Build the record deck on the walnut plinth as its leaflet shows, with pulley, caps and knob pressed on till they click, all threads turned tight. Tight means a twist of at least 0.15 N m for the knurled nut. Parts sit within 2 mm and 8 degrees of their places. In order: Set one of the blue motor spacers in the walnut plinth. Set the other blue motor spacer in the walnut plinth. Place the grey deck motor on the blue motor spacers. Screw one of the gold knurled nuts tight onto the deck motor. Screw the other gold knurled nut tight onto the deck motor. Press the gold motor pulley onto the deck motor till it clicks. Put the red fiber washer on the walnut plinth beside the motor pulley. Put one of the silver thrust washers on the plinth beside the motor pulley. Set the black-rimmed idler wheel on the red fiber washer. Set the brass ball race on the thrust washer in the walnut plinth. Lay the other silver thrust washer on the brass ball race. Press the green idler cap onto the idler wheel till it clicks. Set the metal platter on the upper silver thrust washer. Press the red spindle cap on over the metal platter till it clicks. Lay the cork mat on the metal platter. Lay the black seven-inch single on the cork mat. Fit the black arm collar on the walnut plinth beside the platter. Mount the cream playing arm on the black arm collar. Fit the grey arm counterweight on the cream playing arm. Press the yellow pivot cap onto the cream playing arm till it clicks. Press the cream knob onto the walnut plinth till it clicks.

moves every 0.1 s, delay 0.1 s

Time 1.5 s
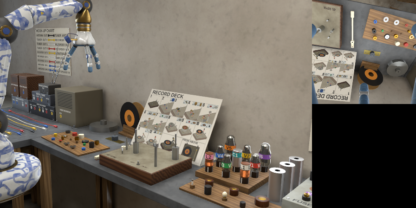C512 R424534607500600501456499590142t500418647i571541647m429541647e361499566

hold
R495504505t500506500i495497500m505497500
R488511513t500512500i490494500m510494500
R480519522500501500500i490494500m510494500
R475526528500504500500t500509499i491495499m509495499
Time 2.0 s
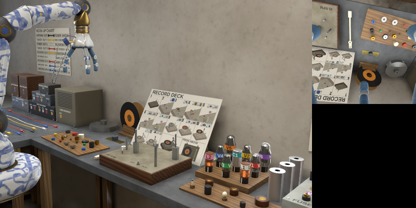C512 R421538611500600501456499590131t500427647i564537647m436537647e359499565

R472531530500505500500t500506500i491495500m509495500
R471532531500505500500t500506500i490495500m510495500
R471532531501505500500t500506500i490494500m510494500
R471532532501505500500t500507500i490494500m510494500
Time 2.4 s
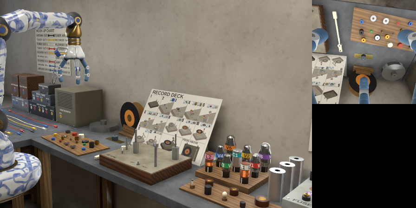C512 R409551623500600500463500593108t500435647i553531647m447531647e355499564

R471532531501504500500t500507500i490494500m510494500
R471532531500504500500t500508500i490494500m510494500
R471532531500504500500t500508500i490494500m510494500
R471532531501504500500t500509500i490494500m510494500
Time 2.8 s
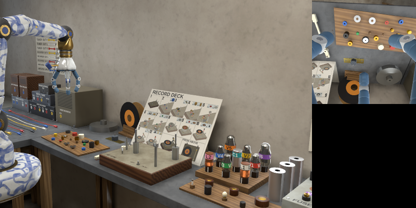C512 R397564636500600499469501595084t500444647i541524647m459524647e355499567

R471533531501504500500t500509500i489494500m511494500
R471533531501504500500t500509500i489494500m511494500
R473534530501504500500t500512500i489494500m511494500
R474536528501505500500t500512500i494496500m506496500
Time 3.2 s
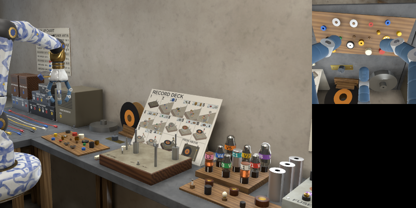C512 R384579649500600499475501597059t500455647i529517647m471517647e357500573

R477537524501505500500t500512500i495497500m505497500
R481537520t500512500i497498500m504498500
R486537516501501501500t500504499i493496498m507496498
R488539513t500517493i477487488m523487488
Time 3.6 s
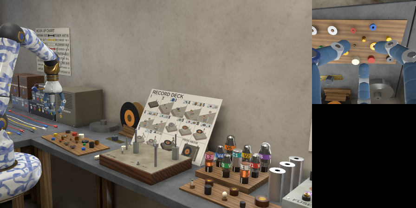C512 R375594659500600500481501598039t500470647i523513647m477513647e360503583

R491541510t500504500i499500500m500499500
R493541507t500510497i490494495m509494495
R496536504t500496503i512507505m488507505
R499528502t500497502m492505503
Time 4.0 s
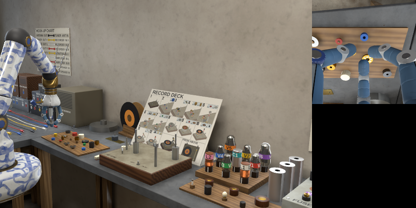C512 R371611662500600500481500598017t500479644i512507643m487507643e363507592

R500517500
hold
R500501499
hold
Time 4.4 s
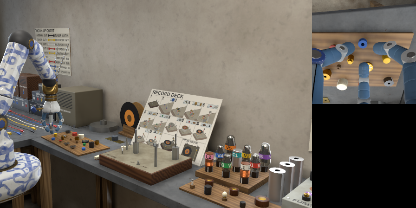C512 R371617663500600500481500598033t500475647i521512646m479512646e364509596

hold
R501502500
R501505500
R502508500
R502509499
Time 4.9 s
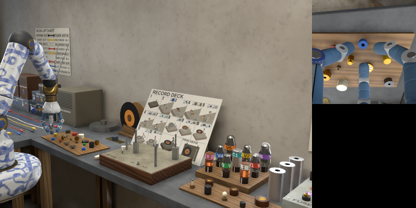C512 R372619663500600500481500598034t500475647i522513646m479512646e365510596

R501511499
R500514500
R500515500
R500513500
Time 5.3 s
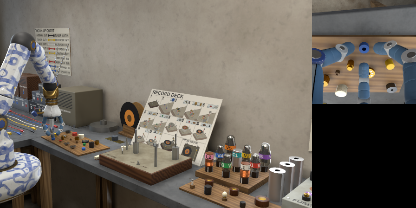C512 R372624663500600500481500598034t500475647i522513646m479512646e366511599

R500508500
hold
hold
hold
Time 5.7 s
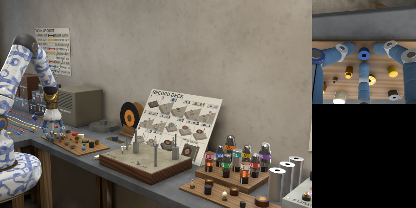C512 R372627663500600500481500598034t500475647i522513646m479512646e367513601

Rt500504500i498499500m503499500
Rt500505500i497498500m504498500
Rt500505500
Rt500505500i497498500m504498500
Rt500505500i497498500m504498500
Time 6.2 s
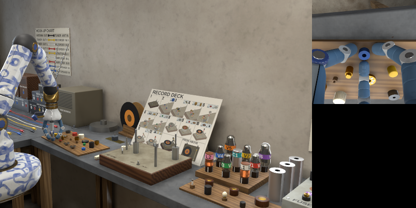C512 R372627663500600500481500598026t500480647i519511646m482511646e367513601

Rt500505500i497498500m504498500
Rt500505500i497498500m504498500
Rt500505500i497498500m504497500
Rt500505500i497498500m504497500
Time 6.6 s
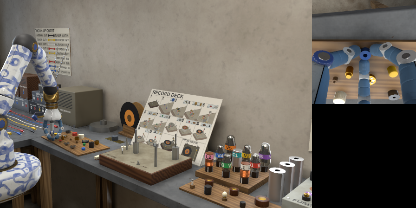C512 R372627663500600500481500598017t500486647i516509646m486508646e367513601

Rt500501500i500501500m500499500
Rt500503498i496498498m504497497
Rt500506496i491495495m508495495
R500497500i493495496m508496496
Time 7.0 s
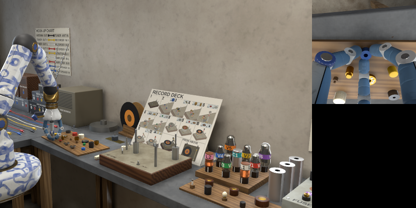C512 R372627663500600500481500598014t500487647i515509646m487508646e366513601

R500487500t500504498i494496497m506497497
R500473500
R500459499t500504498
R502450498t500505498m507496497
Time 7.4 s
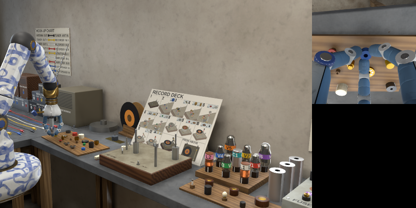C512 R372620663500600500481500598013t500488646i515508646m487507646e366511598

R508447496t500506497i492496496m508496496
R516451491499502500500m509495496
R529462484499505500500i491495496
R539474478499509500500t500506497
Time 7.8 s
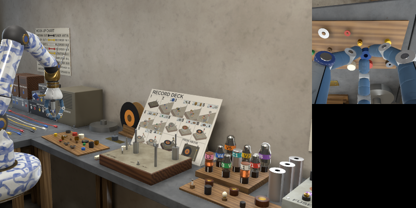C512 R377599660500600500483500598013t500488646i515508646m488507646e362505588

R546484474499513500500m509496495
R548491472500516500500
R549497472500515499500
R549499472499513499500
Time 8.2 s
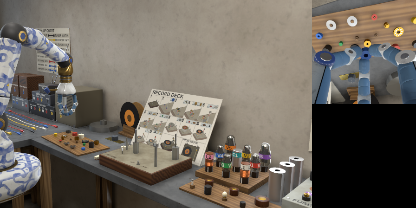C512 R396593650500600501502499600013t500488646i515508646m488507646e364503581

R548500473499512500500
R549500473500512500500
R548500472500512499500
R548500472500512499500
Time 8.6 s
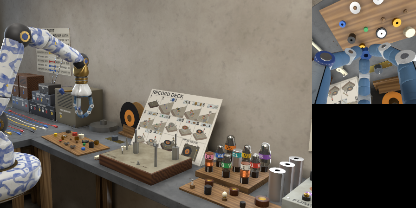C512 R416593639500600500519500598013t500488646i515508646m488507646e368503579

R548500472499513499500
R549500472499513500500
R548500473500512500500
R548500473500512499500
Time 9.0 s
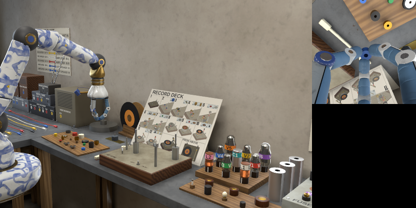C512 R437593627499600500537500593013t500488646i515508646m488507646e376506579

R548500473500512499500
R548500473500513499500
R549501472500515499500
R547503473500516499500
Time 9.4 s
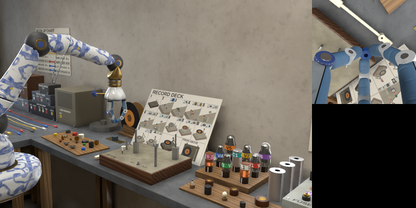C512 R458593617500600500553500585013t500488646i515508646m488507646e387511579

R545507475500515499500
R540513477500512499500i490496495m508496496
R534521480500507499500
R526527485
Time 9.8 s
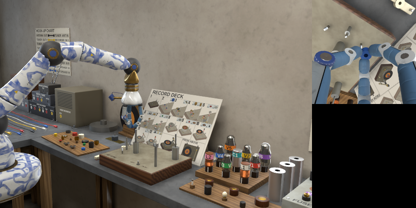C512 R476597607500600500569500573013t500488646i515508646m488507646e399520579

R515527492
R506521497
R500511499
hold
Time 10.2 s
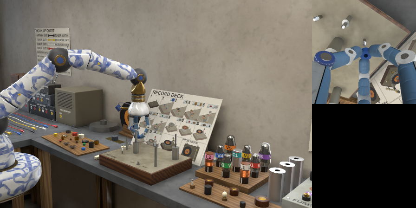C512 R482607604500600500569500572013t500488646i515508646m488507646e406526579

hold
hold
R500507500
R500514499
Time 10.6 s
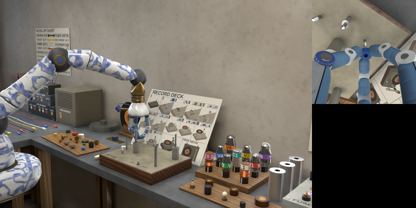C512 R481607604501600500569499572013t500488646i515508646m488507646e406526579

R500514499
R500510499
hold
hold
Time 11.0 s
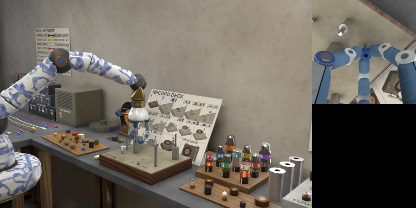C512 R481612603500600500569500572013t500488646i515508646m488507646e407527579

hold
R499507500
R499513500
R500514500
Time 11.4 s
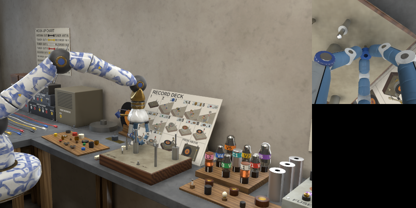C512 R481614603500600500569500572013t500488646i515508646m488507646e407527579

R500510500
hold
R500502500
hold
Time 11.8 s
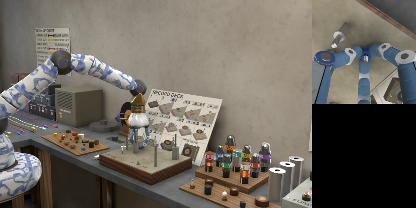C512 R481618603500600500569500572013t500488646i514509646m488507646e408528580

hold
Rt500504498i493496497m507497497
Rt500501499i498499499m502499499
Rt500499500i501500500m499500500
Rt500499500i501501500m499501500
Rt500498500i501501500m498501500
Rt500498500i502501500m498501500
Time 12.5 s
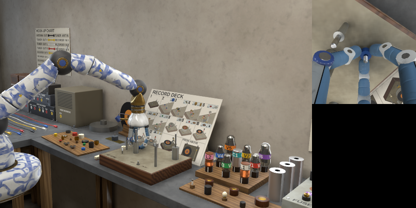C512 R481618603501600500569500572016t500486646i516509646m486508646e408528580

Rt500496500i503502500m497502500
hold
Rt500498500
hold
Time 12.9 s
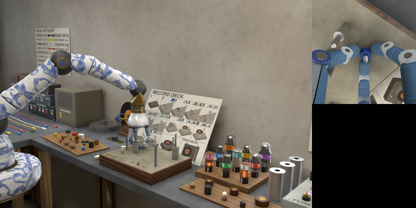C512 R481618603500600500569500572023t500483646i519511646m483510646e408528580

hold
R500499500
R500496500
R499486500t500498500
R497473500t500497500m499500500
R491461503i499499500
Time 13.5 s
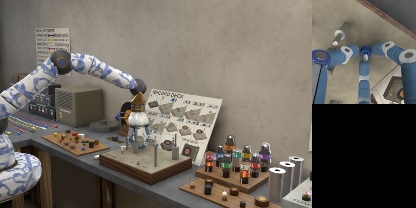C512 R481616603501600500569499572023t500482646i519511646m483510646e408527580

R483455506
R471458511t500499501i499499501
R461468514500499501500
R455479516499497501500
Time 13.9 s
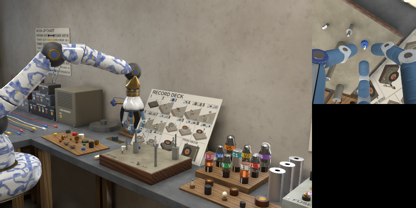C512 R474599606501600500569499572025t500480646i518510646m482510646e399519578

R451488518499497501500
R449494519500498501500
R448498519500498501500
R448501518500497501500
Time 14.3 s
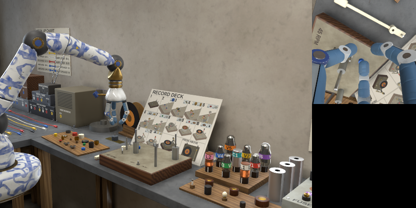C512 R454593613501600500567500574025t500479647i518510647m482510646e384509577

R449504518
R451509517500498501500
R454515516500497501500
R461523514
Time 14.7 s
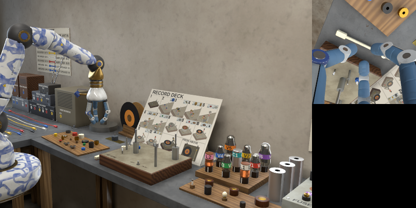C512 R433595619501600500564500576025t500479647i518510647m482510646e371503574

R470530511
R480536507
R487539505
R493534502
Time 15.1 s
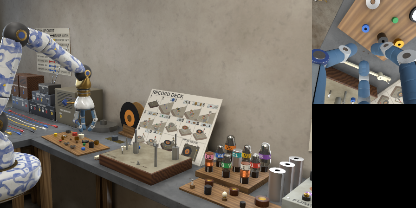C512 R419607624500600499563500578025t500479647i518510647m482510646e369503576

R498525500
R500513499
hold
R500500500
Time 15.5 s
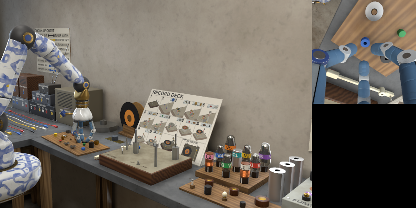C512 R417618624500600499563501578025t500479647i518510647m482510646e373505580

hold
R500502500t500499500i501501500m499501501
R500511501
R499521502m499501500
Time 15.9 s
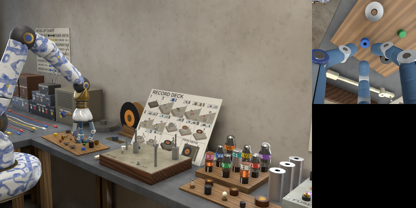C512 R417619624500600500563500578026t500479647i518510647m482510647e373505580

R500523501
R500518500e505505510
R500509500
hold
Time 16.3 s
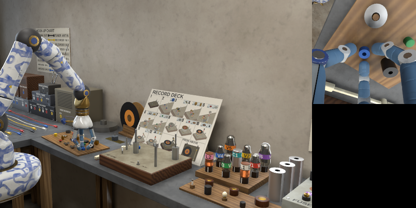C512 R417627625500600499563501578027t500478647i519511647m481511646e376508584

hold
Rt500502500i499499500m500499500
Rt500506500i495497500m504497500
hold
Rt500506500i495497500m504498500
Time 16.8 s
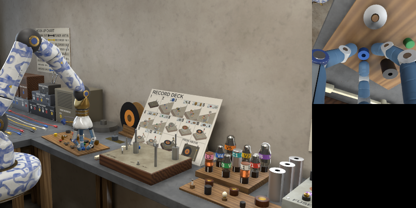C512 R417627625500600500563500578025t500480647i518510647m482510646e376508584

Rt500506500i495497500m504498500
Rt500506500i495497500m504498500
Rt500502499i498499499m501499499
Rt500504497i494497496m506496496
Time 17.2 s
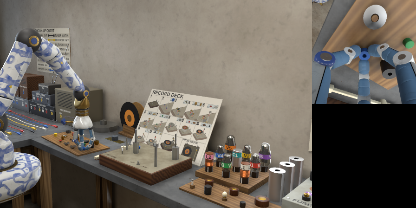C512 R417627625500600500563500578015t500486648i513508648m485509647e376508584

Rt500507495i490494493m510494494
R500492499t500508496
R500481499
R500466500i491495496
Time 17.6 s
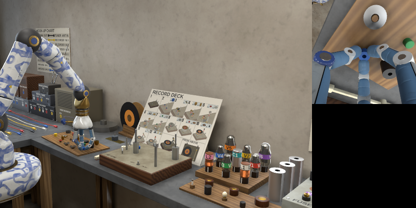C512 R417626625500600499563501578013t500487646i512507646m486508646e376507584

R500453500
R504448497
R510448492
R519457485500494500500
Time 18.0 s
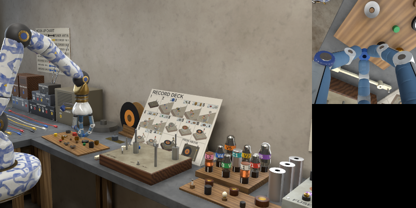C512 R418609625500600500563500578013t500487646i513507646m486508646e368503577

R527468478500487500500
R535480472499479501500
R539488468499473501500
R542494466500471500500
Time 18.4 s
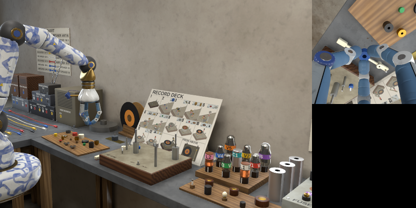C512 R428594616500600500548500588013t500487646i513507647m486508646e368502572

R542498465500472500500
R542501466499472499500
R541503467499470499500
R537506470500471500500
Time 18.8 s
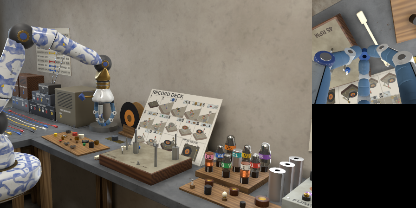C512 R446593602499600500509500600013t500487646i513507647m486508646e376504571

R533509473500473500500
R529517476500482499500
R525524479500492499500i490495495
R518527486
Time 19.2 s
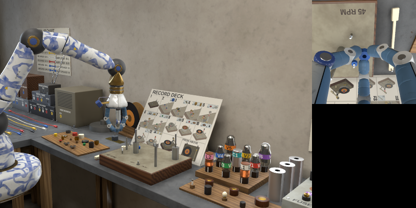C512 R461597591499600501473499596013t500487646i513507647m486508646e387509569

R509525493
R502516498
R500506500
R499501500
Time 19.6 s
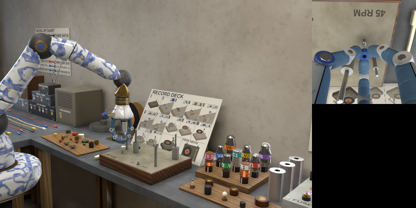C512 R466607587500600501472499596013t500487646i512507646m486508646e394513569

hold
hold
R500505500
R499512499
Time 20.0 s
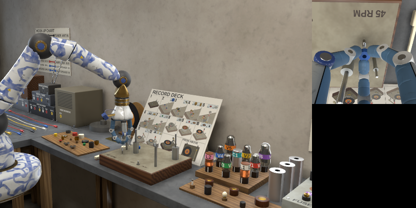C512 R466607587500600501472499596013t500487646i512507646m486508646e393512569

R499514499
R500510499
R500505500
hold
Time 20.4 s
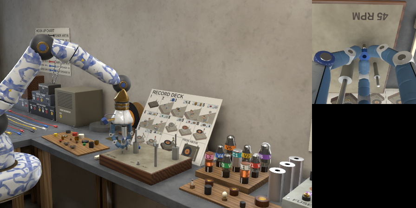C512 R465612587500600501472500596013t500487646i512507646m486508646e395513569

hold
R500507500
R500514499
R500514499
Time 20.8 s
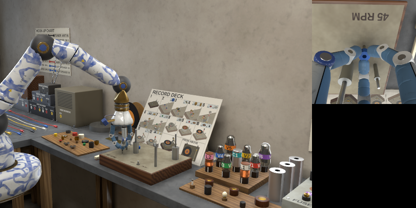C512 R465613587500600500472500596013t500487646i512507646m486508646e395514569

R499510500
R499505500
hold
R500500500
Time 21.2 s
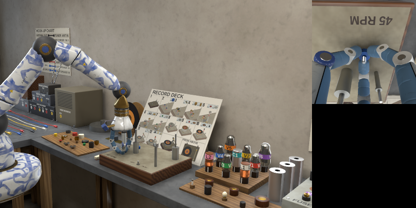C512 R465618587500600500472500596013t500487646i512507646m486508646e397515569

hold
Rt500505498i492496496m507497497
Rt500502499i497499499m503499499
Rt500499500i501500500m499500500
Rt500499500i501501500m499500500
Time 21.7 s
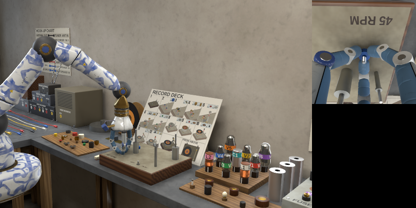C512 R465618587500600500472500596014t500487647i512508647m486508646e397515569

Rt500498500i502501500m498501500
Rt500498500i502501500m498501500
Rt500494500i505503500m496503500
Rt500493500i505503500
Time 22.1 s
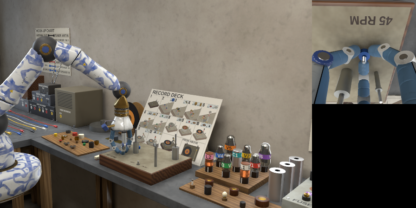C512 R465618587500600500472500596018t500484647i514508646m483509646e397515569

Rt500493500i504502500m497502500
Rt500495500
Rt500499500
R500499500t500501500m501499500
R500496500t500503499i497498499m503498499
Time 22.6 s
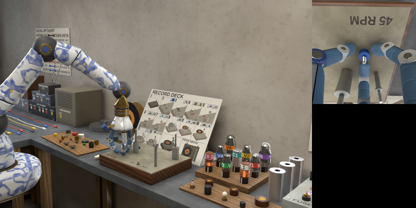C512 R465618587500600500472500596028t500477647i518511646m480511646e397515569

R500485501t500506498i492496497m508496497
R499472503t500508497i490494496m509495496
R498459510t500500501i500500501m500500501
R496454520t500497502i506503503m495503503
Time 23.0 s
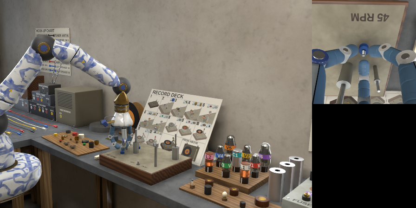C512 R465612587500600501472500596016t500482645i512507644m486508644e395513569

R493459534500496500500t500495502i507504503m494503503
R491469544500492500500
R489481551499489500500
R488490554500488500500
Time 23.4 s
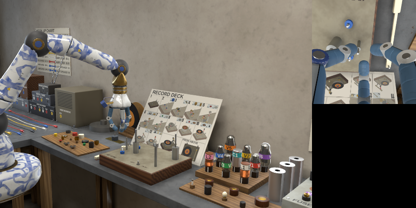C512 R462595600501600500467500594025t500479647i517510647m482510647e389510572

R487497557500488501500
R488500556500489501500
R488501556500490500500
R487500556501490500500
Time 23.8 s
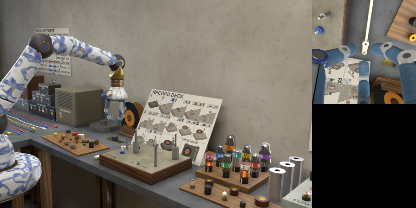C512 R457593623500600499451500587026t500479646i518510647m482510647e390513580

R487501556501489500500
R488503556500489500500
R489507555500487500500
R490513552501486500500
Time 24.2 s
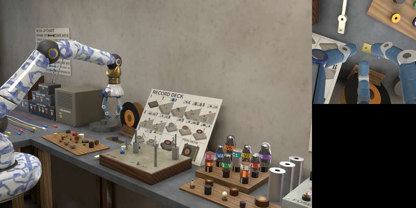C512 R451593646500600499438500579026t500479646i518510647m482510647e393520591

R492521545501490500500
R494527537
R497534528
R499538519
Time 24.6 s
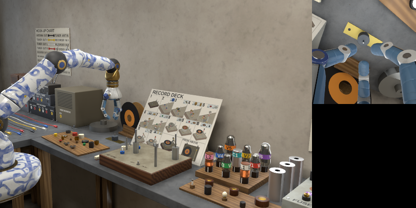C512 R447601665500600499428500569026t500479646i518510647m482510647e396531603

R501534510
R501527505
R501514501e499503504
hold
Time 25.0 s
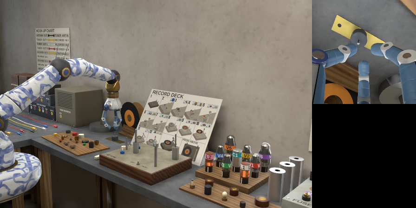C512 R447615671499600499428500570026t500479646i518510647m482510647e398538608

hold
R500500500
Rt500497500i503501500m498502500
R500503500t500492500i508504500m493504500
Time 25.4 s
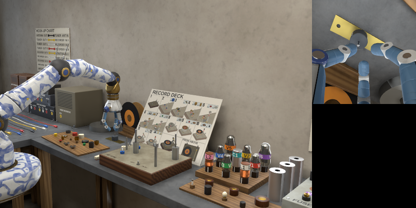C512 R447617671500600500428500570026t500479646i518510647m482510647e398538609

R500505499t500487500i512507500m488507500
R500507499t500486500i513508500m487508500
R500507500
R500508500m495503500
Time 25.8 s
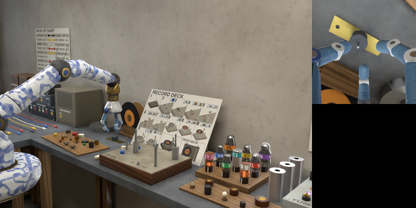C512 R447619671500600500428500570049t500467647i528516647m472516647e398539609

R500508500
R500511500
R501513500
R501514499
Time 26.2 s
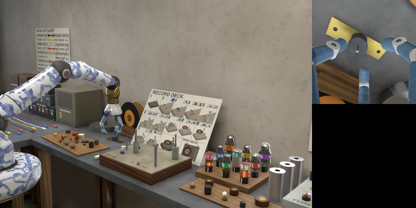C512 R447622671500600500428500570060t500462647i533519647m468519647e398540610

R500512499
R499507499
hold
R500500500
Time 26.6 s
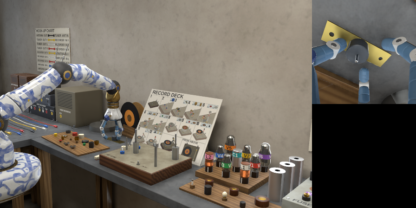C512 R447627671500600500428500570060t500462647i533519647m468519647e399542610

hold
Rt500503500i497498500m503498500
Rt500505500i495497500m504497500
Rm505497500
Rt500501500i495497500m505497500
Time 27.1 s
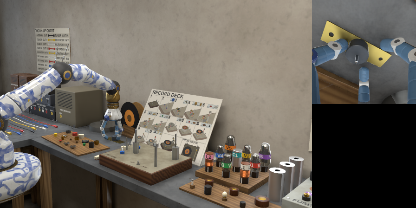C512 R447627671500600500428500570053t500465647i530517647m470517647e399542610

Rt500499500i495497500m505497500
Ri495497500m505497500
Rt500499500i495497500m505497500
Ri495497500m505497500
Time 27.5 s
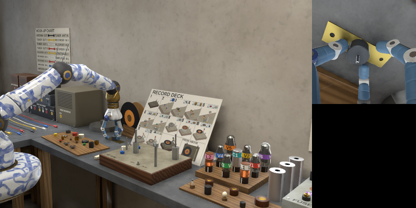C512 R447627671500600500428500570045t500465647i525514647m476514647e399542610

Ri495497500m505497500
Ri495497500m505497500
Ri495497500m505497500
Ri495497500m505497500
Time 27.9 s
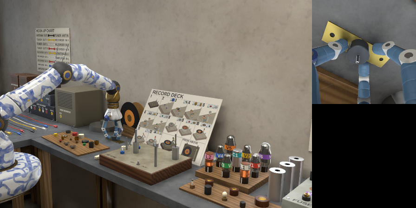C512 R447627671500600500428500570037t500465647i519511647m481511647e399542610

Ri495497500m505497500
Ri495497500m505497500
Ri495497500m505497500
Rt500502499i497498498m503498498
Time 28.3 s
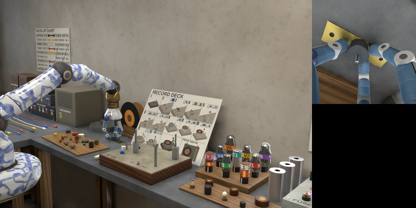C512 R447627671500600500428500570029t500464647i514508647m486508647e399542610

Rt500507498i493496495m507496495
Rt500511497i489493493m511494493
Rt500512497i488492493m513493493
R500499500m511493493
R500498500
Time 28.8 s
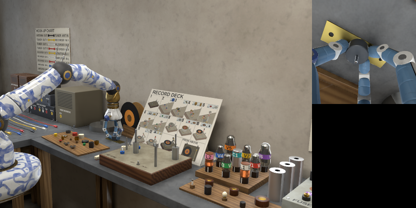C512 R447628671500600500428500570025t500466646i512507646m489507646e399542610

R500492500m510492494
R499484499
R498470498
R496456496
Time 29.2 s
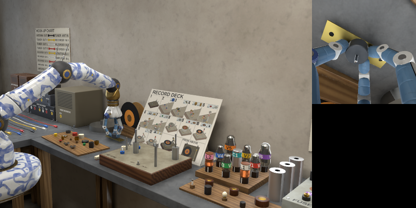C512 R447623671500600500428500570025t500466646i512507646m488507646e399540610

R496447494500500499500
R496446492
R500448485
R504453477500501501500
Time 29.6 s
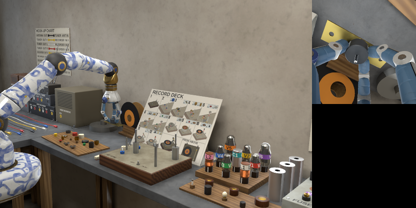C512 R445602668501600500428501570025t500466646i512507646m488507646e395532605

R507466473500507501500
R508478473500514500500
R509487474500520500500t500512496i491492494
R511490473500524500500
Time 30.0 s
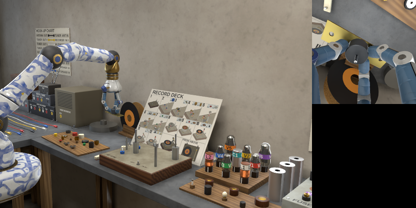C512 R448589657501600501438500579025t500466646i512507646m488507646e393524598

R512493471500525500500
R513495468499525500500
R515497464500525500500
R516499462500526500500
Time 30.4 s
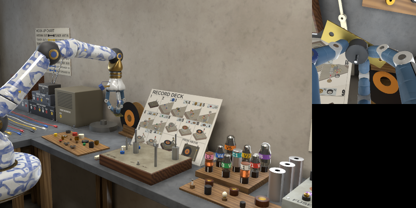C512 R454587645500600500470500596025t500466646i512507646m488507646e392520592

R517499460500526500500
R517499459500526500500
R517499460500525500500
R517499461499525500500m509492494
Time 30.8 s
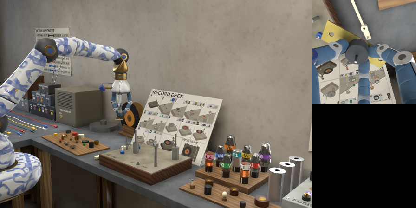C512 R461587628500600501508499600025t500466646i512507646m488507646e392517586

R515500465499525500500
R513501469500525500500
R511501473500525499500
R510502476499525499500
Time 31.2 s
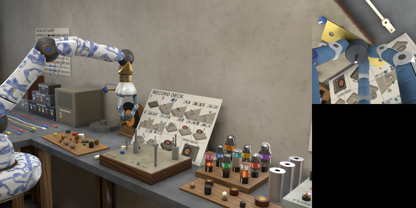C512 R468587614500600501544499590025t500466646i512507646m488507646e394516582

R510505477499522500500
R510508476500518500500
R511516473500511500500i492491494
R511523473
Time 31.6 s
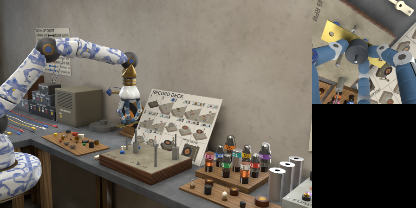C512 R472590604501600500568500573025t500466646i512507646m488507646e395516580

R508526481
R504523491
R500513498
hold
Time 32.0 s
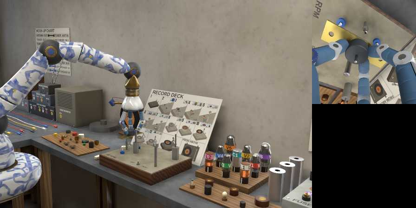C512 R476600598500600500569500572025t500466646i512507646m488507646e399518578

Ri492492495m508492495
hold
R500501500
R501506500500500502500
R501512501499500504500
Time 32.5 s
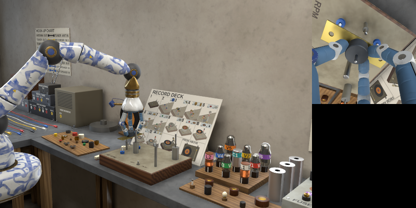C512 R475601598500600500569500572025t500466646i512507646m488506646e399519578

R501518501
R500521500
R500517500
R500511500
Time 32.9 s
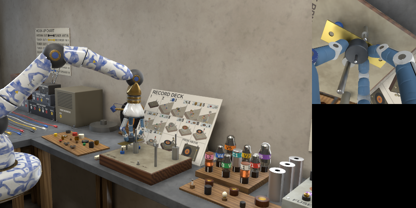C512 R476608598497600499569503572025t500466646i512507646m488506646e402522579

R500505500
hold
R500499500
hold
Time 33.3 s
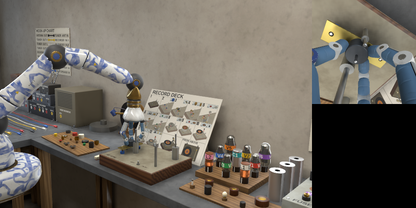C512 R476611598497600499569503572025t500466646i512507646m488506646e403523579

hold
R500502500
R500505500
R499507500e501503504
R499506499
hold
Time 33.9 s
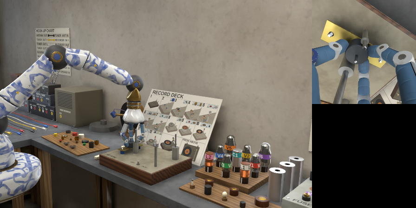C512 R476613598497600499569503572025t500466646i512507646m488506646e403523580

Rt500513496i493492496m507492496
hold
hold
R501502500
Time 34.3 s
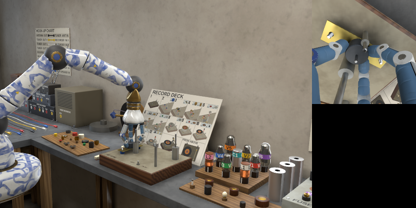C512 R476613598497600499569503572025t500466646i512507646m488507646e403524580

hold
hold
R499500500
hold
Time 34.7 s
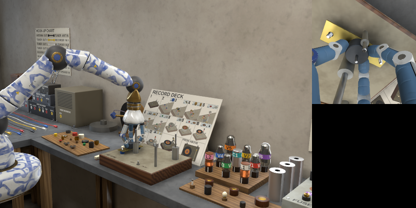C512 R476614598497600499569503572025t500466646i512507646m488507646e404524581

R499501500
R499501499
hold
hold
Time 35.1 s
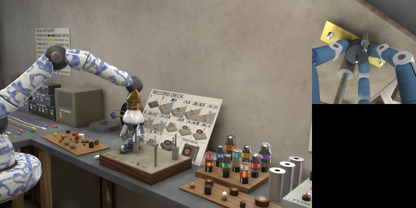C512 R476614598497600499569503572025t500466646i512507646m488507646e403524581

R500501499
R501501499
hold
R501501500
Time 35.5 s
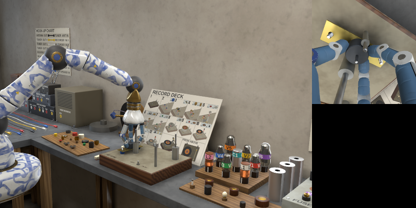C512 R476614598497600499569503572025t500466646i512507646m488507646e404524580

hold
hold
R499499500
hold
hold
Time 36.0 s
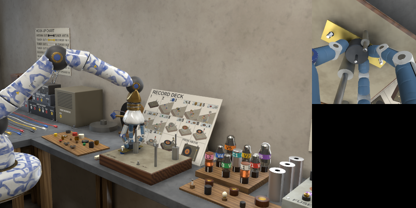C512 R476614598497600499569503572025t500466646i512507646m488506646e404524580

R500500500500500501500
hold
hold
Rt500510497i495493497m505494497
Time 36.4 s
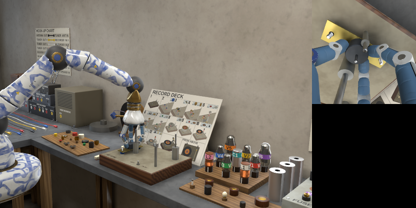C512 R476614598496600499569503572025t500466646i512507646m488506646e404524580

Rt500503499i498498499m502498499
Rt500499500i501500500m499500500
Rt500499500i501501500m499501500
Rt500499500i502501500m498501500
Rt500498500i502501500m498501500
Rt500494500i507504500m493504500
Rt500492500i513508500m487508500
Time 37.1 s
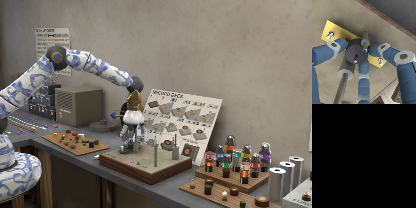C512 R476614598496600499569503572031t500462646i514508646m486508646e404524580

Rt500494500i515508500m485509500
Rt500499500
Rt500502500
R500499500t500504500i503502500
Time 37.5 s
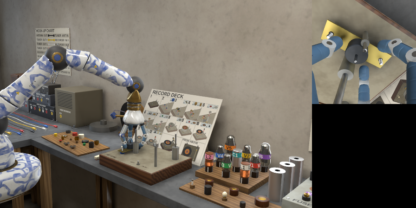C512 R476614598496600499569503572057t500456646i529516646m472516646e404524580

R499496500t500504500
R499485500t500505500
R497473502t500505500
R490463509t500504500
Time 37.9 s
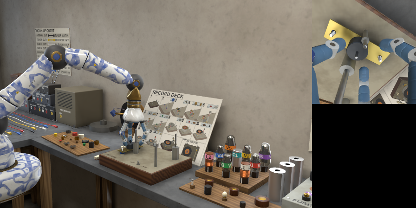C512 R476610598496600499569503572056t500462646i530518646m470517646e403523580

R480459517
R470465526500497500500
R464476532500494500500
R461487536500493499500
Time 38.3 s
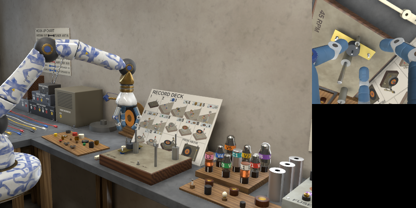C512 R466595606497600499567503574054t500465646i530518646m470517646e395516580

R459493537501493499500
R458497537501493500500
R458499537501494500500
R458499537500494500500
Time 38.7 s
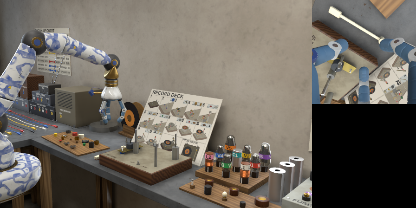C512 R448592621499600499559501581054t500465646i530518646m470517646e383510582

R457499537500494500500
R458500536501494501500
R458500537501494500500
R458501537501494500500
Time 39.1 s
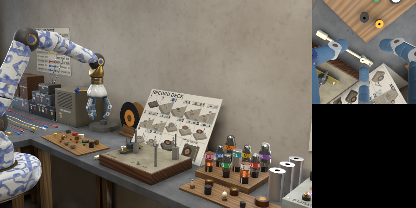C512 R430592636499600500552501585054t500465646i530518646m470517646e375507583

R458502537501494500500
R460508535501493500500
R464514532500492500500
R469522528
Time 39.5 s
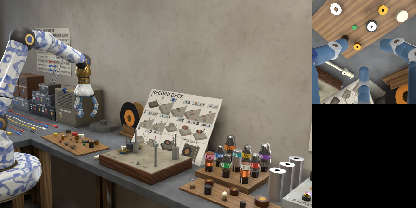C512 R413595651500600500544500590054t500465646i531518646m470517646e370507587

R475529523501498500500
R482537516
R488540509
R494535504
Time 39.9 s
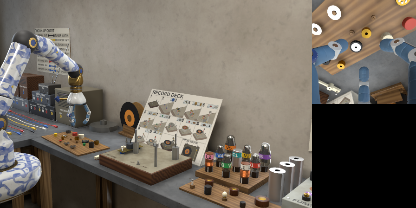C512 R403608659500600500541500591054t500465646i531518646m470517646e369510593

R498525501
R500513500
hold
hold
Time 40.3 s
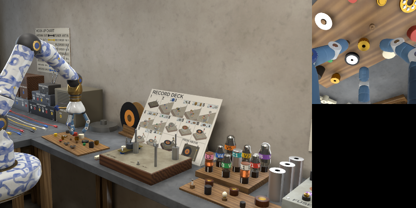C512 R402617660500600500541500591054t500465646i531518646m470517646e371512598

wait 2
R500501499t500502500i498499500m502499500
R500502499t500508500i493496500m507496500
R500502500t500504500i498499500m501499500
R500502500t500504499i494497498m506497498
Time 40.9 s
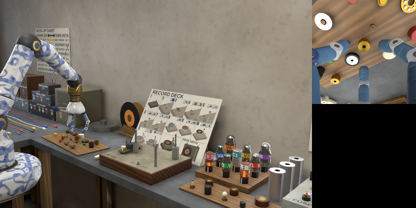C512 R402618660500600500541500591046t500469646i527516647m473516646e371512598

R500502500t500501500i499499500m501499500
Rt500504500i497498500m503498500
R500502500i498499501m502499501
R500502500t500504501i497498501m503498501
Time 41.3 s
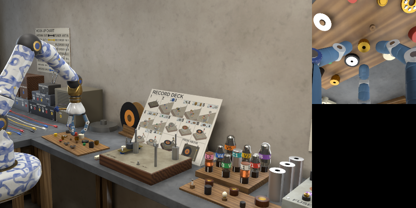C512 R402618660500600500541500591040t500472646i525514646m476514646e371513598

R500502499t500501500i499499500m501500500
R500502499t500504499i494497498m505497498
Rt500502500i498499500m502499500
R500502500t500504499i496498499m504497499
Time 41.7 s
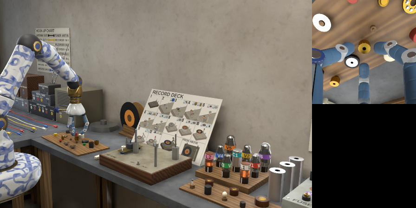C512 R402619660500600500541500591032t500476646i521512646m479512646e371513598

R500506500t500506498i492496497m508495497
R500510500t500499501i501500501m499500501
R500513500t500497501
R500513500
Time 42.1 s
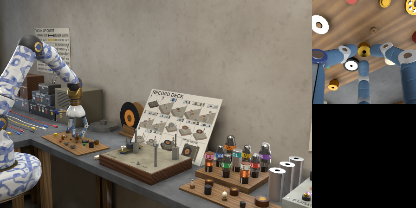C512 R402623660500600500541500591024t500479646i517510645m483510645e372514599

R500508500
hold
R500500500
hold
Rt500503500i497499500m503499500
Rt500505500i495497500m505497500
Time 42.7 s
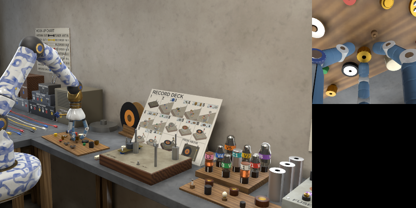C512 R402626660500600500541500591032t500476647i521512647m479512647e373515601

hold
Rt500505500i495497500m505497500
Rt500505500i495497500m505497500
Rt500505500i495497500m505497500
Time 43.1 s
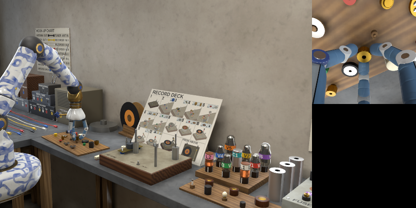C512 R402626660500600500541500591021t500481647i516509647m484509647e373515601

Rt500501500i497499499m503499499
Rt500504498i493496496m507496496
Rt500507496i489494493m511494493
Rt500509495i488493493m512493493
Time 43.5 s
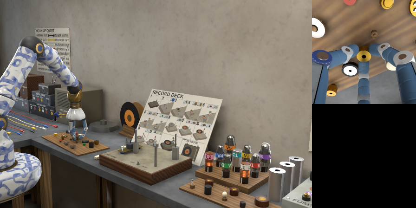C512 R402625660500600500541500591018t500482647i515508648m485508648e373515601

R500498499i488494494
R500489499t500508496
R500477500
R501463500
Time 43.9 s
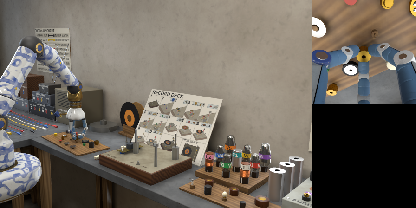C512 R402624660500600500541500591016t500483646i514507647m486508647e372514600

R501453500
R504449496
R509450490
R518459479499502500500
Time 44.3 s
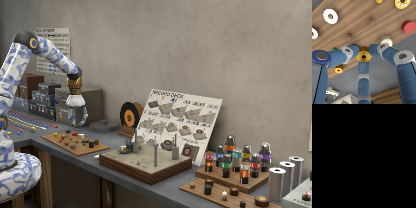C512 R403606659500600501541499591016t500483646i514507647m486508647e369509593

R525469470499505500500
R531480463499508501500
R534488460499510501500
R535495458499510500500
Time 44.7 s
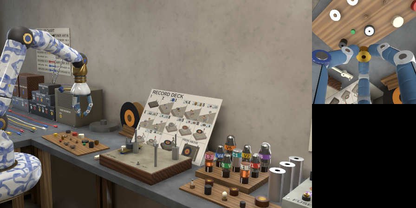C512 R413592648500600500546500589016t500483646i514507647m486508647e368505585

R534499459500509500500
R534500459500509500500
R535500458499509499500
R535499458499509499500
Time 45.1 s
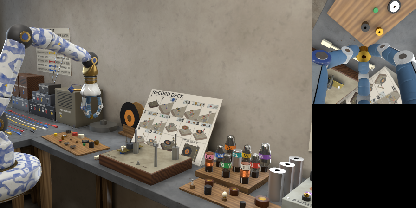C512 R427591631499600501558500581016t500483646i514507647m486508647e370504579

R534499459499508500500e509502497
R535500459499508500500
R534500459500508500500
R535500458500509499500
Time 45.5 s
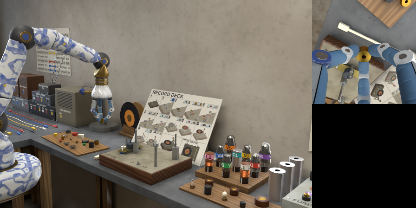C512 R442591614499600500568501574016t500483646i514507647m486508647e375505577

R535500458500509499500
R533504461499510500500
R531508463499510500500
R525519470
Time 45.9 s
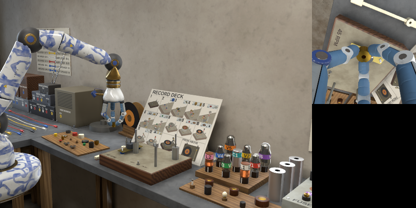C512 R457591597499600500577500564016t500483646i514507647m486508647e382508575

R518527478500502499500
R510528488
R504522495
R500513499i488495494m510493494
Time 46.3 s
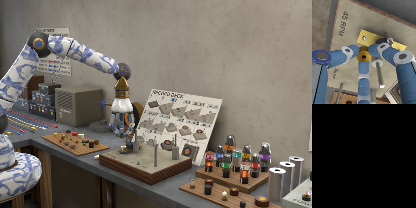C512 R466601587499600500580501559016t500483646i514507647m486508647e390512575

hold
hold
hold
hold
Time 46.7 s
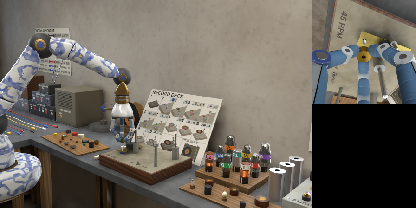C512 R466605587500600500580500559016t500483646i514508647m486507647e391512575

R500508501
R500516501
R500516501
R500511500
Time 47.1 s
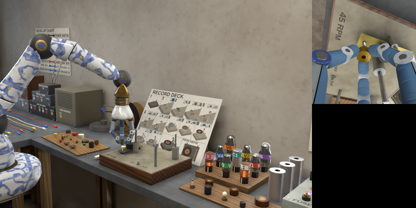C512 R466608588500600500580500559016t500483646i514508647m486507646e392513575

hold
R500502500
hold
hold
R500502500
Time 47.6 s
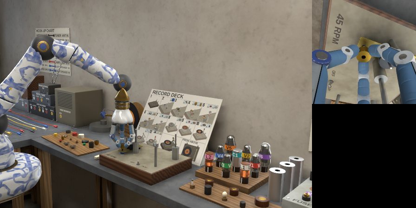C512 R466611588500600500580500559016t500483646i514508647m486507646e393514576

R499504500
R499504500
R500501500
hold
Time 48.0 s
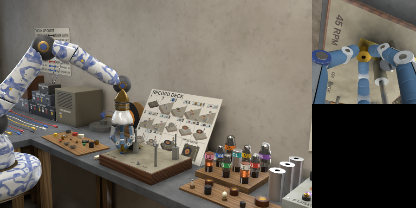C512 R466612588500600500580500559016t500483646i514508646m485507647e394514576

hold
R498499500503503493500
R497498499507507486500i490494494m511494494
R496498498510511483500
R497499499511517485500
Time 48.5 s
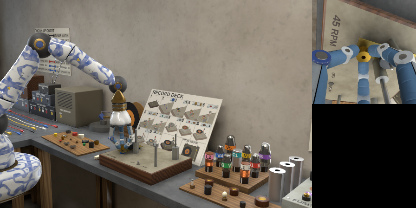C512 R466612587510599504583490555016t500484646i514508646m485508647e389511574

R497499500511531492500
R499499500513545500500
R500499500514552505500
R500498500514554506500
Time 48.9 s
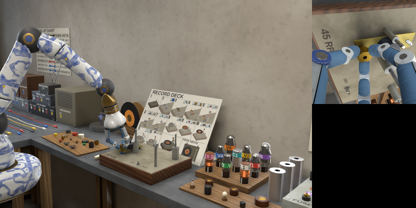C512 R465612587525596512595474514017t500485645i514508647m486509647e383507572

R499498501514553506500t500506498i487494493m511491494
R499499500514554506500
R499499500514554506500
R499499501514553506500
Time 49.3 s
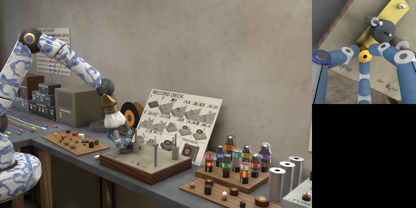C512 R465612587524596512578488438017t500484646i515508647m487509646e382508576

R499499501514553505500i486495493m509492495e497503515
R499499501514554505500
R499499501514554506500
R500499500514553506500
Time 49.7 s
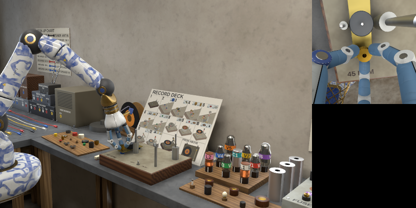C512 R465612587525596512512509401017t500483646i516507647m487509646e381509582

R500499500514553506500
R499500500514554505500t500508496i486496493m508492496
R499500500513554506500
R499500500513553506500
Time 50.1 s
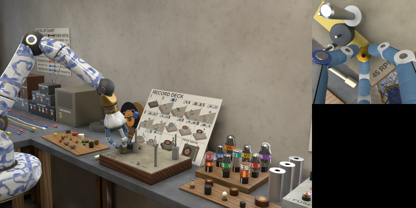C512 R465612587525596512439525425017t500483647i515507646m487508646e380511587

R500500501514554506500
R499500500513550505500t500510495i488497495m508492495
R500499500508532503500
hold
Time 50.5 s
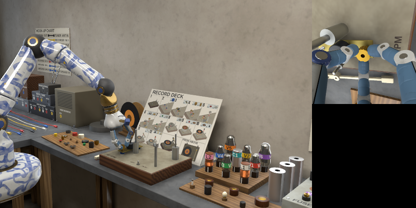C512 R465612587525596512404526493017t500482647i514507645m486507647e379514594

R500500500501502500500
hold
Ri490497496m510493494
Rt500507497i492498498m508494496
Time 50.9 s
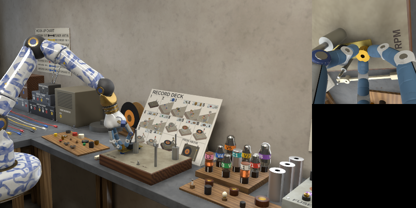C512 R465612587525596512403524505017t500482646i513507645m485507647e379514595

R500498501500499500500t500502499i497499499m503498499
R500497501t500499500i501500500m499500500
R500496501500498500500t500499500i501501500m499501500
R500495500498493499500t500498500i501501500m498501500
R500496500493474497500t500497500i501501499m498502500
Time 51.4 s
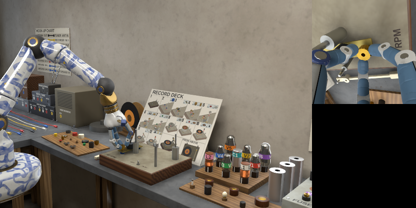C512 R465611587525596512403524503020t500481647i516508646m484507647e379514595

R500498500488454495500t500496500i502501499m496502500
R500499499486444494500i502501499
R500500500485442494500t500499500i502501500m497502500
R500500500485441494500i502501501
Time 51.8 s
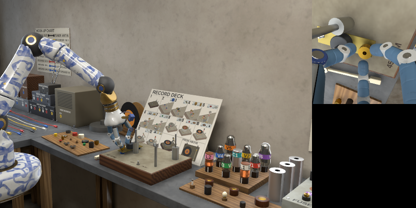C512 R465610587525596512418527449026t500478647i517509645m481509647e379511589

R500500500485442494500i502501501
R500499500486442493500
R500499500485441493500t500499500m500501499
R500500500485442494500i501501500
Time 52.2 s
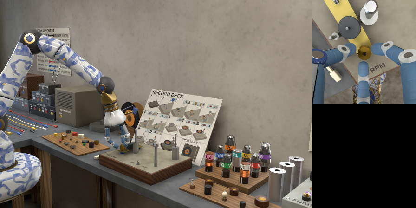C512 R465610587525596512488515402029t500478647i519511646m479511647e380509582

R500500500485442494500
R500500500485441494500
R500500500485442494500e502498491
R500500500485442494500
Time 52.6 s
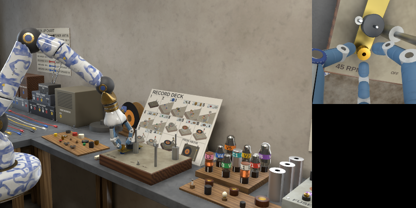C512 R465610587525596512567492426030t500477647i520511646m480511646e381507577

R500500500485442494500
R500500500485441494500
R500500500485442494500
R500499500485441493500
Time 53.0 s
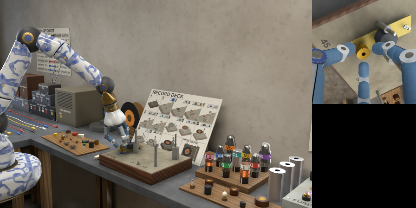C512 R465610587525596512597475503030t500477647i520511646m480511646e382507573

R500499500486442494500
R500500500485442494500
R500500500485442494500
R500500500485441493500
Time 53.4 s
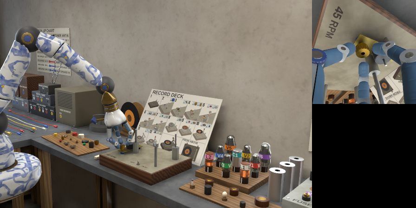C512 R465610587525596512557476578030t500477647i520511646m480511646e383506568

R500500500485442493500
R500500500485442493500e501500494
R500500500485442494500
R500501500485441494500
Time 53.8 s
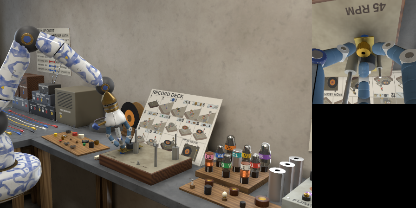C512 R465610587525596512476494597030t500477647i520511646m480511646e383506564

R500503500485441493500
R500504500485442493500
R500504500486446493500
R500503500491465496500
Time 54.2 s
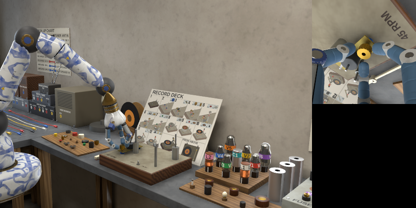C512 R465611587525596512412517545030t500477647i520511646m480511646e385507560

hold
hold
hold
Rt500505500i496498500m504498500
R500500500500500500500
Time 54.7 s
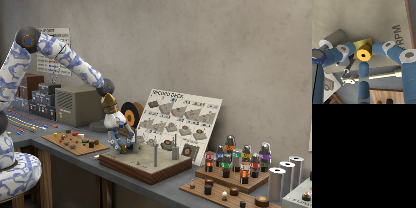C512 R465612587525596512404523515030t500477647i520511646m480511646e386507559

Rt500505500
Rt500505500i496498500m504498500
Rt500500499i496498500m504498500
Ri501500500m504498500
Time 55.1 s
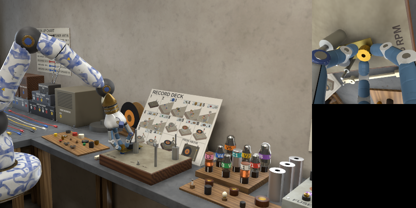C512 R465612587525596512404523515022t500481647i517510647m483509646e386507559

Rt500499499m504498500
Ri499499499m501500500
Rt500504499i494496498m504498498
Rt500505499i491495497m505497497
R500500500503513501500t500506498i491495496m507496496
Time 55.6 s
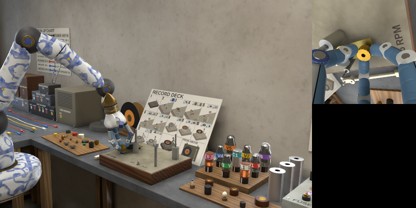C512 R465612587525596512404523515019t500481646i516509647m487508646e386507559

R500500500509535504500
R500500500514551506500
R500500499515558506500t500506497i491496496m507496496
R500500499515558507500t500507497i490496496m508495495
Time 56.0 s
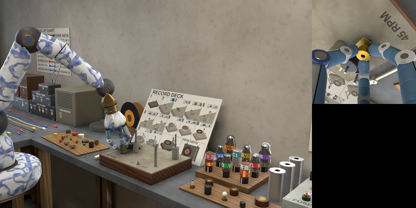C512 R465612587525596512424511564018t500482646i515508646m487508646e385507561

R500499500515558507500i489496495m510493494
R499499500515558507500t500507497m511493493
R499499500515558506500
R499499500515558506500m511492494
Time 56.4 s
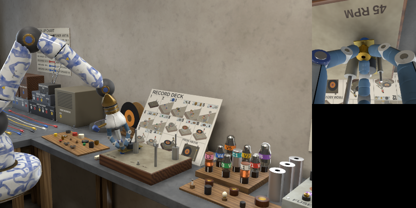C512 R465612587525596512498488599017t500483645i514508646m486509647e384507565

R499499500516559507500
R499500500516559507500
R499500500515558506500
R499500501515558506500
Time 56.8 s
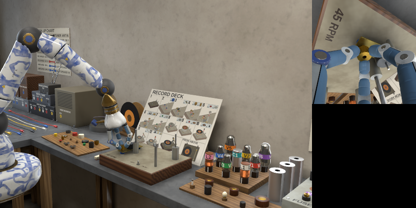C512 R465612587525596512573473563017t500484645i514509646m486509647e383507569

R500500500516558506500t500504499i489495494e497502514
R500500500516559507500
R499500501515558507500
R499500500515559506500
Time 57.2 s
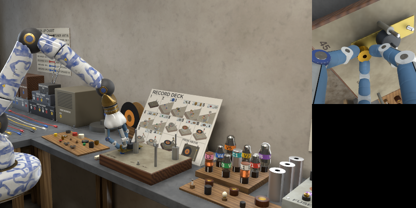C512 R465612587524596512596478481017t500484645i514509646m487509646e382508575

R499500500515558506500
R499501500515558506500
R500501501515558506500
R499500501516559506500
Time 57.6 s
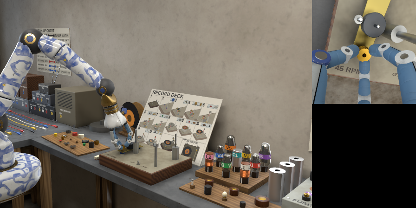C512 R465612587525596512549498413017t500483646i515508646m488508646e381508580

R500501501516559506500
R500501501515559507500t500506497i487497494m508492495
R500501501515558507500
R500501501515558506500
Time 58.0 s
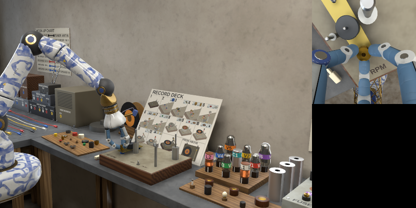C512 R465612587524596512466520408017t500482646i515508646m488508645e380510585

R500501501515558506500
R500501500515558506500
R500501500515558506500t500508497i490497496m509494496
R501501500512546505500
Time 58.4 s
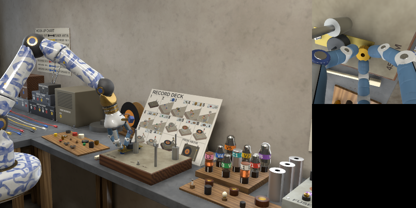C512 R465612587525596512409528469016t500482646i513508645m486507646e380513592

R501501500506523503500i491498497m511494494
hold
R500501500500501500500
hold
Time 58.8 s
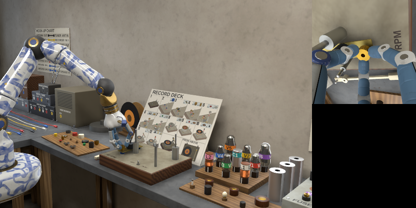C512 R465612587525596512403525501016t500483646i513509645m486508646e379515596

Rt499507496i492497497m512492493
R500501500500499500500t500504498i496498499m506496497
R500499500t500501500i499500500m500500501
R500497500500498500500t500499500i501501500m499501500
R500496500499497500500t500498500i501501500m499501500
R500496500496484498500t500497500i502501500m498501499
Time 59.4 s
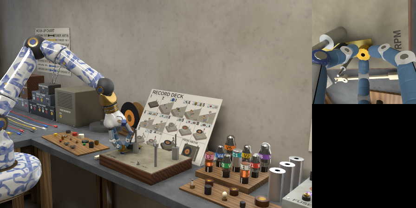C512 R465612587525596512403525500018t500482646i514509646m485508647e379514596

R500497500491463496500t500497500i502501499m498501499
R500499499487448494500t500498500i503502499m497502500
R501500499485442494500i502501500e501493485
R500500500485442494500t500499500i502501501m497502500
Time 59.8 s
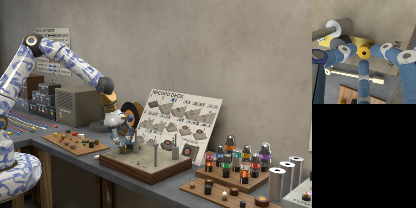C512 R465611587525596512415528455024t500479646i516510645m483509646e379512591

R500499500485441493500t500499500i502500501
R500500500485441493500i502500501
R500500500485441493500
R500500500485442494500
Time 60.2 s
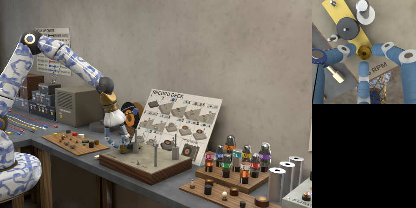C512 R465610587525596512482517403028t500478646i518511646m480511646e380509584

R500499500485442494500
R500500500485442494500
R500500500485441493500
R500500500485441493500
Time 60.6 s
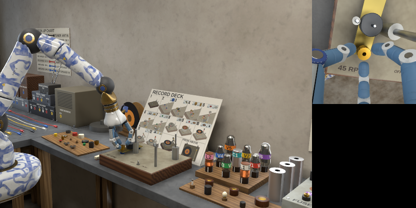C512 R465611587525596512561494421029t500478646i519511646m480511646e381508578

R500499500485442494500
R500500500485442494500
R500500500485442494500
R500500500485441493500e502499493
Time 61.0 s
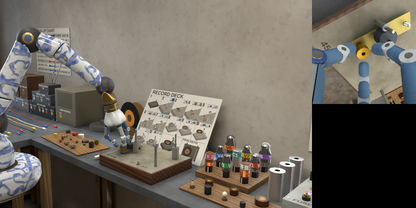C512 R465610587525596512597476496029t500478646i519511646m480511646e381507573

R500500500485441493500
R500500501485442494500
R500499500485443494500
R500499500485442493500
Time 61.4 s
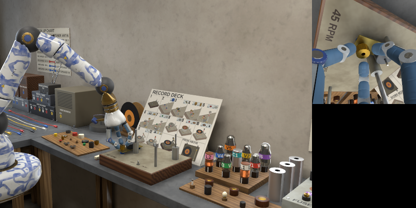C512 R465611587525596512563475574029t500478646i519511646m480511646e382506570

R500500500485441493500
R500500500485441493500
R500500500485442493500
R500501500485442493500
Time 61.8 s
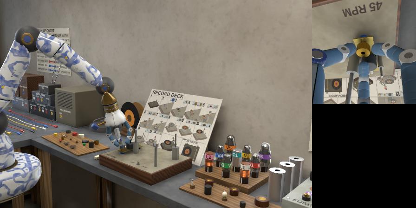C512 R465610587525596512483492598029t500478646i519511646m480511646e383506565

R500503500484442493500
R500504500485443493500
R500504500485442494500
R500503500488454495500
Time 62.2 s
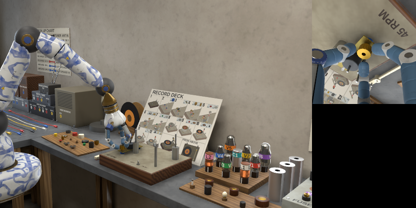C512 R465612587525596512416516552029t500478646i519511646m480511646e384506561

R500502500494477497500
R499501500499494499500
R500500500
hold
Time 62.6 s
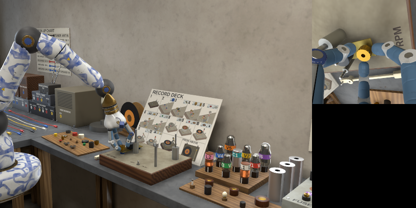C512 R465613587525596512403524511029t500478646i519511646m480511646e386507559

Rt500504500i496498500m504498500
hold
Rt500504500
Rt500504500i496498500m504498500
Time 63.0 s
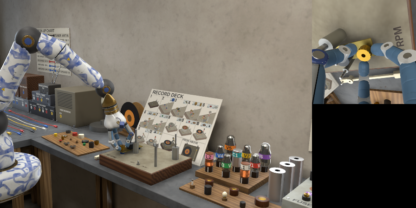C512 R465613587525596512403524511024t500480646i517510646m482510646e386507559

Rt500499500i501500500m504498500
Rt500499500i501500500m504498500
Rm504498500
Rt500502499i497498499m501499499
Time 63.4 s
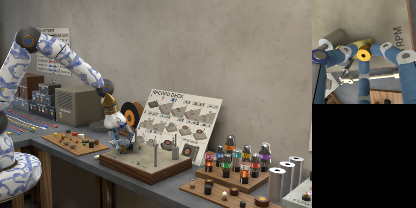C512 R465612587525596512403524511021t500480647i517510647m487508647e386507559

Rt500505498i493496497m505497497
Rt500506498i492496497m505497497
R500499499503512502500t500506498i492496496m507496496
R500499499508534504500
R500499500513549506500e497499513
R500499500514555506500t500506497i492495496m509495495
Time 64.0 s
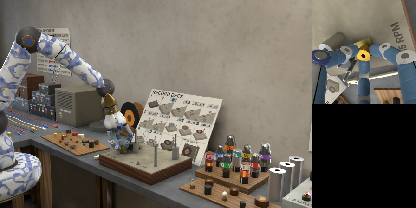C512 R465613587525596512408520533018t500482646i515509646m487508646e385507560

R500499500514555506500t500507497i491495496m510494495
R500499499514555507500i489495495m511493494
R499499499515556507500t500507497
R499500500515556506500
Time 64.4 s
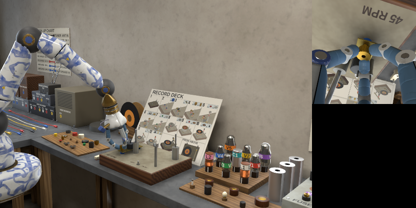C512 R466612587525596512459499591017t500483646i516508646m487508647e384507565

R499499500514556506500m511492493
R499499500514555507500
R499500500515555507500
R499500501515556506500
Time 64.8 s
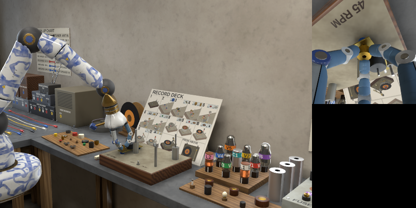C512 R466612587524596512538479590017t500484645i515508646m487509647e384507569

R499500501515556506500t500505498i489496495
R499500501515556506500
R500500501514555506500
R500500501514556506500
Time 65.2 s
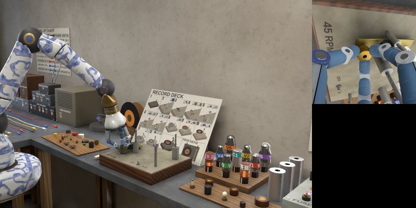C512 R465613587525596512592473529017t500484645i515509646m487509647e383507573

R500500501515556506500t500505499i488496494m510491494
R500500501515555506500
R500500501515556506500
R500501501514556506500
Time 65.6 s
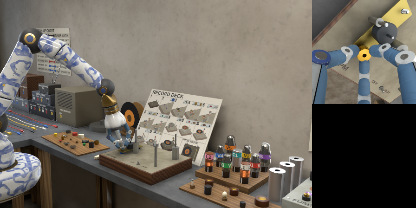C512 R465612587524596512585485449017t500483646i514510646m487508646e382508577

R500501501514555506500t500507497i491495495m510493494e498505517
R500501501514555506500
R500501501514556506500
R500501501515556506500
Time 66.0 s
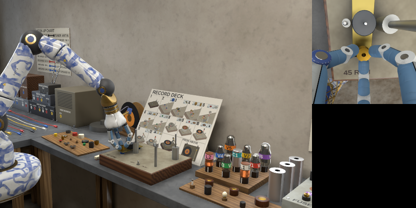C512 R465612587525596512522507403017t500482647i514509646m487507645e381510584

R501501501515556506500
R501501501514555506500
R501501501514555506500
R501501500514556506500t499508496i492497497m509494496
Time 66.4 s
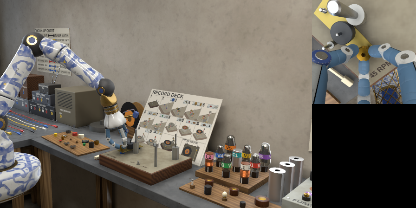C512 R465612587524596512444524420016t500482647i514508645m487507645e380512590

R501502500514556506500
R500502500514556506500
R500502500511544505500t499507497m512491494
R501502500506522503500
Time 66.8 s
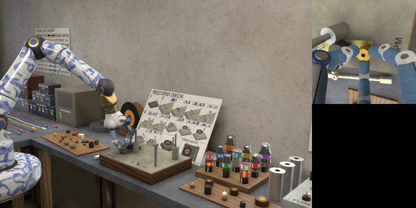C512 R465612587525596512404526491016t500483646i513508645m486508646e379515597

hold
Rt499507497i494498498m511492493
R500502500
R500501500t500503498i497499499m506496497
R500500500t500501500i499500500m500500501
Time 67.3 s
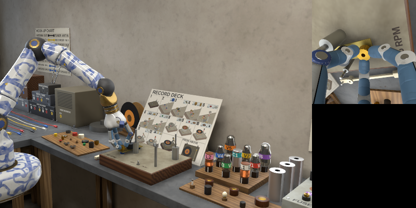C512 R465612587525596512403523512016t500483646i513509645m487508647e379516599

R501498500499498500500t500499500i501500500m499500500
R501497500499497499500t500498500i501501500m499501500
R500497500496484498500t500497500i502501500m498501499
R500497499491463496500t500496500i502501499m498501499
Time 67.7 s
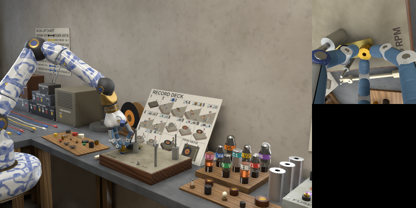C512 R466611587525596512403524507020t500482646i515510645m485509647e379516599

R500498499487448494500i503501500m497501500
R500499500485443494500i502501500m497502500e501492484
R500500500485442494500t500499500i502500501m497502500
R500500500485441494500i502500501
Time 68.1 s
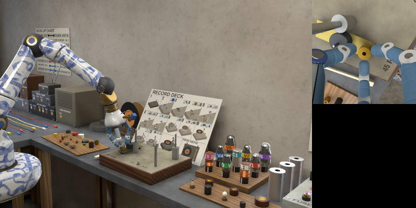C512 R465611587524596512427526437026t500479646i517511645m482511647e379513592

R500500500485442493500t500499501
R500500500485441493500i502500501m499500500
R500500500486442494500
R500500500485442494500
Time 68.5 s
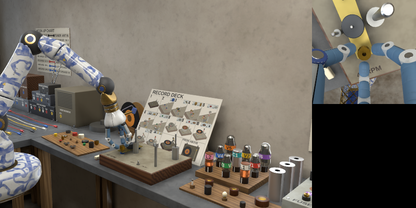C512 R465611587525596512503511401029t500477647i519511646m480512647e380510585

R500499500485441493500
R500500500485442494500e501497490
R500500500485442494500i500501500
R500500501485442494500
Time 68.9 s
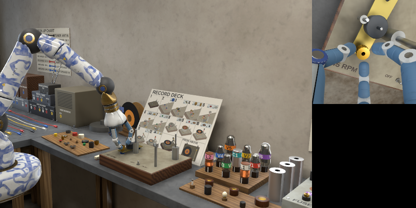C512 R465611587525596512577488437029t500477647i520511646m480512647e381508579

R500500500486442494500
R500500500486442494500
R500499500485442493500
R500499500485441493500
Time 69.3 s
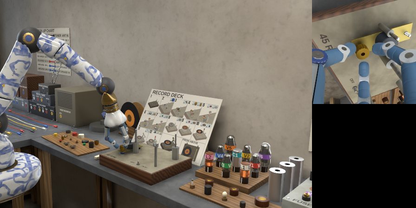C512 R465611587525596512595474518029t500477647i520512646m480512647e382507574

R500500500485441494500
R500500500485442494500
R500500500485442493500
R500500499485442493500
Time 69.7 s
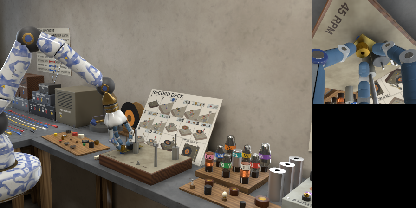C512 R465611587524596512544478587030t500477647i520512646m480512647e383507569

R500500500485442493500e501500494
R500500500485442493500
R500501501485442493500
R500502499485442493500
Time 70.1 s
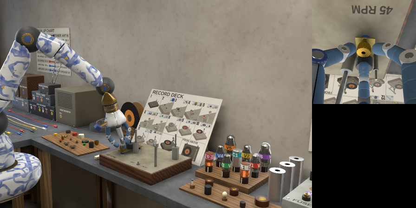C512 R465611587525596512462498593030t500477647i520512646m480512647e383506566

R500504500485442493500
R500504500485442493500
R500503500488455495500
R500502500494476498500
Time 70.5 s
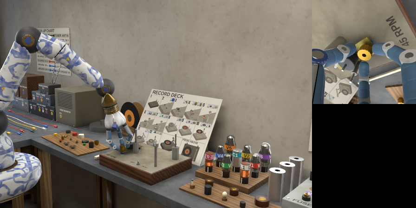C512 R466612587525596512408520533030t500477647i520512646m480512647e385507562

hold
hold
hold
Rt500506500i496497500m505497500
hold
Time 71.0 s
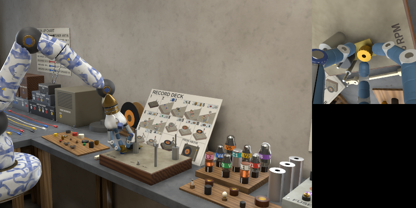C512 R466613587524596512405521522029t500478647i519512646m480511647e386507560

Rt500506500m505497500
Rt500506500i496497500m505497500
Rt500501500i500500499m505497500
Rt500502499i499499499m501499499
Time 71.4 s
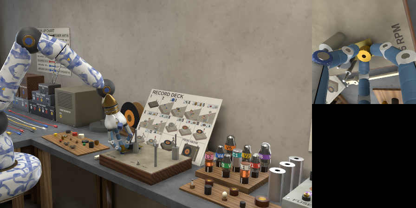C512 R466613587524596512405521522019t500483648i517510647m485508647e386507560

Rt500506497i494497497m505497497
Rt500509496i490494496m508495495
R499500500503513501500
R499499500509535503500
R499499500513552506500i492496497
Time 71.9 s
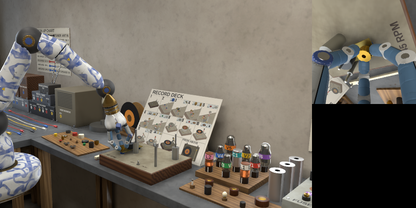C512 R465613587525596512408519535017t500484647i516509646m486508647e386507561

R499499500515558507500t500509496i491496496m509495495
R499500500515558507500t500510495i490495495m510494494
R498500500515559507500t500510495i489494494m511493493
R498500500516559507500
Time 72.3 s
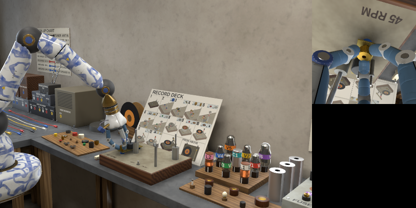C512 R466613587525596512463498593017t500485647i516509646m486509647e385507565

R498499501516559506500t500509496m512492493
R499499501516559507500i490495495
R499499501516559507500e497501515
R499499501515559507500
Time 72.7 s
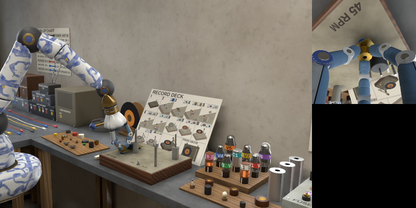C512 R465613587525596512545478587017t500485646i515509646m486509647e383507569

R500499502515560506500
R500500502516559506500
R500500501516559506500
R501500501516559506500
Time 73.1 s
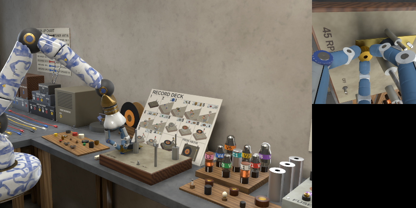C512 R465613587525596512595473518017t500486646i515509647m486509647e382507574

R501500501516559506500t500507497i488494494m511491493
R501500501516559506500
R501500500515558506500
R500500500515559506500t500508497i487496494
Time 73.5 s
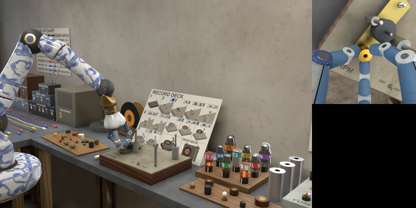C512 R465613587525596512576489436016t500485646i516509647m487509646e382508579

R500500500515558506500
R500500500515558506500m509492496
R500500500515559506500
R500500500515558506500
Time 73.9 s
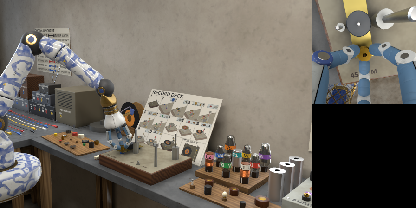C512 R465613587525596512502512401016t500484647i516508647m487508645e381510585

R500500500516559506500
R500500500515558506500e499509520
R500500499515559506500
R500500500515558506500
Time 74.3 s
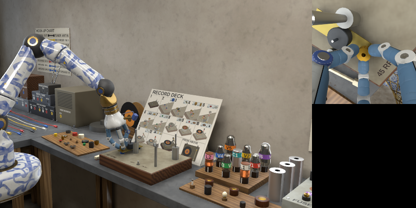C512 R465613587525596512427527437016t500483648i515508646m487507646e380513592

R500500499515558506500t500511495i490498496
R500501500512546505500
R500501500506523502500
hold
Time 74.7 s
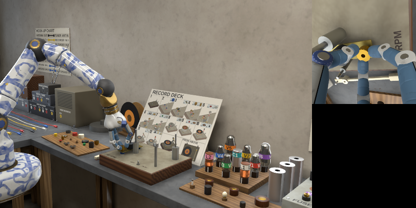C512 R465613587525596512403524506016t500483648i513508645m485507647e379517600

Rt500512494i493497497
R499500500500500500500
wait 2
R499499500500499500500t500506498i497498499m506497497
R499497500t500501500i499500500m501500500
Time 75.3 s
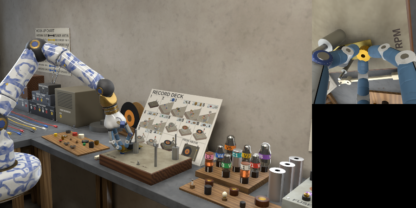C512 R465613587525596512403524509016t500483648i513508645m485507647e379517600

R500496500500498500500t500499500i501501500m499501500
R500495500498493499500t500499500i501501500m498501500
R500496500493474497500t500498499i501501499
R500497500489455495500t500497500i502501500m498501500
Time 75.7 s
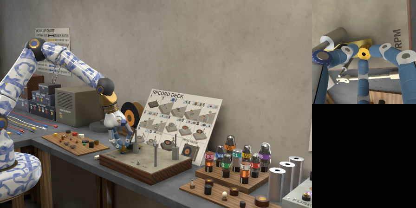C512 R465611587525596512403525500020t500482648i515509645m484508647e379517600

R500499499486445494500t500494499i506503500m496503499
R500500499486444494500t500496499i506503501e501492484
R500500500485443494500i504502501m498503500
R500500500485444494500i501500501
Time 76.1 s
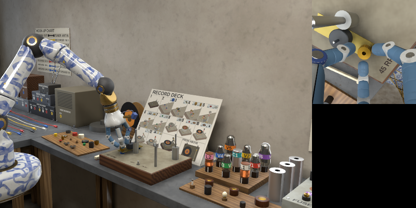C512 R465611587525596512436526428030t500476647i520512645m480510646e379513593

R500499500485443494500
R500499500486443494500t500501500
R500500500486443494500
R500500500485443494500
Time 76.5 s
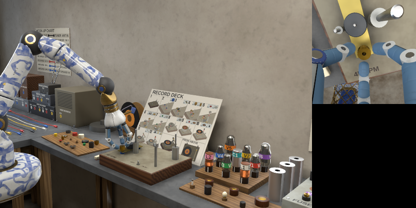C512 R465611587525596512512509401030t500477647i520512646m480511647e380510586

R500500500485443494500
R500500500486444494500
R500500500486443494500
R500499500486443494500
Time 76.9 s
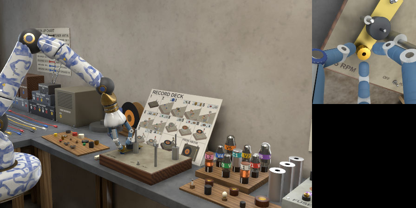C512 R465611587525596512581486443030t500477647i520512646m480511647e381508579

R500500500485444494500
R500500500485444494500e501499492
R500500500486443494500
R500500500486443494500
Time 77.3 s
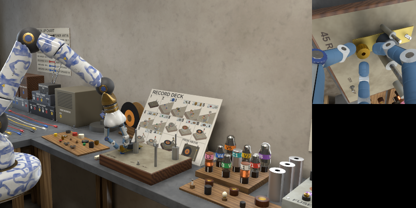C512 R465611587525596512593473523030t500477647i520512646m480511647e381507575

R500501499485443493500
R500503500485444493500
R500505501485444494500
R500505500486447495500
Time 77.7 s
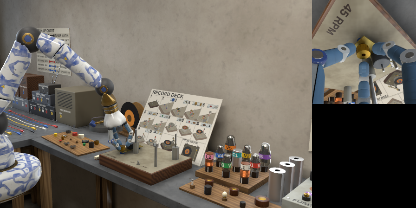C512 R465612587525596512542478588030t500477647i520512646m480511647e382507570

R500502500491466496500
R500500500497487498500
hold
hold
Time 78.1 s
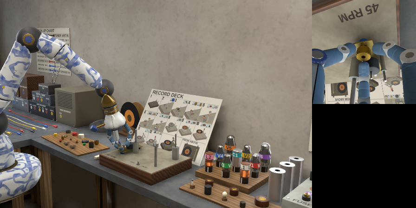C512 R465613587525596512502487599030t500477647i520512646m480511647e384507568

Rt500503500i498499501m503498500
Rt500505500i497498501m505497500
Ri496498500
Rt500505500i495497500m505497500
Rt500501500i495497500
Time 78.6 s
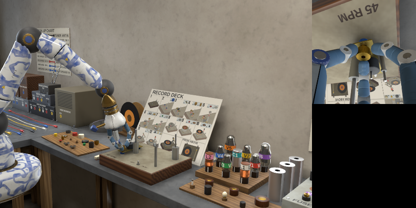C512 R465613587525596512503487599023t500481647i518510647m484509647e384507568

Ri495497500m501500499
Rt500499500i497498500
Rt500505498i496498497m507496497
Rt500509496i492496495m511494495
Rt500508497
R500500500501503501500
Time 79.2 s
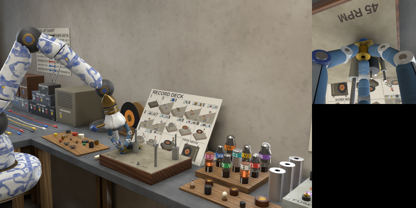C512 R465613587525596512503487599018t500482647i514508647m485509647e384507568

R500500500506522503500
R500500500512544505500i493495496
R499500500514555507500t500507497i492496496m509493495
R499500500515557507500t500508497i490496495m510491495e498501514
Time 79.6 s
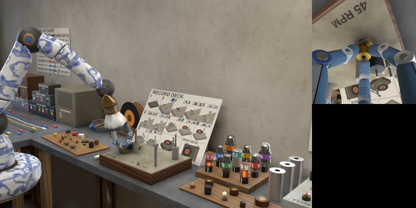C512 R465613587525596512533480592017t500483646i514507646m486510647e383507569

R499500500515557507500i489495494m510490494
R499500500515557506500t500508497i488494494m511490494
R500500500515557506500
R500500501515557507500m510489494
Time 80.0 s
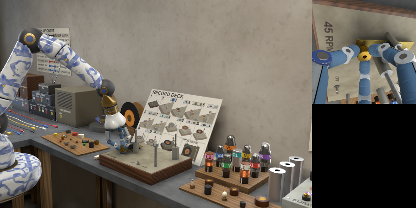C512 R465613587525596512591473532017t500484646i515508647m486510647e383508574

R500500501515557507500i486494493
R500500500515558506500
R499500500515558506500
R499500500515557506500m509491495
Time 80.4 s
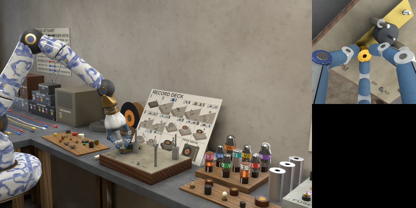C512 R465613587524596512585485450017t500484646i515508647m487508646e382509579

R499500501515557506500
R500500501515558507500e498506519
R500500501515557507500t500509496i485496493m507491496
R500500501514557506500
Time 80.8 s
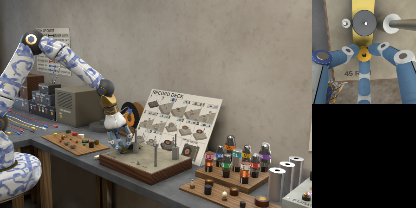C512 R465613587524596512520507402017t500483647i516507647m488508646e381510585

R500500500514558506500
R500500500515558506500
R500500500515557506500t500508496i487498494m505491497
R500501500515558506500t500507497i488500495m503492498
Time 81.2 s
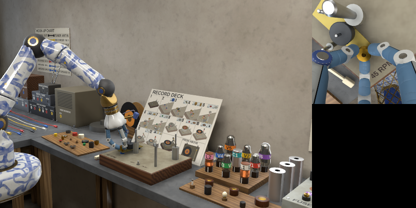C512 R465613587524596512441524423017t500483647i515506647m488509646e380513593

R500501500514558506500t500508496m503491497
R499501500514554506500t501509496i486502495m504488496
R500501500509534504500t501510495i487499494m506488495
Ri486500494m507487494
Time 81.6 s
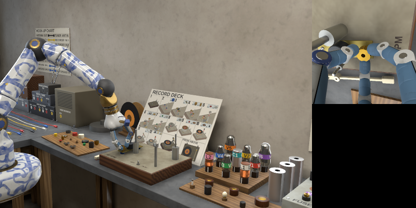C512 R465613587525596512403525495017t500483647i515505646m487510647e380517600

R500501501500502500500i488498495
hold
Rm506487495
Rt500508497i491499497m505490497
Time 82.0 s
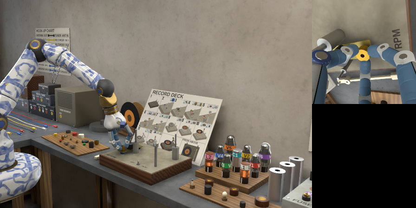C512 R465613587525596512403524507016t500482647i513507646m488510646e379518601

R500499500t500503499i497499499m501497499
R500498500t500499500i501500500m499500500
R501496500500499500500t500499500i501501500m498500500
R501495500499495499500t500498500i501501500m498500500
R500497500494478498500t500497499i501501499m498501499
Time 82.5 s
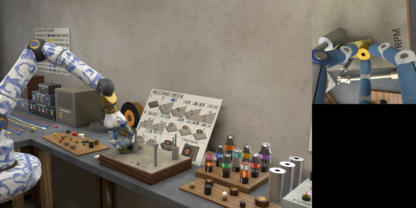C512 R465612587525596512403524506020t500481647i515508647m486511647e379517600

R500499500489460496500t500495499i504502499m495503499
R500499500487449494500t500497500i505503500m495502500e500492486
R500500500487446494500m495501500
R500500500486446494500
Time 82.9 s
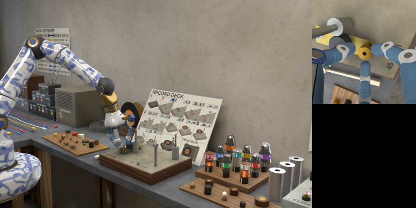C512 R465611587525596512419527448029t500476647i519511646m482513646e379515596

R500500500486445494500m498499500
R500500500486446494500
R500500500486446494500
R500501500487446494500
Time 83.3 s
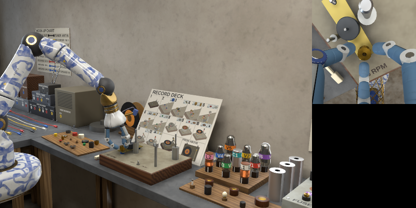C512 R465612587525596512483516403031t500476647i520512646m480512646e380511589

R500503500487449496500
R501505499491467505500
R502505500494487512500
R502504501497498510500
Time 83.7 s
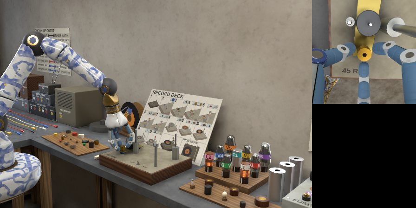C512 R465613587518598510541502409031t500476647i521512646m480512646e383511585

hold
R499500499500501501500
hold
hold
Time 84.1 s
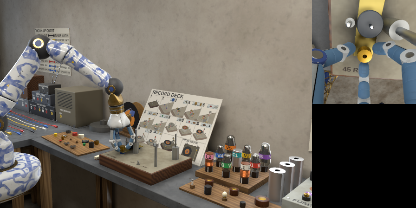C512 R465614587511599508541503409031t500477647i521512646m480512646e387514587

R500499500500500500500t500504499i498499500m502499500
Rt500506499i496498500m504498500
Rt500506500
Rt500504500i496498500m504498500
Rt500503500i496498500m504498500
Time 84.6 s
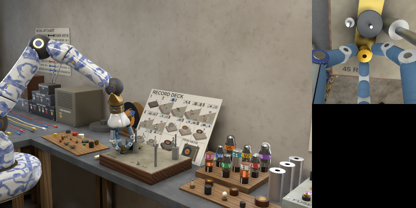C512 R465614587511599508541503409024t500481646i518510646m482510646e387514587

Rt500501500i499500500m501500500
R500500500t500510496i489493494m511494494
Rt500516492i481489488m518490489
Rt500517491i480488487m519489488
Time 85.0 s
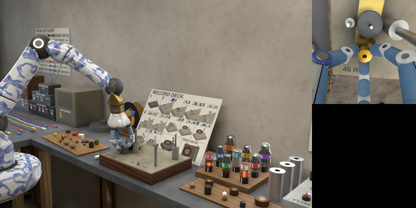C512 R465614587511599508541503409017t500484646i515509646m487508645e387514587

R501499500501504500500t500518489i478487485m520488486
R501499500501508501500t500519489i477486484m521487486
R501499500501509501500t500520489i476486484m522487485
R501499500501509500500t500522486i472484479m525484481
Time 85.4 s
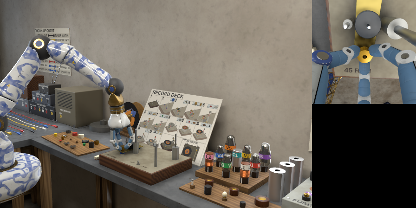C512 R465614587510599508534504406015t500485646i515508645m488508645e387514588

R501499500501510500500t500525484i469483476m528482477
R501498500501511500500t500528482i466482472m530480474
R501498500501511500500m529480474
R501498500501510500500t500527482i465483472m528479475
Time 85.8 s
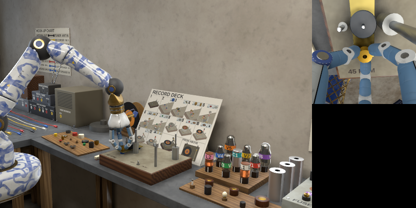C512 R465614587511599508520506402015t500485645i516506645m490510644e387515589

R502498500501510501500i464484472m527478475e500502506
R502498500501510501500
R502498500501508500500
R502498500501506499500i463486471m526476475
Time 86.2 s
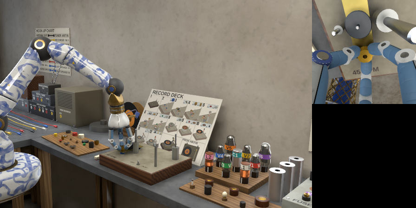C512 R465614588510599508507507401015t500486645i517506645m490510644e387515591

R502498500501504499500
R502498500500504500500
R502498499500504500500i462487471m525475475
R502498500501504500500
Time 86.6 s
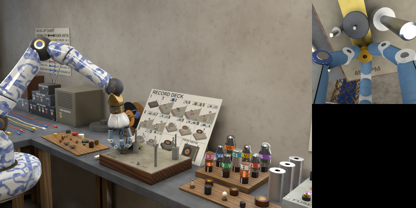C512 R465614588511599508502508400015t500485645i516506645m490510644e386515591

R502498500501504500500
R500500500500500500500
hold
Rt501527482i462487471m524475476
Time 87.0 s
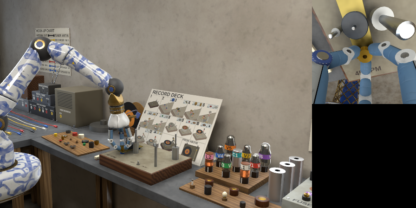C512 R465614588511599508500508400014t500485645i516506645m490509644e387516591

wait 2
Rt501526483i463487472m525476476
Rt500513493i481493490m513489491
Rt500499500i499500500m501500500
Ri501500500m499500500
Rt500499500i501501500m498500500
Rt500499500i501501500m498500500
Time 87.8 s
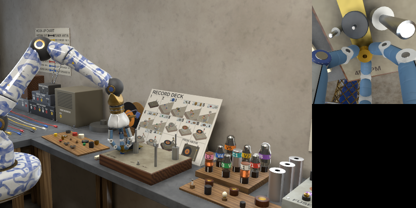C512 R465614587511599508500508400018t500483646i518507646m489511645e386515591

Rt500498500i501502500m498500500
Rt500498500i501502500m498500500
Rt500498499
Ri500500499
Rt500498500i500501500m497500501
R500499500t500498501m496500501
R500498500t500498501i501502501m496500501
R500490500t500498501m497501501
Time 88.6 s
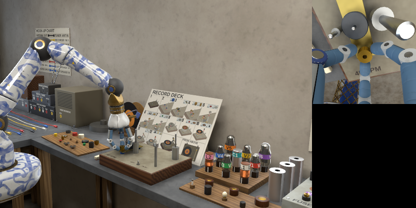C512 R465614588511599508500508400025t500479646i519509646m484511645e386516591

R499477501i501502501m497501501
R495465508
R489458518
R486463525499494500500
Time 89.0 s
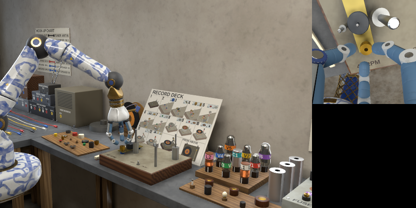C512 R464605589511599508500508400029t500478646i520511647m481512646e383513590

R486475525499485500500
R487487524498476501500
R487491524497469501500
R485494527497466501500
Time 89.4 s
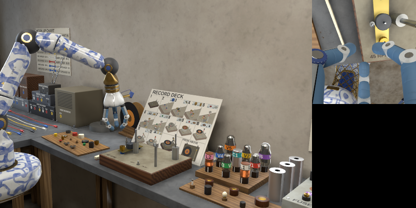C512 R458594599509599509519507402030t500478646i520511647m480512646e375508587

R482496531497465501500
R480498536497465501500
R477499540497465501500
R477500541497465501500
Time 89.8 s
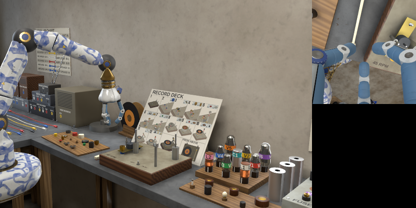C512 R451592611505600507564502423030t500478646i520511647m480512646e372507587

R478501539497466501500
R480503535497466501500
R482505531497465501500
R485507525497466501500e499505511
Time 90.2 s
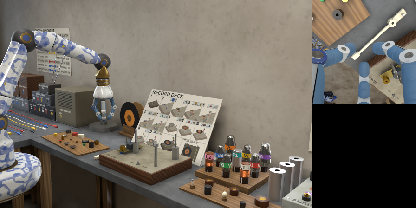C512 R441593627501600504593500464030t500478646i520511647m480512646e370508590

R487509522497468501500
R487516522498477500500
R486525525500489500500
R487534522
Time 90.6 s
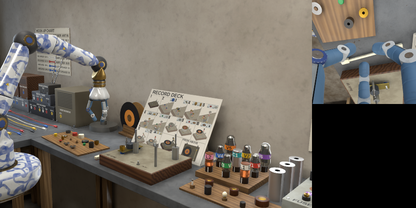C512 R435597637500600500600500507030t500478646i520511647m480512646e370510595

R490540516
R494537509
R497530503
R500519500
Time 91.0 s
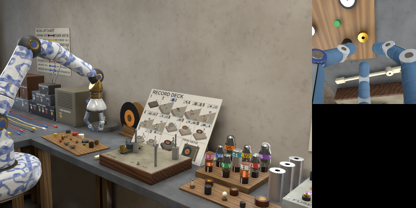C512 R430612644500600500600500510030t500478646i520511647m480512646e371515601

R500508499500500500500
R500501500
hold
hold
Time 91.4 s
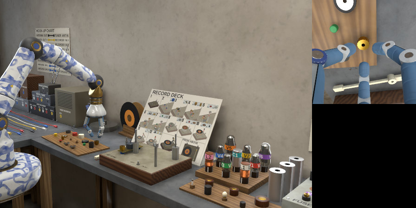C512 R430617645500600500600500510030t500478646i520511647m480512646e372516603

R499506500
R498516500
R498520500
R499517500
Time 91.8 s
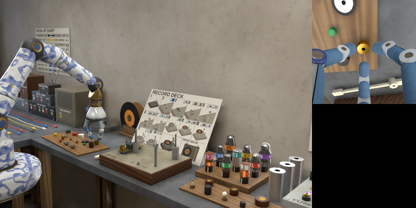C512 R430622645500600500600500510030t500478646i520511647m480512646e373517604

R500511500
hold
hold
hold
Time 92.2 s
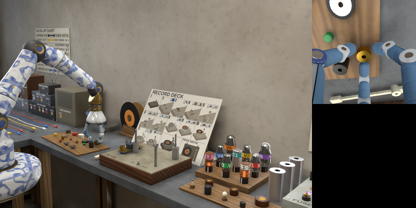C512 R430626645500600500600500510030t500478646i520511647m480512646e374519606

Rt500503500i497498500m502498500
Rt500505500i495498500m504497500
Ri495498500
Rt500505500i495497500m504498500
Rt500505500i495497500m504498500
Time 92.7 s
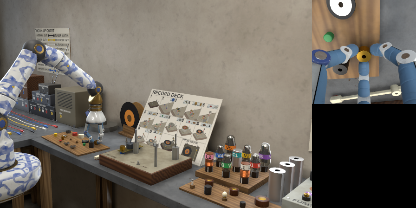C512 R430625645500600500600500510021t500482647i516510647m483509647e374519606

Rt500503500i495497500m504498500
Rt500502499i497498498m503498499
Rt500505497i493496495m507496496
Rt500508495i489493493m511494493
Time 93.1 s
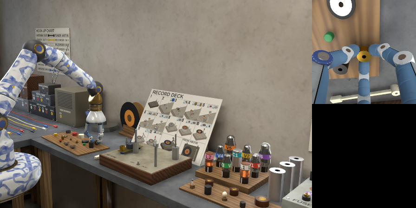C512 R430625645500600500600500510018t500483647i514509647m485509647e374519606

Rt500509496m511494494
R500497500
R500487500
R500474500m509494495
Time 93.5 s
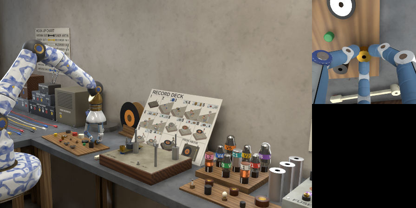C512 R430625645500600500600500510016t500484646i514508646m486508646e374519606

R500459499
R502449498
R507445494
R513451489500498500500
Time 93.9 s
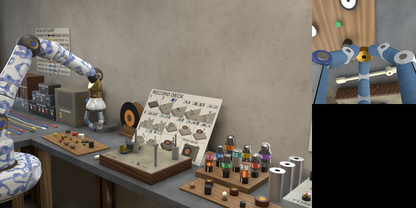C512 R430607644500600500600500510016t500484646i514508646m486508646e371513600

R519465485500490500500e503496491
R521478483500481501500
R522488483499473501500
R522492482499468500500
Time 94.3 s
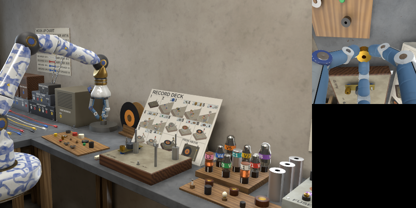C512 R438593638500600501596500528016t500484646i514508646m486508646e371511595

R523495481500465500500
R526496479500465500500
R529498476499465500500
R531499476499465500500
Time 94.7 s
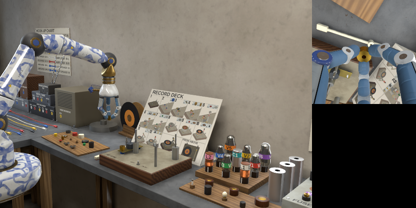C512 R448591630500600500571500571016t500484646i514508646m486508646e378512592

R531500474500465500500
R532500474500465500500
R532500473500465500500
R532500474500465500500
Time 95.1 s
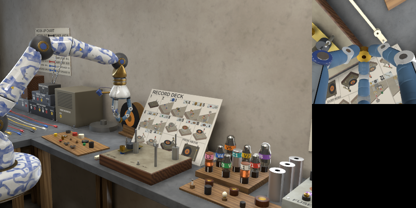C512 R462591619500600500527500596016t500484646i514508646m486508646e387515588

R529501476500465500500
R525502479500464500500
R520503484500466500500
R516507487500470500500
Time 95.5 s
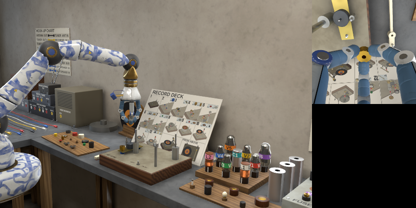C512 R474592610499600501477499597016t500484646i514508646m486508646e397519584

R517517486500482499500
R518527485500493499500
R513528490e511511502
R505523496
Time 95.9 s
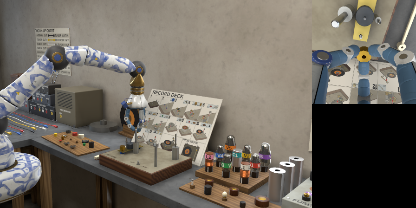C512 R481600604500600500456499590016t500484646i514508646m486508646e404524581

R500513499
hold
R500500500
hold
R500501500t500509496i489495495
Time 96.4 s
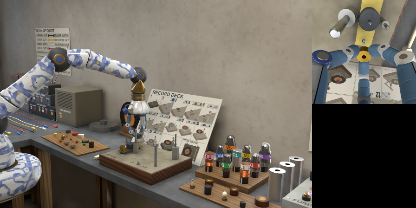C512 R482605604500600500456500590016t500484646i514508646m486508646e405526582

R500508500
R499514500
R500514500t500507496i491495495m507495496
R499509499t500506497i493496496m506495497
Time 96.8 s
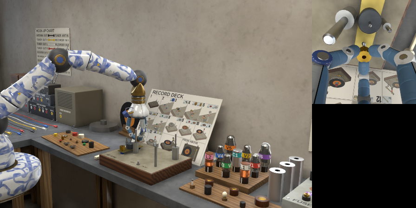C512 R482609604500600500456500590016t500484646i514509646m485508646e406526582

R500504499
R500501500i493496497
Rm507496497
hold
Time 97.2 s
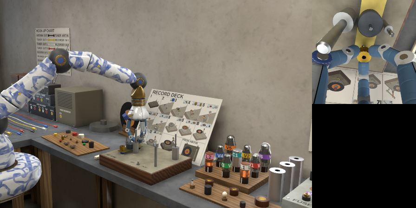C512 R482611604500600500456500590017t500484646i514509646m485508646e406527582

hold
R500502499
R500505499
hold
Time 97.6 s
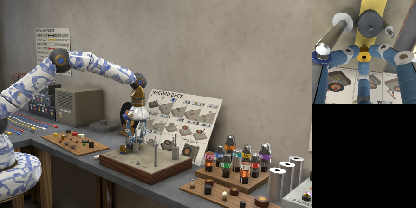C512 R482611604500600500456500590017t500484646i514509647m485508646e406527582

hold
R500499500499500501500
R500499502493503503500
R501498503486506506500
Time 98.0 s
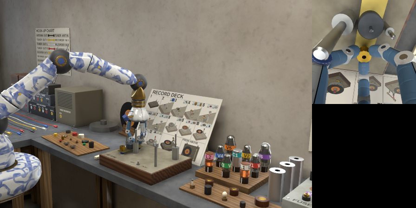C512 R482612604499600499456501590017t500484646i514509647m485508646e406527583

R501499504482510506500
R501499503481517504500t500507497i492495496m508495496
R500499502486532498500t500508496i490494495m508495496
R500500501491543492500i491495495m507495496
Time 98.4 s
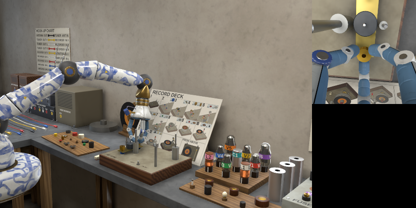C512 R482612604490597476475521595017t500483647i515508647m486508646e412539591

R499500500495537491500t500509496i489495495
R499499500497526493500t500510495i489495494m508494496
R500499500498519494500t500509496i491496496m506494497
R500499500497518495500t500508496i492497496m506495497
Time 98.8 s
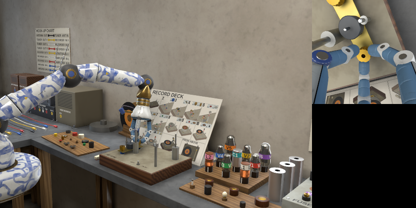C512 R482612604489596475524527593017t500483646i514507646m486509646e412543594

R500500500497518495500
R500500500498520495500i491496496m507494496
R500500500497532491500
R500500500495545488500m508493496
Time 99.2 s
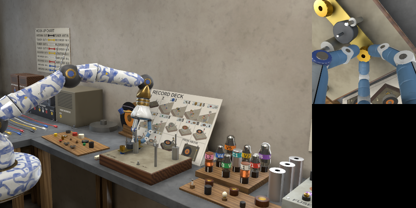C512 R482612604489596475552527581017t500484646i514508646m485509646e412543595

R500500500493552486500t500509496
R500500500493554485500i490495495m509492495e497505510
R500500499493554485500m510492494
R500500499494553485500
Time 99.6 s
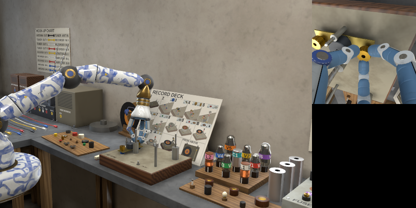C512 R482612605489596475597517520017t500484646i513508646m485508647e411545598

R500500499494553485500
R499500499493554485500
R499501499493554486500
R499501499493554485500
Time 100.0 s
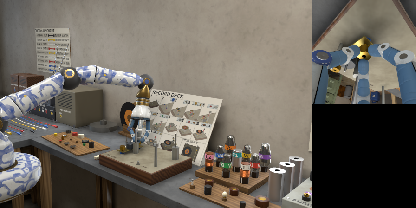C512 R482612605489596475584495445016t500485646i514508646m485508646e410546601

R500501499493553485500i488496495m508495496
R500501499494554485500i487495494e498507509
R500502499494554485500
R500502499493554485500
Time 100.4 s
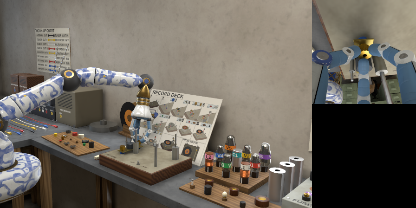C512 R482611605489596475518477404015t500485645i515508647m487507645e409548604

R500502498493554486500
R500502498494554485500i485495492m505495497
R499502498494553485500
R499503498494550486500t500504499i490498496m501498500
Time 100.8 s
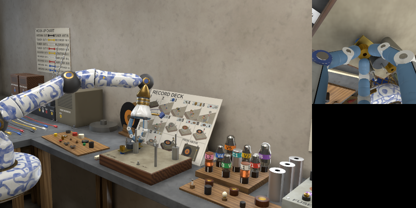C512 R482611605489596475442474423013t500485646i513507646m488507644e409551606

R499504498496532492500i496499499m501498500
R499503498498513497500
Rt500506497i497499499
hold
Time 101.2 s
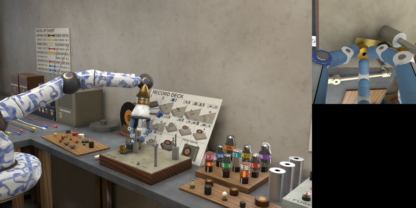C512 R482611605489596475415478453013t500484646i511507645m487507645e408552607

Rt500505498i498499499m501498500
R499502498500499501500t500502500i499500500m500499500
R499501498500498501500t500499500i501500500m499500500
R500499498500497501500t500499500i501501500m499501500
R500497499501493502500t500498499i502502500m498502500
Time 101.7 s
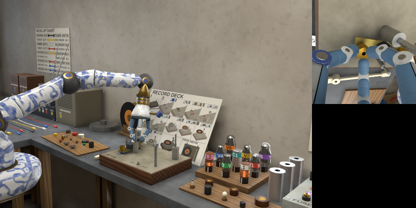C512 R482611605489596475415478452014t500482647i511506645m487507645e408552607

R500497499503474507500t500498499i503502500m498502500
R500498499505454513500t500496499i504503500m496502500
R500499500507444516500t500497500m498501500e500496495
R500500500507442516500i503502500
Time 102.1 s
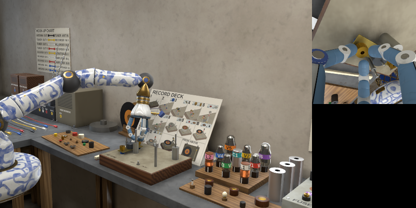C512 R482610604489596475448472419022t500479646i514509645m484509645e409550606

R499500500507441516500i504502501m498501501
R500499500507442516500m498502501
R501500500507441516500i503501501m497502501
R500500500507442516500m498502501
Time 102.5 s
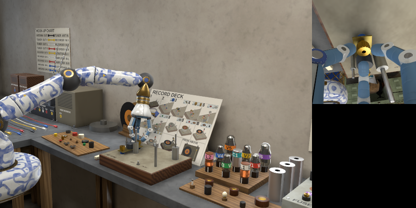C512 R482610604489596475533479408027t500478646i518511646m482510645e409548604

R499499500507442516500
R500500500507442516500e502497495
R500500500507442516500
R500500500507442516500
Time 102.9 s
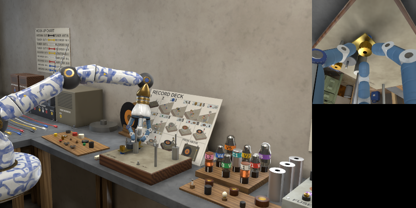C512 R482610604489596475593501464029t500477646i519511646m481511646e410545601

R500499499507442516500
R500500500507442516500
R500500500507441516500
R500500500507442516500
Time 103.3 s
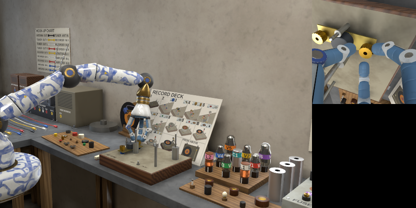C512 R482610604489596475586522546029t500477646i519511646m481511646e411543598

R500500500507442516500
R500500501507442516500
R500500500507442516500e502499496
R500500500507442516500
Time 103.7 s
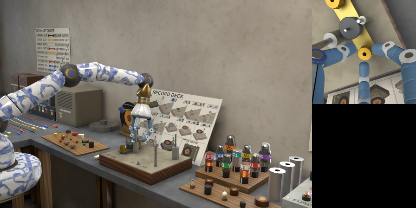C512 R481610604489596475516527595029t500477646i519511646m481512646e412542594

R500500500507441516500
R500500500507441515500
R500501500507441515500
R500503500507442516500
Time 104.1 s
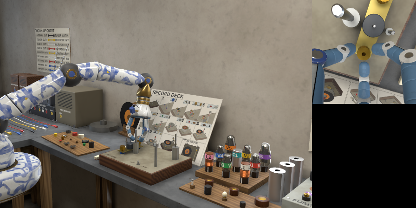C512 R482610604489596475434512574029t500477646i519511646m481512646e413541592

R500505500506442516500
R500505500506446515500
R500502500504466509500
R500501500502487503500
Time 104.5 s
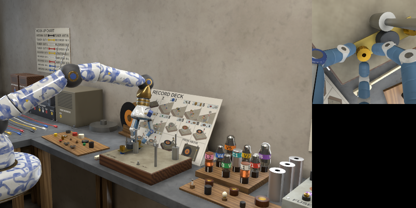C512 R482612604488596474401490506029t500477646i519511646m481512646e415542588

hold
R499500499500500500500
hold
R500499500t500502500i499499500m501499500
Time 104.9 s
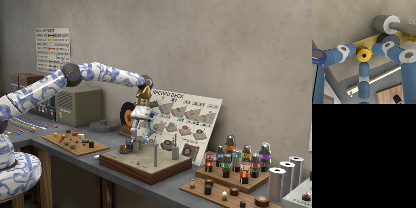C512 R481612604489596475401489501029t500477646i519511646m481511646e415541588

Rt500504500i497498500m503498500
hold
Rt500504500i497498500m503498500
Rt500504500i497498500m503498500
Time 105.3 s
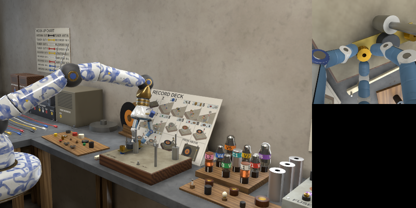C512 R482612604489596475401489501023t500481646i517510646m483510646e415541588

Rt500504500i497498500m503498500
Rt500499500i501500500m503498500
Rm504498500
Rt500504498i496498498m503498498
Rt500509497i491495496m506496496
R500500499500504499500t500507498i493496497m505497497
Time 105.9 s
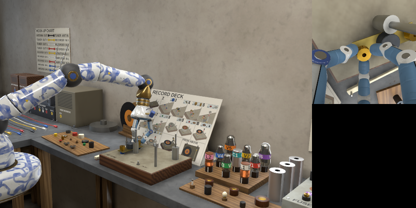C512 R481612604489596475401489501020t500481647i517509646m486508647e415541588

R500500499498522494500i493496497m506497497
R500500500495543489500t500506498i493496497m507496497
R500500500494553486500t500507497i492496497
R500500500493555485500t500508496i491496496m508495496
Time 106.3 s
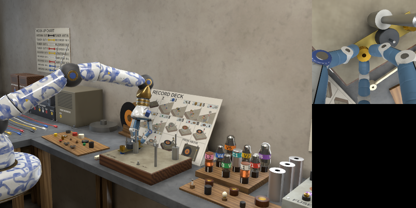C512 R482612604489596475405497532017t500483647i515508646m486508646e414541589

R500500499493555485500t500509496i489495496m508494496e496503510
R500500499493556485500i489495495m509494495
R500500499493556485500
R500500499493555485500t500510495i490496495
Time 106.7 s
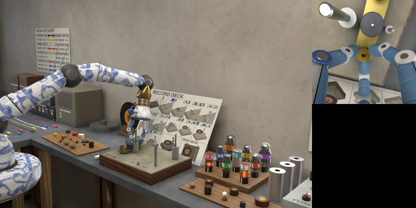C512 R482612604489596475459518589017t500483647i515508646m486508646e413542592

R499500500493555485500
R499500499493556485500
R500500499493555485500
R500501499493555485500t500508496i492496497m510492494
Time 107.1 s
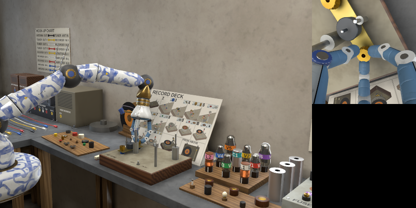C512 R482612604489596475540528587016t500484646i513508645m486509646e412543595

R500501499493555485500
R500501499494555485500
R500501499493556484500e496504510
R500501499493556485500
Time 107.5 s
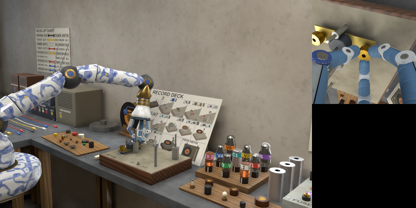C512 R482612604488596475594519529016t500485646i513508645m486509646e411544598

R500502499493556485500
R500503499493556485500t500506498i493496498m506497498
R500503499493555485500
R500503499493555485500t500507497i491495496m505498498
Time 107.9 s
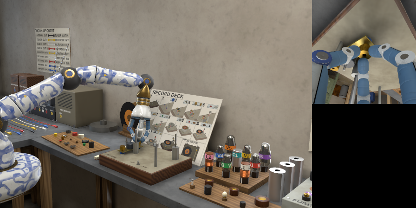C512 R482611605488596475587497450014t500485645i514509646m488506644e410547601

R500503498493555485500i489494495m506498498
R500503498493556485500e496506508
R500503498493556485500
R500503498493556485500i487494493
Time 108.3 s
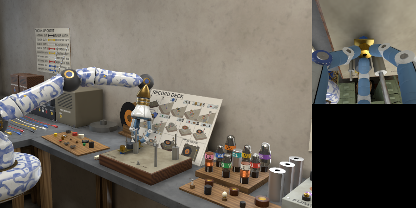C512 R482611605488596475522478405014t500485645i515508647m489506644e409549604

R500503498493555484500
R500504498493555485500
R500505498493556485500i493496496m503498498
R500504497494552486500i492496496m505496497e498509508
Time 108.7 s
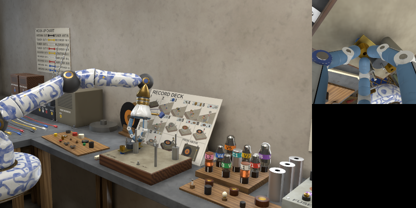C512 R482611605489596475443473422011t500485645i513507645m490507644e409551606

R500504497496533491500e498507506
R500504497498513496500
hold
hold
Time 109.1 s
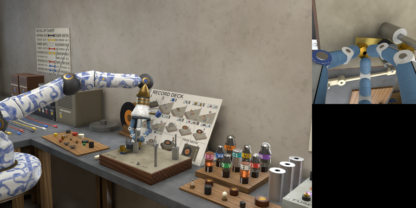C512 R482611605489596476410480461012t500484646i513506645m491508643e408553608

R500503496t500506498i493498497m503496499
R500501496499499501500t500502499i498499499m501499500
R500499496500498501500t500499500i501500500m499500500
R500498497500493502500i502501500m499501500
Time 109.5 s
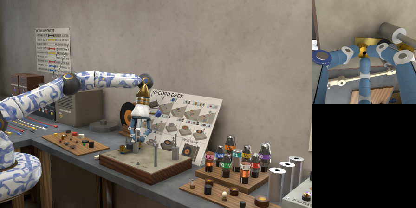C512 R482611605489596475410479461012t500483646i513506645m491507643e408553608

R500498497503475507500t500499500i503502501m499502500
R500498499505456512500t500499499i503502500m499502499
R500499499506446515500t500498499i503502500m498502500
R500499500507444515500t500498499m498501500
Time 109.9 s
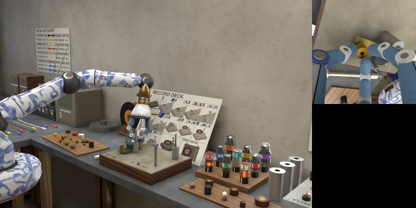C512 R482610604489596475438473426018t500480646i515507645m489509643e409551606

R500500500507445515500i502501500
R500500500507445515500m498500501
R500500500507444515500t500499501i502502501m496501502
R500500500507444515500t500499501i502503501m494501503e500496497
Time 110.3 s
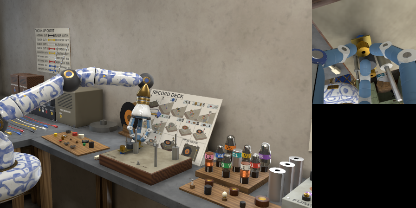C512 R482610604488596475516477404022t500479646i518508645m487510644e409549604

R500500500506444515500t500499501
R500500500506445515500m496501501
R500499500507445515500m498501501
R500499500507445515500m498501501
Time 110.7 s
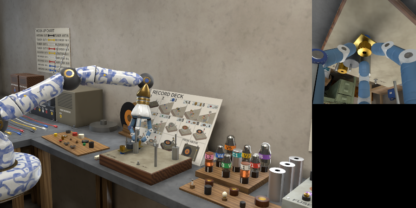C512 R482610604489596475583495445028t500477647i519511646m482511646e410547602

R500500500507444515500
R500500500507445515500
R500500500506444516500
R500500500506444515500
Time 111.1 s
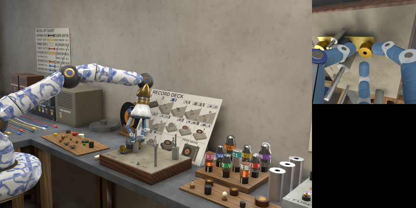C512 R482610604489596475596517523029t500477647i519511646m480512647e410544599

R500500500507444515500
R499499500507445515500
R500500499506445515500e502499496
R500500500506445515500
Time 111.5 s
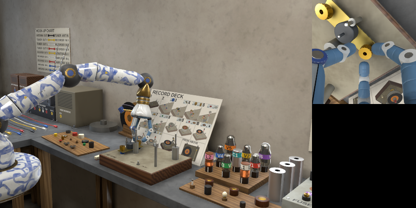C512 R482610604489596475545527585029t500477647i519511646m480512647e411543595

R500500500506445515500
R500500500507445515500
R500500500507444515500
R500500500507444515500
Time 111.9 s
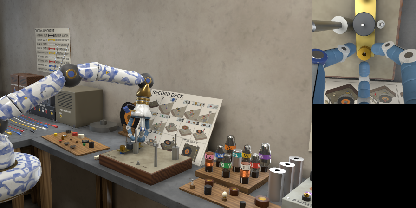C512 R482610604489596475464519591029t500477647i519511646m480512647e413542593

R500502500506444515500
R500504500506444515500
R500505500507444515500
R500504500506448514500
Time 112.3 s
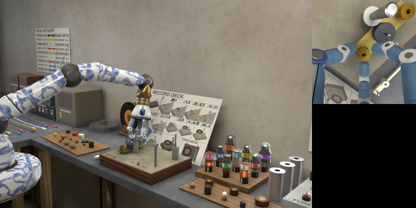C512 R482611604489596475407499537029t500477647i519511646m480512647e414542590

R500502500504467509500
hold
hold
R499500500500500500500
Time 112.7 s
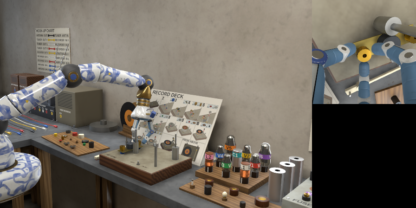C512 R482612604489596475401488498029t500477647i519511646m480512647e415542588

hold
R500500500t500503500i498499501m503498500
Rt500505500i496498501m505497500
Rt500505500i496498500
Rt500505500i495497500m505497500
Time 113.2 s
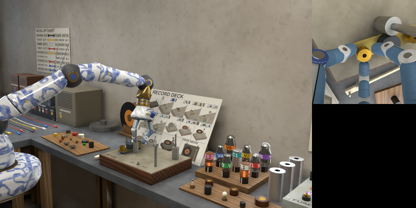C512 R482612604489596475401488498025t500480647i518510647m482511647e415542588

Ri495497500m505497500
Rt500502499i497498499m503498499
Rt500505497i493496496m507496496
Rt500509495i489494493m511494493
R500500500500504499500i488493493m511493493
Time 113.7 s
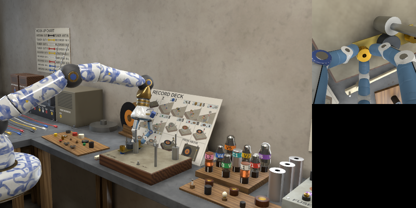C512 R482612604489596475401488498018t500483647i515509647m486509647e415542588

R500499500497522494500
R500499500495542488500e496500510
R500499500494553485500i489495494
R500499500493556485500i488496494m509492495
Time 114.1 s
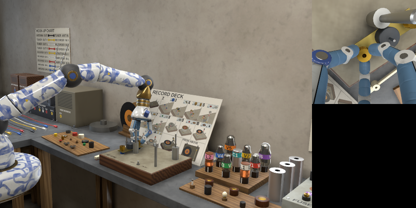C512 R482612604489596475407499538017t500483646i516507647m487509646e414542589

R500499499493555485500
R500499499493555485500
R500499499493556485500
R500499500493556485500
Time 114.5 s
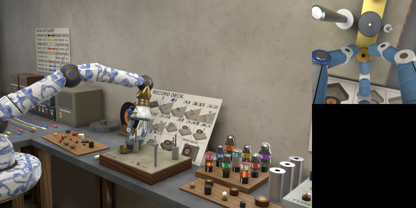C512 R482612604489596475464520591017t500483646i515506646m487509646e413542593

R499500500493556485500t500509496i489498495m508491495
R499500500493556485500
R500500500493555485500
R500500499493555485500i490499497m509490494
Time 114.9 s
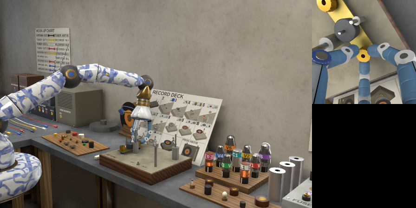C512 R482612605489596475545528585017t500483646i514506645m486509647e412543595

R500500499494556484500
R500500499494556484500e497502510
R500500499493555485500
R500501499493555485500
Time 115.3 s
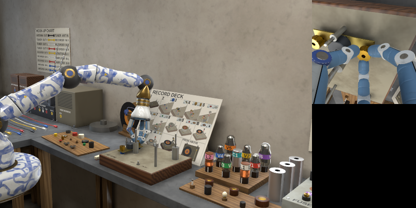C512 R482612605489596475596517522017t500484646i513508645m485508647e411544598

R499501499493556485500i491498497m511491493
R499501499493556485500
R500501499493556485500
R499502499493555485500
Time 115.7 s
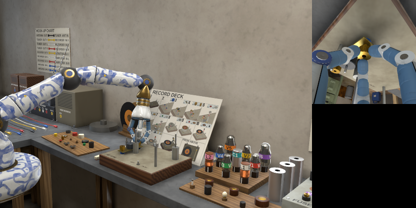C512 R482612605489596475583495445016t500485646i514509646m485506646e410546601

R500502499493555485500t500506498i491496496m508497497
R500503499493555485500t500507497i489494494m507498498e498508509
R500503499494556485500
R500503498494556485500
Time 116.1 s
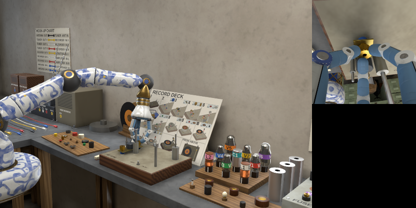C512 R482612605489596475515476404014t500485645i516508647m489505644e409549604

R500503498493555485500t500506497i486495493m505497498
R500504498493556485500
R500505498493556485500t500506497i493497497m503499499
R500505498493552486500i493495496m506497497
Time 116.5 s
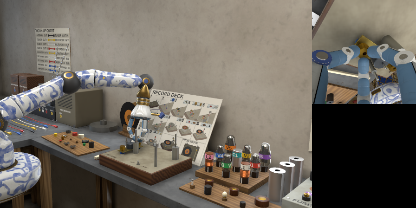C512 R481611605489596475437474427012t500484646i512507645m490505643e409551606

R500505498495533491500
R500504497498513496500
hold
R501504497
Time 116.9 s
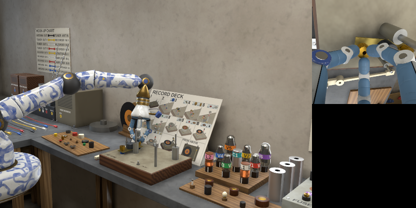C512 R481611605489596475411479459012t500484646i513506645m491506642e408552607

hold
hold
R501503497500499500500t500508497i491497496m505497499
R501501497500498500500t500504498i495499498m502499501
R500499497500497501500t500498500i502503500m495502503
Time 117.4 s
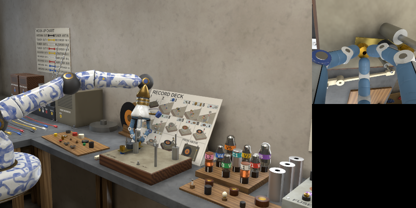C512 R481611605489596475411479459012t500484646i513506645m490506643e408552607

R500498497500493502500t500494501i507505501m490505504e500502501
R500498497502475507500t500494501i508506502m489506504
R500499499505456512500t500494501i506504502m490507503
R500499500507447514500t500498500m496503501
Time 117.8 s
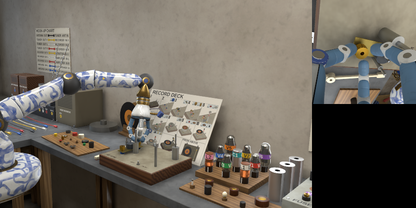C512 R482611604489596475426475438027t500478647i518511646m482510647e408552607

R500500500507444515500m499501500
R500500500506444515500
R500500500506445515500m501499500
R500499500507445515500e501496496
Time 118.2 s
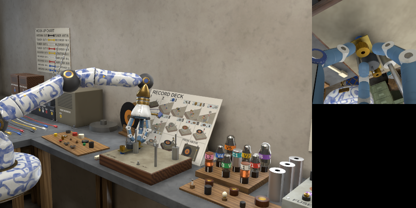C512 R482611604489596474499474403031t500477647i520512647m479512647e409549605

R500500500507444516500
R500500500507445516500
R500500500507445515500
R500499500507444515500
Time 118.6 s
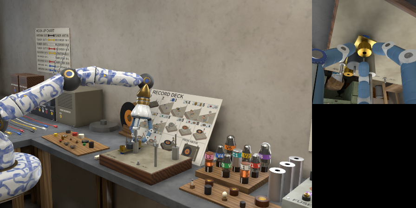C512 R482611604488596475573491432030t500477647i520512647m480511647e409548603

R500500500506445515500
R500500500506445515500
R500500500507445515500
R500500500507444515500
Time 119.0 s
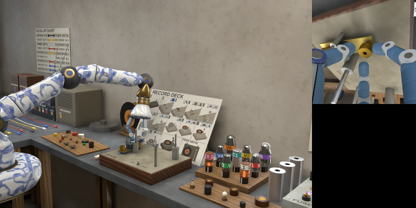C512 R482611604489596475599513506030t500477647i520512647m480511647e410545600

R500500500507445515500
R500499500506445515500e502498496
R500500500506445515500
R500501500506444515500
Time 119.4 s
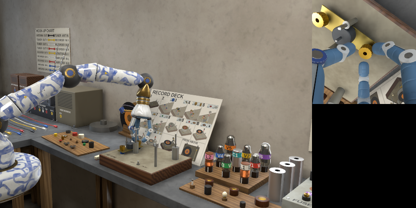C512 R482610604489596475560527576030t500477647i520512647m480511647e411543597

R500500499507444515500
R500499500507445515500
R500499500506445515500
R500500500506445515500
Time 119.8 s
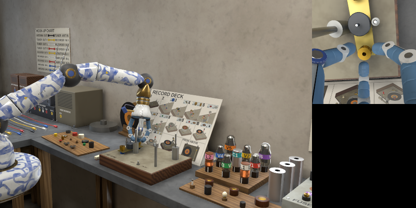C512 R482610604489596475480522595030t500477647i520512647m480511647e412542594

R500501500506445515500
R500502500507445515500
R500503500507444515500
R500504500507444515500e502500496
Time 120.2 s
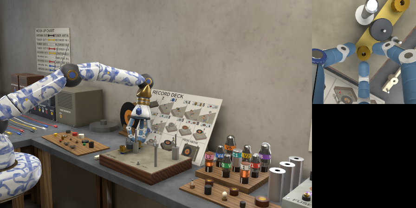C512 R482611604489596475415503552030t500477647i520512647m480511647e414542590

R499505500506449514500
R499503500503467509500
R500501499501487503500
hold
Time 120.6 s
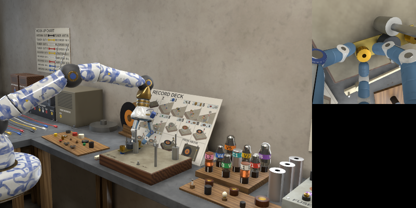C512 R481613604489596474401487495030t500477647i520512647m480511647e415542589

hold
Rt500503500i497498500m504498500
Rt500505500i495497500m505497500
Rt500505500m506497500
Rt500505500i495497500m506497500
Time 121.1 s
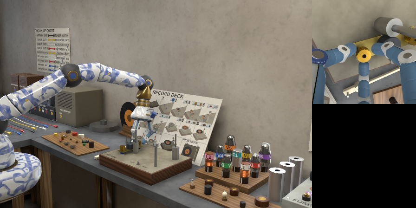C512 R482613604489596474401487494025t500479647i518510647m482510647e414541589

Rt500505500i495497500m506497500
Rt500501499i497498498m503498498
Rt500504498i493496496m507496496
R500500500t500508496i489494493m511494493
R500499500500504499500t500509496i488493493m512493493
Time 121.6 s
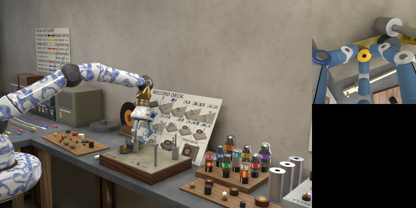C512 R482613604489596475401487495019t500482647i515509647m485508647e414541589

R500499500498522494500
R501498501495543489500
R501498501494554486500
R501499500493555485500i488495494
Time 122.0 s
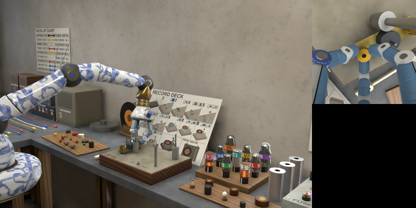C512 R482613604489596475403495525017t500483646i515508647m486508647e414542590

R500498500493555485500
R500498500493556485500i487495494m509492495
R500499500493556485500
R500499500493556485500
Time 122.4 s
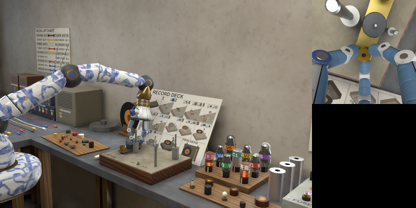C512 R482613605489596475452517586017t500483647i515507646m487509646e413543592

R500499500493555485500
R500499499493555485500i489497495
R500500499493556485500e496504510
R500500499493556485500
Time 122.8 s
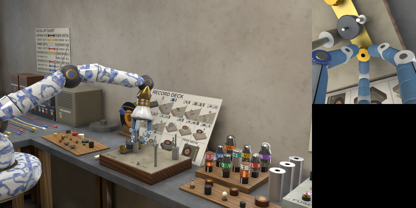C512 R482612605489596475532527591017t500482647i514507646m486508647e412543595

R500500500493555485500
R500500499493555485500t500509496i492496497m511492493
R499500499493556485500
R499500499493556485500
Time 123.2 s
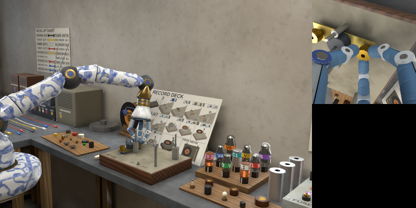C512 R482612605489596475592520535016t500483646i513508645m485508647e411545599

R499500499493555485500
R499501500493555485500
R499501500493555485500
R500501500493556485500e497508509
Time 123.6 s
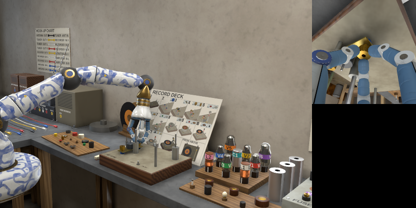C512 R482612604489596475590499456016t500484646i514508646m486507647e410546601

R500502499493556485500i490495495m509494495
R500503499494556485500i489494494m505496498
R500503499494556485500
R500503499493555485500
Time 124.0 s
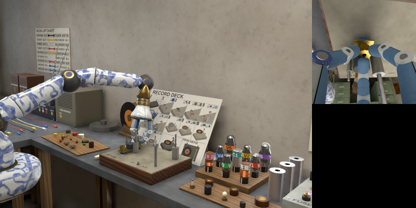C512 R482612605489596475528479406014t500485646i515508647m489505644e409549604

R500503499493555485500
R500504499493556485500
R500505499493555485500t500508496i494495497m505496498
R500505499494552486500t500507497i492495496m508496497
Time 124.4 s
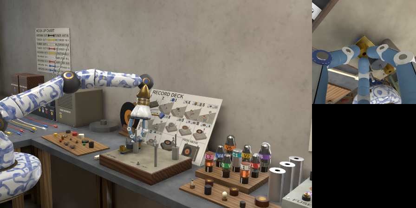C512 R482611605489596475448473419011t500484646i512507645m490506644e409551606

R500505498496534491500
R501504498498513496500
hold
R501504497
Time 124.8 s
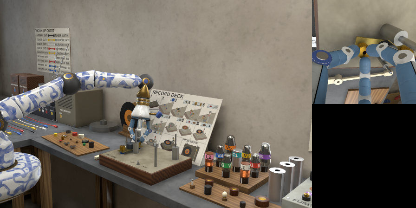C512 R481611605489596475413478456012t500484646i514505646m492507643e408552607

Rt500507497m505495498
R501503497t500504498i494499497m501497499
R501501497500499501500t500498500i501503500m494501502e500504501
R501500497500497501500t500494500i506506501m489504503
R500498498501493502500t500494500i508506501m489505503
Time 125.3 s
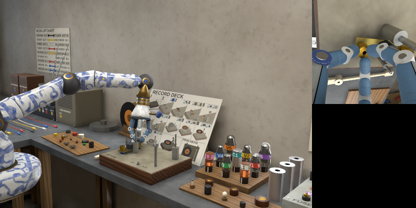C512 R482611605488596475413478456012t500483646i513506645m490507643e409553607

R500498499503474507500t500494500m489506503
R500498500505453512500t500498501i503502501m494503502
R500499500507443515500m498501501
R500500500507441516500m501499500
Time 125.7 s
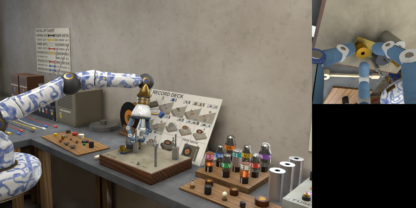C512 R482611604489596475436474428031t500476646i520511646m479512646e409552606

R500500499507442516500
R500500500507441516500
R500499500507441516500
R500500500507441516500e501496496
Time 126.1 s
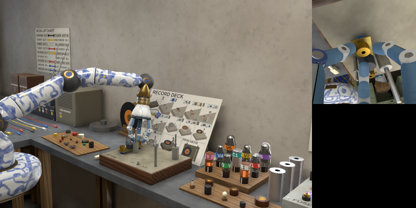C512 R482611604489596475519477404030t500477647i520512647m480512647e409549604

R500500500507441516500
R500500500507441516500
R500499500507441516500
R500500500507442516500
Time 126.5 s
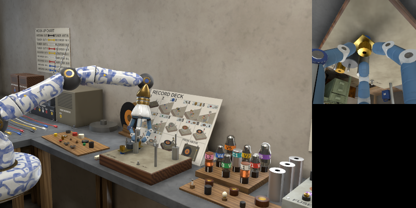C512 R482611604489596475588497452030t500477647i520512647m480511647e410546602

R500500500507442516500
R500500499507442516500
R500500500507441516500e502498495
R500500500507441516500
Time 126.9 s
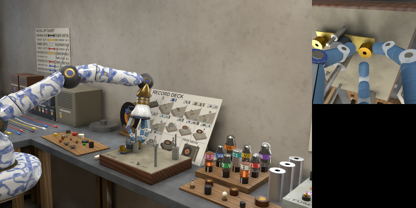C512 R482611604489596475592520535030t500477647i520512647m480511647e411544598

R500500500507441516500
R500500500507442516500
R500502500507442516500
R500503500507441516500
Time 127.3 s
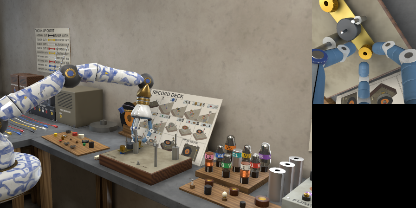C512 R482611604489596475528527592030t500477647i520512647m480511647e412543595

R500504500507441516500
R500504500506445515500
R500503500504465509500
R500501500502486503500
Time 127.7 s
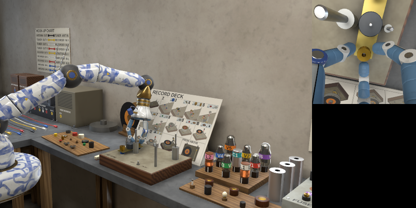C512 R482612604488596475445515582030t500477647i520512647m480511647e413543592

hold
hold
Rt500504500i497498500m503499500
Rt500506500i495497500m504498500
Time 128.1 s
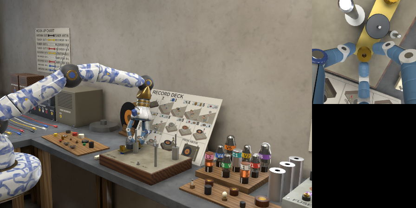C512 R482613604489596475435512575030t500477647i520512647m480511647e413542591

Rt500506499i495497499m504498500
Rt500506500i494497500m504497500
Rt500502500i495497500m504497500
Rt500501500i499500500m504497500
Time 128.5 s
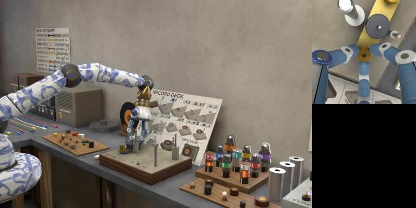C512 R482613604489596475435512575020t500483647i516509647m484509647e413542591

Rt500504498i496498497m503498498
Rt500508496i492495495m507496496
Rt500510496i489493494m509495495
Rt500508497i491495496m507496497
R499499500499504499500m507496497
R499499500497524494500
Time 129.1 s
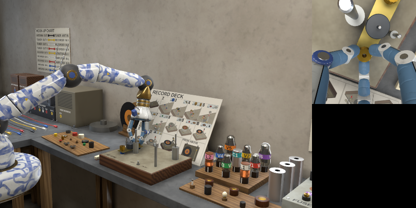C512 R482613604489596475436512576017t500484647i515509647m486509647e413542591

R499500501495545488500m507496496
R499500500493557485500t500508496i491494495m508495495e496503511
R499500500493559484500t500510495i490494495m509494495
R500499500493558484500t500511495i490494495m511494495
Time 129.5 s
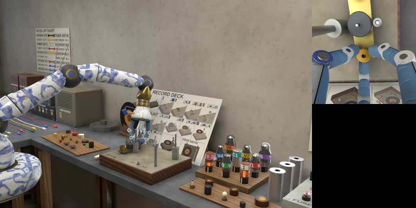C512 R482613604489596475497525597017t500483647i514508646m485508646e412543594

R500499500493559484500t500511495m510494495
R500500500493559484500
R500500500493559484500
R500500500493559484500
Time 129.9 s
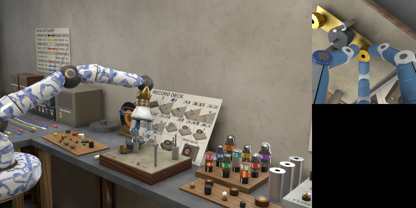C512 R482613604489596475575525562016t500483647i513507645m485508647e411544597

R500500500493559484500
R499500500493558485500i492495497m510493494
R499500499492559484500e497507510
R500500499492559484500m511492493
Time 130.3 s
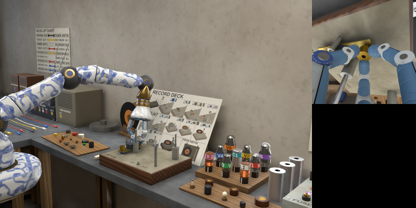C512 R482613605488596475598507481016t500484647i514508646m485509647e410545600

R500501499493558484500
R500502499493558484500i490494495m509493495
R500502499493559484500
R500502499493559484500i488494494m505496499
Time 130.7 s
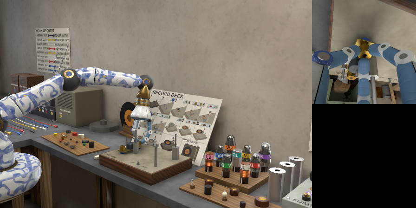C512 R482612605489596475549483415014t500485646i515508647m489506644e409548603

R500503499493559484500
R500503499493559484500e499509509
R500503499493559484500i486494493m503495499
R500504498493559484500
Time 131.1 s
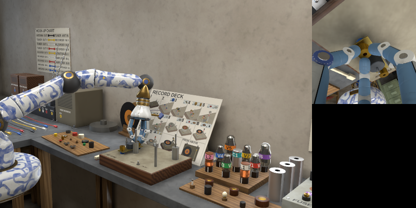C512 R482612605489596475464473411014t500485646i516507647m490507644e409551606

R500504498493555485500
R500505498496535491500t500509496i490496495m505495497
R500504498498514496500
R500504497
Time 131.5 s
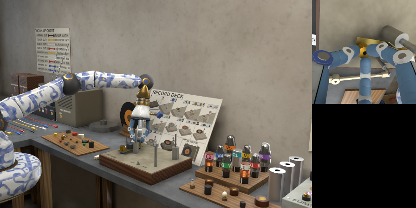C512 R481612605489596475415478452012t500484647i514505646m491508643e408553608

hold
Rm504495498
R500503497t500505497i493499497m500497500
R500501497500499501500t500498499i501504500m493501502
R500499497t500493500i506507501m489504504
R500498498501496501500t500493500i508507501m488505504
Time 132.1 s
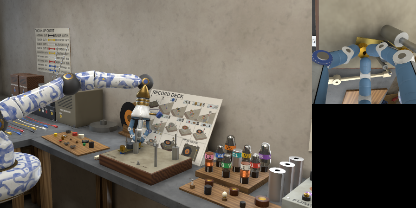C512 R481612605489596475415478452012t500483647i513505645m491507643e408553608

R500498499502483504500t500494500m488505503
R500499500503470508500t500498500i503502501m495502501
R500500499504463510500i501501500m499500500
R500500500505461511500e500498498
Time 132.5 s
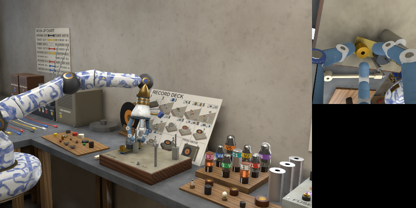C512 R482611604489596475429474434032t500476647i520512646m478512647e408552607

R500501500505460511500
R500504500506463510500
R499505498510476504500
R499505497514491498500
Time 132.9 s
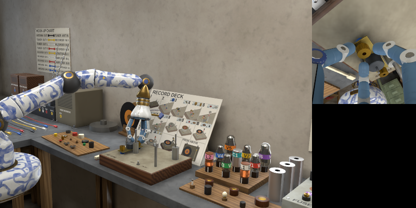C512 R481612605489596476480474406031t500476647i520512646m479512647e409550606

R499503498511499497500
hold
hold
hold
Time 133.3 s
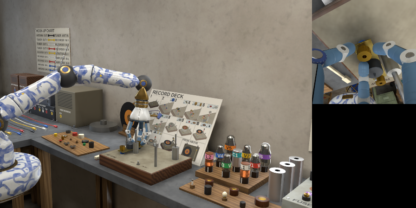C512 R481613604492599488487487402031t500476647i520512646m480511646e406544605

Rt500503500i498499500m502499500
Rt500505500i496498500m504498500
Rt500505500
Rt500505500i496498500m504498500
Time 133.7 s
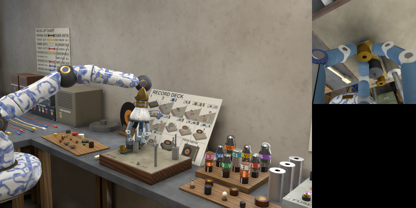C512 R481614604492599488486487402025t500480647i518511646m482510647e406544605

Rt500504500i496497500m504498500
Rt500501500i499499500m501500500
Rt500511494i487492492m513492492
Rt500520488i476486483m524486483
Rt500523486i473484480m526485480
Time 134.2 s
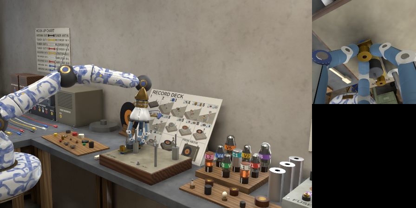C512 R481613604492599488486487402018t500483647i515509646m486508646e406544605

R500498500500504499500t500519490i477487485m522487485
R500498499500508498500t500519490i477486484m523487484
R500498499500510498500t500519489i476486483
R500498499499510499500
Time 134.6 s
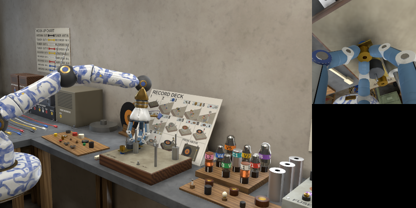C512 R481614604492599489481488403015t500485645i514508645m487508645e405544605

R500498500499510499500t500521488i474486482m524485482
R500498500499510499500t500524485i470484478m527483478
R500498499499510498500t500526483i467483474m530481474
R500498499499510498500t500527482i466482472m531480473
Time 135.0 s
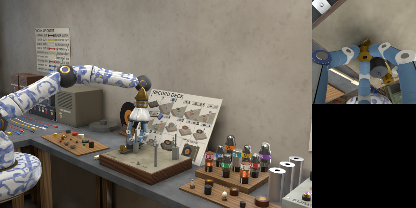C512 R481614604492599489467487406015t500485645i515508645m488508645e405544605

R500498499499510499500
R500498499499510499500
R500498499499510499500
R500498499499511499500
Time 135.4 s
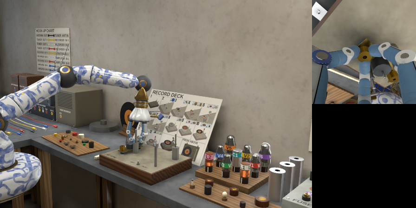C512 R481614604492599489454487412014t500485645i515507645m488508645e405545606

R500498499499511499500
R500498499499510498500i465484472m529479473
R500498499499510498500
R500497499499510499500
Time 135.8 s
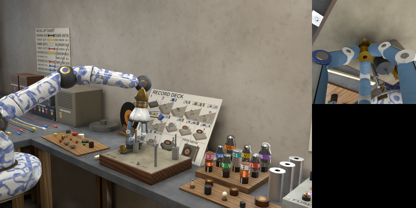C512 R481614604492599489441487420014t500485645i515507645m489509645e405545606

R500498499499510499500
R500498499499510499500
R500497499499508499500
R500497499499505499500i464485471m528478474
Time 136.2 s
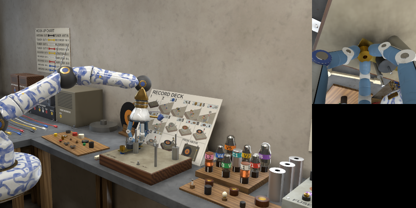C512 R481614605492599489431487429014t500485645i515507645m489508645e405546607

R500498499499504499500
R500498499499504499500
R500497499499504500500
R500497499499503500500
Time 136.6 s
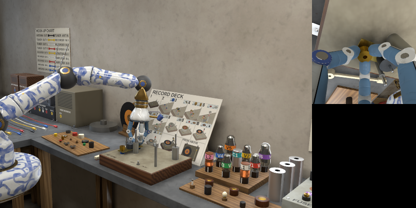C512 R482614605493599489426487434014t500485645i515507645m489508645e405546607

R500498499499503499500
R500497498500504499500
R500497498500504499500
R500498499499504500500t501526483i464485471m528477474
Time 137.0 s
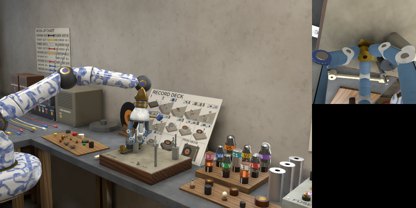C512 R482614605493599489423487437014t500485645i515507645m489508645e405546607

R500497499499504500500
R500497499499503499500
R500497499499502499500
hold
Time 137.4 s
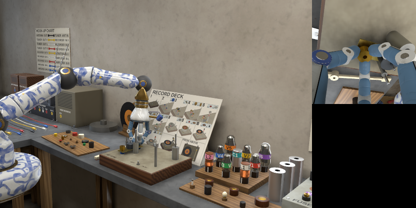C512 R482614605492599489420487441014t500485645i515508645m488508645e405546607

R500498498500501500500
hold
Rt501526483i463486471m527476474
R500497499t501521488i470489480m522481482
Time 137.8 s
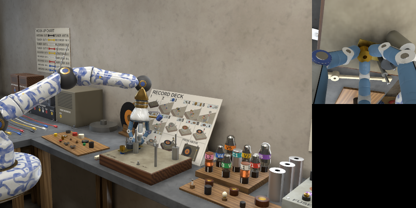C512 R482614604492599489420488442014t500485645i515508645m488508645e405546607

R500496499t500507497i489496495m508493496
R500495499t500499500i501500500m500501500
R500493499500499500500t500499500m500501500
R500493499500495500500t500499499i501501499m499501499e499500501
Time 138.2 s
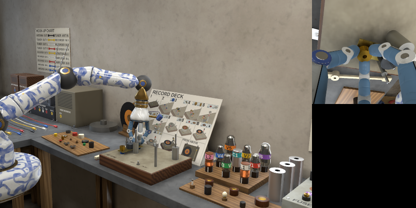C512 R482613604492599489420487442017t500483646i516508646m487508646e405546607

R499496499501480503500t500499499i502501500m499500499e500499499
R499500500502463505500t500498499m498501499e501497497
R500501500504454506500i502501500m498501500
R500503500504454506500m499501500
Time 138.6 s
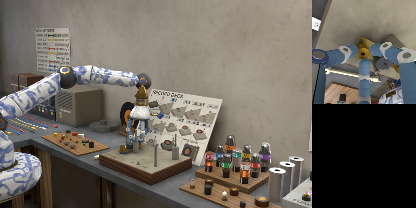C512 R482612604492599488439486422021t500481645i517509646m485510645e405545606

R500504500503466504500t500499500m498501500
R500503500501481502500t500498501i502501501m497501501
R500502500500492501500t500498501i502502501m496501501
R500501500t500498501
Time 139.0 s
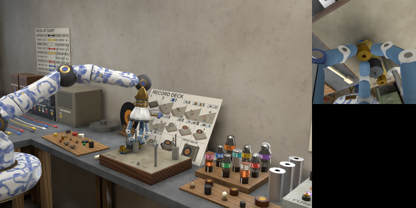C512 R482613604493599489484488402025t500479645i518510645m483511645e406544604

Rt500498501m498501501
hold
Rt500502501i498499501m501499501
Rt500505500i496498500m503498500
Ri496498500m504498500
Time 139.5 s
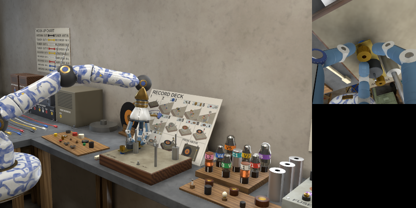C512 R482613604492599488487487402029t500477647i520511646m481511646e406544604

Rt500506500i495497500m505497500
hold
Rt500508496i490494495m509495495
Rt500517490i479488485m520488486
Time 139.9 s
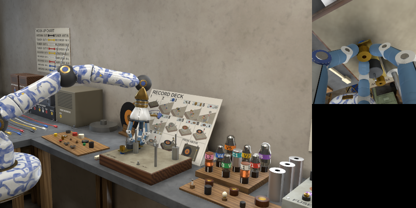C512 R482613604492599488487487402020t500482647i516509647m485509647e406544605

Rt500521487i475485481m524486482
Rt500519489i477486483m522488484
R499499500500504499500t500524485i472483477m529485478
R499499500500508499500t500527482i468480472m532483473
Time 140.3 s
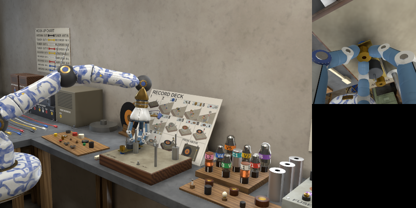C512 R482614604492599488486487402015t500484646i513508645m486507645e406544605

R499499500499510499500m532482473
R499498500499510499500
R499498500499510499500
R499498500499510499500
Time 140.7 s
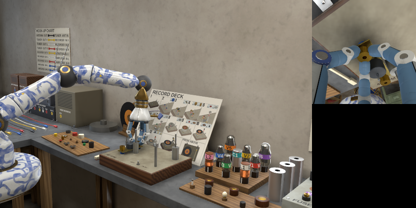C512 R482614604492599489474487404015t500485645i514507645m488509645e406544605

R500498500499510499500
R500498499499510499500t500526483i465483471m529479474
R500498499499510499500
R500498499499510498500
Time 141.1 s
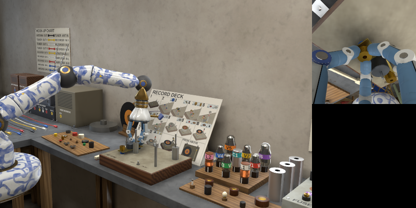C512 R481614604492599489460487409015t500485645i516505645m489510645e406545605

R500498499499510498500i464486471m527478474
R500498499499509499500
R500498499500507500500i463487471m526476475
R500498499500505499500
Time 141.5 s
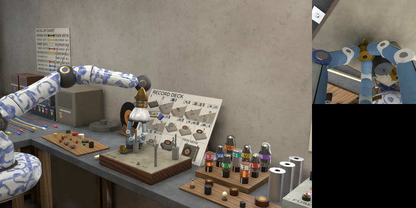C512 R481614604493599489448486416015t500485645i516504645m490511644e405545606

R500498499499504499500i462488470m525475474
R500498499499504500500
R500498499499504500500t501526483i461489470m524474474
R500498499500504500500
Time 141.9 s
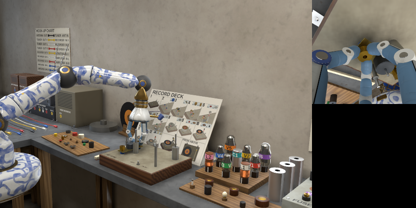C512 R481614604492599489443487419015t500485645i516504645m490511644e405545606

R500498499500504499500
R500498499499504499500t501526483i461489470m524473474
R500498499499504500500
R500498499499504500500
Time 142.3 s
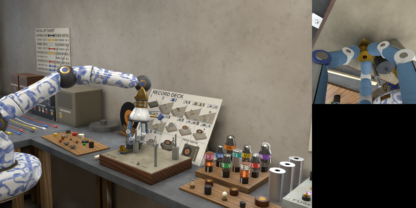C512 R482614604493599489439487422014t500485645i516505645m490510644e405545606

R500500500500499500500
hold
Rt501526483i461490469m524472474
Rt501526484i461490470
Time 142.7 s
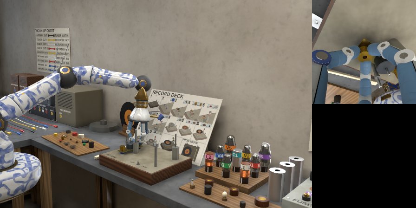C512 R482614604493599489439487422014t500485645i515506645m489510645e405545606

Rt501526484
Rt501520488i469488477m522479480
Rt500507497i488497495m508492496
R499499499t500499500i501500500m500501500
Rt500499500m499500500
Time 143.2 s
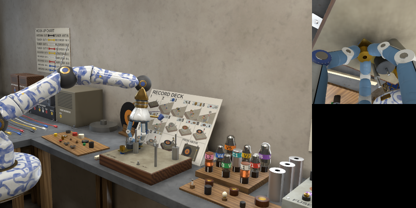C512 R482614604493599489439487422015t500485645i516506646m489510645e405545606

Rt500499500i501501500m498500500
R500500500t500499499i500502499m498500499
Rt500498499i501502499m497501499
Ri501502499
Rt500499500m499501500
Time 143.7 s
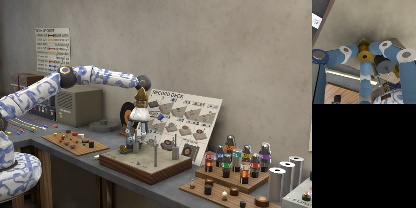C512 R481614604492599489439487422021t500481645i518507646m486511645e405545606

R500499500t500499501i501502501m498500501
R500496500t500498501i501502501m497500502
R499484500t500498501i501502501m496500501
R496472502t500498501i501502501m497500501
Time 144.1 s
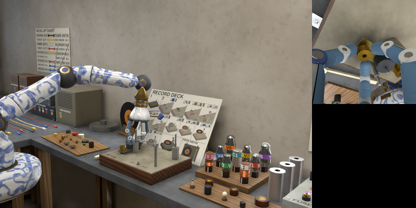C512 R481612604492599489439486422026t500479646i519510646m483512646e405545606

R487461508
R478458515500499500500m498500501
R472466519500493500500t500499500
R471479519501485501500
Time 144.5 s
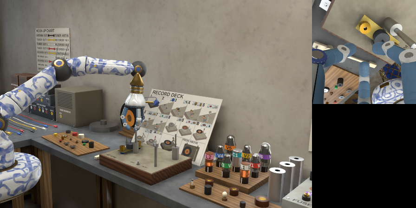C512 R475597608493599489440487421029t500478646i520511647m481512646e400538606

R472488518501476502500
R471493518502469502500
R465496523502466502500e464479505
R459497527502466502500
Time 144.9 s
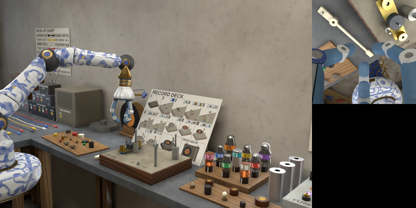C512 R462592616496599489473489404030t500477646i520511647m480512647e387528608

R455498530501467502500
R452499531501467502500
R452500531502468502500
R452500531502468502500
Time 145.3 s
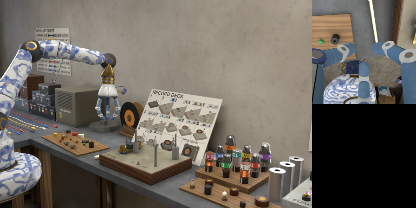C512 R443592628499600490521491403030t500477646i520511647m480512647e370519607

R452500531502468502500
R451500532502468502500
R451500532502468502500
R452500531502468502500
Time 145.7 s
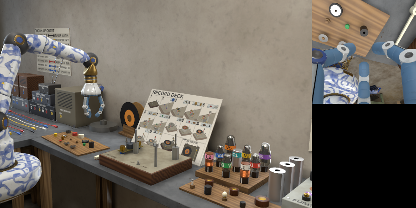C512 R423592641502600493563494422030t500477646i520511647m480512647e358511601

R453500530502468502500
R456501529502467502500
R462503525502466502500
R468505521502467503500e493499499
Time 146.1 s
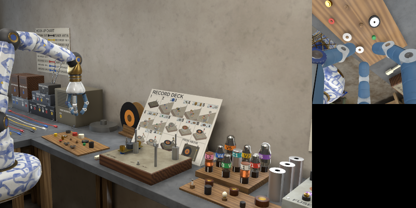C512 R403593653502600497592497461030t500477646i520511647m480512647e351508597

R473508518501471502500
R475513517501476501500
R475522516501486501500
R475530515501495501500
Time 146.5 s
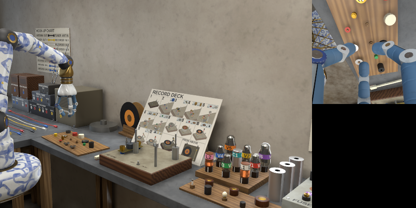C512 R391597661501600499600499499030t500477646i520511647m480512647e348508597

R480538512
R487541508
R494536503
R498527501
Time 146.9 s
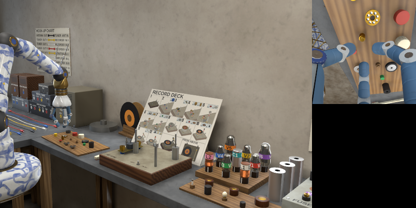C512 R384613665500600499600500501030t500477646i520511647m480512647e346512603

R500514500
hold
R500500500
hold
R500502499
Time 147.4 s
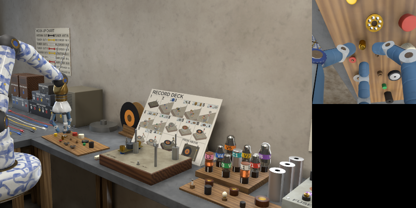C512 R384618665500600500600500500030t500477646i520511647m480512647e346514607

R500510498
R499520497500499500500
R499521498
R500517499
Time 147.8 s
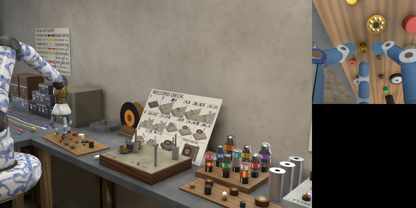C512 R383622665500600499600500501030t500477646i520511647m480512647e346515608

R500509499
hold
hold
hold
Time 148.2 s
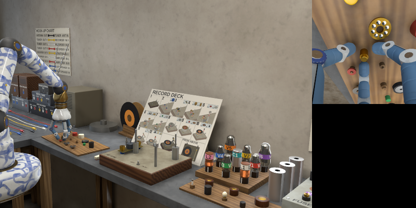C512 R383627664500600499600500501030t500477646i520511647m480512647e347517610

Rt500504500i495498500m504497500
hold
Rt500504500m505497500
Rt500504500i495497500m505498500
Rt500504500i496497500m505498500
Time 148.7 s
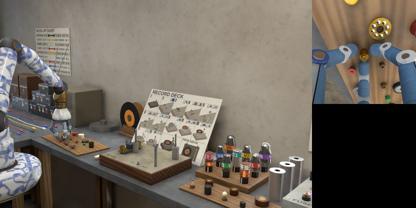C512 R383627664500600500600500501022t500481646i516509647m484509647e347517610

Rt500504500i496497500m505497500
Rt500504501i495497500m505497500
Rt500504501i495497500m505497500
Rt500505500i499500499m501499499
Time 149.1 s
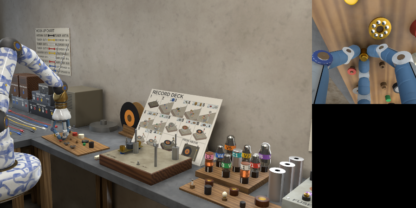C512 R383627664500600500600500501012t500485646i512507647m488507647e347517610

Rt500503498i496498497m505497497
Rt500505496i491495494m509495494
Rt500506495i488493493m512493493
R500493500t500507496i489494494m511494494
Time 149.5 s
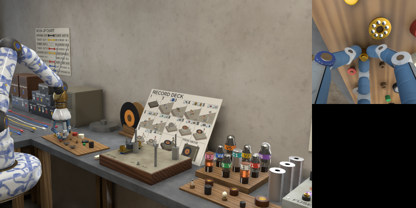C512 R383627664500600500600500501009t500487647i511506647m489506647e347517610

R500482500i490494495
R500467500e495489486
R500453500e495486480
R504446497m510495495e499484476
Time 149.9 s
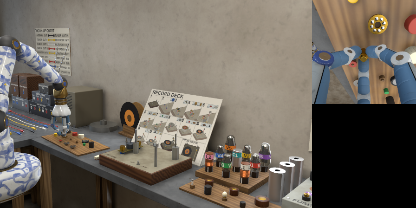C512 R383620664500600500600500501008t500487646i510506646m490505646e346514607

R511446491e503485476
R519455485500497501500e507487478
R526467480500490501500
R533479474499482500500
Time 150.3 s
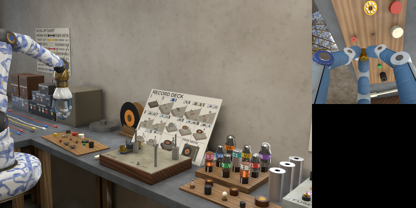C512 R387599661500600500600500503008t500487646i510506646m490505647e347508596

R536488471499473500500
R540494468499469500500
R543497466499470500500
R545499464499472500500
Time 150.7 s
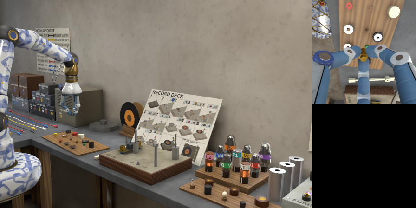C512 R402593650500600500593500537008t500487646i510506646m490505647e353505590

R545500464500473500500
R545500464500473500500
R545500464499473500500
R545500464499473500500
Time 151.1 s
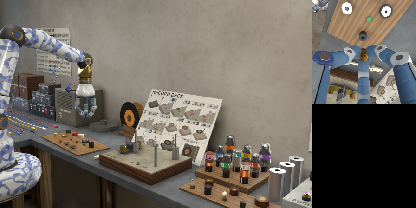C512 R422592635499600501571500570008t500487646i510506646m490505647e361505587

R545500464500474500500e520506502
R545500464500474500500
R545500464499473499500
R544501465499472499500
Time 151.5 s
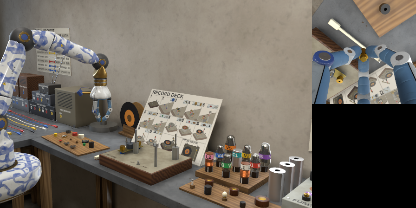C512 R441592621499600501540500592008t500487646i510506646m490505647e371507588

R542501466500470500500
R538502469500468500500
R532503474500468500500
R529506477500475499500
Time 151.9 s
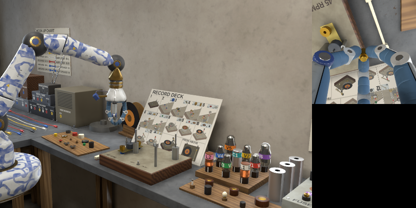C512 R459593607499600501498499600008t500487646i510506646m490505647e383512586

R530511476500487499500
R527516478
R518519485
R508516494
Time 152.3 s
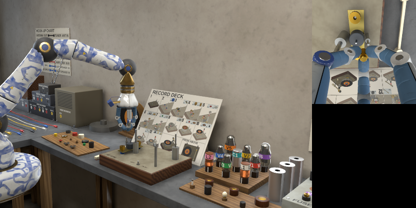C512 R471597597499600501475499597008t500487646i510506646m490505647e394517584

hold
hold
hold
hold
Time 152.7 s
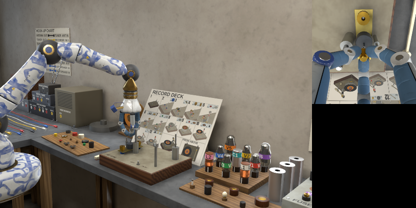C512 R474601596500600501475499597008t500487646i510506646m490505647e396519584

R500506500
R500511500e502504505
R500512501
R500509501
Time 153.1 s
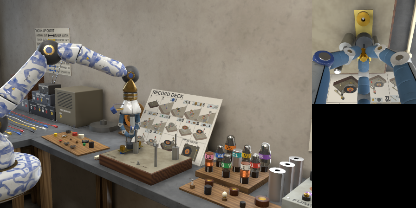C512 R474604596500600500476500597008t500487646i510506646m490505647e396519585

hold
hold
hold
R499503500
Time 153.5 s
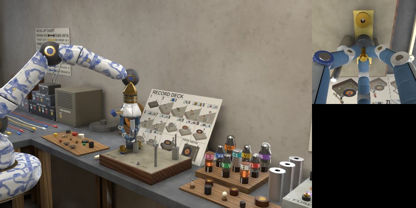C512 R474606596500600500476499597008t500487646i510506646m490505647e397520586

R499505500
R499506500
R500506500m511496494
hold
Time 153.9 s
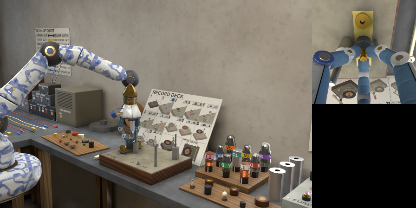C512 R473608596500600501476500597008t500487646i510505646m490505647e397520586

hold
hold
Rt500505498i493496496m508496496
Rt500502499i497499499m503499499
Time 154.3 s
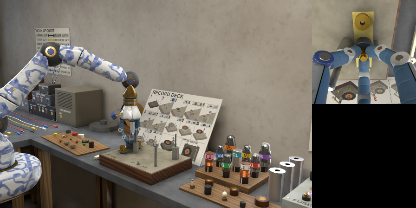C512 R474609596500600500476500597008t500487646i510505647m490506646e397521586

Rt500499500i501500500m499500500
Rt500499500i501501500m499501500
Rt500498500i502501500m499501500
Rt500498500m498501500
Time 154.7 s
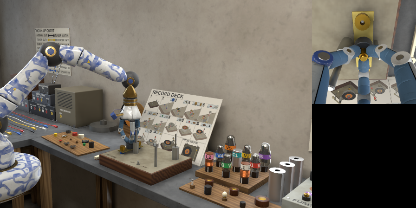C512 R474609596500600500476500597011t500485646i512506647m488506647e397521586

Rt500497500i503501500m497502500
Rt500498500i503502500
Rt500499500m497502500
hold
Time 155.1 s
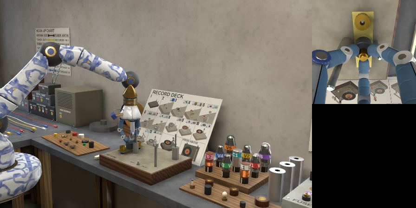C512 R473609596500600500476500597017t500482646i514507647m486508647e397521586

Ri501501500
hold
R500498500
R500493500
R500488500
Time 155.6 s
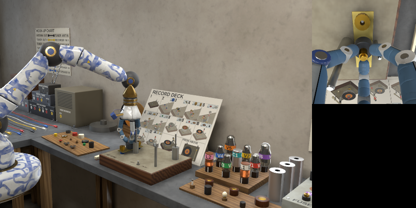C512 R473608596500600500476500597020t500482646i516509647m484509647e397520586

R500487500
R500489499
R500493499
hold
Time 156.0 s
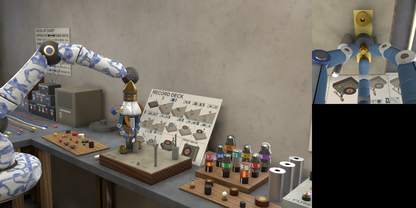C512 R474604596500600500475500597020t500482646i516509647m484509647e396519585

hold
hold
Rt500504501i495497500m505497500
hold
Rt500505500i495497500m505497500
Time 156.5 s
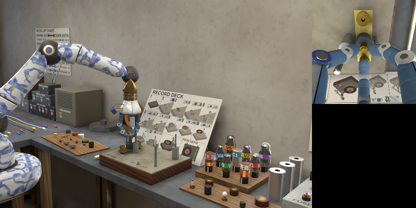C512 R473603596500600500476500597017t500484647i514508647m486508647e396519585

Rt500506499i494497499m505497499
Rt500506500i495497500m505497500
Rt500505500i495497500m505497500
Rt500505500i495498500m505497500
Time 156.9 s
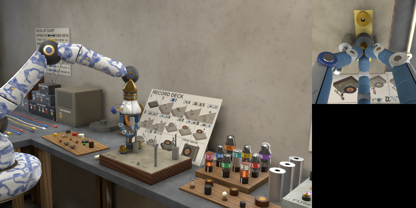C512 R473603596500600500476500597003t500491647i508504647m492505647e396519585

Rt500503499i496498498m504498498
R500501500t500512494i485492491m514492491
R500505501t500507497i491495495m508495495
R500508501t500505498i494497497m505497497
R500509500t500504498
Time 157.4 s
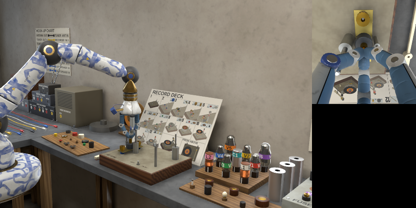C512 R473604596500600500476500597000t500493647i506504647m494504647e396519585

R500511500t500508496i490494494m511494494
R500513500t500515492i481489487m519489487
R500514500t500512494i485490490m516491490
Rt500511495i486491491m515491491
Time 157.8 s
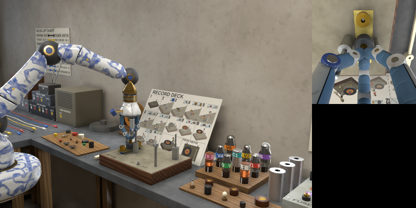C512 R473605596501600501476500597000t500494646i506504647m494504647e396519585

R500510501t500511494i485490490m516490490
R500504501t500512493i484490489m517490489
R500498501t500513493i483489488m518489488
R500492500t500514492i482489487m519489487
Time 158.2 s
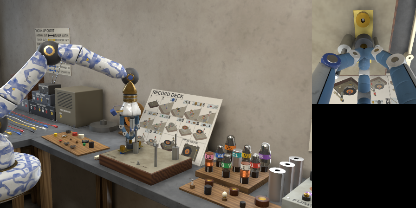C512 R474605596500600500476500597000t500494646i506504647m494504647e396520585

R500490500t500515491i481488486m519488486
Rt500516491i480488486m520488486
R500498500t500516490i479487484m521488484
Rt500517490i478487484m522487484
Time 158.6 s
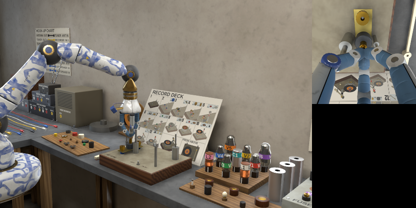C512 R473602596500600501475500597000t500494646i505504646m494504647e396519585

Rt500518489i477486483m523487483
R500496500t500516490i479488484m521488484
R500488500t500508495i489493492m511493492
R500479500t500499499i500499498m500499498
R500473500t500495500i504502500m496502500
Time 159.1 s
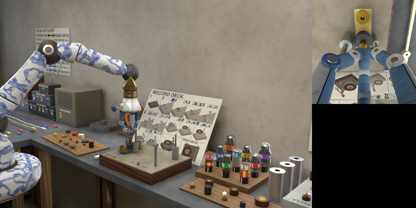C512 R473600596500600501475500597000t500494646i505503647m494504647e395518584

R501474500i504503500m496502500
R501479500
R500488500i501501500
hold
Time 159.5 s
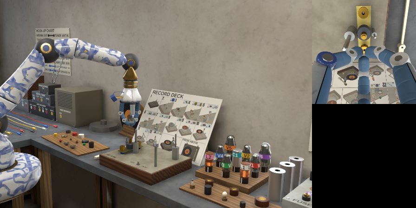C512 R474590596500600501475500597005t500489646i509506646m491505646e394517583

Rm501500500
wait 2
Rt500497502i503501502m497502502
Rt500480506i517510506m482510506
Rt500454506i540522506m460523506
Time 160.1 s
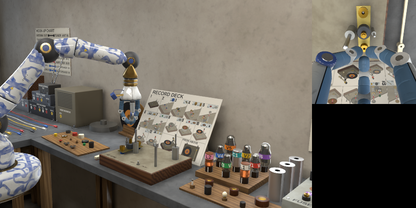C512 R474589596500600500475500597007t500489647i510506647m491506647e394517583

Rt500442501i553531500m447531500
Rt500449495i547527495m453527495
Rt500469493
hold
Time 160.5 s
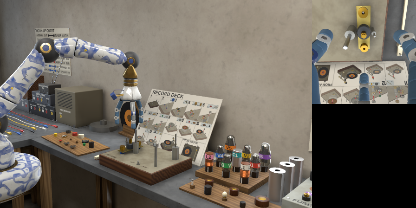C512 R474589596500600500475500597118t500432651i558533652m442533652e394517583

hold
hold
R489499507t500508500i497498499m503498499
R477499515500501500500t500515500i492495499m508495499e481489506
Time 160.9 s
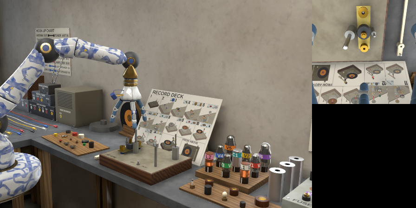C512 R474589596500600500475500597142t500418647i571541647m429541647e394517583

R466500523500503500500t500513500i491495499m509495499
R459502527500506500500t500509500i491495500m509495500
R456503529500507500500t500505500i490494500m510494500
R455503530500508500500t500504500i490494500m510494500
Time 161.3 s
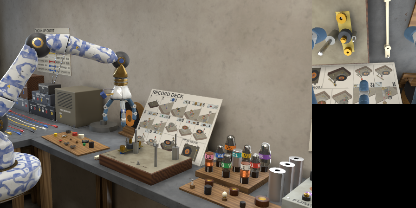C512 R461589604500600501480500598123t500433647i561535647m439535647e383511584

R455504530500507501500t500504500i490494500m510494500
R456504530500506501500t500505500i490494500m510494500
R456504530500506501500t500506500i490494500m510494500
R456504530500506500500t500507500i490494500m510494500
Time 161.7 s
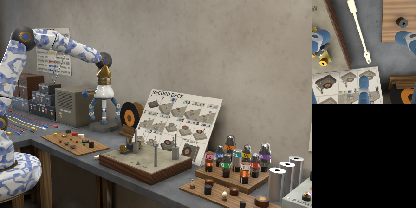C512 R441591616500600500490500600101t500438647i549528647m451528647e371506583

R456504529500505500500t500508500i490494497m510494497
R456504530500505501500t500509500i490494493m510494493
R456504530500506501500t500509500i490494490m510494490
R456504530501506500500t500508500i489494489m511494489
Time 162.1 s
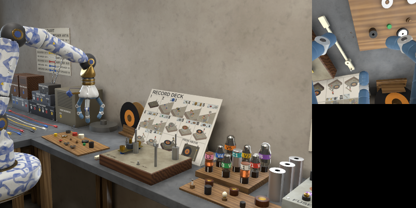C512 R423593629500600500498500600075t500447647i537521644m463521644e363503581

R455504530501506500500t500511494i490494492m510494492
R456505529500506501500t500512490i491495496m509495496
R458509528500508501500t500512487i492495498m508495498
R460513528500509501500t500511490i495497499m505497499
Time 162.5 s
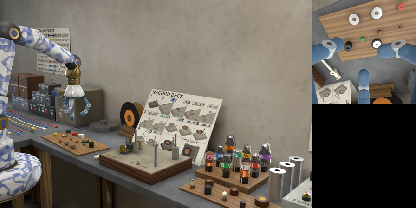C512 R404595641500600500508500600048t500461642i525514633m475514633e358502581

R464518524501506500500t500509495i496498500m504498500e490504515
R469523520t500507498
R476530515t500505500m502499500
R484534510t500505500
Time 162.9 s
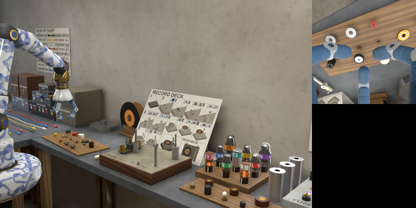C512 R388602651501600500516500599032t500473633i519511633m481511633e354504587

R492531506t500505500
R497524502t500504499i496498498m503498498
R500513500t500502500i500500499m500500499
Rm499500500
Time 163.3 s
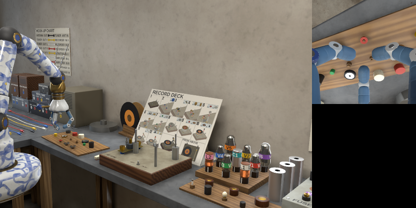C512 R383615654500600500516500599026t500479633i518510633m482510633e353507594

Ri501501501m499501501
hold
R500501500
R500509500
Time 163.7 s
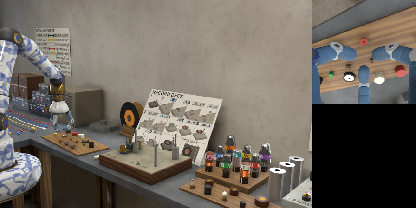C512 R383616654500600500516500599026t500479633i518511633m482510633e354507594

R500517499
R500523499500500501500
R500524499
R500521500
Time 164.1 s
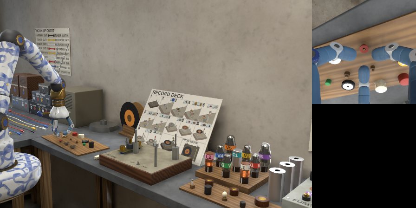C512 R383624653499600500516500599026t500479633i518511633m482511633e355509597

R500517500
R500509500
hold
hold
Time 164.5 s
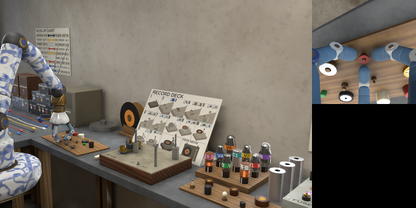C512 R383629654499600500516500599026t500479633i518511633m482511633e356511601

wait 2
Rt500505500i495497500m504497500
hold
Rt500505500m504497500
Rt500504500i495497500m505498500
Rt500504500i495497500m505498500
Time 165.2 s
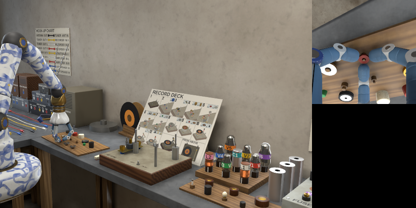C512 R383629654499600500516500599017t500484633i514508633m485508633e356511601

Rt500504500m505498500
Rt500500499i499499499m501499499
Rt500501498i496498497m503498497
Rt500502497i495497495m505497495
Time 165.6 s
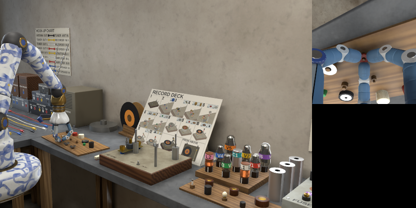C512 R383629654499600500516500599011t500487633i511507634m488507634e356511601

Ri496497497m504498497
R500499500t500503498i496497497
R500496500
R500489500
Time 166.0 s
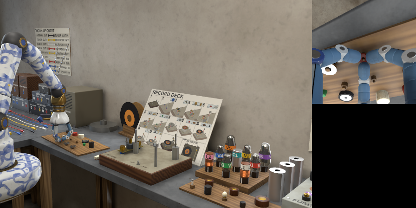C512 R383629654499600500516500599010t500486632i510506632m489507632e356511601

R500481500
R500468500
R500455499
R506448496
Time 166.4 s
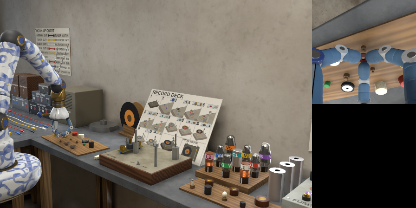C512 R383621654499600500516500599010t500486632i510506632m489507632e355508597

R516450490
R528459483
R537472475499501500500
R544484471499502500500
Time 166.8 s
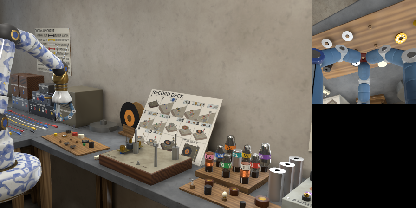C512 R389601650499600501516500599010t500486632i510506632m489507632e355503585

R547492469m503497497
R548497469
R547499469499501499500e511502503
R548500469499502499500e512504505
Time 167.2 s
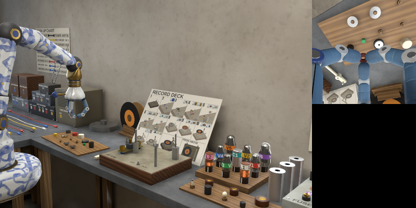C512 R409596638499600500518500598010t500486632i510506632m489506632e359503582

R547500469e515505506
R548500468500502500500
R547500469
R548501469
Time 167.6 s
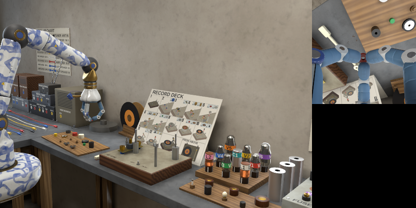C512 R429596625499600500520500598010t500486632i510506632m489506632e366505584

R548500469500501499500
R547500469500502499500
R547500468
R545503470500502499500
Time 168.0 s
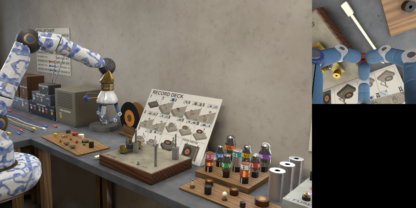C512 R449596612499600500522500598010t500486632i510506632m489506632e377509586

R542507473m503496498
R533513479
R520518487
R508515494
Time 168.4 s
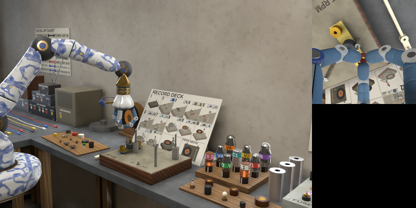C512 R467599602499600500523500597010t500486632i510506632m488505632e390516587

R502507498
hold
hold
hold
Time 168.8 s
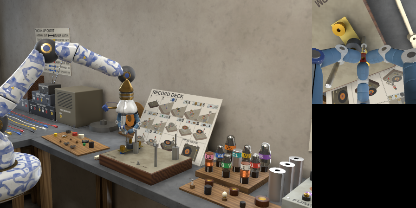C512 R469603600500600500523500597010t500486632i510506632m488505632e392518587

R500500500
R500503500
R500509500m505499497
R500511501
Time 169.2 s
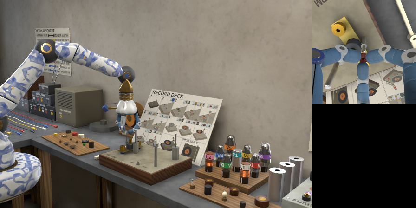C512 R469604600500600500523500597010t500486632i510506632m488505632e392518587

R500510501e502504506
R500506500
hold
R499500500
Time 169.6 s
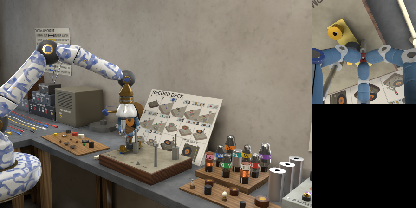C512 R469608600500600500524500597010t500486632i510506632m489506632e393519589

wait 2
R500500500
R500501500
R500504500
R500507500
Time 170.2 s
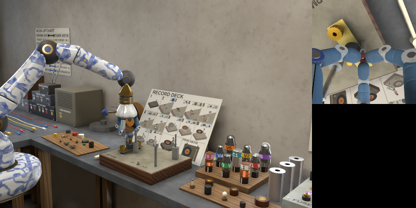C512 R469608600500600500523500597010t500486632i510506632m489506632e393519589

R500509500
R500509500
hold
R500502500
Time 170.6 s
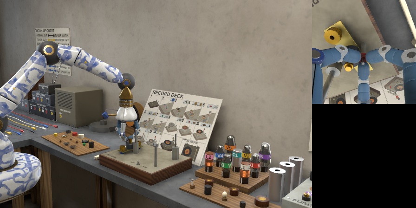C512 R469612600500600500523500597010t500486632i510506632m489506632e394520589

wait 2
Ri497498498m503498498
Rt500501499i499499499m501499499
Rt500499500i501500500m499500500
Rt500498500i501501500m499501500
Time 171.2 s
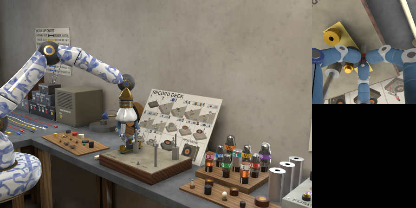C512 R469612600500600500524500597010t500486632i510506632m488506632e394520589

Rt500497500i502501500m498502500
R500499499t500494500i506504500m495504500
Rt500489500i511506500m490506500
Ri511506500m490506500
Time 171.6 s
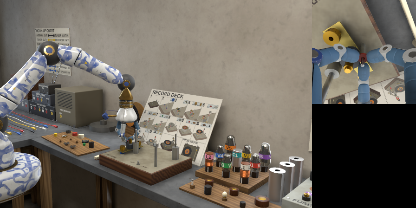C512 R469612600500600500523500597015t500483632i512507632m487508632e394520589

hold
hold
hold
hold
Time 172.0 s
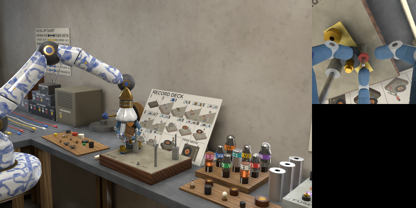C512 R469612600500600500524500597037t500473632i523513632m477513632e394520589

Ri500501500
hold
R499497501
R497485502
R493473504
R480468512
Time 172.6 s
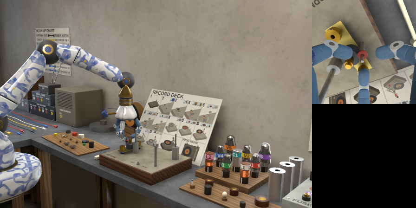C512 R468608601500600500524500597038t500473632i523514632m477513632e393519589

R466470521
R456478526499499500500
R452487527499498501500
R451495528500498501500
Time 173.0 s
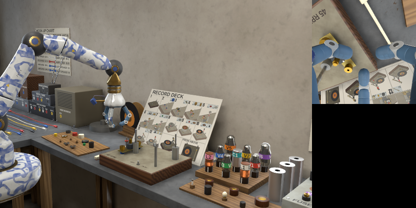C512 R453597609501600500523500597038t500473632i523514632m477513632e381511587

R451498529500498501500
R450499530500498501500
R449500530500498501500
R450500529
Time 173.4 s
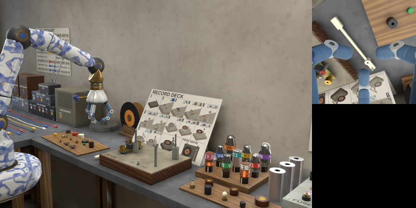C512 R432596621500600500520500598038t500473632i523514632m477513632e368505583

R450500529500498500500
R450502529
R451506529500498501500
R456512526
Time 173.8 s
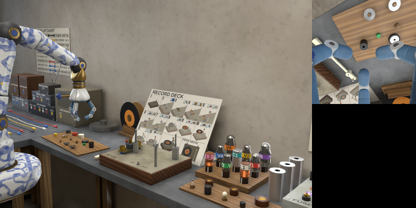C512 R411597632501600499518501598038t500473632i523514632m477513632e360502580

R461519522500499501500
R469528518501499501500e494504515
R478535513
R488533507
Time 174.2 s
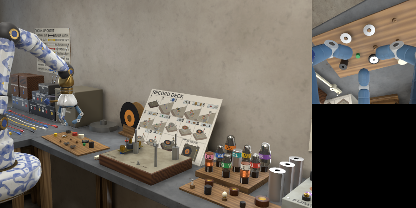C512 R396607641500600499516501599038t500473632i523514632m477513632e356503583

R496525502
R499514499
hold
hold
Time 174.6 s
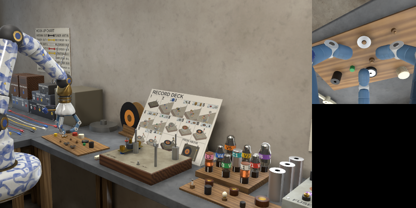C512 R394616642500600499516501599038t500473632i523514632m477513632e357505589

R500500500
R500502500
R500510500
R500520500
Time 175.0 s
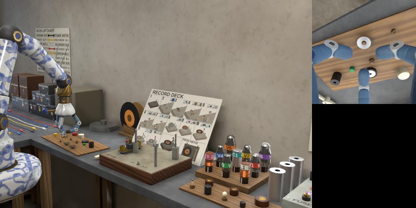C512 R394617642500600500516500599038t500473632i523514632m477513632e357505589

R501525500
R501525499
R500520499
R499514500
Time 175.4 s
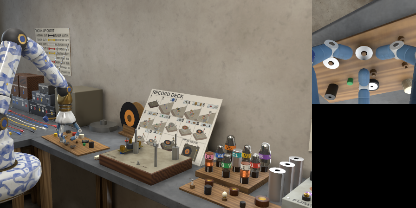C512 R394627642500600499516501599038t500473632i523514632m477513632e359508595

R500507500
R500502500
hold
hold
Rt500503500i498498500m502499500
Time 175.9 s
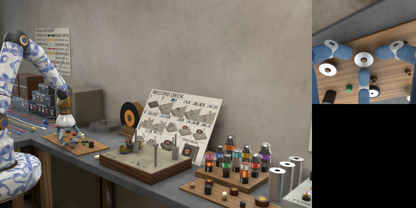C512 R394630642500600500516500599038t500473632i523514632m477513632e360509597

Rt500505500i496497500m504498500
hold
Rt500503500i496498500m504498500
Rt500503500i496498500m504498500
Ri496498500m504498500
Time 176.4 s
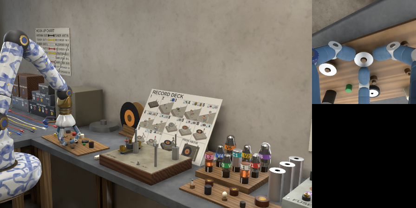C512 R394630642500600500516500599029t500478632i519511632m480512632e360509597

Rt500503500i496498500m504498500
Rt500503500i496498500m504498500
Rt500500499i499499499m501499499
Rt500502498i496498497m504497497
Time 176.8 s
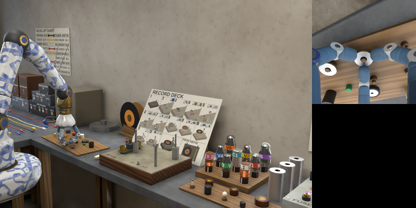C512 R394629642500600500516500599023t500480633i516509633m483510633e360509597

hold
R500497500t500503499i495497498m505497498
R500493500m505498498
R500485500
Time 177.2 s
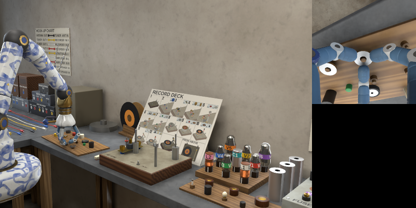C512 R394629642500600500516500599021t500480632i515509632m484509632e359509597

R500477500i496497497m505498497
R500463500
R502452499
R509448494
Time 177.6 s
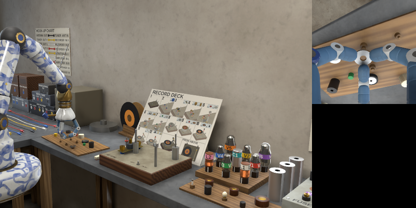C512 R394619642500600500516500599021t500480632i515509633m484509632e358506590

R518452488499499500500
R530461482499493500500
R539471476500486500500
R544481472500483500500
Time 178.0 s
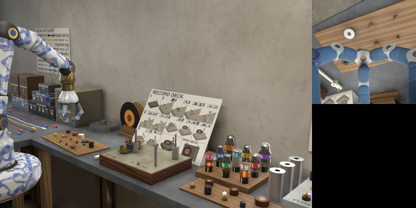C512 R401599638500600500512500599021t500480632i515509632m484509632e357502580

R546488470499482500500
R547493470499482500500
R548494470499483500500e514505507
R547494470499485499500
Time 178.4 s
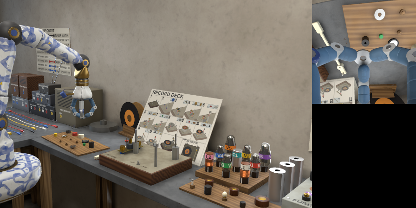C512 R420593626499600500486500599021t500480632i515509632m484509632e362502578

R546494471499485499500
R547495470500485500500
R548495470500484500500
R547495470500484499500
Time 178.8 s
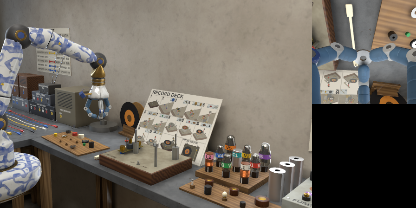C512 R440591614499600500465500594021t500480632i515509632m484509632e370505581

R547495470500484499500
R547495470500481499500
R546495471499478500500
R543496473499482500500
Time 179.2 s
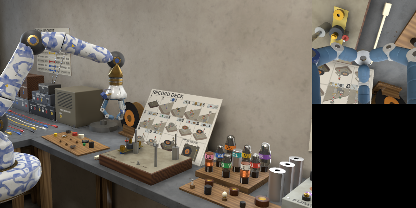C512 R460589602500600500443500582021t500480632i515509632m484509632e383510582

R539498475500488499500
R531501481500494499500e524516498
R521503486500498499500e517513500
R511502494
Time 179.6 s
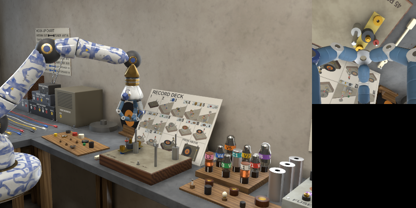C512 R477588592500600500428500569021t500480632i515509632m484509632e397518581

hold
hold
R499500500
R500501500
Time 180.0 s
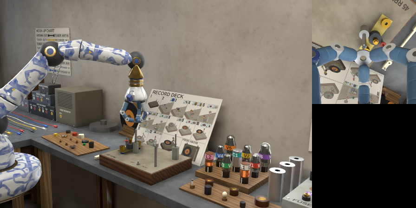C512 R480588590500600500428500569021t500480632i515509632m484509632e399520581

R499507500
R499513500
R499514500
R499513500
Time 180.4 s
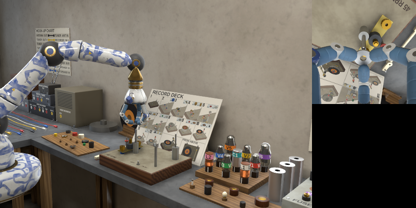C512 R479591590500600500428500569021t500480632i515509632m484509632e399520581

R499511500
R500508500
R500504500
hold
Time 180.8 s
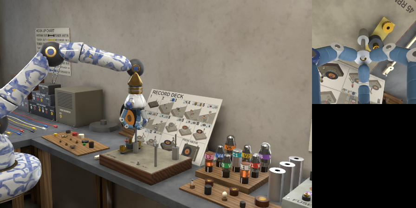C512 R479596590500600500428500569021t500480632i515509632m484509632e399520581

hold
hold
R500509500
R500519500
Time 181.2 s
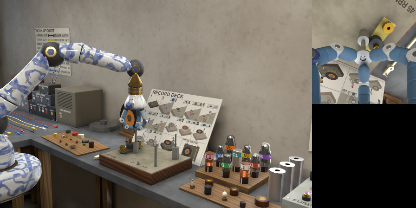C512 R479596590500600500428500569021t500480632i515509632m484509632e399520581

R500526500
R500526500t500504498i496496498m504497498
R500522499
R500515499
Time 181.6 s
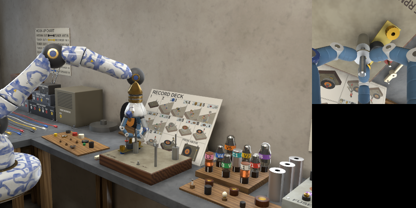C512 R479606590500600500428500569021t500480633i515508632m484509632e401522582

R500507500
hold
hold
hold
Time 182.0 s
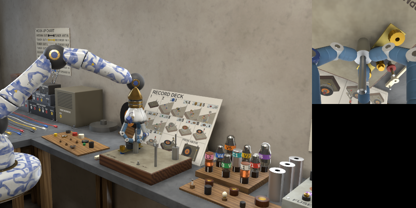C512 R479610590500600500428500569021t500480633i516508633m484509633e402523582

Rt500502499i498498499m502498499
Rt500499500i499500500m501500500
Ri501501500m499501500
Rt500498500i502501500m498501500
Rt500497500i503502500m497502500
Rt500492500i508505500m492504500
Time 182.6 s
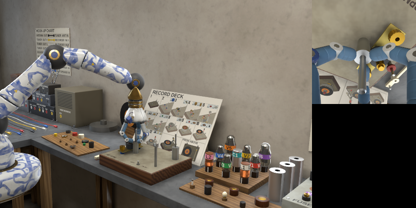C512 R479610590500600500428500569023t500479633i517508633m483510633e402523582

Rt500492500i509506500m491505500
hold
hold
hold
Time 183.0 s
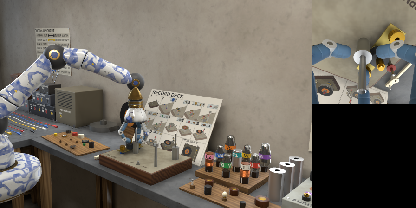C512 R479610590500600500428500569042t500471633i525514633m475514633e402523582

hold
R500499500
R500491500
R500478500
R497467502
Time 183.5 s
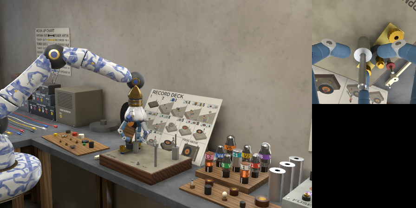C512 R479607590500600500428500569044t500470633i526515633m474515633e402523582

R492460508500502500500e487489502
R483466517500507500500
R472481529500516500500
R465494536500522500500
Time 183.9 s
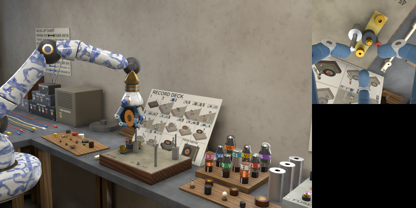C512 R474593595501600500433501574044t500470633i526515633m474515633e396518583

R462499539500523500500
R461500539500522501500
R460500540501522501500
R460500541501521500500
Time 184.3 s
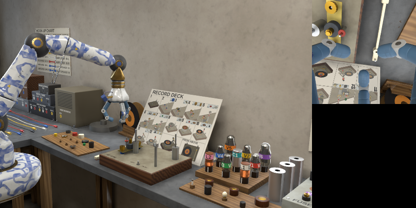C512 R458593611501600500461501592044t500470633i526515633m474515633e383512587

R460499541500522500500e474493510
R460499541500522500500e476496511
R460500541501522501500e478497510
R461501539501523501500
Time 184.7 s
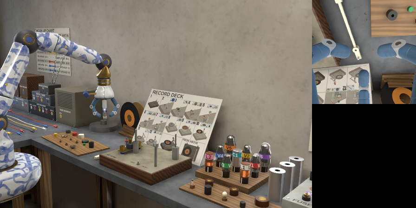C512 R440593628501600500491500600044t500470633i526515633m474515633e372509590

R461502539501525500500
R464506537500526500500
R468511533501527500500
R473518529501521500500
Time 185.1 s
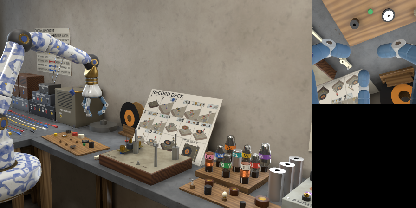C512 R424594644501600499527500596044t500470633i526515633m474515633e364509594

R476526524
R481533519
R487539514501500501500
R492538508
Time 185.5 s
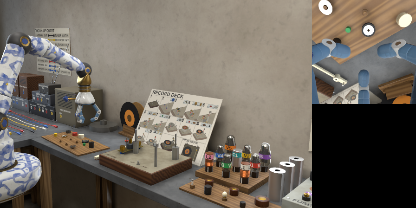C512 R415606653500600500540500591044t500470633i526515633m474515633e361511600

R497531503e501510514
R499520499e500507509
R500509499e500503504
Re500500501
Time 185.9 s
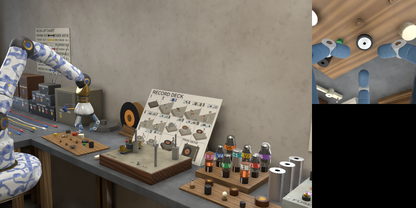C512 R413618654500600500541500591044t500470633i526515633m474515633e361515606

hold
hold
R500510501
R500520501
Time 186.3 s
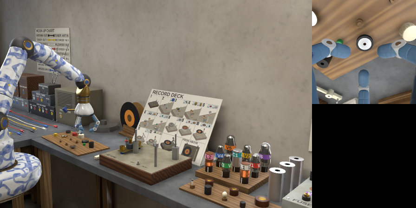C512 R414618654500600500541500591044t500470633i526515633m474515633e361515606

R500526501
R500525500
R500520500
R500514500
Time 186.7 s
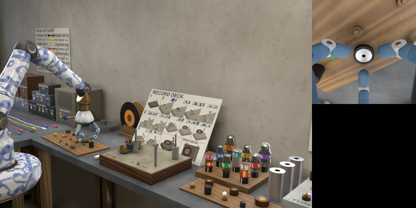C512 R413629655500600500541500591044t500470633i526515633m474515633e363519610

R500507499
hold
R500501500
hold
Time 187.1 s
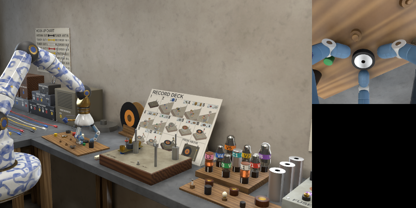C512 R413631655500600501541500591044t500470633i526514632m474515632e364520612

Rt500502500i499500500m501500500
Rt500506500i496498500m504498500
hold
Rt500505500i496498500m504498500
Rt500503500i496498500m504498500
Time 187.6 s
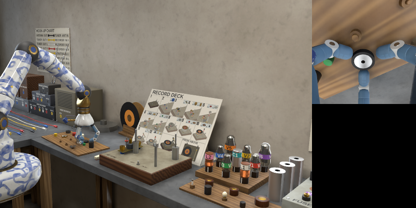C512 R413631655500600501541500591037t500475632i523513632m477513632e364520612

Rm504498500
Rt500502500i496498500m504498500
Rt500498500i499500500m501500500
Rt500500499i497498498m503498498
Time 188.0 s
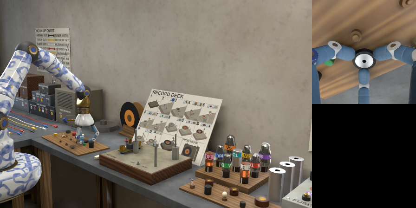C512 R413631655500600500541500591031t500476632i520511632m480512632e364520612

Rt500503498i495497497m506497497
Ri494497497m506497497
R500498500m506497497
R500494500t500504499
R500487500
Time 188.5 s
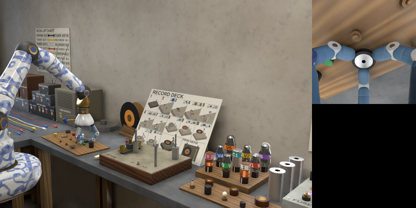C512 R413631655500600500541500591029t500477632i519511631m481511632e364520612

R500479500
R500466500
R500453500
R505446495499500500500
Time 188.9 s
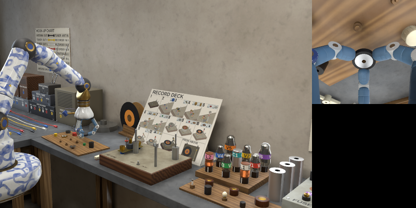C512 R413620655500600501541499591029t500477632i519511631m481511632e363517608

R512448488
R522458479499499500500
R530469469500497500500
R536481462500496500500e511496487
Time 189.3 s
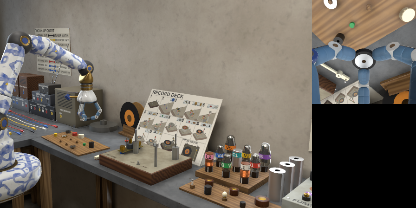C512 R420600649500600500539500592029t500478632i519511631m481511632e362511599

R539490460500496500500
R539496460499496500500
R540499460499496500500
R540500459499496500500
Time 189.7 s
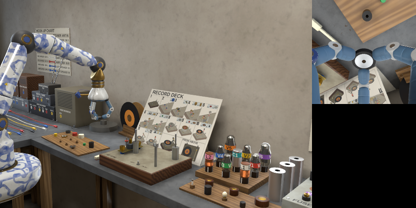C512 R436596632500600500534500594029t500478632i519511631m481511632e368509594

R539500459500496500500
R539500459500496500500
R540501459499496500500
R537502461499496500500e525510498
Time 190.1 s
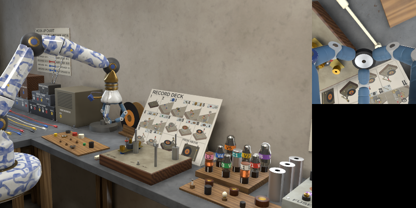C512 R453596615499600500528500596029t500478632i519511631m481511632e378512591

R535503464500496499500e524511497
R528505471
R519508479
R510506489
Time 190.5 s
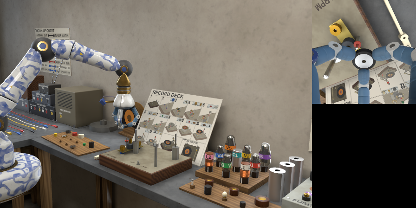C512 R467598602500600500524500597029t500478632i519511631m481511632e388516590

R504503496
hold
hold
R500507501
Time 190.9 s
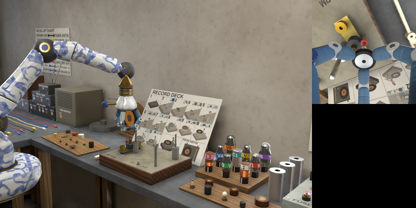C512 R469600600500600500524500597029t500478632i519511631m481511632e391517589

R500514500
R501518500
R500516500
R500513500t500504498m506498498
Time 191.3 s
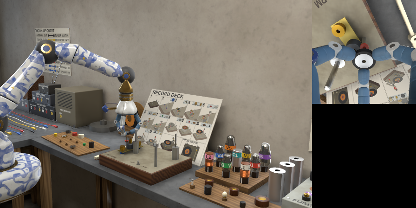C512 R469605600500600500524500597029t500478632i519511631m481511632e392519590

R500509500
hold
hold
hold
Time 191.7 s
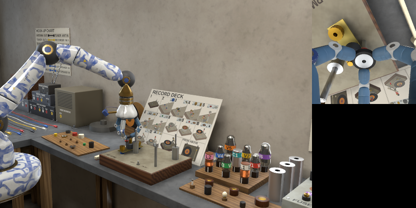C512 R469608600500600500524500597029t500478632i519511632m481511632e393520591

R499503500
R499507500
R499508500
R500507500
R500504500
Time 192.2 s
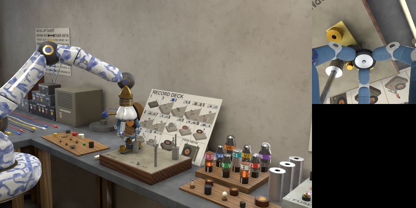C512 R469611600500600500524500597029t500478632i519511632m481512632e393520591

hold
R499500500
hold
Rt500502499i496498499m505498498
Rt500501499i499499499m502499499
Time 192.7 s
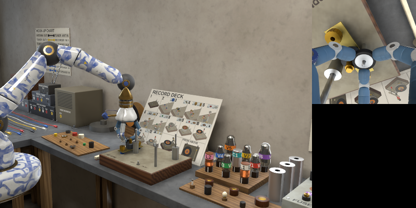C512 R469612600500600500524500597029t500478632i519511632m481512632e393520591

Rt500499500i501500500m499500500
Rt500499500i501501500m499501500
Rt500498500i502501500m499501500
Rt500497500i502501500m498501500
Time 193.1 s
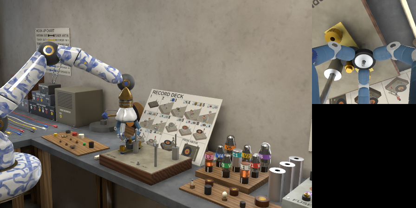C512 R469612600500600500524500597031t500477632i520512632m479512633e393520591

Rt500495500i504502500m497502500
Ri503502500
hold
hold
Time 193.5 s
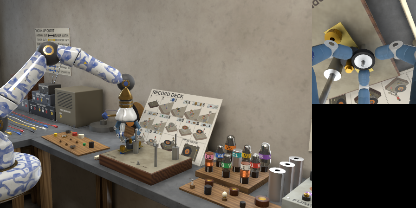C512 R469612600500600500524500597038t500472632i523513632m477514633e393520591

Rm499500500
R500499500i501501501
R500496500m499500500
R498485502t500500501
R494474505
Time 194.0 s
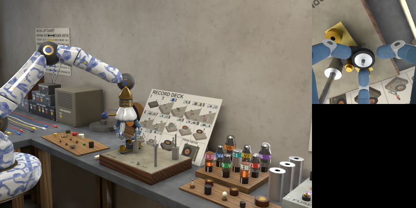C512 R469611600500600500524500597041t500471632i525515633m475514633e393520591

R484470515
R473472525500498500500
R466479532500488501500e471485503
R463487534500478501500
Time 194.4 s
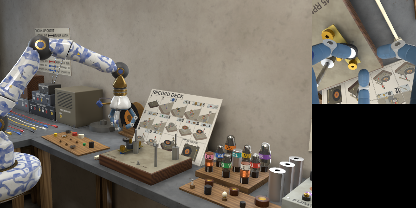C512 R460599607501600500521500598042t500471633i525515633m475514633e386515590

R462494536500476501500
R460498537500479500500
R458499538500481500500
R458499538500482501500
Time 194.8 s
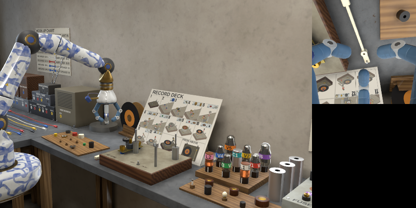C512 R444597622501600500489500599042t500471633i525515633m475514633e375509590

R459500538500483501500
R459501538500483501500
R458500538500483501500
R458499538500483501500
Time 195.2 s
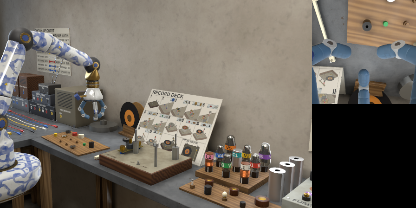C512 R426597638500600500464500593042t500471633i525515633m475514633e367507589

R459500538500483500500
R458500539500482500500e487502511
R458500538500482501500e487504513
R459501538501481501500
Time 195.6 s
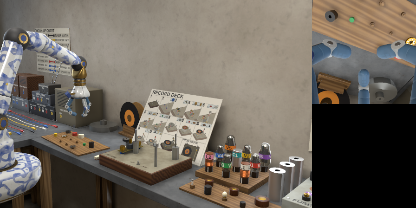C512 R408597654501600499442501581042t500471633i525515633m475514633e362507592

R461505536501477501500
R463509534500474501500
R466516531500482500500
R471523526
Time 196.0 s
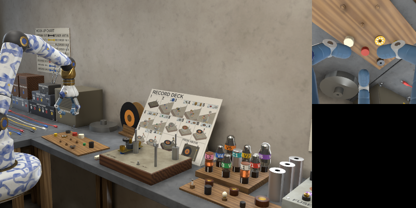C512 R391599668500600499418501558042t500471633i525515633m475514633e358510599

R478531519
R485537514501500501500
R492533507
R497525502
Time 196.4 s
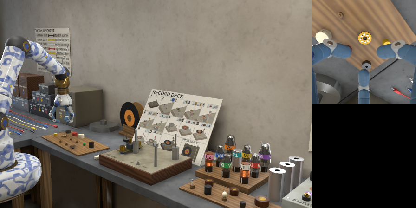C512 R383613676500600499417500556042t500471633i525515633m475514633e357515607

R500514500
hold
R500500499
hold
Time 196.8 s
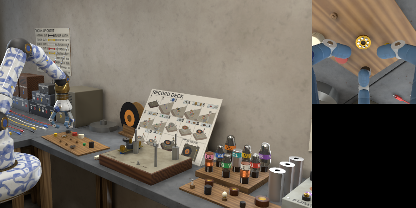C512 R382618676500600500417500556042t500471633i525515633m475514633e357517609

R500501500
R500510500
R501519499e498506508
R501525499
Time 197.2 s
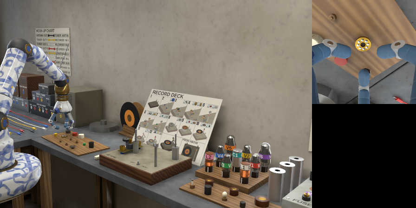C512 R382621676500600500417500556042t500471633i525515633m475514633e357517610

R500525499
R500521499
R500514500
R500507500
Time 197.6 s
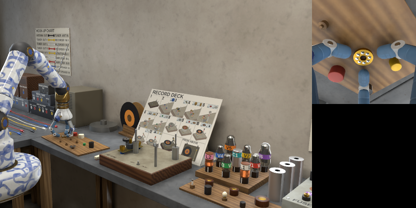C512 R383630676500600500417500556042t500471633i525515633m475514633e357521614

hold
hold
Rt500504500i497498500m503499500
Rt500506500i496497500m504498500
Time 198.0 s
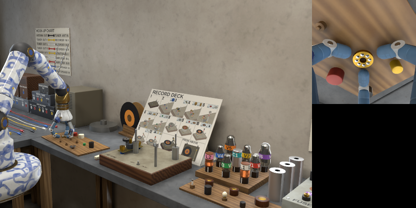C512 R383631676500600500417500556041t500471633i525514632m475514632e358521614

Rm504498500
Rt500504500i496498500m504498500
Ri496498500m504498500
Rt500502500
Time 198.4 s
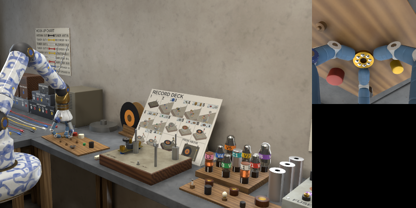C512 R383631676500600500417500556030t500477632i520512632m480512632e358521615

Rt500503500i496498500m504498500
Rt500503500i501500500m499500500
Rt500500499i498499499m502499499
Rt500501498i496497497m504497497
R500500500t500501498i495497497m506497497
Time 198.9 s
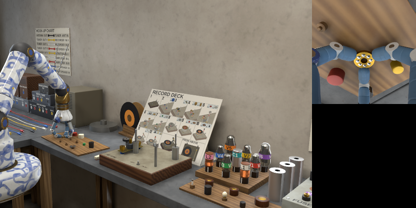C512 R383631676500600500417500556027t500479632i519511632m481511632e358521615

R500496500t500503499i495497498
R500492500m505498498
R500485499
R500478500
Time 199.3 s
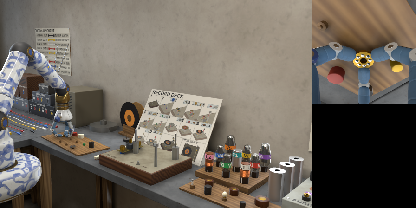C512 R383630676500600500417500556025t500479632i518510632m482510631e357521614

R500464500
R501452499
R505447495
R512450489
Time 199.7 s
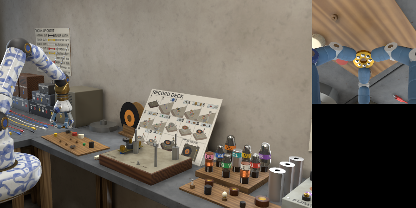C512 R383616675500600500417500556025t500479632i518510632m482510631e357516608

R522459480500501500500
R530469473
R536479467499502500500
R539486464499503500500e506492483
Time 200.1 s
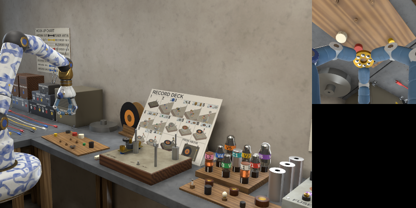C512 R391598668500600501417499556025t500479632i518510632m482510631e358509598

R540491463499503500500
R540494463499503500500
R540496463
R540496463500502499500
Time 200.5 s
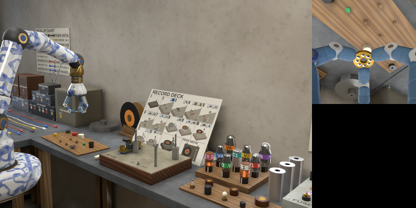C512 R408594653500600500420500560025t500479632i518510632m482510631e362506591

R540495463500502499500
R540495463499502500500
R540496463499502500500
R540496463499502500500
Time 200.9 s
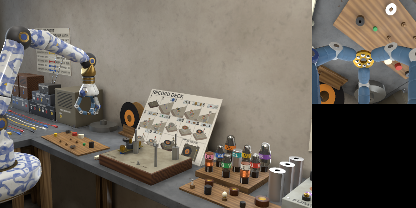C512 R425592638500600500421500562025t500479632i518510632m482510631e367506587

R540496463500502500500
R540496464500502499500e515505499
R540496463500503499500m504497498e516506500
R540495463
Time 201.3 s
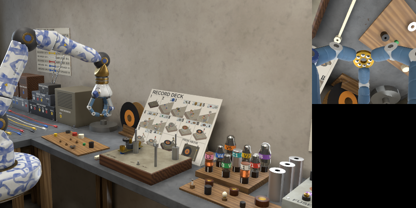C512 R442590623500600500423499564025t500479632i518510632m482510631e373507585

R540495462499502500500
R539496463499502500500
R539497464500503500500
R539497464500504499500
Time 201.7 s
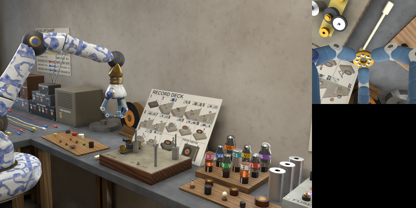C512 R459589608499600500425500566025t500479632i517510632m482510632e383511584

R536498466
R532499470
R525501477
R517503484
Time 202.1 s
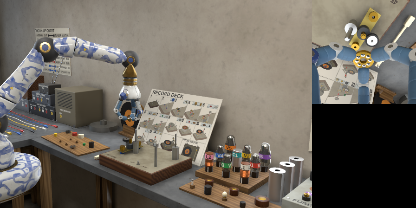C512 R475588594500600500428500569025t500479632i517510632m482510632e395517582

R508502493
hold
hold
R499500500
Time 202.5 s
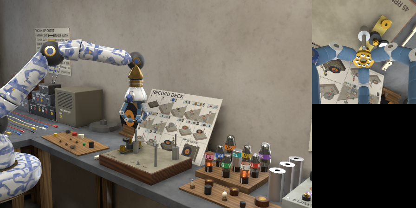C512 R479589590500600500428500569025t500479632i517510632m482510632e399520580

hold
hold
R500506500
R500513500
R500516500e502503505
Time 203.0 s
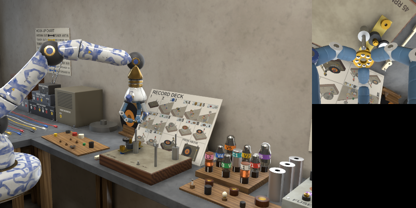C512 R479589590500600500428500569025t500479632i517510632m482510632e399520581

R500514500
R500511500
R500508500
hold
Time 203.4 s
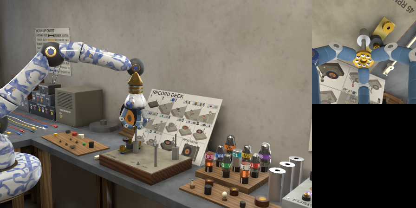C512 R479596590500600500428500569025t500479632i517510632m482510632e399521582

hold
hold
R500509500
R500519500
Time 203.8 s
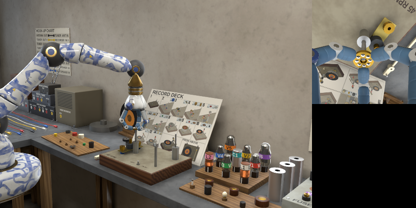C512 R479596590500600500428500569025t500479632i517510632m482510632e399521582

R499525500
R499525500
R500521499
R500515499t500503498m505499498
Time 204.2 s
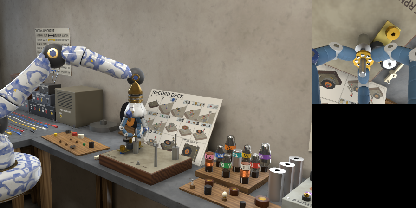C512 R479606590500600500428500569025t500479632i517510632m482510632e401522583

R500507500
hold
hold
Rt500502499i497498498m503498499
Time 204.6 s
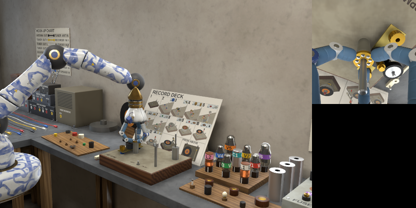C512 R479610590500600500428500569025t500479632i517510632m482510632e402523583

Rt500501500i499499500m501499500
Rt500499500i501500500m499500500
Rt500499500i501501500m499501500
Rt500498500i502501500m498501500
Rt500497500i502501500m498502500
Rt500496500i503502500m497502500
Ri504502500
R500499500i503502500m498501500
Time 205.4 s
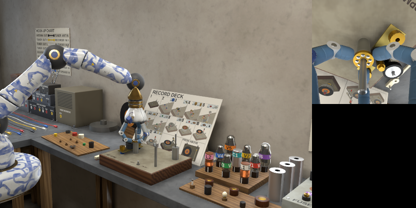C512 R479610590500600500428500569032t500475632i520511632m479512632e402523583

hold
Rm499501500
hold
R500497500
R500485500
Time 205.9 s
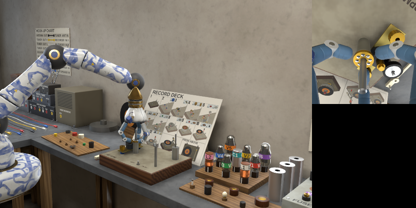C512 R479610590500600500428500569037t500473632i523513632m477513632e402523583

R498472501
R492462504
R483461509e480484501
R469473518
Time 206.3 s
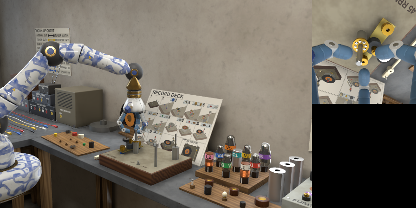C512 R477597591501600500428501569037t500473632i523513632m477514632e399520582

R457489525
R452497527
R451499527
R451500527
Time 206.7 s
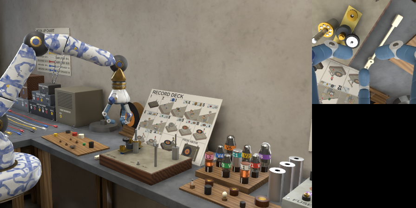C512 R459592601501600500428501569037t500473632i523513632m477514632e384511582

R451500528
R451500528
R452500528
R451500528
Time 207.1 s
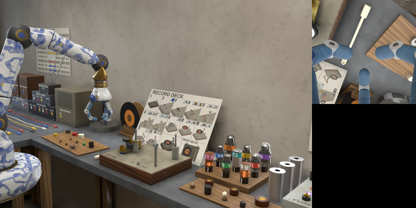C512 R438593612501600500428501569037t500473632i523513632m477514632e370504579

R451501528501500501500
R453505527
R455511526
R461519522
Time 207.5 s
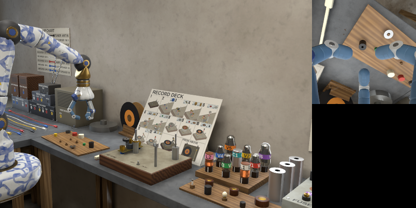C512 R418594623501600500428500569037t500473632i523513632m477514632e361501574

R468526518
R477534513
R484538509
R492534504e504506518
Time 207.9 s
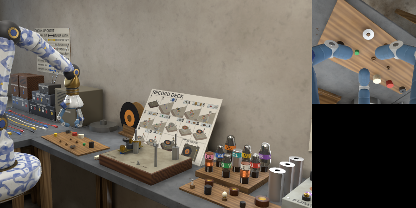C512 R405606630500600500428500569037t500473632i523513632m477514632e359501577

R497525502e503505515
R499513500
hold
R500500500
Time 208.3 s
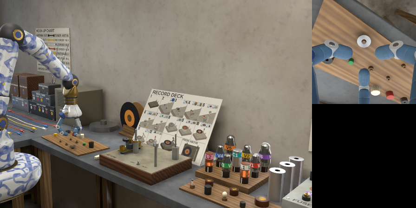C512 R404616630500600500428500569037t500473632i523513632m477514632e361503583

hold
R500502500
R500510499
R500520500
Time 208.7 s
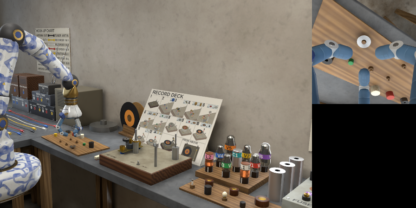C512 R404616630500600500428500569037t500473632i523513632m477514632e361503583

R500526500
R500526500
R499520499
R499513499
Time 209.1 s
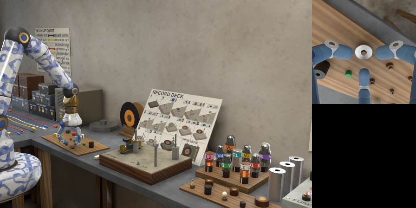C512 R404627630500600500428500570037t500473632i523513632m477514632e364506589

R500506500
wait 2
R500500500
Rt500503500i498499500m502499500
Rt500505500i496498500m504497500
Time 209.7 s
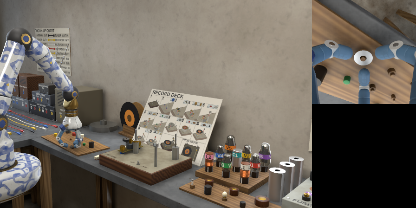C512 R404629630500600500428500569037t500473632i523513632m477514632e365507591

hold
Rt500504500i496498500m504497500
Ri496498500m504498500
Rt500502500i496498500m504498500
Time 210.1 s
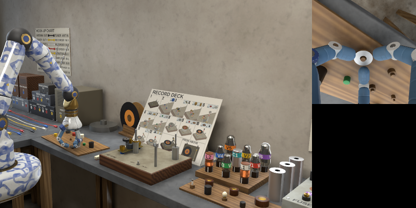C512 R404629630500600500428500569028t500478632i519511632m481511632e365507591

Rt500503500i496498500m504498500
Rt500503500i496498500m504498500
Rt500499500i499499500m501500500
Rt500501498i497498497m503498497
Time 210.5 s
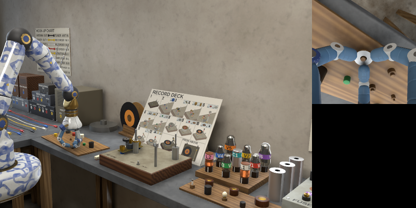C512 R404629630500600500428500569022t500480633i516510633m484509633e365507591

R500500500t500502498i496497497m504497497
R500497500t500504498i495497497m505497497
R500493500
R500486500
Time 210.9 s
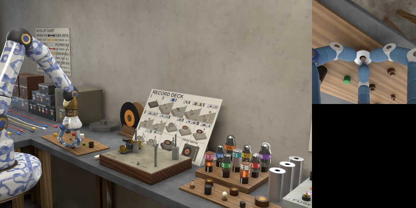C512 R404629631500600500428500570022t500479632i515509632m484509632e365507591

R500478500
R501465500
R502453499
R508449495
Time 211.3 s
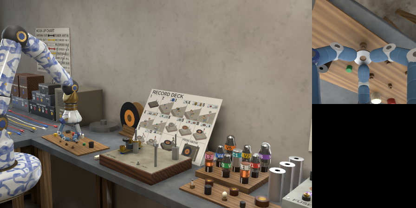C512 R404619631500600500428500569021t500480632i515509632m484509632e362504585

R517452490
R529461484
R538470479
R544480475
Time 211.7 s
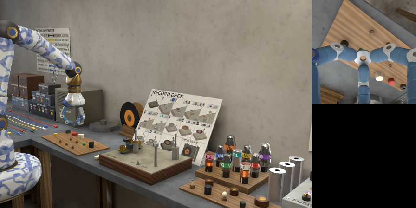C512 R410600627500600501428500569021t500480632i515509632m484509632e359501575

R546486473
R547491473
R548493473e519507512
R547495473499501500500
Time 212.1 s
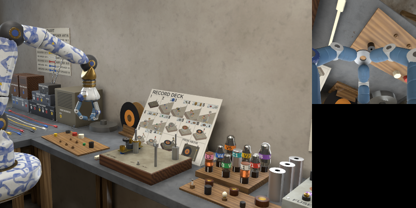C512 R430593617500600501428499569021t500480632i515509632m484509632e365502576

R547494473
R547494473
R547494473i496496498m506498497
R548495473
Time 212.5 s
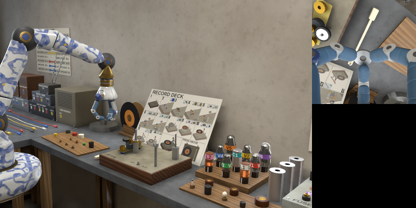C512 R450590606499600500428499570021t500480632i515509632m484509632e376507581

R547495473
R544496475
R539498477
R531501482
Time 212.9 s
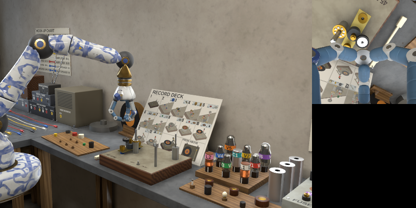C512 R469588595499600500428499570021t500480632i516509633m485509632e391514582

R521502488
R511502495
R503501498
hold
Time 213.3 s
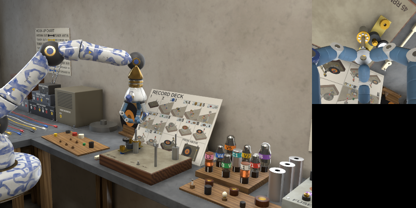C512 R479589590499600500428499570021t500480632i516509633m485509632e399520581

hold
R500508501
R500517502
R499518502e501503506
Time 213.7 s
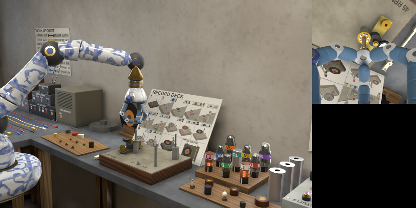C512 R479590590500600500428500570021t500480632i516509633m485509632e399520581

R499512501
R499506501
hold
R500500500
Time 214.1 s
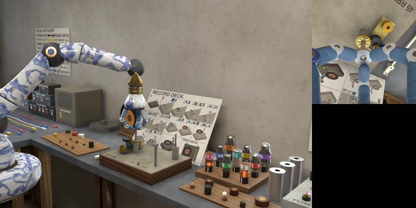C512 R479596590500600500428500570021t500480632i516509633m485509632e399521583

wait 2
R500498500
R500497500
R501498500
R501500500i495496496m504497498
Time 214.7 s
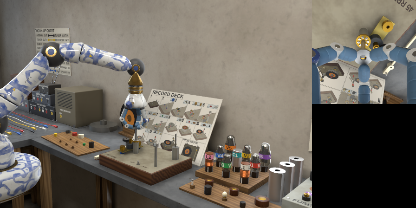C512 R479595590500600500428500570021t500480632i516509633m485509632e399521583

R501502500
R500503499
hold
R500501500
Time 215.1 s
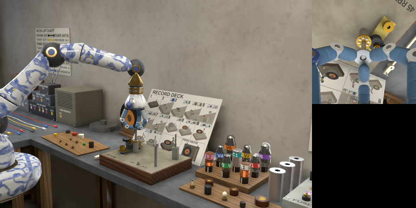C512 R479596590500600500428500570021t500480632i516509633m485509633e400521583

hold
R500500500
R500501500
R500508500
R500515500
R500521500
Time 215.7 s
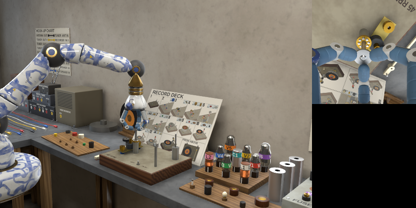C512 R479597590500600500428500570021t500480632i516509633m485509633e400521583

R500522500
R500518500
R500512500
hold
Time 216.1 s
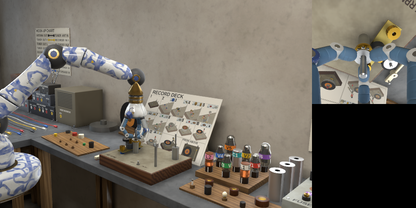C512 R479606590500600500428500570021t500480632i516509633m485509633e401523583

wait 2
Rt500502499i497498498m502499499
Rt500500499i499500500m501500500
Rt500499500i501501500m499501500
Rt500498500i502501500m498501500
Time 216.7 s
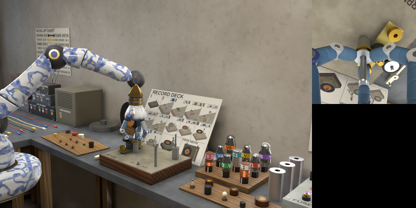C512 R479607590500600500428500570021t500480632i516509633m485509633e401523584

Rt500497500i503501500m497501500
Rt500494500i506504500m493504500
Rt500496500
Ri504503500
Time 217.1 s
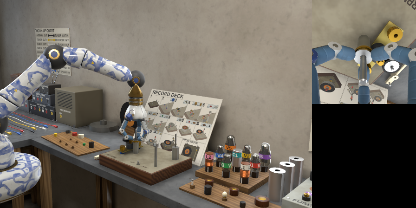C512 R480607590500600500428500570027t500477632i518510633m482510633e401523584

hold
hold
hold
hold
R500492500
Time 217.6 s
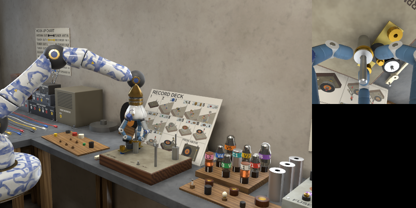C512 R480607590500600500428500570036t500474632i522513633m477513633e401523584

R500479500
R500466499
R500456500
R500457500
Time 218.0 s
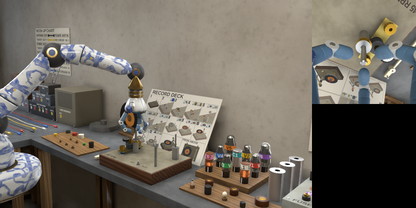C512 R479597590500600500428500570036t500474632i522513633m477513633e400521582

R500466500
R500481500e500500502
R500492500
hold
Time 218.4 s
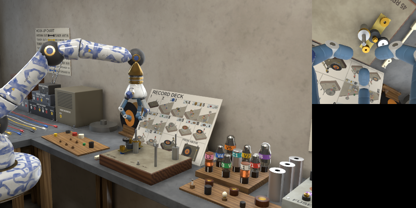C512 R479585590500600500428500570036t500474632i522513633m477513633e399520581

R500500500
hold
Rt500498502i502501502m498501502
Rt500486510i512507510m488507510
Rt500467516i530517516m471517516
Rt500452512i540523512m460523512
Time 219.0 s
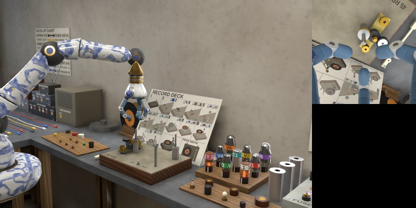C512 R479585590500600500428500570042t500471635i525515636m475515636e399520582

Rt500461505i537521504m464521504
Rt500474498i523513498m477513498
Rt500489498i511506498m489506498
hold
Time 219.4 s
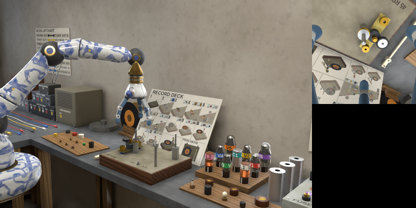C512 R479585590500600500428500570138t500423648i567539648m433539647e399520582

hold
R489500509t500507500i497498500m503498500
R478500519500501500500t500513500i492495500m509495500
R468500527500509500500t500512500i490494500m510494500
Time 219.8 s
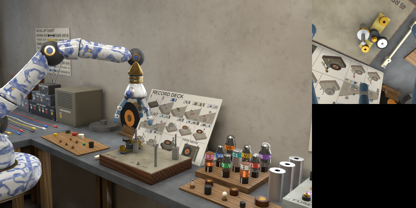C512 R478585591500600500428500570142t500419647i570540647m430540647e397519582

R465502529500518500500t500509500i490495500m510495500
R461504532500522500500t500506500i490495500m509495500
R458505535500523500500t500505500i490495500m510495500
R456505536500521500500t500505500i491494500m509495500
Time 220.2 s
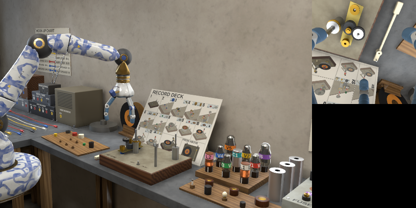C512 R463586603500600500445500583118t500433647i558534647m442534647e385512585

R457505535500520500500t500505500i491494500m509495500
R457505536500519500500t500507500i491494500m510494500
R457506536500519500500t500508500i490495500m510494500e475494505
R457507536501520501500t500508500i490495500m510494500e477496506
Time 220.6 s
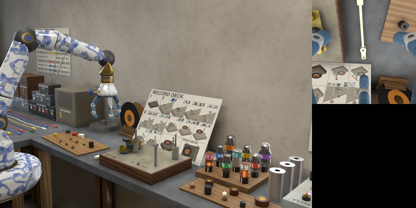C512 R445589618501600500472501596097t500440647i547527647m453527647e372507586

R457509536501522501500t500508500i490494500m510494500
R461514533500523500500t500508500i490494500m510494500
R465520530500523500500t500508500i489494500m511494500
R470527525501515501500t500510500i489494500m511494500
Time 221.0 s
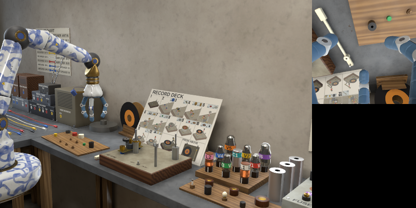C512 R427593632501600500502500600072t500450647i536521647m464521647e363506588

R476532520t500512500i489494500m511493500
R483538513t500512500i489493500m511493500
R489540509t500513500i493496500m507496500
R494535504t500513499i494497499m506497499
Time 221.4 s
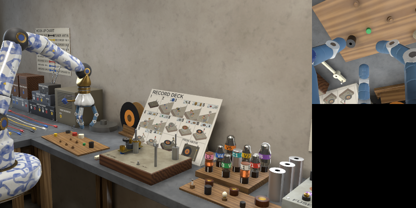C512 R416606641500600500516500599045t500463647i523514647m477513647e361508594

R498526501t500513499i496498499
R500514500t500502499i495497498m505497498
R500504500t500503499i491495497m509495497
Rt500503500i499499500m501500500
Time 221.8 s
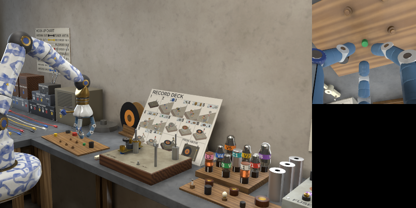C512 R415618642500600500516500599026t500477646i517510646m482510646e363511598

Rt500503500i500499500m501500500
Rt500505499i497498499m503498499
Rt500502500i503501501m497501501
R500501500i499500500m501499500
R500503500t500500501i504502502m496502502
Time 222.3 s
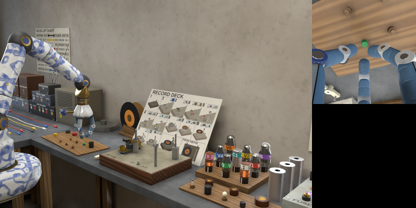C512 R415618642500600500516500599017t500480645i513507645m487508645e363510598

R500505500
R500505500
R500504500i501501500
R500504500
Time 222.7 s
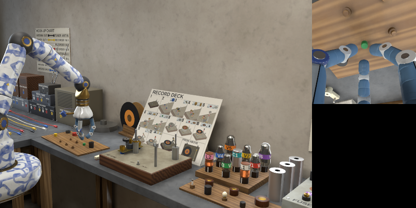C512 R415620642500600500515500599022t500480646i516509647m484509647e363511599

R500504500500500499500
R500505501
R500507500
R500510500
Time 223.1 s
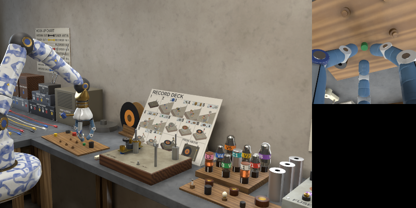C512 R415621642500600500515500599023t500480646i517510646m484509647e364512600

R500513500
R500514500e501506509
R500509500
hold
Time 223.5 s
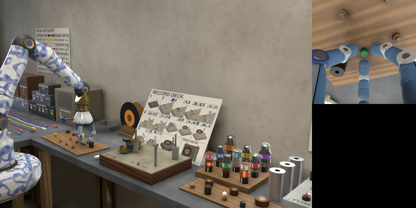C512 R415627642500600500516500599023t500480646i517510646m484509647e365514603

hold
hold
Rt500505500i496498500m505497500
hold
Ri496498500
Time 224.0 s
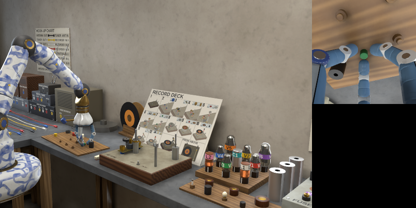C512 R415627642500600500516500599021t500481646i516509646m484509647e364514603

Rt500505500i496498500m505497500
Ri496498500m505497500
Rt500505500i496497500m505497500
R500501500t500501499i498498499m503498498
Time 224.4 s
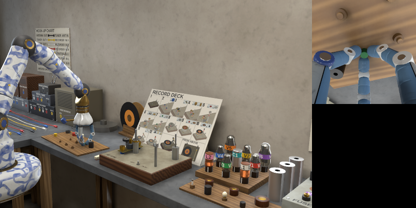C512 R415627642500600500516500599010t500487647i512507647m489506647e364514603

Rt500505497i494496496m507496495
Rt500508495i490494493m510494493
Ri490495494m510495494
R500495500i491495495m509495495
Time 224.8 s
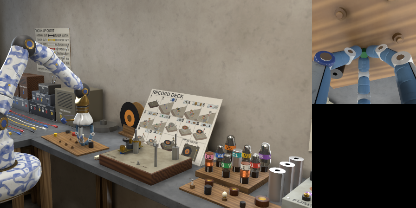C512 R415627642500600500516500599008t500487646i511506646m490505646e364514603

R500485500t500507497
R500471500
R500458500
R502451498
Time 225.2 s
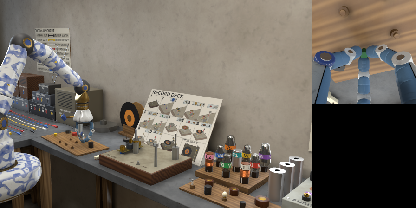C512 R415621642500600500516500599008t500488646i511506646m491505646e363512600

R507448495
R515453488499501500500
R526463479
R535474472499502501500
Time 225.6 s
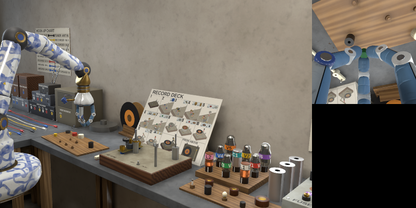C512 R418601640501600500516500599008t500488646i511506646m491505646e361506591

R540484468500503501500
R542492466e516504502
R542497466500502500500
R542500466499502500500
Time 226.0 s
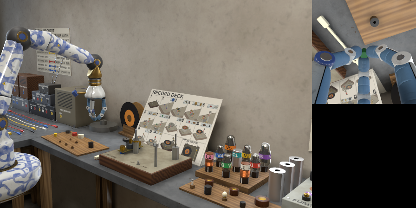C512 R434593627500600500519500598008t500488646i511506646m491505646e366507589

R542500465499502499500
R542500465500502499500
R541501466500502500500
R540504467500502500500
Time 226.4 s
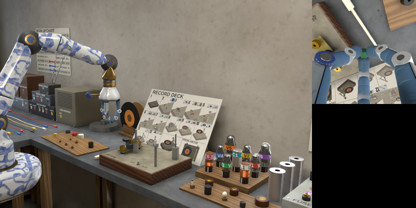C512 R452593613500600500521500598008t500488646i511506646m491505646e377510590

R537509470500502499500
R529513476
R517517485
R507515494e507507505
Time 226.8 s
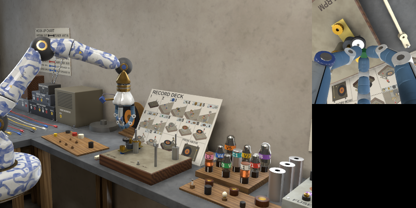C512 R467596601500600500524500597008t500488646i511506646m491505646e389516589

R502508499
hold
hold
hold
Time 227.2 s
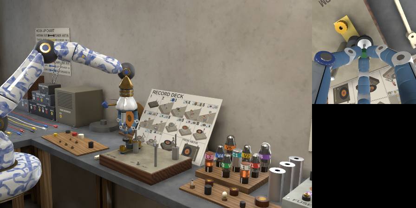C512 R469600600500600500524500597008t500488646i511506646m491505646e391518591

R499500500
hold
R500504500
R501509501
R501511501
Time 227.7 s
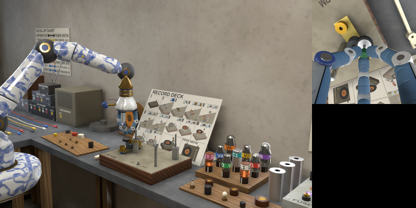C512 R469601600500600500524500597008t500488646i511506646m491505646e391518591

R501508500
R500504500
R500502500
hold
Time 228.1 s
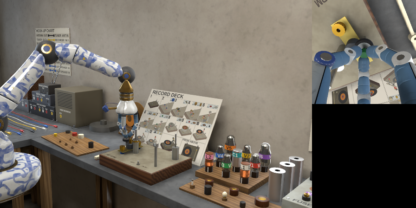C512 R469604600500600500524500597008t500488646i511506646m491505646e392519591

hold
R500501500
R500502500
hold
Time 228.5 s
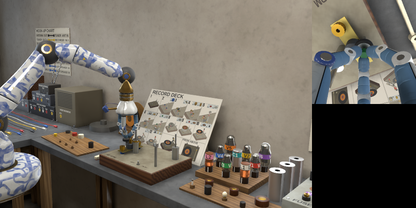C512 R469605600500600500524500597008t500488646i511506646m491505646e392519592

Rt500508496i492494496m508495496
hold
hold
Rt500504499i496497498m504497498
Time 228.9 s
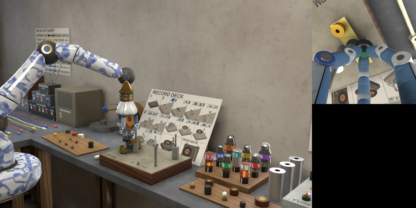C512 R469605600500600500524500597008t500488646i511506646m490505647e392519592

Rt500499500i500500499m501500500
Rt500499500i501501500m499500500
Rt500498500i501501500m499501500
Rt500498500i502501500m498501500
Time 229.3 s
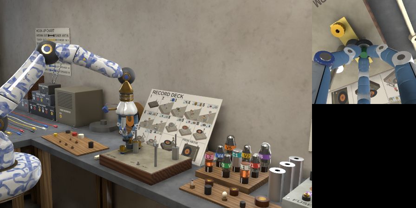C512 R469605600500600500524500597010t500486647i512507646m489506647e392519592

Rt500497500i502501500m498502500
Ri502501499m497502499
Ri502501500m496502500
Rt500499500m497502500
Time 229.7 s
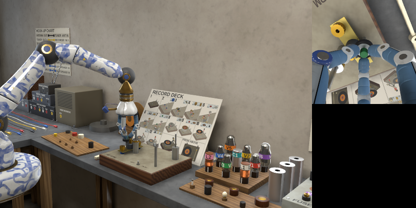C512 R469605600500600500524500597015t500483647i514508646m487507647e392519592

hold
hold
R500499500
R500495499
R499489499
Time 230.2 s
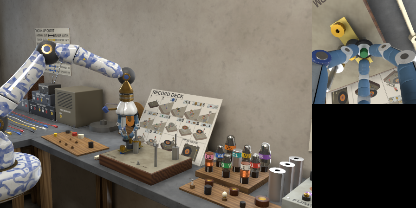C512 R469605600500600500524500597019t500482647i515509646m484509647e392519592

R498489499
R498494500
hold
hold
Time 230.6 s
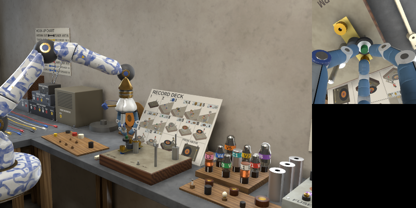C512 R469601600500600500524500597019t500482647i515509646m484509647e391518591

Rt500503500i498499501m503498500
Rt500505500i496498501m505497500
Rt500505500i496498500
Rt500505500i495497500m505497500
Rt500505500i494497500m505497500
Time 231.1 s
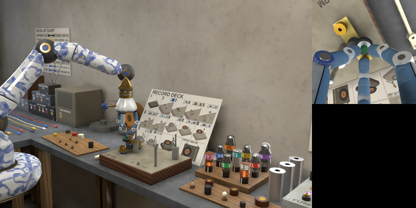C512 R469602600500600500524500597012t500486647i512507647m488507647e391518591

Rt500505500i495497500m505497500
Rt500505500i494497499m506497499
Ri497498499m503498499
Rt500507496i490494494m510494494
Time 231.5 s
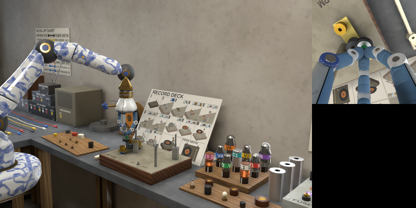C512 R469602600500600500524500597001t500492647i507504647m493504647e391518591

R501503500t500505497i493496496m506496496
R501507500t500504498m506496497
R500509500
R499510500
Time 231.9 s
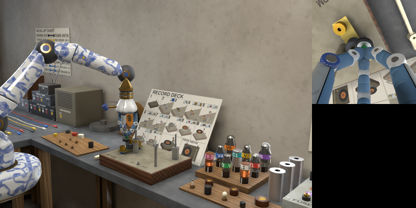C512 R469603600501600500524500597000t500492647i506503647m494503647e391519591

R500514500i494497498
R500516500i495497498
Rt500509496i490495495m511495495
Rt500519489i478488485m522489485
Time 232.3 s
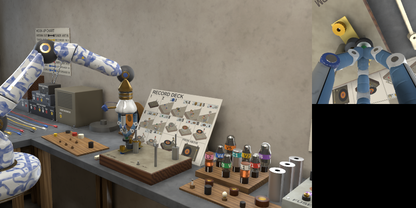C512 R469603600502600501524499597000t500492647i506502646m494502646e391518591

R500509500t500527481i469483473m531484473
R500502500t500527481m532483472
R500496500i469483473m531483473
R499491500
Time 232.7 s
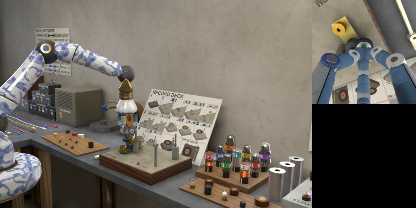C512 R469603600500600500524500597000t500493646i505502646m495502646e391519591

R499491499
hold
hold
hold
R499489507t500525482i470483473m530484473
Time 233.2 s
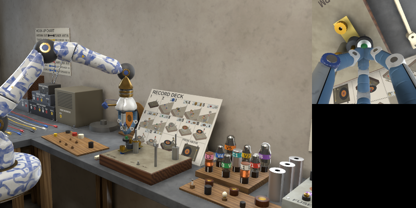C512 R469601600500600500524500597000t500493646i505502646m495502646e391518590

R497480516500501500500t500513490i481490484m519490484
R493478531500503500500t500491498i505504497m495503497
R490483543500505500500t500475500i523514501m477513501
R488488550500507500500t500474501i525515502m475515502e493507520
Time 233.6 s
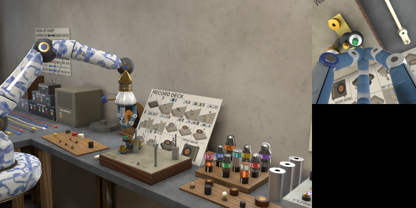C512 R467594606500600500526500597000t500491645i505502645m494502645e389517592

R488492551500509500500i521512503m480512503
R488495552500508500500i510506501
R488496552500508500500t500498500i503502500
R487497552501508500500
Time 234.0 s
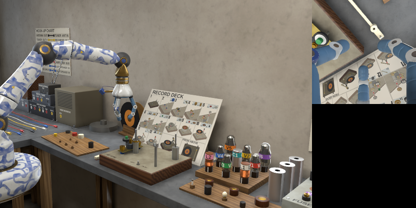C512 R462590628500600499536501593050t500466646i529516647m471515647e386521600

R488497552501509500500t500501500
R489498549501508500500
R491499544501506500500i499500500m501500500
R493502533
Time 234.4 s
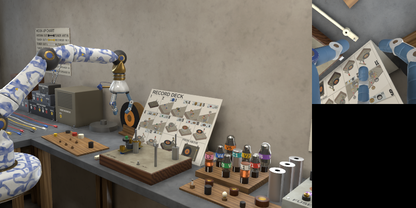C512 R456589649500600499547501588051t500466646i529517647m470516647e387528608

R496503523
R498503512
hold
hold
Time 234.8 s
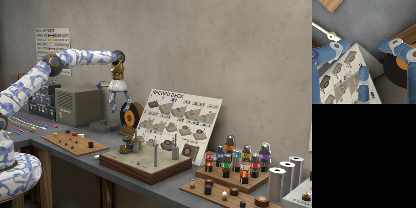C512 R454590660500600500549501587050t500467646i528517647m471516647e389534612

hold
B501500501
B505503511
B512507528
B519512545
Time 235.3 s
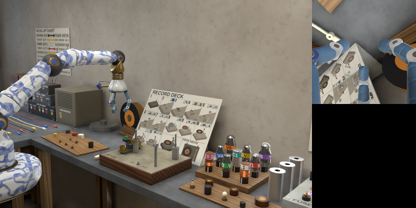C512 R454590661500600500548500587050t500467646i528517647m471516647e389534613

B522514552
B520513549
B515509536
B507504518
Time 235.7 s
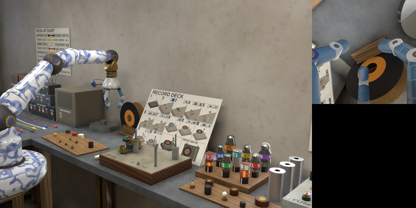C512 R442590686500600500536500593050t500467646i528517647m471516647e384534629

B507503513
B515504522
B526507537
B531510547
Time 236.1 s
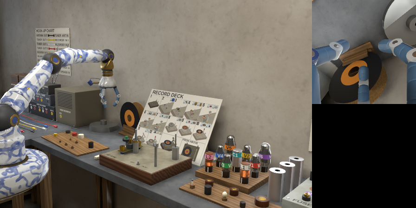C512 R437589695500600500530500595050t500467646i528517647m471516647e383534635

B531510548
R499499500 B526508540
B517505526
hold
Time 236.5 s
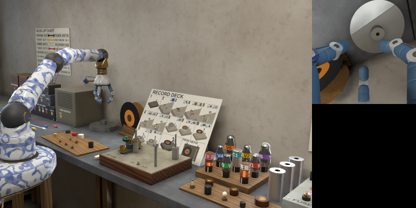C512 R426590717500600500518500598050t500467646i528517647m471516647e380534651

hold
hold
hold
hold
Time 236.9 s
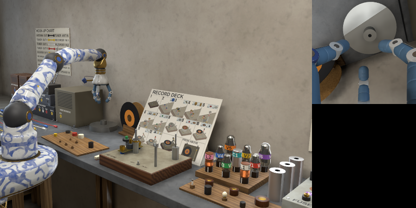C512 R425590720500600500516500599050t500467646i528517647m471516647e380534653

hold
R501509502
R502519504
R503528506
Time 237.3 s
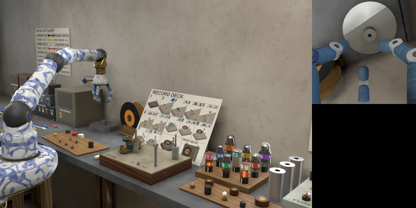C512 R425591720500600500516500599050t500467646i528517647m471516647e380534653

R503531507
R503533508
R503532507
R503525506
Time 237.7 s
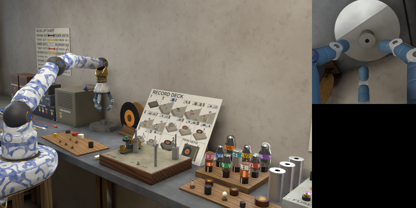C512 R426604723500600500516500599050t500467646i528517647m471516647e381539656

R502517504
R501508502
R500503500
hold
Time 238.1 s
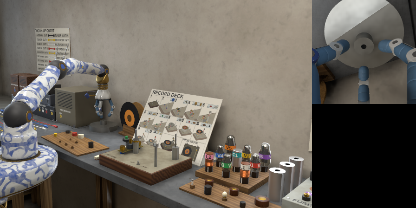C512 R427612725500600500516500599050t500467646i528517647m471516647e382543658

hold
R499510500
R499521499
R500523499500499500500
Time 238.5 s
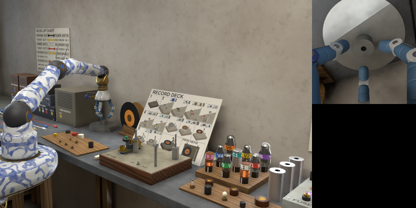C512 R426615725500600500516500599050t500467646i528517647m471516647e381543658

R500516500
R500508500
hold
hold
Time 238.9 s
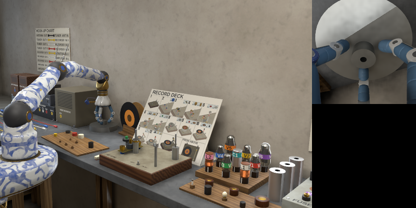C512 R426621725500600500515500599050t500467646i528517647m471516647e381545659

hold
Rt500504500i496497500m505498500
hold
Rt500504500i496497500m505498500
Rt500504500i496497500m505497500
Rt500504500i496497500m505497500
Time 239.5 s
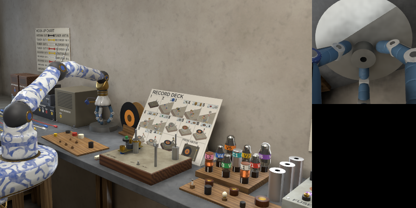C512 R426621725500600500515500599042t500470646i525514647m475514647e381545659

Rt500504500i496498500m505497500
Rt500504500i495498500m500500499
Rt500504500i495498500
Rt500504499i494497498m508495497
Rt500510496i487492493m517490493
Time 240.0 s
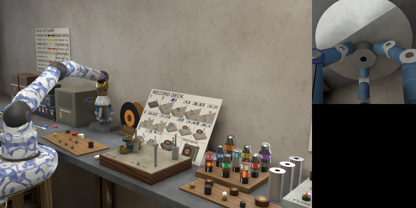C512 R426621725500600500515500599034t500475647i520512647m477513647e381545659

Rt500514493i481489489m523487489
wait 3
R500496499
R499489498
R498476496t500515494i480490489m522488489
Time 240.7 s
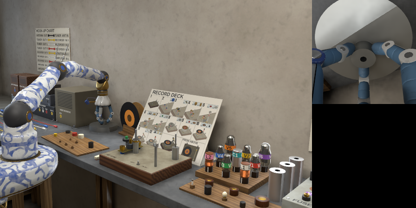C512 R426620725500600500515500599031t500476646i520510646m479512646e381544659

R496460492t500517492i477489487m524487487
R494449489t500519491i475488485m526485485e491477488
R494444486t500520491i474487484m528485484
R496445482
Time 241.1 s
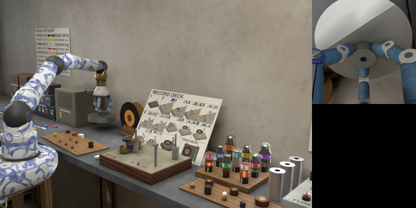C512 R425604721500600500515500599030t500477646i520511646m479512646e379537655

R500448474
R505455465500501500500
R511465457
R516476452499501500500
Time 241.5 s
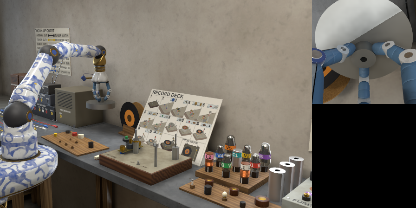C512 R426584710500600501516499599030t500477646i520511646m479512647e376525646

R519485449499501500500
R521492447499501500500e497479473
R523496445499501500500e499483475
R523498447499501500500
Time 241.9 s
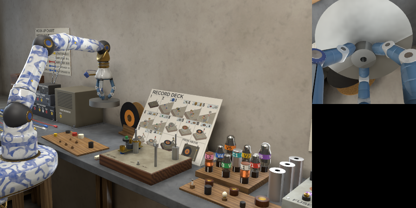C512 R434579688500600501517499599030t500477646i520511646m479512647e375514634

R523499447
R523498446499501500500
R522498446
R523498447500501500500
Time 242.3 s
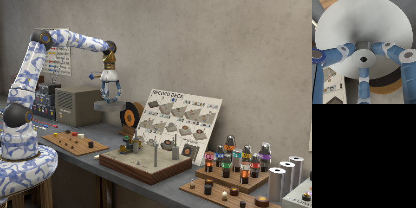C512 R444579666500600500518500598030t500477646i520511646m479512647e376508623

R523498448500502500500
R523498447
R522498447499501500500e507497489
R522499447499501500500e508499492
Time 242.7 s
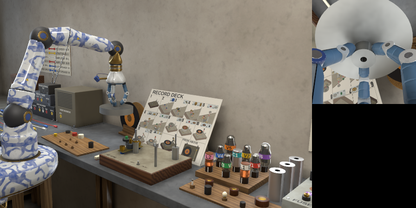C512 R455579644500600501520499598030t500477646i520511646m479512647e379505615

R523499447499501500500
R523499447i473488484
R522498447499501500500
R522498448
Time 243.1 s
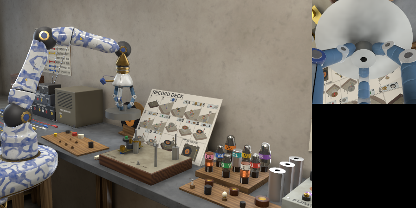C512 R465579622500600501521499598030t500477646i519511646m479512647e384505611

R522498448500502499500
R522499448
R521500451499501500500
R517503460499501500500e522510497
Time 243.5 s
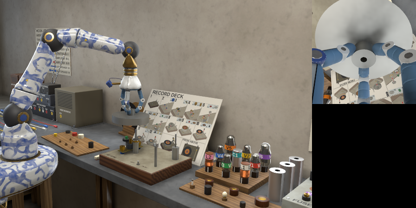C512 R474579601500600501523499597030t500477646i519512646m479512647e392507608

R512507471
R506506484
R503502493
hold
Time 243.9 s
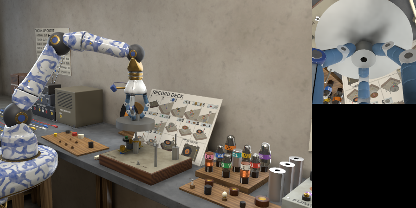C512 R479582590500600500524500597030t500477646i519512646m479512647e400511607

hold
hold
R499505501500500499500
R499512501501500498500
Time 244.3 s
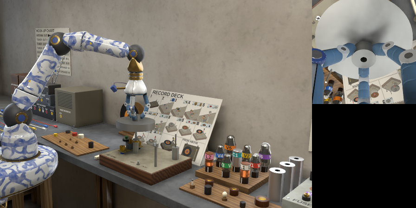C512 R479582590501600500524500597030t500477646i519512646m479512647e400511607

R499514501501500498500
R500512500
R500509500500500499500m529486483
R500506500
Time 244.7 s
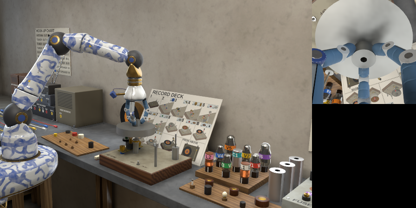C512 R479588590503600501524498597030t500477646i519512646m479512647e400511607

R499502500
hold
hold
hold
R500505500
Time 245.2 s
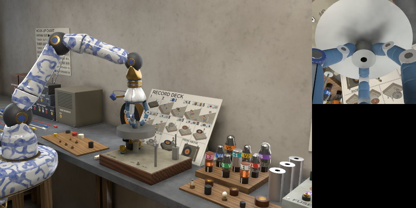C512 R479589590503600501524498597030t500477646i519512646m479512647e400511607

R499513500
R499518500
R500517500
R500515500
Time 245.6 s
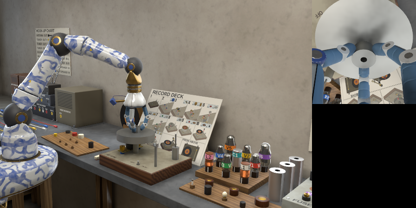C512 R479595590503600501524498597030t500477646i519512646m479512647e401511607

R499511500
R499506500
hold
hold
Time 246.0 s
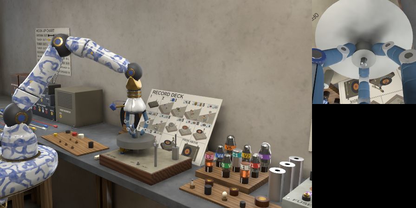C512 R479600590503600501524498597030t500477646i519512646m479512647e402512608

hold
R500499500t500509496i486493493m516493493
Rt500499500i499500500m501500500
Ri501500500m499500500
Rt500499500i501501500m499501500
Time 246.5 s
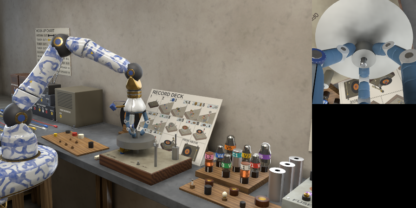C512 R479600590503600501524498597032t500476646i520512646m479513647e402512608

Rt500499500i501501500m499501500
Rt500498500i502501500m498501500
Rt500493500i506504499m494503499
Rm496502499
Rt500496500i505502500
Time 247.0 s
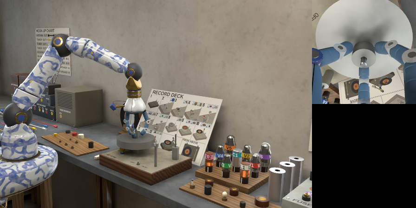C512 R479599590503600501524498597042t500471646i524514646m474515647e402512608

hold
hold
R500499500
R498492503
R494482507
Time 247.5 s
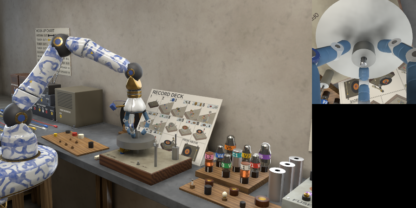C512 R479599590503600501524498597047t500469646i528516647m472516646e402512608

R485479517500498500500t500499500e479489502
R473486530500496500500e470485503
R465494540500495501500
R463498542500495501500
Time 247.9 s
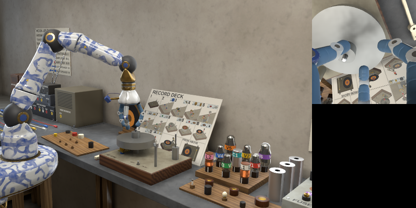C512 R471593599503600501521498598048t500468646i528516647m472516646e394508608

R463500542500496501500
R463500543500496501500
R462500543500495501500
R463499543500495501500
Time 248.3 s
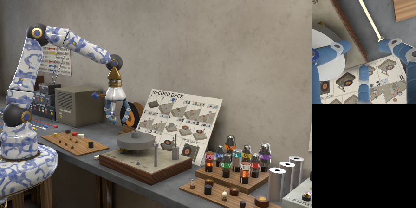C512 R455593617503600501514499599048t500468646i528516647m472516646e379502605

R463499543500496501500
R463500543500496501500
R463500543500495501500
R463500543501495501500
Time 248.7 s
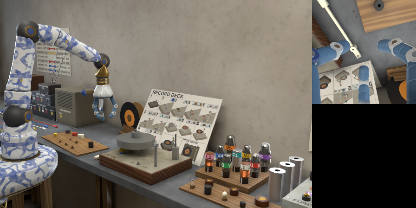C512 R439593634502600500508500600048t500468646i528516647m472516646e371500599

R463500543501496501500
R463500542500496501500
R462500543500495501500
R463500543501495501500
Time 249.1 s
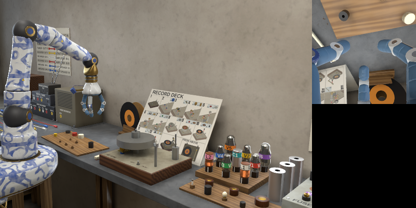C512 R423593652502600500501500600048t500468646i528516647m472516646e368499599

R463500542501496501500
R463500542500496501500
R463502542500495501500
R465507540501494501500e491506524
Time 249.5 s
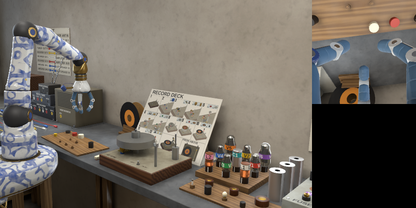C512 R406593670501600499495501600048t500468646i528516647m472516646e366500605

R471517534501495501500
R478528526
R487538515
R494543506
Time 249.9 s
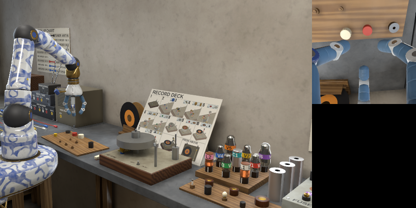C512 R395601682500600499489501599048t500468646i528516647m472516646e363503616

R499540501
R500532500
R500520499
hold
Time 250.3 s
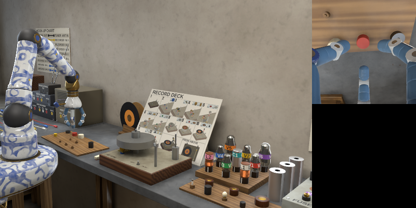C512 R394617683500600500490500599048t500468646i528516647m472516646e363507624

R501501500
hold
R500500500
Rt500504500i496498500m504498500
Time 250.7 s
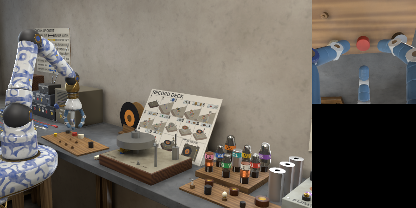C512 R394618683500600500490500599048t500468646i528516647m472516646e363508625

R500501500
R500503500i496498500m504498500
R500504500i499500500m501500500
R501503499t500505499i493496498m507496498
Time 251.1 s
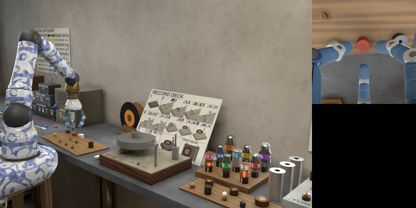C512 R394619683500600500490500599040t500471646i524514647m476514646e363508626

R501503499t500501500i498499500m501499500
R500503499t500503499i494497498m505497498
R500503500t500511496i486492494m514492494
R500503500t500501500i498499500m502499500
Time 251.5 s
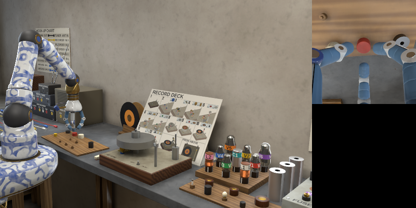C512 R394620683500600500490500599032t500474645i520512645m480512645e363508626

R500503500t500506498i493496497m508495497
R500505499t500494503i509505504m491505504
R500509499
R500512500
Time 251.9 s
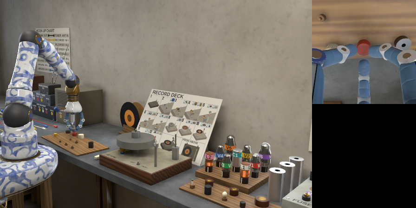C512 R394622683500600500490500599024t500478645i516509645m484509644e363509627

R500513500
R501511500
hold
R500501500
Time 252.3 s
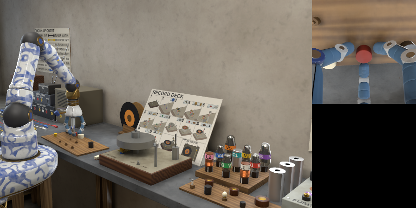C512 R394627683500600500490500599035t500474647i522513647m478513647e364510630

hold
hold
Rt500505500i496497500m504498500
hold
Rt500505500i495497500m504497500
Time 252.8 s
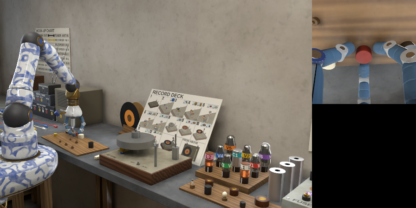C512 R394627683500600500490500599031t500476647i521512647m479512647e364510630

Rt500505500i495498500m504497500
Rt500505500i495498500m504497500
Rt500503500i495497500m502499500
Rt500502499i496497498m504498498
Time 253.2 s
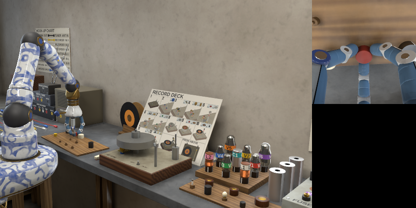C512 R394627683500600500490500599023t500481647i516510647m482510647e364510630

Rt500506497i492495495m509495495
Rt500509495i489493493m512493493
Ri489494494
R500494500m510494495
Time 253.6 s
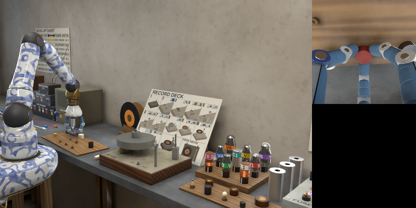C512 R394627683500600500490500599020t500482646i516508646m484509646e364510630

R500482500
R500467500
R500453500
R504447497
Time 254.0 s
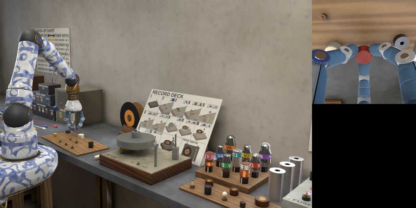C512 R394617683500600500490500599020t500482646i516508646m484509646e363508626

R509446491
R517453481
R526463471499499500500
R533474463499498500500
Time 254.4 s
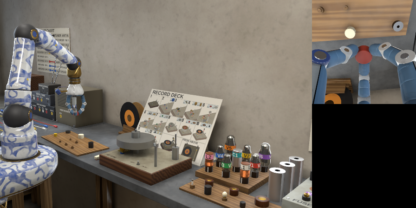C512 R399597678500600501489499599020t500482646i516508646m484509646e364502613

R536484459499497500500
R538491457499497500500
R538494457499497500500
R539496456499498500500
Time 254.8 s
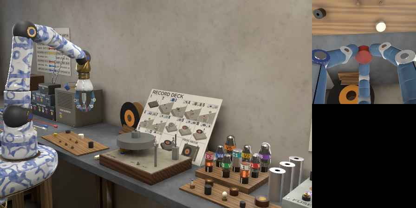C512 R415590661500600500485500599020t500482646i516508646m484509646e367500602

R539496456499498500500
R538496457499498500500
R538495457499497500500i488495495m509493496
R538496457
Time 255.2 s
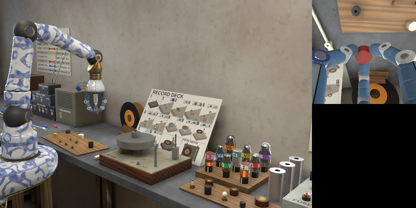C512 R431588643499600500482500598020t500482646i516508646m484509646e369499598

R538496457499498500500e509503508
R538496458500498499500e512504511
R538496457500497499500
R538496456499498500500
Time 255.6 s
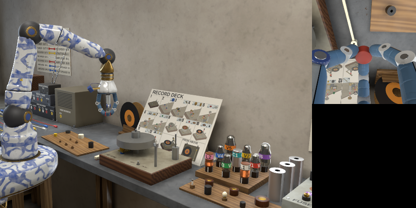C512 R447587626499600501479499598020t500482646i515509647m483509647e373500600

R539496457499498500500
R538496458499497500500i490494494m511494494
R537496457499497499500
R537497458500497499500
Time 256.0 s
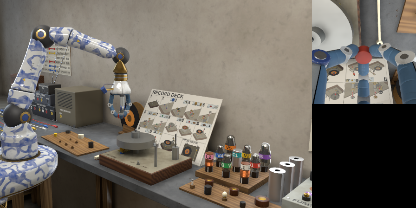C512 R464585608499600500475500597020t500482646i515509646m483509646e384504606

R534498462
R529501468
R521503476499499499500
R513503485e514508501
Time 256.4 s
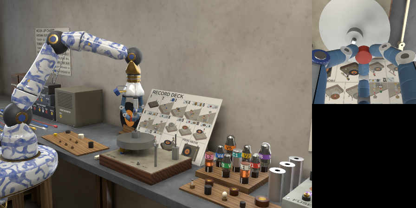C512 R478585593499600501472499596020t500482646i515509646m483509646e398509606

hold
R501500499
hold
hold
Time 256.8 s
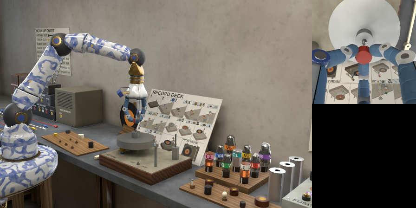C512 R480585590500600500472500596020t500482646i515509646m483509646e401512607

R499510500
R498518499
R499518499
R499512500
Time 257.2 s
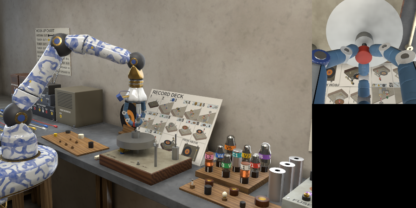C512 R480590590500600500472500596020t500482646i515509646m483509646e402512607

R499506500
hold
R500500500
hold
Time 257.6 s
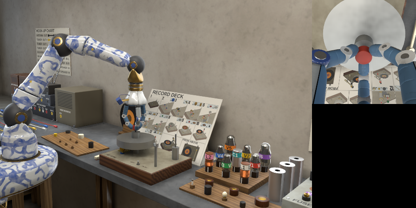C512 R479593590500600500472500596020t500482646i515509646m483509646e402512607

R500500500
R500503500
R500506500
hold
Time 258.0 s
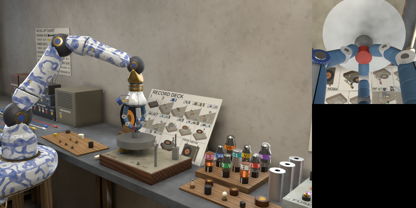C512 R479593590500600500472500596020t500482646i515509646m483509646e402512607

hold
hold
Rt500504499i495497498m505497498
Rt500501500i499500500m501500500
Rt500499500i501500500m499500500
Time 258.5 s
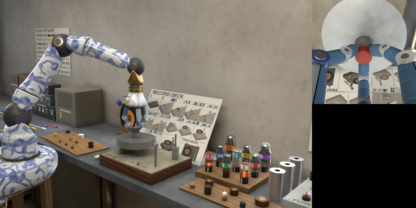C512 R479594590500600500472500596021t500482646i515509646m483509646e402512607

Rt500499500i501501500m499501500
Rt500498499i502501499m498501499
Rt500497499i502501499m498501499
Ri502501500m498501500
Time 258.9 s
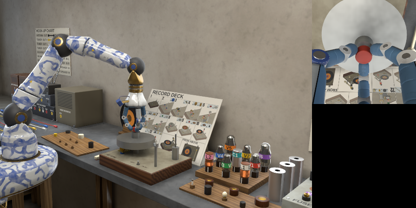C512 R479594590500600500472500596025t500480646i517510646m482510646e402512607

Rt500498500i503502500
Rt500498501m499501501
R500499500
R500496500m499501500
R500492500i501500501
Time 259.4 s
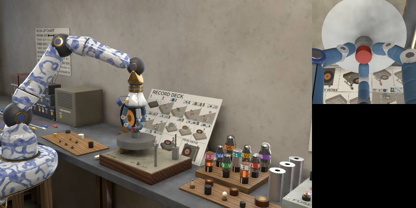C512 R479594590500600500472500596031t500476646i520512646m480512647e402512607

R500490500
R500490501
R500492501
hold
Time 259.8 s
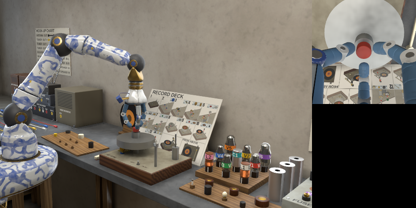C512 R479590590500600500472500596033t500476647i521512647m479512646e402512607

hold
hold
Rt500505500i495497500m504498500
hold
Rt500505500i495497500
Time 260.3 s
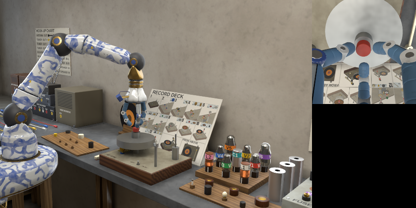C512 R479590590500600500472500596031t500477647i521512647m479512646e401512607

Rt500505500i494497499m504498500
Rt500505500m504498500
Rt500505500i495497500m504498500
Rt500505500i496498500m504498500
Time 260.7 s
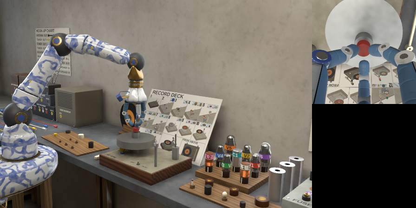C512 R479590590500600500472500596018t500483647i514508646m484509646e401512607

Rt500505500i496498500m504497500
Rt500505500i495497500m504497500
Rt500505500m504497500
Rt500505500i496497500m504498500
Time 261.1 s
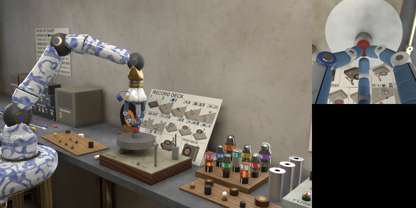C512 R479590590500600500472500596007t500489647i510506647m488507647e401512607

Rt500505500i495497500m504498500
R500502500m505498500
R501505500m505497500
R501508499t500504498i495497497m503498498
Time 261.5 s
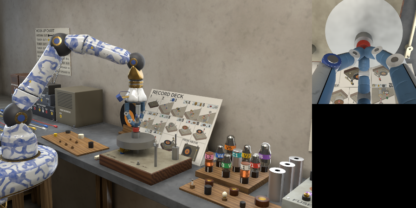C512 R479590590500600500472500596000t500493648i507504648m492505647e401512607

R501510499t500506497i493496496m505497497
R501513499t500514492i484490489m515491490
R501516500t500524485i471483477m527484478
R501517500500500501500t500528481i467480470m532481472
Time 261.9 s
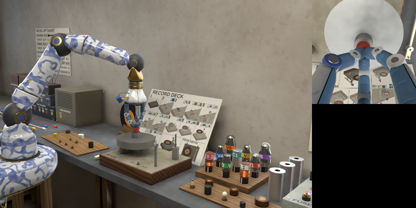C512 R479591590500600500472500596000t500494647i506504647m493504647e402512607

Rt500527481
R501513501t500526482m530482473
R501506502
R501500502
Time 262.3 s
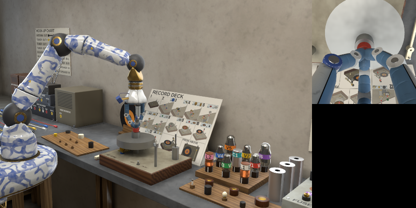C512 R479591590500600500472500596000t500496646i504505646m494504646e402512607

R501494501
R500491500e499499502
hold
hold
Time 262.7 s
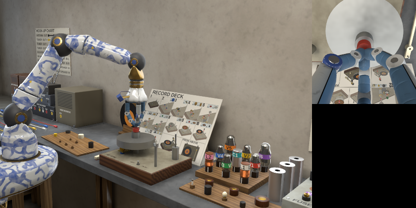C512 R480589590500600500472500596000t500496646i504505646m494504646e402512607

R500500500
hold
R500498500
R500492500t500525482i469480471e500492500
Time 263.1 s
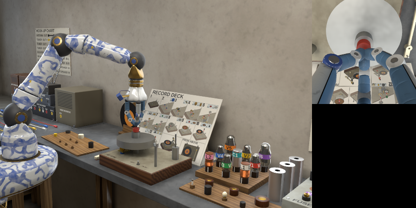C512 R480589590500600500472500596000t500496646i504505646m494504646e402512607

R500484500t500520486i474484479m524486480e500484500
R500477500t500514491i482488487m517490488e500478500
R500473500t500507495i490493493m509495494e499477499
R500474500t500502498i496497498m502499498e499478499
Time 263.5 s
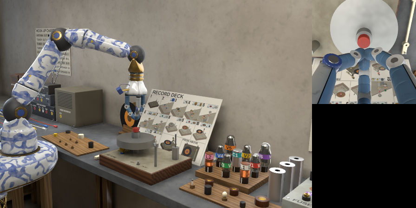C512 R480581590500600500472500596000t500495646i505504647m494504646e402506607

R500478500t500502498i496498498e500479500
R500480500m503499498e500479500
R500480500t500503498e500479500
R500480500e500480500
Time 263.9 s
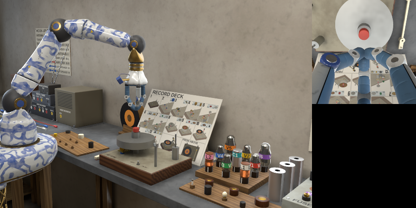C512 R480571590500600500472500596000t500493646i505505647m492505646e401497607

R500481500e501480501
R500485500e501480502
R500493500e501487501
hold
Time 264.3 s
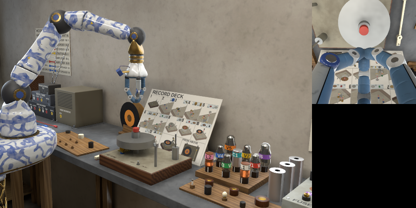C512 R480564590500600500472500596000t500493646i505505647m492505646e402489607

hold
hold
hold
R502496514500502500500t500503498
R505493529500504500500t500499499i500500498m501501499
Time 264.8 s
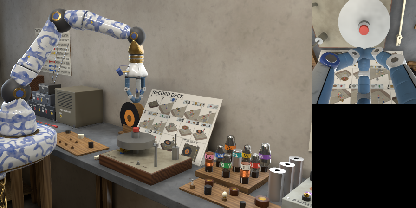C512 R480564590500600500472500596000t500493646i505505647m492505646e402488607

R508493544500507500500t500490500i508505500m494505500
R509495552500509499500t500484500i514509500m489508500
R509497557500510499500i513508501m489507501
R507497558501511500500i509505501m492504501
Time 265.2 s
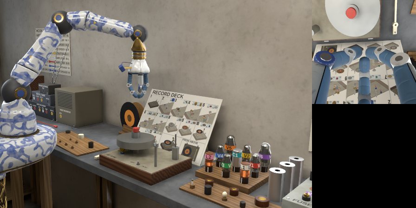C512 R482562606500600500481500598012t500485646i511508646m488508646e402490613

R506498557502511500500t500498500i504501500e505515523
R505498556502511500500m499500500
R502499557502512500500i500499500m500499500
R500500557503513500500
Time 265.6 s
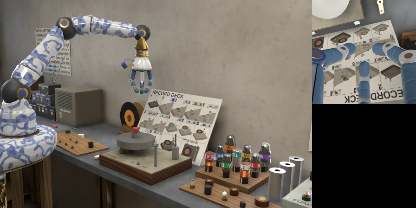C512 R484561631500600501497499600030t500477646i519512647m481512647e404496622

R498501557504514500500t500501501i499499500
R496501557504515501500
R495502557505517502500t500502501i499499500m501499500
R493504557506519503500t500501500
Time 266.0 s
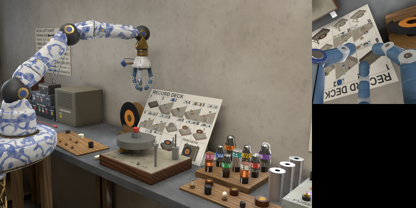C512 R483561655499600505517496598028t500478647i519512647m481511647e405502630

R492507555508523504500
R493510551509527506500
R500513541511530509500
R508516530511531511500
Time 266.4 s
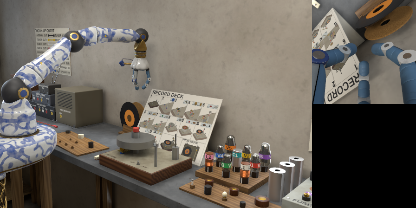C512 R479564678496599514548490587026t500479647i518511647m482510647e408510636

R511524520509526511500
R509531515507518508500
R505530512505510504500e503512507
R501524508
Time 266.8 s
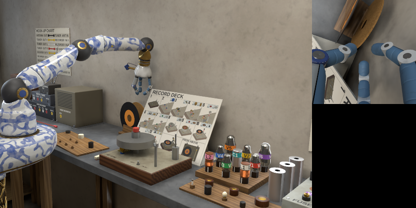C512 R482573689489595528577490563026t500479647i518511647m482510647e416519637

R499513504
R499505501
hold
hold
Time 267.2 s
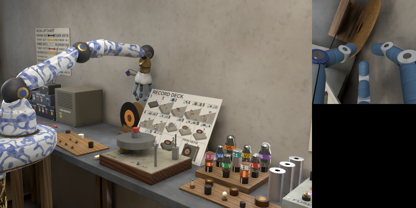C512 R482580691489595531579490560026t500479647i518511647m482510647e415521639

R500508502500499500500
R499516505500498500500
R498521507
R497521507
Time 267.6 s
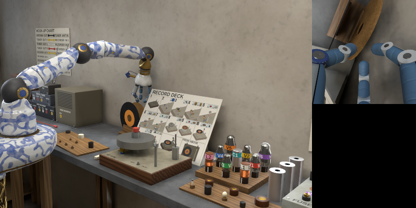C512 R482583692488594530578490562026t500479647i518511647m482510647e415522640

R497517505
R499511504
R499505502
hold
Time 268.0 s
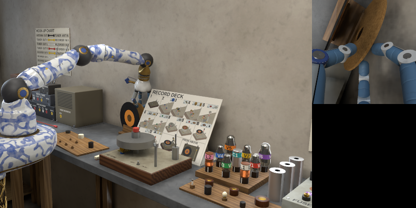C512 R481590695488595530578490562026t500479647i518511647m482510647e415524642

hold
hold
Rt500505500i495497500m504498500
hold
Rt500506500i495496500m505497500
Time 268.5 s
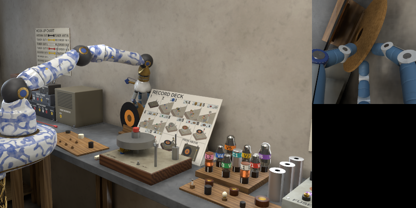C512 R481591695488595530578490562025t500480647i518511647m482510647e415524642

Rt500506500i495496500m505497500
Rt500505500i495497500m505497500
Rt500506500i494497500m505497500
Rt500506500i494497499m505497500
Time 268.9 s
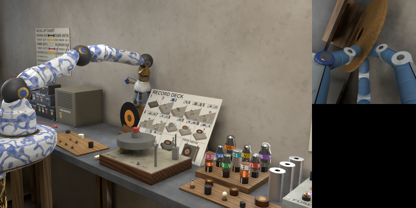C512 R481591695488595530578490562011t500487647i512506647m488507647e415524642

Rt500500499i494496499m503498500
Rt500504498i495496497m504497497
Rt500511494i489492492m511492492
Rt500518490i484489487m517489487
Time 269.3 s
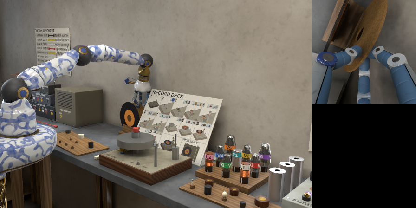C512 R481591695488595530578490562004t500488647i507505648m492505647e415524642

Rt500518490i483488487m518488487
R500493500m517488488
R501481500i484487488m516488488
R500469500m517489488
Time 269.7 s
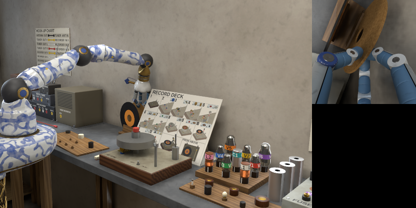C512 R481590695488595530578490562000t500490646i505505646m494505645e415524642

R500463500
R500459499
R501454497
R501457493501501501500
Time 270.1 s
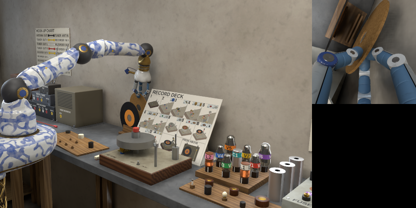C512 R481575695488595530578490562000t500490646i505505646m494505645e416522639

R501466488503504504500i485487488m517489487
R501474484505507507500
R501479482507511509500
R501479479508513510500
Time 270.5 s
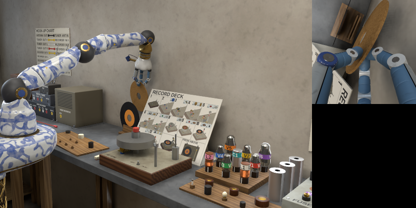C512 R481560690486593534582492557000t500490646i505504646m494505645e420520633

R502478476509513511500
R503479475509513511500
R504480474509513511500i486486488m517489488e500487483
R505481473509513511500e501489483
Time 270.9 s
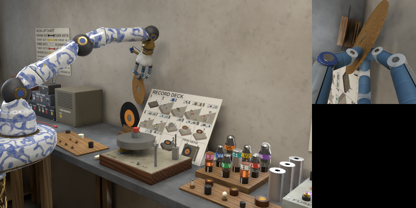C512 R482551681480585549592499540000t500490646i505504646m494504645e419511625

R507482474509514511500
R510484473509514512500
R511486474509513511500
R513488474509513511500
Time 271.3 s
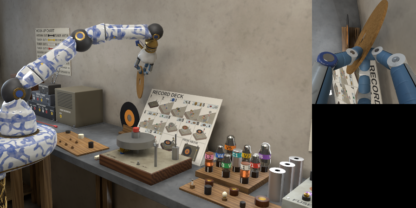C512 R485543671477574563597511522000t500490647i505504646m494504645e420507618

R514490474508514511500
R514491473508514511500
R512493473509513511500
R509495472509513511500
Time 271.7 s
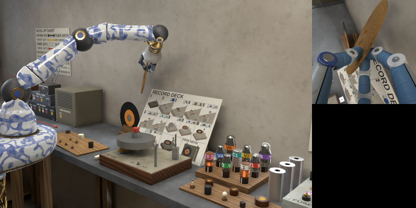C512 R491538660480562575597525505000t500490647i506504646m494504645e423506609

R507496471509514511500t499518490i487486489
R504498478507511508500
R502499489504505504500
hold
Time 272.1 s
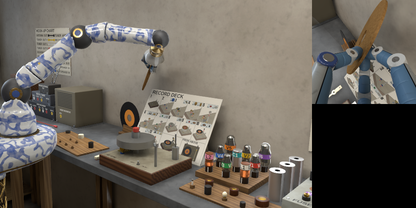C512 R495536649486550586592539491000t500490647i506504646m495504645e422503603

hold
hold
R498501486503506504500t499518489
R498502473507512509500e491489493
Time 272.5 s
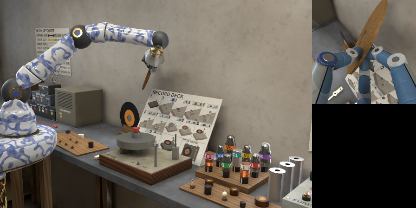C512 R495536649487549586591540491000t500490647i506504646m495504645e423503602

R496502466509514511500
R495504467509513511500t499518489i488485489
R493506468508513511500t499518489
R492508468508513511500t499518489
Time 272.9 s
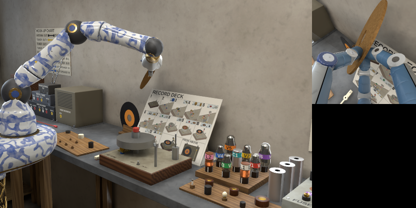C512 R494537637497537593582555481000t500490647i506504646m495504645e419499598

R491509468508513511500t499518489
R490511468509513511500t499519489
R489513468509513511500t499519489
R488515468508513511500t499519489
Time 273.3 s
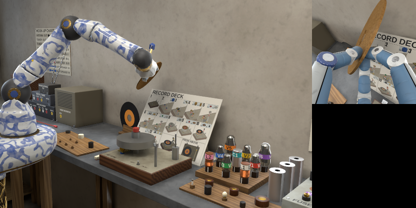C512 R491540623510526596567569474000t500490647i506503646m495504645e415495593

R487516469508513511500t499519489
R485518470509513511500t498519489e498498492
R485520470509513511500t498519489i488485490e501500492
R485522470508513511500t498519489e502501491
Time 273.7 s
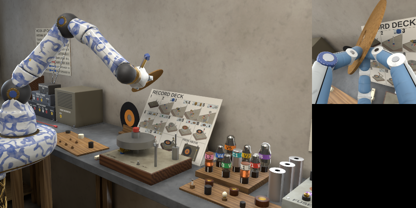C512 R487547610526517595550582472000t500490647i506503646m495504645e414493589

R484523471508513511500t498519489e501501486
R482525472509513511500t498519489e500501480
R482527473509513511500t498519489e502504480
R481529473508513511500t498519489e505507482
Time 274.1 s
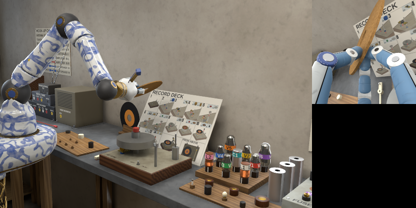C512 R480557597542510590530592476000t500490647i506503646m495505645e414493583

R481531474508513512500t498519489e504507477
R481531475508513511500t498519489e505509476
R482528478509513511500t498519489
R484526482508512511500t498519489e505509481
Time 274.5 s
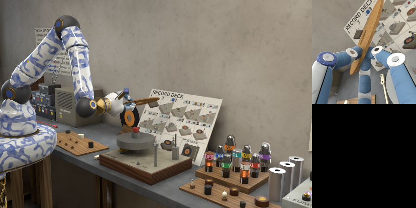C512 R473569586558507581511598484000t500490647i507503646m496505645e416497573

R486525485507510509500t498519489e503509478
R488524486505507506500t498519489e505512479
R492523489502504504500t498519489e505514480
R495521493t498519489e504513480
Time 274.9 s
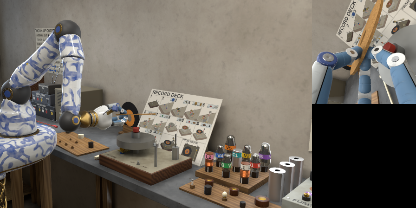C512 R468580578568507573496600494000t500490647i507503646m496505645e419501565

R497513496500500500500t498519489i488486490e502509486
Rt498519489
Rt498519489
Rt498519489
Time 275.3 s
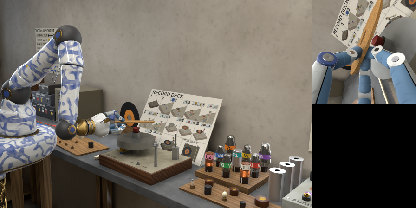C512 R466586576569508572495600494000t500490647i507503646m496505645e420505559

R501501500500500501500t498519488
R503507500504501505500t498519488
R505513500507502509500t498519488
R504517499506502509500t498519489
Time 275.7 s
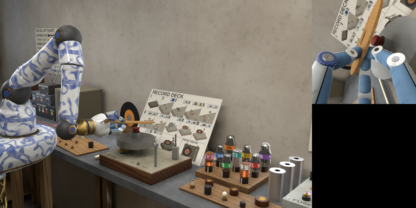C512 R467587576569508572492600496000t500490647i507503646m496505645e421506559

R503518499503501505500t498519489
R501515500t498519489
R500510500500500501500t498519488
R499505499500500500500t498519488
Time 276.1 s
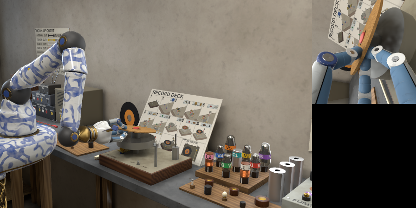C512 R468594576569510571484599502000t500490647i507503646m496505645e424511557

R498502498t498519488
R498503498501500499500t498519488
R499504499t498519488
R500505500t498519488
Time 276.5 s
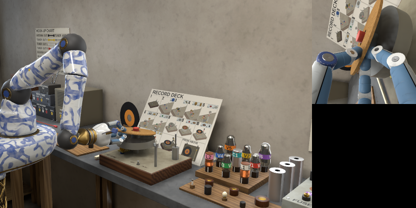C512 R468596575570510571484599503000t500490646i507503646m496505645e425513556

R500505500t498519488
R500504500t498519488
Rt498519488i488487490
Rt498519488
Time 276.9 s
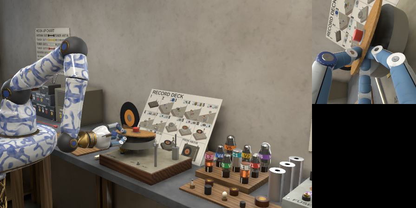C512 R468598575570509571484599503000t500490646i507503646m496505645e426515555

Rt498519488
R499500500t498515492i490491493m512492492
R497501498t499505498i497496498m504497498
R496502496t500499500i501500500m499500500e496501491
R494503494t500499500i501500500m499500500e494501487
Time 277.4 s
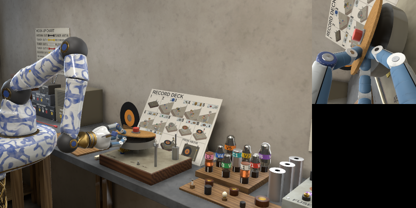C512 R467598575569509571484599503001t500489647i507503647m496505645e426516555

R493503492t500499499i501500499m499501499e494502487
R494504493i500500499e497504490
R495505495
R496507496
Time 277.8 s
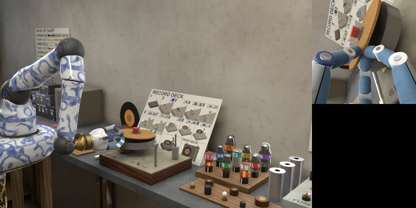C512 R465600572570509571484599503005t500486647i509504647m494506645e424516550

R496509496t500501500i502501500m498500501
R493507493i502502500m497500501
R490502489m496500501e492502487
R488491487m497500501e483491485
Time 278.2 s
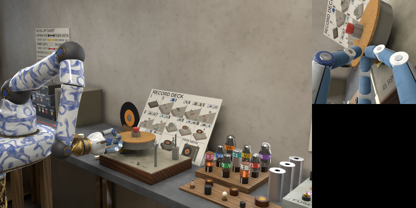C512 R463603570570509571484599503006t500488646i510505646m493506645e425520547

R489480488m498500501e481481492
R492466495
R496458505500498499500
R499467518496491494500
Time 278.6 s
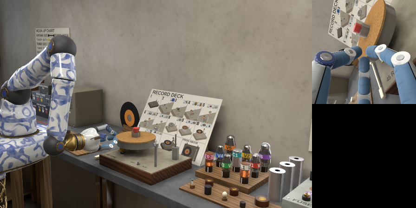C512 R459595566570509571484599503008t500488646i511506646m490506646e417512545

R503482529491483488500
R506490538489477484500
R507491544487474482500
R506492547487473481500
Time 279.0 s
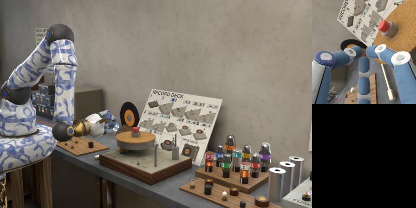C512 R459585577555508583499600490008t500488646i511506646m490506646e416504553

R506493548487473482500
R506493546487473482500
R506493543488473481500
R505493540490473479500
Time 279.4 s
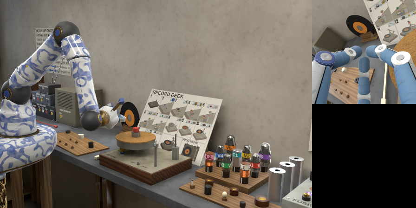C512 R460583597522515596532592478008t500488646i511506646m490506646e418501563

R504494537493474478500
R503495534495474478500
R503496531495473478500
R503496528495473478500
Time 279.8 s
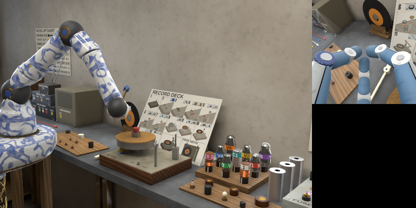C512 R461580614490524596566574488009t500488646i511506646m490506646e421501573

R502496526495475480500
R501497517497484487500
hold
hold
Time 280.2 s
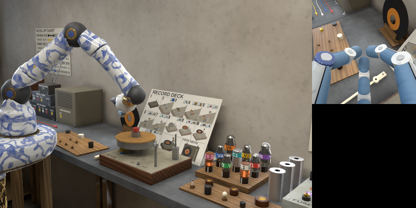C512 R460579624467536587584553509009t500488646i511506646m490506646e422502580

hold
R502499510499489491500
R504498519498478483500
R505498524499472479500
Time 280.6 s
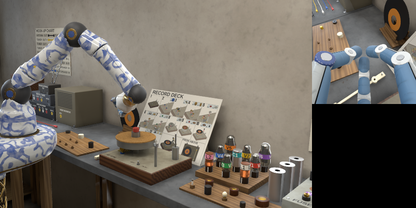C512 R461579625464538585586549514009t500488646i511506646m490506646e423502581

R505498522501472479500
R505498520502472480500
R505498520502472480500
R505498521502471479500
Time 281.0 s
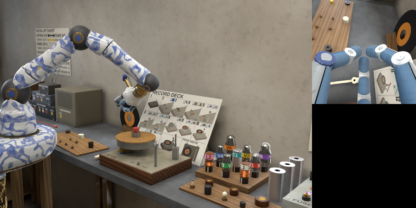C512 R462579634447552567584522550009t500488646i511506646m490506646e426505588

R505498521502471479500
R506498521502471480500
R507498522503471481500
R507498522504471482500
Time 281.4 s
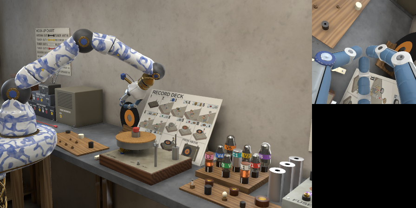C512 R464578642440567544558498581009t500488646i511506646m490506646e427508597

R506498522504470482500
R506497524504470482500
R506497525504470483500
R506497526504470483500
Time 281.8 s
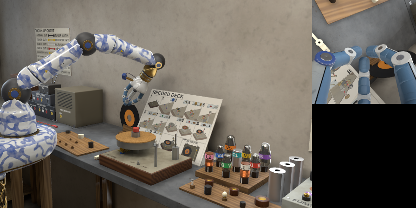C512 R466578651445580524516482597009t500488646i511506646m490506646e427511606

R505497528505470483500
R503496530504469483500
R501495532504469483500
R500495535504469483500
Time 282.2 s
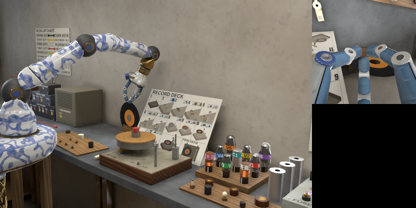C512 R469577662459591508468477592009t500488646i511506646m490506646e425512616

R499494536504469484500
R498495535503469484500
R498495533503469484500
R497496529503469484500
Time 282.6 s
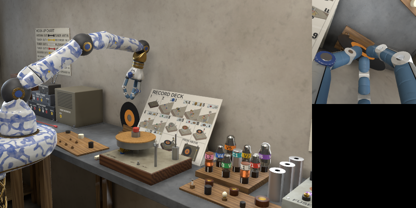C512 R469575676479598499427485567008t500488646i511506646m490506646e419511624

R497498525503472485500
R498502522503482490500
R499506519
R500506512
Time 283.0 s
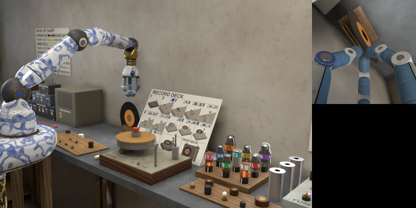C512 R468575687499600500406499534008t500488646i511506646m490506646e413507628

R500503504500500500500
hold
R500499499
hold
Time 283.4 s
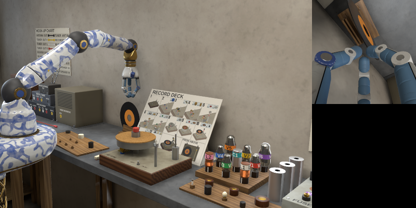C512 R468576690500600500406500533008t500488646i511506646m490506646e414509630

hold
R498508502500501500500t500494500i505503500m495503500
R497516504t500491500i507504500m492504500
R498521504500501500500
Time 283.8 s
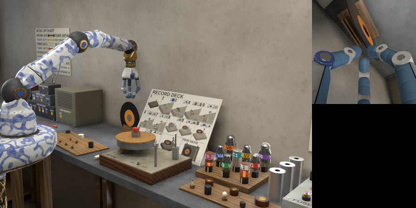C512 R467579691500600500406500534013t500485646i513507646m488507646e414509630

R498520502500501500500
R499517501
R500512500
R500506500
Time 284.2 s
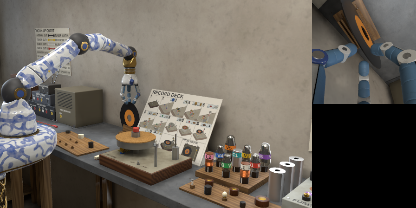C512 R467586692500600500406500535025t500479646i518510646m482510646e414511631

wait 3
Rt500502500i498499500m502499500
Rt500504500i496498500m504498500
Rt500504500m504498500
Rt500504500i496498500m504498500
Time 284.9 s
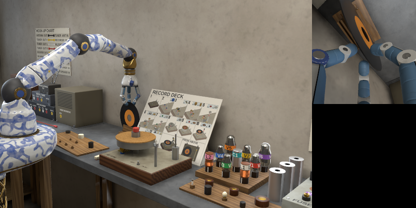C512 R467587692500600500406500535023t500481646i516509646m483510647e415511631

Rt500504500i496498500m504498500
Rt500504500i496498500m504498500
Rt500504500i496498500m504497500
Rt500504500i496497500m505497500
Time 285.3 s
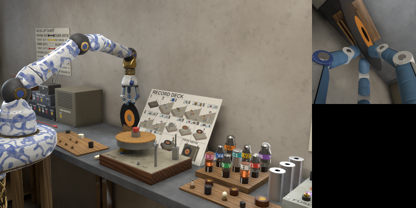C512 R467587692500600500406500535013t500486646i512507647m487507647e415511631

Rt500504500i496497500m505497500
Rt500504500i496497500m505497500
Rt500505500i500500499m505497499
Rt500503499i494497497m505498497
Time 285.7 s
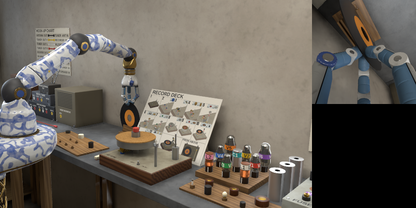C512 R467587692500600500406500535004t500490647i509505647m492504647e415511631

Rt500508495i486492491m512494492
Rt500513491i479488485m518491486
R500497500t500514491i479488485m519490486
R500487500m519491487
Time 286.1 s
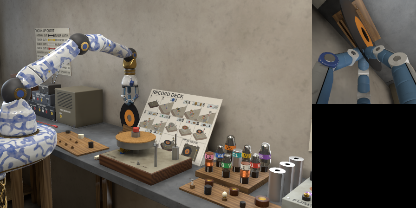C512 R467587692500600500406500535000t500492646i508504646m494502646e415511631

R500474500
R500465500
R500462499
R500466493500502501500
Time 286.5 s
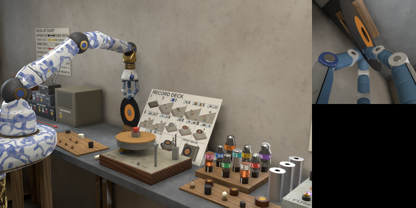C512 R467578692500600500406500535000t500493645i508504646m494502645e413510631

R500472486502504502500
R501481482505508505500
R501488480507512509500
R502491478508514511500i479488486m519493488
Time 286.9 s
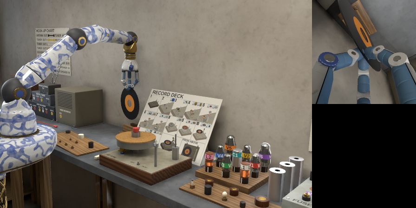C512 R467566687497600504409496540000t500493645i508504646m494502645e413505626

R501491475509514511500
R500491473509514510500
R500492473509514510500
R501493474509514511500e499489476
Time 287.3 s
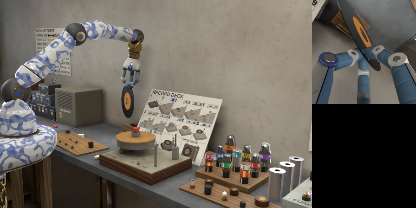C512 R467563678484597518421477556000t500493645i508504646m494502646e414500615

R501494474509515511500
R501495474509515511500
R500495474509514511500
R500496475509514511500
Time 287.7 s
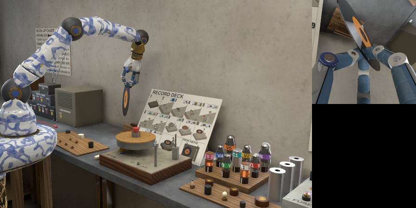C512 R467560667475591534439458567000t500493645i508504646m494502646e414495604

R500498476508514510500
R500498477508514510500
R500499476509514511500
R500500476509515511500
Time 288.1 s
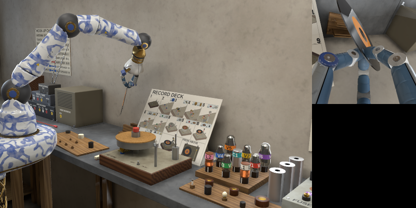C512 R468558658471581551461442571000t500493645i508504646m494502646e412492595

R500501476509515511500
R500502477509514510500i480487485m519494488
R500503478508513509500
R500501485505508506500
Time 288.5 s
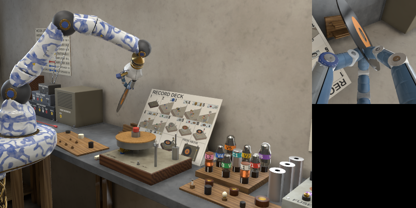C512 R468558648472569567486428568000t500493645i508504646m494502646e411491586

Ri479489485m519490486
hold
hold
R499503491504506505500
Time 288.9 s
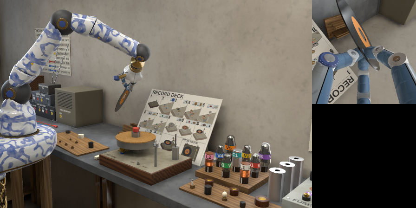C512 R468559645473564572495425566000t500493645i507504646m494502646e410490584

R499505481507511509500
R500506475509514510500
R499506474509514510500
R499507474509514510500
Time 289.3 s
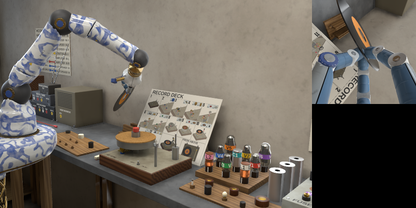C512 R468560639477556580511420559000t500493645i507504646m494502646e410490579

R499507473509515511500
R499508473509515511500
R499509473509514510500
R499510472509514510500
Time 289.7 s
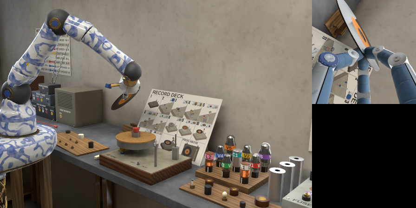C512 R468563628488542590535417543000t500493645i507504646m494502646e409491572

R499510470509514510500
R499511469508514511500
R499512468508514511500i480488486
R499513467509514510500
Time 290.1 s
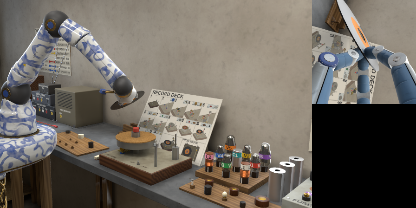C512 R469567616502530595554419524000t500493645i507504646m494502646e409493565

R499513465509514510500
R499514463509514510500
R499514462509514510500
R499515461509514510500
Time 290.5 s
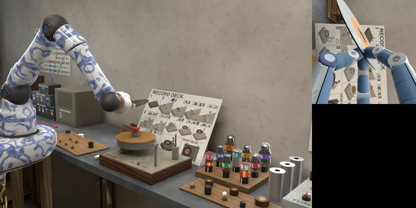C512 R469572601518519596569427501000t500493645i508504646m494502645e410497556

R499515460509515511500
R499514463508515510500
R499514467508514510500
R500512473507512509500
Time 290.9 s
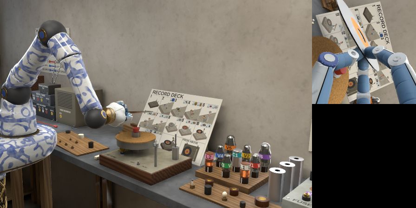C512 R470578584536511592576440477000t500493645i508504646m494502645e409502547

R500512477506510507500
R500514481503505504500
R500515485501502501500
R500510491
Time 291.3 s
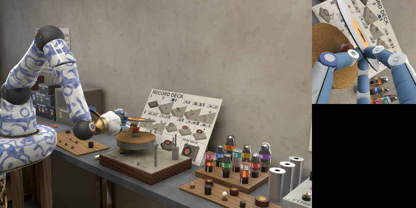C512 R470584574548508588578450462000t500493645i508504646m494502645e410507541

hold
hold
hold
R503507501499500500500
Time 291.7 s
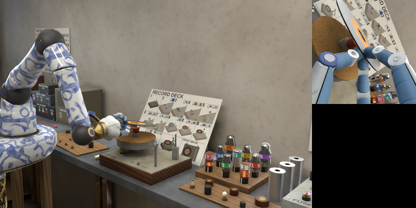C512 R470586571548508587578450462000t500493645i508504646m494502645e410509539

R505514501497499499500
R504516500
R501515500498500500500
R500511500
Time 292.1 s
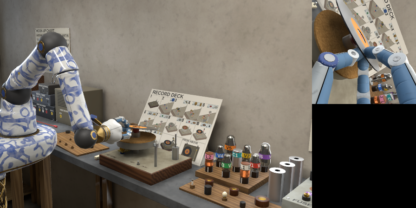C512 R472591572547510588578448464000t500493645i508504646m494502645e412512538

R499508500500500500500
R499504498501500500500
R499502498
R499503498502500499500
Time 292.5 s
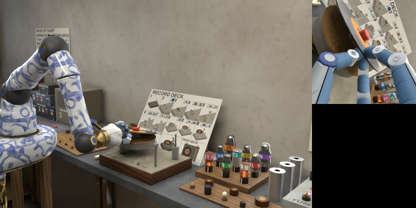C512 R472594571547510587578448464000t500493645i508504646m494502645e413515537

R499504499
R499506499502500499500
R500506500502500499500
hold
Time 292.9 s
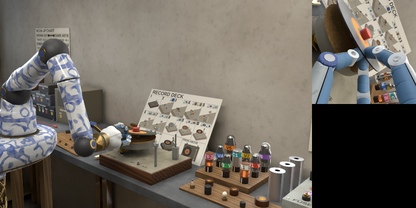C512 R471596571547508588577448463000t500492645i508504646m494502645e414518535

R500501500
hold
hold
R499502498t500510494i485491490m515493490
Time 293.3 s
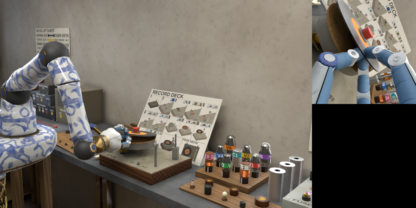C512 R471597571548506588577448462000t500492645i508504646m494502645e414519535

R497503495t500504498i495497497m505497497
R496504493t500499500i501500500m499500500
R496504491t500499500i501501500m499501500
R496505491t500499500m499501500
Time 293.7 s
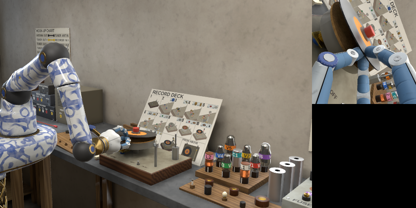C512 R470599569547506588577448462002t500491646i510505647m493502646e414520534

R497507493i500500499
R496507494
R495506492t500499500i501501500m498501500
R493502488m498502500
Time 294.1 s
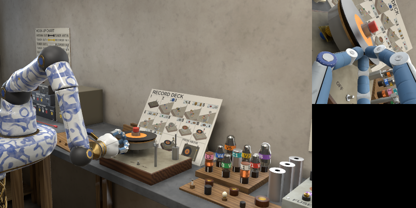C512 R469601566548506588577448462003t500490646i510505646m492503646e414523532

R492495484t500498500
R492479484t500499501
R493465489t500499501m499501501
R491461503499498502500
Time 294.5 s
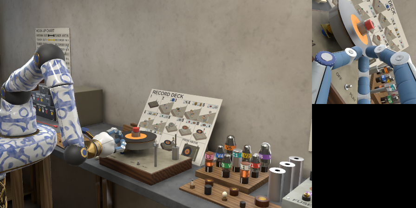C512 R466596560548507588577448462007t500488646i510506647m490505646e411521530

R487466517498495504500
R482479532495489509500
R477490541493483514500
R474497546492480516500
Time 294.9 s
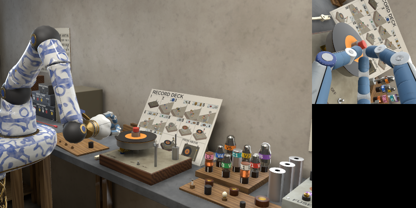C512 R459585568537515591585454473008t500488647i510506647m489506647e407507538

R473499548492480516500
R474500548491480515500
R473500549490479515500
R474500549486480514500
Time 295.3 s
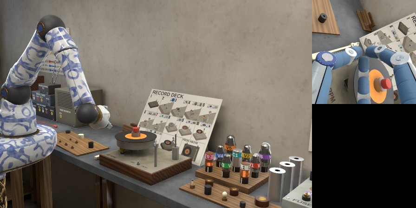C512 R447585588506532594596473503008t500488647i510506647m489506647e408497552

R474499550483481512500
R474499550480481511500
R475499549479480510500
R476499549476479507500
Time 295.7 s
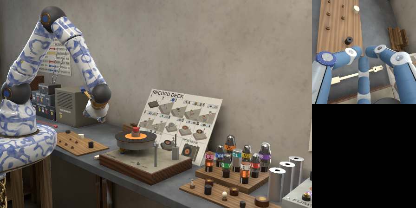C512 R434585609474553581594495534008t500488647i510506647m489506647e405488570

R479498548474480503500
R482498546473480500500
R485498542473481496500
R487498541474482489500
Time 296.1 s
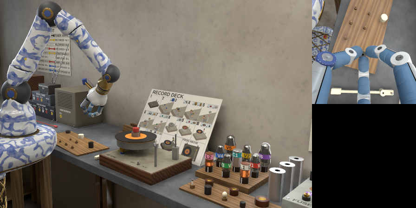C512 R424586627453576544580516558008t500488647i510506647m489506647e397482587

R486498540477483483500
R482498540482483478500
R477499538486483476500
R471500535492483473500
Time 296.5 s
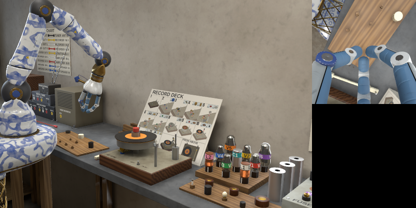C512 R418586643469595508568516571008t500488647i510506647m489506647e386479598

R468502531497484473500
R474506521500490482500
R483510513501496493500
R493509506501499499500
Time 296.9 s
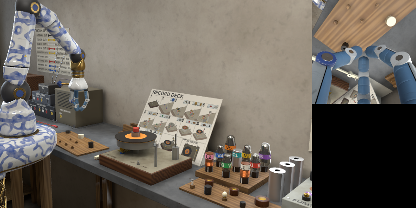C512 R407588653500600500556500583008t500488647i510506647m489506647e373476599

hold
hold
hold
hold
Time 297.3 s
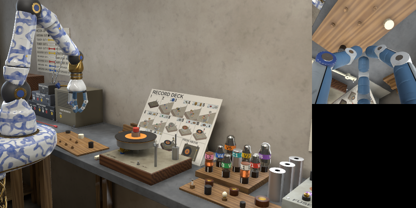C512 R405590654500600500556500583008t500488647i510506647m489506647e373476600

hold
B500497500
B500487500
B499474500
B499462500
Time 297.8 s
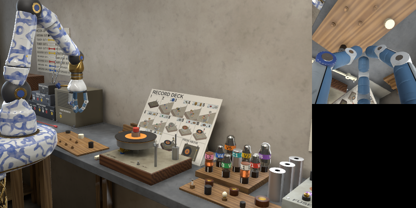C512 R406590653500600500556500583008t500488647i510506647m489506647e374476599

B498456499
B498454499
B499459500
B500468500
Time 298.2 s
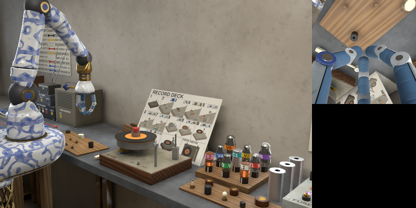C512 R419590640500600500556500583008t500488647i510506647m489506647e386476586

B500482500
hold
hold
hold
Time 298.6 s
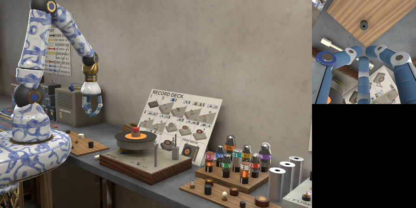C512 R426590634499600501556500583008t500488647i510506647m489506647e393476580

hold
hold
hold
R499512500t500498500i502501500m499501500
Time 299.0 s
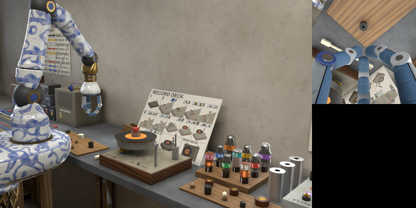C512 R425590634500600500556500583008t500488647i510506647m489506647e392476580

R499525500t500493500i506504500m494504500
R499535501t500487500i511506500m489507500
R499539500i510506500
R498541500m493504500
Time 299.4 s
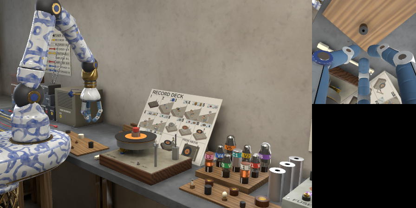C512 R425599634500600500556500583019t500482647i515509646m485508647e398478585

R499540500
R499531500
R499523499
R499512500
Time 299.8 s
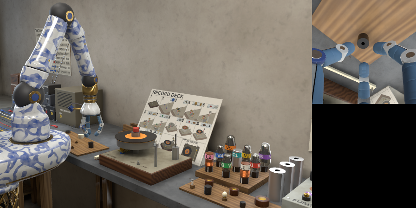C512 R425615634500600500556500583034t500475647i522512647m479512647e407483595

hold
hold
hold
hold
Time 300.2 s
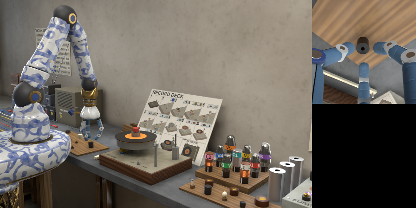C512 R425618634500600500556500583034t500475647i522513647m478512647e408485597

R500509499
R500518498500499500500
R500520498
R500515499
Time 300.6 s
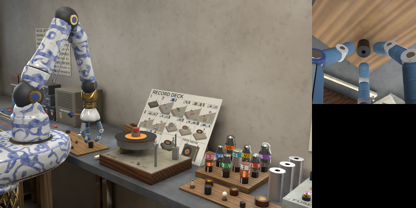C512 R425622634500600500556500583034t500475647i522513647m478512647e410487600

hold
R500502500
hold
hold
Rt500503500i498499500m503498500
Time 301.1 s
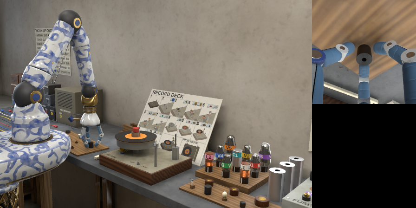C512 R425626634500600500556500583034t500475647i522513647m478512647e412489603

Rt500506500i496498500m505497500
hold
Rt500506500i496497500m505497500
Rt500506500i496497500m505497500
Rt500506500i496497500m505497500
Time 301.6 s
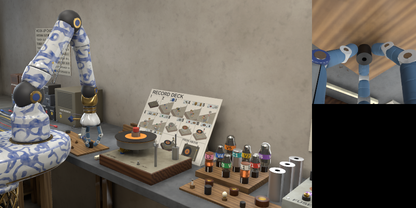C512 R425626634500600500556500583024t500481647i518511647m483510647e412489603

Rt500502499i498499499m502499499
Rt500504497i494497497m506496496
Rt500507496i490494495m510493494
Rt500509495i488494494m512493493
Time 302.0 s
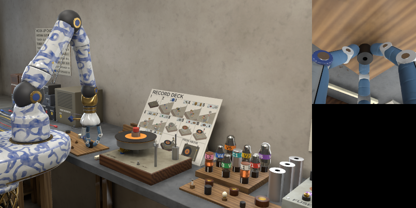C512 R425626634500600500556500583020t500483647i517510647m485509647e412489603

R500498500t500509496m511493494
R500488500
R500475500
R500459500
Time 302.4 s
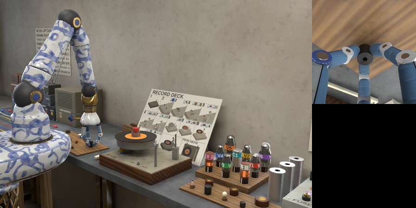C512 R425624634500600500556500583018t500484646i516509646m485509646e411488601

R502449499
R508445495
R515448490499500500500
R527458482499496500500
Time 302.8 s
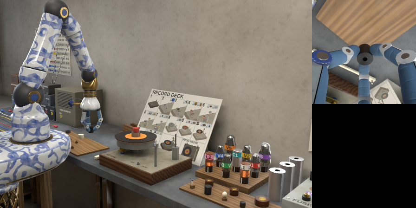C512 R426604633500600501556499583018t500484646i516509646m485509646e401479587

R537469475499491500500
R544480470499487500500
R547487468499485500500
R548492467499485500500
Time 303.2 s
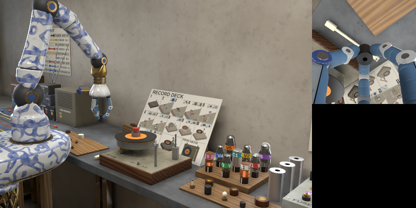C512 R440590624500600500546500589018t500484646i516509646m485509646e396476578

R548494467499486500500
R547495467500487500500
R548496467500487499500
R548496467499487499500
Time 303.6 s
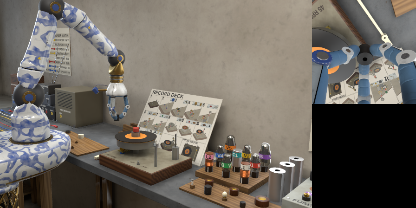C512 R460587610499600500527500596018t500484646i516509646m485509646e403478576

R548496467499488499500
R548496467499488500500
R547495468500487499500
R547495468500487499500
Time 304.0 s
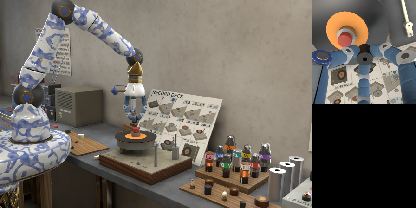C512 R480585597499600500509500600018t500484646i516509646m485509646e415482574

R548495467500487499500
R548496468499485499500
R547497469499483499500
R544497470500485499500
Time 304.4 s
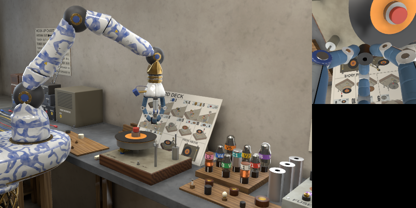C512 R501583584500600500488500599018t500484646i516509646m485509646e428489569

R540498473500490499500
R531501479500495499500
R521504485
R511503492
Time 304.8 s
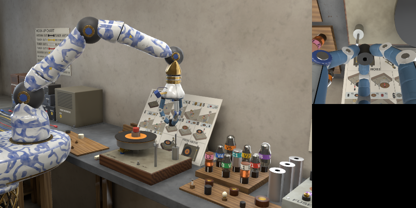C512 R517583573500600500473500596018t500484646i516509646m485509646e440498565

hold
hold
R500499501499500500500
hold
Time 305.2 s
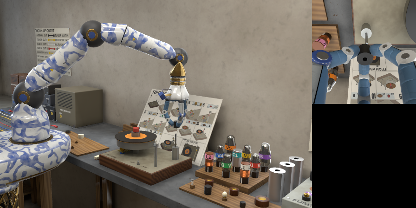C512 R520583571500600500472500596018t500484646i516509646m485509646e442501564

hold
R499509502501500501500
R499518503
R499519503501500501500
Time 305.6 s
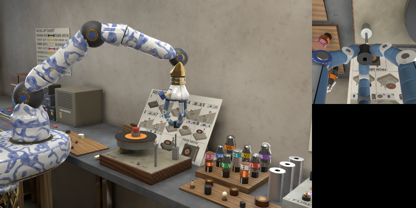C512 R520584571500600500472500596018t500484646i516509646m485509646e442501564

R499513502
R499506500501500500500
hold
hold
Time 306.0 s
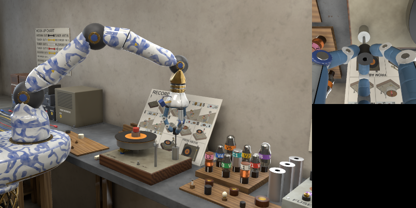C512 R520591572499600501472498596018t500484646i516509646m485509646e444503564

hold
R500509500
R500519500
R500525500
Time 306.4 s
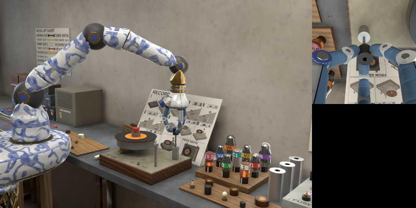C512 R520592572499600501472498596018t500484646i516509646m485508646e444503564

R500525501
R500521500t500508497i489493494
R500514500
R499507500
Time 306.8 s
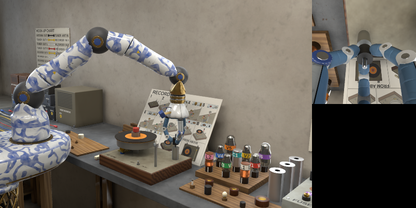C512 R520602572499600501472498596018t500484646i516509646m485508646e447507564

hold
R500500500
hold
Rt500506497i492496496m508495496
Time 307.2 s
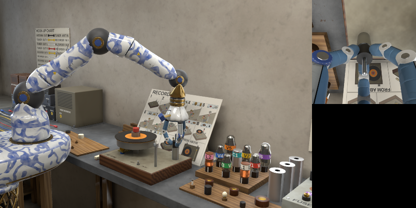C512 R520604572499600501472498596018t500483647i516509646m485508646e447507564

Rt500502499i497499499m503498499
R500499500t500499500i501500500m499500500
Rt500499500i501501500m499501500
Rt500498500i501501500m498501500
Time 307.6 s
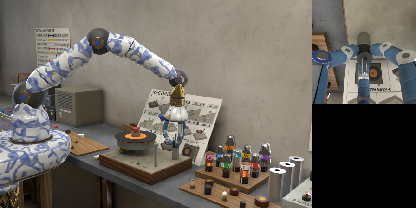C512 R520604572499600501472498596020t500483647i517509646m485509647e447507564

Rt500498500i502501500m498501500
Rt500494500i504502500m496502500
Rt500495500m496502500
Ri502501500
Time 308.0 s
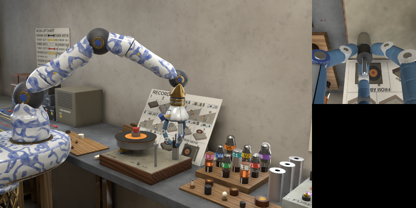C512 R520604572499600501472498596026t500479647i519510646m482510647e447507564

hold
hold
hold
R500497500
R500486500
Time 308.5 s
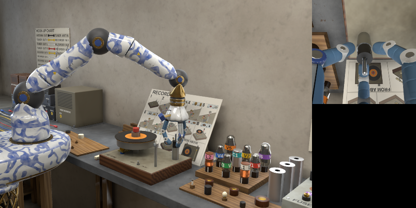C512 R520603572499600501472498596032t500476647i521511647m479512647e447507564

R498474502
R491464507
R483460514
R472469522500505500500
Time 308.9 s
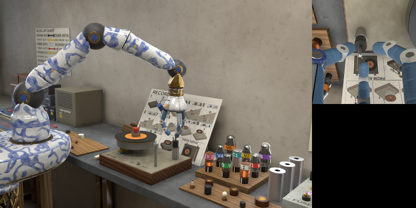C512 R518592574499600501472498596032t500476647i521511647m479512647e444503564

R463482528500509500500
R459492532499510501500
R457497533499509501500
R458500533500508501500
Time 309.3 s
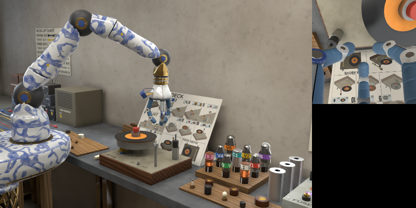C512 R502585585499600501484499599032t500476647i521511647m479512647e431491569

R458500533500508500500
R458500533500508500500
R457500533500508501500
R458501533500509501500
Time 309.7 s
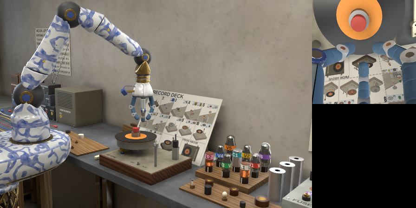C512 R484585599500600500496500600032t500476647i521511647m479512647e419484574

R459504533500509500500
R460510531500510500500
R463517528500511501500
R470525524
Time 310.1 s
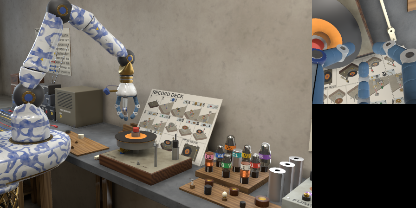C512 R467588612500600500510500600032t500476647i521511647m479512647e409480577

R476531519
R482536513501500500500
R487539509
R493541505
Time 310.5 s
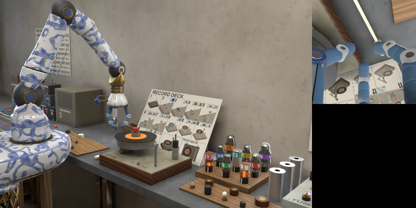C512 R457602619500600500514500599032t500476647i521511647m479512647e411481582

R497541503
R499534501
R499524500
R499512499
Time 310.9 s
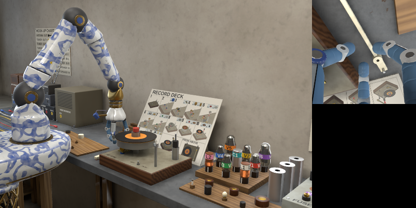C512 R456617620500600500514500599032t500476647i521511647m479512647e420487589

R500504500
hold
hold
R500511499
R501522499
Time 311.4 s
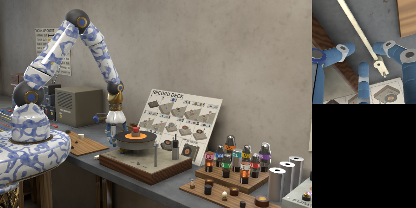C512 R456619620500600500514500599032t500476647i521511647m479512647e422489590

R501524500
R500517500
R499509499
hold
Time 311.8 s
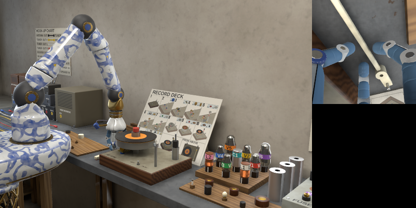C512 R456628620500600500514500599032t500476647i521511647m479512647e427494594

R500500500
hold
Rt500504500i497499500m503499500
Rt500506500i496498500m505498500
Ri496498500
Rt500506500i496498500m505497500
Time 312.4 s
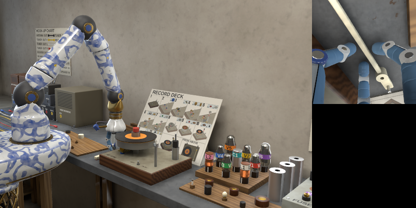C512 R456629620500600500514500599027t500479647i519511647m481511647e428494594

Rt500506500i496498500m505497500
Rt500506500i496498500m505497500
Rt500506500i496498500m505497500
Rt500506500i495498500m505497500
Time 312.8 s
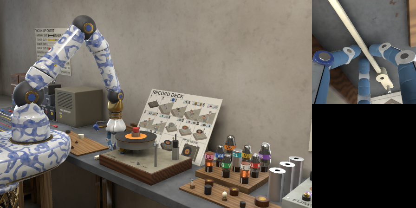C512 R456629620500600500514500599015t500486647i515508647m487508647e428494594

Rt500506500i499500500m505497500
Rt500500499m506497499
Rm506497499
Rt500506497i493495497m505497497
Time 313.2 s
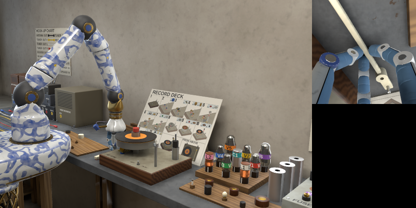C512 R456629619500600500514500599008t500491648i514509648m491505648e428494594

Rt500512495i486492493m512494492
Rt500517492i479488488m518491487
Rt500516492i479488487m519490487
Rt500514492m518490487
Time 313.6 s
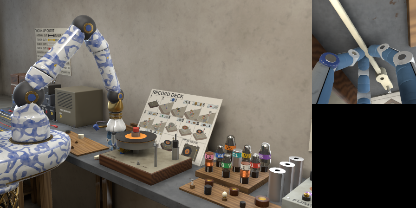C512 R456629620500600500514500599003t500493646i513508647m494503646e428494594

R500498500
R500492500
R500484500
R501469500
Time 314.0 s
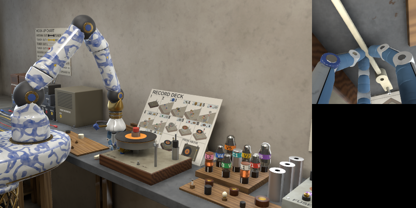C512 R456628620500600500514500599003t500494646i513508647m494503646e427494594

R501456500
R501447499
R502445498
R507445492
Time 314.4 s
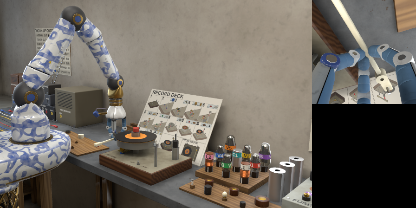C512 R456611619500600500514500599003t500494646i513508647m494503646e417485586

R514450483499501501500
R523460472499502501500
R531470465
R535481459500502500500
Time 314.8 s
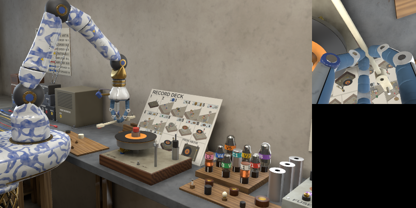C512 R461590613500600500515500599003t500494646i513508647m494503646e407479578

R536489457500503500500
R536495455499503500500
R537498455499502500500
R536499456500502500500
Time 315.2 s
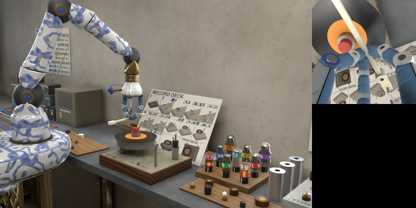C512 R477585596499600500519500598003t500494646i513508647m494503646e411480574

R536498456500502499500
R536498456499502499500e524512484
R536499456499503500500
R534500458
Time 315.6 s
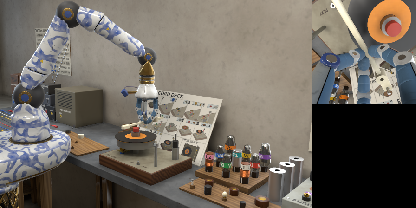C512 R492584577499600500521500598003t500494646i513508647m494503646e421484569

R531501462500502499500
R524503471
R516504480
R508503490
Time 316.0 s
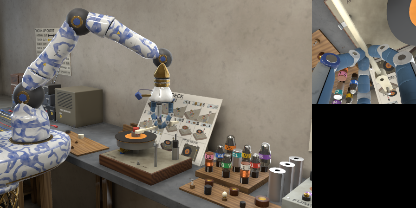C512 R505584562499600501524500597003t500494646i513508647m494503646e431491563

hold
hold
R500499500
R501500500
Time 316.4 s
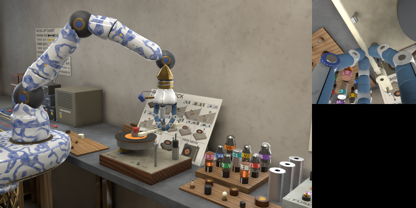C512 R508585559500600500524500597003t500494646i513508647m494503646e433492562

R504505501500499502500
R507510503501498503500
R508513504501498504500
R507511503501498503500
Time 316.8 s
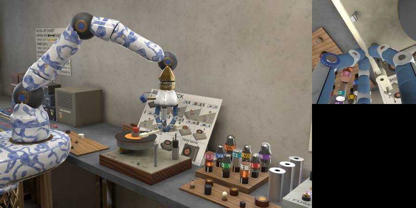C512 R509587560497600501523500597003t500494646i513508647m494503646e435495562

R504508502
R501507500i479487486
R500504500500500500500
hold
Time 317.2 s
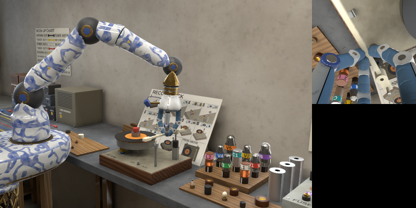C512 R511591561495600501521500598003t500494646i513508647m494503646e439498561

hold
hold
R500507500
R500514500
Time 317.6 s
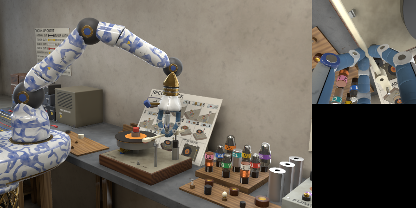C512 R511592561495600501521500598003t500494646i513508647m494503646e439498561

R500516500
R499512500
R499507500
hold
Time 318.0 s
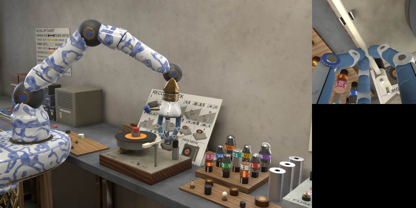C512 R511597561494600501521500598003t500494646i513508647m494503646e441500561

R500500500
hold
Rt501510495i485490491m513493491
Rt500503498i495496497m505497497
Rt500499500i501500500m499500500
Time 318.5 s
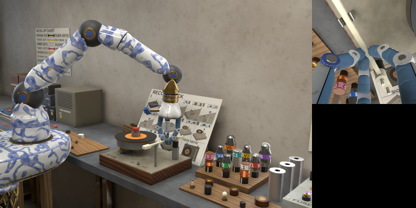C512 R511598561495600501521500598003t500494646i513508647m494503646e441500561

Rt500499500i501501500m499501500
Rt500499500i501501500m499501500
Rt500498499i501501499m498501499
Rt500492499i504502499m494504499
Rt500485500i509504499m488508500
Rt500484501i511505500m487508501
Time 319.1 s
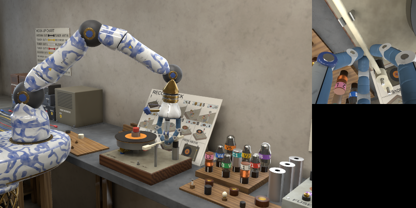C512 R511598561495600501521500598010t500490646i516510647m491505646e441500561

Rt500489501i507503500m490506501
Ri502501500
Rt500499500i498499500
hold
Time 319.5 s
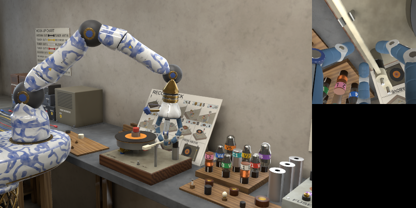C512 R511598561495600501521500598037t500474647i525514647m478512647e441500561

R500499500
R499497500
R497486503
R494475507
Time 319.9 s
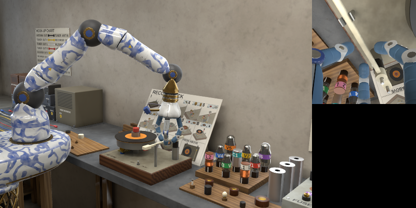C512 R511597561494600501521500598036t500474647i523513647m478513647e441500561

R484471519
R473475530
R465482538500501500500
R463489540
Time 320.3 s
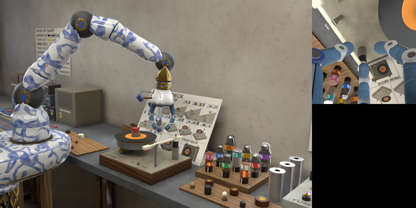C512 R502586570495600501521500598036t500474647i523513647m477513647e433493564

R463495541500502500500
R462498541
R462499541500501500500
R462500542
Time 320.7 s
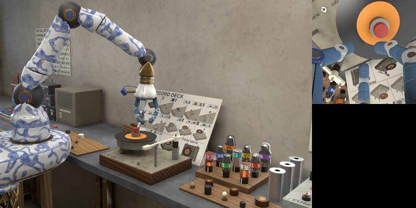C512 R486585586496600501523500597036t500474647i523513647m477513647e420484570

R462500542500501500500
R462500541
R463499541501501500500
R463499541
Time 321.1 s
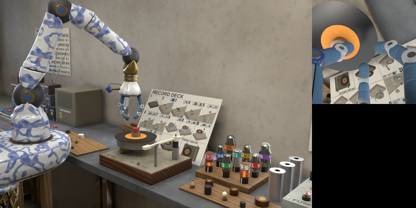C512 R470585604497600501524500597036t500474647i523513647m477513647e410480575

R463499541500501500500
R463500541500502500500
R462500542
R462500541
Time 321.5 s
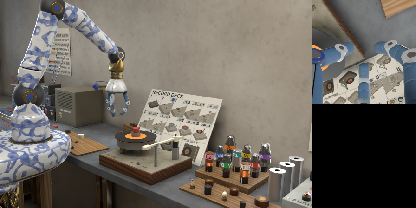C512 R454585621498600500527500596036t500474647i523513647m477513647e403478578

R462500541
R463499541501501500500
R463499542
R463500542500501500500
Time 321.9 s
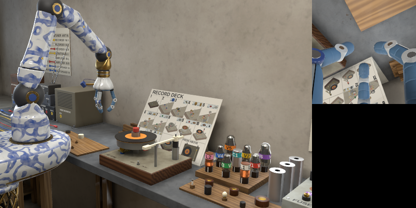C512 R438584638498600501528500596036t500474647i523513647m477513647e399477582

R462500542500501500500
R463500541
R462500541501501500500
R463500541501502500500
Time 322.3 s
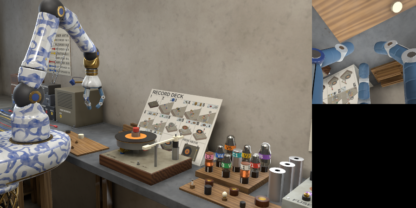C512 R421584655498600500529501596036t500474647i523513647m477513647e398479589

R463500541
R462500541501501500500
R462501541
R463502541500501500500
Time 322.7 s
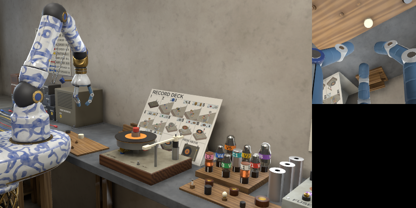C512 R405584672499600500531500595036t500474647i523513647m477513647e398483599

R465507539500502499500
R467513536
R471521531
R477528526e499521529
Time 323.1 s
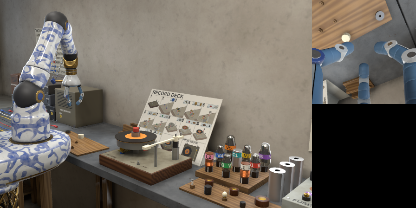C512 R390588687500600499533501595036t500474647i523513647m477513647e396490613

R482535520
R487540514
R492543507
R496543504
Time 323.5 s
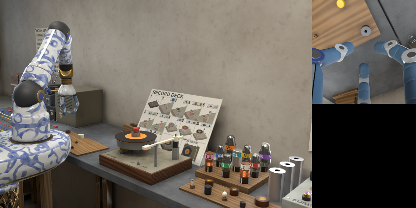C512 R383604695500600499533501595036t500474647i523513647m477513647e394499625

R499536501
R500526500
R500513499
hold
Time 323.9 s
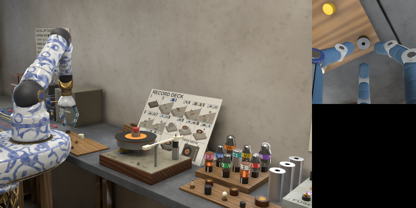C512 R382617696500600499533501595036t500474647i523513647m477513647e394506631

hold
hold
R500500500
R500502500
R501512500
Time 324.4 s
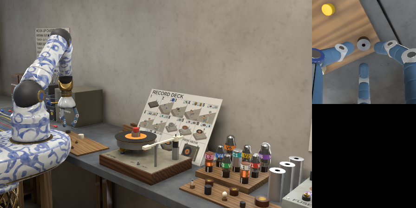C512 R382618696500600500533500595036t500474647i523513647m477513647e394506632

R502522499
R501523500
R501518500
R500509500
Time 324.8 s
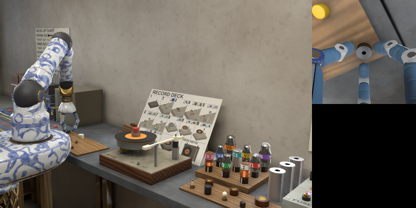C512 R383626696500600500533500594036t500474647i523513647m477513647e394510635

hold
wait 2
Rt500503500i498499500m502499500
Rt500505500i496498500m504498500
Rt500505500
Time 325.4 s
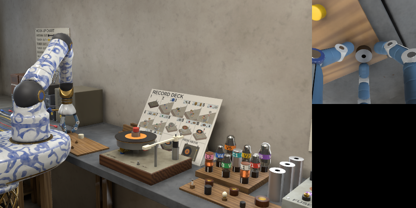C512 R383627696500600500533500594035t500475647i522513646m478513647e394511635

Rt500505500i496498500m504498500
Rt500505500i496497500m504497500
Rt500505500i496497500m504497500
Rt500501500i496497500m502499500
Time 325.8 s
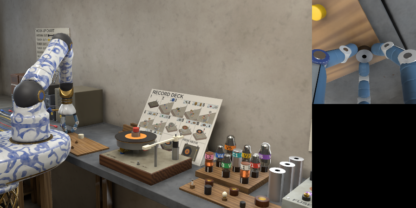C512 R383627695500600500533500595025t500481647i518511647m482510647e394511635

Rt500503498i496498498m504498498
Rt500507496i492495495m509495495
Rt500511495i488493493m513493493
R500498500
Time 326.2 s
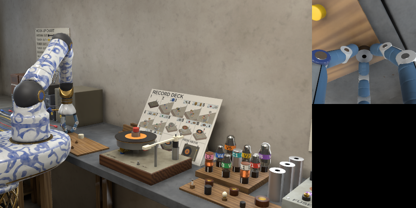C512 R383627696500600500533500595022t500482646i516510647m483510647e394511635

R500488500
R500475500t500509496
R500460499
R502449499
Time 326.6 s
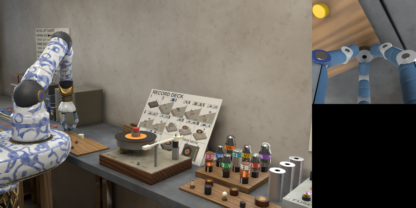C512 R383622696500600500533500595020t500483646i516510646m484509646e394509633

R507445495
R514448489
R525458479500499500500
R534469471500497500500
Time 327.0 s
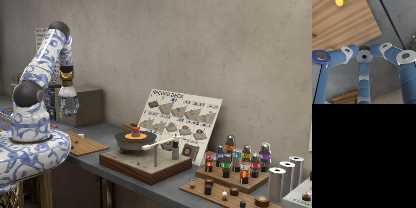C512 R386601693500600500533500595020t500483646i516510646m484509646e395497623

R539481466499495500500
R543489464499493500500
R544494463499493500500
R544496462499494500500
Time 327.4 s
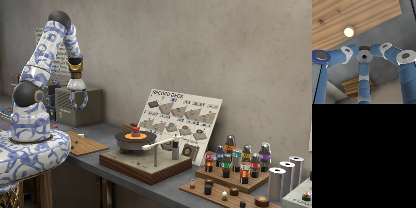C512 R401592680500600501526499597020t500483646i516510646m484509646e400488610

R543497462499494500500
R543497463499494500500
R543497463499494500500
R543497463499495500500
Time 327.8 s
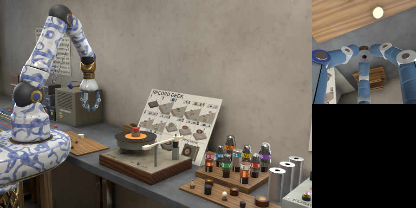C512 R420590665499600501517499599020t500483646i516510646m484509646e404484598

R543497462499495499500
R543497463499495499500e509498480
R544497463500495500500
R544497463500495500500
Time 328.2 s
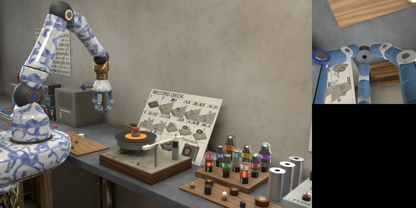C512 R438589650500600500509500600020t500483646i516510646m484509646e407482589

R543497463499494499500
R542497463499494499500
R543498463499495500500
R544498462500495500500
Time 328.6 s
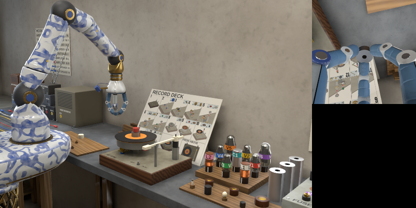C512 R457588634500600500501500600020t500483646i516510646m484509646e411482583

R543497463500495500500
R543497462499495499500
R543497463499494499500
R543497463500494500500
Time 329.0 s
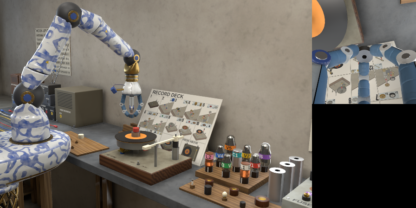C512 R476587619499600500494500600020t500483646i516510646m484509646e418484578

R544497463500495500500
R543498463500495499500
R543498463499495499500
R542497463499494499500
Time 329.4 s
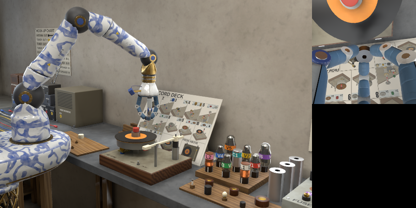C512 R494586604499600501485499599020t500483646i516510646m484509646e428489573

R543498463500492499500
R541498464500491499500
R539499466500494499500
R536500469
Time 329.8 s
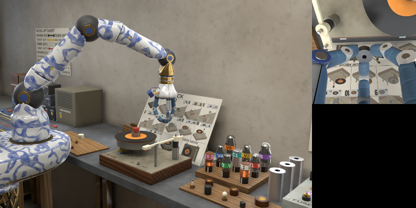C512 R512585589499600501475499597020t500483646i516510646m484509646e438497567

R528502477
R519504484499500500500
R509503492
R503501497
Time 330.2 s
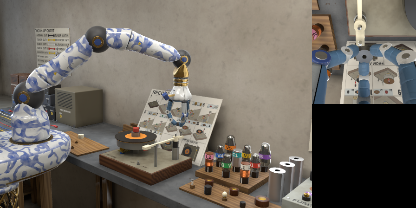C512 R524586578499600500472499596020t500483646i516510646m484509646e447506564

R500499500500500499500
Ri490492494m512493494
R500501501
R500509500
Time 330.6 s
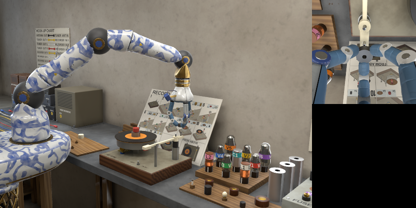C512 R525586578500600500472500596020t500483646i516509646m484509646e447507564

R500516500
R500516500
R500511501
R500506500
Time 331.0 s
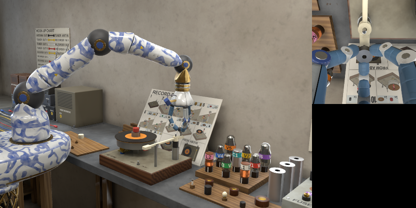C512 R525591578500600500472500596020t500483646i516509646m484509646e448508564

R500502500
hold
hold
hold
R500502500
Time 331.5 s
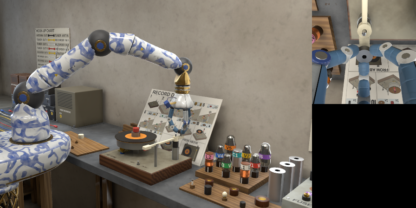C512 R525593578500600500472500596020t500483646i516509646m484509646e448509564

R499505500
R499506499
R500505499
R500503500
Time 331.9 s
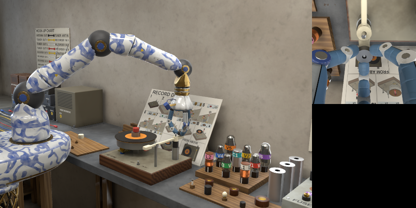C512 R525595578500600500472500596020t500483646i516509646m484509646e449509564

R500501500
hold
hold
Rt500504498i495497497m506496497
Rt500501500i499500500m501500500
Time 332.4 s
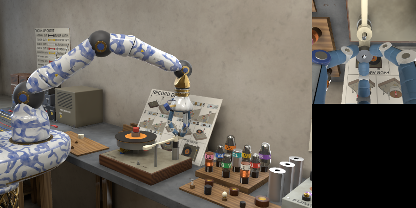C512 R525595578500600500472500596020t500483646i516509646m484509646e449509564

Rt500499500i501500500m499501500
Rt500499500i501501500m499501500
Rt500498500i502501500m498501500
Rt500497500i502501500m498501500
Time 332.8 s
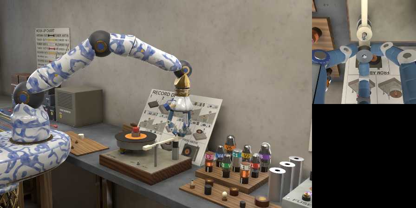C512 R525595578500600500472500596024t500481647i518510646m482510647e449509564

Rt500496500i503501500m497502500
Rt500496500i502501500
Ri502501500
hold
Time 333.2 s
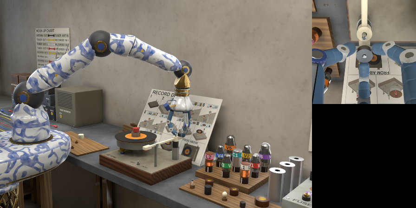C512 R525595578500600500472500596032t500476647i520511646m479512647e449509564

R500499500t500499500
hold
R497493502
R492483506
R480481513500502500500
R466488523500506500500
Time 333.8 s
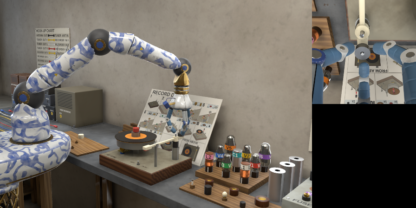C512 R524592579500600500472500596033t500475647i521512646m479512647e447507564

R457495529500508500500
R454498532500508500500
R453499532500508501500
R453499532501508501500
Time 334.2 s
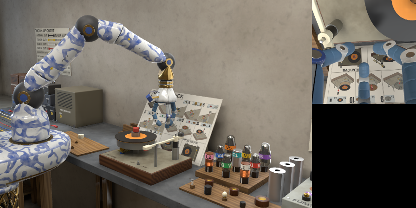C512 R507589589501600500482500598033t500475647i521512646m479512647e435495568

R453500532501508501500
R453500531500508501500
R453500532500507501500
R453499532500507501500
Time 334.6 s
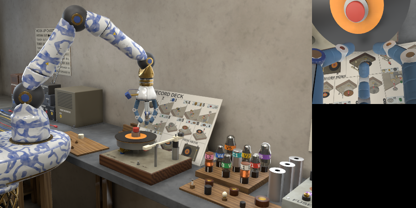C512 R487589602501600500494500600033t500475647i521512646m479512647e423486573

R454499532501508501500
R454499532501508500500
R454500532500507500500
R453500532500507501500
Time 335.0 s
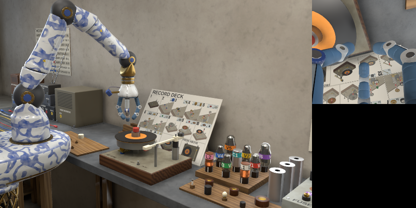C512 R468589615501600500505500600033t500475647i521512646m479512647e411481577

R453500532500508501500
R454499532501508501500
R454499532501508501500
R453500532500507501500
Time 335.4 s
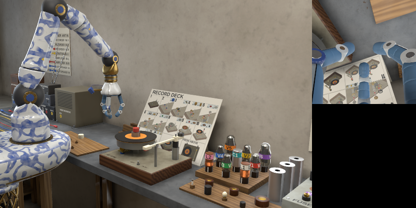C512 R448589628501600500516500599033t500475647i521512646m479512647e403478580

R453500532500507501500
R453500532501508501500
R454500532501508500500e496500509
R454500532500508500500
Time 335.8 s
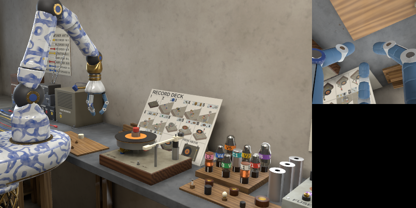C512 R427589641500600500527500596033t500475647i521512646m479512647e397478584

R454500532500508501500
R453500532501508501500
R453500532501507501500
R453500532501507501500
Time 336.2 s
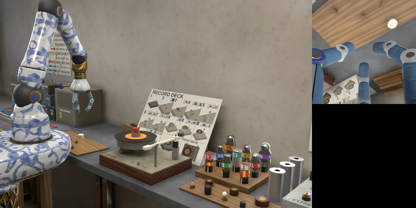C512 R408589654501600499538500593033t500475647i521512646m479512647e396479590

R454502532501509500500
R454505532501512500500
R457510530501512501500
R463517526501508501500
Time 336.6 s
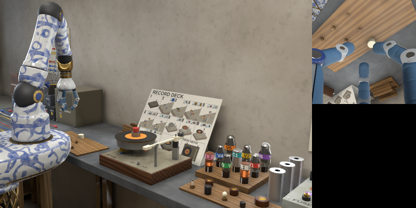C512 R388590667501600500550500587033t500475647i521512646m479512647e394482600

R469525521
R475532517
R482538512
R488542508
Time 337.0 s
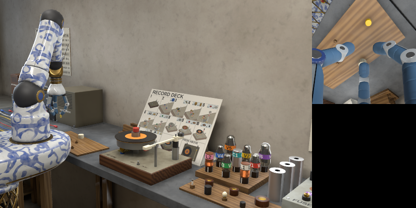C512 R374600676500600500556500583033t500475647i521512646m479512647e391489614

R494539504
R498532501
R500520499
R500508499
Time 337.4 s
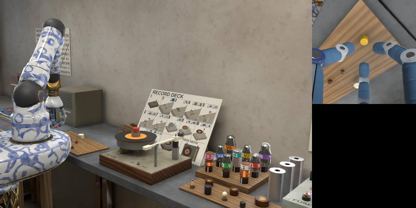C512 R371616679500600500556500583033t500475647i521512646m479512647e390497624

hold
hold
hold
R500511501
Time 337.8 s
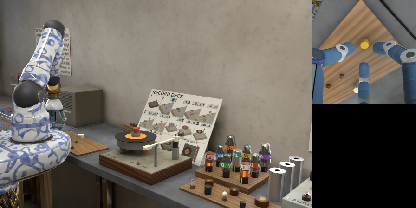C512 R370618678500600500556500583033t500475647i521512646m479512647e390498625

R500522501e502513512
R500523501
R500516500
R500508499
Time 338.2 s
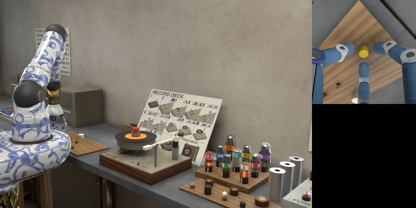C512 R371626679500600500556500583033t500475647i521512646m479512647e390502628

hold
hold
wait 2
Rt500503500i498499500m502498500
Rt500505500i496498500m504497500
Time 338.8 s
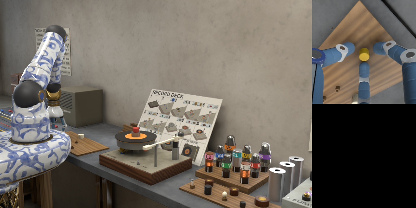C512 R371627679500600500556500583033t500475647i521512646m479512647e390503629

Rt500505500m504497500
Rt500505500i496498500m505498500
Rt500505500i496498500m505498500
Rt500505500i496498500m505498500
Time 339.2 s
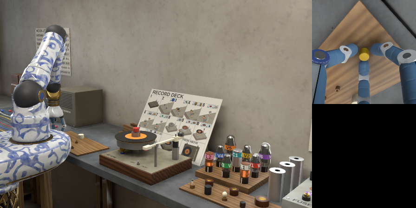C512 R371627679500600500556500583022t500481647i517510646m483510647e390503629

Rt500505500i496498500m505497500
Rt500505500i496498500m505497500
Rt500505500i496498500m505497500
Rt500501499i499499499m502498498
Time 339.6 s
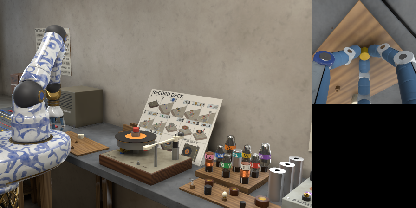C512 R371627679500600500556500583013t500486647i513508647m488507647e390503629

Rt500504498i495497497m506496496
Rt500507495i491494494m510494493
R500498500t500509495i489494494m511493493
R500488500m511494494
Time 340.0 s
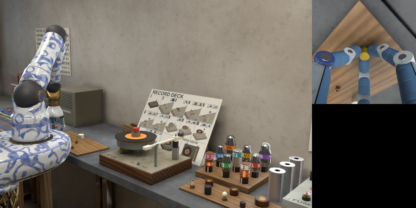C512 R371627679500600500556500583011t500487646i513507646m489507646e390503629

R500476500
R500461500
R502450499
R507446496
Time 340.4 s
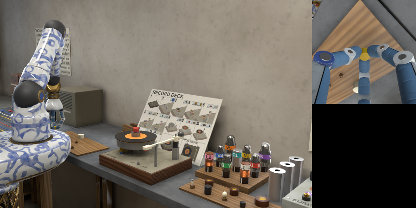C512 R371615679500600501556499583011t500487646i513507646m489507646e390498624

R514448490499501500500
R525459481
R536470473499501500500
R542481469499502500500
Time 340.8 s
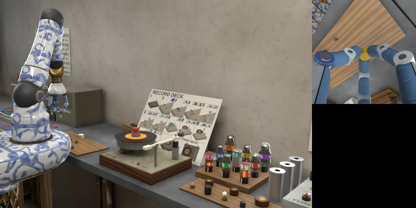C512 R378595673500600501556499583011t500487646i513507646m489507646e392487610

R545489467
R546494466499502500500
R546496465
R545497466499502500500
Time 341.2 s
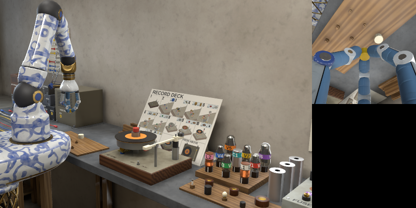C512 R397591660500600501559500581011t500487646i513507646m489507646e394480596

R545498466
R545498466499502499500
R546498466
R546497465499502499500
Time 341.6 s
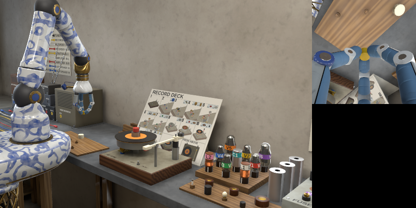C512 R416590646500600500561500580011t500487646i513507646m489507646e395478586

R545497466
R545498466500502500500
R545498466
R546497466499502499500m509493495
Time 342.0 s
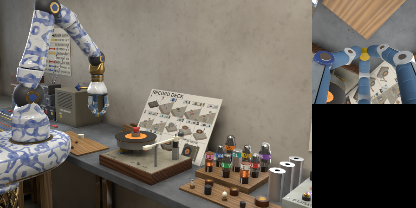C512 R436589632499600501562500578011t500487646i513507646m489507646e396477581

R546497465
R545498465499502499500
R545498466
R545498466499501500500
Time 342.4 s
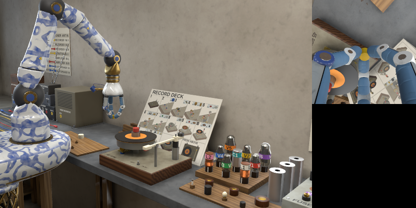C512 R455588618500600500564500577011t500487646i512507646m489506646e402478578

R545498466499502500500e524507492
R545498466
R545498466500502499500m511494494
R545498467
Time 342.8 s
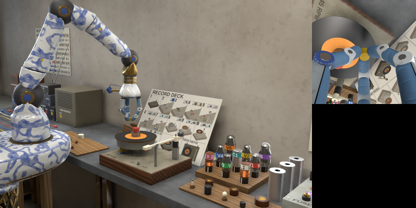C512 R474587604499600500566501575011t500487646i512507646m489506646e411480576

R545497466499501499500
R545497466499502499500
R545498466
R545499466500502499500
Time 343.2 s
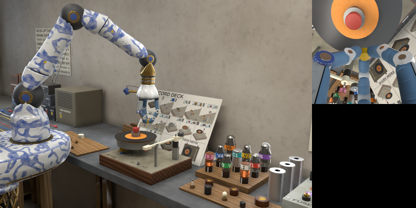C512 R494586590499600500567501574011t500487646i512507646m489507646e422486573

R544499467500503500500
R541499469
R536501473
R528503479
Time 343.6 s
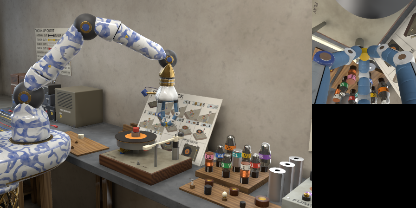C512 R512586577499600500569501572011t500487646i512507646m489507646e435494569

R520504485
R510503492t500506497i492494495m509495495
Rt500505498i494495497m507496496
hold
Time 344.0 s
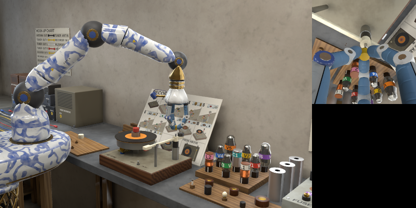C512 R519587571499600500569501572011t500487646i512507646m489507646e442501566

hold
R502506501m507496497
R503511502
R503512502
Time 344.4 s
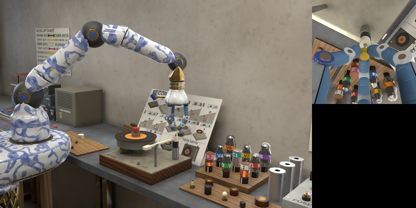C512 R519589572500600500569500572011t500487646i513506646m489507646e442501566

R501509501
hold
hold
R500500500
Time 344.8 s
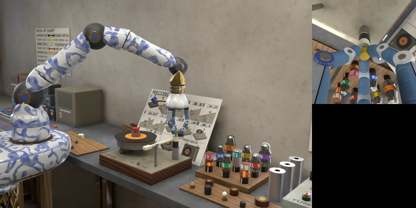C512 R520592572500600500569500572011t500487646i513506646m489507647e444503567

hold
hold
R500503500i493497496
R500506500
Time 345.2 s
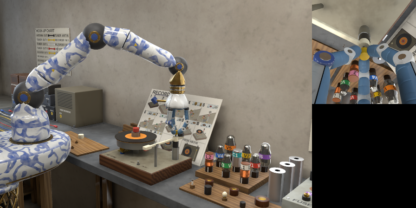C512 R520592572500600500569500572011t500487646i513506646m489507647e444503567

R500505500
R500502500
hold
hold
Rt500503499i497498499m504498498
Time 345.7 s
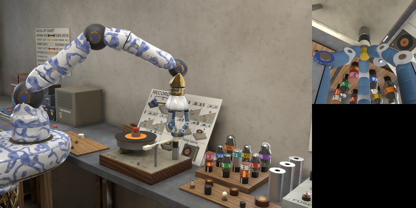C512 R520594572500600500569500572011t500487646i512507646m489507647e444503567

Rt500501500i500500501m501500500
Rt500499500i501500500m499501500
Rt500498500i501501500m498501500
Rt500498499i502501499
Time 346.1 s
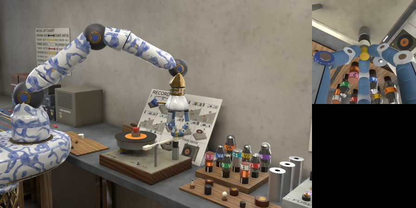C512 R520594572500600500569500572013t500486647i514507647m488507647e444503567

Rt500497500i502502500m497501500
Rt500497500i502502500m497502500
Rt500497500i501501500m497502500
hold
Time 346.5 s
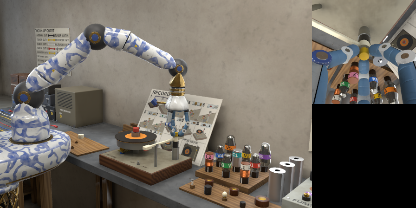C512 R520594572500600500569500572019t500483647i515509646m485508647e444503567

Ri501500500
R500499500
hold
R500496500
R499492500
R499490500
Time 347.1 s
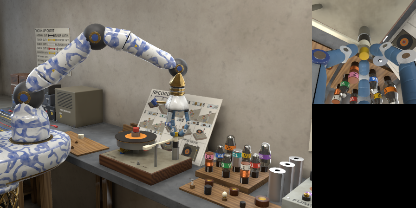C512 R520593572500600500569500572022t500481646i517509646m484510647e444503567

R499490500
R499493500
hold
hold
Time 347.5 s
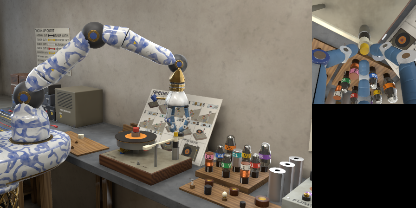C512 R520589572500600500569500572022t500481646i517509646m484510647e443502567

hold
Rt500504501i497498501m505497500
hold
Rt500505500i496498500
Rt500506500i495497500m505497500
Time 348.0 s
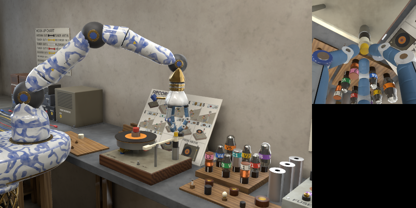C512 R520589572500600500569500572016t500484647i515508647m487508647e443502567

Rt500506500i495497500m505497500
Rt500506500i495498500m505497500
Rt500506499i495497499m505497499
Rt500506499i495497499m505497499
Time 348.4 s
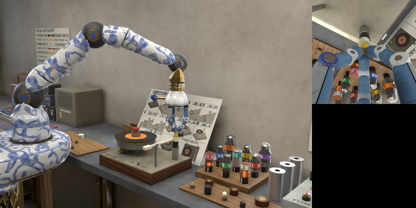C512 R520589572500600500569500572003t500491647i509505647m492505647e443502567

R500502500i495497500
R501505500t500502499i498499499
R501508500t500505498i494497497m506496497
R500510500m507496496
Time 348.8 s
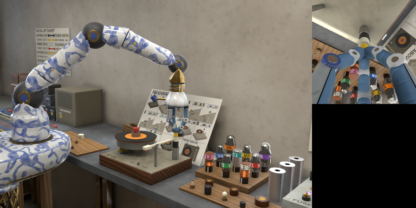C512 R520590572500600500569500572000t500492647i507504647m494504647e443502567

R499513500i494497497
R499515500
R499516500t500510495i489495494m511494494
Rt500519488i478488485m523488484
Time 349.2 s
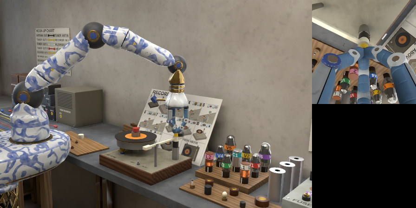C512 R520591572501600500569499572000t500493648i507503646m494503646e443502567

R499512500t500528481i469483473m532482472
R499505500i469483473
R499499500t500527481
R500493501
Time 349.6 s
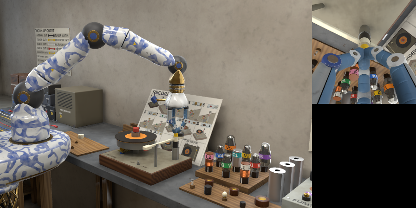C512 R520591572500600500569500572000t500494647i506503645m495503646e443502567

R500490501
hold
hold
hold
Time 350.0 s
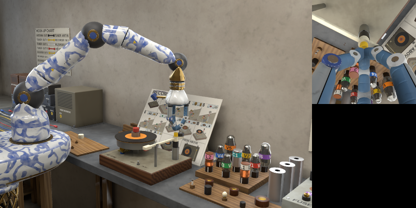C512 R520588572500600500569500572000t500494647i506503645m495503646e443502567

R490499509t500522484i474485477m527484476
R478498519t500506493i490495491m510494490
R468498529t500486499i511506499m489506499
R462499534t500479500i519511501m481511501
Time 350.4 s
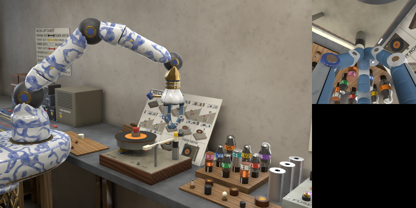C512 R514588577500600500569500572000t500493646i506503645m495503645e439498568

R460501537500500500500
R459501538
R459502538i505503501
R460502537
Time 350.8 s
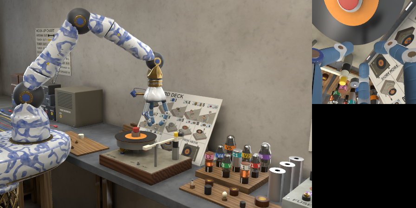C512 R497588592501600500569500572037t500473646i524513646m477513647e428489574

R459502537i499501500
R459501537
R459502538i499500500
R459502538
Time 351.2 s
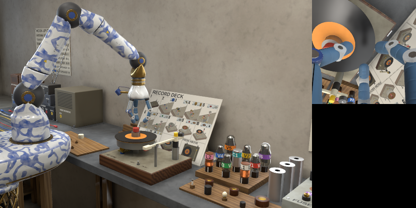C512 R479589608500600499569500572039t500473646i524514646m476514647e418484578

R460502537
R460501537
R460502537501500500500
R460502537
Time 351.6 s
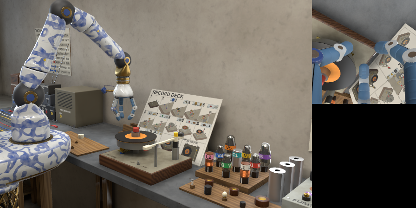C512 R462590623500600499570500572038t500473646i523513646m476514647e410481582

R459502537
R459502538
R460502537
R460502537e496502511
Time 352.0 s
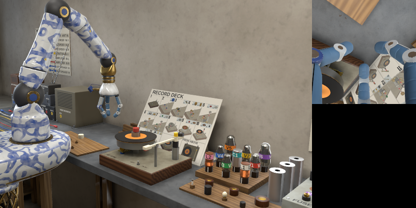C512 R444591638501600500570500572038t500473646i523513646m476514647e404480587

R459502538
R459502538
R460504537
R460506537
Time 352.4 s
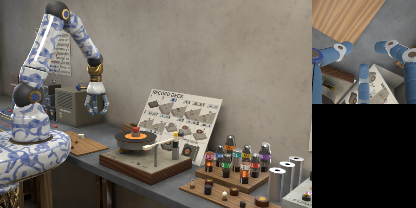C512 R427592654501600499570500572038t500473646i523513646m476514647e402481592

R463511534
R467517531
R472525526
R477531520
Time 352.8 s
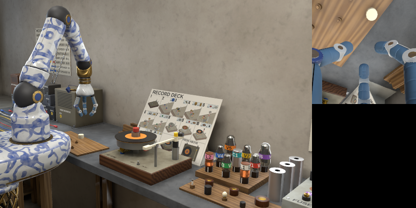C512 R412598667500600499570500572038t500473646i523513646m476514647e401485603

R484537514
R490539508
R496534504
R499525501
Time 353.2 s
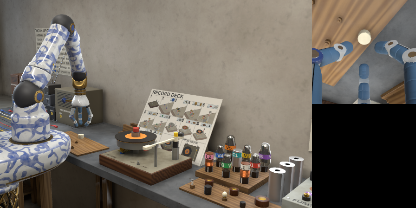C512 R405613673500600499570501572038t500473646i523513646m476514647e402492615

R500513500
hold
hold
hold
hold
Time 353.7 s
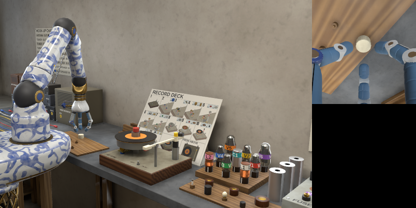C512 R405618673500600499570500572038t500473646i523513646m476514647e403496618

R499510499
R499520499501500500500
R499521499
R500515499
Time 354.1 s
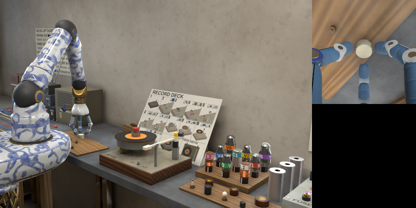C512 R405624673500600500570500572038t500473646i523513646m476514647e403498621

R500508499
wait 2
Rt500502500i498499500m502498500
Rt500504500i496498500m504497500
Rm504497500
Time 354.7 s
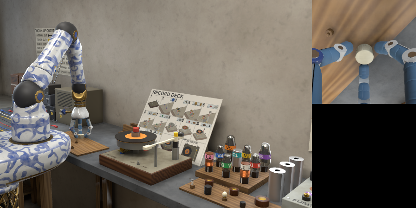C512 R405626672500600500570500572037t500473646i523513646m477513647e403500623

R500500500t500504500i496498500m505498500
Rt500504500i496498500m505498500
Rt500504500i496498500m505498500
Rt500504500i496497500m505497500
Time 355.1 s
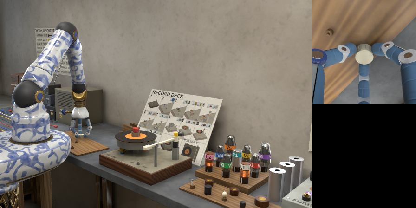C512 R405627672500600500570500572026t500479646i518511647m482510647e403500623

Rt500499500i499499499m502499499
Rt500504498i494496497m506496496
Rt500508496i489494494m511494493
R500498500t500511495i486493493m514492493
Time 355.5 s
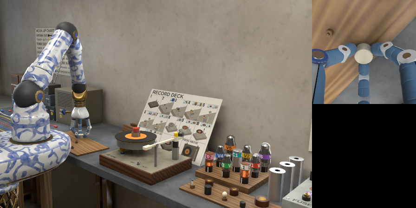C512 R405626672500600500570500572024t500479646i517510646m484509646e403500623

R500488500m513493494
R500475500
R500460500
R501450499
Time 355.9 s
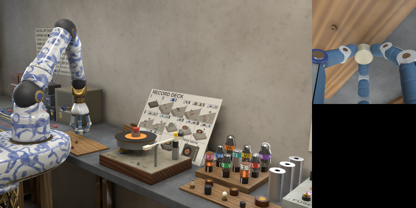C512 R405619672500600501570499572022t500480646i516510646m484509646e403497620

R505447493
R510450485
R518460472499498500500
R525472461499495500500
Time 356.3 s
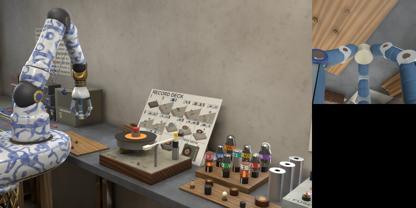C512 R408598668500600501569499572022t500480645i516510646m484509646e400487606

R529484455499492501500
R531492453499490500500
R531497452499491500500
R531499451499492500500
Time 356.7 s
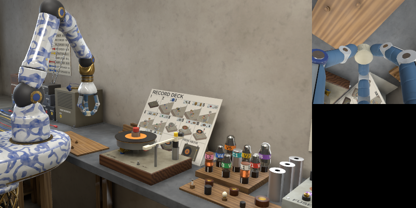C512 R420592650500600501560499580022t500480645i516510646m484509646e398480591

R531500451499492500500
R531500452499492500500
R530500452499493500500i488492494
R530500451499493500500
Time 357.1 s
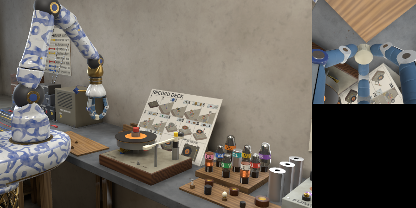C512 R434592630500600501551499586022t500480645i516510646m484509646e396477581

R531500451499492500500
R531500452499492499500
R531500452499493499500
R531500451499493500500
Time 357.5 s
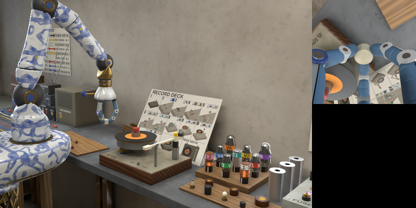C512 R447592610500600501541499591022t500480646i517509646m484509646e396476576

R531500452498492500500
R531500452498492499500
R531500452499492499500
R531500451499492500500
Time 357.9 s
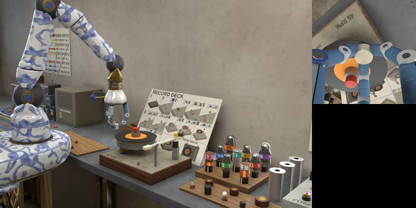C512 R460592590500600501531499595022t500480646i517509646m484509646e400477572

R531501451499491500500
R531503453499491500500e523507486
R529507455499491500500
R527511459499492499500
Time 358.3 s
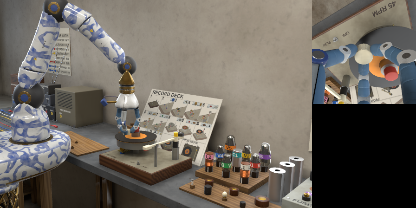C512 R473593570499600501518500598022t500480646i517509646m484509646e409479568

R523519465499495499500
R518526471
R512528482
R506524493500500499500
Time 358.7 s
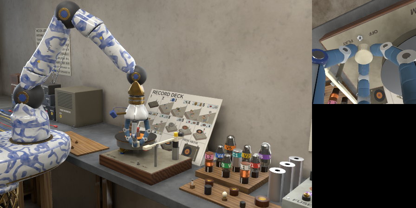C512 R482601556499600500512500599022t500480646i517509646m484509646e420484562

R501514499
hold
hold
hold
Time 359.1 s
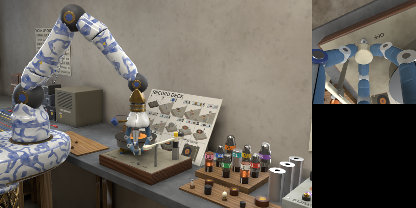C512 R483606555500600500512500599022t500480646i517509646m484509646e425487561

R501510501
R502519501
R503519501
R501513501
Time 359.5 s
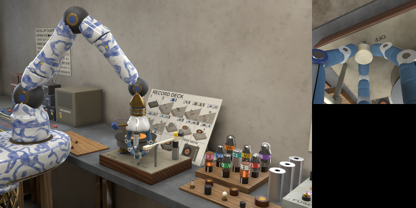C512 R483612556500600500512500599022t500480646i517509646m484509646e428489561

R500506501
hold
hold
hold
R500504500
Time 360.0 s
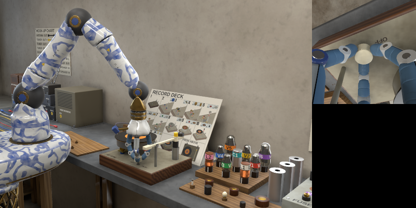C512 R484614556500600500512500599022t500480646i517509646m484509646e430491561

R500508500
R500507499
hold
R500500500
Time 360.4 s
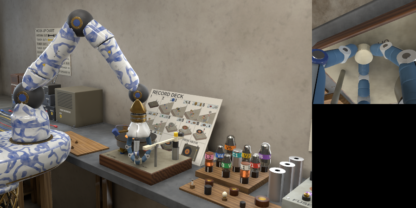C512 R484616556500600500512500599022t500480646i517509646m484509646e431492561

hold
Rt500507497i491494495m510496495
Rt500502499i497498499m503498499
R500499500t500499500i501500500m499500500
Rt500499500i501501500m499500500
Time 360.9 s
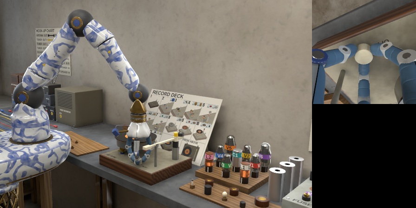C512 R484616556500600500512500599023t500479646i517509646m484509646e431492560

Rt500498500i501501500m498501500
Ri501501500
hold
Ri501501500m498501500
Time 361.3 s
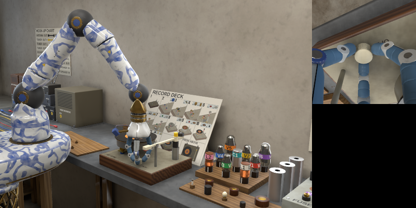C512 R484616556500600500512500599027t500477646i519511646m482510647e431492561

Ri502501500m498502500
Rt500499501m498502500
R500498500
R500494500i501501500
R499490500t500499500
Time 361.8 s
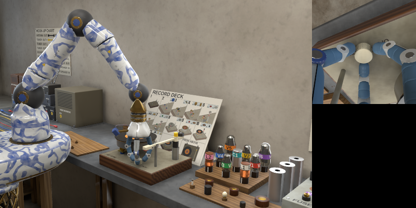C512 R484616556500600500512500599031t500476647i521512646m480512647e431491561

R499488500
R499489500
R500494500
hold
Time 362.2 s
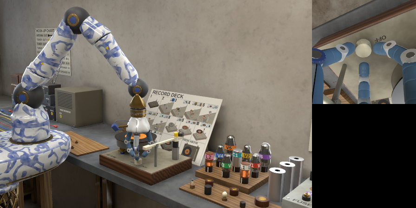C512 R483611556500600500512500599033t500475647i521512646m479512647e428489561

hold
hold
Rt500505500i496498500m504497500
hold
Rt500505500i496498500m504497500
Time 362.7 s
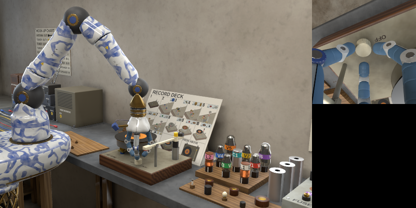C512 R483611556500600500512500599029t500478647i520512646m481511647e428489561

Rt500505500i496498500m505498500
Rt500505500i496498500m505498500
Rt500505500i496497500m505498500
Rt500505500i496497500m505497500
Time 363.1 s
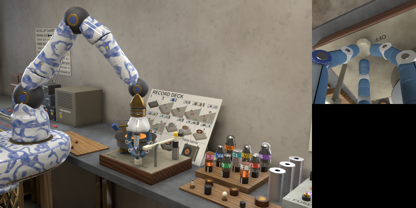C512 R483611556500600500512500599018t500484647i515509647m486508647e428489561

Rt500505500i496497500m504497500
Rt500505500i496498500m505497500
Rt500505500i495498500m505497500
Rt500505500i495498500m505497500
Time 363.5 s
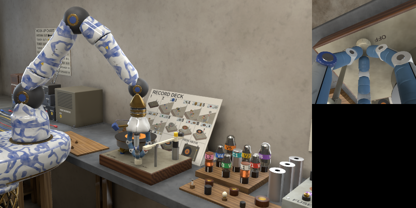C512 R483611556500600500512500599006t500490647i511506647m491505647e428489561

Rt500505500i495497500m505497500
R500502499t500504500i495497500
R499505499t500502499i498498499m503498498
R499508499t500506497i494496496m508495495
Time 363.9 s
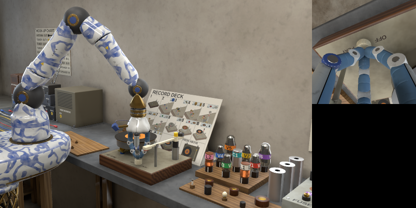C512 R484612556500600500512500599000t500493648i507505648m493504648e428489561

R499510500i494496496m507495496
R499512500t500510495i489494493m512492493
R499516500t500519489i478487484m523486483
R498517500t500527482i468482472m533480471
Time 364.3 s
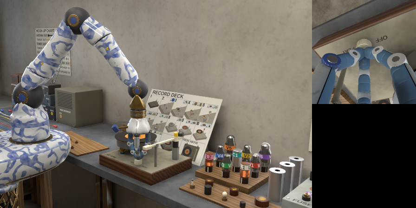C512 R484612556501600500512500599000t500494647i507504646m495504647e429490561

R498516500t500527482m532480471
R498512500t500526482
R498505501
R498499501
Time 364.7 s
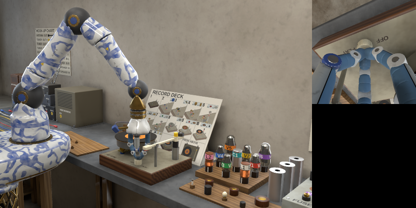C512 R484613556501600500512500599000t500495646i506504646m496504646e429490561

R498493500
R499491500
R500494500
hold
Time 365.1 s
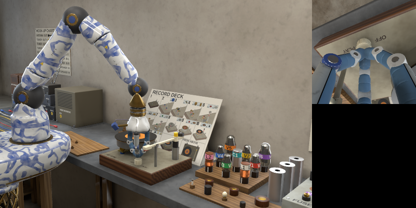C512 R483610556500600500512500599000t500495646i506504646m496504646e428489561

R500499500
hold
R500492500t500522485i473484477m528482475
R500480500t500506494i488493490m512492489
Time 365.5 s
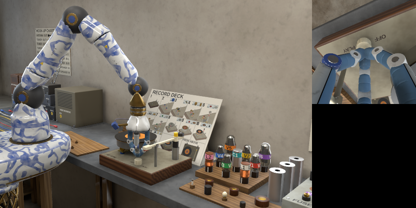C512 R483610556500600500512500599000t500495646i506504646m496504646e427489561

R500465500t500488499i507505499m492504498
R500453500t500481501i515509501m484509501
R498448497t500483501m485509502
R494448493t500490501
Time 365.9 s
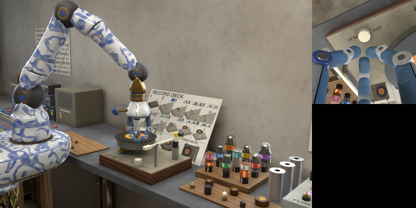C512 R483594556501600500512500599017t500482646i513508645m487508645e420484562

R486456485t500497500
R476468475
R473480473
R478488478t500501500i499499499m500499499
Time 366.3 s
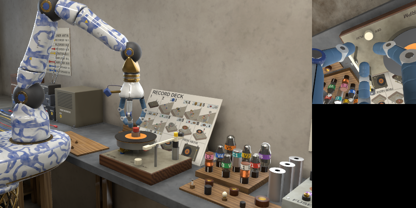C512 R476577548501600500512500599032t500476646i521512647m480512647e406478562

R487493487
R494498494i499499500
hold
hold
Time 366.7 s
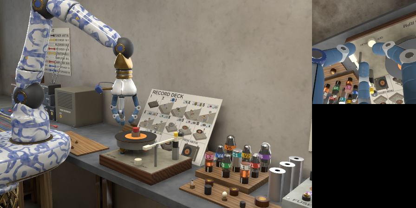C512 R471575543501600500512500599030t500477646i520512646m480511646e401477561

hold
hold
hold
hold
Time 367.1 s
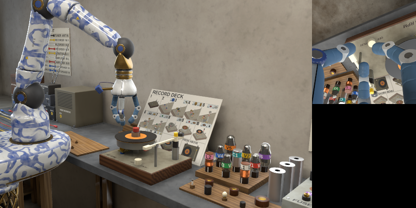C512 R471575543500600500512500599030t500477646i520511647m480511646e401477561

hold
hold
hold
hold
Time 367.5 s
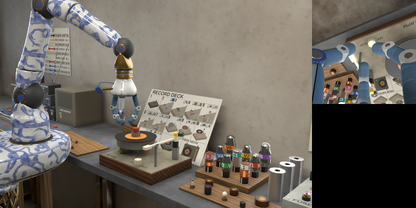C512 R471575543500600500512500599030t500477646i520511647m480511646e401477561

done
